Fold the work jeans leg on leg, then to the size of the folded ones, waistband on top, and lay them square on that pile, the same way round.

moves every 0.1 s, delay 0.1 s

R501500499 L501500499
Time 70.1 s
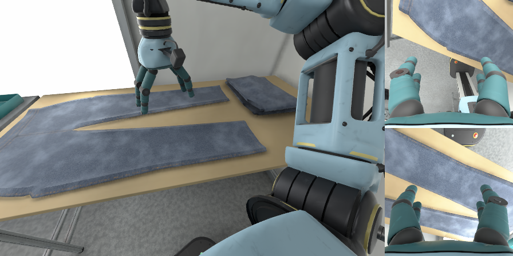C544 R483547328500600500418500443111t519434631i519566631m481566631r481434631e557507315 L381532296500600500582500557112t519566631i519434631m481434631r481566631e411509233 E466543

E509500
E533501
R500499499 E566503
E599505
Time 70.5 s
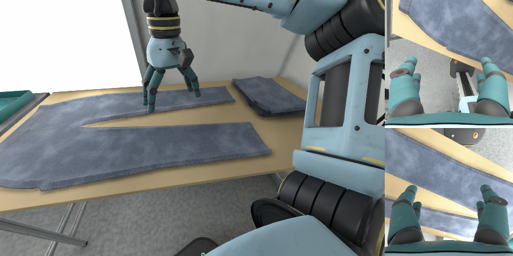C544 R490547329500600500414500450111t519434631i519566631m481566631r481434631e563507310 L386532305500600500586500550112t519566631i519434631m481434631r481566631e411509240 E470544

E624506
E635506
E631505
E613504
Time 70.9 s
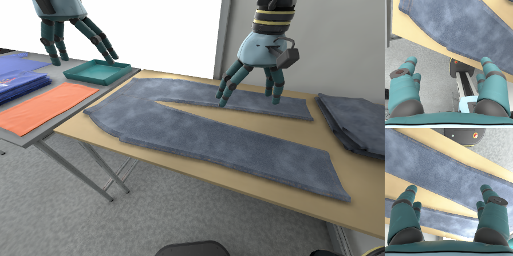C545 R541547321500600500400500499111t519434631i519566631m481566631r481434631e594507269 L438532352500600500600500501112t519566631i519434631m481434631r481566631e428508283 E500545

E582503
hold
hold
hold
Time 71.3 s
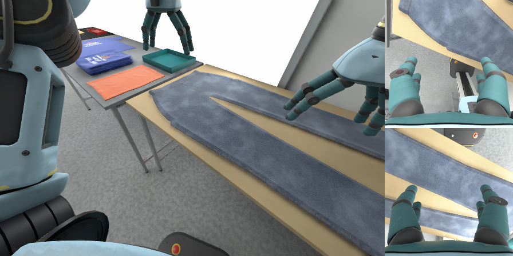C546 R569547302500600500406500533111t519434631i519566631m481566631r481434631e602506235 L483531366500600500594500467112t519566631i519434631m481434631r481566631e450508304 E519546

hold
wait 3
E496500
E478497
E449493
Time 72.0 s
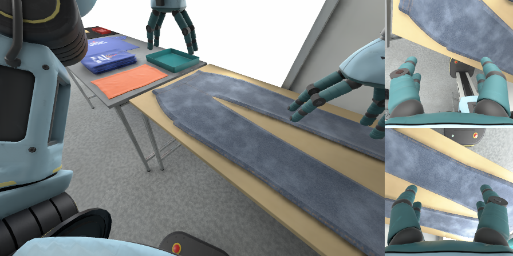C546 R570547302500600500406500534111t519434631i519566631m481566631r481434631e602506234 L484531366500600500594500466112t519566631i519434631m481434631r481566631e450508305 E520546

E415487
E385483
E364479
E353478
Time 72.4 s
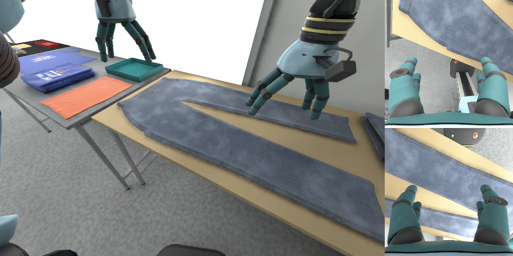C543 R545547319500600500400500504111t519434631i519566631m481566631r481434631e596507264 L445532355500600500600500496112t519566631i519434631m481434631r481566631e430509286 E503543

E354478
E367480
E391484
E423489
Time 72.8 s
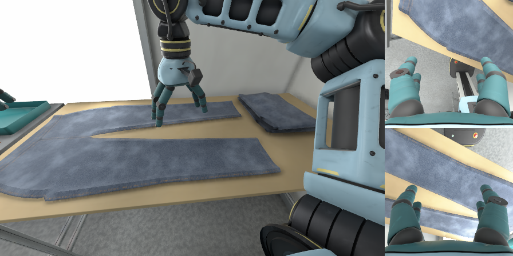C538 R485549328500600500416500445111t519434631i519566631m481566631r481434631e558509313 L382534298500600500584500555112t519566631i519434631m481434631r481566631e411511234 E467538

hold
hold
hold
hold
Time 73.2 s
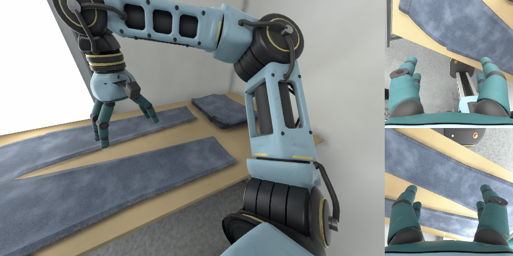C536 R460550320500600500433500425111t519434631i519566631m481566631r481434631e535510325 L369535265500600500566500575112t519566631i519434631m481434631r481566631e412512211 E452536

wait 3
R501499499 L501498498
R501494499e499495500 L501494498e500496501
R501487499e499488500 L501487499e500488501
R501478499e499479500 L501479499e500480502
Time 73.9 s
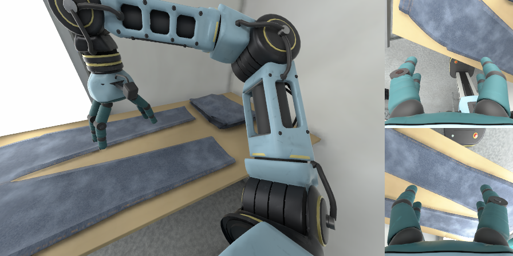C536 R459550320500600500434500425111t519434631i519566631m481566631r481434631e534510325 L368535264500600500566500575112t519566631i519434631m481434631r481566631e413512210 E451536

R501471499e498474500 L501471499e500476505
R501466499e498471499 L501466499e501475508
R501467499e498471499 L501467499e501474507
R501468499e498471499 L501468499e501474506
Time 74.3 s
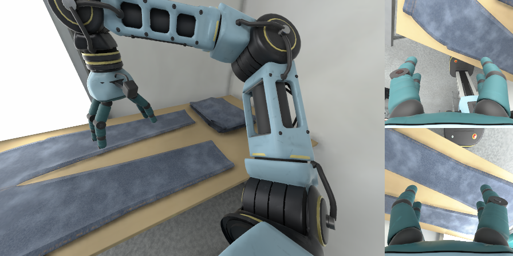C536 R459549320500600500434500425111t519434631i519566631m481566631r481434631e534510325 L368534264500600500566500575112t519566631i519434631m481434631r481566631e413512211 E451536

R501470499e498472500 L501471499e500474503
R501471499e498472500 L501472499e499474502
R501472499e499472500 L501472499e499473502
R501472499e499472500 L501472499e499472501
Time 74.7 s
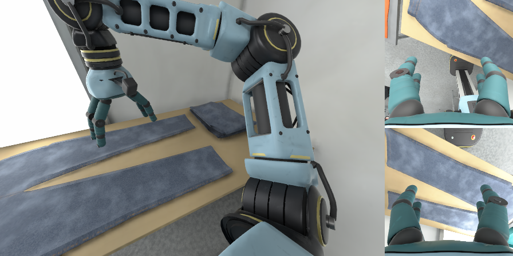C536 R459548320500600500434500425111t519434631i519566631m481566631r481434631e534510325 L368533264500600500566500575112t519566631i519434631m481434631r481566631e413512212 E451536

R501471499e499471500 L501471499e500472501
R501471500e498471500 L502471498e500472500
R501475500e499473501 L502475498e499472498
R500481499e499477502 L501482499e498475495
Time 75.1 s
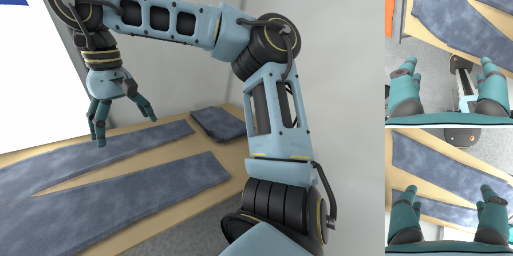C536 R459549320500600500434500425111t519434631i519566631m481566631r481434631e534510325 L368533264500600500566500575112t519566631i519434631m481434631r481566631e413512212 E451536

L501490499e498485497
hold
hold
hold
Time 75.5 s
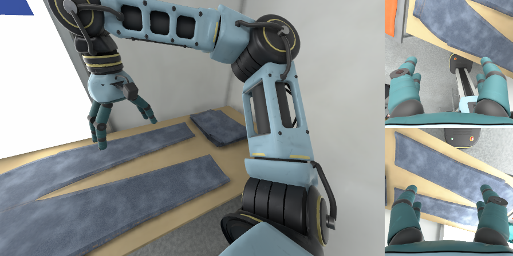C536 R459550320500600500434500425111t519434631i519566631m481566631r481434631e534510325 L368535264500600500566500575112t519566631i519434631m481434631r481566631e413512210 E451536

E504501
E522508
E552520
E586534
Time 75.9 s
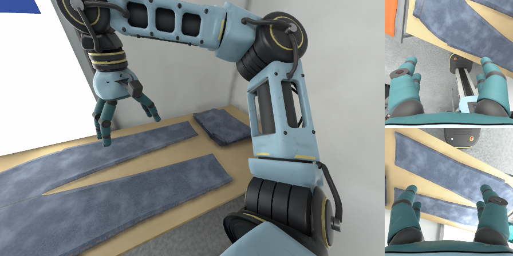C537 R464550322500600500430500428111t519434631i519566631m481566631r481434631e539510323 L370534270500600500569500572112t519566631i519434631m481434631r481566631e412511214 E454537

E613544
E627549
E625548
E607541
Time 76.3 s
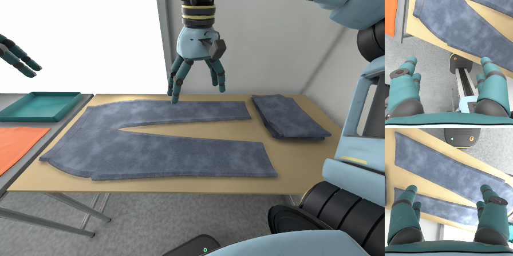C547 R510546330500600500405500468111t519434631i519566631m481566631r481434631e577506297 L403531327500600500595500532112t519566631i519434631m481434631r481566631e415507258 E481547

E574529
hold
hold
hold
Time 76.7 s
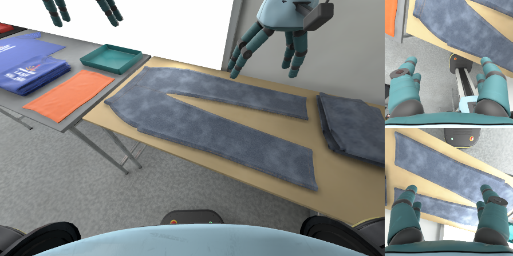C554 R540544323500600500400500499111t519434631i519566631m481566631r481434631e594504271 L438529353500600500600500501112t519566631i519434631m481434631r481566631e427505284 E499554

hold
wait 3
B502500499
B507502495
B515504489
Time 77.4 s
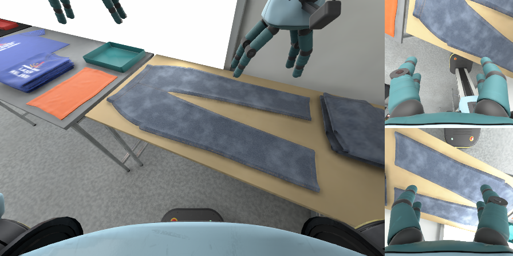C554 R541544323500600500400500500111t519434631i519566631m481566631r481434631e595504271 L439528354500600500600500500112t519566631i519434631m481434631r481566631e428505285 E500554

B524506484
B531507479
R500501502 B538508475
B543509471
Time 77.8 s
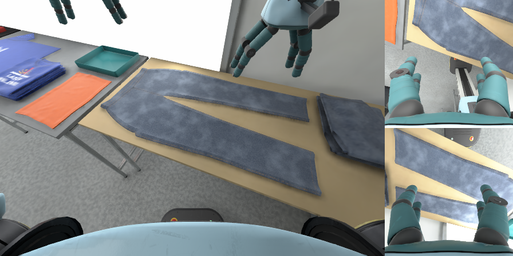C554 R541544324500600500400500500111t519434631i519566631m481566631r481434631e594504271 L439528355500600500600500500112t519566631i519434631m481434631r481566631e428506286 E500554

B548510467
B552511464
B554512463
B555512463
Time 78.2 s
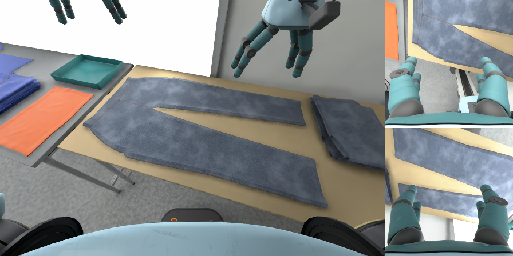C554 R541544323500600500400500500111t519434631i519566631m481566631r481434631e595504271 L439528354500600500600500500112t519566631i519434631m481434631r481566631e428505286 E500554

B555511463
B554511463
B551511465
B547510468
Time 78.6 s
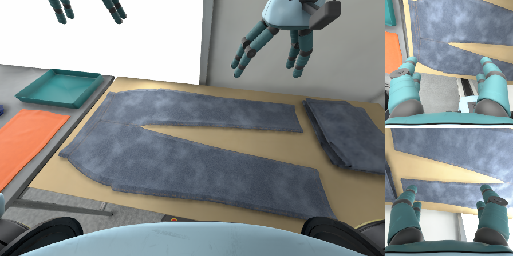C555 R541544323500600500400500500111t519434631i519566631m481566631r481434631e595504270 L439529354500600500600500500112t519566631i519434631m481434631r481566631e428505285 E500554

B542509472
B536508475
B530507480
B522505485
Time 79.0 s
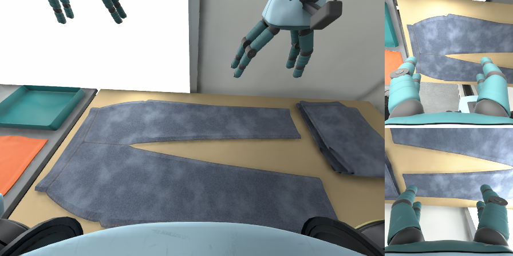C555 R541544323500600500400500500111t519434631i519566631m481566631r481434631e595504269 L439529354500600500600500500112t519566631i519434631m481434631r481566631e428505284 E500554

B514503490
hold
hold
hold
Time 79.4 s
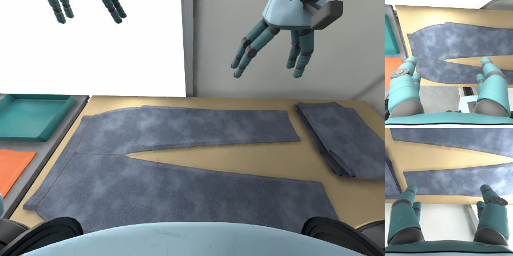C555 R541544322500600500400500500111t519434631i519566631m481566631r481434631e595504269 L439528353500600500600500500112t519566631i519434631m481434631r481566631e427505283 E500554

hold
hold
hold
hold
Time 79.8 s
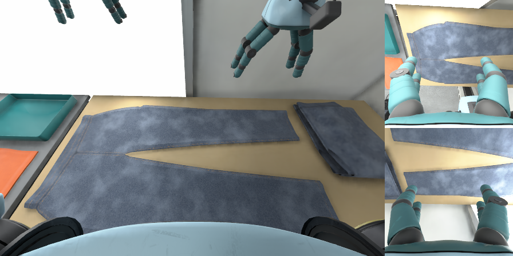C554 R541544323500600500400500500111t519434631i519566631m481566631r481434631e595504271 L439528354500600500600500500112t519566631i519434631m481434631r481566631e428505285 E500554

hold
hold
hold
hold
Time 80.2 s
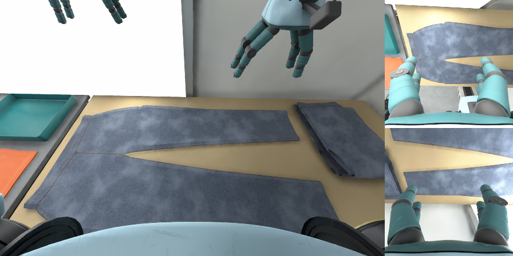C554 R541544323500600500400500500111t519434631i519566631m481566631r481434631e595504270 L439528354500600500600500500112t519566631i519434631m481434631r481566631e428505285 E500554

R504500502500498500500t500504500i500496500m500496500r500504500 L497502500500498500500t500495500i500505500m500505500r500495500
R509501505500496500500t500512500i500488500m500488500r500512500 L494504500500496500500t500488500i500512500m500512500r500488500
R515502508500493500500 L490506501500493500500t500488500i500512500m500512500r500488500
R519503510500492500500t500511500i500489500m500489500r500511500 L487508502500492500500t500489500i500511500m500511500r500489500e491507504
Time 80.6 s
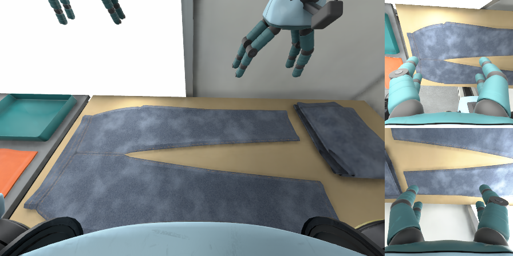C554 R542544324500600500400500498106t519439631i519562632m481562632r481438632e595504270 L438529354500600500600500502106t519561631i519438631m481438631r481562631e427505285 E500554

R522504513500490500500t500511499i500490499m500490499r500510499 L485510503500490500500t500489500i500511500m500511500r500489500e489509505
R524505514500489500500t500511500i500489500m500489500r500511500 L484512504500489500500t500489500i500511500m500511500r500489500e488510505
R526507516501487500500t500511500i500489500m500489500r500511500 L482513504500487500500t500489500i500511500m500511500r500489500e488510504
R528508517501486499500t500510500i500488500m500488500r500512500 L481515504501486500500t500490500i500511500m500511500r500489500e488508503
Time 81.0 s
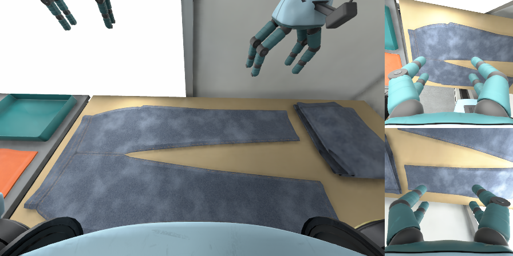C554 R549545328500600499401500488078t519454631i519548631m481548631r481452631e598507271 L434532356500600499599500512078t519546631i519452631m481452631r481548631e424507286 E500554

R530510518501485499500t500505500i500496500m500496500r500504500 L480517505500485500500t500496500i500504500m500504500r500496500e490509503
R531511519500485499500t500504500i500496500m500496500r500504500 L479519505500484500500t500496500i500504500m500504500r500496500
R532514519500484500500t500503500i500495500m500495500r500505500 L478521506500483500500i500504500m500504500r500496500
R532516520500483500500t500513498i500481497m500481497r500519497 L478524506500483500500t500487498i500520497m500520497r500480497e486512503
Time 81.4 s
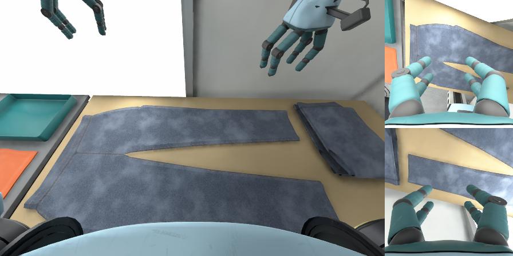C554 R558548334500600500404500472061t519462631i519540631m481540631r481460631e601511273 L427537358500600500596500528062t519538631i519460631m481460631r481540631e420510286 E500554

R533518520501482500500t500504499i500494499m500494499r500506499 L478526506500482501500t500495499i500507499m500507499r500493499e486514503
R533520520501481499500t500498500i500502500m500502500r500498500 L478527505501481501500t500502500i500499500m500499500r500501500
R533522520501480499500 L478529505501480501500
R533524520501479499500 L479531505501480500500
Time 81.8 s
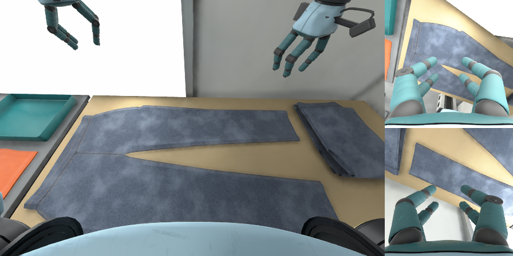C554 R569554341499600499412499453046t519468630i519531630m481531630r481469630e603515274 L420546360500600499588500547045t519531630i519470630m481470630r481530630e415513287 E500554

R532527520501479500500i500502500m500502500r500498500 L480533506500479500500e487518505
R530528519501479500500 L481535506500479500500e488519505
R529530519501479499500 L481537506500479500500e487521505
R528531518501479499500 L482538505500479500500e488520505
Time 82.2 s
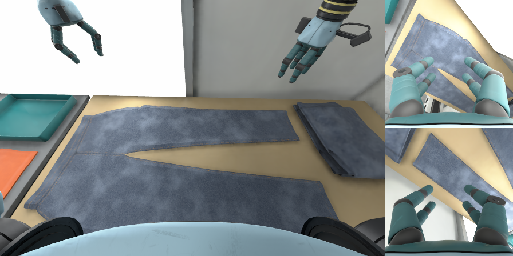C554 R579563348499600499425499434055t519464631i519536631m481536631r481464631e605521277 L414556362500600500575500566055t519536631i519465631m481465631r481535631e410518288 E500554

R527533517501478499500 L483539505500478500500
R526534516501478500500 L485540505501478500500
R524536515501478500500 L487541505501478500500
R522536515501479500500 L488541504501479500500e492521505
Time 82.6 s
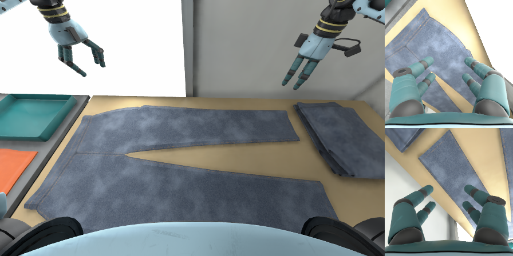C554 R588573354500600499443499418055t519464631i519536631m481536631r481464631e606526279 L408569365500600499557500582055t519536631i519465631m481464631r481536631e406524288 E500554

R520537514501479499500 L490541504500479500500
R518537513501479499500 L491541504500479500500
R516537511501479499500 L492541503500480500500
R515536510501480500500 L494540503501480500500
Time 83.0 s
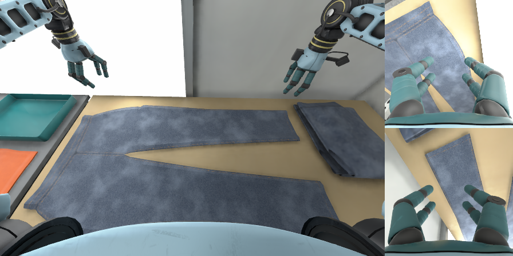C555 R595585359500600499465499406055t519464631i519536631m481536631r481464631e605531283 L405583367500600499535500594056t519536631i519465631m481464631r481536631e404530290 E500554

R513535509501481500500 L496540502501481500500e497522506
R512534508501482500500 L497539502501482500500
R510533507501485500500 L497538502500485500500
R508533506501488500500 L498537502500488500500
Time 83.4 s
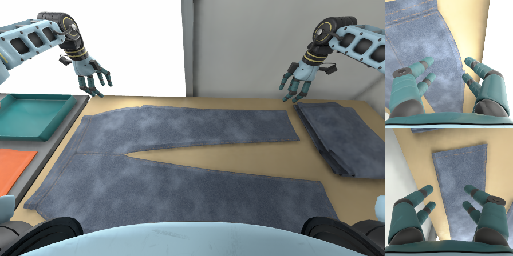C555 R600597362500600499486499401055t519464631i519536631m481536631r481464631e604537286 L403596368500600500514500599056t519536631i519465631m481464631r481536631e402536291 E500554

R507533505 L499536501500492501500
R506534504 L500536501
R505534503 L500534501
R504533502 L500533501
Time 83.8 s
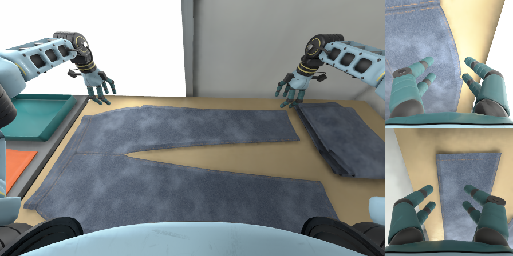C555 R602608365499600500496500400055t519464631i519536631m481536631r481464631e603542288 L402608369500600499503501600056t519536631i519464631m481464631r481536631e403542293 E500554

R503531502 L501531500
R502528501 L500528500
R502524501 L500524499
R501520500 L500519499
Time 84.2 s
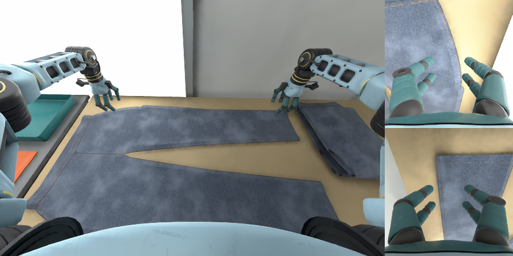C555 R604618366499600500497500400055t519464631i519536631m481536631r481464631e601547290 L403619369500600499503501600056t519536631i519464631m481464631r481536631e405547294 E500554

R501513500 L500512498
L501506499
hold
R500500498
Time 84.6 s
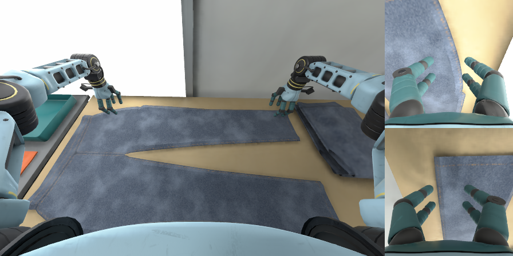C555 R604624366500600500497500400055t519464631i519536631m481536631r481464631e600550291 L402624370500600499503501600056t519536631i519464631m481464631r481536631e405550295 E500554

L500499498
hold
hold
R499499498500499500500
hold
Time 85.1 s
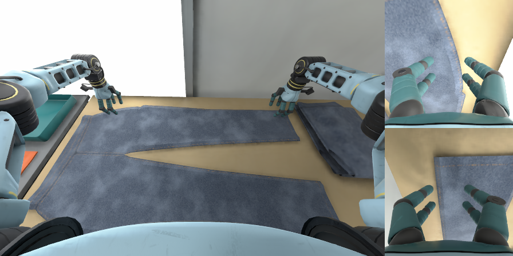C555 R604624366500600500497500400055t519464631i519536631m481536631r481464631e600550291 L403624370500600500503500600056t519536631i519464631m481464631r481536631e406550295 E500554

L500499497
R500499499
hold
hold
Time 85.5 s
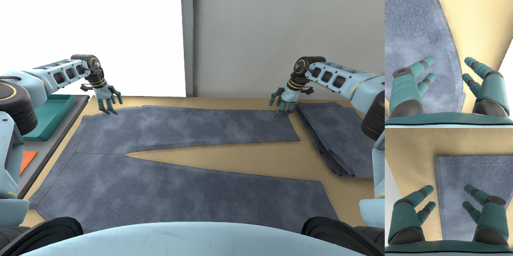C555 R604624366500600500497500400055t519464631i519536631m481536631r481464631e600550291 L403624369499600500503500600056t519536631i519464631m481464631r481536631e405550295 E500554

L500499498
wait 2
R500501498 L500501498
R500504498 L501503499
R500507498 L501507499
R499508499500501499500 L501509500501500499500
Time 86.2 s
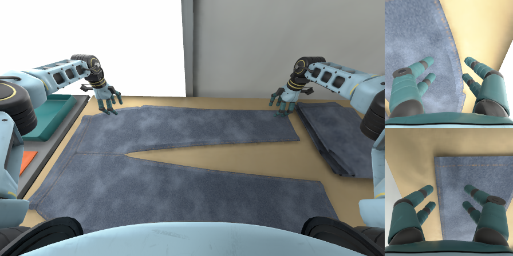C555 R604624366500600500497500400055t519464631i519536631m481536631r481464631e600550291 L403624369500600500503500600056t519536631i519464631m481464631r481536631e405550295 E500554

R499509499e494503505 L500510500
R499510498 L500510500
R499509498 L500509499
R499508498 L500507499
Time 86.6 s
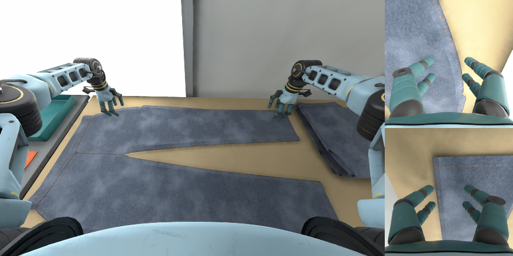C555 R604628366500600500497500400055t519464631i519536631m481536631r481464631e599552292 L403628370500600500503500600056t519536631i519464631m481464631r481536631e406552295 E500554

hold
L500502498
hold
R500499499
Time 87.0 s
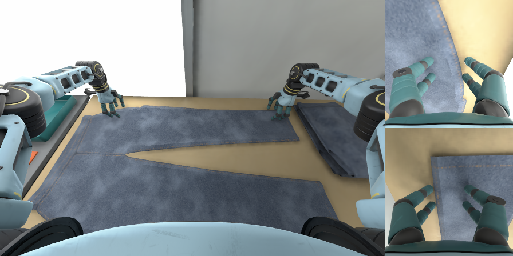C555 R604630366500600500497500400055t519464631i519536631m481536631r481464631e599553292 L403630370500600500503500600056t519536631i519464631m481464631r481536631e407554296 E500554

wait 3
R500500498 L500500498
R500501498 L500501498
R500502498 L500502498
R500502498 L500503499
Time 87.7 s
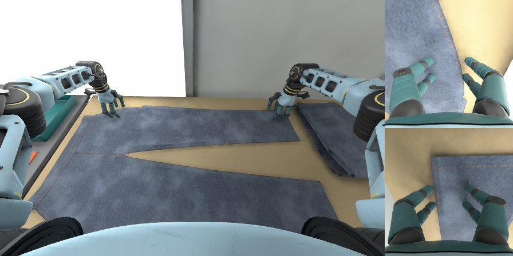C555 R604630366500600500497500400055t519464631i519536631m481536631r481464631e599553293 L403630370500600500503500600056t519536631i519464631m481464631r481536631e407554296 E500554

R499503499 L501503499
R499503499 L501503499
R499503499 L501503498
R500503498 L500503498
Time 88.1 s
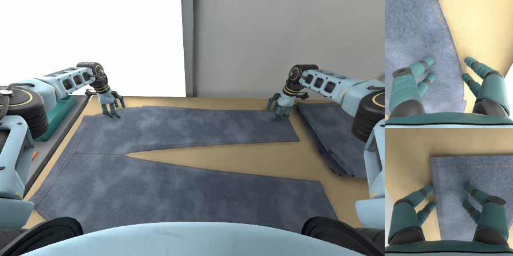C555 R604631366500600500497500400055t519464631i519536631m481536631r481464631e598553293 L403631370500600500503500600056t519536631i519464631m481464631r481536631e407555296 E500554

R500503498 L500504498
L500503498
Li500499500m500499500
Ri500501501m500501501 L500502499
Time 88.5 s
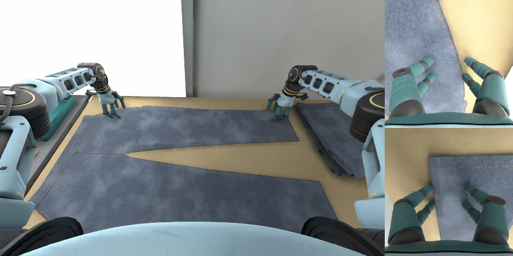C554 R604632366500600500497500400054t519464631i519535631m481535631r481464631e598554294 L403632370500600500503500600055t519536631i519465631m481465631r481536631e408555297 E500554

Rm500502501
Ri500502501 Lm500498500
Li500498500
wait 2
Rt500505500i500495500m500495500r500505500 L500502498t500495500i500505500m500505500r500495500
R499502498 L500502497
R499502497t500505500r500505500 L500502496t500495500r500495500
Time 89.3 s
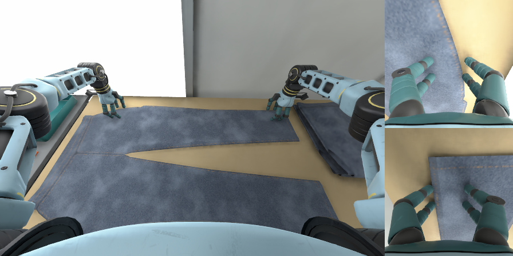C554 R604632366500600499496499400054t519465631i519535631m481535631r481465631e598554294 L403632370500600500503500600055t519535631i519464631m481465631r481535631e408555297 E500554

R500502497t500505500i500495500m500495500r500505500 L500502496t500495500i500505501m500505501r500495500
R500502497t500505500i500495500m500495500r500505500 Lt500495500r500495500
R500502496t500505500i500495500m500495500r500505500 L500502497t500495500i500505500m500505500r500495500
Rt500505500i500495500m500495500r500505500 L500502497t500495500i500505500m500505500r500495500
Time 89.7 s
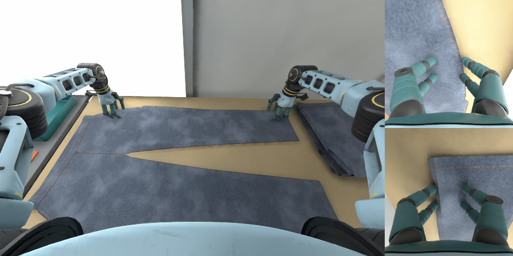C554 R604632366500600499497499400043t519472631i519531631m481531631r481471631e599554293 L403632370500600500503500600044t519529631i519469631m481469631r481529631e407555296 E500554

R500503497t500505500i500495500m500495500r500505500 L500502496t500495500i500505500m500505500r500494500
R500503497t500505500i500495500m500495500r500505500 L500502496t500495500i500505500m500505500r500494500
R500502496t500505500i500495500m500500501r500505500 Lt500495500i500505500m500505500r500494500
R500502496t500505500i500495500m500501500r500505500 L500502497t500495500i500505500m500505500r500494500
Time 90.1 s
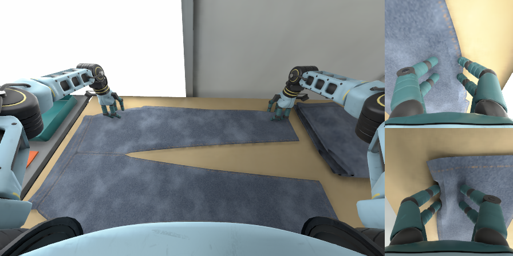C554 R604632365500600499497499400034t519477631i519527631m481527631r481476631e600553292 L403632369500600500503500600034t519523631i519473631m481473631r481523631e405554296 E500554

R500503496t500505500i500495500r500505500 L500503497t500495500i500505500m500505500r500494500
R500503496t500505500i500500501r500505500 L500502496t500495500i500505500m500505500r500494500
R500502496t500505500i500501500r500505500 L500502496t500495500i500505500m500505500r500494500
Rt500505500r500505500 L500503496t500495500i500505500m500505500r500493499
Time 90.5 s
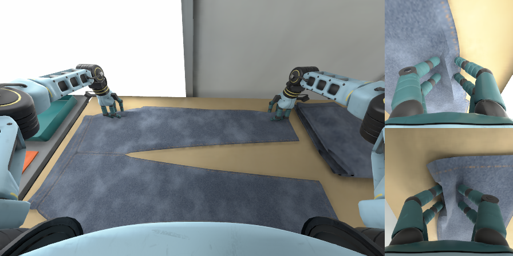C554 R604632364500600500496500400024t519483631i519524631m481526631r481481631e601552291 L403632368500600500503500600024t519517631i519476631m481476631r481518632e404553295 E500554

R500502496t500505500r500505500 L500503496t500495500i500501500m500501500r500493499
R500503496t500505500r500505500 L500502497t500495500i500499500r500493499
Rt500505500r500505500 Lt500495500m500499500r500493499
Rt500505500r500505500 L500502498t500494500r500493499
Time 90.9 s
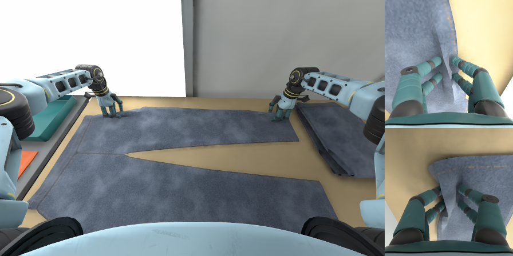C554 R604632363500600500497500400018t519489631i519523630m481526630r481486631e602552290 L403632367500600500503500600016t519511631i519479631m481478631r481514632e402552294 E500554

Rt500505500r500505500 Lt500494499r500493499
R500502498t500505500r500506500 Lt500494499r500494499
Rt500505500r500506500 Lt500495499r500494499
Rt500505500r500506500 Lt500496500r500494499
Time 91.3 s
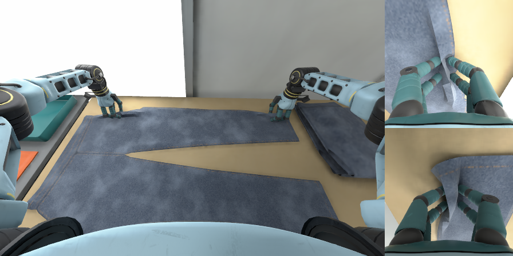C554 R604632363500600500497500400012t519495631i519523630m481526630r481491631e602552290 L403632366501600500503500600010t519504631i519478631m481478631r481509632e402552293 E500554

Rr500506500 Lr500494499
R500503498t500505497i500494499m500494499r500508496 Lr500494499
Rt500516490i500476491m500475492r500523485 Lr500494499
Rt500524483i500462480m500461481r500534472 Lt500495498i500509498m500508498r500491496
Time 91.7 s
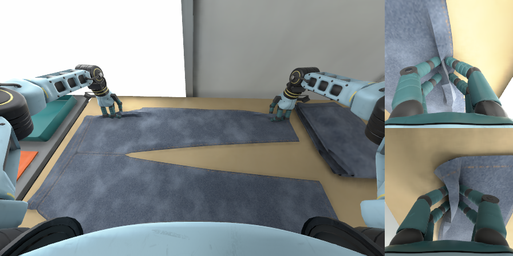C554 R604632363500600500497500400007t519499631i519523630m481525630r481498631e602552290 L403632366501600500503500600007t519501631i519478631m481478631r481505631e402552293 E500554

Rt500524482i500460477m500461478r500533470 Lt500484491i500526490m500526490r500476485
Ri500461477 Lt500476483i500539478m500539478r500465471
L499502499t500475480i500541474m500541474r500465468
Lr500466469
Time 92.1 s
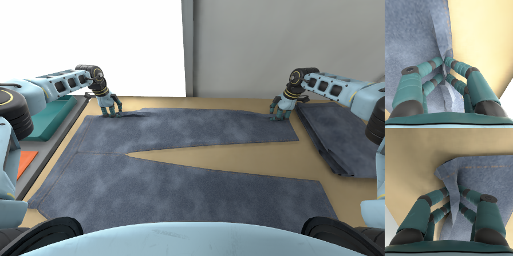C554 R604632363500600500496500400001t519502629i519519629m481519629r481502628e602552290 L403632366501600500503500600001t519498630i519482630m481482630r481499629e402552294 E500554

hold
Lm500539475
R500501500
R500499499501500500500 L499500499
R500496499 L499497498
R500492497502500500500 L499494497501500500500
R500488496 L499490495502500500500
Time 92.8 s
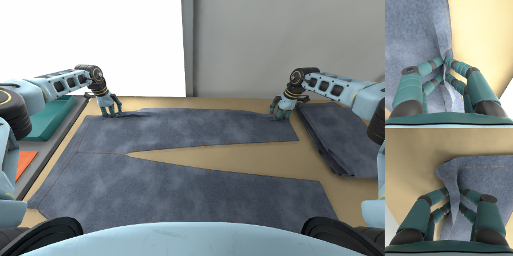C554 R604632362500600500496500400001t519502629i519519629m481519629r481502628e603551289 L403631366501600500503500600000t519498630i519482630m481482630r481499629e402552293 E500554

R500485494502499500500 L500487493
R500483493502499500500 L499484492502500500500
R500482493 L499483492502500501500
R500481492502500501500 L499481491
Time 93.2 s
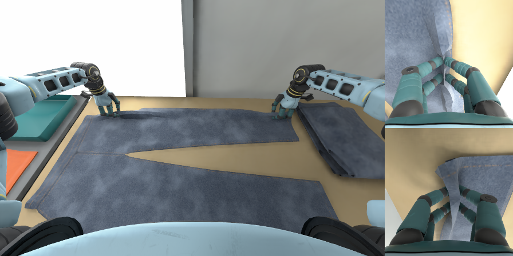C555 R604627361501600502497502400001t519502629i519518629m481519629r481502628e606549286 L403627364500600502503498600000t519498630i519482630m481482630r481499629e398549290 E500554

R500480490503500501500 L499479490503500500500
R499479488504500500500 L499477488504500500500
R499478486504500500500 L499475486504500499500
R500477485504500500500 L499474485504500499500
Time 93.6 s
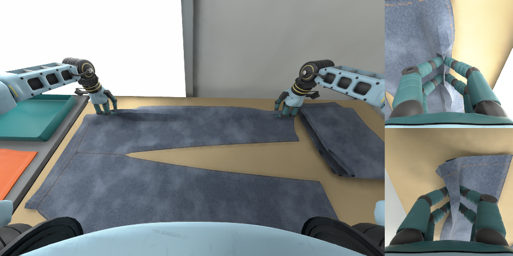C555 R603621358500600506497506400001t519502629i519518629m481519629r481502629e610545281 L403621361500600506503494600000t519498630i519482630m481482630r481499629e394545285 E500554

R500477483504500500500 L499473485504500499500
R500478482505500500500 L499473484505500500500
R500479481505500500500 L499474483505500500500
R499480480505500500500 L499475482504500500500e484498476
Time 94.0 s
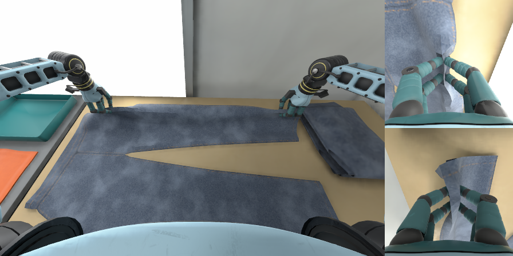C555 R603614353500599511497511401000t519502629i519518629m481519629r481502629e616543274 L403613357500599511503489599000t519498630i519482630m481482630r481499629e388541278 E500554

R499482480504500500500 L499476481504500500500e484503476
R499483480504500500500 L499478481504500499500e485503476
R499485479504500500500 L498479480505500499500
R499486479504499500500 L498480480505500499500
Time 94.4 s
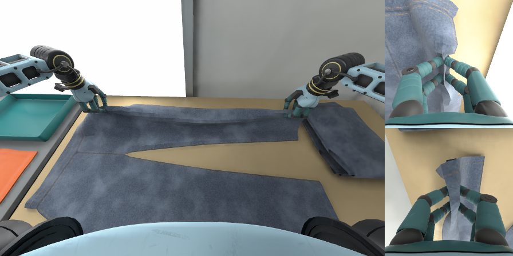C554 R603608348501599517497517401000t519502629i519518629m481519629r481502629e621543265 L402605352500599516503484599000t519498630i519482630m481482630r481499629e382541270 E500554

R500487479504500500500 L499481480504500500500
R500488479504500500500 L499483480504500500500
R500489480504500500500 L499485481504500500500
R499491481504500500500 L499486482
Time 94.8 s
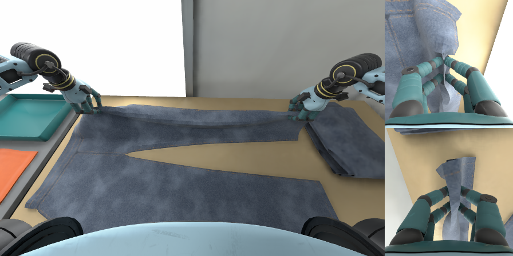C554 R602604341501598521497522402000t519502629i519518629m481519629r481502629e624545257 L402600346500598521503479598000t519498630i519482630m481482630r481499629e378542262 E500554

R500492483503500500500 L499488483503500500500
R500494484502500500500 L499489484503500500500
R500495487502500500500 L499492486
R500496489 L499493489502500499500
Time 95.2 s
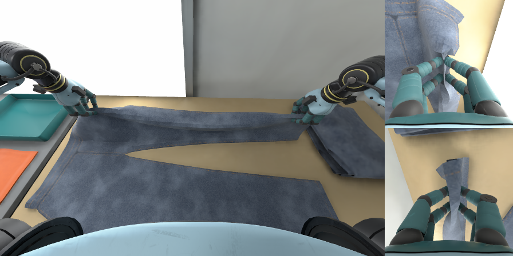C554 R602602336501597525497525403000t519502629i519518629m481519629r481502629e626548250 L402596341500597525503475597000t519498630i519482630m481482630r481499629e375544256 E500554

L499495493
R501498495
L499498498500500500500
hold
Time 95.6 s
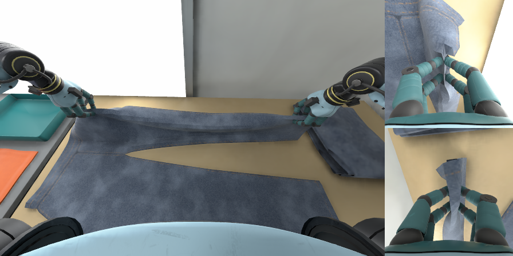C554 R602601334501597526497526403000t519502629i519518629m481519629r481502629e627550248 L402595339501596526503474596000t519498630i519482630m481482630r481499629e374545253 E500554

R500499499
hold
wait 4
B495500500
B483501500
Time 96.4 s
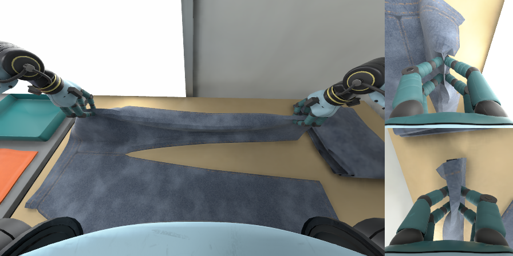C554 R602601334501597526497526403000t519502629i519518629m481519629r481502629e627550247 L402595339501597526503474597000t519498630i519482630m481483630r481499629e374545253 E500554

B469501500
B457501500
B447501500
B441502500
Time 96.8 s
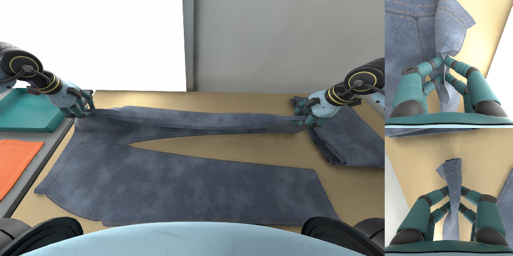C555 R602601333501597526497526403000t519502629i519518629m481519629r481502629e627550249 L402595338501597526503474597000t519498630i519482630m481483630r481499629e374546254 E500554

B441502500
B445502500
B452502500
B463501500
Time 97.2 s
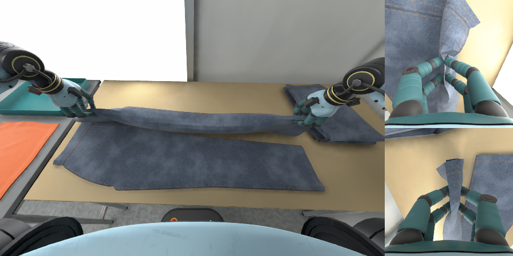C554 R602601335501597526497526403000t519502629i519518629m481519629r481502629e627550251 L402595339501597526503474596000t519498630i519482630m481483630r481499629e375545256 E500554

B477500500
hold
hold
L500501503
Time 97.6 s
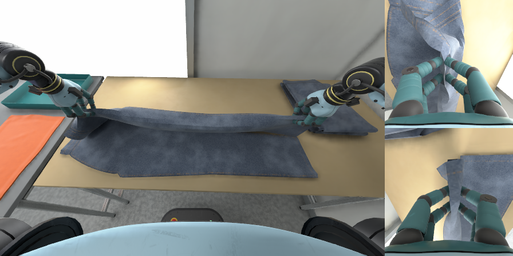C554 R602601335501597526497526404000t519502629i519518629m481519629r481502629e627550249 L402594340501596526503474596000t519498630i519482630m481483630r481499629e374545254 E500554

hold
hold
hold
hold
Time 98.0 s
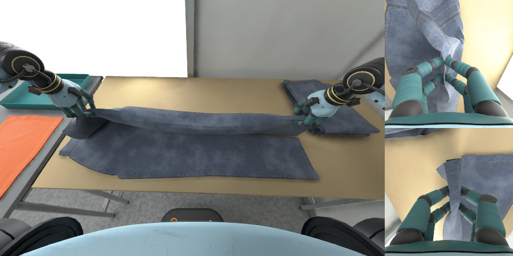C554 R602601334501597526497526403000t519502629i519518629m481519629r481502629e627550247 L402595339501597526503474596000t519498630i519482630m481483630r481499629e374545253 E500554

hold
hold
hold
hold
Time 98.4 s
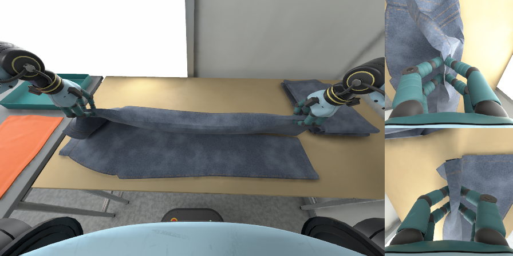C554 R602601334501597526497526403000t519502629i519518629m481519629r481502629e627550247 L402595339501597526503474597000t519498630i519482630m481483630r481499629e374545253 E500554

L500499498
hold
hold
R500500499
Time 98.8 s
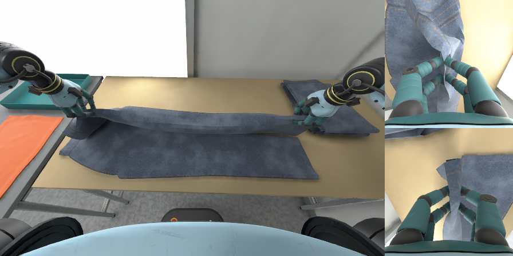C554 R602601334501597526497526403000t519502629i519518629m481519629r481502629e627550247 L402595339501597526503474597000t519498630i519482630m481483630r481499629e374545253 E500554

L500499499
hold
hold
hold
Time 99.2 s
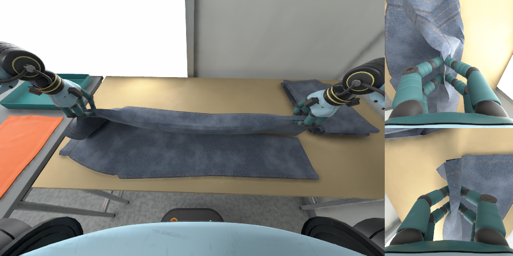C554 R602601334501597526497526403000t519502629i519518629m481519629r481502629e627550247 L402595339501597526503474597000t519498630i519482630m481483630r481499629e374545253 E500554

hold
hold
hold
hold
hold
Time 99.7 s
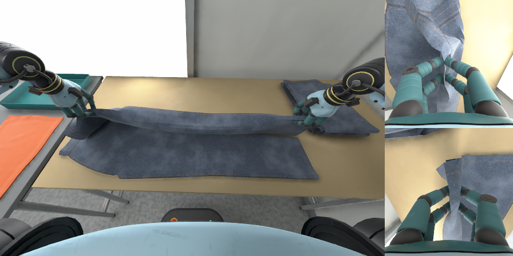C554 R602601334501597526497526403000t519502629i519518629m481519629r481502629e627550247 L402595339501597526503474597000t519498630i519482630m481483630r481499629e374545253 E500554

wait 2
R500499501 L500499501 B499500500
R500499503 L500499503 B497500500
R501499505 L500499505 B494500500
R501498507 L500498507 B492500500
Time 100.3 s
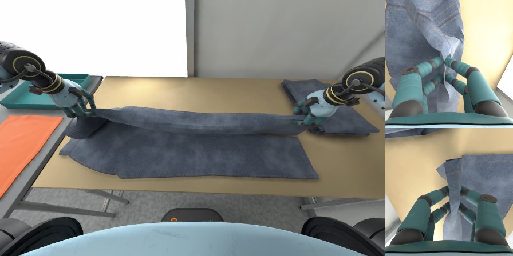C554 R602601335501597526497526403000t519502629i519518629m481519629r481502629e627549248 L402595339501597526503474597000t519498630i519482630m481483630r481499629e375545253 E500554

R501498509 L500498509 B490500500
R501499512 L500499512 B489501500
R501500514 L500499514 B488501500
R500499516 L500499516 B486500500
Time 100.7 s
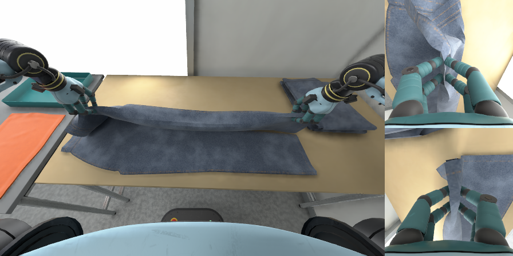C554 R602601338500597526497526403000t519502629i519518629m481519629r481502629e626548251 L402595343501597526503474597000t519498630i519482630m481483630r481499629e375544256 E500554

R500499518 L500499518 B485500500
R501499518 L501498518 B485501500
R501499519 L501499519 B484501500
R501499520 L500500520 B484501500
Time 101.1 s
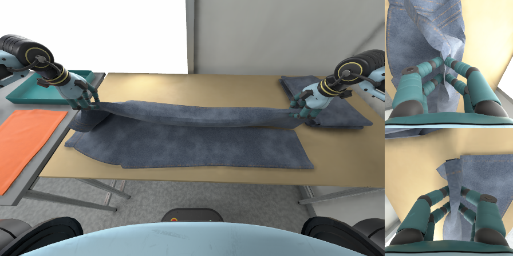C554 R602601344500597525497525403000t519502629i519518629m481519629r481502629e624545256 L402595348501597526503474597000t519498630i519482630m481483630r481499629e377542261 E500554

R501498519 L500499519 B484500500
R501499519 L500498519 B485500500
R501499518 L501498518 B486500500
R501499517 L501498517 B487501500
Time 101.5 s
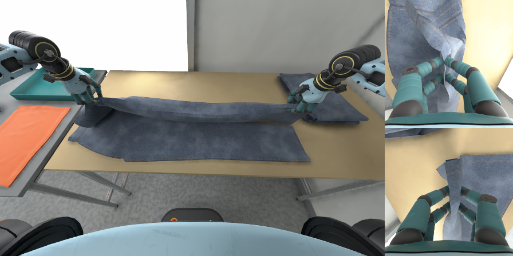C554 R603601350500597525497525403000t519502629i519518629m481519629r481502629e622543262 L403595355501597525503475597000t519498630i519482630m481483630r481499629e381540267 E500554

R501499516 L500499515 B488501500
R500498513 L500499513 B489500500
R500498511 L500499511 B491500500
R501499509 L500499509 B493500500
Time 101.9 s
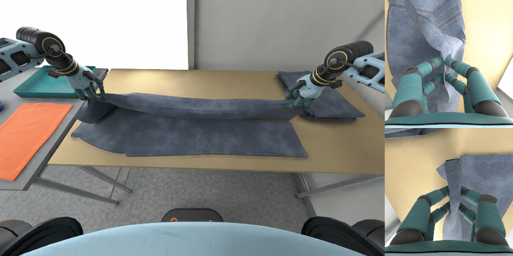C554 R603601356501597525497525403000t519502629i519518629m481519629r481502629e620542267 L403595361501597526503474597000t519498630i519482630m481482630r481499629e384539272 E500554

R501500507 L500499507 B495500500
hold
hold
hold
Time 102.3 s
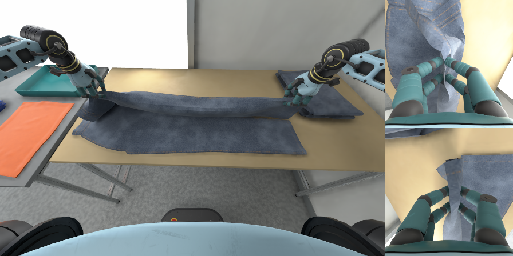C554 R603601359500597526497526403000t519502629i519518629m481519629r481502629e618542270 L403595363501597526503474597000t519498630i519482630m481482630r481499629e385539274 E500554

hold
hold
R500499498 L500499498
hold
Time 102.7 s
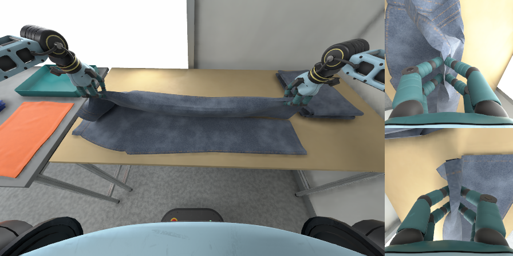C555 R603601359501597526497526403000t519502629i519518629m481519629r481502629e618542269 L403595363501597526503474597000t519498630i519482630m481482630r481499629e385539274 E500554

hold
R500500497501500500500 L500500497501500500500
R500500495503500500500 L500501495503500500500
R500501493505500500500 L499501492505500500500
R500501491507500500500 L498502490507500500500
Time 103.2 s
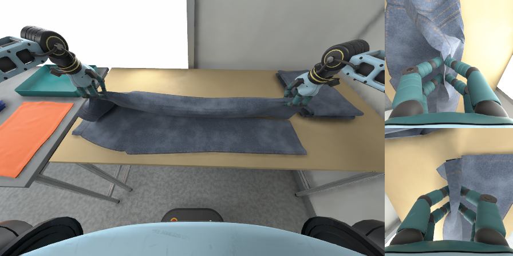C555 R603601358501596527497527404000t519502629i519518629m481519629r481502629e619542268 L403595363501596527503473596000t519498630i519482630m481482630r481499629e384539273 E500554

R500502489508500500500 L499503489508500499500
R500503488509500500500 L499505488508500499500
R500504487510500499500 L499506487509500499500
R500504486510500499500 L499507486510500500500i500539475
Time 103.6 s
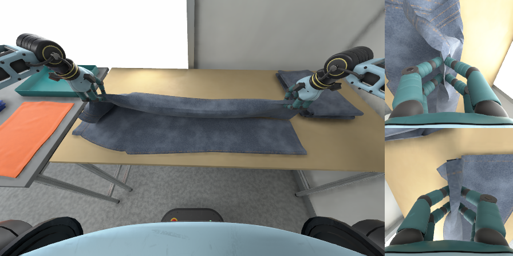C554 R603602356501594535497535406000t518502629i519518629m481519629r481502629e622544263 L403596361501594535502465594000t519498630i519482630m481483630r481499629e381541268 E500554

R500504486511500500500 L499507485512500500500
R500505485512500500500 L499507485512501499500
R500506484513500500500 L499508484513501499500
R500506484514500500500t500525481 L499509484513500499500
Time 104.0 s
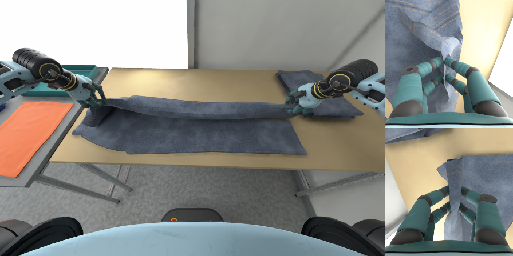C554 R603604352502589545497545411000t518502629i519518629m481519629r481501629e625548254 L402599357501589546502454589000t519498630i519482630m481483630r481499629e376545259 E500554

R500507484514500500500 L499510484514500499500
R500507484514500500500 L499510484514500499500
R500508483514499499500 L499511484514500500500
R500508484514499499500 L499511485514500500500
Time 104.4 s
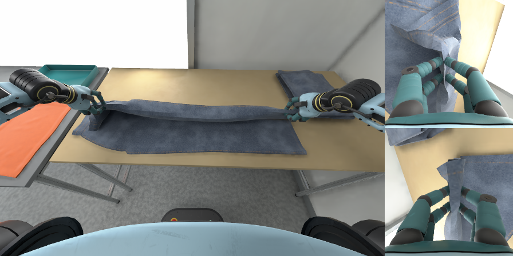C554 R603606348502581558497558419000t518502629i519518629m481518629r481501629e627553244 L402602353501581559502441581000t519498630i519482630m481483630r481499629e373550249 E500554

R500509484514500500500 L499512485514500499500
R500509485514500500500 L499512486514501499500
R500509485514500500500 L499512486514501499500
R499509485514500500500e496514471 L499512487513500500500
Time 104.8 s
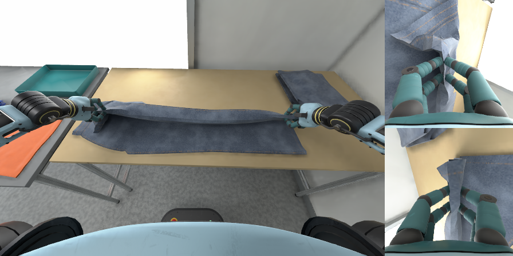C554 R603609344502571570498570429000t518502629i519518629m481518629r481501629e627557234 L402606349502571570502430571000t519498630i519482630m481483630r481500629e372554240 E500554

R500509486513500500500 L499512487513500500500
R500509487512500500500 L499512488512500500500
R500509488512500499500 L499511489511500499500
R500509488511500499500 L499511490510500499500
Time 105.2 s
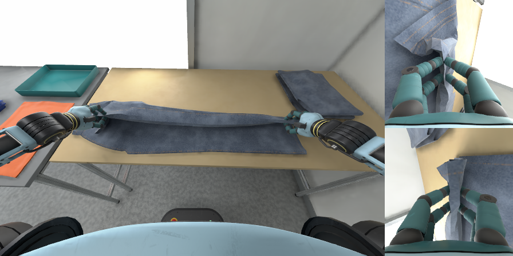C554 R603611340503561580498580440000t518501630i519518629m481518629r481501629e626561226 L402609345502560580502420560000t519498630i519482630m481483630r481500629e372557233 E500554

R500508489510499499500e492518480 L498510490509500500500e505518481
R500507491508499500500e490522480 L499509491508500500500e507527480
R500505492507500500500e488526481 L500506493507501500500e508528481
R500504494506500500500r500534469e487527483 L501505494505501499500e507523485
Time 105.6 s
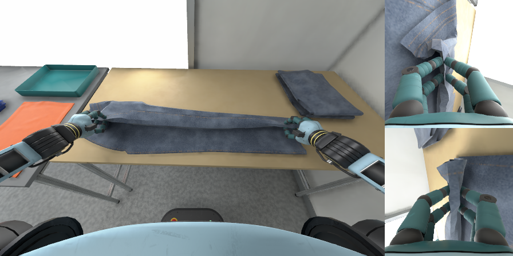C554 R603614337503551586499586449000t518501630i519517629m481518629r481501629e624566219 L401612343502552586501414552000t519498630i519482630m481483629r481500629e374562227 E500554

R500503496e490521488 L500503496
hold
L499500499501500500500
L499500499
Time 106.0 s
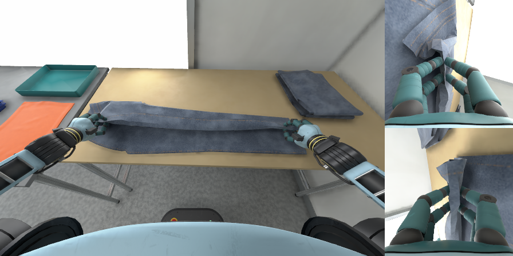C554 R603615336503547588499588453000t518501630i519517629m481518629r481501629e621573215 L402613342503548588501412548000t519498630i519482630m481483629r481500629e375568223 E500554

hold
hold
hold
hold
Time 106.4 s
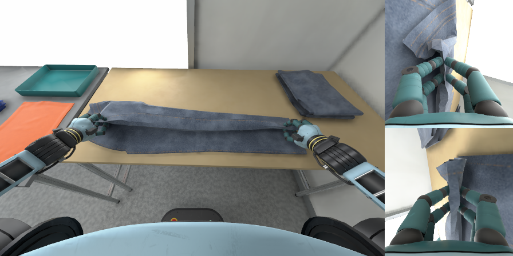C554 R603615336503547588499588453000t518501630i519517629m481518629r481501629e620573215 L402613341503547588501412547000t519498630i519482630m481483629r481500629e375568223 E500554

hold
R500500498500500500500 L499501498
R500502496499500500500 L499502498499500501500
R500503494498500500500 L499504497498500501500
R501504493497500500500 L499506496497499501500
R501505493496500500500 L499507494496499500500
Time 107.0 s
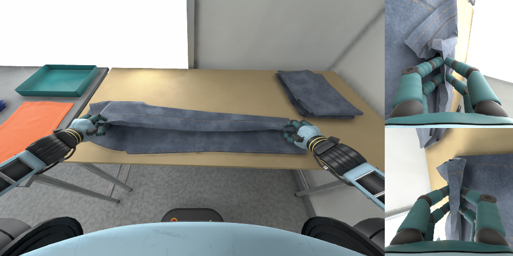C554 R602616335503548587499587452000t518501630i519517629m481518629r481501629e620573215 L402614341503548587502413548000t519498630i519482630m481483629r481500629e375568223 E500554

R501507492495500500500 L499508493495499500500
R500507491495500500500 L499508493495500500500
R500507491495500500500 L499508494495500501500
R500507491495500501500 L499507494495500501500
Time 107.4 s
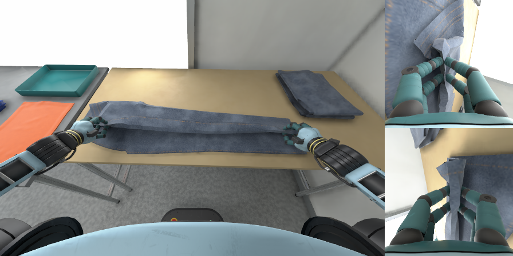C554 R603618333503553585499585447000t518501630i519517629m481518629r481501629e621571214 L402617339502553585501415553000t519498630i519482630m481483629r481500629e375567223 E500554

R501506492495500501500 L498506494495500501500
R501505493496500500500 L498505495496500500500
R501504494497500500500 L499505495497500500500
hold
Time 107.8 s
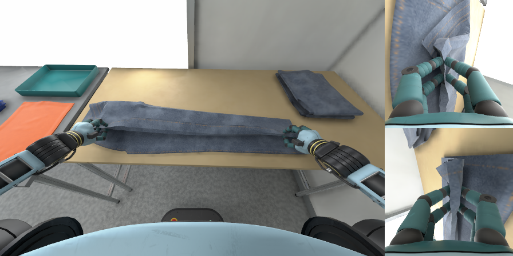C554 R603620330502557582498582443000t518501630i519517629m481518629r481501629e621569214 L401619338502557582502418557000t519498630i519482630m481483630r481500629e375565224 E500554

hold
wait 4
R501499499499500500500t500519486i500467482m500468483r500528476 L499499499t500480485i500534480m500533480r500471475
Rt500498497i500486495m500486495r500504494 L499499499499500500500t500502497i500515494m500514494r500495494
Rt500473502i500508502m500508502r500475502 L499498498t500526502i500492501m500491501r500524502
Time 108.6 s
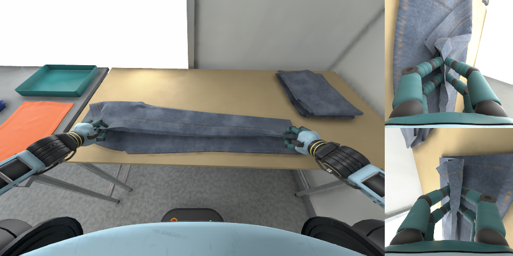C554 R603621330502558581498581442000t518501630i519517629m481518629r481501629e621568214 L401620337502558581502419558000t519499630i519482630m481483629r481500629e375565224 E500554

R501499498t500469502i500516502m500515502r500466502 L499498498t500531502i500484502m500484502r500533502e499494502
R501499498499500499500t500467500i500522502m500519502r500464501 L499498498499500500500t500534500i500478502m500479502r500535501e498492501
R500498498t500484499i500514501m500513501r500479500 L500498498t500516499i500487501m500487501r500520500e498492501
R500499498t500495500i500505501m500505501r500493500 L500498497499500500500m500495500r500507499
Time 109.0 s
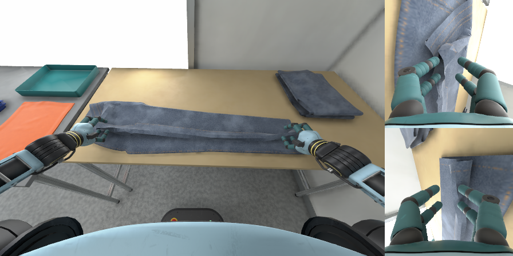C554 R603621330502559581498581441040t518471631i519528631m481529631r481473631e622568214 L401620337502559581502419559040t518528631i519472631m481472631r481526631e374564225 E500554

R500498498499500500500m500501500 L500498497499500500500t500499501
R500498497498500500500t500502501i500499500m500499500 L499498497498500500500r500499500
R500498496497500500500r500501500 L499498496497500500500
R500498494495500500500t500501500r500501500 L499498494495500500500t500499500
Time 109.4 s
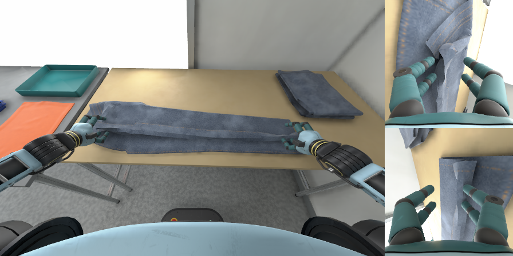C554 R603621329502560580498580440051t518466631i519533631m481534631r481466631e622567214 L401619336502560580502420560051t518534631i519467631m481467631r481534631e374562224 E500554

R500498491494500500500 L499498492494500500500
R500498488493500500500 L498498488493500500500
R500498484493500500500 L498498486493500500500
R500498482493500500500 L498498484492500500500
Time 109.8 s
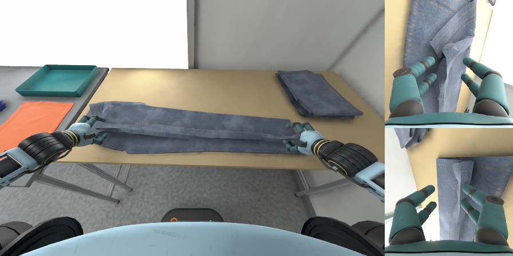C554 R603620327502565576498576435049t518467631i519533631m481533631r481467631e622565214 L400619334502565576502424565050t518533631i519467631m481467631r481533631e374561223 E500554

R500498481492500500500 L498498483492500500500
R500498481492500500500 L498498483492500500500
R500497482492500501500 L498497483492500501500
R500496483492500501500 L498496485492500501500
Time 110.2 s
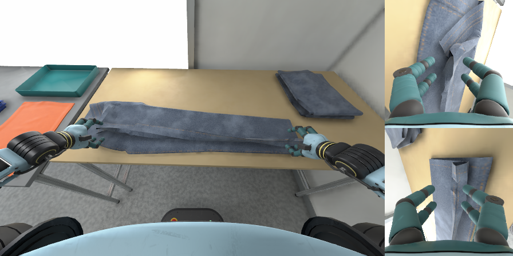C554 R603620321503571570498570429049t518467631i519533631m481533631r481467631e621562211 L400619329502571570502430571050t518533631i519467631m481467631r481533631e375560220 E500554

R501495485491500501500 L499495485491500500500
R501493486490500500500 L499493487490500500500
R501490487490500500500 L499491487490500500500
R501488488490500500500 L498490488490500500500
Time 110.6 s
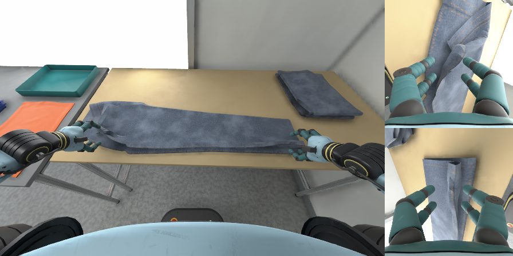C554 R603618316502578563498563422049t518467631i519533631m481533631r481467631e621560208 L399617324501577563502437577050t518533631i519467631m481467631r481533631e375559218 E500554

R500487489490500500500 L498489488490500500500
R500486489491500500500 L498488489491501500500
R500486490491500500500 L499487490491501500500
R501486491492500501500 L499488491492500501500
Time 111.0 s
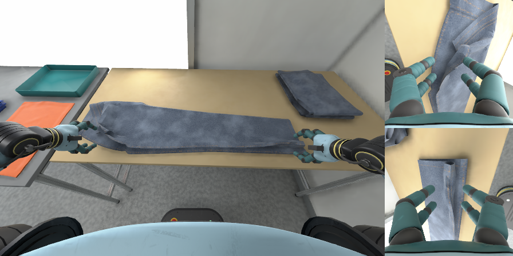C554 R603615312502584554498554416049t518467631i519533631m481533631r481467631e621558208 L399614320502584554502446584050t518533631i519467631m481467631r481533631e375559218 E500554

R501487492493500501500 L499489492493500501500
R500491494 L500492494
R500495497497500500500 L500495497
hold
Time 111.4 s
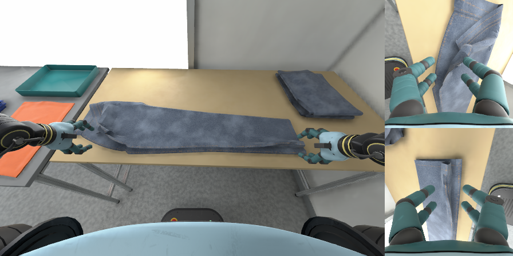C554 R603611309501588547497547412049t518467631i519533631m481533631r481467631e621558209 L398611317501588548503452588050t518533631i519467631m481467631r481533631e375558218 E500554

hold
hold
hold
hold
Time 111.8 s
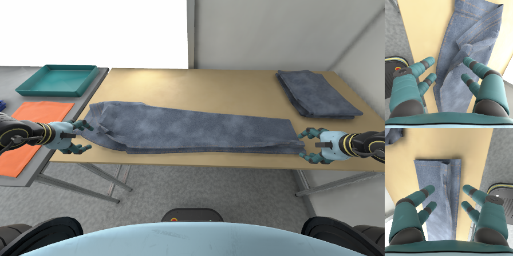C554 R604610309502589546497546411049t518467631i519533631m481533631r481467631e621558209 L398610317501588547503453588050t518533631i519467631m481467631r481533631e375558218 E500554

hold
L500500500
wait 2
R500500501t500505500i500495500m500495500r500505500 L497500503499502500500t500495500i500505500m500505500r500495500
R500500502499500500500 L495500506498505500500
R500500505498500500500t500505500i500495500m500495500r500505500 L491500510497508501500t500495500m500505500
R500499507497500500500t500506500i500495500m500495500r500505500 L489500513496510501500t500495500i500505500m500505500r500495500
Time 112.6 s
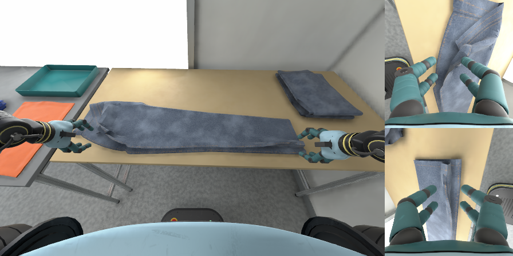C554 R603610309502589546497546411042t518471631i519529631m481530631r481470631e622557210 L397610318502589546506454589043t518529631i519470631m481470631r481530631e375558220 E500554

R500500509496500500500t500506500i500495500m500495500r500505500 L487499515496512502500t500495500i500505500m500505500r500496500
R501500510495500500500t500506500i500495500m500495500r500505500 L486499517495514502500t500495500i500505500m500505500r500496500
R501501511495500500500t500506500i500495500m500494500r500505500 L485499518495515502500t500495500i500505500m500505500r500496500
R501501512494500500500t500506500i500495500m500495500r500505500 L484499520494517502500t500495500i500505500m500505500r500496500
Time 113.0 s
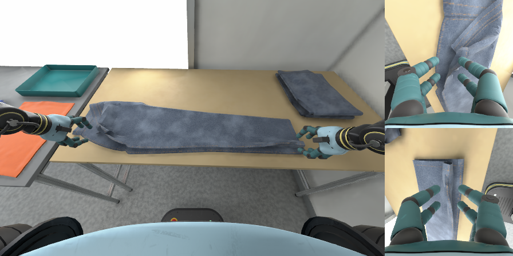C554 R604610312501591541497541409030t518478631i519524631m481524631r481475631e624557215 L393610323507591540519459589032t518523631i519475631m481475631r481526631e373556225 E500554

R501502513494500500500t500506500i500495500m500495500r500505500 L484499522494518502500t500495500i500505500m500505500r500496500
R501502513494500501500t500506500i500495500m500495500r500505500 L484499523493519503500t500495500i500505500m500505500r500496500
R501502514494500501500t500506500i500495500m500495500r500505500 L485499523493520503500t500495500i500505500m500505500r500496500
R501503515493500500500t500506500i500495500m500495500r500505500 L487499523493521503500t500495500i500505500m500505500r500496500
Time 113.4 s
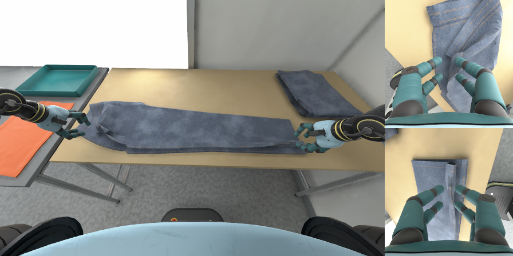C554 R604611316501594535497535406017t518485631i519519631m481519631r481481631e626555223 L388610330512594531538467586021t518517631i519481631m481481631r481521631e372554236 E500554

R501503516493500500500t500505500i500495500m500495500r500505500 L489499523493521503500t500495500i500504500m500505500r500496500
R501504516493500500500i500495500m500495500r500505500 L491500524494521503500t500495500i500504500m500505500r500496500
R501505518493500500500i500495500m500495500r500505500 L493502524497520501500t500496500i500504500m500505500r500496500
R501507519492500500500i500496500m500496500r500505500 L494505523501519499500i500504500m500505500r500501500
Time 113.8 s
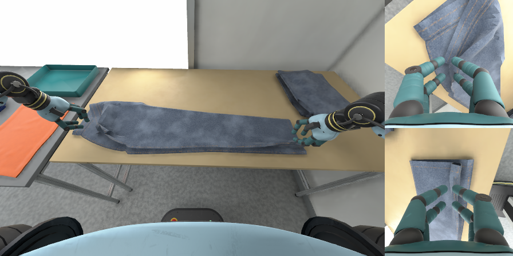C554 R604613321501596527497527404006t518491631i519513631m481513631r481487631e628554232 L384611338516597520558475577010t518511631i519485631m481486631r481517631e373551249 E500554

R501510520492500500500t500504498i500495498m500495498r500505498 L495511523503518497500i500504500
R501512520492500500500t500500499i500498500m500498500r500502500e499497525 L495516522504518497500t500497499i500503499m500503499r500497499e509498528
R501514518492500500500t500499500e496497535 L496519520504517496500t500493497i500509496m500508496r500489497
R500515516492500500500e495498532 L497520517505516497500t501500500i500502500m500501500r500496500
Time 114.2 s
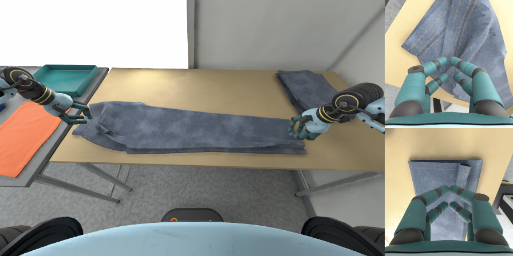C554 R605616328500598518497518402000t518492630i519509630m481509631r481491630e627553244 L383615345523596518572471563003t518508631i519490630m481491631r481516630e376551259 E500554

R500515511494500500500e496498526 L498519513504513497500t500502501i500500501m500499501r500498501
R500514507496500500500e497500519 L500518510503509498500r500499502
R500513504498500500500e498500513 L503516507502506499500t500499500i500501500m500500501r500500501
R501513502 L506514505501504500500t500501500i500500501m500499500r500498500
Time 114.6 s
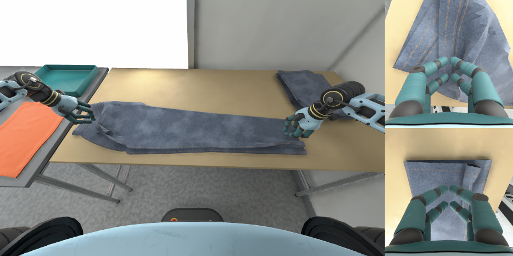C554 R605621331500599511497511401002t518491631i519509631m481509631r481491631e626552252 L383621350529594517579466551002t519509631i519491631m481491631r481511631e379552266 E500554

R501512501499500500500 L507513503r500498500
R501511500 L508512502m500499500
R500509500 L507510501500501500500
R500507499 L506508500500501500500
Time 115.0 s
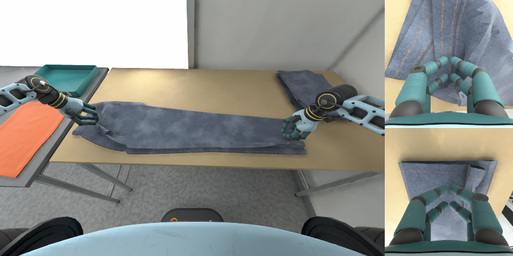C554 R605625332500600509497509400002t518491631i519509631m481509631r481491631e625553255 L385625351529594517581466549002t519509631i519491632m481491631r481509631e380553269 E500554

R500505499 L504505499
L503502499
hold
hold
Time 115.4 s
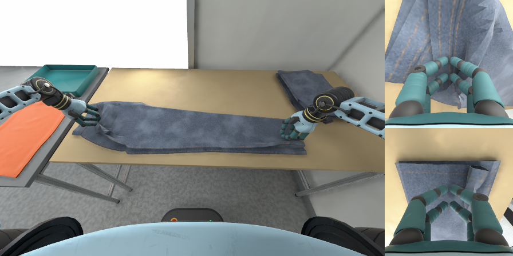C554 R605627332500600509497509400002t518491631i519509631m481509631r481491631e625553255 L386627351529594517581466548003t519510631i519491632m481491631r481509631e381554269 E500554

hold
L500499499
hold
R500499498
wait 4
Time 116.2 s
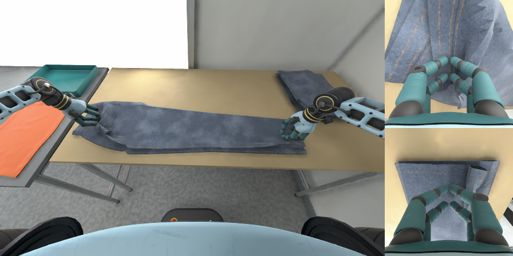C554 R605627332500600509497509400002t518491631i519509631m481509631r481491631e625553255 L386627351529594517581466548003t519510631i519491632m481491631r481509631e381554269 E500554

hold
L501500499
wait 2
L500500499
L500500499
hold
L500500499
L499500499500501501500
L498500498500503501500
L497501497500504501500
L496501497500504501500
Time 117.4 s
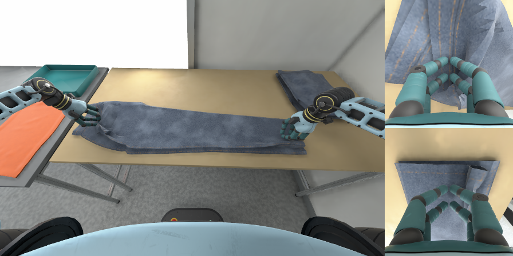C554 R605627332500600509497509400002t518491631i519509631m481509631r481491631e625553255 L386628351529594516582467547003t519510631i519491632m481491631r481509631e381554270 E500554

L496501497500504502500
L495500497499505502500
L494501496499506503500
L494501496499506502500
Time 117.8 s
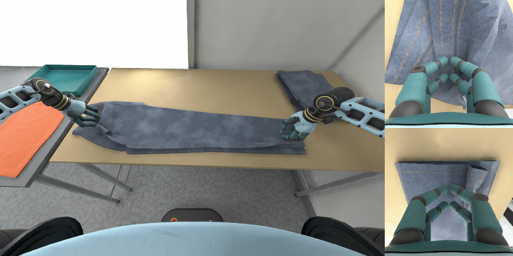C554 R605627332500600509497509400002t518491631i519509631m481509631r481491631e625553255 L384628351528595514584468543003t519510631i519491632m481491631r481509631e381554270 E500554

L494501496499506503500
L493501496499506503500
L493501497499507503500
L493501497499507503500
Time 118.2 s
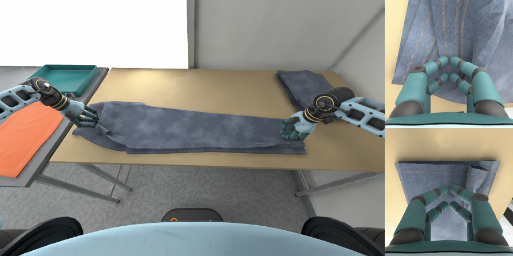C554 R605627332500600509497509400002t518491631i519509631m481509631r481491631e625553255 L382629350526596511588471538003t519510631i519491632m481491631r481509631e381554271 E500554

L492501497499507503500
L492501498499507503500
L492501498499507503500
L492501498499507503500
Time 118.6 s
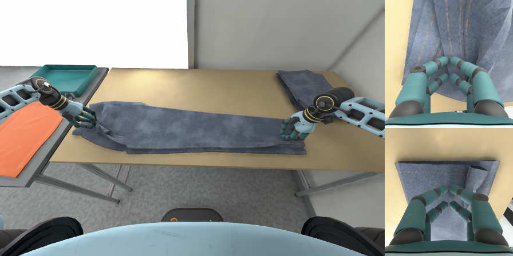C554 R605627332500600509497509400002t518491631i519509631m481509631r481491631e625553255 L380629349524597508592475531003t519510631i519491632m481491631r481509631e382554272 E500554

L492501499500508503500
L491501499500508503500
L491501499500507504500
L491501499499507504500
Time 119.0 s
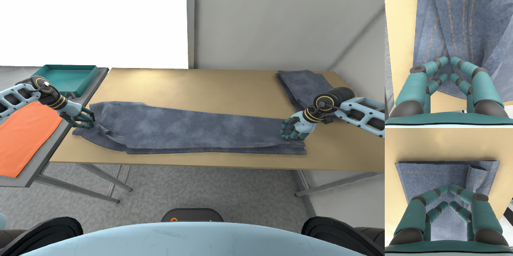C554 R605627332500600509497509400002t518491631i519509631m481509631r481491631e625553255 L377630349522597506595478523003t519510631i519491632m481491631r481509631e383555274 E500554

L492501500499507504500
L492501500500507504500
L492501500500506504500
L491501499500506504500
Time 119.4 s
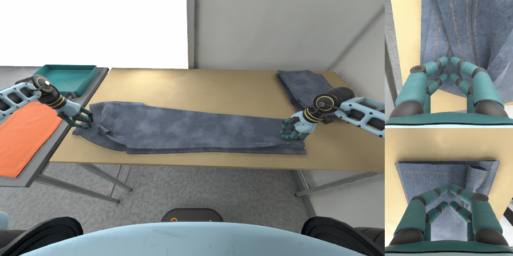C554 R605627332500600510497509400002t518491631i519509631m481509631r481491631e625553255 L374630349518598503597482516002t519510631i519491631m481491631r481509631e385555276 E500554

L492501499500506504500
L492501500499506504500i500498500
L492501500499506503500m500499501
L492501500500505503500i500497500
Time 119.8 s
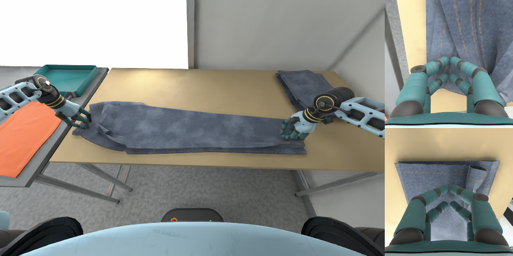C554 R605627332500600510497510400002t518491631i519509631m481509631r481491631e625553255 L371631349514599502599486509001t519510631i519493631m481492630r481509631e386556277 E500554

L493501500500505503500m500498501
L493501499500504503500i500496501
L494501499500504503500i500496501m500496502
L494501499500503502500
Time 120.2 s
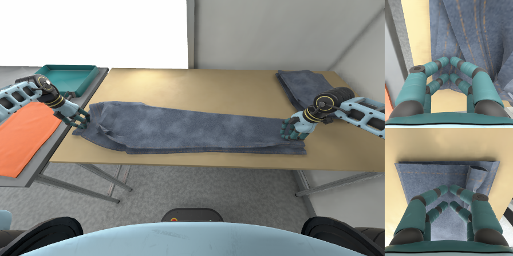C554 R605627332500600510497510400002t518491631i519509631m481509631r481491631e625553255 L369631349511599501599489503001t519510631i519492630m481493630r481509631e387556279 E500554

Lm500495502
L497501499500501501500t500499500i500496502
Lm500494502
Lm500494502
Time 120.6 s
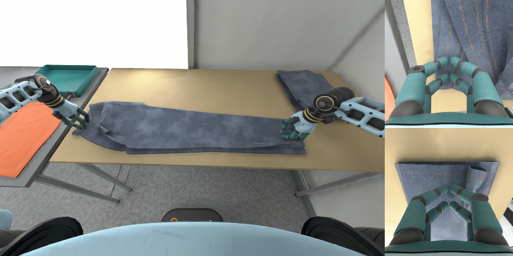C554 R605627332500600510497510400002t518491631i519509631m481509631r481491631e625553255 L368631349509600500600491501003t519510631i519491630m481493630r481509631e387556279 E500554

Lm500494502
Lm500494502
L498500499500499500500t500513500i500483501m500480501r500513500
R499500498 L498497499500496501500t500523499i500472500m500470500r500524499
R499501497499500499500 L498494499501493501500t500525499i500470499m500468499r500519500
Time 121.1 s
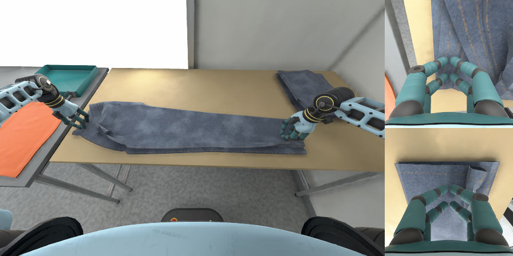C554 R605627332500600510497510400002t518491631i519509631m481509631r481491631e625553255 L367631349509600500600491500005t519511631i519490631m481490631r481511631e387556279 E500554

R500502496 L498491498501491502500t500511500i500476499m500474498r500510500
R500502496 L500488498501489502500t500500501i500497499m500494499
R501502495 L501486497501488502500i500507500m500507500
R501502495 L501486497501487502500t500497500i500510501m500512501
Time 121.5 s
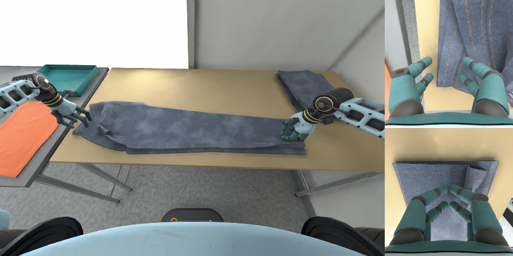C554 R605628331501600509497509400002t518491631i519509631m481509631r481491631e625553255 L367629349507600501599493509054t519531631i519462630m481460630r481528631e386554277 E500554

R500502494 L500487497501487502500
R500502493 L500488496501486503500
R500501492 L500488496501485503500i500502500
R501500492 L501487495501483504500
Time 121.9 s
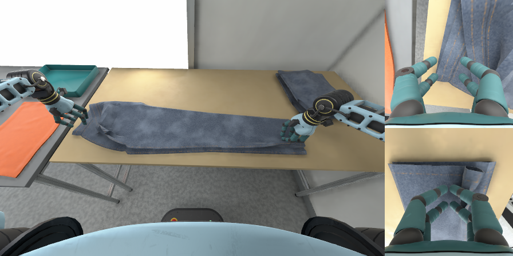C554 R605628329501600509497509400002t518491631i519509631m481509631r481491631e626553254 L367625349504600503597496524041t519528631i519471631m481471631r481528631e383552274 E500554

R501499491 L503487495501481504500
R501499490 L504487494502480504500
R501499489 L505487494502479504500
R501499488 L506487493502479504500
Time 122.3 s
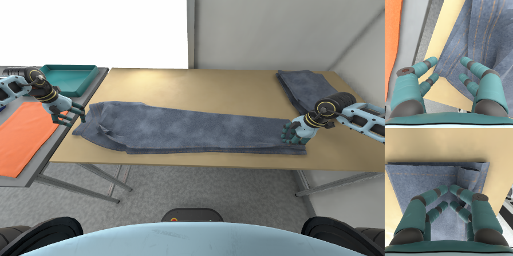C554 R605628327501600509497509400002t518491631i519509631m481509631r481491631e626553251 L367621347498600505590500543040t519528631i519472631m481471631r481528631e381550270 E500554

R500499488 L507488493501479504500
R501498487 L508489492501478504500
R500498486 L509490492501478504500
R500498486 L509492492502477504500
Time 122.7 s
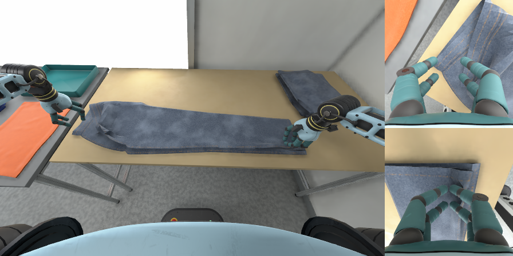C554 R605628323501600509497509400002t518491631i519509631m481509631r481491631e627554248 L369617345492600506577503563040t519528631i519472631m481471631r481528631e379548267 E500554

R500498486 L509493492502477504500
R500498486 L509496491502477505500
R500498485 L510498492501478505500
R500499485 L510499492501478504500
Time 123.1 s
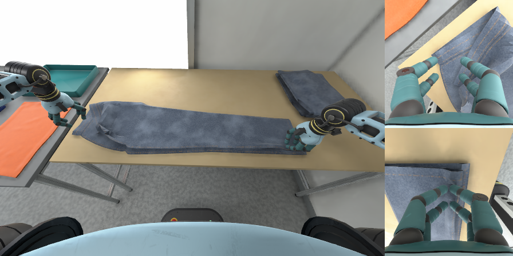C554 R605628319501600509497509400002t518491631i519509631m481509631r481491631e627554243 L372615343486599505559504581040t519528631i519472631m481471631r481528631e378548265 E500554

R500499485 L511500492501479504500e501497501
R500499485 L511500492501479504500e501497501
R500498485 L512501492501479504500e502496503
R500498485 L512501492501479504500
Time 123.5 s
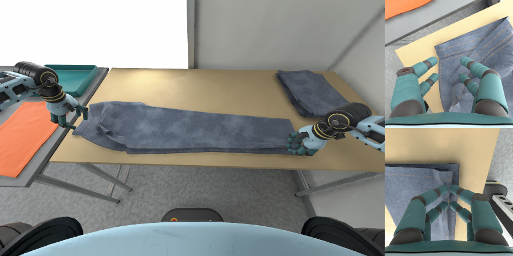C554 R605627315501600509497509400002t518491631i519509631m481509631r481490631e628554239 L375615341480598502537505593040t519528631i519472631m481471631r481528631e378547264 E500554

R499498485 L512501493502479504500
R499498486 L511502493501480504500
R499497488 L511502494501480504500
R500496489 L510502495501481504500
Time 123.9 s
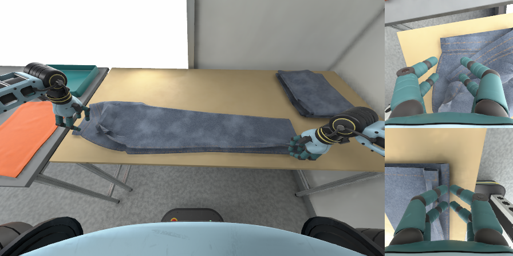C554 R605627310501600509497509400002t518491631i519509631m481509631r481490631e628554234 L379615339475597499514505599040t519528631i519472631m481471631r481528631e379547265 E500554

R500495490 L509503496501482504500
R500493491 L508503497501482504500
R500490491 L508504498501483503500
R500488492 L507504498501484503500
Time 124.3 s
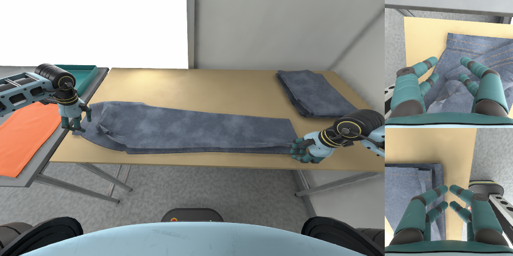C554 R605625307501600509497509400002t518491631i519509631m481509631r481490631e627554231 L382616337472596494493504600040t519528631i519472631m481471631r481528631e380546268 E500554

R500487493 L506505498501485503500
R500486494e498504494 L506506498501486503500
R500485495 L505506498501486503500
R500486495 L505505498501488503500
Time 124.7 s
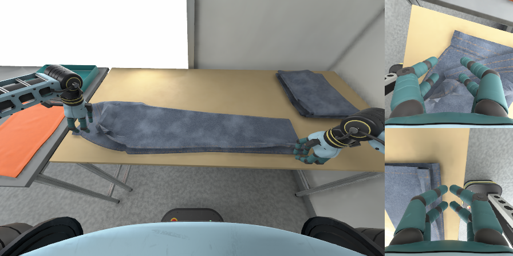C554 R605621305501600509497509400002t518491631i519509631m481509631r481491631e627554227 L384618337470595490475502597040t519528631i519472631m481471631r481528631e381547271 E500554

R499487495 L504505499501489502500
R499489496 L503504499501491502500
L502502499
hold
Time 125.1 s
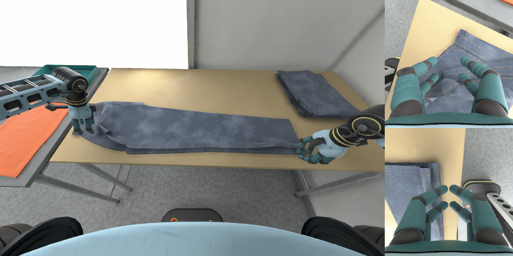C554 R605617304501600509497509400002t518491631i519509631m481509631r481491631e627555225 L385620337469594487463501593040t519528631i519472631m481471631r481528631e383547273 E500554

hold
hold
hold
L500501499
L500503499
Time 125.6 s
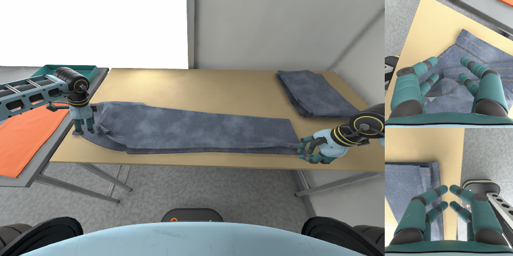C554 R605616303501600509497509400002t518491631i519509631m481509631r481491631e627555225 L386620337468594486461500592040t519528631i519472631m481471631r481528631e383547273 E500554

L500505498
L499506498
L499507498
L499507498501500499500
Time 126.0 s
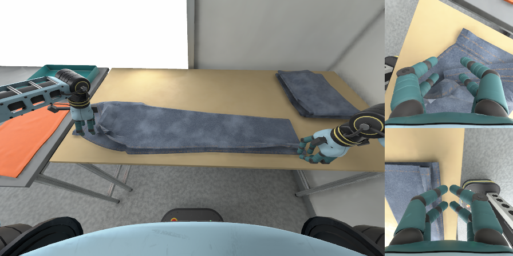C554 R605616303501600509497509400002t518491631i519509631m481509631r481491631e627555225 L386622336468594486461500592040t519528631i519472631m481471631r481528631e383548273 E500554

L500507499
L500507499
L500507499
L501507499
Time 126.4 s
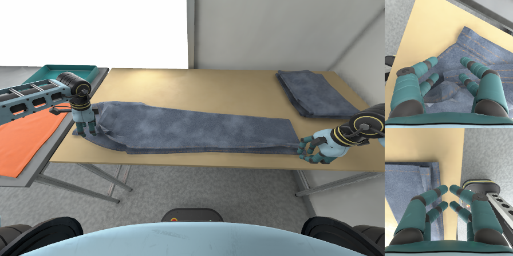C554 R605616303501600509497509400002t518491631i519509631m481509631r481491631e627555225 L386624336469594487461500592040t519528631i519472631m481471631r481528631e383549273 E500554

L502507499
L502507499
L503506500
L503506500
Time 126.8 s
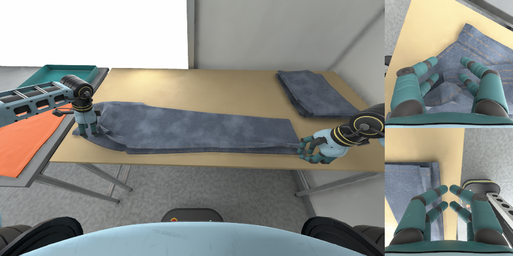C554 R605616303501600509497509400002t518491631i519509631m481509631r481491631e627555225 L386627336469594487461500592040t519528631i519472631m481471631r481528631e383549274 E500554

L504505500
L504505500
hold
hold
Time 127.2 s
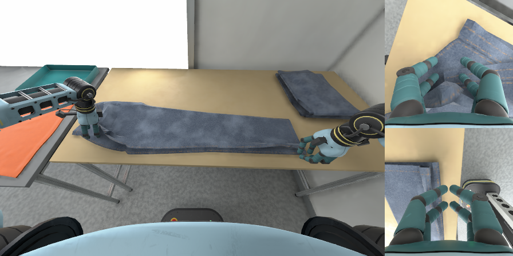C554 R605616303501600509497509400002t518491631i519509631m481509631r481491631e627555225 L387628337469594487461500592040t519528631i519472631m481471631r481528631e384550275 E500554

hold
Lt500499500i500501500m500501500r500499500
L500500500t500495500i500505500m500505500r500495500
L500500501
L499500501t500495500i500505500m500505500r500495500
L499500501t500495500i500505500m500505500r500495500
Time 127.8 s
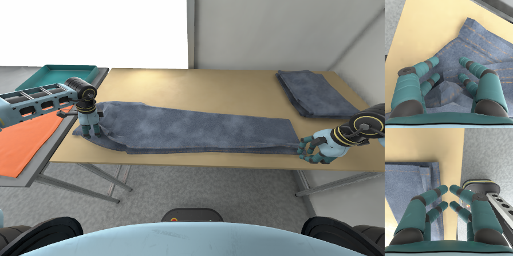C554 R605616303501600509497509400002t518491631i519509631m481509631r481491631e627555225 L388629337469594487461500592034t519525631i519475631m481475631r481526631e384550275 E500554

L499500501t500495500i500505500m500505500r500494500
L499499501t500495500i500505500m500505500
L499499501t500495500i500505500m500505500r500494500
L499500501t500495500i500505500m500505500r500494499
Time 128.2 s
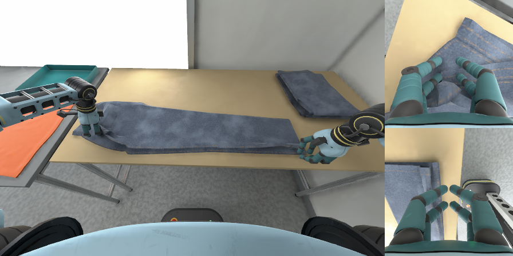C554 R605616303501600509497509400002t518491631i519509631m481509631r481491631e627555225 L387629338469594487461500592023t519519631i519480631m481480631r481522632e384550276 E500554

L499500501t500495500i500505500m500505500r500494499
L499500501t500495500i500505500m500505500r500494500
L499500501t500495500i500505500m500505500
L499500501t500495500i500505500m500505500r500495500
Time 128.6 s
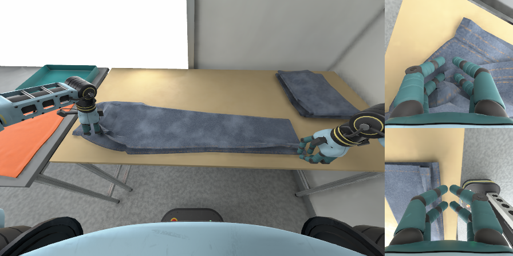C554 R605616303501600509497509400002t518491631i519509631m481509631r481491631e627555225 L387629338469594487461500592011t519513631i519486631m481485631r481517631e385550276 E500554

Lt500495500i500505500m500505500r500494500
Lt500495500i500505500m500505500r500494500
Lt500495500i500505500m500506500r500494500
Lt500495500i500505500m500506499r500493499
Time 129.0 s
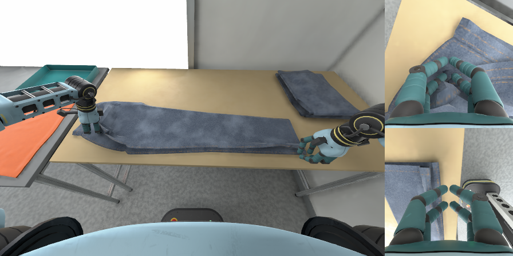C554 R605616303501600509497509400002t518491631i519509631m481509631r481491631e626555225 L387629339469594487461500592000t519507631i519491631m481489632r481512632e385550277 E500554

Lt500494499i500506499m500507499r500493499
Lt500495499i500507499m500508499r500493499
Li500508499m500503499r500493499
Lt500496498i500506497m500507497r500495497
Lt500491496i500513494m500514494r500488495
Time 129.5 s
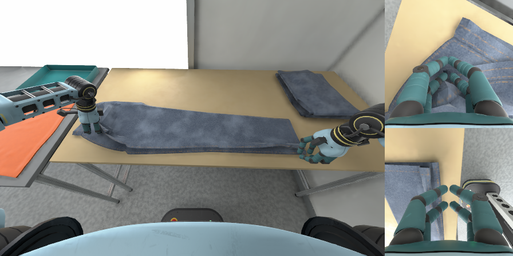C554 R605616303501600509497509400002t518491631i519509631m481509631r481491631e626555226 L387629339469594487461500592000t519504632i519493632m481490633r481508632e385550277 E500554

Lt500486493i500519489m500521490r500482490
Lt500484492i500524487m500525487r500477488
hold
Li500523487
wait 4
L497498499
L495495499
L493493499
L493492499
L492493499
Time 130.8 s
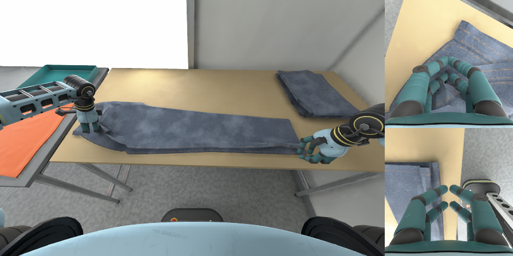C554 R605616303501600509497509400002t518491631i519509631m481509631r481491631e626555225 L386628339469594487461500592000t519503632i519493632m481491632r481508632e384550276 E500554

L491493499499501501500
L489495499500503500500
L488496500500504500500
L487497500500505499500
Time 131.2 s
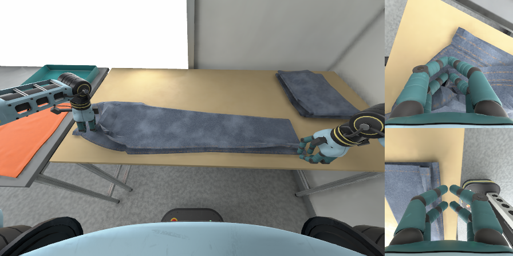C554 R605616303501600509497509400002t518491631i519509631m481509631r481491631e627555225 L383626339469594487462500592000t519503632i519493632m481491632r481508632e384549275 E500554

L486497500500506499500
L485497500500507499500e497497494
L485498500501507499500e497497495
L485498500501508499500
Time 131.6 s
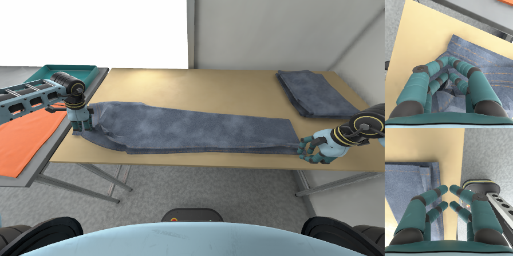C554 R605616303501600509497509400002t518491631i519509631m481509631r481491631e627555225 L379625339469594489468501595000t519503632i519493632m481491632r481508632e383549273 E500554

L484498500501508499500
L484498501501508499500
L484499500500507499500
L485499501500507499500
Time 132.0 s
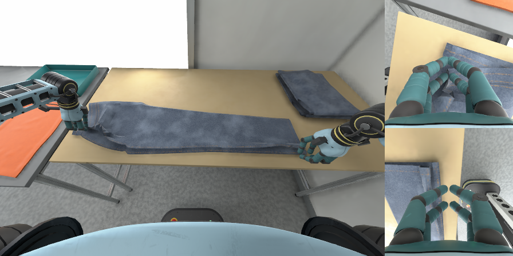C554 R605616303501600509497509400002t518491631i519509631m481509631r481491631e627555225 L374624339469595492476500597000t519503632i519493632m481491632r481508632e381548271 E500554

L486500501500507499500
L486500502501508499500
L487500502501508499500
L487500502501507498500
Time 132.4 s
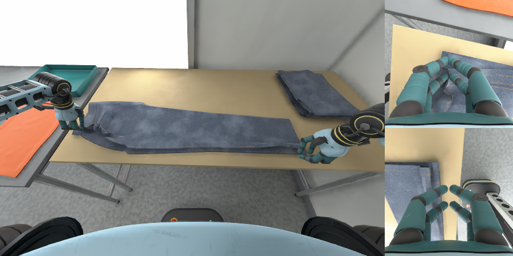C554 R605616303501600509497509400002t518491631i519509631m481509631r481491631e627555225 L369624340470595495484501599000t519503632i519493632m481491632r481508632e381549270 E500554

L488501502500507498500
L488501503500506499500
L489501503500506499500
L490501503501506499500
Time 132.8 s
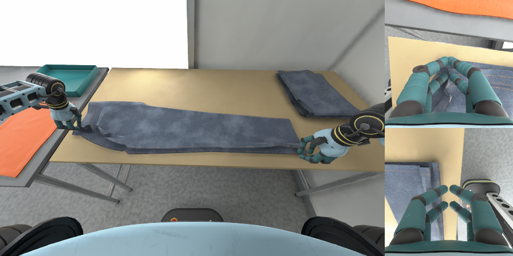C554 R605616303501600509497509400002t518491631i519509631m481509631r481491631e627555225 L365625341472596497492501600000t519503632i519493632m481491632r481508632e380549269 E500554

L491501503501506499500
L492501503501505499500
L493501502500505499500
L494502502500504499500
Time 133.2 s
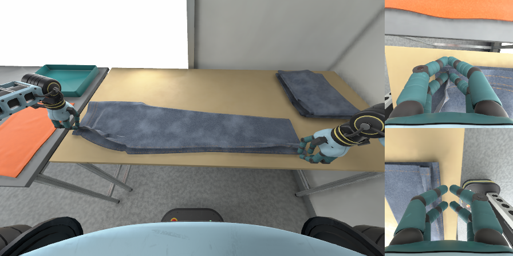C554 R605616303501600509497509400002t518491631i519509631m481509631r481491631e627555225 L362625343473596500498500600000t519503632i519493632m481491632r481508632e380550269 E500554

L495501501500503499500
L496501501
hold
hold
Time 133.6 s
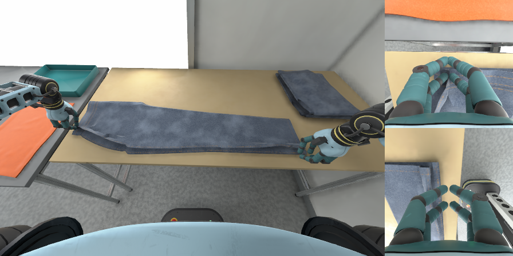C554 R605616303501600509497509400002t518491631i519509631m481509631r481491631e627555225 L360626343474597500502500600000t519503632i519493632m481491632r481508632e381550270 E500554

L500499499
L500499499
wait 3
L500500498500501500500
L500501498
L500502497
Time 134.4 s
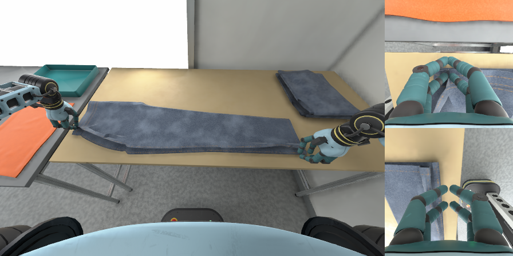C554 R605616303501600509497509400002t518491631i519509631m481509631r481491631e627555225 L360626343474597500503500600000t519503632i519493632m481491632r481508632e381550270 E500554

L500503496
L499503496
L499502496
hold
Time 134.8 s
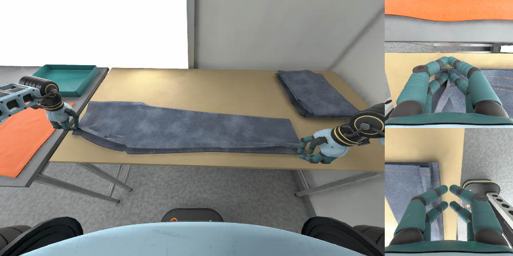C554 R605616303501600509497509400002t518491631i519509631m481509631r481491631e627555225 L360627343474597501503500600000t519503632i519493632m481491632r481508632e380551269 E500554

hold
hold
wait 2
R502499500500497500500t500490500i500510500m500510500r500491500 Lt500487493i500521489m500521489r500480489
R503498501500494500500t500479500i500522500m500522500r500479500 Lt500503498i500504496m500505496r500496496
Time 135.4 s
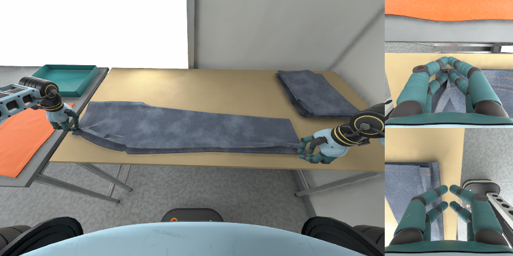C554 R605616303501600509497509400002t518490631i519509631m481509631r481490631e627555225 L360627342474597501503500600000t519503632i519493632m481491632r481508632e380551269 E500554

R504497502500492500500t500473500i500528500m500528500r500472500 Lt500519500i500481499m500483499r500519499
R504497502500491500500 Lt500530500i500469499m500471499r500529499
R505497502500490500500 L500499499t500528500i500470500m500469499r500531500
R506497502500489500500t500496500 L500499499501500501500t500519499m500481499r500519499
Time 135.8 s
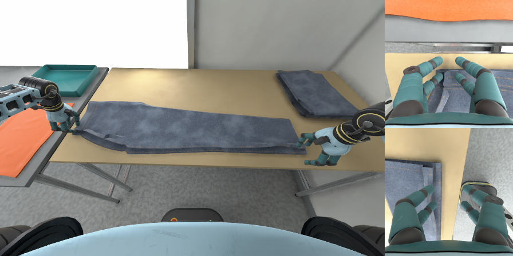C554 R606615304500600508506508401054t518464631i519535631m481535632r481465631e627555226 L360627342474597501503500600034t519525632i519475632m481474632r481526632e380551269 E500554

R507497503500489500500 L501498499m500492499r500508499
R508497503500489500500 Lm500499500r500502500
R508497504500488500500 L500498499500500500500
R509497504500488500500 L500498499
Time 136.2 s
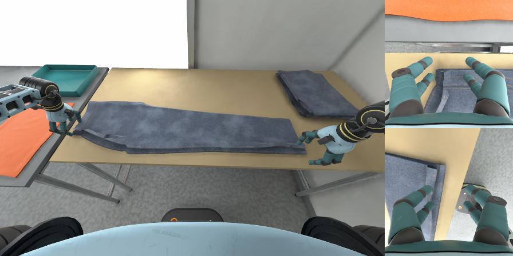C554 R608615305499600508519508402060t518462631i519538631m481538631r481462631e627555226 L360627342473596501503500600060t519538631i519462631m481462631r481538631e380551268 E500554

R509497505500487500500 L500497499500501500500
R510497505500487500500 L500496499500503500500
R512497506500487500500 L500493498499505499500
R514497507500487500500 L500489498499507499500
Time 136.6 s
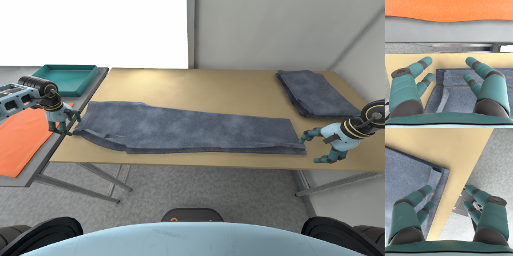C554 R611614307497600507533508406060t518462631i519538631m481538631r481462631e627555228 L360626342474596501505500600060t519538631i519462631m481462631r481538631e380550268 E500554

R515497508501487500500 L500484498499508499500
R516497508501486499500 L500481498499508499500
R517498509501486499500 L500478498499508499500
R517498509500486500500 L500477497499509499500
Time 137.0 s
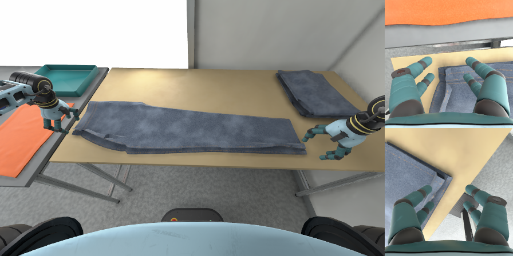C554 R616613310496600507547508412060t518462631i519538631m481538631r481462631e627554230 L360621342475597502514501599060t519538631i519462631m481462631r481538631e379549266 E500554

R517498509500486500500 L500477498498511499500
R516499508500486500500 L501478498498513498500
R516499508501486500500 L503478497498515498500
R515499508501486499500 L506477497498518497500
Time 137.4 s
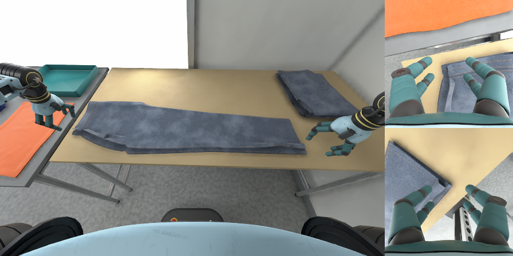C554 R621613313495600506560508420060t518462631i519538631m481538631r481462631e627554233 L360614341477597504526502597060t519538631i519462631m481462631r481538631e378548264 E500554

R515499508501486499500 L509477496497520497500
R515500507500485499500 L512476497497520497500
R515500507500485500500 L514477496497520498500
R514500507500486500500 L517477497497520498500
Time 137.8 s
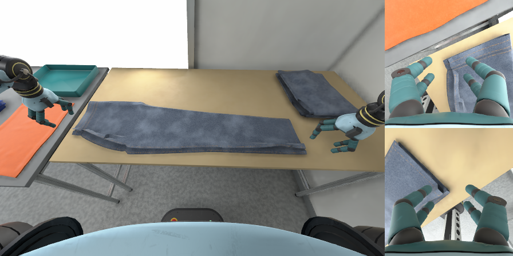C554 R627613316494600505572508431060t518462631i519538631m481538631r481462631e628553236 L363606341481598506546504589060t519538631i519462631m481462631r481538631e377547261 E500554

R514499507501486500500 L518477496497520497500
R513499506501486500500 L519478496497520497500e500492498
R512499506501486500500 L520480496497520497500
R511500505500486499500 L520482495497520497500
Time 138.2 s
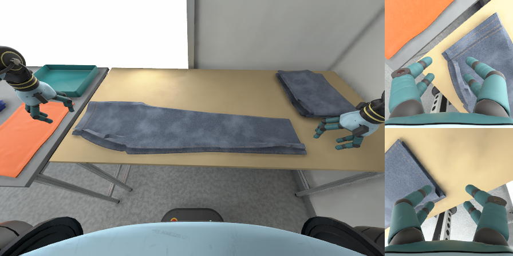C554 R631613318493600505582509444060t518462631i519538631m481538631r481462631e628553239 L369599340485599507565505576060t519538631i519462631m481462631r481538631e376546259 E500554

R510500505500486499500 L520485495497521497500
R510500505500486499500 L518487495497521497500
R509499505500487500500 L519488495497521497500
R508499504500487500500 L519489495497520497500
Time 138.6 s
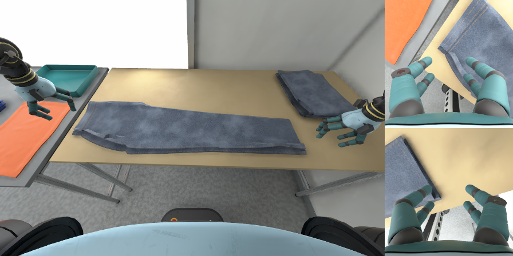C554 R634613320492600503590508458060t518462631i519538631m481538631r481462631e627553242 L375595338489599507581505558060t519538631i519462631m481462631r481538631e376544258 E500554

R508500504500488500500 L520490494497520497500
R507500504501487500500 L520490494497520497500
R506501504501488500500 L520491494497520497500
R506501503501488500500 L520491494497519497500
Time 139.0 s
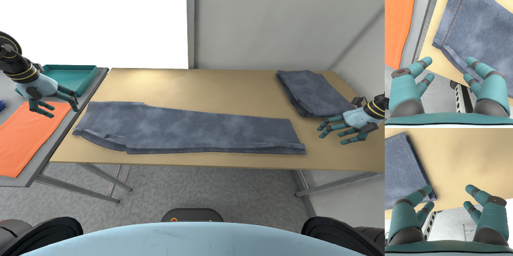C554 R637613322492600502595509471060t518462631i519538631m481538631r481462631e627552245 L382591337493600505592504538060t519538631i519462631m481462631r481538631e376544258 E500554

R506501502500488499500 L521493493497519497500
R505501502500489499500 L521493493497518497500
R505501502500489499500 L521494494498518498500
R504501502500490500500 L520495494498517498500
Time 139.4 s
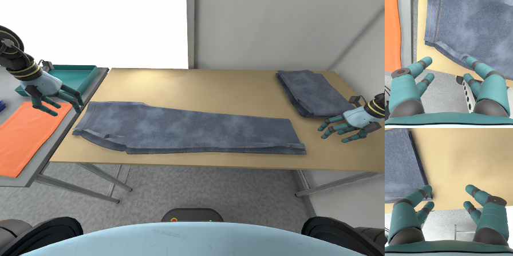C554 R639614323492600501598508484060t518462631i519538631m481538631r481462631e627552247 L389589335497600503598502518060t519538631i519462631m481462631r481538631e376544258 E500554

R504500502500490500500 L520496494498516498500
R503500502500491500500 L518497494498515498500
L513498495498510498500
R501500500500496500500
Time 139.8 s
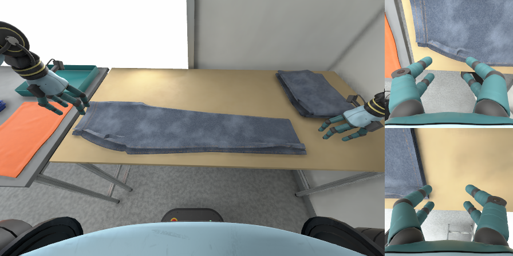C554 R640614324491600500599509495060t518462631i519538631m481538631r481462631e626552249 L395588333499600501600501500060t519538631i519462631m481462631r481538631e376543259 E500554

hold
hold
hold
R499499499
B502504500
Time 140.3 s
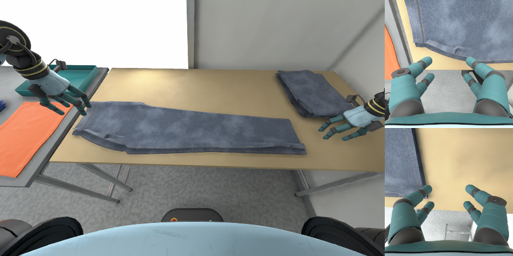C554 R640614324491600500600509497060t518462631i519538631m481538631r481462631e626552250 L396588333500600500600500497060t519538631i519462631m481462631r481538631e376543259 E500554

B507515500
B513529500
B518541500
B520546500
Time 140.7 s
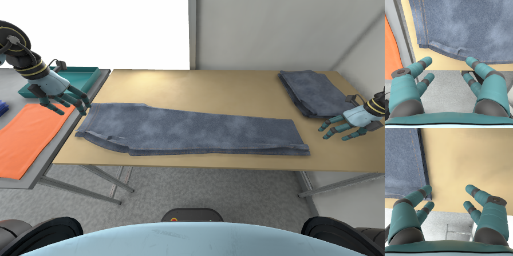C554 R639615325491600500600509497060t518462631i519538631m481538631r481462631e624552251 L395587333500600501600500497060t519538631i519462631m481462631r481538631e374543260 E500554

B519544500
B515535500
B509521499
hold
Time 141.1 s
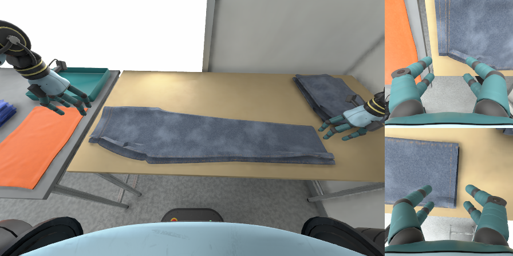C555 R641613324492600500600508497060t518462631i519538631m481538631r481462631e628552249 L397589333501600500600499497060t519538631i519462631m481462631r481538631e379543258 E500554

hold
hold
hold
hold
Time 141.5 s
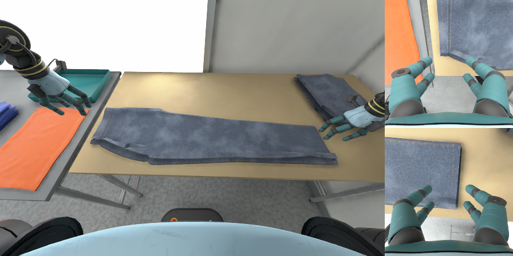C554 R640614324491600500600509497060t518462631i519538631m481538631r481462631e625552250 L396587333500600501600500497060t519538631i519462631m481462631r481538631e375543260 E500554

hold
hold
hold
hold
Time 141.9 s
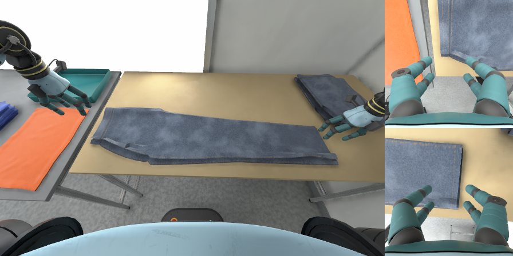C554 R640614324491600500600509497060t518462631i519538631m481538631r481462631e627552250 L396588333500600500600500497060t519538631i519462631m481462631r481538631e377543259 E500554

hold
hold
R499502499
R500506499
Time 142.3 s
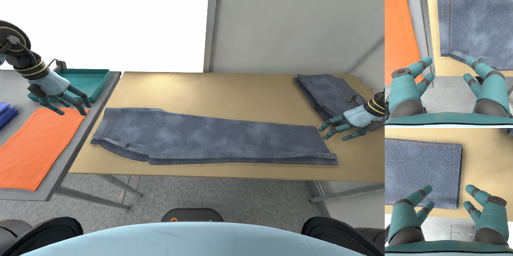C554 R640614324491600500600509497060t518462631i519538631m481538631r481462631e626552250 L396588333500600500600500497060t519538631i519462631m481462631r481538631e377543259 E500554

R500510499
R500514500
R500516500
R500518500
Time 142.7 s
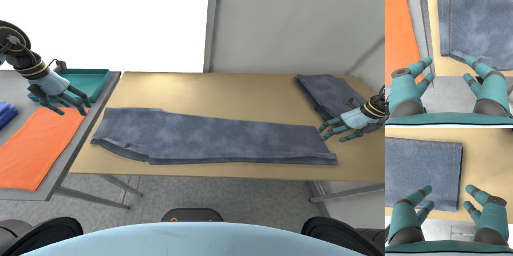C554 R640618324491600500600509497060t518462631i519538631m481538631r481462631e626553250 L396588333500600500600500497060t519538631i519462631m481462631r481538631e376543259 E500554

R500519500
R500520500501500499500
R501519500
R501517500
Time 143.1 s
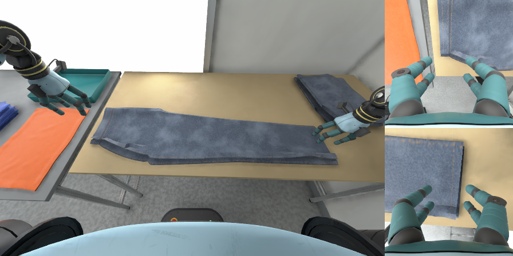C554 R640624325492600500600508497060t518462631i519538631m481538631r481462631e626554252 L396588333500600500600500497060t519538631i519462631m481462631r481538631e376543259 E500554

R500514500
R500511500
R499507499
R500503499
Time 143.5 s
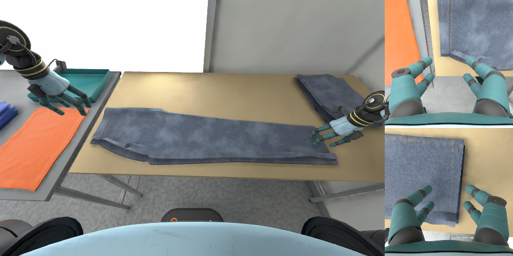C554 R641629325492600500600508497060t518462631i519538631m481538631r481462631e626554253 L396588333500600500600500497060t519538631i519462631m481462631r481538631e376543259 E500554

hold
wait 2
R499501499
R499502499
R499503499
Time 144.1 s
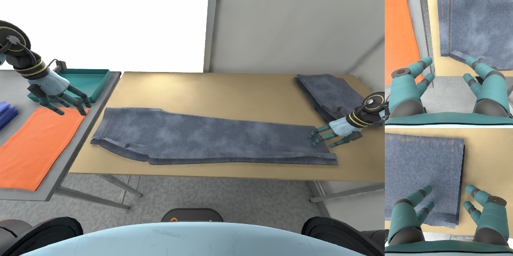C554 R641629325492600500600508497060t518462631i519538631m481538631r481462631e626555253 L396588333500600500600500497060t519538631i519462631m481462631r481538631e376543259 E500554

R499503499
R499503499
R499503499
R500503499
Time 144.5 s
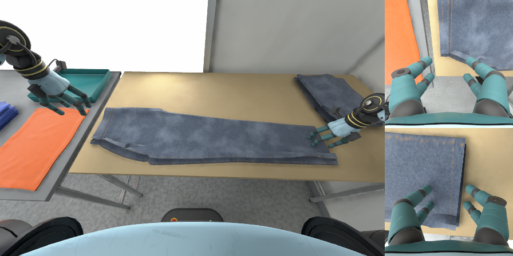C554 R640631325492600500600508497060t518462631i519538631m481538631r481462631e626555253 L396588333500600500600500497060t519538631i519462631m481462631r481538631e376543259 E500554

R500503499
R500504499
Rm500501500
R500503499
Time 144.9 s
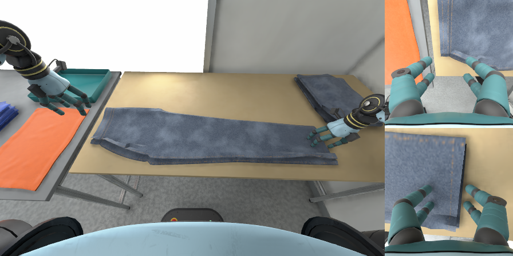C554 R641631325492600500600508497060t518462631i519538631m481538631r481462631e626555254 L396588333500600500600500497060t519538631i519462631m481462631r481538631e377543260 E500554

hold
hold
R499503499t500505500i500495500m500495500r500505500
hold
R498502499500499502500r500505500
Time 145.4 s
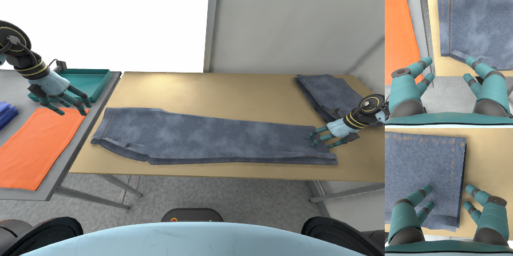C554 R641631325493600501600507497058t518463631i519538631m481538631r481463631e626555254 L396588333500600500600500497060t519538631i519462631m481462631r481538631e377543260 E500554

R497502499t500505500i500495500m500495500r500505500
R497503499t500505500i500495500m500495500r500505500
R496503499500500502500t500505500i500495500m500500501r500505500
Rt500506500r500505500
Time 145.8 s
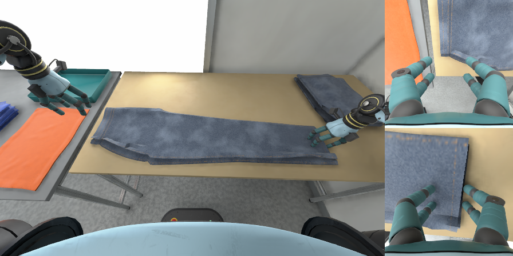C554 R640631325492600500600508498049t518468631i519534631m481535631r481467631e626555254 L396588333500600500600500497060t519538631i519462631m481462631r481538631e377543260 E500554

R497502499500500502500t500506500i500495501r500505500
R497503499500500503500t500506500i500495500r500505500
R497503499t500506500i500495500m500499500r500505500
R497503499t500506500i500494500m500499500r500506500
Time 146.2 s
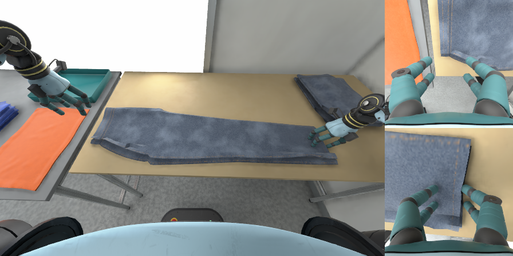C554 R639631325491600500600509498039t518474632i519530631m481539631r481471631e626555254 L396588333500600500600500497060t519538631i519462631m481462631r481538631e377543260 E500554

R497503499500500502500t500506500m500499500r500506500
R496502499t500507500i500494500m500499501r500506500
R496502499500500503500t500507499i500494499m500499500r500506499
R497503499t500507499i500494499m500499500r500506499
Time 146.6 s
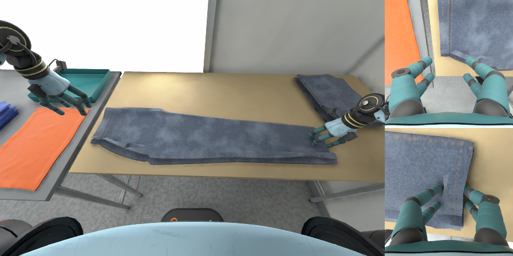C554 R638631325490599500599510498030t518480632i519526632m481542631r481477631e626555254 L396588333500600500600500497060t519538631i519462631m481462631r481538631e377543260 E500554

R497503499t500507499i500494499m500499500r500506499
R497503499500500503500t500507500r500505500
R497502499t500506499i500495500m500498501r500504500
R497502499t500507499i500495500m500498501r500504500
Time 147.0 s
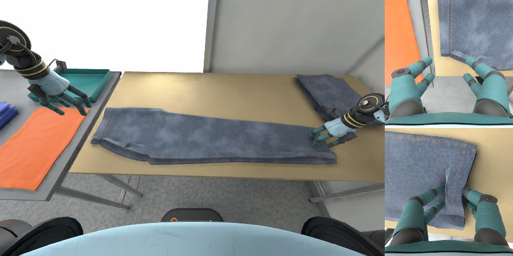C554 R637631325488599500599512498020t518485632i519522631m481546630r481482631e626555254 L396588333500600500600500497060t519538631i519462631m481462631r481538631e377543260 E500554

R497503499t500508499i500495500m500498501r500504500
R497503499501500502500i500495500m500498501r500504500
Rt500506500i500495500m500498501r500504501
Rt500502499i500494500m500498501r500505500
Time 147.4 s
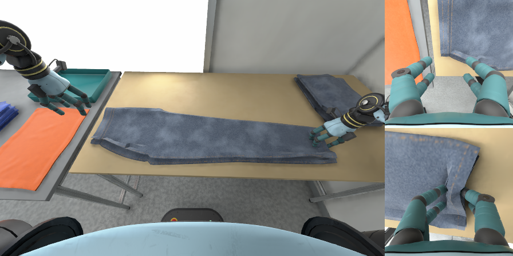C554 R636631325487599500599513498011t518491632i519518631m481549630r481486631e626555254 L396588333500600500600500497060t519538631i519462631m481462631r481538631e377543260 E500554

R500503499500500502500i500494500m500498501r500505500
R500503499i500493500r500506500
Ri500492499m500498501r500506500
Ri500492499r500506500
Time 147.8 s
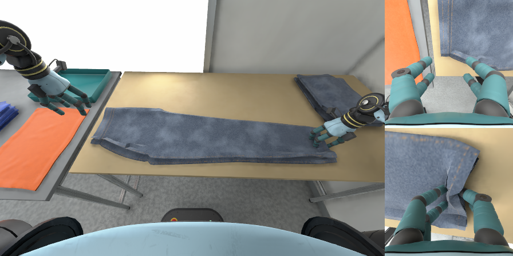C554 R636631325487599500599513498008t518490632i519515632m481550631r481491632e626555254 L396588333500600500600500497060t519538631i519462631m481462631r481538631e377543260 E500554

R500503499i500494498r500506499
Ri500496498r500507499
Rt500506498i500489496m500491501r500508497
Rt500513494i500478490m500478500r500517490
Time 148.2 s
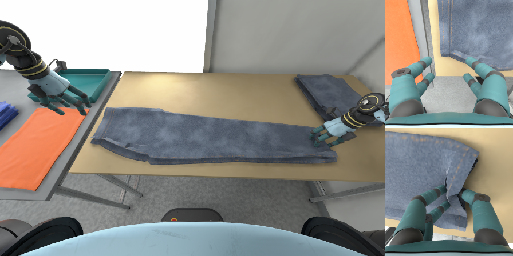C554 R636631325487599500599513498008t518490632i519514632m481550631r481496632e626555254 L396588333500600500600500497060t519538631i519462631m481462631r481538631e377543260 E500554

Rt500519490i500469483m500466497r500525483
Rt500520489i500468481m500466496r500523483
R500502499t500521489i500467481m500476495r500516489
Rt500522489i500467481r500512492
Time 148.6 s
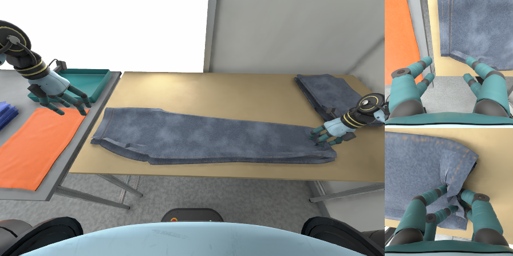C554 R636631325486599500599514498003t518492631i519512632m481527630r481511623e626555254 L396588333500600500600500497060t519538631i519462631m481462631r481538631e377543260 E500554

hold
R500501499m500485496
R499498499i500466481r500513492
R498494499500500499500m500484496
R496490499500500498500t500522488r500513491
R494486499500500497500i500465480m500483495
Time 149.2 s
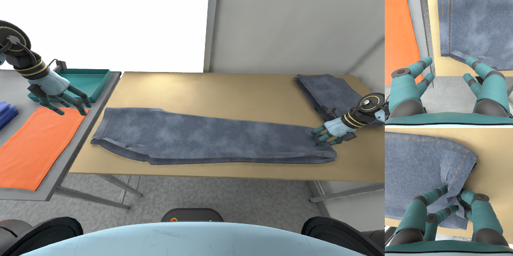C554 R635630325486599500599514498003t518493631i519512632m481527631r481512624e626555253 L396588333500600500600500497060t519538631i519462631m481462631r481538631e377543259 E500554

R492482500500500497500
R490480500500500497500
R489478500500500496500
R487476500500500495500
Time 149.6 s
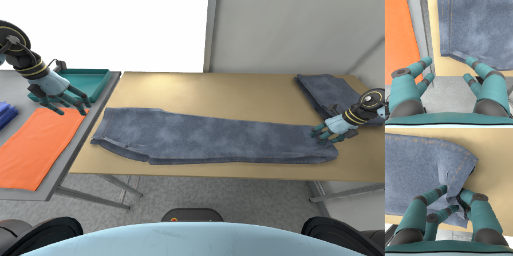C554 R633625325489599500599511497002t518492631i519511633m481528631r481512624e626554251 L396588333500600500600500497060t519538631i519462631m481462631r481538631e376543259 E500554

R485475500500500495500
R483474500500500494500
R482473500500500494500
R480474500500500493500
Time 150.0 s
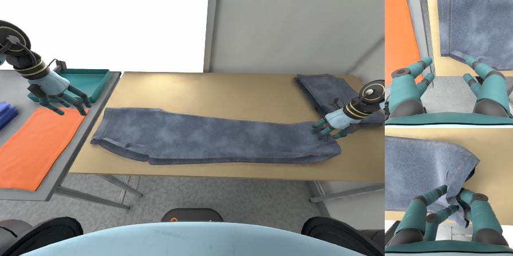C554 R629618325495600501600505497002t518492631i519511633m481528631r481512624e626553249 L396588333500600500600500497060t519538631i519462631m481462631r481538631e376543259 E500554

R478473500500500493500
R477474500499500493500
R476474500499500493500t501523488
R475474500499500493500
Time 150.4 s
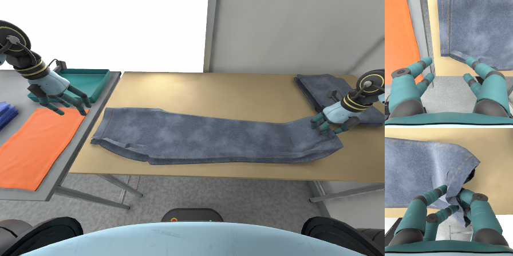C554 R622609326504600501600497497002t518493631i519511633m481528631r481512624e626552249 L396588333500600500600500497060t519538631i519462631m481462631r481538631e377543259 E500554

R475475500500500492500
R475476500500500492500t500523488i500464479m500482495
R475478500500500492500
R475479500499500492500
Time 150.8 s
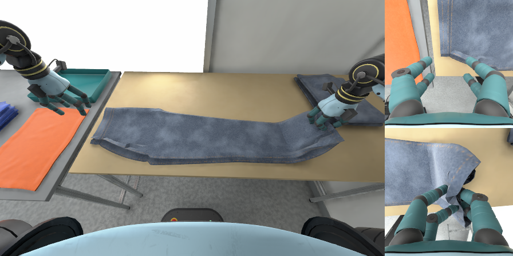C554 R615601326512599500599488497002t518493631i519512633m481528631r481512624e626551251 L396588333500600500600500497060t519538631i519462631m481462631r481538631e377543259 E500554

R476480501499500493500t500523488i500463478m500482494
R477481501499500493500m500481494
R478483500500500493500
R479484500500500494500t500523487
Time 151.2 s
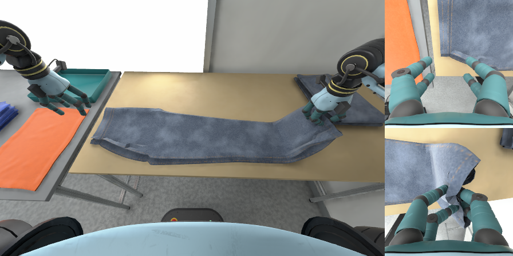C554 R607595327521598500598479497002t518494632i519512634m481528631r481513624e625550256 L396588333500600500600500497060t519538631i519462631m481462631r481538631e377543259 E500554

R481486500500500495500
R483488500500500495500
R486490500500500496500e495494512
R488492500500500497500e495493511
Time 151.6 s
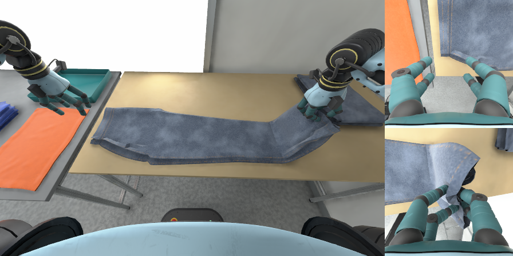C554 R601590327527596500596473497002t518494632i519512634m481528631r481513624e623549261 L396588333500600500600500497060t519538631i519462631m481462631r481538631e377543259 E500554

R493495499499500498500
hold
R499498499
Ri500462477
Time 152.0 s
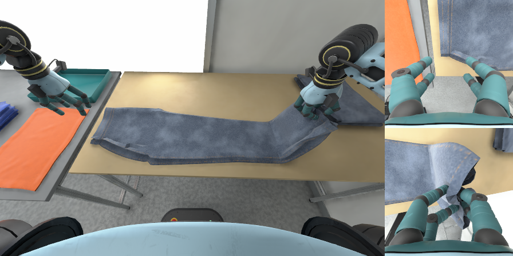C554 R598588327530595499595470498002t518494632i519512634m481528631r481513624e622547263 L396588333500600500600500497060t519538631i519462631m481462631r481538631e377543259 E500554

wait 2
R498497499501500499500
R495493499
R492489499500500498500
R489486499500500497500
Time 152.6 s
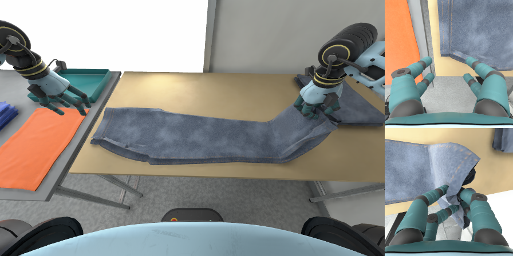C554 R597587327531595500595469497002t518494632i519512634m481528631r481513624e622547264 L396588333500600500600500497060t519538631i519462631m481462631r481538631e377543259 E500554

R487483500500500496500
R485481500500500496500
R485480500500500496500e490488516
R485480499500500495500e490481513
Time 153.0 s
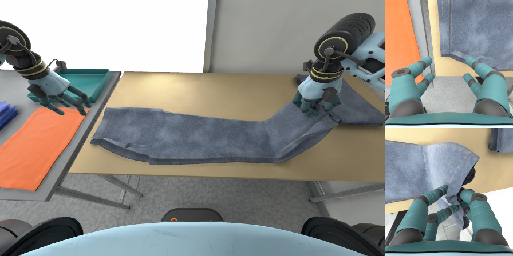C554 R593583327534594500594466498002t518494632i519512634m481528631r481513624e620545267 L396588333500600500600500497060t519538631i519462631m481462631r481538631e377543259 E500554

R485481499500500495500e490478511
R487482499500500496500e490477509
R489485499500500497500e491481508
R491488499500500498500e493484505
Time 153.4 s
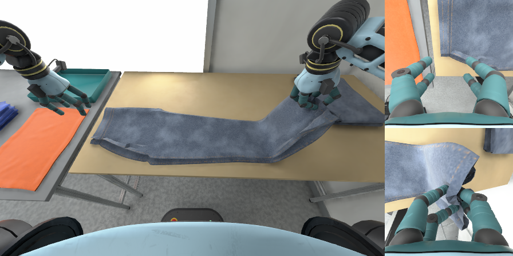C554 R589576327539592499592461498002t518494632i519512634m481528631r481513624e617539271 L396588333500600500600500497060t519538631i519462631m481462631r481538631e377543259 E500554

R495492499e495491504
hold
hold
hold
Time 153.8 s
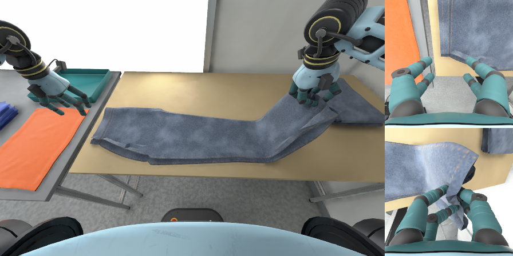C554 R587574327540591499591460498002t518494632i519512634m481528631r481513624e616535272 L396588333500600500600500497060t519538631i519462631m481462631r481538631e377543259 E500554

R500499499
B500501500
B500509500
B501523500
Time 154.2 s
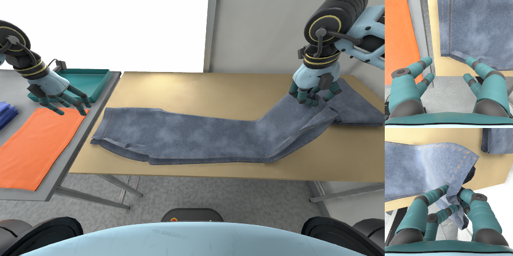C554 R586573327540592499591460498002t518494632i519512634m481528631r481513624e615535272 L396588333500600500600500497060t519538631i519462631m481462631r481538631e376543259 E500554

R496498499500500499500 B501537500
B501547500
B501553500
B502553500
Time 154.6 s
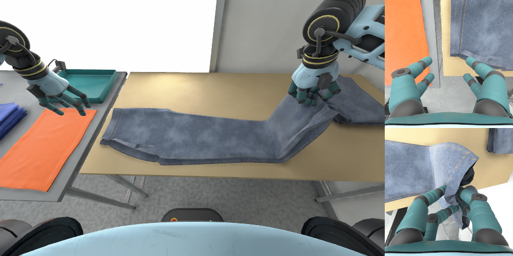C554 R586574328540591499591460498002t518494632i519512634m481528631r481513624e614535272 L396588333500600500600500497060t519538631i519462631m481462631r481538631e376543259 E500554

B502548500
B501539500
B500526499
hold
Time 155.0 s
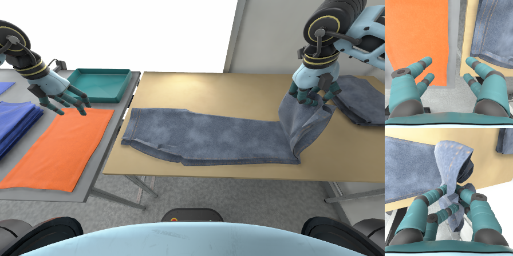C554 R587573327541591499591459498002t518494632i519512634m481528631r481513624e617535272 L397588333501600500600499497060t519538631i519462631m481462631r481538631e378543259 E500554

hold
hold
hold
hold
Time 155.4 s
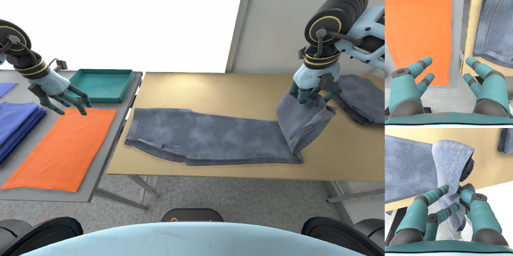C554 R587574328540591499591460498002t518494632i519512634m481528631r481513624e615535272 L397587333500600500600500497060t519538631i519462631m481462631r481538631e376543259 E500554

hold
hold
hold
hold
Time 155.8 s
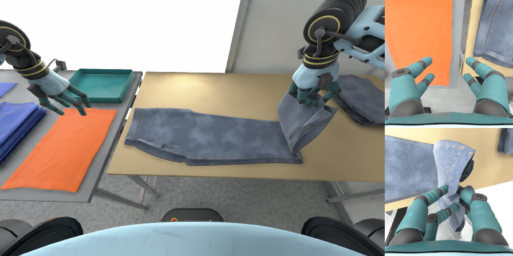C554 R587573327541591499591459498002t518494632i519512634m481528631r481513624e616535272 L397588333500600500600500497060t519538631i519462631m481462631r481538631e377543259 E500554

hold
hold
hold
hold
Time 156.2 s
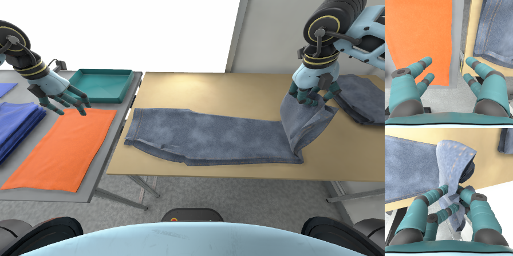C554 R586573327541591499591459498002t518494632i519512634m481528631r481513624e615535272 L396588333500600500600500497060t519538631i519462631m481462631r481538631e377543259 E500554

hold
hold
hold
hold
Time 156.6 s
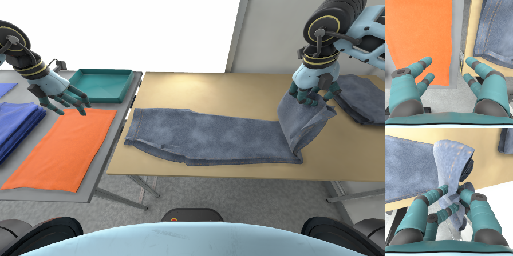C554 R586573327541591499591459498002t518494632i519512634m481528631r481513624e615535272 L396588333500600500600500497060t519538631i519462631m481462631r481538631e377543259 E500554

hold
hold
hold
hold
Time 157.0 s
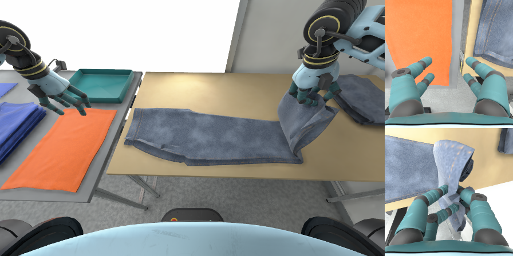C554 R586573327541591499591459498002t518494632i519512634m481528631r481513624e615535272 L396588333500600500600500497060t519538631i519462631m481462631r481538631e377543259 E500554

hold
hold
hold
hold
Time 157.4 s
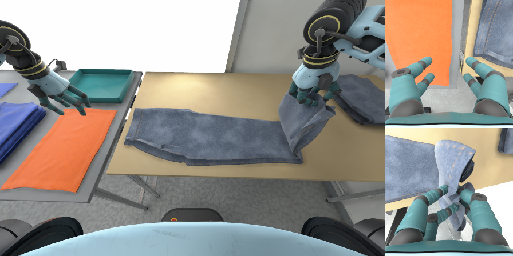C554 R586573327541591499591459498002t518494632i519512634m481528631r481513624e615535272 L396588333500600500600500497060t519538631i519462631m481462631r481538631e377543259 E500554

hold
hold
hold
hold
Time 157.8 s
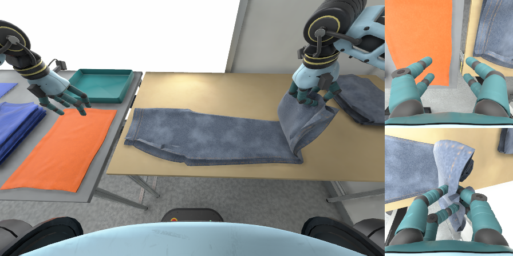C554 R586573327541591499591459498002t518494632i519512634m481528631r481513624e615535272 L396588333500600500600500497060t519538631i519462631m481462631r481538631e377543259 E500554

hold
hold
hold
hold
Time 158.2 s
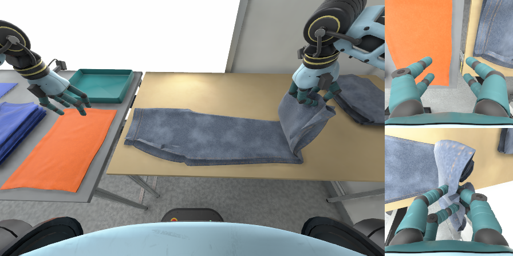C554 R586573327541591499591459498002t518494632i519512634m481528631r481513624e615535272 L396588333500600500600500497060t519538631i519462631m481462631r481538631e377543259 E500554

hold
hold
hold
hold
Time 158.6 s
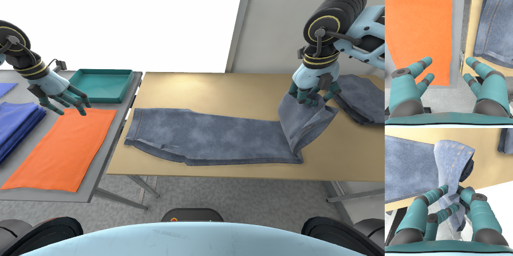C554 R586573327541591499591459498002t518494632i519512634m481528631r481513624e615535272 L396588333500600500600500497060t519538631i519462631m481462631r481538631e377543259 E500554

hold
hold
hold
hold
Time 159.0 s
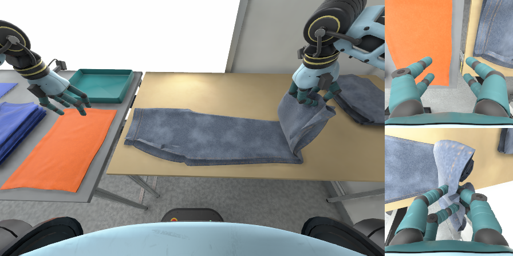C554 R586573327541591499591459498002t518494632i519512634m481528631r481513624e615535272 L396588333500600500600500497060t519538631i519462631m481462631r481538631e377543259 E500554

hold
hold
hold
hold
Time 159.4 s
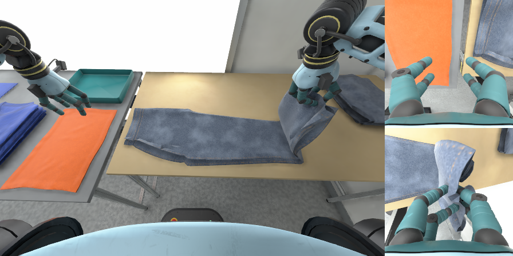C554 R586573327541591499591459498002t518494632i519512634m481528631r481513624e615535272 L396588333500600500600500497060t519538631i519462631m481462631r481538631e377543259 E500554

hold
hold
hold
hold
hold
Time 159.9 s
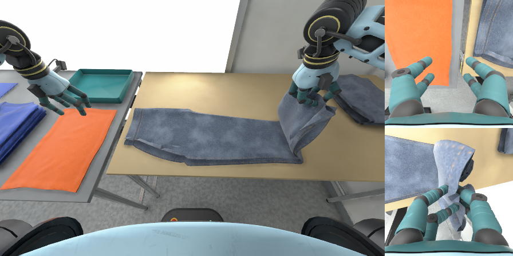C554 R586573327541591499591459498002t518494632i519512634m481528631r481513624e615535272 L396588333500600500600500497060t519538631i519462631m481462631r481538631e377543259 E500554

hold
R497501499
R494502499500500499500e496495504
R490504499500500498500e493493507
R487505500500500497500e492491508
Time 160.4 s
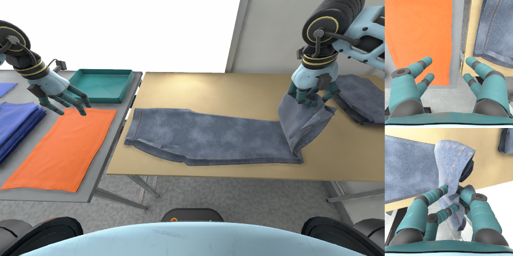C554 R586574328541591499591459498002t518494632i519512634m481528631r481513624e615535273 L396588333500600500600500497060t519538631i519462631m481462631r481538631e377543259 E500554

R484506500500500497500e490489509
R482508500500500497500e487487511
R481509500500500497500e485484511
R480511500500500497500e483483512
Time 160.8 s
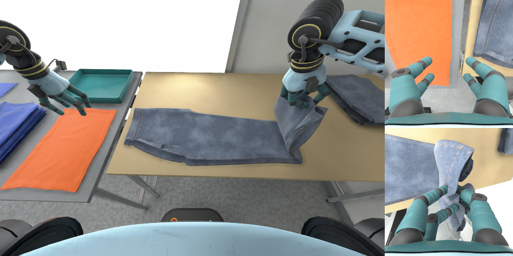C554 R581576328544590499590456498002t518494632i519512634m481528631r481513624e612531275 L396588333500600500600500497060t519538631i519462631m481462631r481538631e377543259 E500554

R479512500500500496500e481483513
R478513500500500496500e479484515
R477515500500500496500e478488517
R477516500500500496500
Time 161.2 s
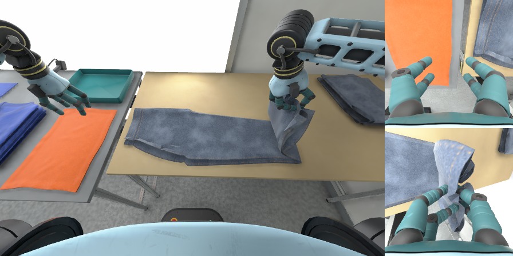C554 R574580328548588499588452498002t518494632i519512634m481528631r481513624e606526279 L396588333500600500600500497060t519538631i519462631m481462631r481538631e377543259 E500554

R476517500500500495500
R476518501500500494500
R476520501500500493500
R476522501501500492500
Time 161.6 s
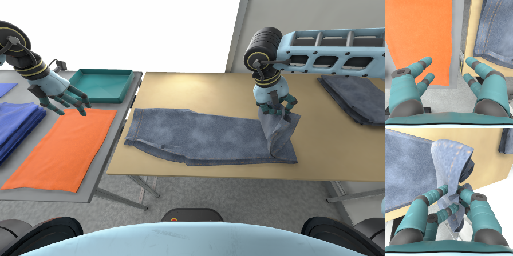C554 R567586329553585498585447498002t518494632i519512634m481528631r481513624e599524286 L396588333500600500600500497060t519538631i519462631m481462631r481538631e377543259 E500554

R477523500501500491500
R478524500500500490500
R479524499500500490500
R479525500500500491500
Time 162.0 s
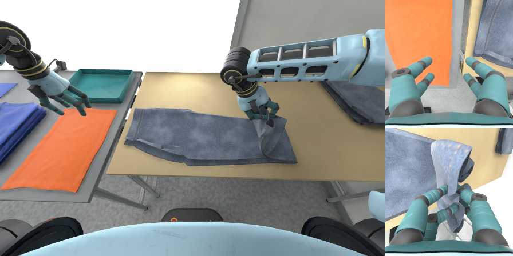C554 R559593329562579498579438498002t518495632i519513634m481528631r481513624e589526293 L396588333500600500600500497060t519538631i519462631m481462631r481538631e377543259 E500554

R481525500500499491500
R483525500500499491500
R485524499500499491500
R486523499500500491500
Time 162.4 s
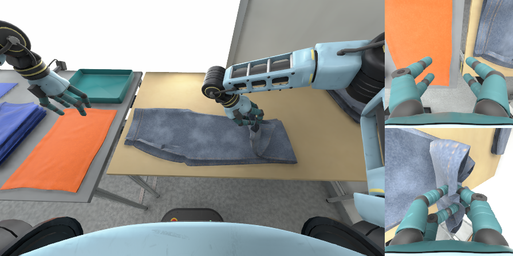C554 R553601330570571498571430498002t518495631i519513634m481528631r481513624e578531299 L397588333500600500600500497060t519538631i519462631m481462631r481538631e377543259 E500554

R487523499500500491500
R489522500500500491500
R490521500501499491500
R491519499501499492500
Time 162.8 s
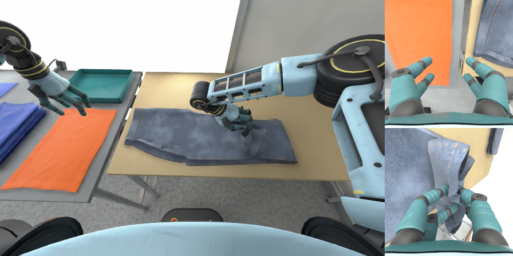C554 R549609330577564497564423498001t518495631i519513634m481528631r481513623e568537303 L397588333500600500600500497060t519538631i519462631m481462631r481538631e377543259 E500554

R493517499501499493500
R494515499500500494500
R496514499500500495500
R497511499500500496500
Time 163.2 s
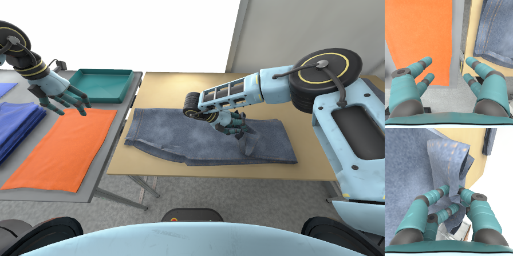C554 R546615330582557498557418498001t518495631i519513634m481528631r481513623e560542305 L397588333500600500600500497060t519538631i519462631m481462631r481538631e377543259 E500554

R498507499500500497500
hold
hold
hold
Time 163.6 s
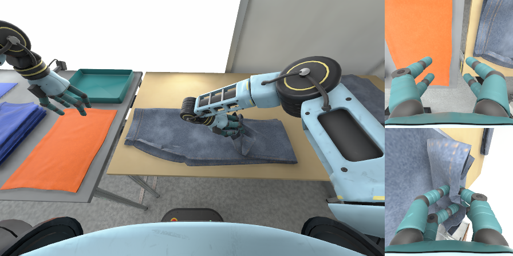C554 R545617330585553498553415498001t518495631i519513634m481528631r481513623e557546305 L397588333500600500600500497060t519538631i519462631m481462631r481538631e377543259 E500554

hold
hold
R502500499
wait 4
R501500499t501521489i500462477r500511492
R501500499500500501500t501511494i500473485m500485496r500500499
R501501499t500492499i500496494m500494499r500477506
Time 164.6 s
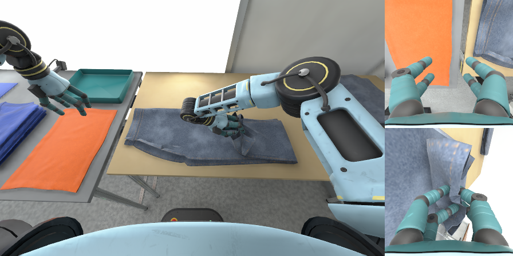C554 R545618330585553498553415498001t518496631i519513634m481528631r481513623e557546305 L397588333500600500600500497060t519538631i519462631m481462631r481538631e377543259 E500554

R500501499500499502500t500478500i500513497m500500501r500463508
R499501499t500477500i500516497m500502501r500460506
R498502499t500480500i500518499r500472503
R498502499500500502500t500493499i500509499r500487500
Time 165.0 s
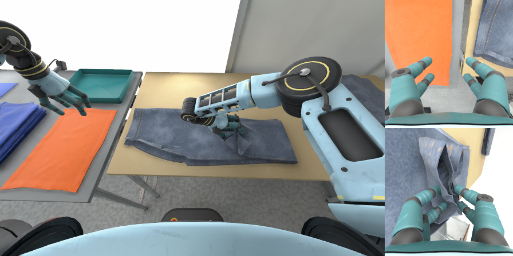C554 R545618330584554498554416499026t518478631i519520631m481526631r481484631e557546305 L397588333500600500600500497060t519538631i519462631m481462631r481538631e377543259 E500554

R497502499500500503500t500500499i500503500r500497500
R497502499500500505500t500503500i500499500
R495503499500500508500t500504500i500493499m500492498r500507499
R493504499501500510500t500509498i500485496m500483495r500516496
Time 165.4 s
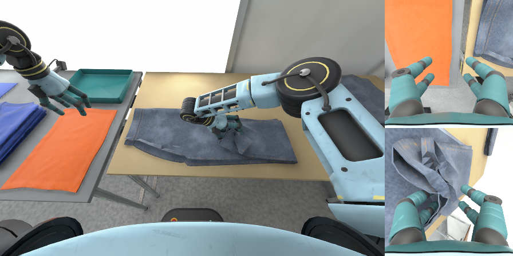C554 R544619330582557498557418499041t518471631i519529631m481527631r481471631e558546305 L397588333500600500600500497060t519538631i519462631m481462631r481538631e377543259 E500554

R490504500501500512500t500511497i500482495m500480494r500519495
R488504500501500512500t500507499i500489498m500488497r500512497
R485504500500500513500i500497500m500497500r500504500
R485504499500500513500i500502502m500502502r500499502
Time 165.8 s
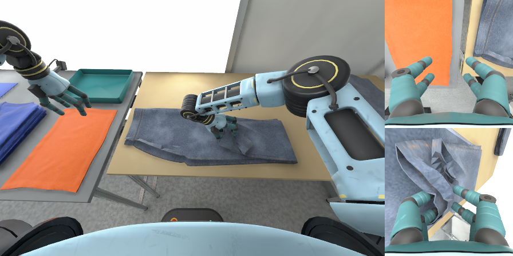C554 R540621330575566499566425499016t518481629i519513627m481510627r481487627e560545305 L397588333500600500600500497060t519538631i519462631m481462631r481538631e377543259 E500554

R484504499500500513500t500500501i500503502r500497502
R484504499501500514500i500503502m500503502
R483504499501500514500t500499501r500498501
R483503500501500514500i500502501m500502502r500498501
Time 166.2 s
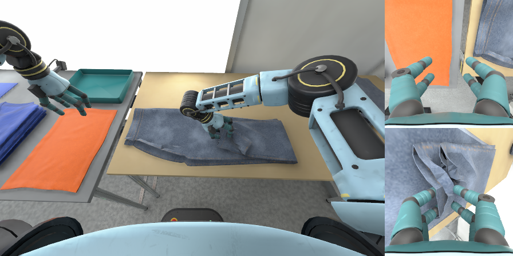C554 R535622330565576499576435499018t518481630i519515629m481512629r481486629e562545305 L397588333500600500600500497060t519538631i519462631m481462631r481538631e377543259 E500554

R482503500500500514500m500502501
R482503500500500514500
R482503499500500515500r500499501
R483502499501500514500t500495501i500507501m500510501r500491501
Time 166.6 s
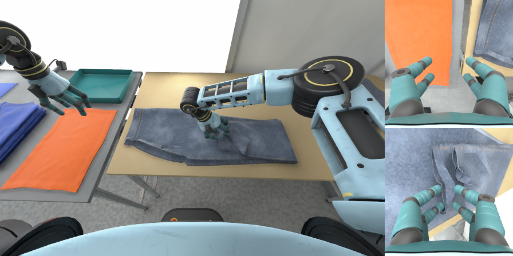C554 R528624330552585499585448498020t518480630i519517630m481514630r481484630e565545305 L397588333500600500600500497060t519538631i519462631m481462631r481538631e377543259 E500554

R484501499501500514500t500492501i500511501m500513501r500488501
R486498500501500513500
R488495500500500512500m500507500e510496498
R489490499500500511500
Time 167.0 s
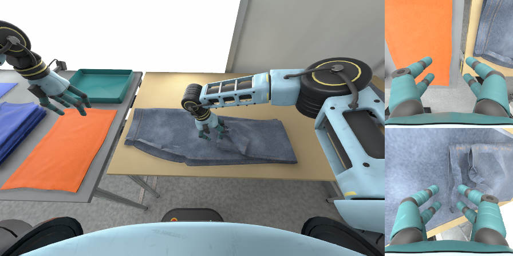C554 R523624331539592500592461498035t518474631i519525631m481525631r481475631e568546305 L397588333500600500600500497060t519538631i519462631m481462631r481538631e377543259 E500554

R491486499500500511500
R492482498500500510500
R492481498500500510500
R494480499500500509500
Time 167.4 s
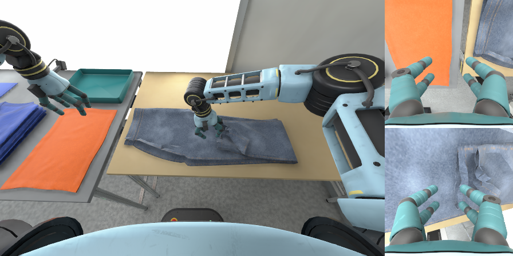C554 R519621330527596500596473498039t518472631i519528631m481528631r481472631e571543304 L397588333500600500600500497060t519538631i519462631m481462631r481538631e377543259 E500554

R494480499500500508500
R497485499500500506500
hold
hold
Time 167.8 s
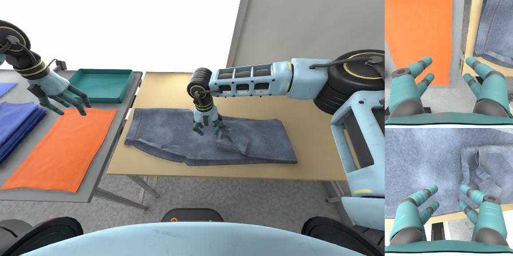C554 R516615330518598500598482498039t518472631i519528631m481528631r481472631e575541303 L397588333500600500600500497060t519538631i519462631m481462631r481538631e377543259 E500554

hold
hold
R506498499500499502500t500495500i500505500m500505500r500495500
R511496498499497504500
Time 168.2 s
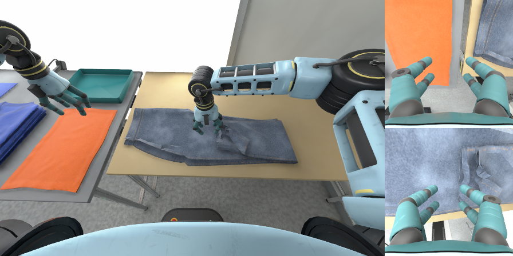C554 R516614330517599500598483498039t518472631i519528631m481528631r481472631e576541303 L397588333500600500600500497060t519538631i519462631m481462631r481538631e377543259 E500554

R517494498499495506500
R521493498498494507500
R523492499498493507500
R525492499497493508500i500501500m500501500r500499500
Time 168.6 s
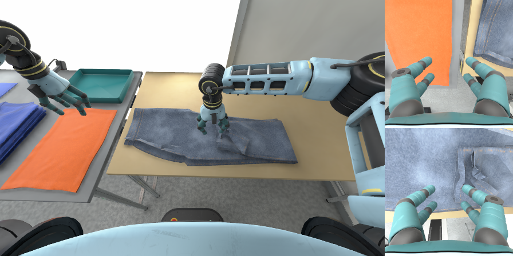C554 R521612330511599499599489504048t518468631i519532631m481532631r481468631e582541300 L397588333500600500600500497060t519538631i519462631m481462631r481538631e377543259 E500554

R527493498497492509500
R528494498497491510500
R530495498497491510500
R531496499497490511500
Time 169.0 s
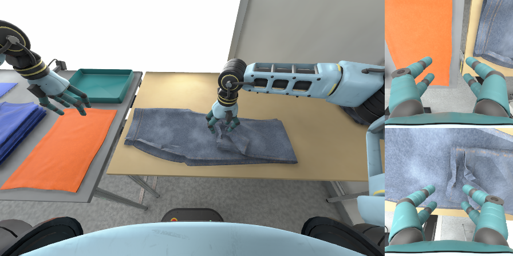C554 R529610330501600497599500513049t518468631i519533631m481533631r481467631e593542295 L397588333500600500600500497060t519538631i519462631m481462631r481538631e377543259 E500554

R531497499496490511500
R532498498496490511500
R533499498496489512500
R535500497497489512500
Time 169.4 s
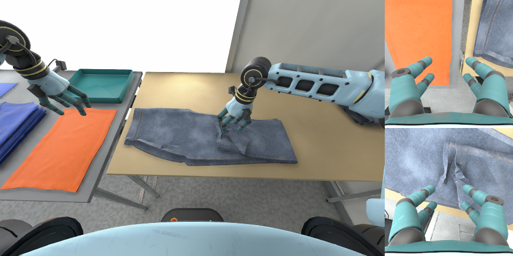C554 R539609330489599492596513524049t518468631i519533631m481533631r481467631e604544288 L396588333500600500600500497060t519538631i519462631m481462631r481538631e377543259 E500554

R536502496496488513500
R538504494496488513500
R537506493496488513500
R535508493496488513500
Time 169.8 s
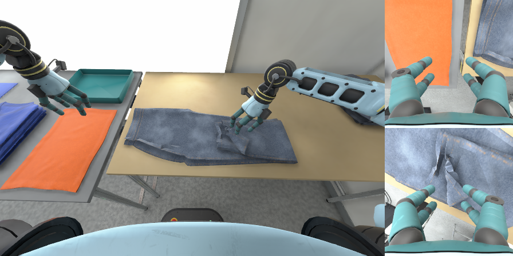C554 R550610328476596485589528536049t518468631i519533631m481533631r481467631e612548280 L396588333500600500600500497060t519538631i519462631m481462631r481538631e377543259 E500554

R530508494496489513500e511507484
R525509495497489512500e506506490
R517510496497491510500e503505495
R510512497498492508500
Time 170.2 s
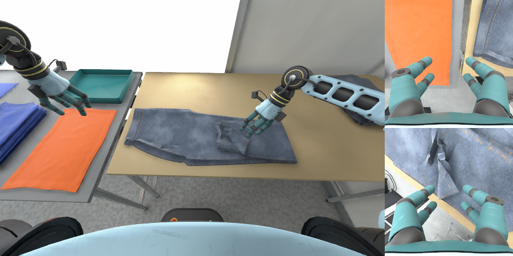C554 R559613327465591478579542545049t518468631i519533631m481533631r481467631e617551274 L396588333500600500600500497060t519538631i519462631m481462631r481538631e377543259 E500554

R505513498
R502516498
R501518498
R500519499500500500500
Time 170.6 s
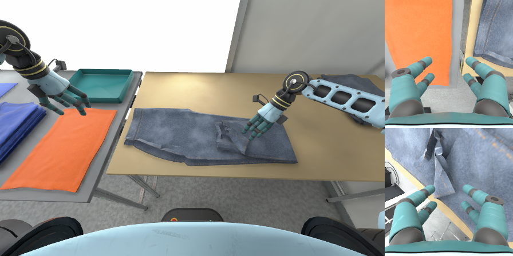C554 R561617326461588474574547548049t518468631i519533631m481533631r481467631e617553273 L396588333500600500600500497060t519538631i519462631m481462631r481538631e377543259 E500554

R500518499
R500517499
R500511499
R500506499
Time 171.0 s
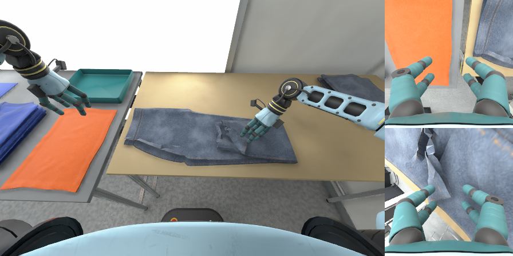C554 R561623326461588474574547548049t518468631i519533631m481533631r481467631e616555274 L396588333500600500600500497060t519538631i519462631m481462631r481538631e377543259 E500554

hold
hold
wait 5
R496500497
R493500495
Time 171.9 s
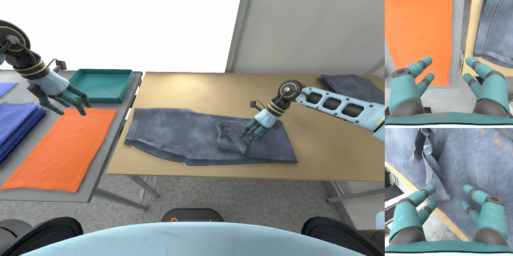C554 R561624326461588474574547548049t518468631i519533631m481533631r481467631e616555275 L396588333500600500600500497060t519538631i519462631m481462631r481538631e377543259 E500554

R490500493
R489499493
R489499492
R488499491
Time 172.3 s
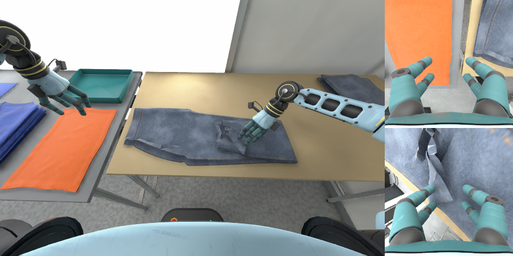C554 R558624325461589474574546548049t518468631i519533631m481533631r481467631e616555275 L396588333500600500600500497060t519538631i519462631m481462631r481538631e377543259 E500554

R488500491500500501500
R487500491500499501500
R487499491
R487498491
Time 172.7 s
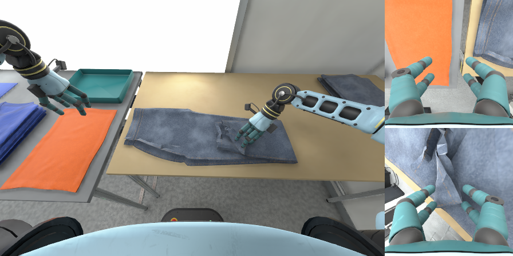C554 R554624322461588474574547548049t518468631i519533631m481533631r481467631e616555274 L396588333500600500600500497060t519538631i519462631m481462631r481538631e377543259 E500554

R488496490
R488493490
R488490490
R487488491
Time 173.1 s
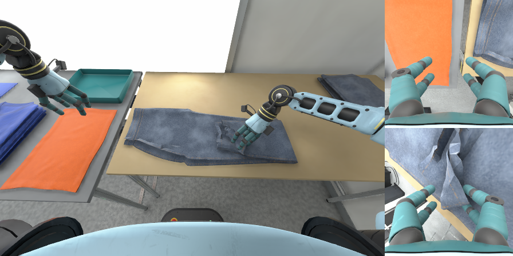C554 R550623319461588474574547549049t518468631i519533631m481533631r481467631e616555274 L396588333500600500600500497060t519538631i519462631m481462631r481538631e377543259 E500554

R486487491
R486488490e499495502
R486490489e498495503
R486493489e498494504
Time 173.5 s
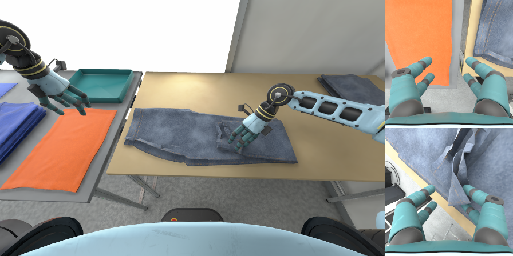C554 R545619317461588474574547549049t518468631i519533631m481533631r481467631e616554275 L396588333500600500600500497060t519538631i519462631m481462631r481538631e377543259 E500554

R485496489e497497504
R484498489
R484500488
R484501488
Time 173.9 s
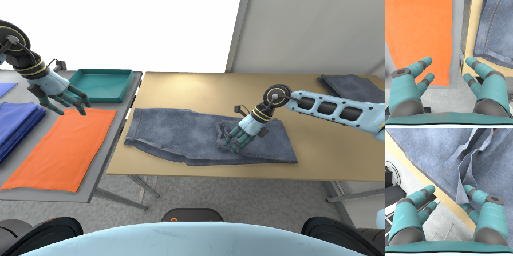C554 R540618313461588474574547549049t518468631i519533631m481533631r481467631e616553275 L396588333500600500600500497060t519538631i519462631m481462631r481538631e377543259 E500554

R484502488
R484502488
R484503488
R484503489
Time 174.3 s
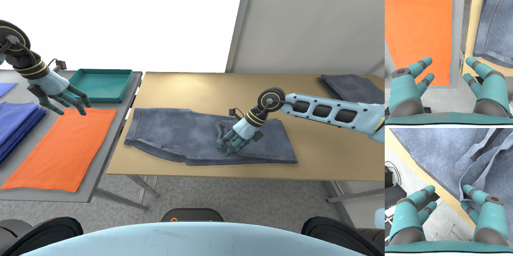C554 R535618310461588474574547549049t518468631i519533631m481533631r481467631e615553277 L396588333500600500600500497060t519538631i519462631m481462631r481538631e377543259 E500554

R485503489
R487501490
R489499491
R491496492
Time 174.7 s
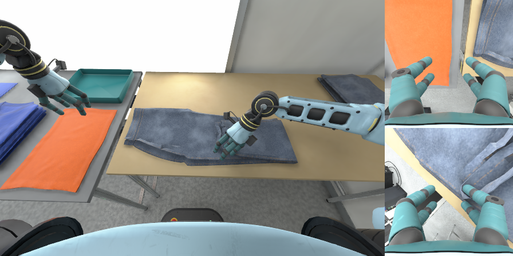C554 R530619307461588474574547549049t518468631i519533631m481533631r481467631e613553279 L396588333500600500600500497060t519538631i519462631m481462631r481538631e377543259 E500554

R492493493
R493490494
R494487495
R495485496
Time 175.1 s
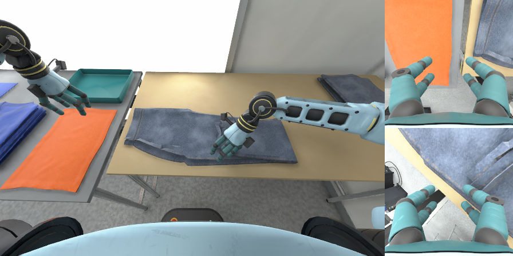C554 R527617304461588474574547549049t518468631i519533631m481533631r481467631e613553280 L396588333500600500600500497060t519538631i519462631m481462631r481538631e377543259 E500554

R497485497
R498486497
R499490498
R499494498
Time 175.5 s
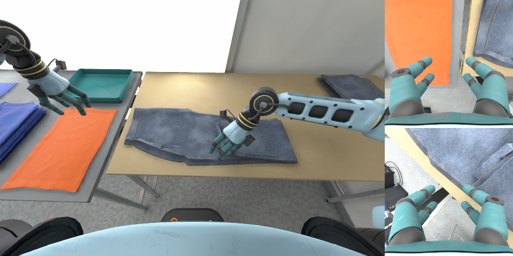C554 R526613304461588474574547549049t518468631i519533631m481533631r481467631e613552280 L396588333500600500600500497060t519538631i519462631m481462631r481538631e377543259 E500554

hold
hold
hold
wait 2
R502497499500501499500 L505500500m500499500
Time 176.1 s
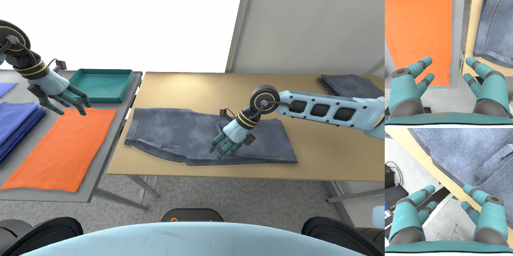C554 R525611303461588474573547549049t518468631i519533631m481533631r481467631e613551280 L396588333500600500600500497060t519538631i519462631m481462631r481538631e377543259 E500554

R504494499501503499500 L510500502
R506491499501505498500 L515501504500500499500
R507489500501506498500 L519502505
R509487500501507497500 L523504507
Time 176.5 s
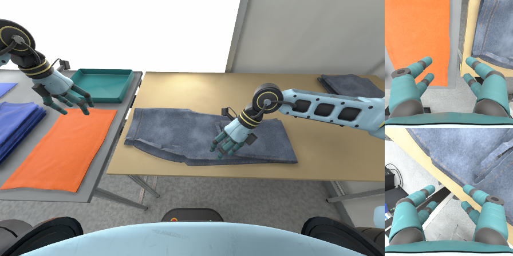C554 R526610303461589476576546547049t518468631i519533631m481533631r481467631e613550279 L399588334501600500600499497060t519538631i519462631m481462631r481538631e377543260 E500554

R510485501502508497500 L525505508500500499500
R512483501502509496500 L527507508500500498500
R515482502502510496500 L528509508
R517482502502511495500 L529511509500500498500
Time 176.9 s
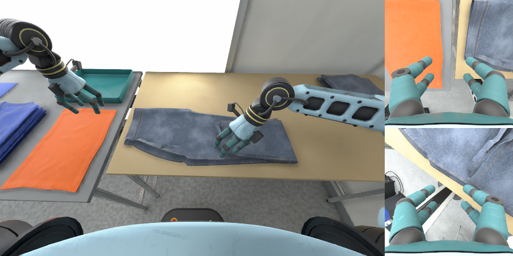C554 R530605304463591481581542540049t518468631i519533631m481533631r481467631e616549276 L407590337502600500600498497060t519538631i519462631m481462631r481538631e379542265 E500554

R518482503502511495500 L529512509500500498500
R519482504502512495500 L528514509
R520483505502512494500 L527516509501500498500
R522483505502512494500e506492487 L525518509501500498500
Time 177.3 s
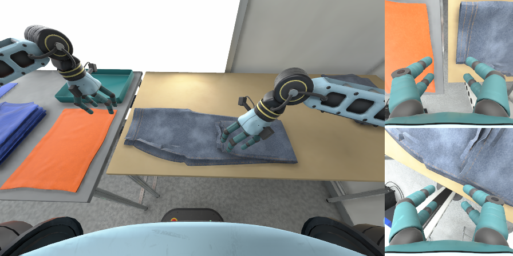C554 R535599306466593488588536530049t518468631i519533631m481533631r481467631e618547271 L416594340504600499600496497060t519538631i519462631m481462631r481538631e382541270 E500554

R523484506501512494500 L523518508501500497500
R525485507501511494500 L521519508
R526486508501511493500 L519519507500500498500
R526486509501511493500 L517521506500500498500
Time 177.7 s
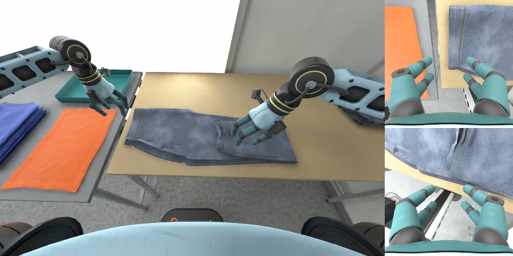C554 R543594308471595494594530519049t518468631i519533631m481533631r481467631e621545266 L424601343506600500600494497060t519538631i519462631m481462631r481538631e385543275 E500554

R526487510500511493500 L515521506
R526489510500510494500 L512523505e507503509
R525490510500509495500 L510523504501500499500
R523491509501508495500 L508522503
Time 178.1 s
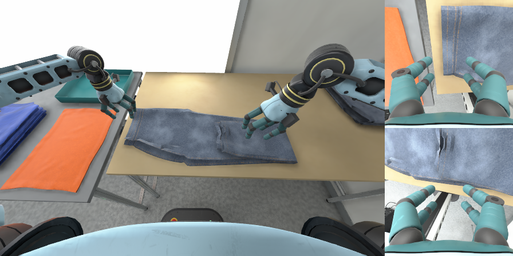C554 R552590312477597497597523507049t518468631i519533631m481533631r481467631e622544263 L429608345507600499600493497060t519538631i519462631m481462631r481538631e387544279 E500554

R521492508501507495500 L507520502
R517494507501506496500 L506517502500500499500
R514495506500505497500 L504514501
R509497503 L502509500
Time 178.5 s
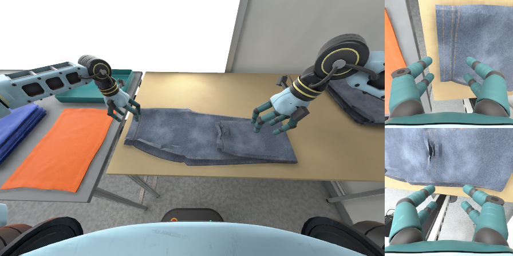C554 R558588315481598500598519500049t518468631i519533631m481533631r481467631e623544261 L431614346508600499600492497060t519538631i519462631m481462631r481538631e389545281 E500554

R505498501500502499500
hold
L500500499
hold
hold
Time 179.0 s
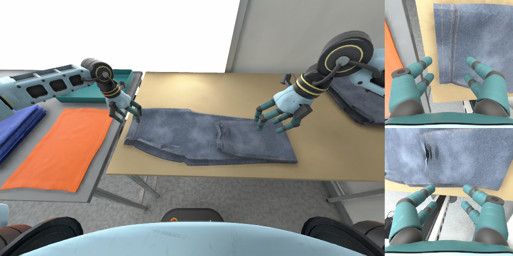C554 R560587315482598500598518497049t518468631i519533631m481533631r481467631e623544261 L431616347509600499600491497060t519538631i519462631m481462631r481538631e389546281 E500554

hold
L499499499 B500499500
L498499499 B500498500
L497499498 B501497500
L496499498 B501497500
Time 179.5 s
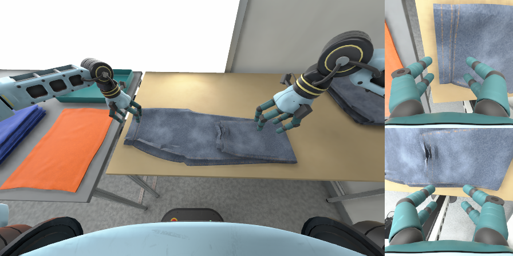C554 R560587315482598500598518497049t518468631i519533631m481533631r481467631e623544261 L431616347509600499600491497060t519538631i519462631m481462631r481538631e389546281 E500554

L494500498 B501496500
L493500498 B501494500
L492499497 B501493500
L492499497 B502493500
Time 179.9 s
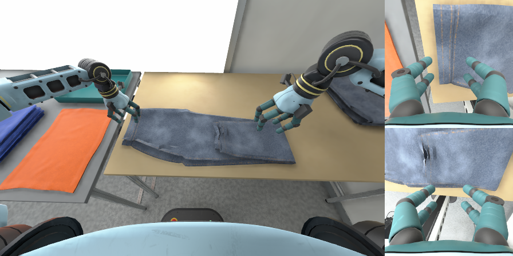C554 R560587315482598500598518497049t518468631i519533631m481533631r481467631e623544261 L429616346509600500600491497060t519538631i519462631m481462631r481538631e388546280 E500554

L490499497 B502492500
L488500497 B502491500
L487499496 B502491500
L487499496 B502490500
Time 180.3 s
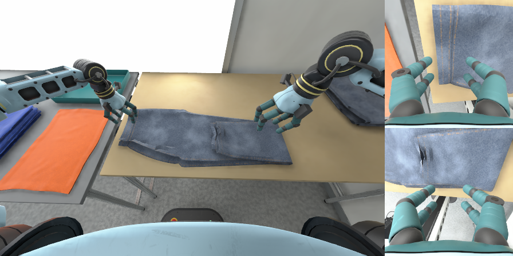C554 R560587315482598500598518497049t518468631i519533631m481533631r481467631e622544261 L426616346509600499600491497060t519538631i519462631m481462631r481538631e387547279 E500554

L486499496 B502489500
L485499496 B503488500
L484499496 B503488500
L483500496 B503487500
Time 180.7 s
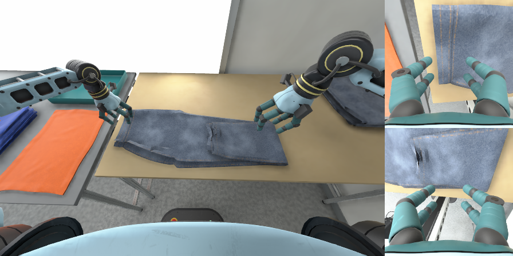C554 R560587316482598500598518497049t518468631i519533631m481533631r481467631e622544261 L421616345509600500600491497060t519538631i519462631m481462631r481538631e385547276 E500554

L482500495 B503486500
L481499494 B503486500
L481499494 B503486500
L480499495 B503485500
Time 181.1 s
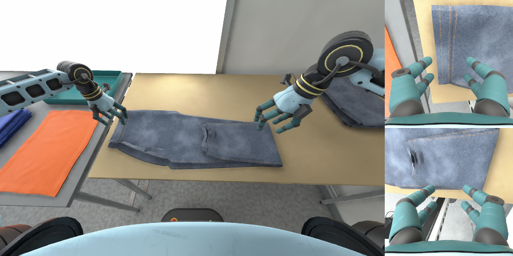C554 R560587315482598500598518497049t518468631i519533631m481533631r481467631e622544261 L415616343509600500600491497060t519538631i519462631m481462631r481538631e382548273 E500554

L479500495 B503484500
L479500495 B503484500
L479499494 B504484500
L479499494 B504484500
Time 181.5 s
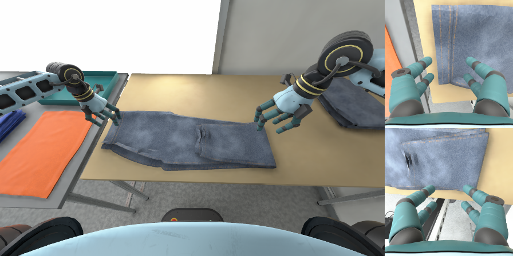C554 R560587316482598500598518497049t518468631i519533631m481533631r481467631e622544261 L408616342509600500600491497060t519538631i519462631m481462631r481538631e380548270 E500554

L478499494 B503483500
L478500494 B503483500
L478499494 B504483500
L477499494 B504483500
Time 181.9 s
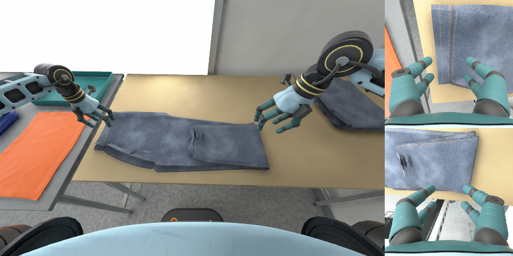C554 R560587316482598500598518497049t518468631i519533631m481533631r481467631e622544261 L401616340509600500600491497060t519538631i519462631m481462631r481538631e378549267 E500554

L477500495 B504483500
L477500494 B504483500
L477499494 B503484500
L478499494 B503484501
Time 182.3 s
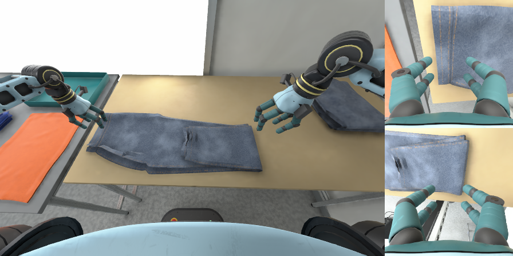C554 R560587316482598500598518497049t518468631i519533631m481533631r481467631e622544261 L394616339509600500600491498060t519538631i519462631m481462631r481538631e377549264 E500554

L478499494e498499494 B504483500
L478500494e498499494 B504483500
L479500495e498499494 B503484500
L480499495e499499497 B503485500
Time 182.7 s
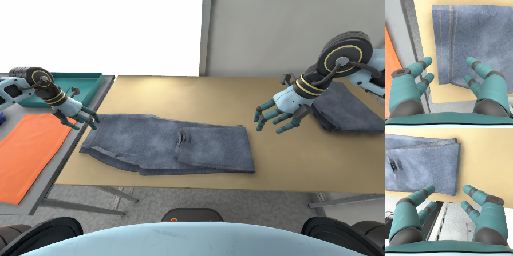C554 R560588316482598500598518497049t518468631i519533631m481533631r481467631e622544261 L387616337509600499600491497060t519538631i519462631m481462631r481538631e376550262 E500554

L479499494 B503485500
L480499494 B503485500
L481499495 B503486500
L482499495 B503486500
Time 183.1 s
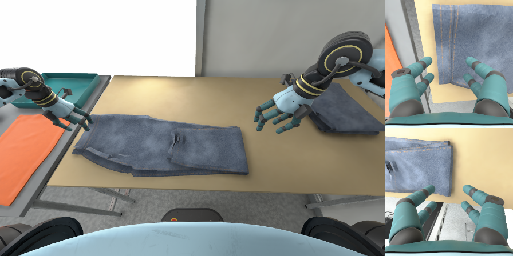C554 R560587316482598500598518497049t518468631i519533631m481533631r481467631e622544261 L380616336509600500600491498060t519538631i519462631m481462631r481538631e376550260 E500554

L482500495 B503487500
L483500495 B503487500
L484499496 B503488500
L485499496 B503489500
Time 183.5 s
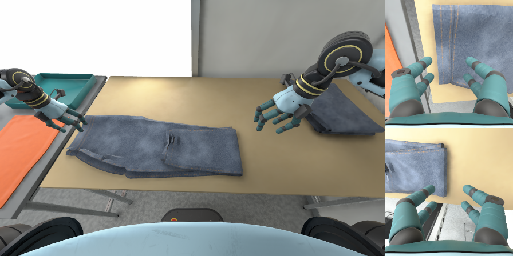C554 R560587316482598500598518497049t518468631i519533631m481533631r481467631e622544261 L374616334509600500600491497060t519538631i519462631m481462631r481538631e375550259 E500554

L486499496 B502490500
L486500496 B502490500
L487499496 B502491500
L488499496 B502492500
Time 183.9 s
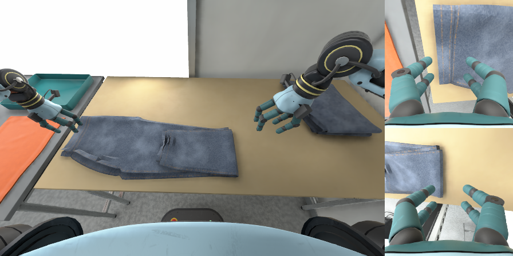C554 R560587316482598500598518497049t518468631i519533631m481533631r481467631e623544261 L369616333509600499600491497060t519538631i519462631m481462631r481538631e375550259 E500554

L490499497 B501492500
L491500497 B501493500
L493499497 B501494500
L493499497 B501495500
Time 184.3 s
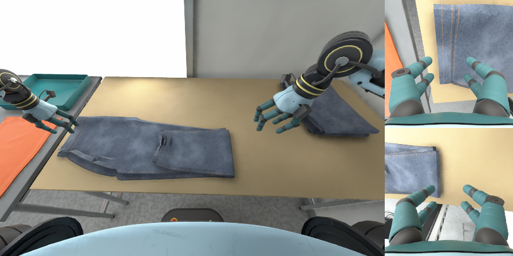C554 R560587316482598500598518497049t518468631i519533631m481533631r481467631e623544261 L366616333509600500600491497060t519538631i519462631m481462631r481538631e375550258 E500554

L494499498 B501496500
L495499498 B501497500
hold
hold
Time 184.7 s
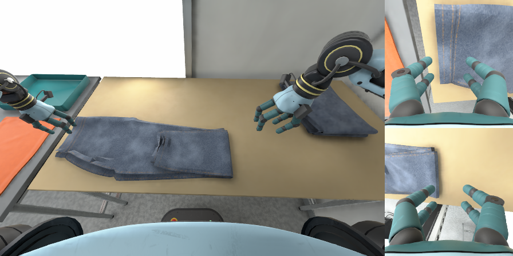C554 R560587316482598500598518497049t518468631i519533631m481533631r481467631e623544261 L364616332509600500600491497060t519538631i519462631m481462631r481538631e376550258 E500554

hold
hold
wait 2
L501502499
L501506499
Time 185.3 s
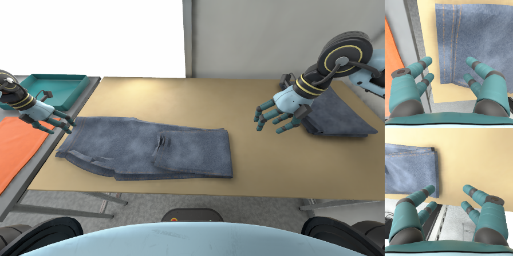C554 R560587316482598500598518497049t518468631i519533631m481533631r481467631e623544261 L364616332509600499600491497060t519538631i519462631m481462631r481538631e376550258 E500554

L501511499
L502515499
L502518499
L502519499
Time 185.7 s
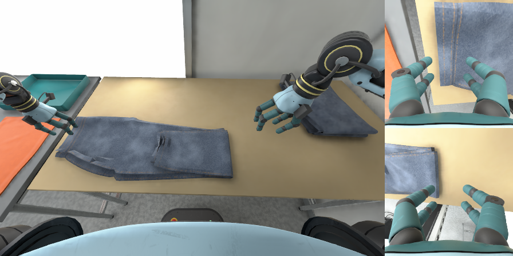C554 R560587316482598500598518497049t518468631i519533631m481533631r481467631e623544261 L364619332509600499600491497060t519538631i519462631m481462631r481538631e376551259 E500554

L502519499
L502518499
L502515499
L501512500
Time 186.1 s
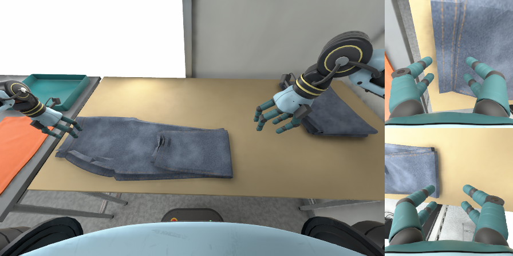C554 R560587316482598500598518497049t518468631i519533631m481533631r481467631e623544261 L364626332509600499600491498060t519538631i519462631m481462631r481538631e376552260 E500554

L501507499
L501504499
hold
hold
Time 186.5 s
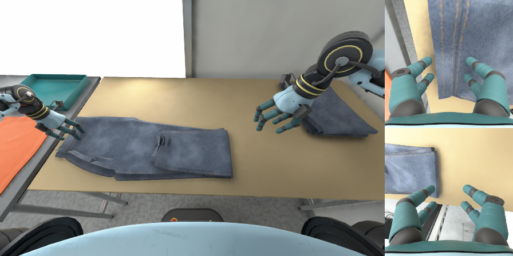C554 R560587316482598500598518497049t518468631i519533631m481533631r481467631e623544261 L365629332509600499600491497060t519538631i519462631m481462631r481538631e377553261 E500554

hold
hold
hold
L501498499
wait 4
L501500499
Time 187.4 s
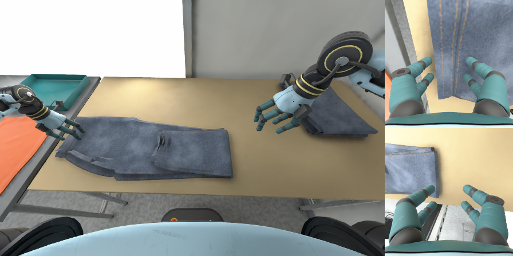C554 R560587316482598500598518497049t518468631i519533631m481533631r481467631e623544261 L365629332509600499600491497060t519538631i519462631m481462631r481538631e377553261 E500554

L501501499
L501503499
L501503499
L501503499
L501503499
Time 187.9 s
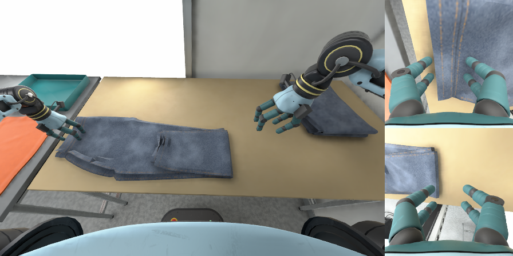C554 R560587316482598500598518497049t518468631i519533631m481533631r481467631e623544261 L365630332509600500600491497060t519538631i519462631m481462631r481538631e377553261 E500554

L501503499
L501503499
L501503499
hold
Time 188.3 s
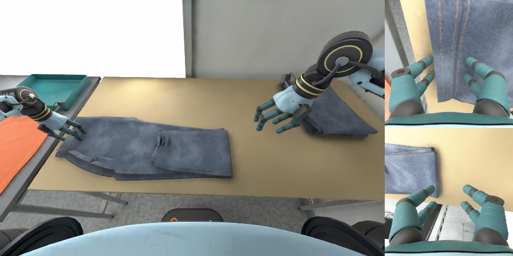C554 R560587316482598500598518497049t518468631i519533631m481533631r481467631e623544261 L365631332509600500600491498060t519538631i519462631m481461631r481538631e377554261 E500554

L500503499
hold
Lr500501500
Lt500501500i500499500
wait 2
L501502499t500495500i500505500m500505500r500495500
L502502499
L503503499500500498500t500495500
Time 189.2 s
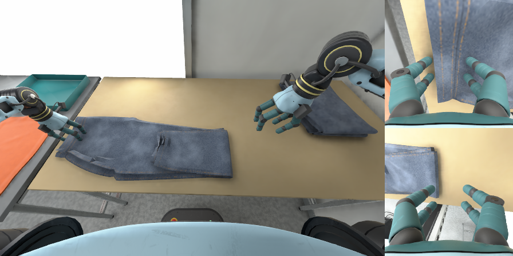C554 R560587316482598500598518497049t518468631i519533631m481533631r481467631e623544261 L365631333508600500600492498060t519538631i519462631m481462631r481538631e377554261 E500554

L503502499t500495500i500505500m500505500r500495500
L503502499500500498500t500495500i500505500m500505500r500495500
L504502499500500498500t500495500r500495500
L504503499t500495500i500505500m500505500r500495500
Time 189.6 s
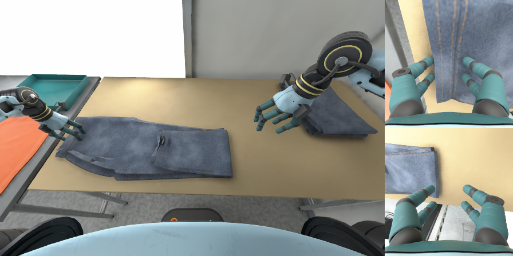C554 R560587316482598500598518497049t518468631i519533631m481533631r481467631e623544261 L365631333509600500600491498051t519532631i519465631m481465631r481534631e377554261 E500554

L504503498500500498500t500495500i500505500m500505500r500495500
L503502498t500495500r500495500
L503502499500500498500t500495500i500500501m500500501r500495500
L503502499500500498500t500495500r500494500
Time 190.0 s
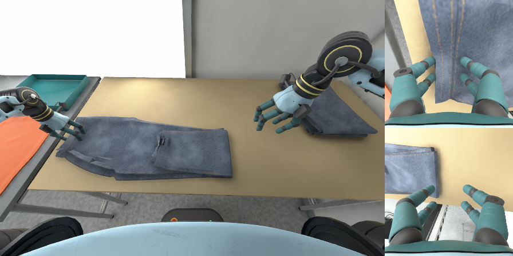C554 R560587316482598500598518497049t518468631i519533631m481533631r481467631e623544261 L366631333510600500599490497043t519527631i519468631m481467631r481530631e376554261 E500554

L504503499500500498500t500495500r500494500
L504503499500500498500t500495500r500494500
L504503499t500495500r500494500
L503503499500500497500t500494500i500501500m500501500r500494500
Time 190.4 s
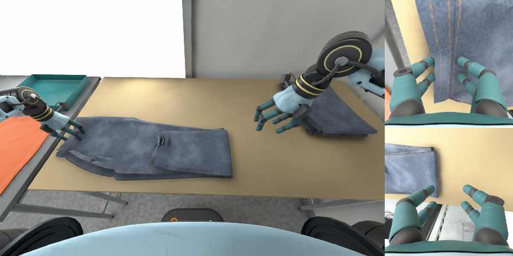C554 R560587316482598500598518497049t518468631i519533631m481533631r481467631e623544262 L367631333511599500599489498041t519522631i519465631m481464631r481525632e376554261 E500554

L504502499t500494500i500500499m500500499r500494500
Lt500494500r500493500
L504502499t500494500r500493499
L504502499500500498500t500494499i500501500m500501500r500493499
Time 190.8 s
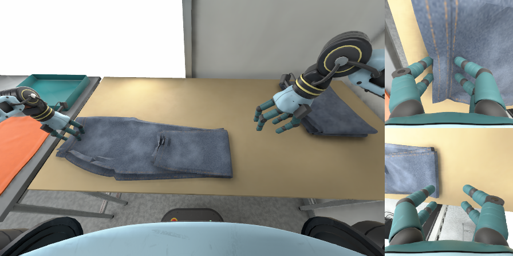C554 R560587316482598500598518497049t518468631i519533631m481533631r481467631e623544261 L368631333512599500599488498038t519517632i519463631m481461631r481519632e376554261 E500554

L504502498500500498500t500493499r500493499
L503502498500500498500t500493499i500500501r500493499
Lm500501501r500494500
Lt500494500r500494500
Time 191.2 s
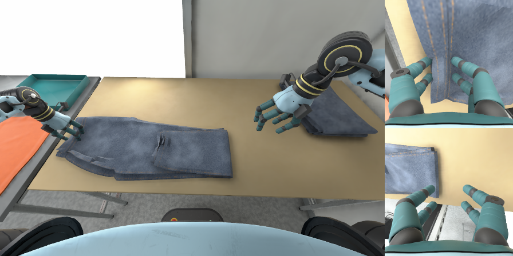C554 R560587316482598500598518497049t518468631i519533631m481533631r481467631e623544261 L369631332513599500599487497034t519511631i519461631m481460630r481513631e376554261 E500554

Lt500494500i500501500m500501501r500494500
L500503499t500494499i500501500m500501500r500493499
Lt500493499i500500499m500501500r500493499
Lt500498499r500493499
Lm500501500r500493499
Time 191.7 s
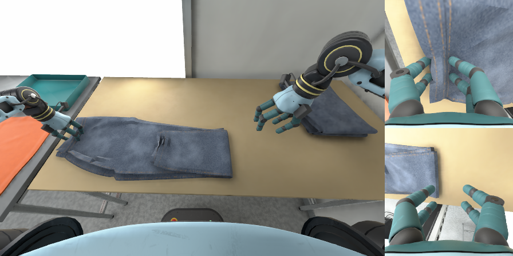C554 R560587316482598500598518497049t518468631i519533631m481533631r481467631e622544261 L370630333514599500599486497031t519506632i519459631m481458631r481507632e376554261 E500554

Lt500493497i500508500m500508500r500492496
Lt500485493i500521498m500521498r500481489
Lt500479488i500533493m500534493r500471480
L499502499t500480488i500533491m500535491r500472480
Lt500484491i500528492m500528492r500478485
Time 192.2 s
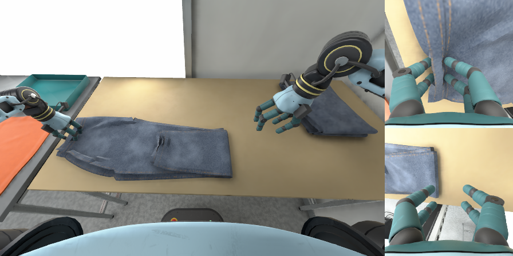C554 R560587316482598500598518497049t518468631i519533631m481533631r481467631e623544261 L370631333514599500599486497011t519497628i519470630m481470630r481496627e376554261 E500554

Lm500527492
Lm500527491
Li500523492r500480486
L499501498m500528490
L501498498i500524491
L502494498500500501500
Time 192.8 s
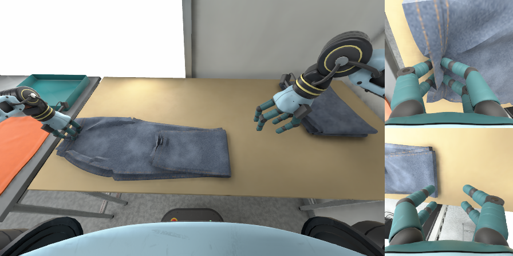C554 R560587316482598500598518497049t518468631i519533631m481533631r481467631e623544261 L370630333514599500599486497000t518493627i519476629m481471630r481492626e376554261 E500554

L504489498500500502500
L506484498500500503500
L508480498500500503500
L510477498500500504500
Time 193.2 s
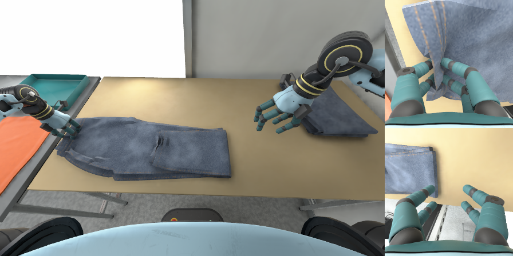C554 R560587316482598500598518497049t518468631i519533631m481533631r481467631e623544261 L371628332512599500599488497000t519493627i519476629m481471630r481492626e376553259 E500554

L511476499500500504500
L513474499500500505500
L515473499500500505500r500481486
L516471498500500505500
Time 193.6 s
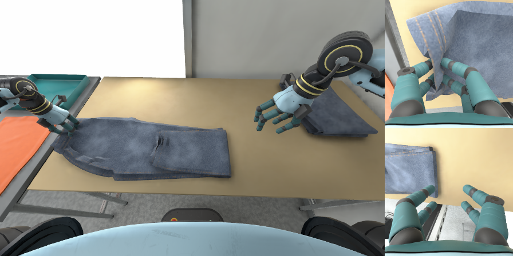C554 R560587316482598500598518497049t518468631i519533631m481533631r481467631e623544261 L374620332508600500600492497000t519492627i519476629m481471630r481491626e375552256 E500554

L518470498500500505500
L520469499500500505500m500529490
L522469499499500505500
L523468499499500505500
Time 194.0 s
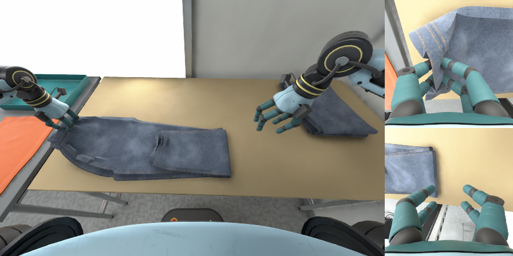C554 R560587316482598500598518497049t518468631i519533631m481533631r481467631e623544261 L380611332502600501600498497000t519492627i519476629m481471631r481491626e375550255 E500554

L524468498499500505500
L525467498500500505500
L526468498500500506500
L526467498500500506500
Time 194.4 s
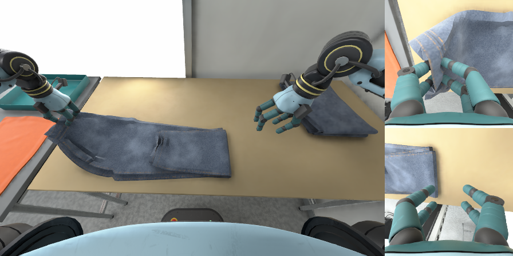C554 R560587316482598500598518497049t518468631i519533631m481533631r481467631e623544261 L387601331496600500600504497000t519492626i519476629m481471631r481491626e375548256 E500554

L526468498500500505500
L526468498500500505500
L526469498500500505500e506485512
L525470498499500504500e507485514
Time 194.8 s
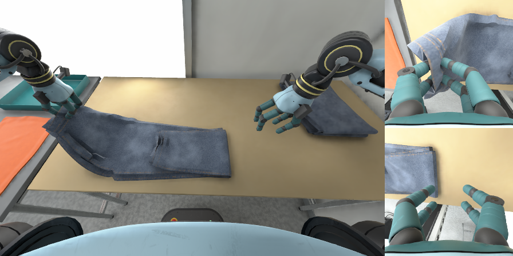C554 R560587316482598500598518497049t518468631i519533631m481533631r481467631e623544261 L395591331490599501599510497000t519492626i519476629m481471631r481491626e376546259 E500554

L525471498499500504500
L525472498500500504500
L524473498500500504500
L524474498500500504500
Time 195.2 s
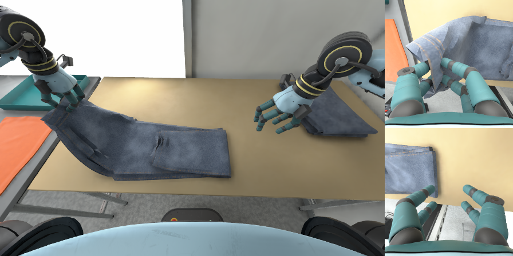C554 R560588316482598500598518497049t518468631i519533631m481533631r481467631e623544261 L403582331485599500599515498000t519492626i519476630m481471631r481491626e378542263 E500554

L523475498500500504500
L522477498500500504500
L520479498
L519481498500500503500
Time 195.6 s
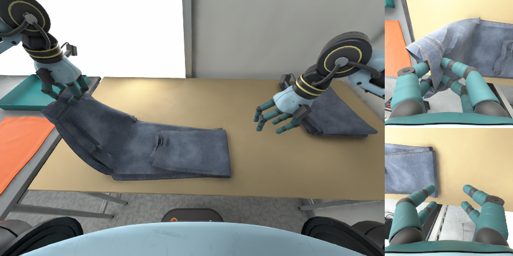C554 R560588316482598500598518497049t518468631i519533631m481533631r481467631e623544261 L410574331481598501598519498000t519492626i519476630m481471631r481490626e381538267 E500554

L516483498e510487510
L515484498500500503500e509486508
L513486498e509486507
L510489498e507488505
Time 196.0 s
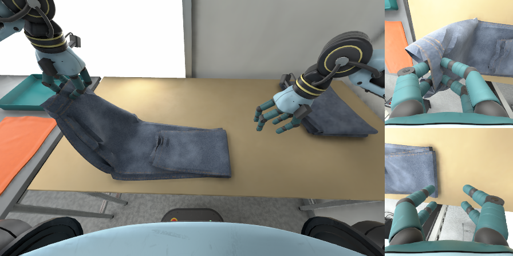C554 R560587316482598500598518497049t518468631i519533631m481533631r481467631e623544261 L416568330478598501597522498000t519492626i519476630m481471631r481490625e384534271 E500554

hold
L503496499
hold
hold
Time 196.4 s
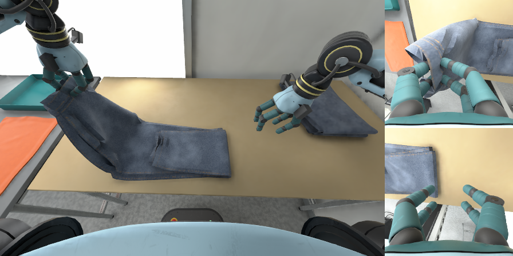C554 R560588316482598500598518497049t518468631i519533631m481533631r481467631e623544261 L418566330477597501597523498000t519492626i519476630m481471631r481490625e385531271 E500554

hold
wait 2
L500499498500500501500 B500497500
B500488500
B499477500
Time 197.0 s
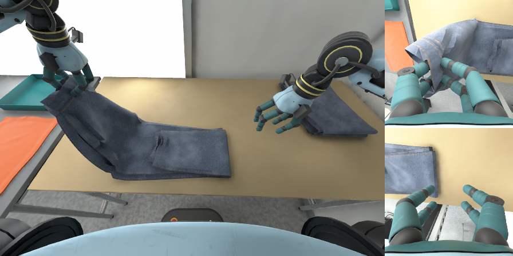C554 R560588315482598500598518497049t518468631i519533631m481533631r481467631e623544261 L419566330477597501597523498000t519492626i519476630m481471631r481490625e386531272 E500554

B499466500
B499456500
B499447500
B499442499
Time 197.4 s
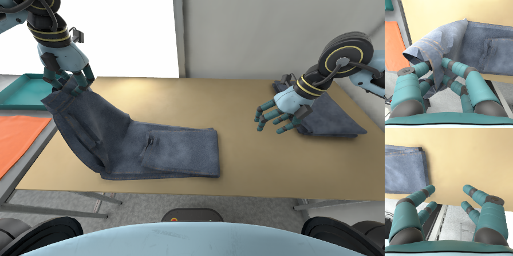C554 R561587315482598500598518497049t518468631i519533631m481533631r481467631e624544261 L419566330476597501597524498000t519492626i519476630m481471631r481490625e387531272 E500554

B498439499
L500499499 B498437500
B499438500
B499441500
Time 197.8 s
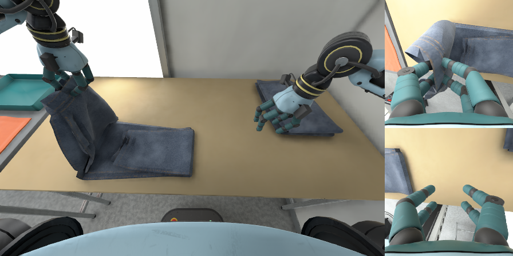C554 R560588315482598500598518497049t518468631i519533631m481533631r481467631e623544261 L418566330476597500597524498000t519492626i519476630m481471631r481490625e386531272 E500554

B498447500
B499454500
B499464499
B499474500
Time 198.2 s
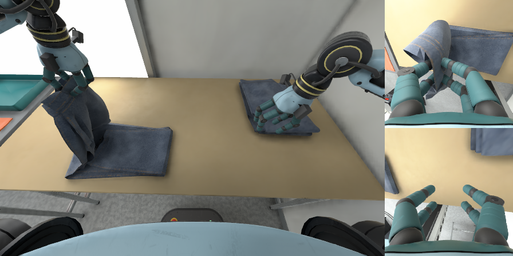C554 R560588316482598500598518497049t518468631i519533631m481533631r481467631e622544261 L418566330476597500597524498000t519492626i519476630m481471631r481490625e384531272 E500554

B500486500
hold
hold
hold
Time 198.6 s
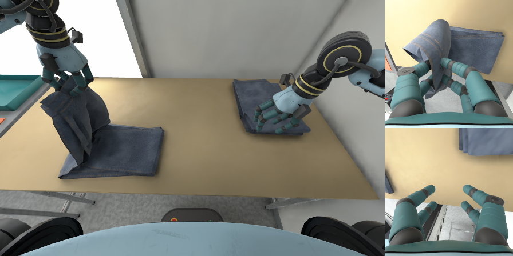C554 R560588316482598500598518497049t518468631i519533631m481533631r481467631e622544261 L418566330476597500597524498000t519492626i519476630m481471631r481490625e384531272 E500554

hold
hold
hold
hold
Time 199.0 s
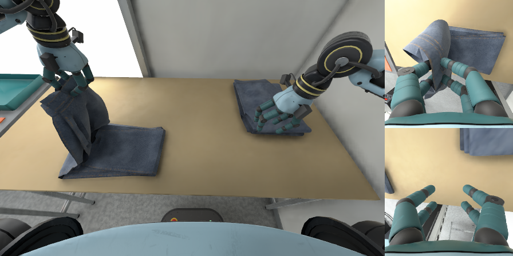C554 R560588315482598500598518497049t518468631i519533631m481533631r481467631e623544261 L418566330476597500597524498000t519492626i519476630m481471631r481490625e386531272 E500554

hold
hold
hold
hold
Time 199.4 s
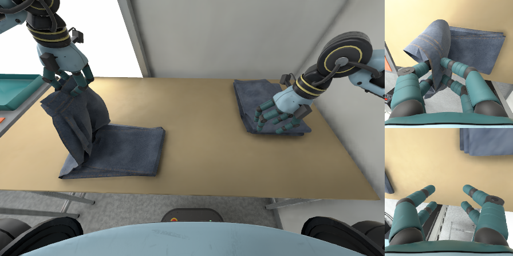C554 R560588316482598500598518497049t518468631i519533631m481533631r481467631e623544261 L418566330476597500597524498000t519492626i519476630m481471631r481490625e386531272 E500554

hold
hold
hold
hold
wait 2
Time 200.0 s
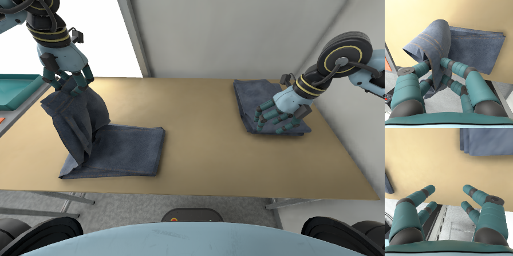C554 R560588316482598500598518497049t518468631i519533631m481533631r481467631e623544261 L418566330476597500597524498000t519492626i519476630m481471631r481490625e386531272 E500554

hold
L504500499500500501500
L507502499500500502500e504495503
L511504498500500504500e506493505
L513506498500500504500e508491506
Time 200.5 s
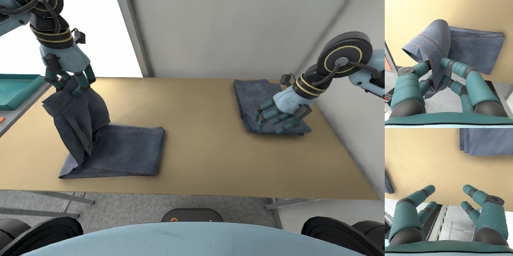C554 R560588316482598500598518497049t518468631i519533631m481533631r481467631e623544261 L420566330475597500597525498000t519492626i519476630m481471631r481490625e386531272 E500554

L516508498500500505500e510488507
L517509499501500505500e512486508
L519510498501500506500e515484509
L520511498501500507500e517483510
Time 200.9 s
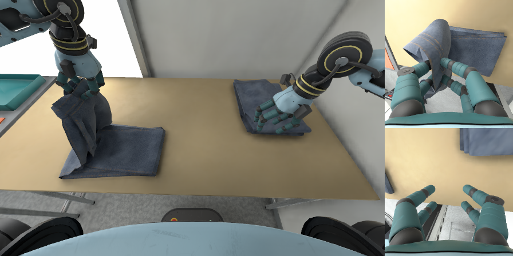C554 R560588316482598500598518497049t518468631i519533631m481533631r481467631e623544261 L424569330469595500595531498000t519492626i519476630m481471631r481490625e389527274 E500554

L521513498500500508500e519486513
L522514498500500508500e520489516
L522515498500500508500
L522516498501500508500
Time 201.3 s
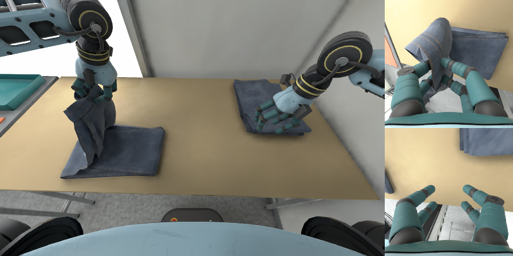C554 R560588316482598500598518497049t518468631i519533631m481533631r481467631e623544261 L431574330461592501592539498000t519492626i519476630m481471631r481490625e394523278 E500554

L522518498501500509500
L521519498501500510500
L521521498501500511500
L520522499501500511500
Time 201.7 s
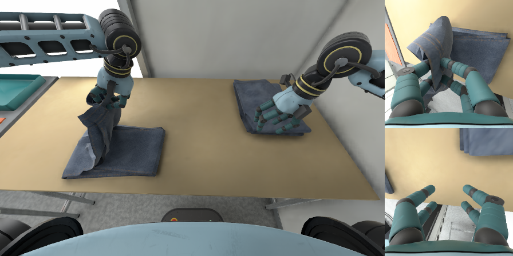C554 R560588315482598500598518497049t518468631i519533631m481533631r481467631e623544261 L438580330452587501587549498000t519492626i519476630m481471631r481490625e402522284 E500554

L520524498500501512500
L520525498500501512500
L519527498500500513500m500530489
L518527498501500513500
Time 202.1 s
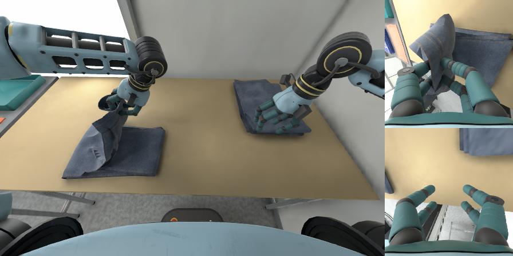C554 R560588315482598500598518497049t518468631i519533631m481533631r481467631e623544261 L444588330440580501580560498000t519492626i519476630m481470631r481490625e411523291 E500554

L516527498501500513500
L515526499501500512500
L513525498501500512500
L512524498501501512500
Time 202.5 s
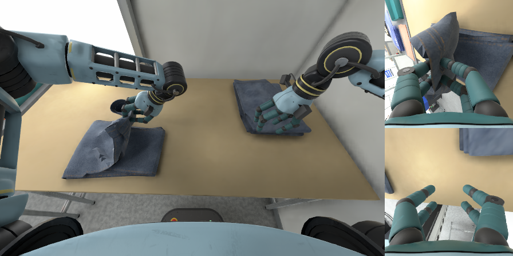C554 R560588315482598500598518497049t518468631i519533631m481533631r481467631e623544261 L449597330429570501570571499000t519492626i519476630m481470631r481489625e423527298 E500554

L510523498501501512500
L509522499501501512500
L509521499500500512500
L508520498500500511500
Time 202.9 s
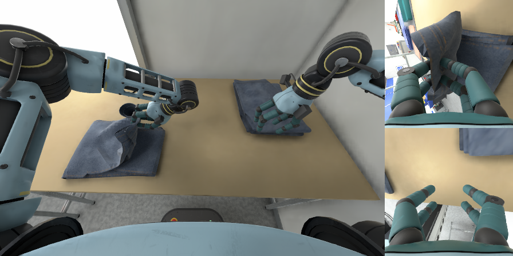C554 R560588315482598500598518497049t518468631i519533631m481533631r481467631e623544261 L452604330420560502560580499000t519492626i519476630m481470631r481489625e433533302 E500554

L507519498500500511500
L506517498501501510500
L505516499501501510500
L504515499501501509500
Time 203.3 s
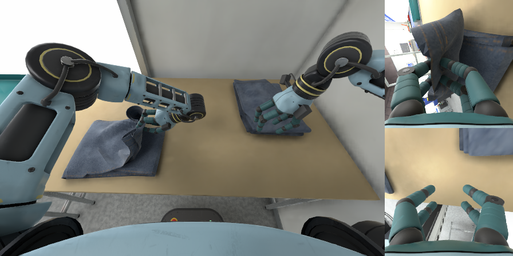C554 R560588315482598500598518497049t518468631i519533631m481533631r481467631e622544261 L454610329413549502549587499000t519492626i519476630m481470631r481489624e442539304 E500554

L504514499501500509500r500484488
L503512498501500508500t500490493
L502511498500500507500
L501509498500500506500
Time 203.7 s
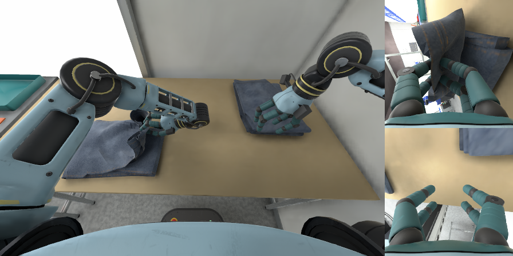C554 R560588315482598500598518497049t518468631i519533631m481533631r481467631e622544261 L456615329409540502540591499000t519491626i519476630m481470631r481488624e449546304 E500554

L501508499500501505500e514509498
L500506499500501504500e512506498
L500504499e510505499
Le506501499
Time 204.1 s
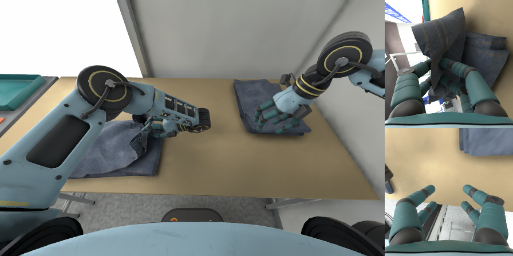C554 R560588315482598500598518497049t518468631i519533631m481533631r481467631e622544261 L456617329406535502535594499000t519491626i519476630m481470631r481488624e453549304 E500554

hold
hold
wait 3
L498500499
hold
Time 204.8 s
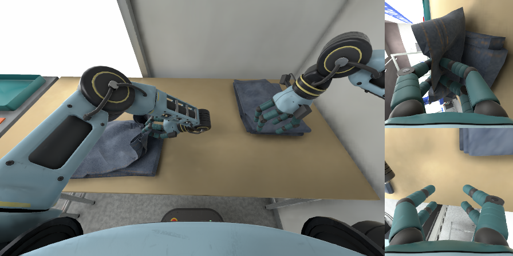C554 R560588315482598500598518497049t518468631i519533631m481533631r481467631e622544261 L456618329406534503534594499000t519491626i519476630m481470631r481488624e454549304 E500554

hold
L498500499
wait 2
L499500499t500494495i500522492m500528490r500489491
L500501499500499499500t500510502i500512497m500518496r500508502
L501502499500499498500t500524505i500501501m500506499r500531507
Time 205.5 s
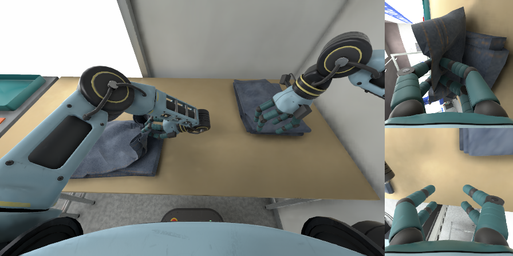C554 R560588315482598500598518497049t518468631i519533631m481533631r481467631e622544261 L456618329406535503535594499000t519492626i519476630m481470631r481488624e454549304 E500554

L502502499500500497500t500534505i500495501m500501500r500538506
L502503499501500497500t500532503i500491502r500536503
L503503499501500497500t500517501i500493501r500521501
L503503499500500496500t500505500r500507500
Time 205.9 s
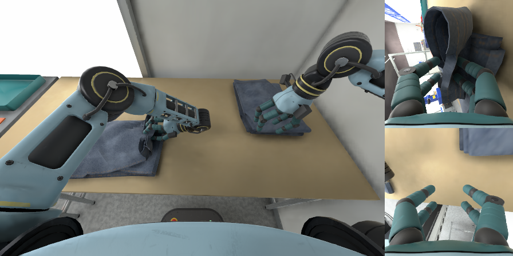C554 R560588315482598500598518497049t518468631i519533631m481533631r481467631e622544261 L456619329407537502537593499033t519523631i519475631m481474631r481522631e454549304 E500554

L504502499500500495500i500499500
L504502499500500493500i500502500m500502500
L505502499500500491500t500495499i500508499m500508499r500493499
L507502499500500489500t500492498i500513497m500513497r500488497
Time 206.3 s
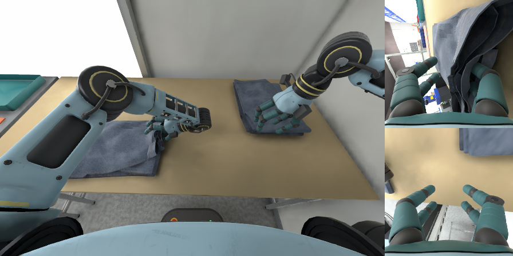C554 R560588315482598500598518497049t518468631i519533631m481533631r481467631e622544261 L458620329409541502541591499041t519529631i519472631m481473631r481530631e453549304 E500554

L508501499500500488500r500489498
L510501499500500487500t500495499i500506499m500506499r500493499
L510501499500500487500t500498500i500501500m500501500r500498500
L511501499499500487500t500499501i500499502m500498502r500501501
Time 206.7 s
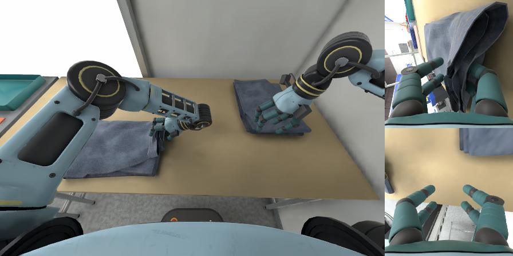C554 R560588315482598500598518497049t518468631i519533631m481533631r481467631e622544261 L461621329415553502553585499022t519522630i519483629m481484629r481520629e451546304 E500554

L512501499499500486500i500498501
L512501498499500486500i500498501
L512502498500500485500
L513502499500499485500
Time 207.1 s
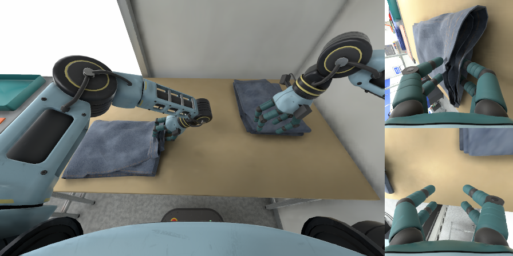C554 R560588315482598500598518497049t518468631i519533631m481533631r481467631e622544261 L465622329424565502565576498023t519521631i519482630m481482630r481521630e447544304 E500554

L514502499500499484500
L515502499500500484500
L515503499500500483500r500501500
L514503499500500483500m500499500
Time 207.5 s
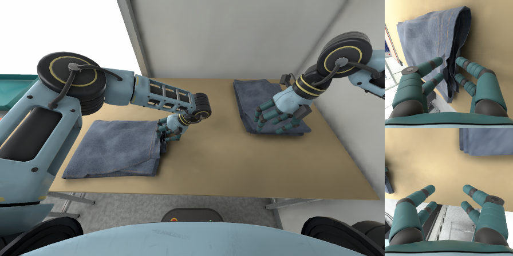C554 R560588315482598500598518497049t518468631i519533631m481533631r481467631e622544261 L470623329436577501577564499023t519521631i519481630m481482631r481521630e443543304 E500554

L514502499499500484500t500507501i500490501m500490501r500507501
L513501499499500484500
L512500498499500485500t500506500i500492501m500492500
L510497498500500486500
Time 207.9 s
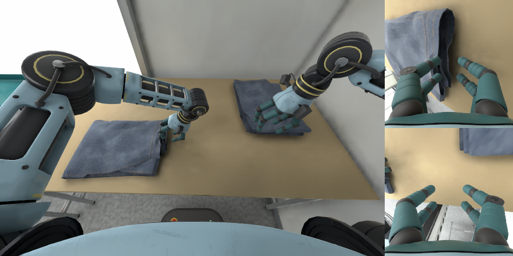C554 R560588315482598500598518497049t518468631i519533631m481533631r481467631e622544261 L475624329451587501587549498034t519526631i519476631m481476631r481525631e438543304 E500554

L509493499500500487500
L508488499500500487500m500499500
L508484499500500488500
L507482499499500488500
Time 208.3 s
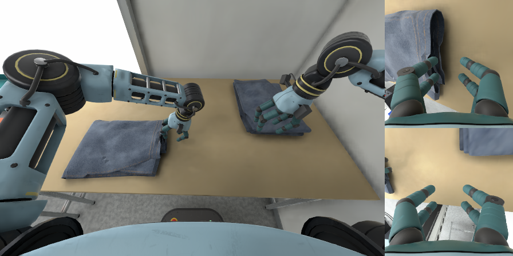C554 R560588315482598500598518497049t518468631i519533631m481533631r481467631e622544261 L479622329464593501593536498039t519528631i519472631m481472631r481528631e432542304 E500554

L506480499499500489500
L505479499499500489500
L504480499500500490500
L503485499
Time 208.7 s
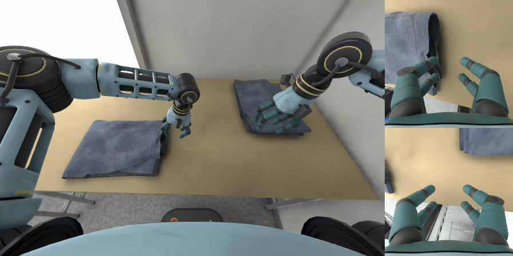C554 R560588315482598500598518497049t518468631i519533631m481533631r481467631e623544261 L482616329477597500597523498039t519528631i519472631m481472631r481528631e427539303 E500554

hold
hold
L499499499
hold
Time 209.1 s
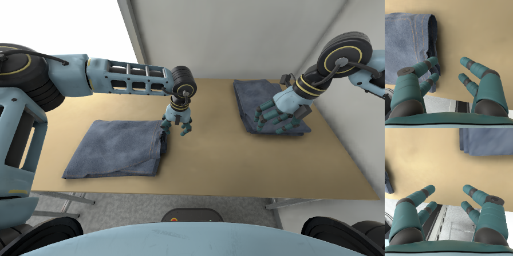C554 R560588315482598500598518497049t518468631i519533631m481533631r481467631e623544261 L483613329482598500598518498039t519528631i519472631m481472631r481528631e424538302 E500554

hold
R494501499t500488500i500511500m500512500r500488500 L494497498500500499500t500512500i500488500m500488500r500512500
R489502499t500484500i500515500m500515500r500485500 L489494498500500498500t500517500i500482500m500483500r500517500
R484504500 L484490497500500497500i500484500r500516500
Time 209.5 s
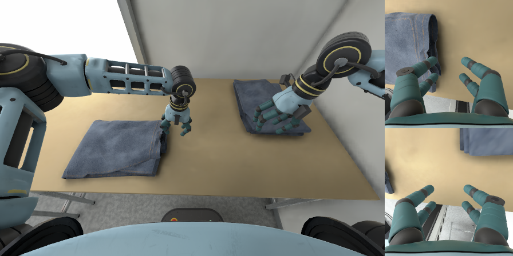C554 R559588315482598500598518497059t518462632i519537631m481537631r481463631e622544261 L482612329483598500598517498050t519533631i519468631m481468631r481532631e423538302 E500554

R481504500 L480488497500500497500
R478505500 L477488496500500497500
R475506500 L475488496500500497500
R472507500m500501500 L472490496499500496500
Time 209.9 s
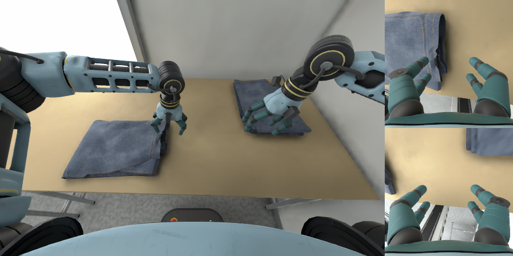C554 R554590316482598500598518497079t518452631i519548631m481547631r481453631e621544265 L476609328486599501599514498073t519545631i519455631m481456631r481545631e416537299 E500554

R470507500 L469492496499500496500
R467507500 L466496495499500496500
R465508501501500500500 L464498494500500496500
R462508501 L461499494500500496500
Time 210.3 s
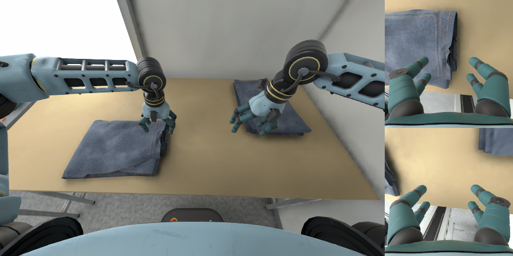C554 R544592316483598500598517497080t518452631i519548631m481548631r481453631e617543272 L467607327491600500600509497073t519545631i519455631m481456631r481545631e406537294 E500554

R459508501e477493529 L459500494500500496500
R457508501 L457500494499499496500e467503471
R455508501 L455500494499499496500e467505468
R454508501 L454500494499500496500
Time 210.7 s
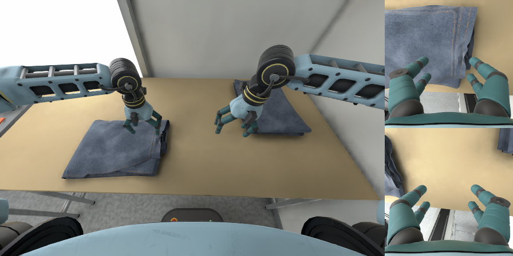C554 R531595317483599500599517497080t518452631i519548631m481548631r481453631e610540281 L454607325496600500600504498073t519545631i519455631m481456631r481545631e394538285 E500554

R453508501 L453500493500500496500
R452509501 L451500493500500496500
R451509501 L451500493500500496500
R451509500 L451501494500500496500
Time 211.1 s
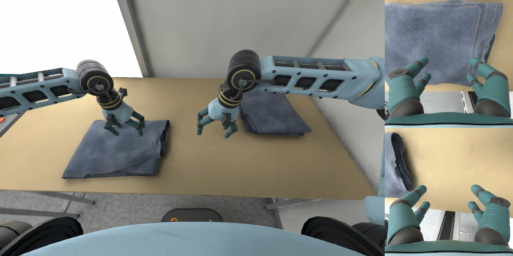C554 R516598318483599500599517497080t518452631i519548631m481548631r481453631e599539291 L438607323501600500600499498073t519545631i519455631m481455631r481545631e384541273 E500554

R451509500 L452501494500500496500
R453510500 L452501494499500496500
R454511501 L453501494499500496500
R456511501e458502514 L456501494500500496500
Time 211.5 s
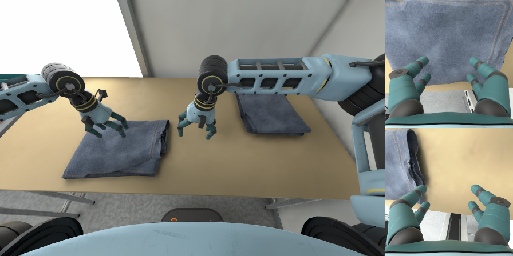C554 R500601318483599500599517497080t518452631i519548631m481548631r481453631e585540299 L423607322507600500600493498073t519545631i519455631m481455631r481545631e377546260 E500554

R458511501 L458500495500500496500
R461512501 L460500495500500496500
R463512501 L462500496500500496500
R466513501 L465502496500500497500
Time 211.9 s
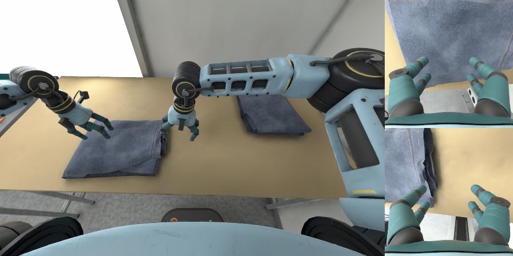C554 R486605319483599500599517497080t518452631i519548631m481548631r481453631e572541303 L409607321512599500599488498073t519545631i519455631m481455631r481545631e374550251 E500554

R469513501 L468504497500500498500
R473515501 L471507497500500498500
R475515501 L473511497
R478516500 L476515497
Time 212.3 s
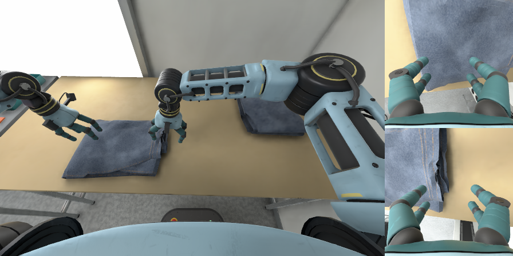C554 R476610319483599500599517497080t518452631i519548631m481548631r481453631e561543305 L398609320516599499599484498073t519545631i519455631m481455631r481545631e373551246 E500554

R480516500 L478517498500500499500
R482516500 L480517498
R484515500 L483516498
R487513500 L486515498
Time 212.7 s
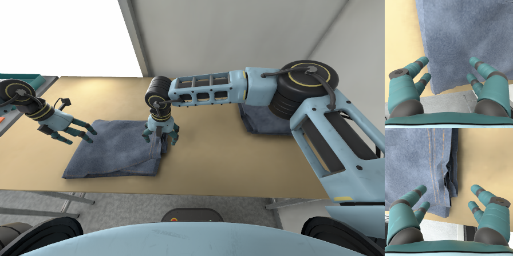C554 R469615320483599500599517497080t518452631i519548631m481548631r481453631e554547305 L391615319517599499599483498073t519545631i519455631m481455631r481545631e373552244 E500554

R489511499 L488513498500500500500
R493507499 L492508498
hold
hold
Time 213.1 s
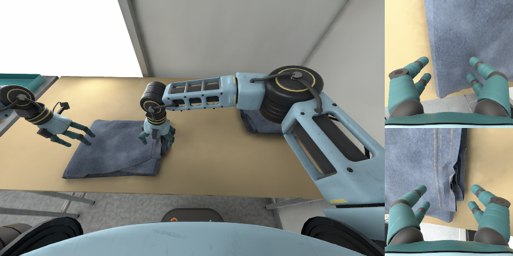C554 R466619320483599501599517497080t518452631i519548631m481548631r481453631e549549305 L387619319517598499598483498073t519545631i519455631m481455631r481545631e373553244 E500554

hold
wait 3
R502499499 L503499500
hold
hold
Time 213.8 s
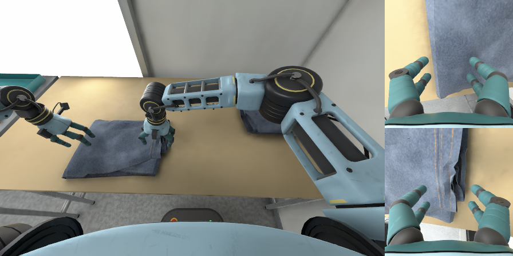C554 R466619320483598501598517497080t518452631i519548631m481548631r481453631e549549305 L387619319517599499598483498073t519545631i519455631m481455631r481545631e373553244 E500554

hold
hold
E502500
E517499
E545496
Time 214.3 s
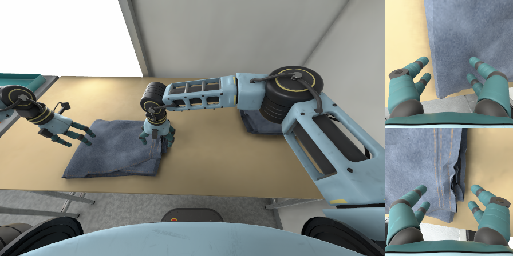C554 R466619320483598501598517497080t518452631i519548631m481548631r481453631e550549304 L388619320517599499598483497073t519545631i519455631m481455631r481545631e373553245 E500554

E576493
E597491
E600491
E581493
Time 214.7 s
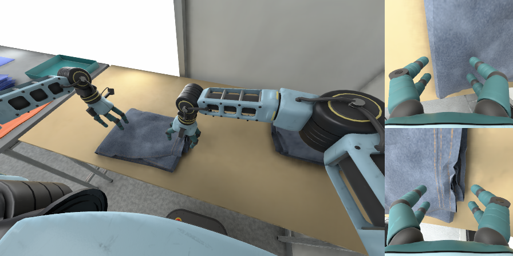C553 R495619326484598506593517466080t518452631i519548631m481548631r481453631e570550285 L421619350516599494593483467073t519545631i519455631m481455631r481545631e383553283 E518553

E550496
hold
hold
hold
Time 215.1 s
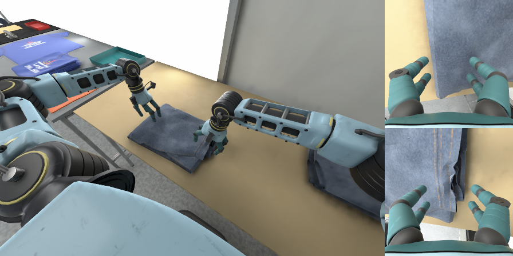C552 R516620324486598510583517447080t518452631i519548631m481548631r481453631e580550268 L449620364514599490583483447073t519545631i519455631m481455631r481545631e398554308 E531552

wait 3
R501502499 L500501498
R501505499 L500504498500500499500
R501508498 L500507499
R501510498 L500509499
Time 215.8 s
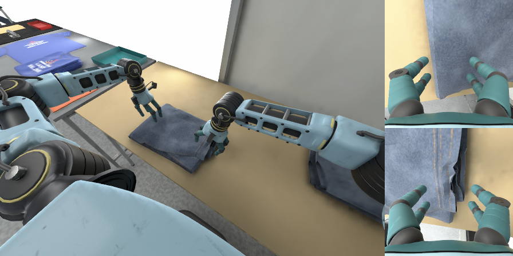C552 R517620324486598510582517446080t518452631i519548631m481548631r481453631e580551267 L450620365514598490583483446073t519545631i519455631m481455631r481545631e398554308 E532552

R501512498500499500500 L501511499
R501513499 L501512498
R501514499 L501513499
R501513499 L500512498
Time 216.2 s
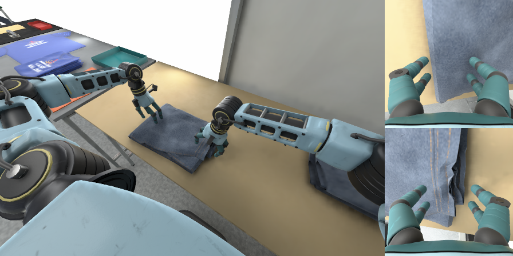C552 R517624324486599509583517447080t518452631i519548631m481548631r481453631e580552268 L450624365515598490582482446073t519545631i519455631m481455631r481545631e398554309 E532552

R500511498 L500510499
R500508498 L500508498
R500505498
hold
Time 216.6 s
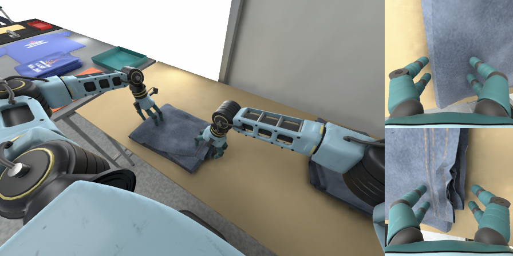C552 R517628324486599509583517447080t518452631i519548631m481548631r481453631e579554268 L450628365515598490582482446073t519545631i519455631m481455631r481545631e399554309 E532552

hold
hold
R500500499 L501500499t500501500
R500501499
R500502499 L501501499
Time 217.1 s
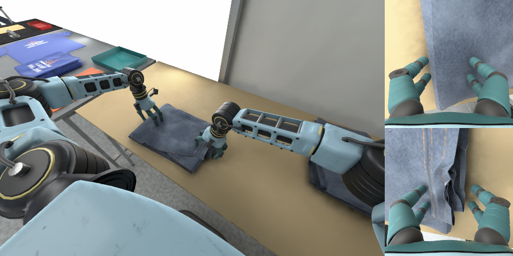C552 R517629324486598510583517447080t518452631i519548631m481548631r481453631e579555268 L450629365515598490582482446074t519545631i519455631m481455631r481545631e399554309 E532552

R500502499 L500502498
R500502499r500499500 L500502498
R500502499 L501502498
R500503499 L501503499t500500501
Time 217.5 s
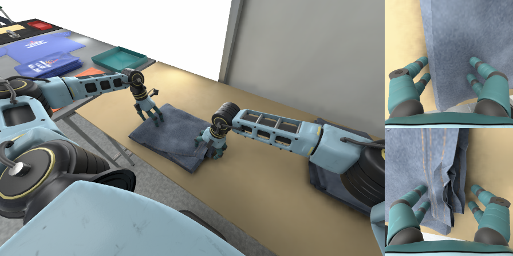C552 R517629324486598510583517447080t518452631i519548631m481548631r481452631e579555268 L450629364515598490582482446074t519545631i519455631m481455631r481545631e399554309 E532552

R500503499 L501503499
R500504499t501500499 L501503499
hold
Lt500501500
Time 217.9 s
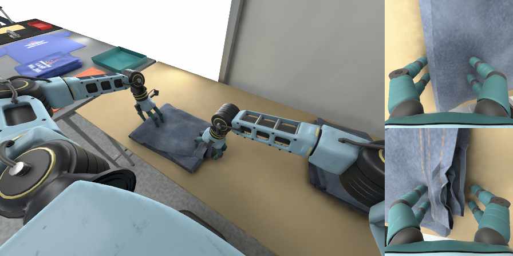C552 R517630324485598510583517447080t519452631i519548631m481548631r481452631e579556268 L450630365515598490582482446074t519545632i519455631m481455631r481545631e399554310 E532552

R500502499
L500501499t500501499r500501499
Rt500501500r500499499
hold
Rt499501501 L501501499
hold
Rr500499500
Lr500501501
R499502500500500501500t500505500i500495500m500495500r500507501 L501501498t500494500i500504500m500505500r500493501
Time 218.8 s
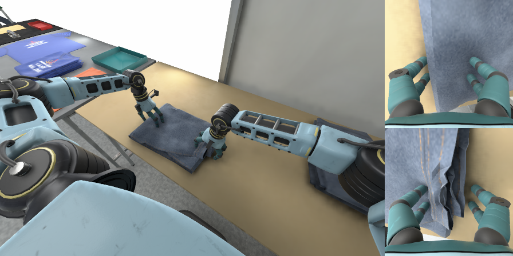C552 R517631324486598510583517447079t518452631i519548631m481548631r481452630e579556268 L450631365515598490582482446074t519545631i519455631m481455631r481545630e400554310 E532552

R498502501500500502500 L502502497500499499500
R497502501501500502500i500495500m500494500 L503502497499499498500t500494500i500504500m500505500
R497502501501500503500t500505500i500494500m500494500r500506500 L503502497499500498500t500494500i500505500m500505500r500495500
R496503501502500503500t500505500m500495500 L503502497498500498500t500494500m500505500r500495500
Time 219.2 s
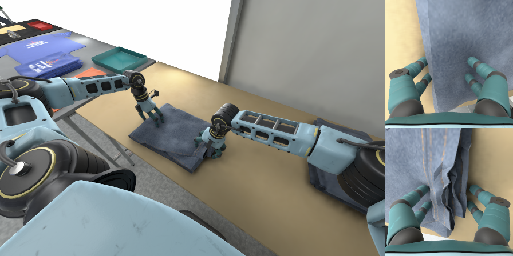C552 R516631325484598510583519447073t518455631i519545631m481543631r481456631e578557269 L451631364517598490582480447067t519541631i519457631m481459631r481541631e399554310 E532552

R496503502502501503500t500505500i500494500m500495500r500505500 L503502497498500497500i500505500m500505500r500495500
R496502502502501503500t500505500i500494500m500495500r500505500 L503502497498500497500t500495500i500505500m500505500r500495500
R496502502502500504500t500505500i500494501m500495500r500505500 L503502497498500497500t500495500i500505500m500505500r500495500
R496503502502500504500t500505500i500494501m500495500r500505500 L504502497498500497500t500495500i500505500m500505500r500495500
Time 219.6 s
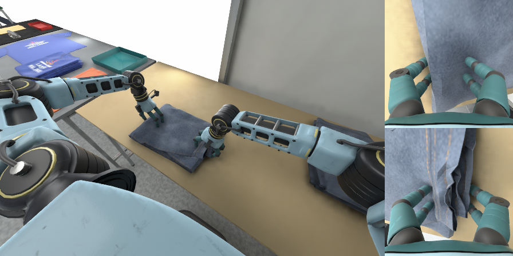C552 R515631326481597512582522447064t518460631i519541630m481538631r481461631e579557268 L452630364520597488582477447060t519536631i519460631m481463631r481536631e399554310 E532552

R496503502502500504500t500505500i500494501m500495500r500505500 L504502496498500497500t500495500i500500501m500505500r500495500
R496503502502500504500t500505500m500495500r500505500 L504502496498500497500t500495500i500499500m500505500r500495500
R496502502502500504500t500505500m500495500r500505500 L504502497498500497500t500495500m500505500r500495500
R496502502502500505500t500505500i500495500m500495500r500505500 L504502497497500497500t500495500m500499500r500495500
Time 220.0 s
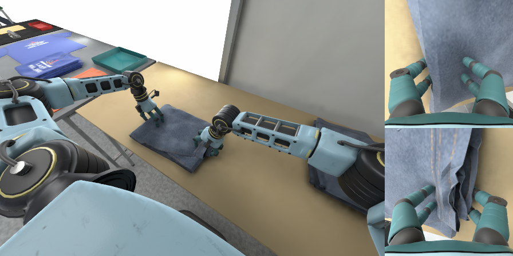C552 R513630327478597514581526447055t518466631i519538631m481533631r481467631e579558268 L453630363522597487581474447056t519532631i519460631m481465631r481532631e399555310 E532552

R496502502502500505500t500505500i500495500m500495500r500505500 L504502497496500496500t500495500m500499500r500495500
R497502502503500506500t500505500i500495500m500495500r500504500 L504502496496500495500t500495500r500495500
R497502502503500506500t500505500i500495500m500495500r500504500 L504503496496500495500t500495500i500502501r500495500
R496502501503500506500t500505500i500495501m500495500r500504500 L504503496496500494500t500495500i500502501m500501500r500495500
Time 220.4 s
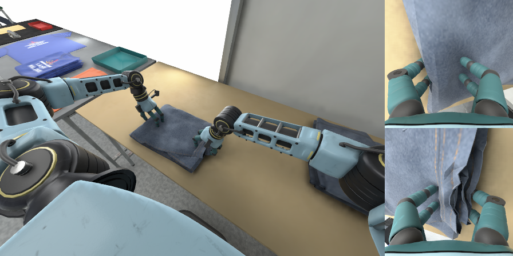C552 R512630328474595517579531448045t518471631i519533630m481528631r481472631e581559268 L454630363526595484580470448054t519527631i519457630m481463631r481528631e400555311 E532552

R496502501503500506500t500505500m500495500r500504500 L504502496496500494500t500495500r500495500
R496502502503500506500t500505500i500496501m500495500r500504500 L504502496495500494500t500495500i500502501m500501500r500495500
R497502502503500505500t500505500i500496500m500495500r500504500 L504503496495500494500t500495500m500501500r500495500
R496502502503500505500t500505500i500496501m500495500r500504501 L504503496495500494500t500495500r500495500
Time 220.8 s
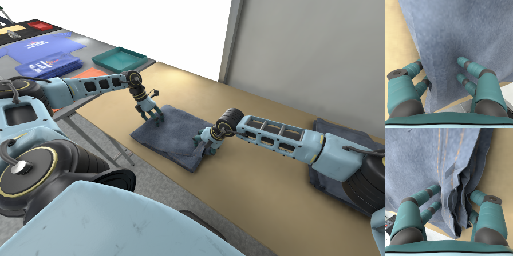C552 R511630328468593520578537449035t518476631i519528631m481525631r481476631e582560267 L455629362531593481578464449049t519522631i519457630m481462631r481523631e399555310 E532552

R496501502503500505500t500505500i500496501m500495500r500499501 L503503496495500494500t500495500m500501500r500495500
R496501502503500506500t500505500i500496501m500494500 L503503496495501494500t500495500r500495500
R496501502503500506500t500506500i500496501m500494500r500498500 L504502496495501494500t500494500r500494500
R497501501503500505500t500506499i500495500m500493499 L503502496495501495500t500494500r500494500
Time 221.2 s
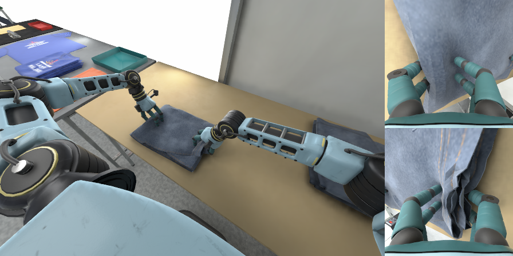C552 R510630329464590523576543450027t518480632i519524631m481522632r481476631e584561266 L456629362536591478576458451044t519517631i519457630m481462631r481519631e400555311 E532552

Rt500506499i500495500m500493499 Lt500494500r500494500
R498502500t500507499i500494499m500493499 Lt500494499r500494499
Ri500494500m500493500 L501502497t500493499r500493499
Rt500501500i500499500 Lt500494499r500493499
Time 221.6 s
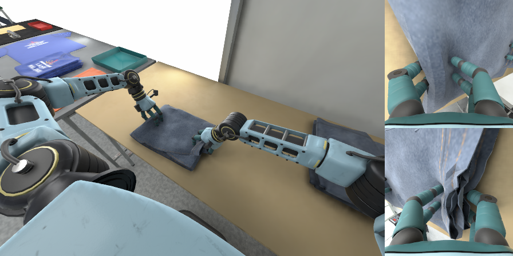C552 R509630329461589525574546451022t518484632i519522631m481519632r481475631e585562265 L456628361538589476575455451037t519511632i519457630m481462631r481514632e400555311 E532552

Rt500500499m500492499 Lt500494500
R499502500m500491499 Lt500494500m500501500r500494500
Rm500491498 Lt500494499r500494499
Rt500508497i500490497m500488495r500510497 Lt500493499r500493499
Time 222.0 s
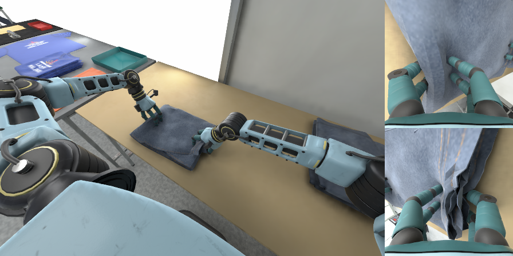C552 R509630329461589525574547452023t518482632i519522631m481515633r481474631e585562265 L456628361538589476575455451033t519506632i519457630m481461631r481510632e400555311 E532552

Rt500519492i500474489m500473485r500527490 Lt500497499m500501500r500492499
R499502500t500528485i500461477m500462473r500540479
Rt500528484i500462475m500462471r500539476 Lm500501500r500492499
Ri500467478m500466475r500537478 Lt500486493i500519499m500518498r500482490
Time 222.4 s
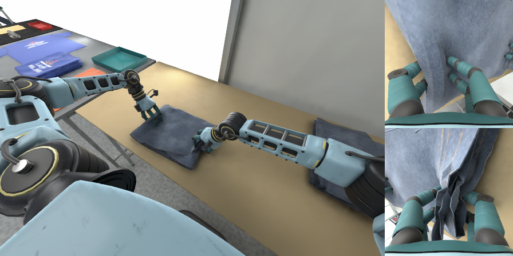C552 R509630330461588525574547452010t518486630i519513628m481507628r481482630e585563265 L456628361539589476575454451032t519505632i519457630m481460631r481508633e400555311 E532552

Rr500536478 Lt500476486i500536493m500535491r500468477
Ri500468479 Lt500470479i500549484m500547482r500459465
Lm500542482
Lt500475482i500540484m500539483r500463469
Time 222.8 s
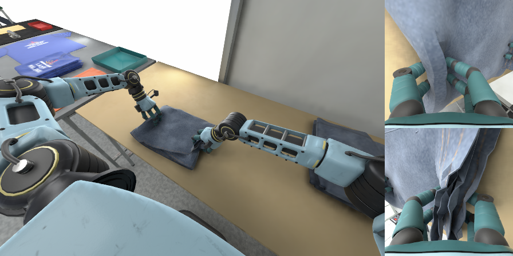C552 R509630330460588526574547452009t518486630i519512628m481506628r481482629e585563265 L456628361539589475574454452014t519498629i519469630m481471630r481502630e400555311 E532552

L498502500
hold
Lr500462468
R501501499 L499501499
R500498499 L499498499
R500495499499500499500 L500495499501500501500
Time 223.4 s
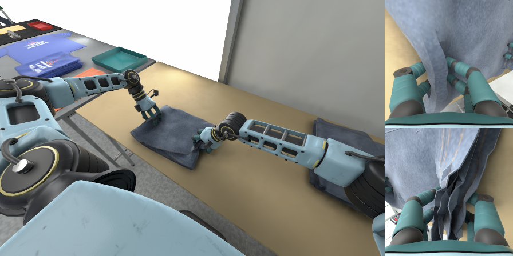C552 R509630330460588526574547452009t518486630i519512628m481506628r481482629e585563265 L456628361539588475574453452013t519499630i519469630m481472630r481502630e400555311 E532552

R499491499498500498500 L500492498
R499488500 L501489498501500502500
R498484500499501498500 L501486497m500538483
R497482500499501498500 L502483497501500502500
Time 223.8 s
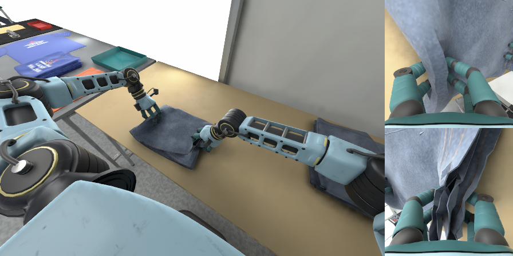C552 R508627330462589524575545451009t518487629i519512628m481506628r481482629e584561265 L457625360538589475575455452013t519498629i519469630m481472630r481501630e399554310 E532552

R497480500499500497500 L503482496501500502500
R497479501498500497500 L503480496501500502500
R497478501498500497500 L504480496501500503500
R496478501498500496500 L504479496502500503500
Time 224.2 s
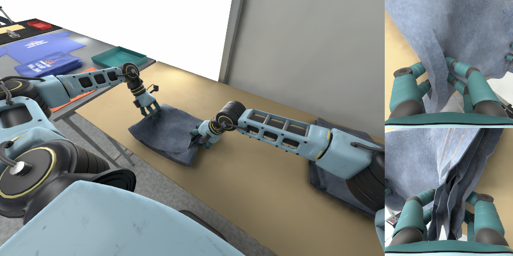C552 R507621330464591523576542450009t518487629i519512628m481506628r481482629e583558266 L458620359536590477576457451013t519498629i519469630m481472630r481501630e398554308 E532552

R496477501498500496500 L504479496502500504500
R496478501497500496500 L504479496502500504500
R496478501497500496500 L504480496502500504500
R497479501498500496500t500526486 L504481496502500504500
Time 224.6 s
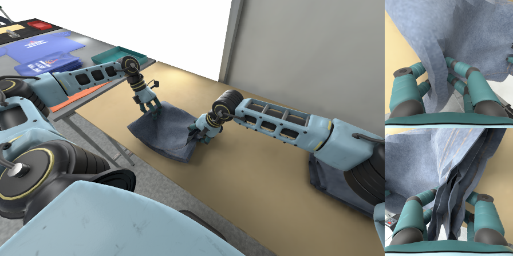C552 R506615331468593520578537449009t518487629i519512628m481506628r481482629e580554267 L459614358532592479578461450013t519498629i519469630m481472630r481501630e398554307 E532552

R497481500498500496500 L504482496502500504500t500476482
R497482500 L503483497502500503500i500540483
R497484500498500497500m500467475 L503485496502500503500
R498486500 L503487497502500502500
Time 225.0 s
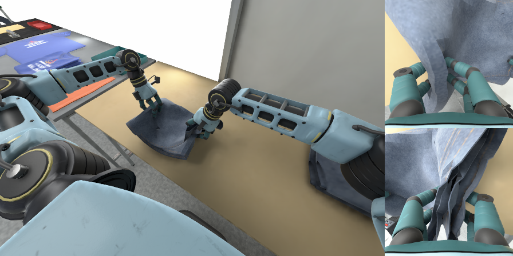C552 R505609332472594518579533448009t518487629i519512628m481506628r481482629e576550269 L460609358529594481579466449013t519498629i519469630m481471630r481500630e398553307 E532552

R499488500499500498500 L502489497502500502500
R499492499 L502492498
hold
R500497498 L501496498
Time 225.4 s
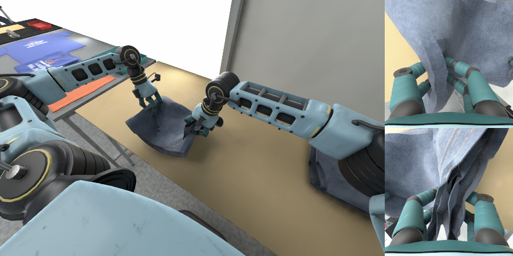C552 R504606332474595516580531448009t518487629i519512628m481506628r481482629e574548269 L461606357527595482580468449013t519498629i519469630m481471630r481500630e398553307 E532552

hold
L500497498
hold
R501498498
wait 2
R502496498500500499500 L500496498
R503493498 L501493497500499501500
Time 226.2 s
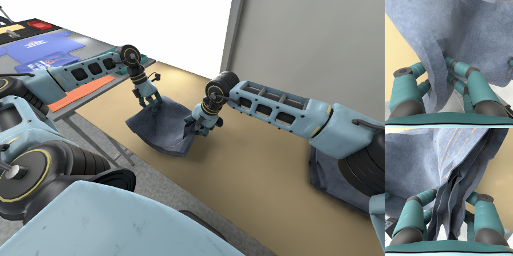C552 R504606332474595516580531448009t518487629i519512628m481506628r481482629e574548269 L461606357527595482580468449013t519498629i519469630m481471630r481500630e398553307 E532552

R504489498500499499500 L502489496
R505487498500498499500 L503486495501498501500
R507485498501497500500 L504485494501497501500
R508484497501497500500 L505484493501497501500
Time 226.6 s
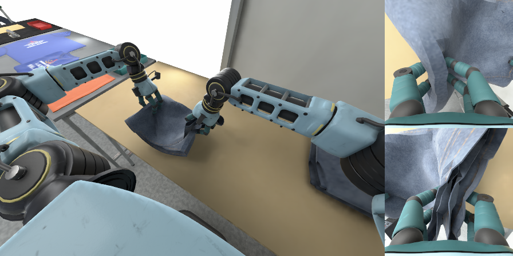C552 R505603332474595516580530449009t518487629i519512628m481506628r481482629e574547269 L461603357526595483580468450013t519498629i519469630m481471630r481500630e398553307 E532552

R509483497500497499500 L506483493500497501500
R510482497500496499500 L507482492500496501500
R511483498500496499500 L508483491500496501500
R513484498500495499500 L509484489501495501500
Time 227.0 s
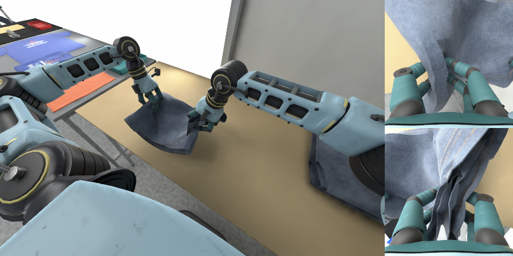C552 R508598332474595515582530452009t518487629i519512628m481506628r481482629e576545268 L463598355526595484582469452013t518498629i519469630m481471630r481500630e397552307 E532552

R514486497500494499500 L510485488501494501500
R516486497500493499500 L512486487501493501500
R519488497500492499500 L513487485500491501500
R522488498500490499500 L515488483500490501500
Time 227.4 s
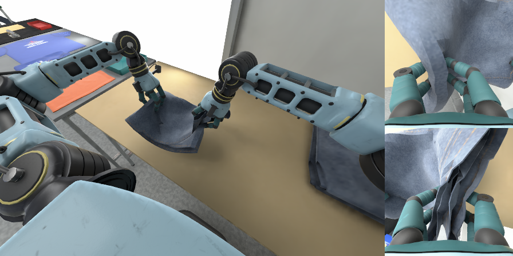C552 R512594332474596513585529457009t519487629i519512628m481506628r481482629e578543267 L466594352526596487585471457013t518498629i519469630m481471630r481500630e397552306 E532552

R524489498500489499500 L517488481500489501500
R526489498500489499500 L519489479500489501500
R528490497500489498500 L521490478500489501500
R529491497500489498500 L523491477500488501500
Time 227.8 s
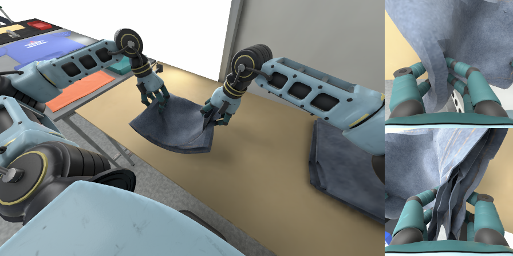C552 R519591331473596510590529467009t519487629i519512628m481506628r481483629e582543266 L472591347527596490590472467013t518498629i519469630m481471630r481500630e397552306 E532552

R529492497500488498500 L524492476500488502500
R529493498500488498500 L525493475500487502500
R530494498500487498500 L525494475500487501500
R530495498500486498500 L526495474500486501500
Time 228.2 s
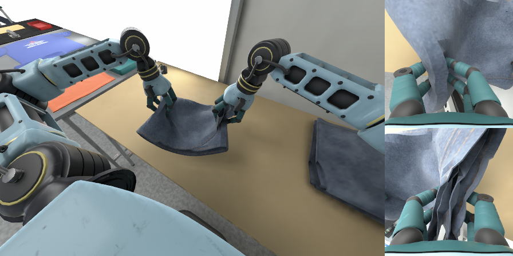C552 R528589331474596507594527478009t519487629i519512628m481506628r481483629e585543264 L479589340526596494594473478013t518498629i519469630m481471630r481500630e398551308 E532552

R529496498500486499500 L527496473500486501500
R530496497500486498500i500467479 L528496473500486502500e516490516
R530497498500486498500 L529496472500485502500e518488518
R530497498500486498500 L530497472499485502500e522486520
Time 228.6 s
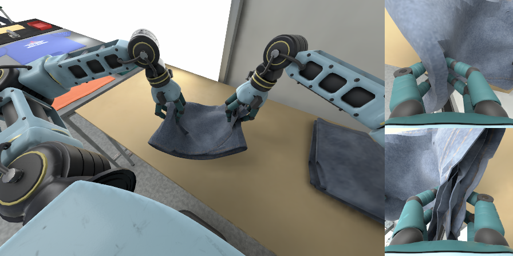C552 R538588331475597503596525493008t519487629i519512628m481506628r481482629e588543262 L488588332525597498596475493013t518498629i519469630m481471630r481500630e402549312 E532552

R529497498500485498500 L531497472499485501500e524484520
R529497498500485498500 L532497472499485501500
R528497497501485498500 L533497472500485501500
R528497497501485498500 L533498472500485501500
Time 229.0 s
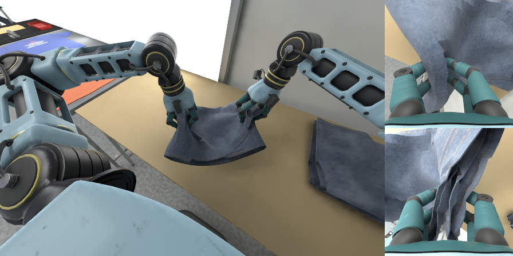C552 R547587331476597498597524508008t519487629i519512628m481506628r481482629e590543261 L497587324523597502597477508012t518498629i519469630m481471630r481500630e409544319 E532552

R527498497501485498500 L534498473500485501500
R527498497501486498500 L534499473499485501500
R525498497501486498500 L534499474499485501500
R525498497501486498500 L534499474499485501500e549479513
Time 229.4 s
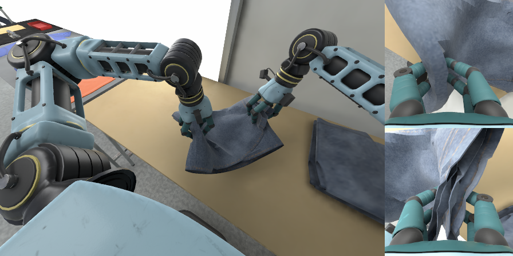C552 R556587331479598495595522524008t519487629i519512628m481505628r481482629e591543260 L508587316521598506595478524012t518498629i519469630m481471630r481499630e421538326 E532552

R524498497501486498500 L534498474499486501500
R523498497501486499500 L534498474499486502500
R522499496501486499500 L534498474499486501500
R522499496501486499500 L533499475499486501500
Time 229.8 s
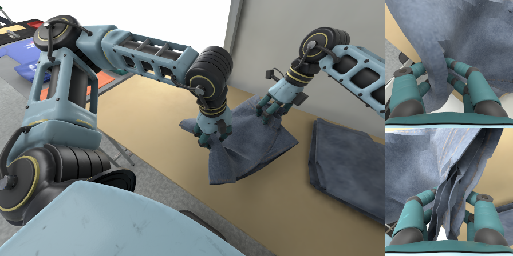C552 R563587330481598493590520539008t519487630i519512628m481505628r481482629e592543260 L519587308518598508590480539012t518498629i519469630m481471630r481499630e437532330 E532552

R521499496501486498500 L533499475499486501500
R520498496501487498500 L532499476499486501500
R519498496501487498500 L532498477499487500500
R518498495501487499500 L531498478499487500500
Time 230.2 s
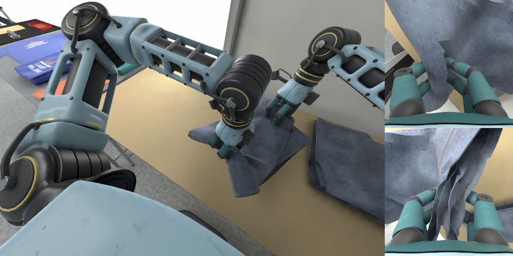C552 R570587329484598491583519552008t519487630i519512628m481505628r481483629e592543259 L529587301515598510584482552012t518498629i519469630m481471630r481499630e453528330 E532552

R517498495501488499500 L531498479499487500500
R516498495501488499500 L530499480499488500500
R516498495501489499500 L529499481499488500500
R515498495501489499500 L528499482498489500500
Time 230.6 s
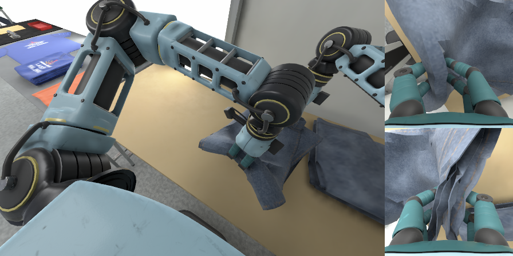C552 R576587328486598490576517563008t519487630i519511628m481505628r481483629e594543258 L539587295513599511576483563012t518498629i519469630m481471630r481499630e467525327 E532552

R514498495501489499500 L527499483498489501500
R512498495501490499500 L526499484499490501500
R512498496501491499500 L525499485499490500500
R511498496501491499500 L523499486499491500500
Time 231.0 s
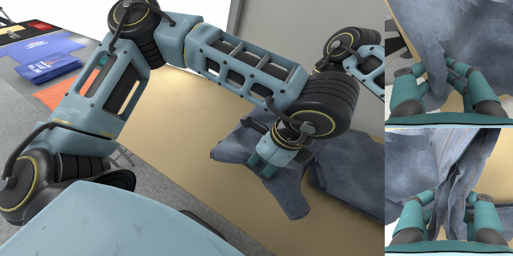C552 R581587327488599489568516572008t519487630i519511628m481505628r481483629e595543257 L548587290510599511568485571012t517498629i519469630m481471630r481499630e478524323 E532552

R510498496501491499500 L521499487499491500500
R508498496501492499500 L520498488499492500500
R507498496501493499500 L518498489499492500500
R507498497501494499500 L517498490499493500500
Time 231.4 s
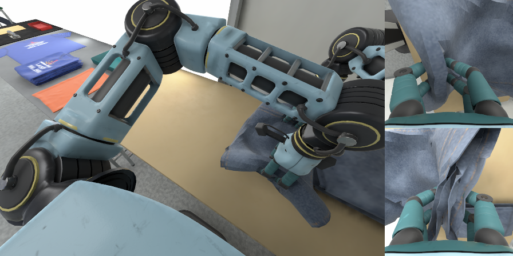C552 R585587326490599489561515578008t519487630i519511628m481505628r481483629e596543256 L556587286508599511561486578012t517498629i519469630m481471630r481499630e486524318 E532552

R506498497501494499500 L515499491500494500500
R505498497501495499500 L512499492500495499500
R503498497501496500500 L509499494500496499500
hold
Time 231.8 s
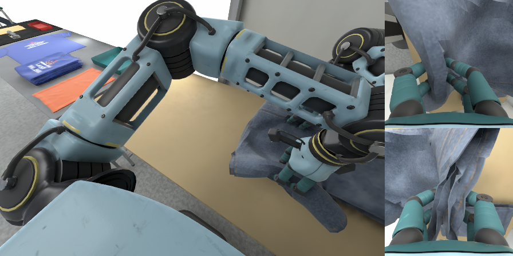C552 R587587325492599489556514582008t519487630i519511628m481505628r481483629e597543255 L561587283507599512556486582012t517497629i519469630m481471630r481499630e491525315 E532552

hold
hold
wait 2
E494500
E474500
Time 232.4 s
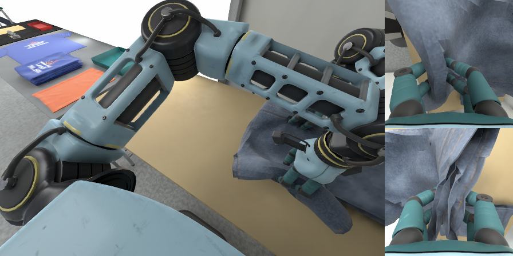C552 R588587325492599489555514583008t519487630i519511628m481505628r481483629e597543255 L563587282508599512555486582012t517497629i519469630m481471630r481499630e492525314 E532552

E442500
E409500
E386500
E379500
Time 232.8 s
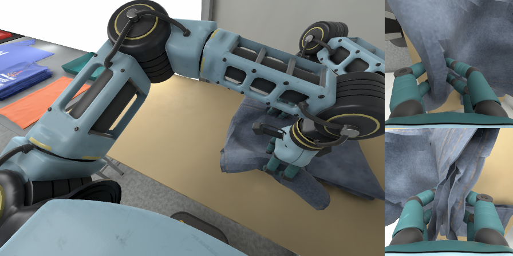C552 R568587341494599488537514592008t519487630i519511628m481505628r481483629e591543274 L551587294505599513537486592012t517497629i519469630m481471630r481499630e476525311 E520552

R499499499 E390500
E418500
hold
hold
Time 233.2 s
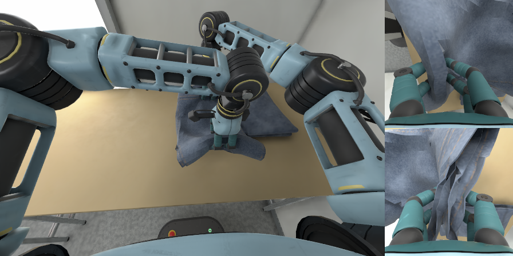C552 R510587360500599486491514599008t519487630i519511628m481505628r481483629e561543311 L517587311499599514491486599012t517497629i519469630m481471630r481499630e442525291 E493552

hold
hold
hold
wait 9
B501498500
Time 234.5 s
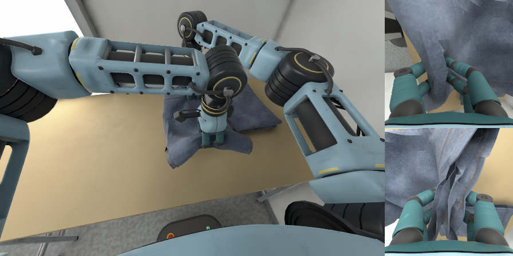C552 R501587360501599486484514598008t519487630i519511628m481505628r481483629e555543315 L511587312498599514484486598012t517497629i519469630m481471630r481499630e438525286 E489552

B505493500
R500498499 B511484500
L502499500499499500500 B517474500
B523466500
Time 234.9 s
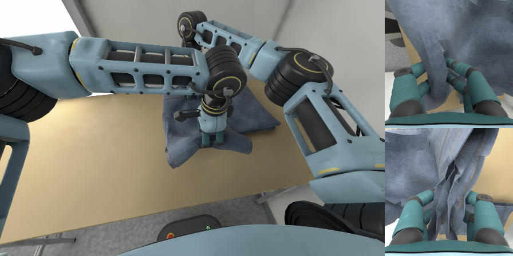C552 R501587361502599487484513598008t519487630i519511628m481505628r481483629e555543315 L512587312498599514484486598012t517497629i519469630m481471630r481499630e438525287 E489552

B527459499
B531453499
B534449500
B536446500
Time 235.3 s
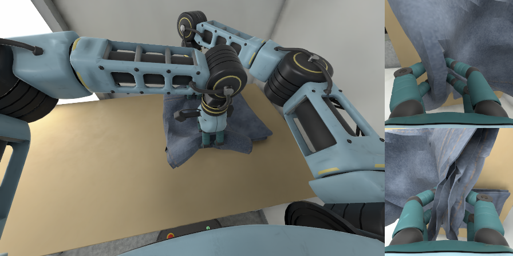C552 R500587360501599486484514598008t519487630i519511628m481505628r481483629e553543313 L511587312498599513484486598012t517497629i519469630m481471630r481499630e436525284 E489552

B537445499
B537445499
B536446500
B534449500
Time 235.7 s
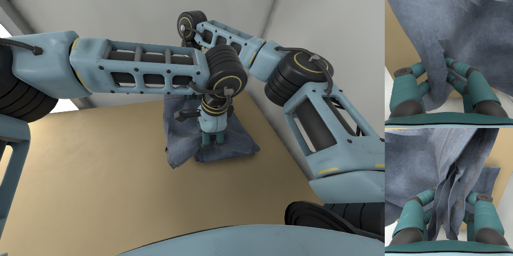C552 R500587360501599486484514598008t519487630i519511628m481505628r481483629e552543312 L511587311498599513484487598012t517497629i519469630m481471630r481499630e436525284 E489552

B530455500
L498498497 B526461499
B521468500
B516476500
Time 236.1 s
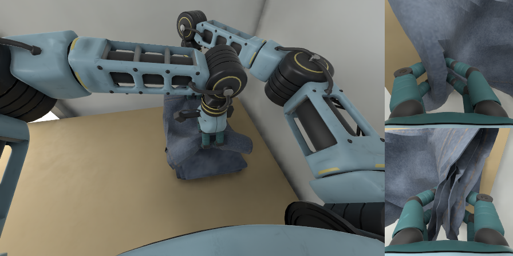C552 R500587360501599486484514598008t519487630i519511628m481505628r481483629e553543313 L511587311498599513484487598012t517497629i519469630m481471630r481499630e436525284 E489552

B510485500
hold
hold
hold
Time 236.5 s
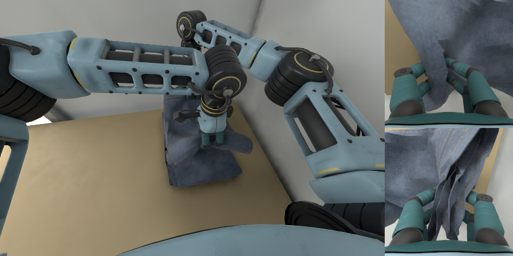C552 R500587360501599486484514598008t519487630i519511628m481505628r481483629e554543314 L511587311498599513484487598012t517497629i519469630m481471630r481499630e437525285 E489552

R500499498500500500500 L499498498500500500500 B500500500
hold
hold
L500499499
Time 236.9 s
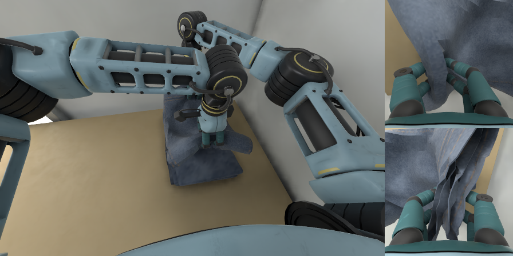C552 R501588360501599486484514598008t519487630i519511628m481505628r481483629e555543315 L511587312498599513484486598012t517497629i519469630m481471630r481499630e438525286 E489552

hold
hold
hold
hold
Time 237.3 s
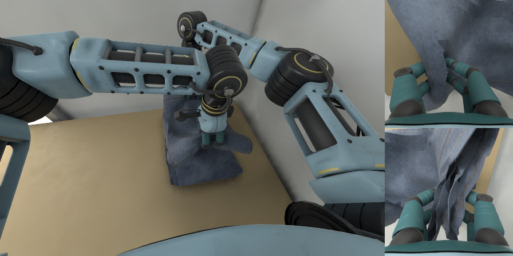C552 R501587360501599486484514598008t519487630i519511628m481505628r481483629e555543315 L511587312498599513484486598012t517497629i519469630m481471630r481499630e439525287 E489552

hold
R499499498 L499500498
R499501498 L499501498
R498503498 L498503498
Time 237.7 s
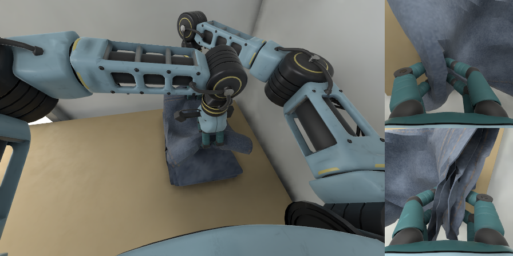C552 R500588360501599486484514598008t519487630i519511628m481505628r481483629e555543315 L511587312498599513484486598012t517497629i519469630m481471630r481499630e438525286 E489552

R498505498 L498505498
R498506498 L498506498
R498506498 L498507498
R498507498 L499508498
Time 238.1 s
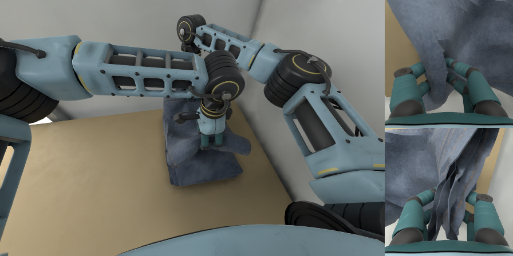C552 R500590360501599486484514598008t519487630i519511628m481505628r481483629e555544315 L511589312497599513484486598012t517497629i519469630m481471630r481499630e438526287 E489552

R498508498 L499509498
R497509498501499500500 L498509498
R497510498 L498510498
R497510498 L497510498
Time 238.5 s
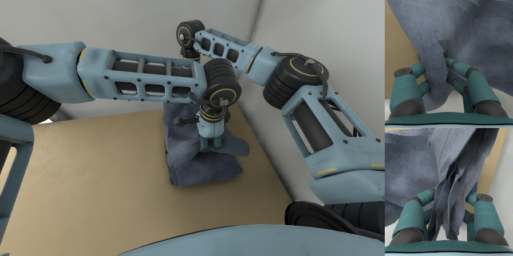C552 R499593360502599486484514598008t519487630i519511628m481505628r481483629e555545315 L510593312498599513484486598012t517497629i519469630m481471630r481499630e438527287 E489552

R498511498500499499500 L498511498
R498511498 L498511498501498499500
R498511498 L498512498
R498511499 L498512498
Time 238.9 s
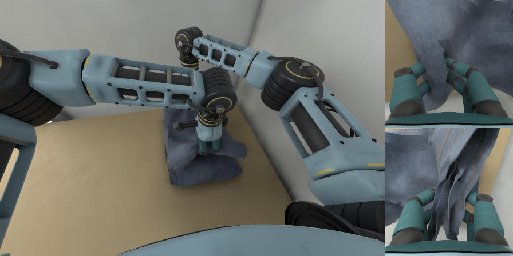C552 R499597360503599486483514598008t519487630i519511628m481505628r481483629e554547316 L510597311498599514484486598012t517497629i519469630m481471630r481499630e438528288 E489552

R498512499 L499512497
R499512499 L499512497501499500500
R499512499 L499513497502500501500
R499512500 L499513497
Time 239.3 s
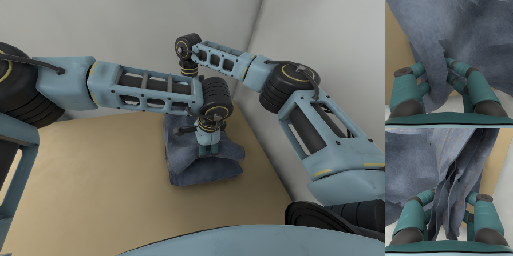C552 R498601360503599486483514598008t519487630i519511628m481505628r481483629e554549316 L510601311498599515483485597012t517497629i519469630m481471630r481499630e437530288 E489552

R499512500 L499512496503499500500
R498512501 L499512495503499500500
R498512501 L499512495503499500500
R498512502 L500512495503499500500
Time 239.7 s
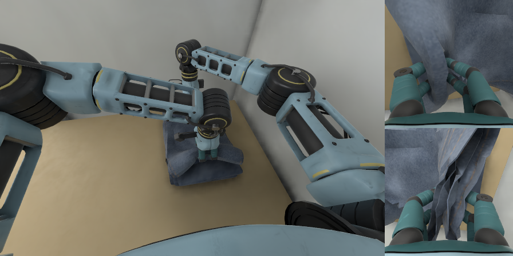C552 R498606361503599486484514598008t519487630i519511628m481505628r481483629e553551316 L509606310497598518483482597012t517498629i519470630m481471630r481499630e438531289 E489552

R499511502 L500511495503499501500
R499511502 L500511495504499501500
R499510501 L500510496504500501500
R499510501 L500510496504500500500
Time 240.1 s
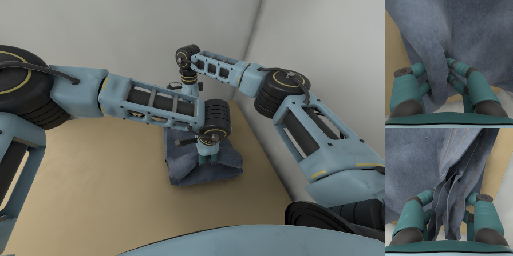C552 R498610362503599486483514598008t519487629i519511628m481505628r481483629e552553316 L510610309496598521483479596012t517498629i519470630m481471630r481499630e439532289 E489552

R498509501 L499509496504500500500
R498508502 L499509496504499500500
R498508502 L499508496
R499507502500499500500 L500508497503499501500
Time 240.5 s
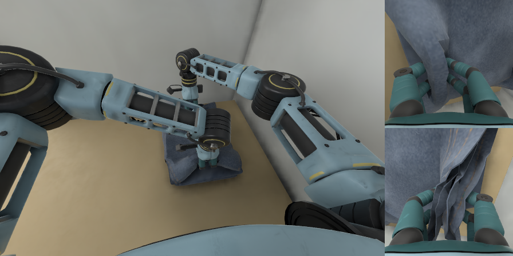C552 R497613363503599486483514598008t519487629i519511628m481505628r481483629e550554316 L510612309496597525483475595012t517498629i519470630m481471630r481499630e441532289 E489552

R499507502 L500508497503499501500
R499507502 L500508497
R499507501 L499508497503500500500
R499506501 L499508498
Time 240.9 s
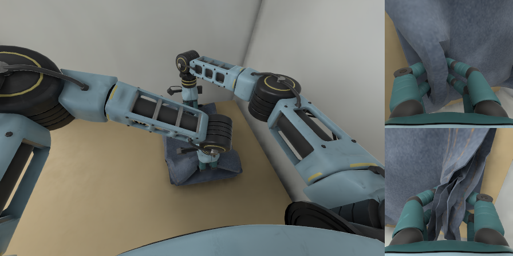C552 R497615364503599486483514597008t519487630i519511628m481505628r481483629e548555316 L510614308495596527483473595012t517497629i519470630m481471630r481499630e442532290 E489552

R499505501 L499508498
L499507499501500501500
R500504501
Lr500465469
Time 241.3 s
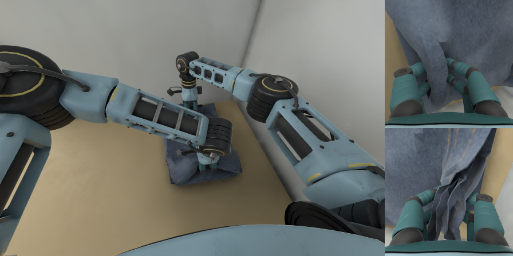C552 R497616365503599486482514597008t519487630i519511628m481505628r481483629e547556316 L510615308496596529483471594012t517497629i519469630m481471630r481499630e442532290 E489552

hold
R499503501501500500500
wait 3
R500502501t500522488i500472482m500473480r500532482 L499505499t501482486i500536486m500536485r500470474
R500500501t500505497i500491495m500494495r500513494 L499502499499499500500t501504498i500520495m500520495r500494493
R500498501502500500500t500483501i500517502m500522503r500489501 L499500498t501531503i500500501m500499501r500527502
R499496501t500476502i500526503m500532503r500479502 L499497498t501535503i500492501m500491501r500537501
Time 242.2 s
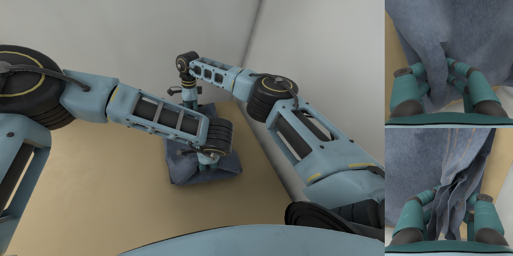C552 R497615365503599486482514597009t519486630i519512628m481506628r481483629e547556316 L510614308495596529483471594013t518500629i519470630m481471630r481501630e443532290 E489552

R499495501t499474501i500529502m500533502r500476502 L499495498499500500500t501536501i500488501m500487501r500538500
R500494500502500501500t499479500i500523501m500526500r500479501 L500494497499500500500i500488501m500488501r500532498
R500495500t499487499i500508500m500509499r500485499 L500495496498500500500t500508499i500492500m500492500r500511499
R500496501503500501500t500498500i500499500m500501500r500496500 L501496495498500500500t500499500i500499500m500495500r500500501
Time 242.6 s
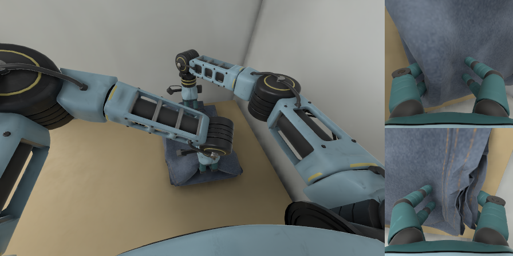C552 R497614365502599488482512598062t518460631i519539631m481539631r481462631e548555315 L510613306495596527483472595061t519539631i519462631m481462631r481539631e442531289 E489552

R499497502t500509500i500488499m500487499r500512499 L501497495498500500500i500502500m500501500r500495501
R499497502503500500500t501523498i500472495m500471495r500532495 L500497495498500500500m500503500
R499497503503500500500t500531494i500459487m500458487r500545487 L500498494497500499500m500504500r500498500
R499498503503500500500t500497501i500507501m500507501r500494501 L500498494
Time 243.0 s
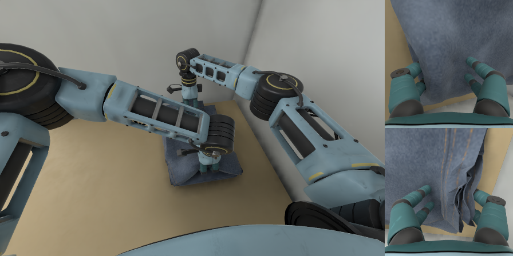C552 R497613366502600491482510598050t518465631i519531630m481531630r481467630e549554316 L510612305495597525483474595062t519538631i519461631m481459631r481540631e442531289 E489552

R499498504503500501500i500522503m500521503r500479503 L500498493497500499500r500499500
R499498504503500501500t500479503i500533505m500531505r500470504 L501498493
R499498505504500501500t500492500i500518501m500515501r500485501 L501499492497500500500
R499498505t500499500i500504500m500504500r500496500 L501499492
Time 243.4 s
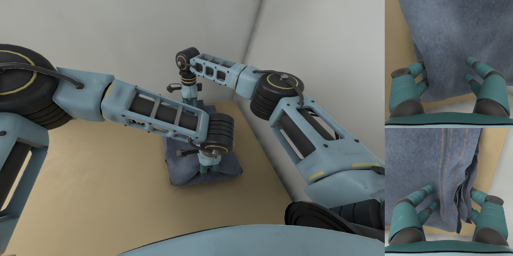C552 R497613368501600494482506598056t518463631i519536631m481535631r481465631e549554316 L511612304496597522483477596061t519538631i519461631m481461631r481539631e441531289 E489552

R499498505504501500500i500497500 L501499492497500500500
R499498506504500500500m500498500r500502500 L501498492
R498497506505500501500 L501498492497500499500
R498497507505500501500 L501498491496500499500
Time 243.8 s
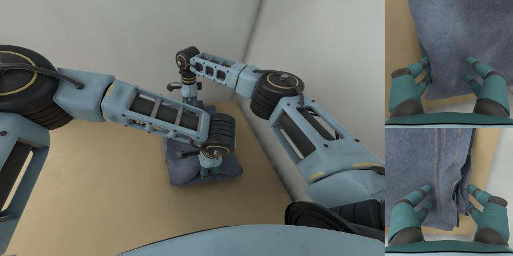C552 R496612370501600498482502598061t518462631i519540631m481539631r481461631e549554316 L511611301496598520483480596061t519538631i519461631m481461631r481539631e442532289 E489552

R498497508506500501500 L501499490496500499500
R498498509507500501500 L501499490496500499500
R498498510508500501500 L501499490496500499500
R498498511507500502500 L501499489496500499500
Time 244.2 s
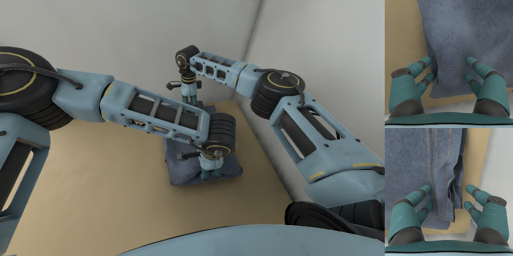C552 R496612373500600504482496598061t518462631i519539631m481539631r481461631e549553316 L512611298497599516483484597061t519538631i519461631m481461631r481539631e441532289 E489552

R498498512507500502500r500501500 L502499489496500499500
R498498512507500501500 L502499489496500499500
R497497512508500501500 L502499490495500499500
R497497511508500501500t501501499 L501499490495500500500
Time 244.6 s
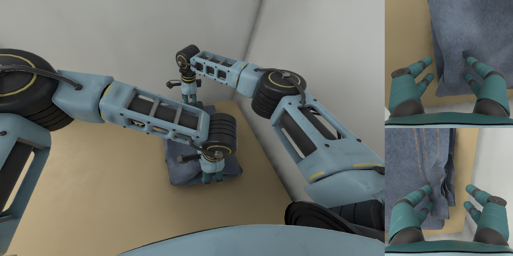C552 R495611377498599511482488598061t518461631i519539631m481538631r481461631e550553316 L512611295498599511482489598061t519538631i519461631m481461631r481539631e441533290 E489552

R497497510508500502500r500502500 L501498490495500500500
R498497508507500502500 L501498491496500499500
R499497506507500501500t500501500 L501498491496500499500r500499500
R499496505506500501500r500502500 L501497492
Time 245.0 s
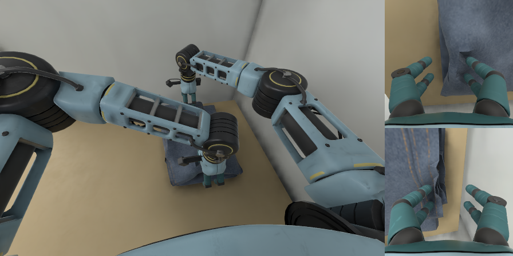C552 R494610381496598519483480597061t519461630i519539631m481538631r481461631e550552316 L513610292498600506482494598061t519538631i519461631m481461631r481539631e440534290 E489552

R499494503505500501500r500502500 L500496493497500500500
R499492503504500501500t499502500r500502500 L500493493
R500490502504500500500 L500491494
R499488502503500500500t500502500r500500501 L501488494499500499500
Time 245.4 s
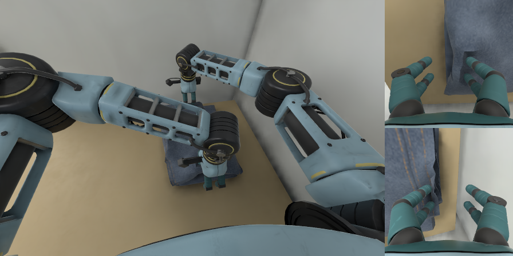C552 R494609383495597525483475595060t519462631i519539631m481538631r481462631e552552316 L513609290499600503482497598061t519538631i519461631m481461631r481539631e440534290 E489552

R499486501503500500500t500500501r500499500 L501485494499500499500
R499484500 L500483495
R500483500502500501500t500499500 L500482495499500500500
R500482500502500501500 L500482496499500500500
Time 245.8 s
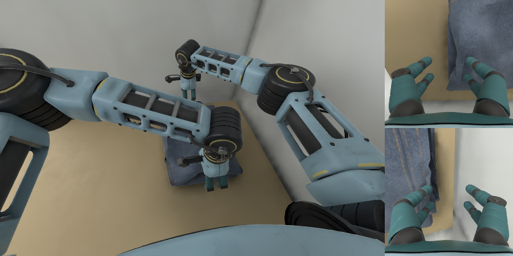C552 R494605384495596528483472594060t519462631i519539631m481538631r481462631e553550316 L513605288500600502482498598061t519538631i519461631m481461631r481538631e439532289 E489552

R500481499502500501500 L501481496498500500500
R499482499502500500500 L500482497
R500487499502500500500 L500486497
hold
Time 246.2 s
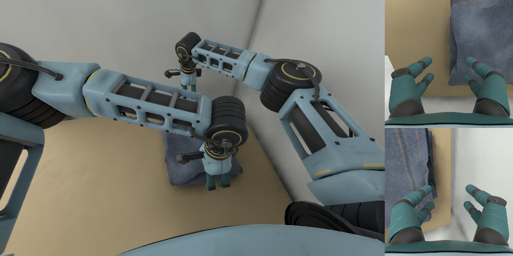C552 R494599384494595530483469594060t519462631i519539631m481538631r481462631e554547316 L514599287500600500482500598061t519538631i519461631m481461631r481538631e439530289 E489552

R500497498
hold
hold
hold
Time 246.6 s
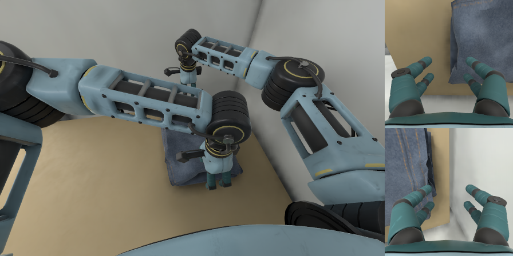C552 R494597384494595531483468593060t519462631i519539631m481538631r481462631e554547316 L514597287500600500482500598061t519538631i519461631m481461631r481538631e439530289 E489552

hold
L499500499
R499499499 L498501499
hold
R498499498
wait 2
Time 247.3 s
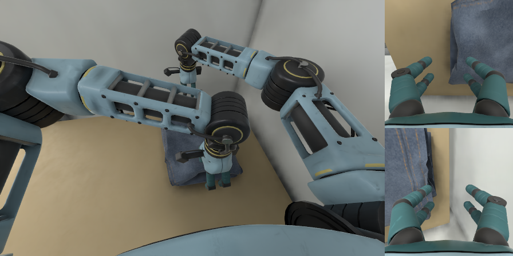C552 R494597384494595531483468593060t519462631i519539631m481538631r481462631e554547316 L513597287500600500482500598061t519538631i519461631m481461631r481538631e438530289 E489552

hold
R500497499t500494500i500506500m500506500r500494500 L496497499t500506500i500494500m500494500r500506500
R500495498t500482500i500517500m500518500r500482500 L491495499t500518500i500482500m500482500r500518500
R500492498t500475501i500527500m500526500r500473500 L486492500t500526500i500473500m500473500r500527500
R500489497m500522500 L482490500
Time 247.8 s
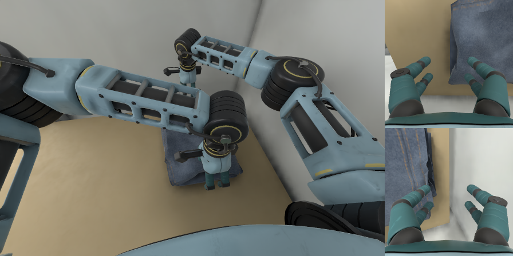C552 R493597384494595531483468593072t518456631i519544632m481544631r481457631e554546316 L512597287500600500482500598072t519544631i519456632m481456631r481543632e437529288 E489552

R500487497t500488499 L479488501t500512499r500514499
R500485497 L475487501
R499484497 L472486502
R499483496t500499500m500501500 L468485503
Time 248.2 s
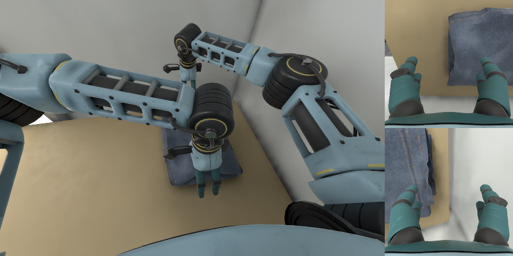C552 R494593384494595531483468593111t518435631i519566631m481565631r481435631e554545316 L506593288500600500482500598112t519566631i519434631m481434631r481566631e430528287 E489552

R499483496 L465485504
R499482496499500500500 L462486505
R500481496 L459487505
R499481495 L457488506
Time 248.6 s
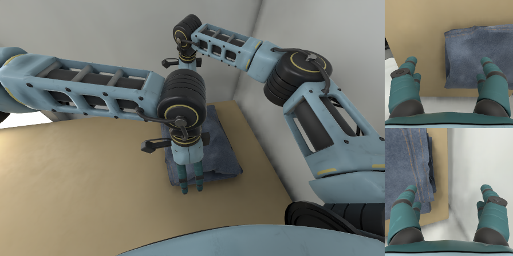C552 R493588383494595531483468593111t518434631i519566631m481566631r481434631e554542315 L495589289500600500482500598112t519566631i519434631m481434631r481566631e419527284 E489552

R499481495 L454488507
R499481495 L452489508
R499481495 L450489509
R499482495 L449490510
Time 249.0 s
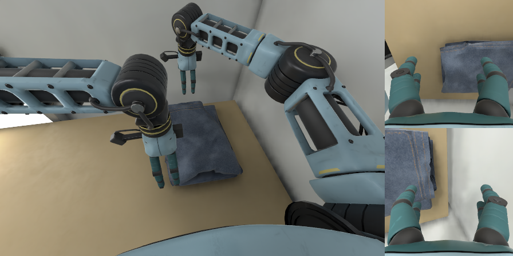C552 R493582382494595530483469594111t518434631i519566631m481566631r481434631e554540315 L481585292501600500482500598112t519566631i519434631m481434631r481566631e406528277 E489552

R499482495 L448490511e463506469
R498483495 L448491511
R498483495 L448492512
R498484495 L449493512
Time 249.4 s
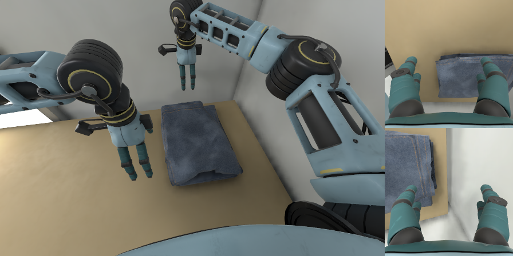C552 R493576381494595530483469594111t518434631i519566631m481566631r481434631e553537314 L464582295501600500482500598112t519566631i519434631m481434631r481566631e393530267 E489552

R499485495 L449494513
R499486495 L451494513
R499487495 L454495512
R499488496 L457496512
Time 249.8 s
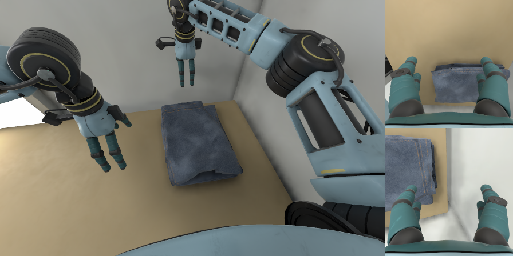C552 R492571379494595530483469594111t518434631i519566631m481566631r481434631e552535314 L448580300501600500482500598112t519566631i519434631m481434631r481566631e385534258 E489552

R499490496 L460497511
R499491496 L464498510
R500493496 L470499508
R500494497 L476499507
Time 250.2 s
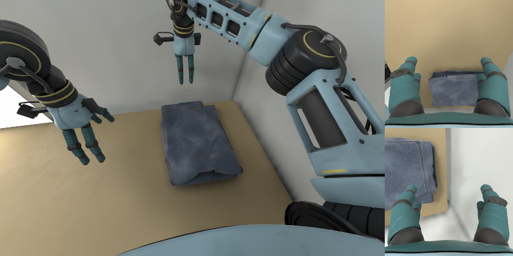C552 R491567379494595530483469594111t518434631i519566631m481566631r481434631e551533313 L434578304501600500482501598112t519566631i519434631m481434631r481566631e380537251 E489552

L485499504
hold
hold
hold
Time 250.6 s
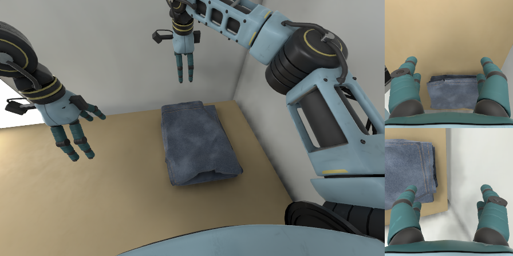C552 R491566378494595530483469594111t518434631i519566631m481566631r481434631e551533313 L428578306500600500482501598112t519566631i519434631m481434631r481566631e379538249 E489552

hold
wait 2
R503499499 L502499499
hold
hold
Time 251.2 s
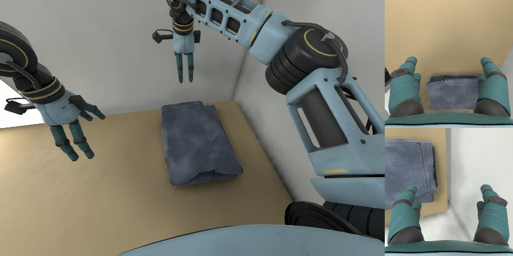C552 R491566378494595530483469594111t518434631i519566631m481566631r481434631e551533313 L428578306500600500482500598112t519566631i519434631m481434631r481566631e379538249 E489552

L502499499
hold
hold
B498501500
B492506500
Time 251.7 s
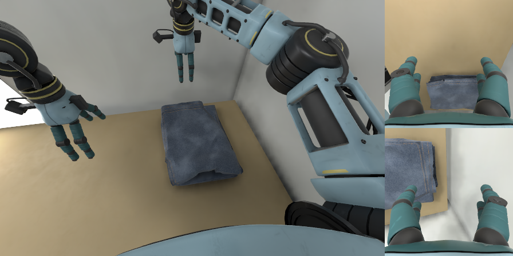C552 R491566378494595530483469594111t518434631i519566631m481566631r481434631e551533313 L428578306500600500482500598112t519566631i519434631m481434631r481566631e379538249 E489552

B484512500
L499499496 B475519500
B467525500
B460530500
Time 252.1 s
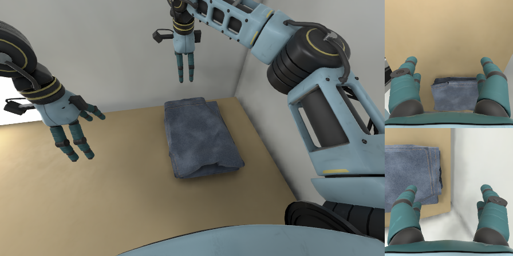C552 R491566377494595530483469594111t518434631i519566631m481566631r481434631e552532314 L428578305500600499482500598112t519566631i519434631m481434631r481566631e379538250 E489552

B455534500
B451537499
B448539499
B446540500
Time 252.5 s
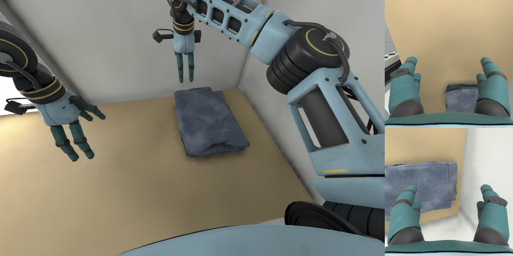C552 R491566378494595530483469594111t518434631i519566631m481566631r481434631e553532316 L428578305500600500482500598112t519566631i519434631m481434631r481566631e381538252 E489552

B447540500
B449539500
B453536500
B458532500
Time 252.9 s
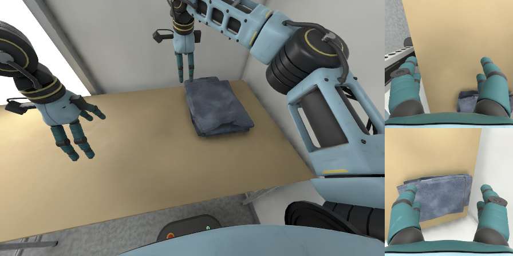C552 R491566378494595530483469594111t518434631i519566631m481566631r481434631e553533317 L428578306500600500482500598112t519566631i519434631m481434631r481566631e381538253 E489552

B464527500
B470522500
B478516500
B487510499
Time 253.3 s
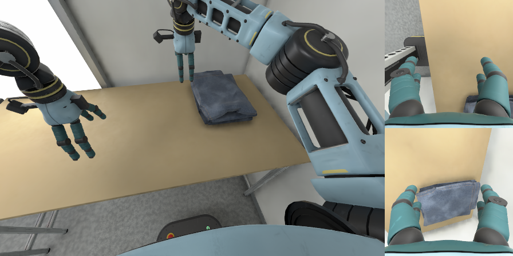C552 R492566379494595530483469594111t518434631i519566631m481566631r481434631e552533315 L428578306500600500482500598112t519566631i519434631m481434631r481566631e380538252 E489552

hold
L502500502500500500500
hold
hold
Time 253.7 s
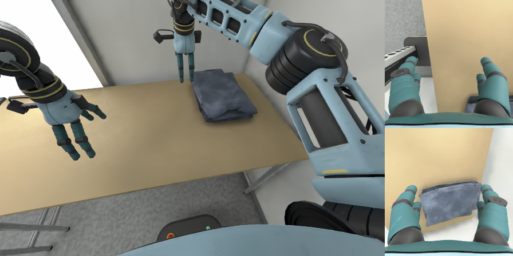C552 R492566379494595530483469594111t518434631i519566631m481566631r481434631e551533313 L428578306500600500482500598112t519566631i519434631m481434631r481566631e379538249 E489552

hold
hold
hold
hold
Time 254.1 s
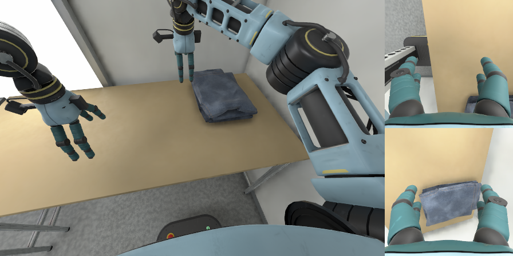C552 R491566378494595530483469594111t518434631i519566631m481566631r481434631e552533313 L428578306500600500482500598112t519566631i519434631m481434631r481566631e379538249 E489552

hold
hold
hold
hold
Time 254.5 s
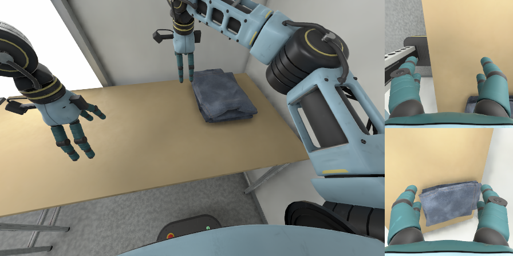C552 R491566378494595530483469594111t518434631i519566631m481566631r481434631e551533313 L428578306500600500482500598112t519566631i519434631m481434631r481566631e379538249 E489552

hold
hold
hold
hold
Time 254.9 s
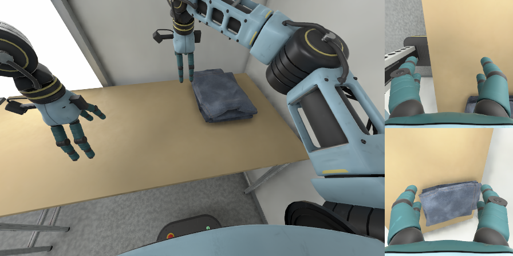C552 R491566378494595530483469594111t518434631i519566631m481566631r481434631e551533313 L428578306500600500482500598112t519566631i519434631m481434631r481566631e379538249 E489552

hold
hold
hold
hold
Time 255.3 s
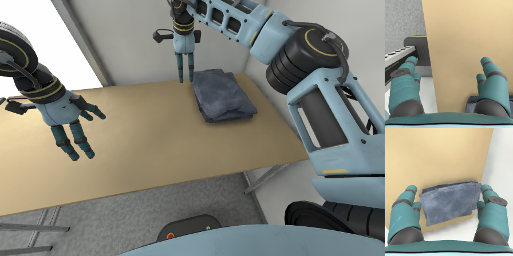C552 R491566378494595530483469594111t518434631i519566631m481566631r481434631e551533313 L428578306500600500482500598112t519566631i519434631m481434631r481566631e379538249 E489552

done
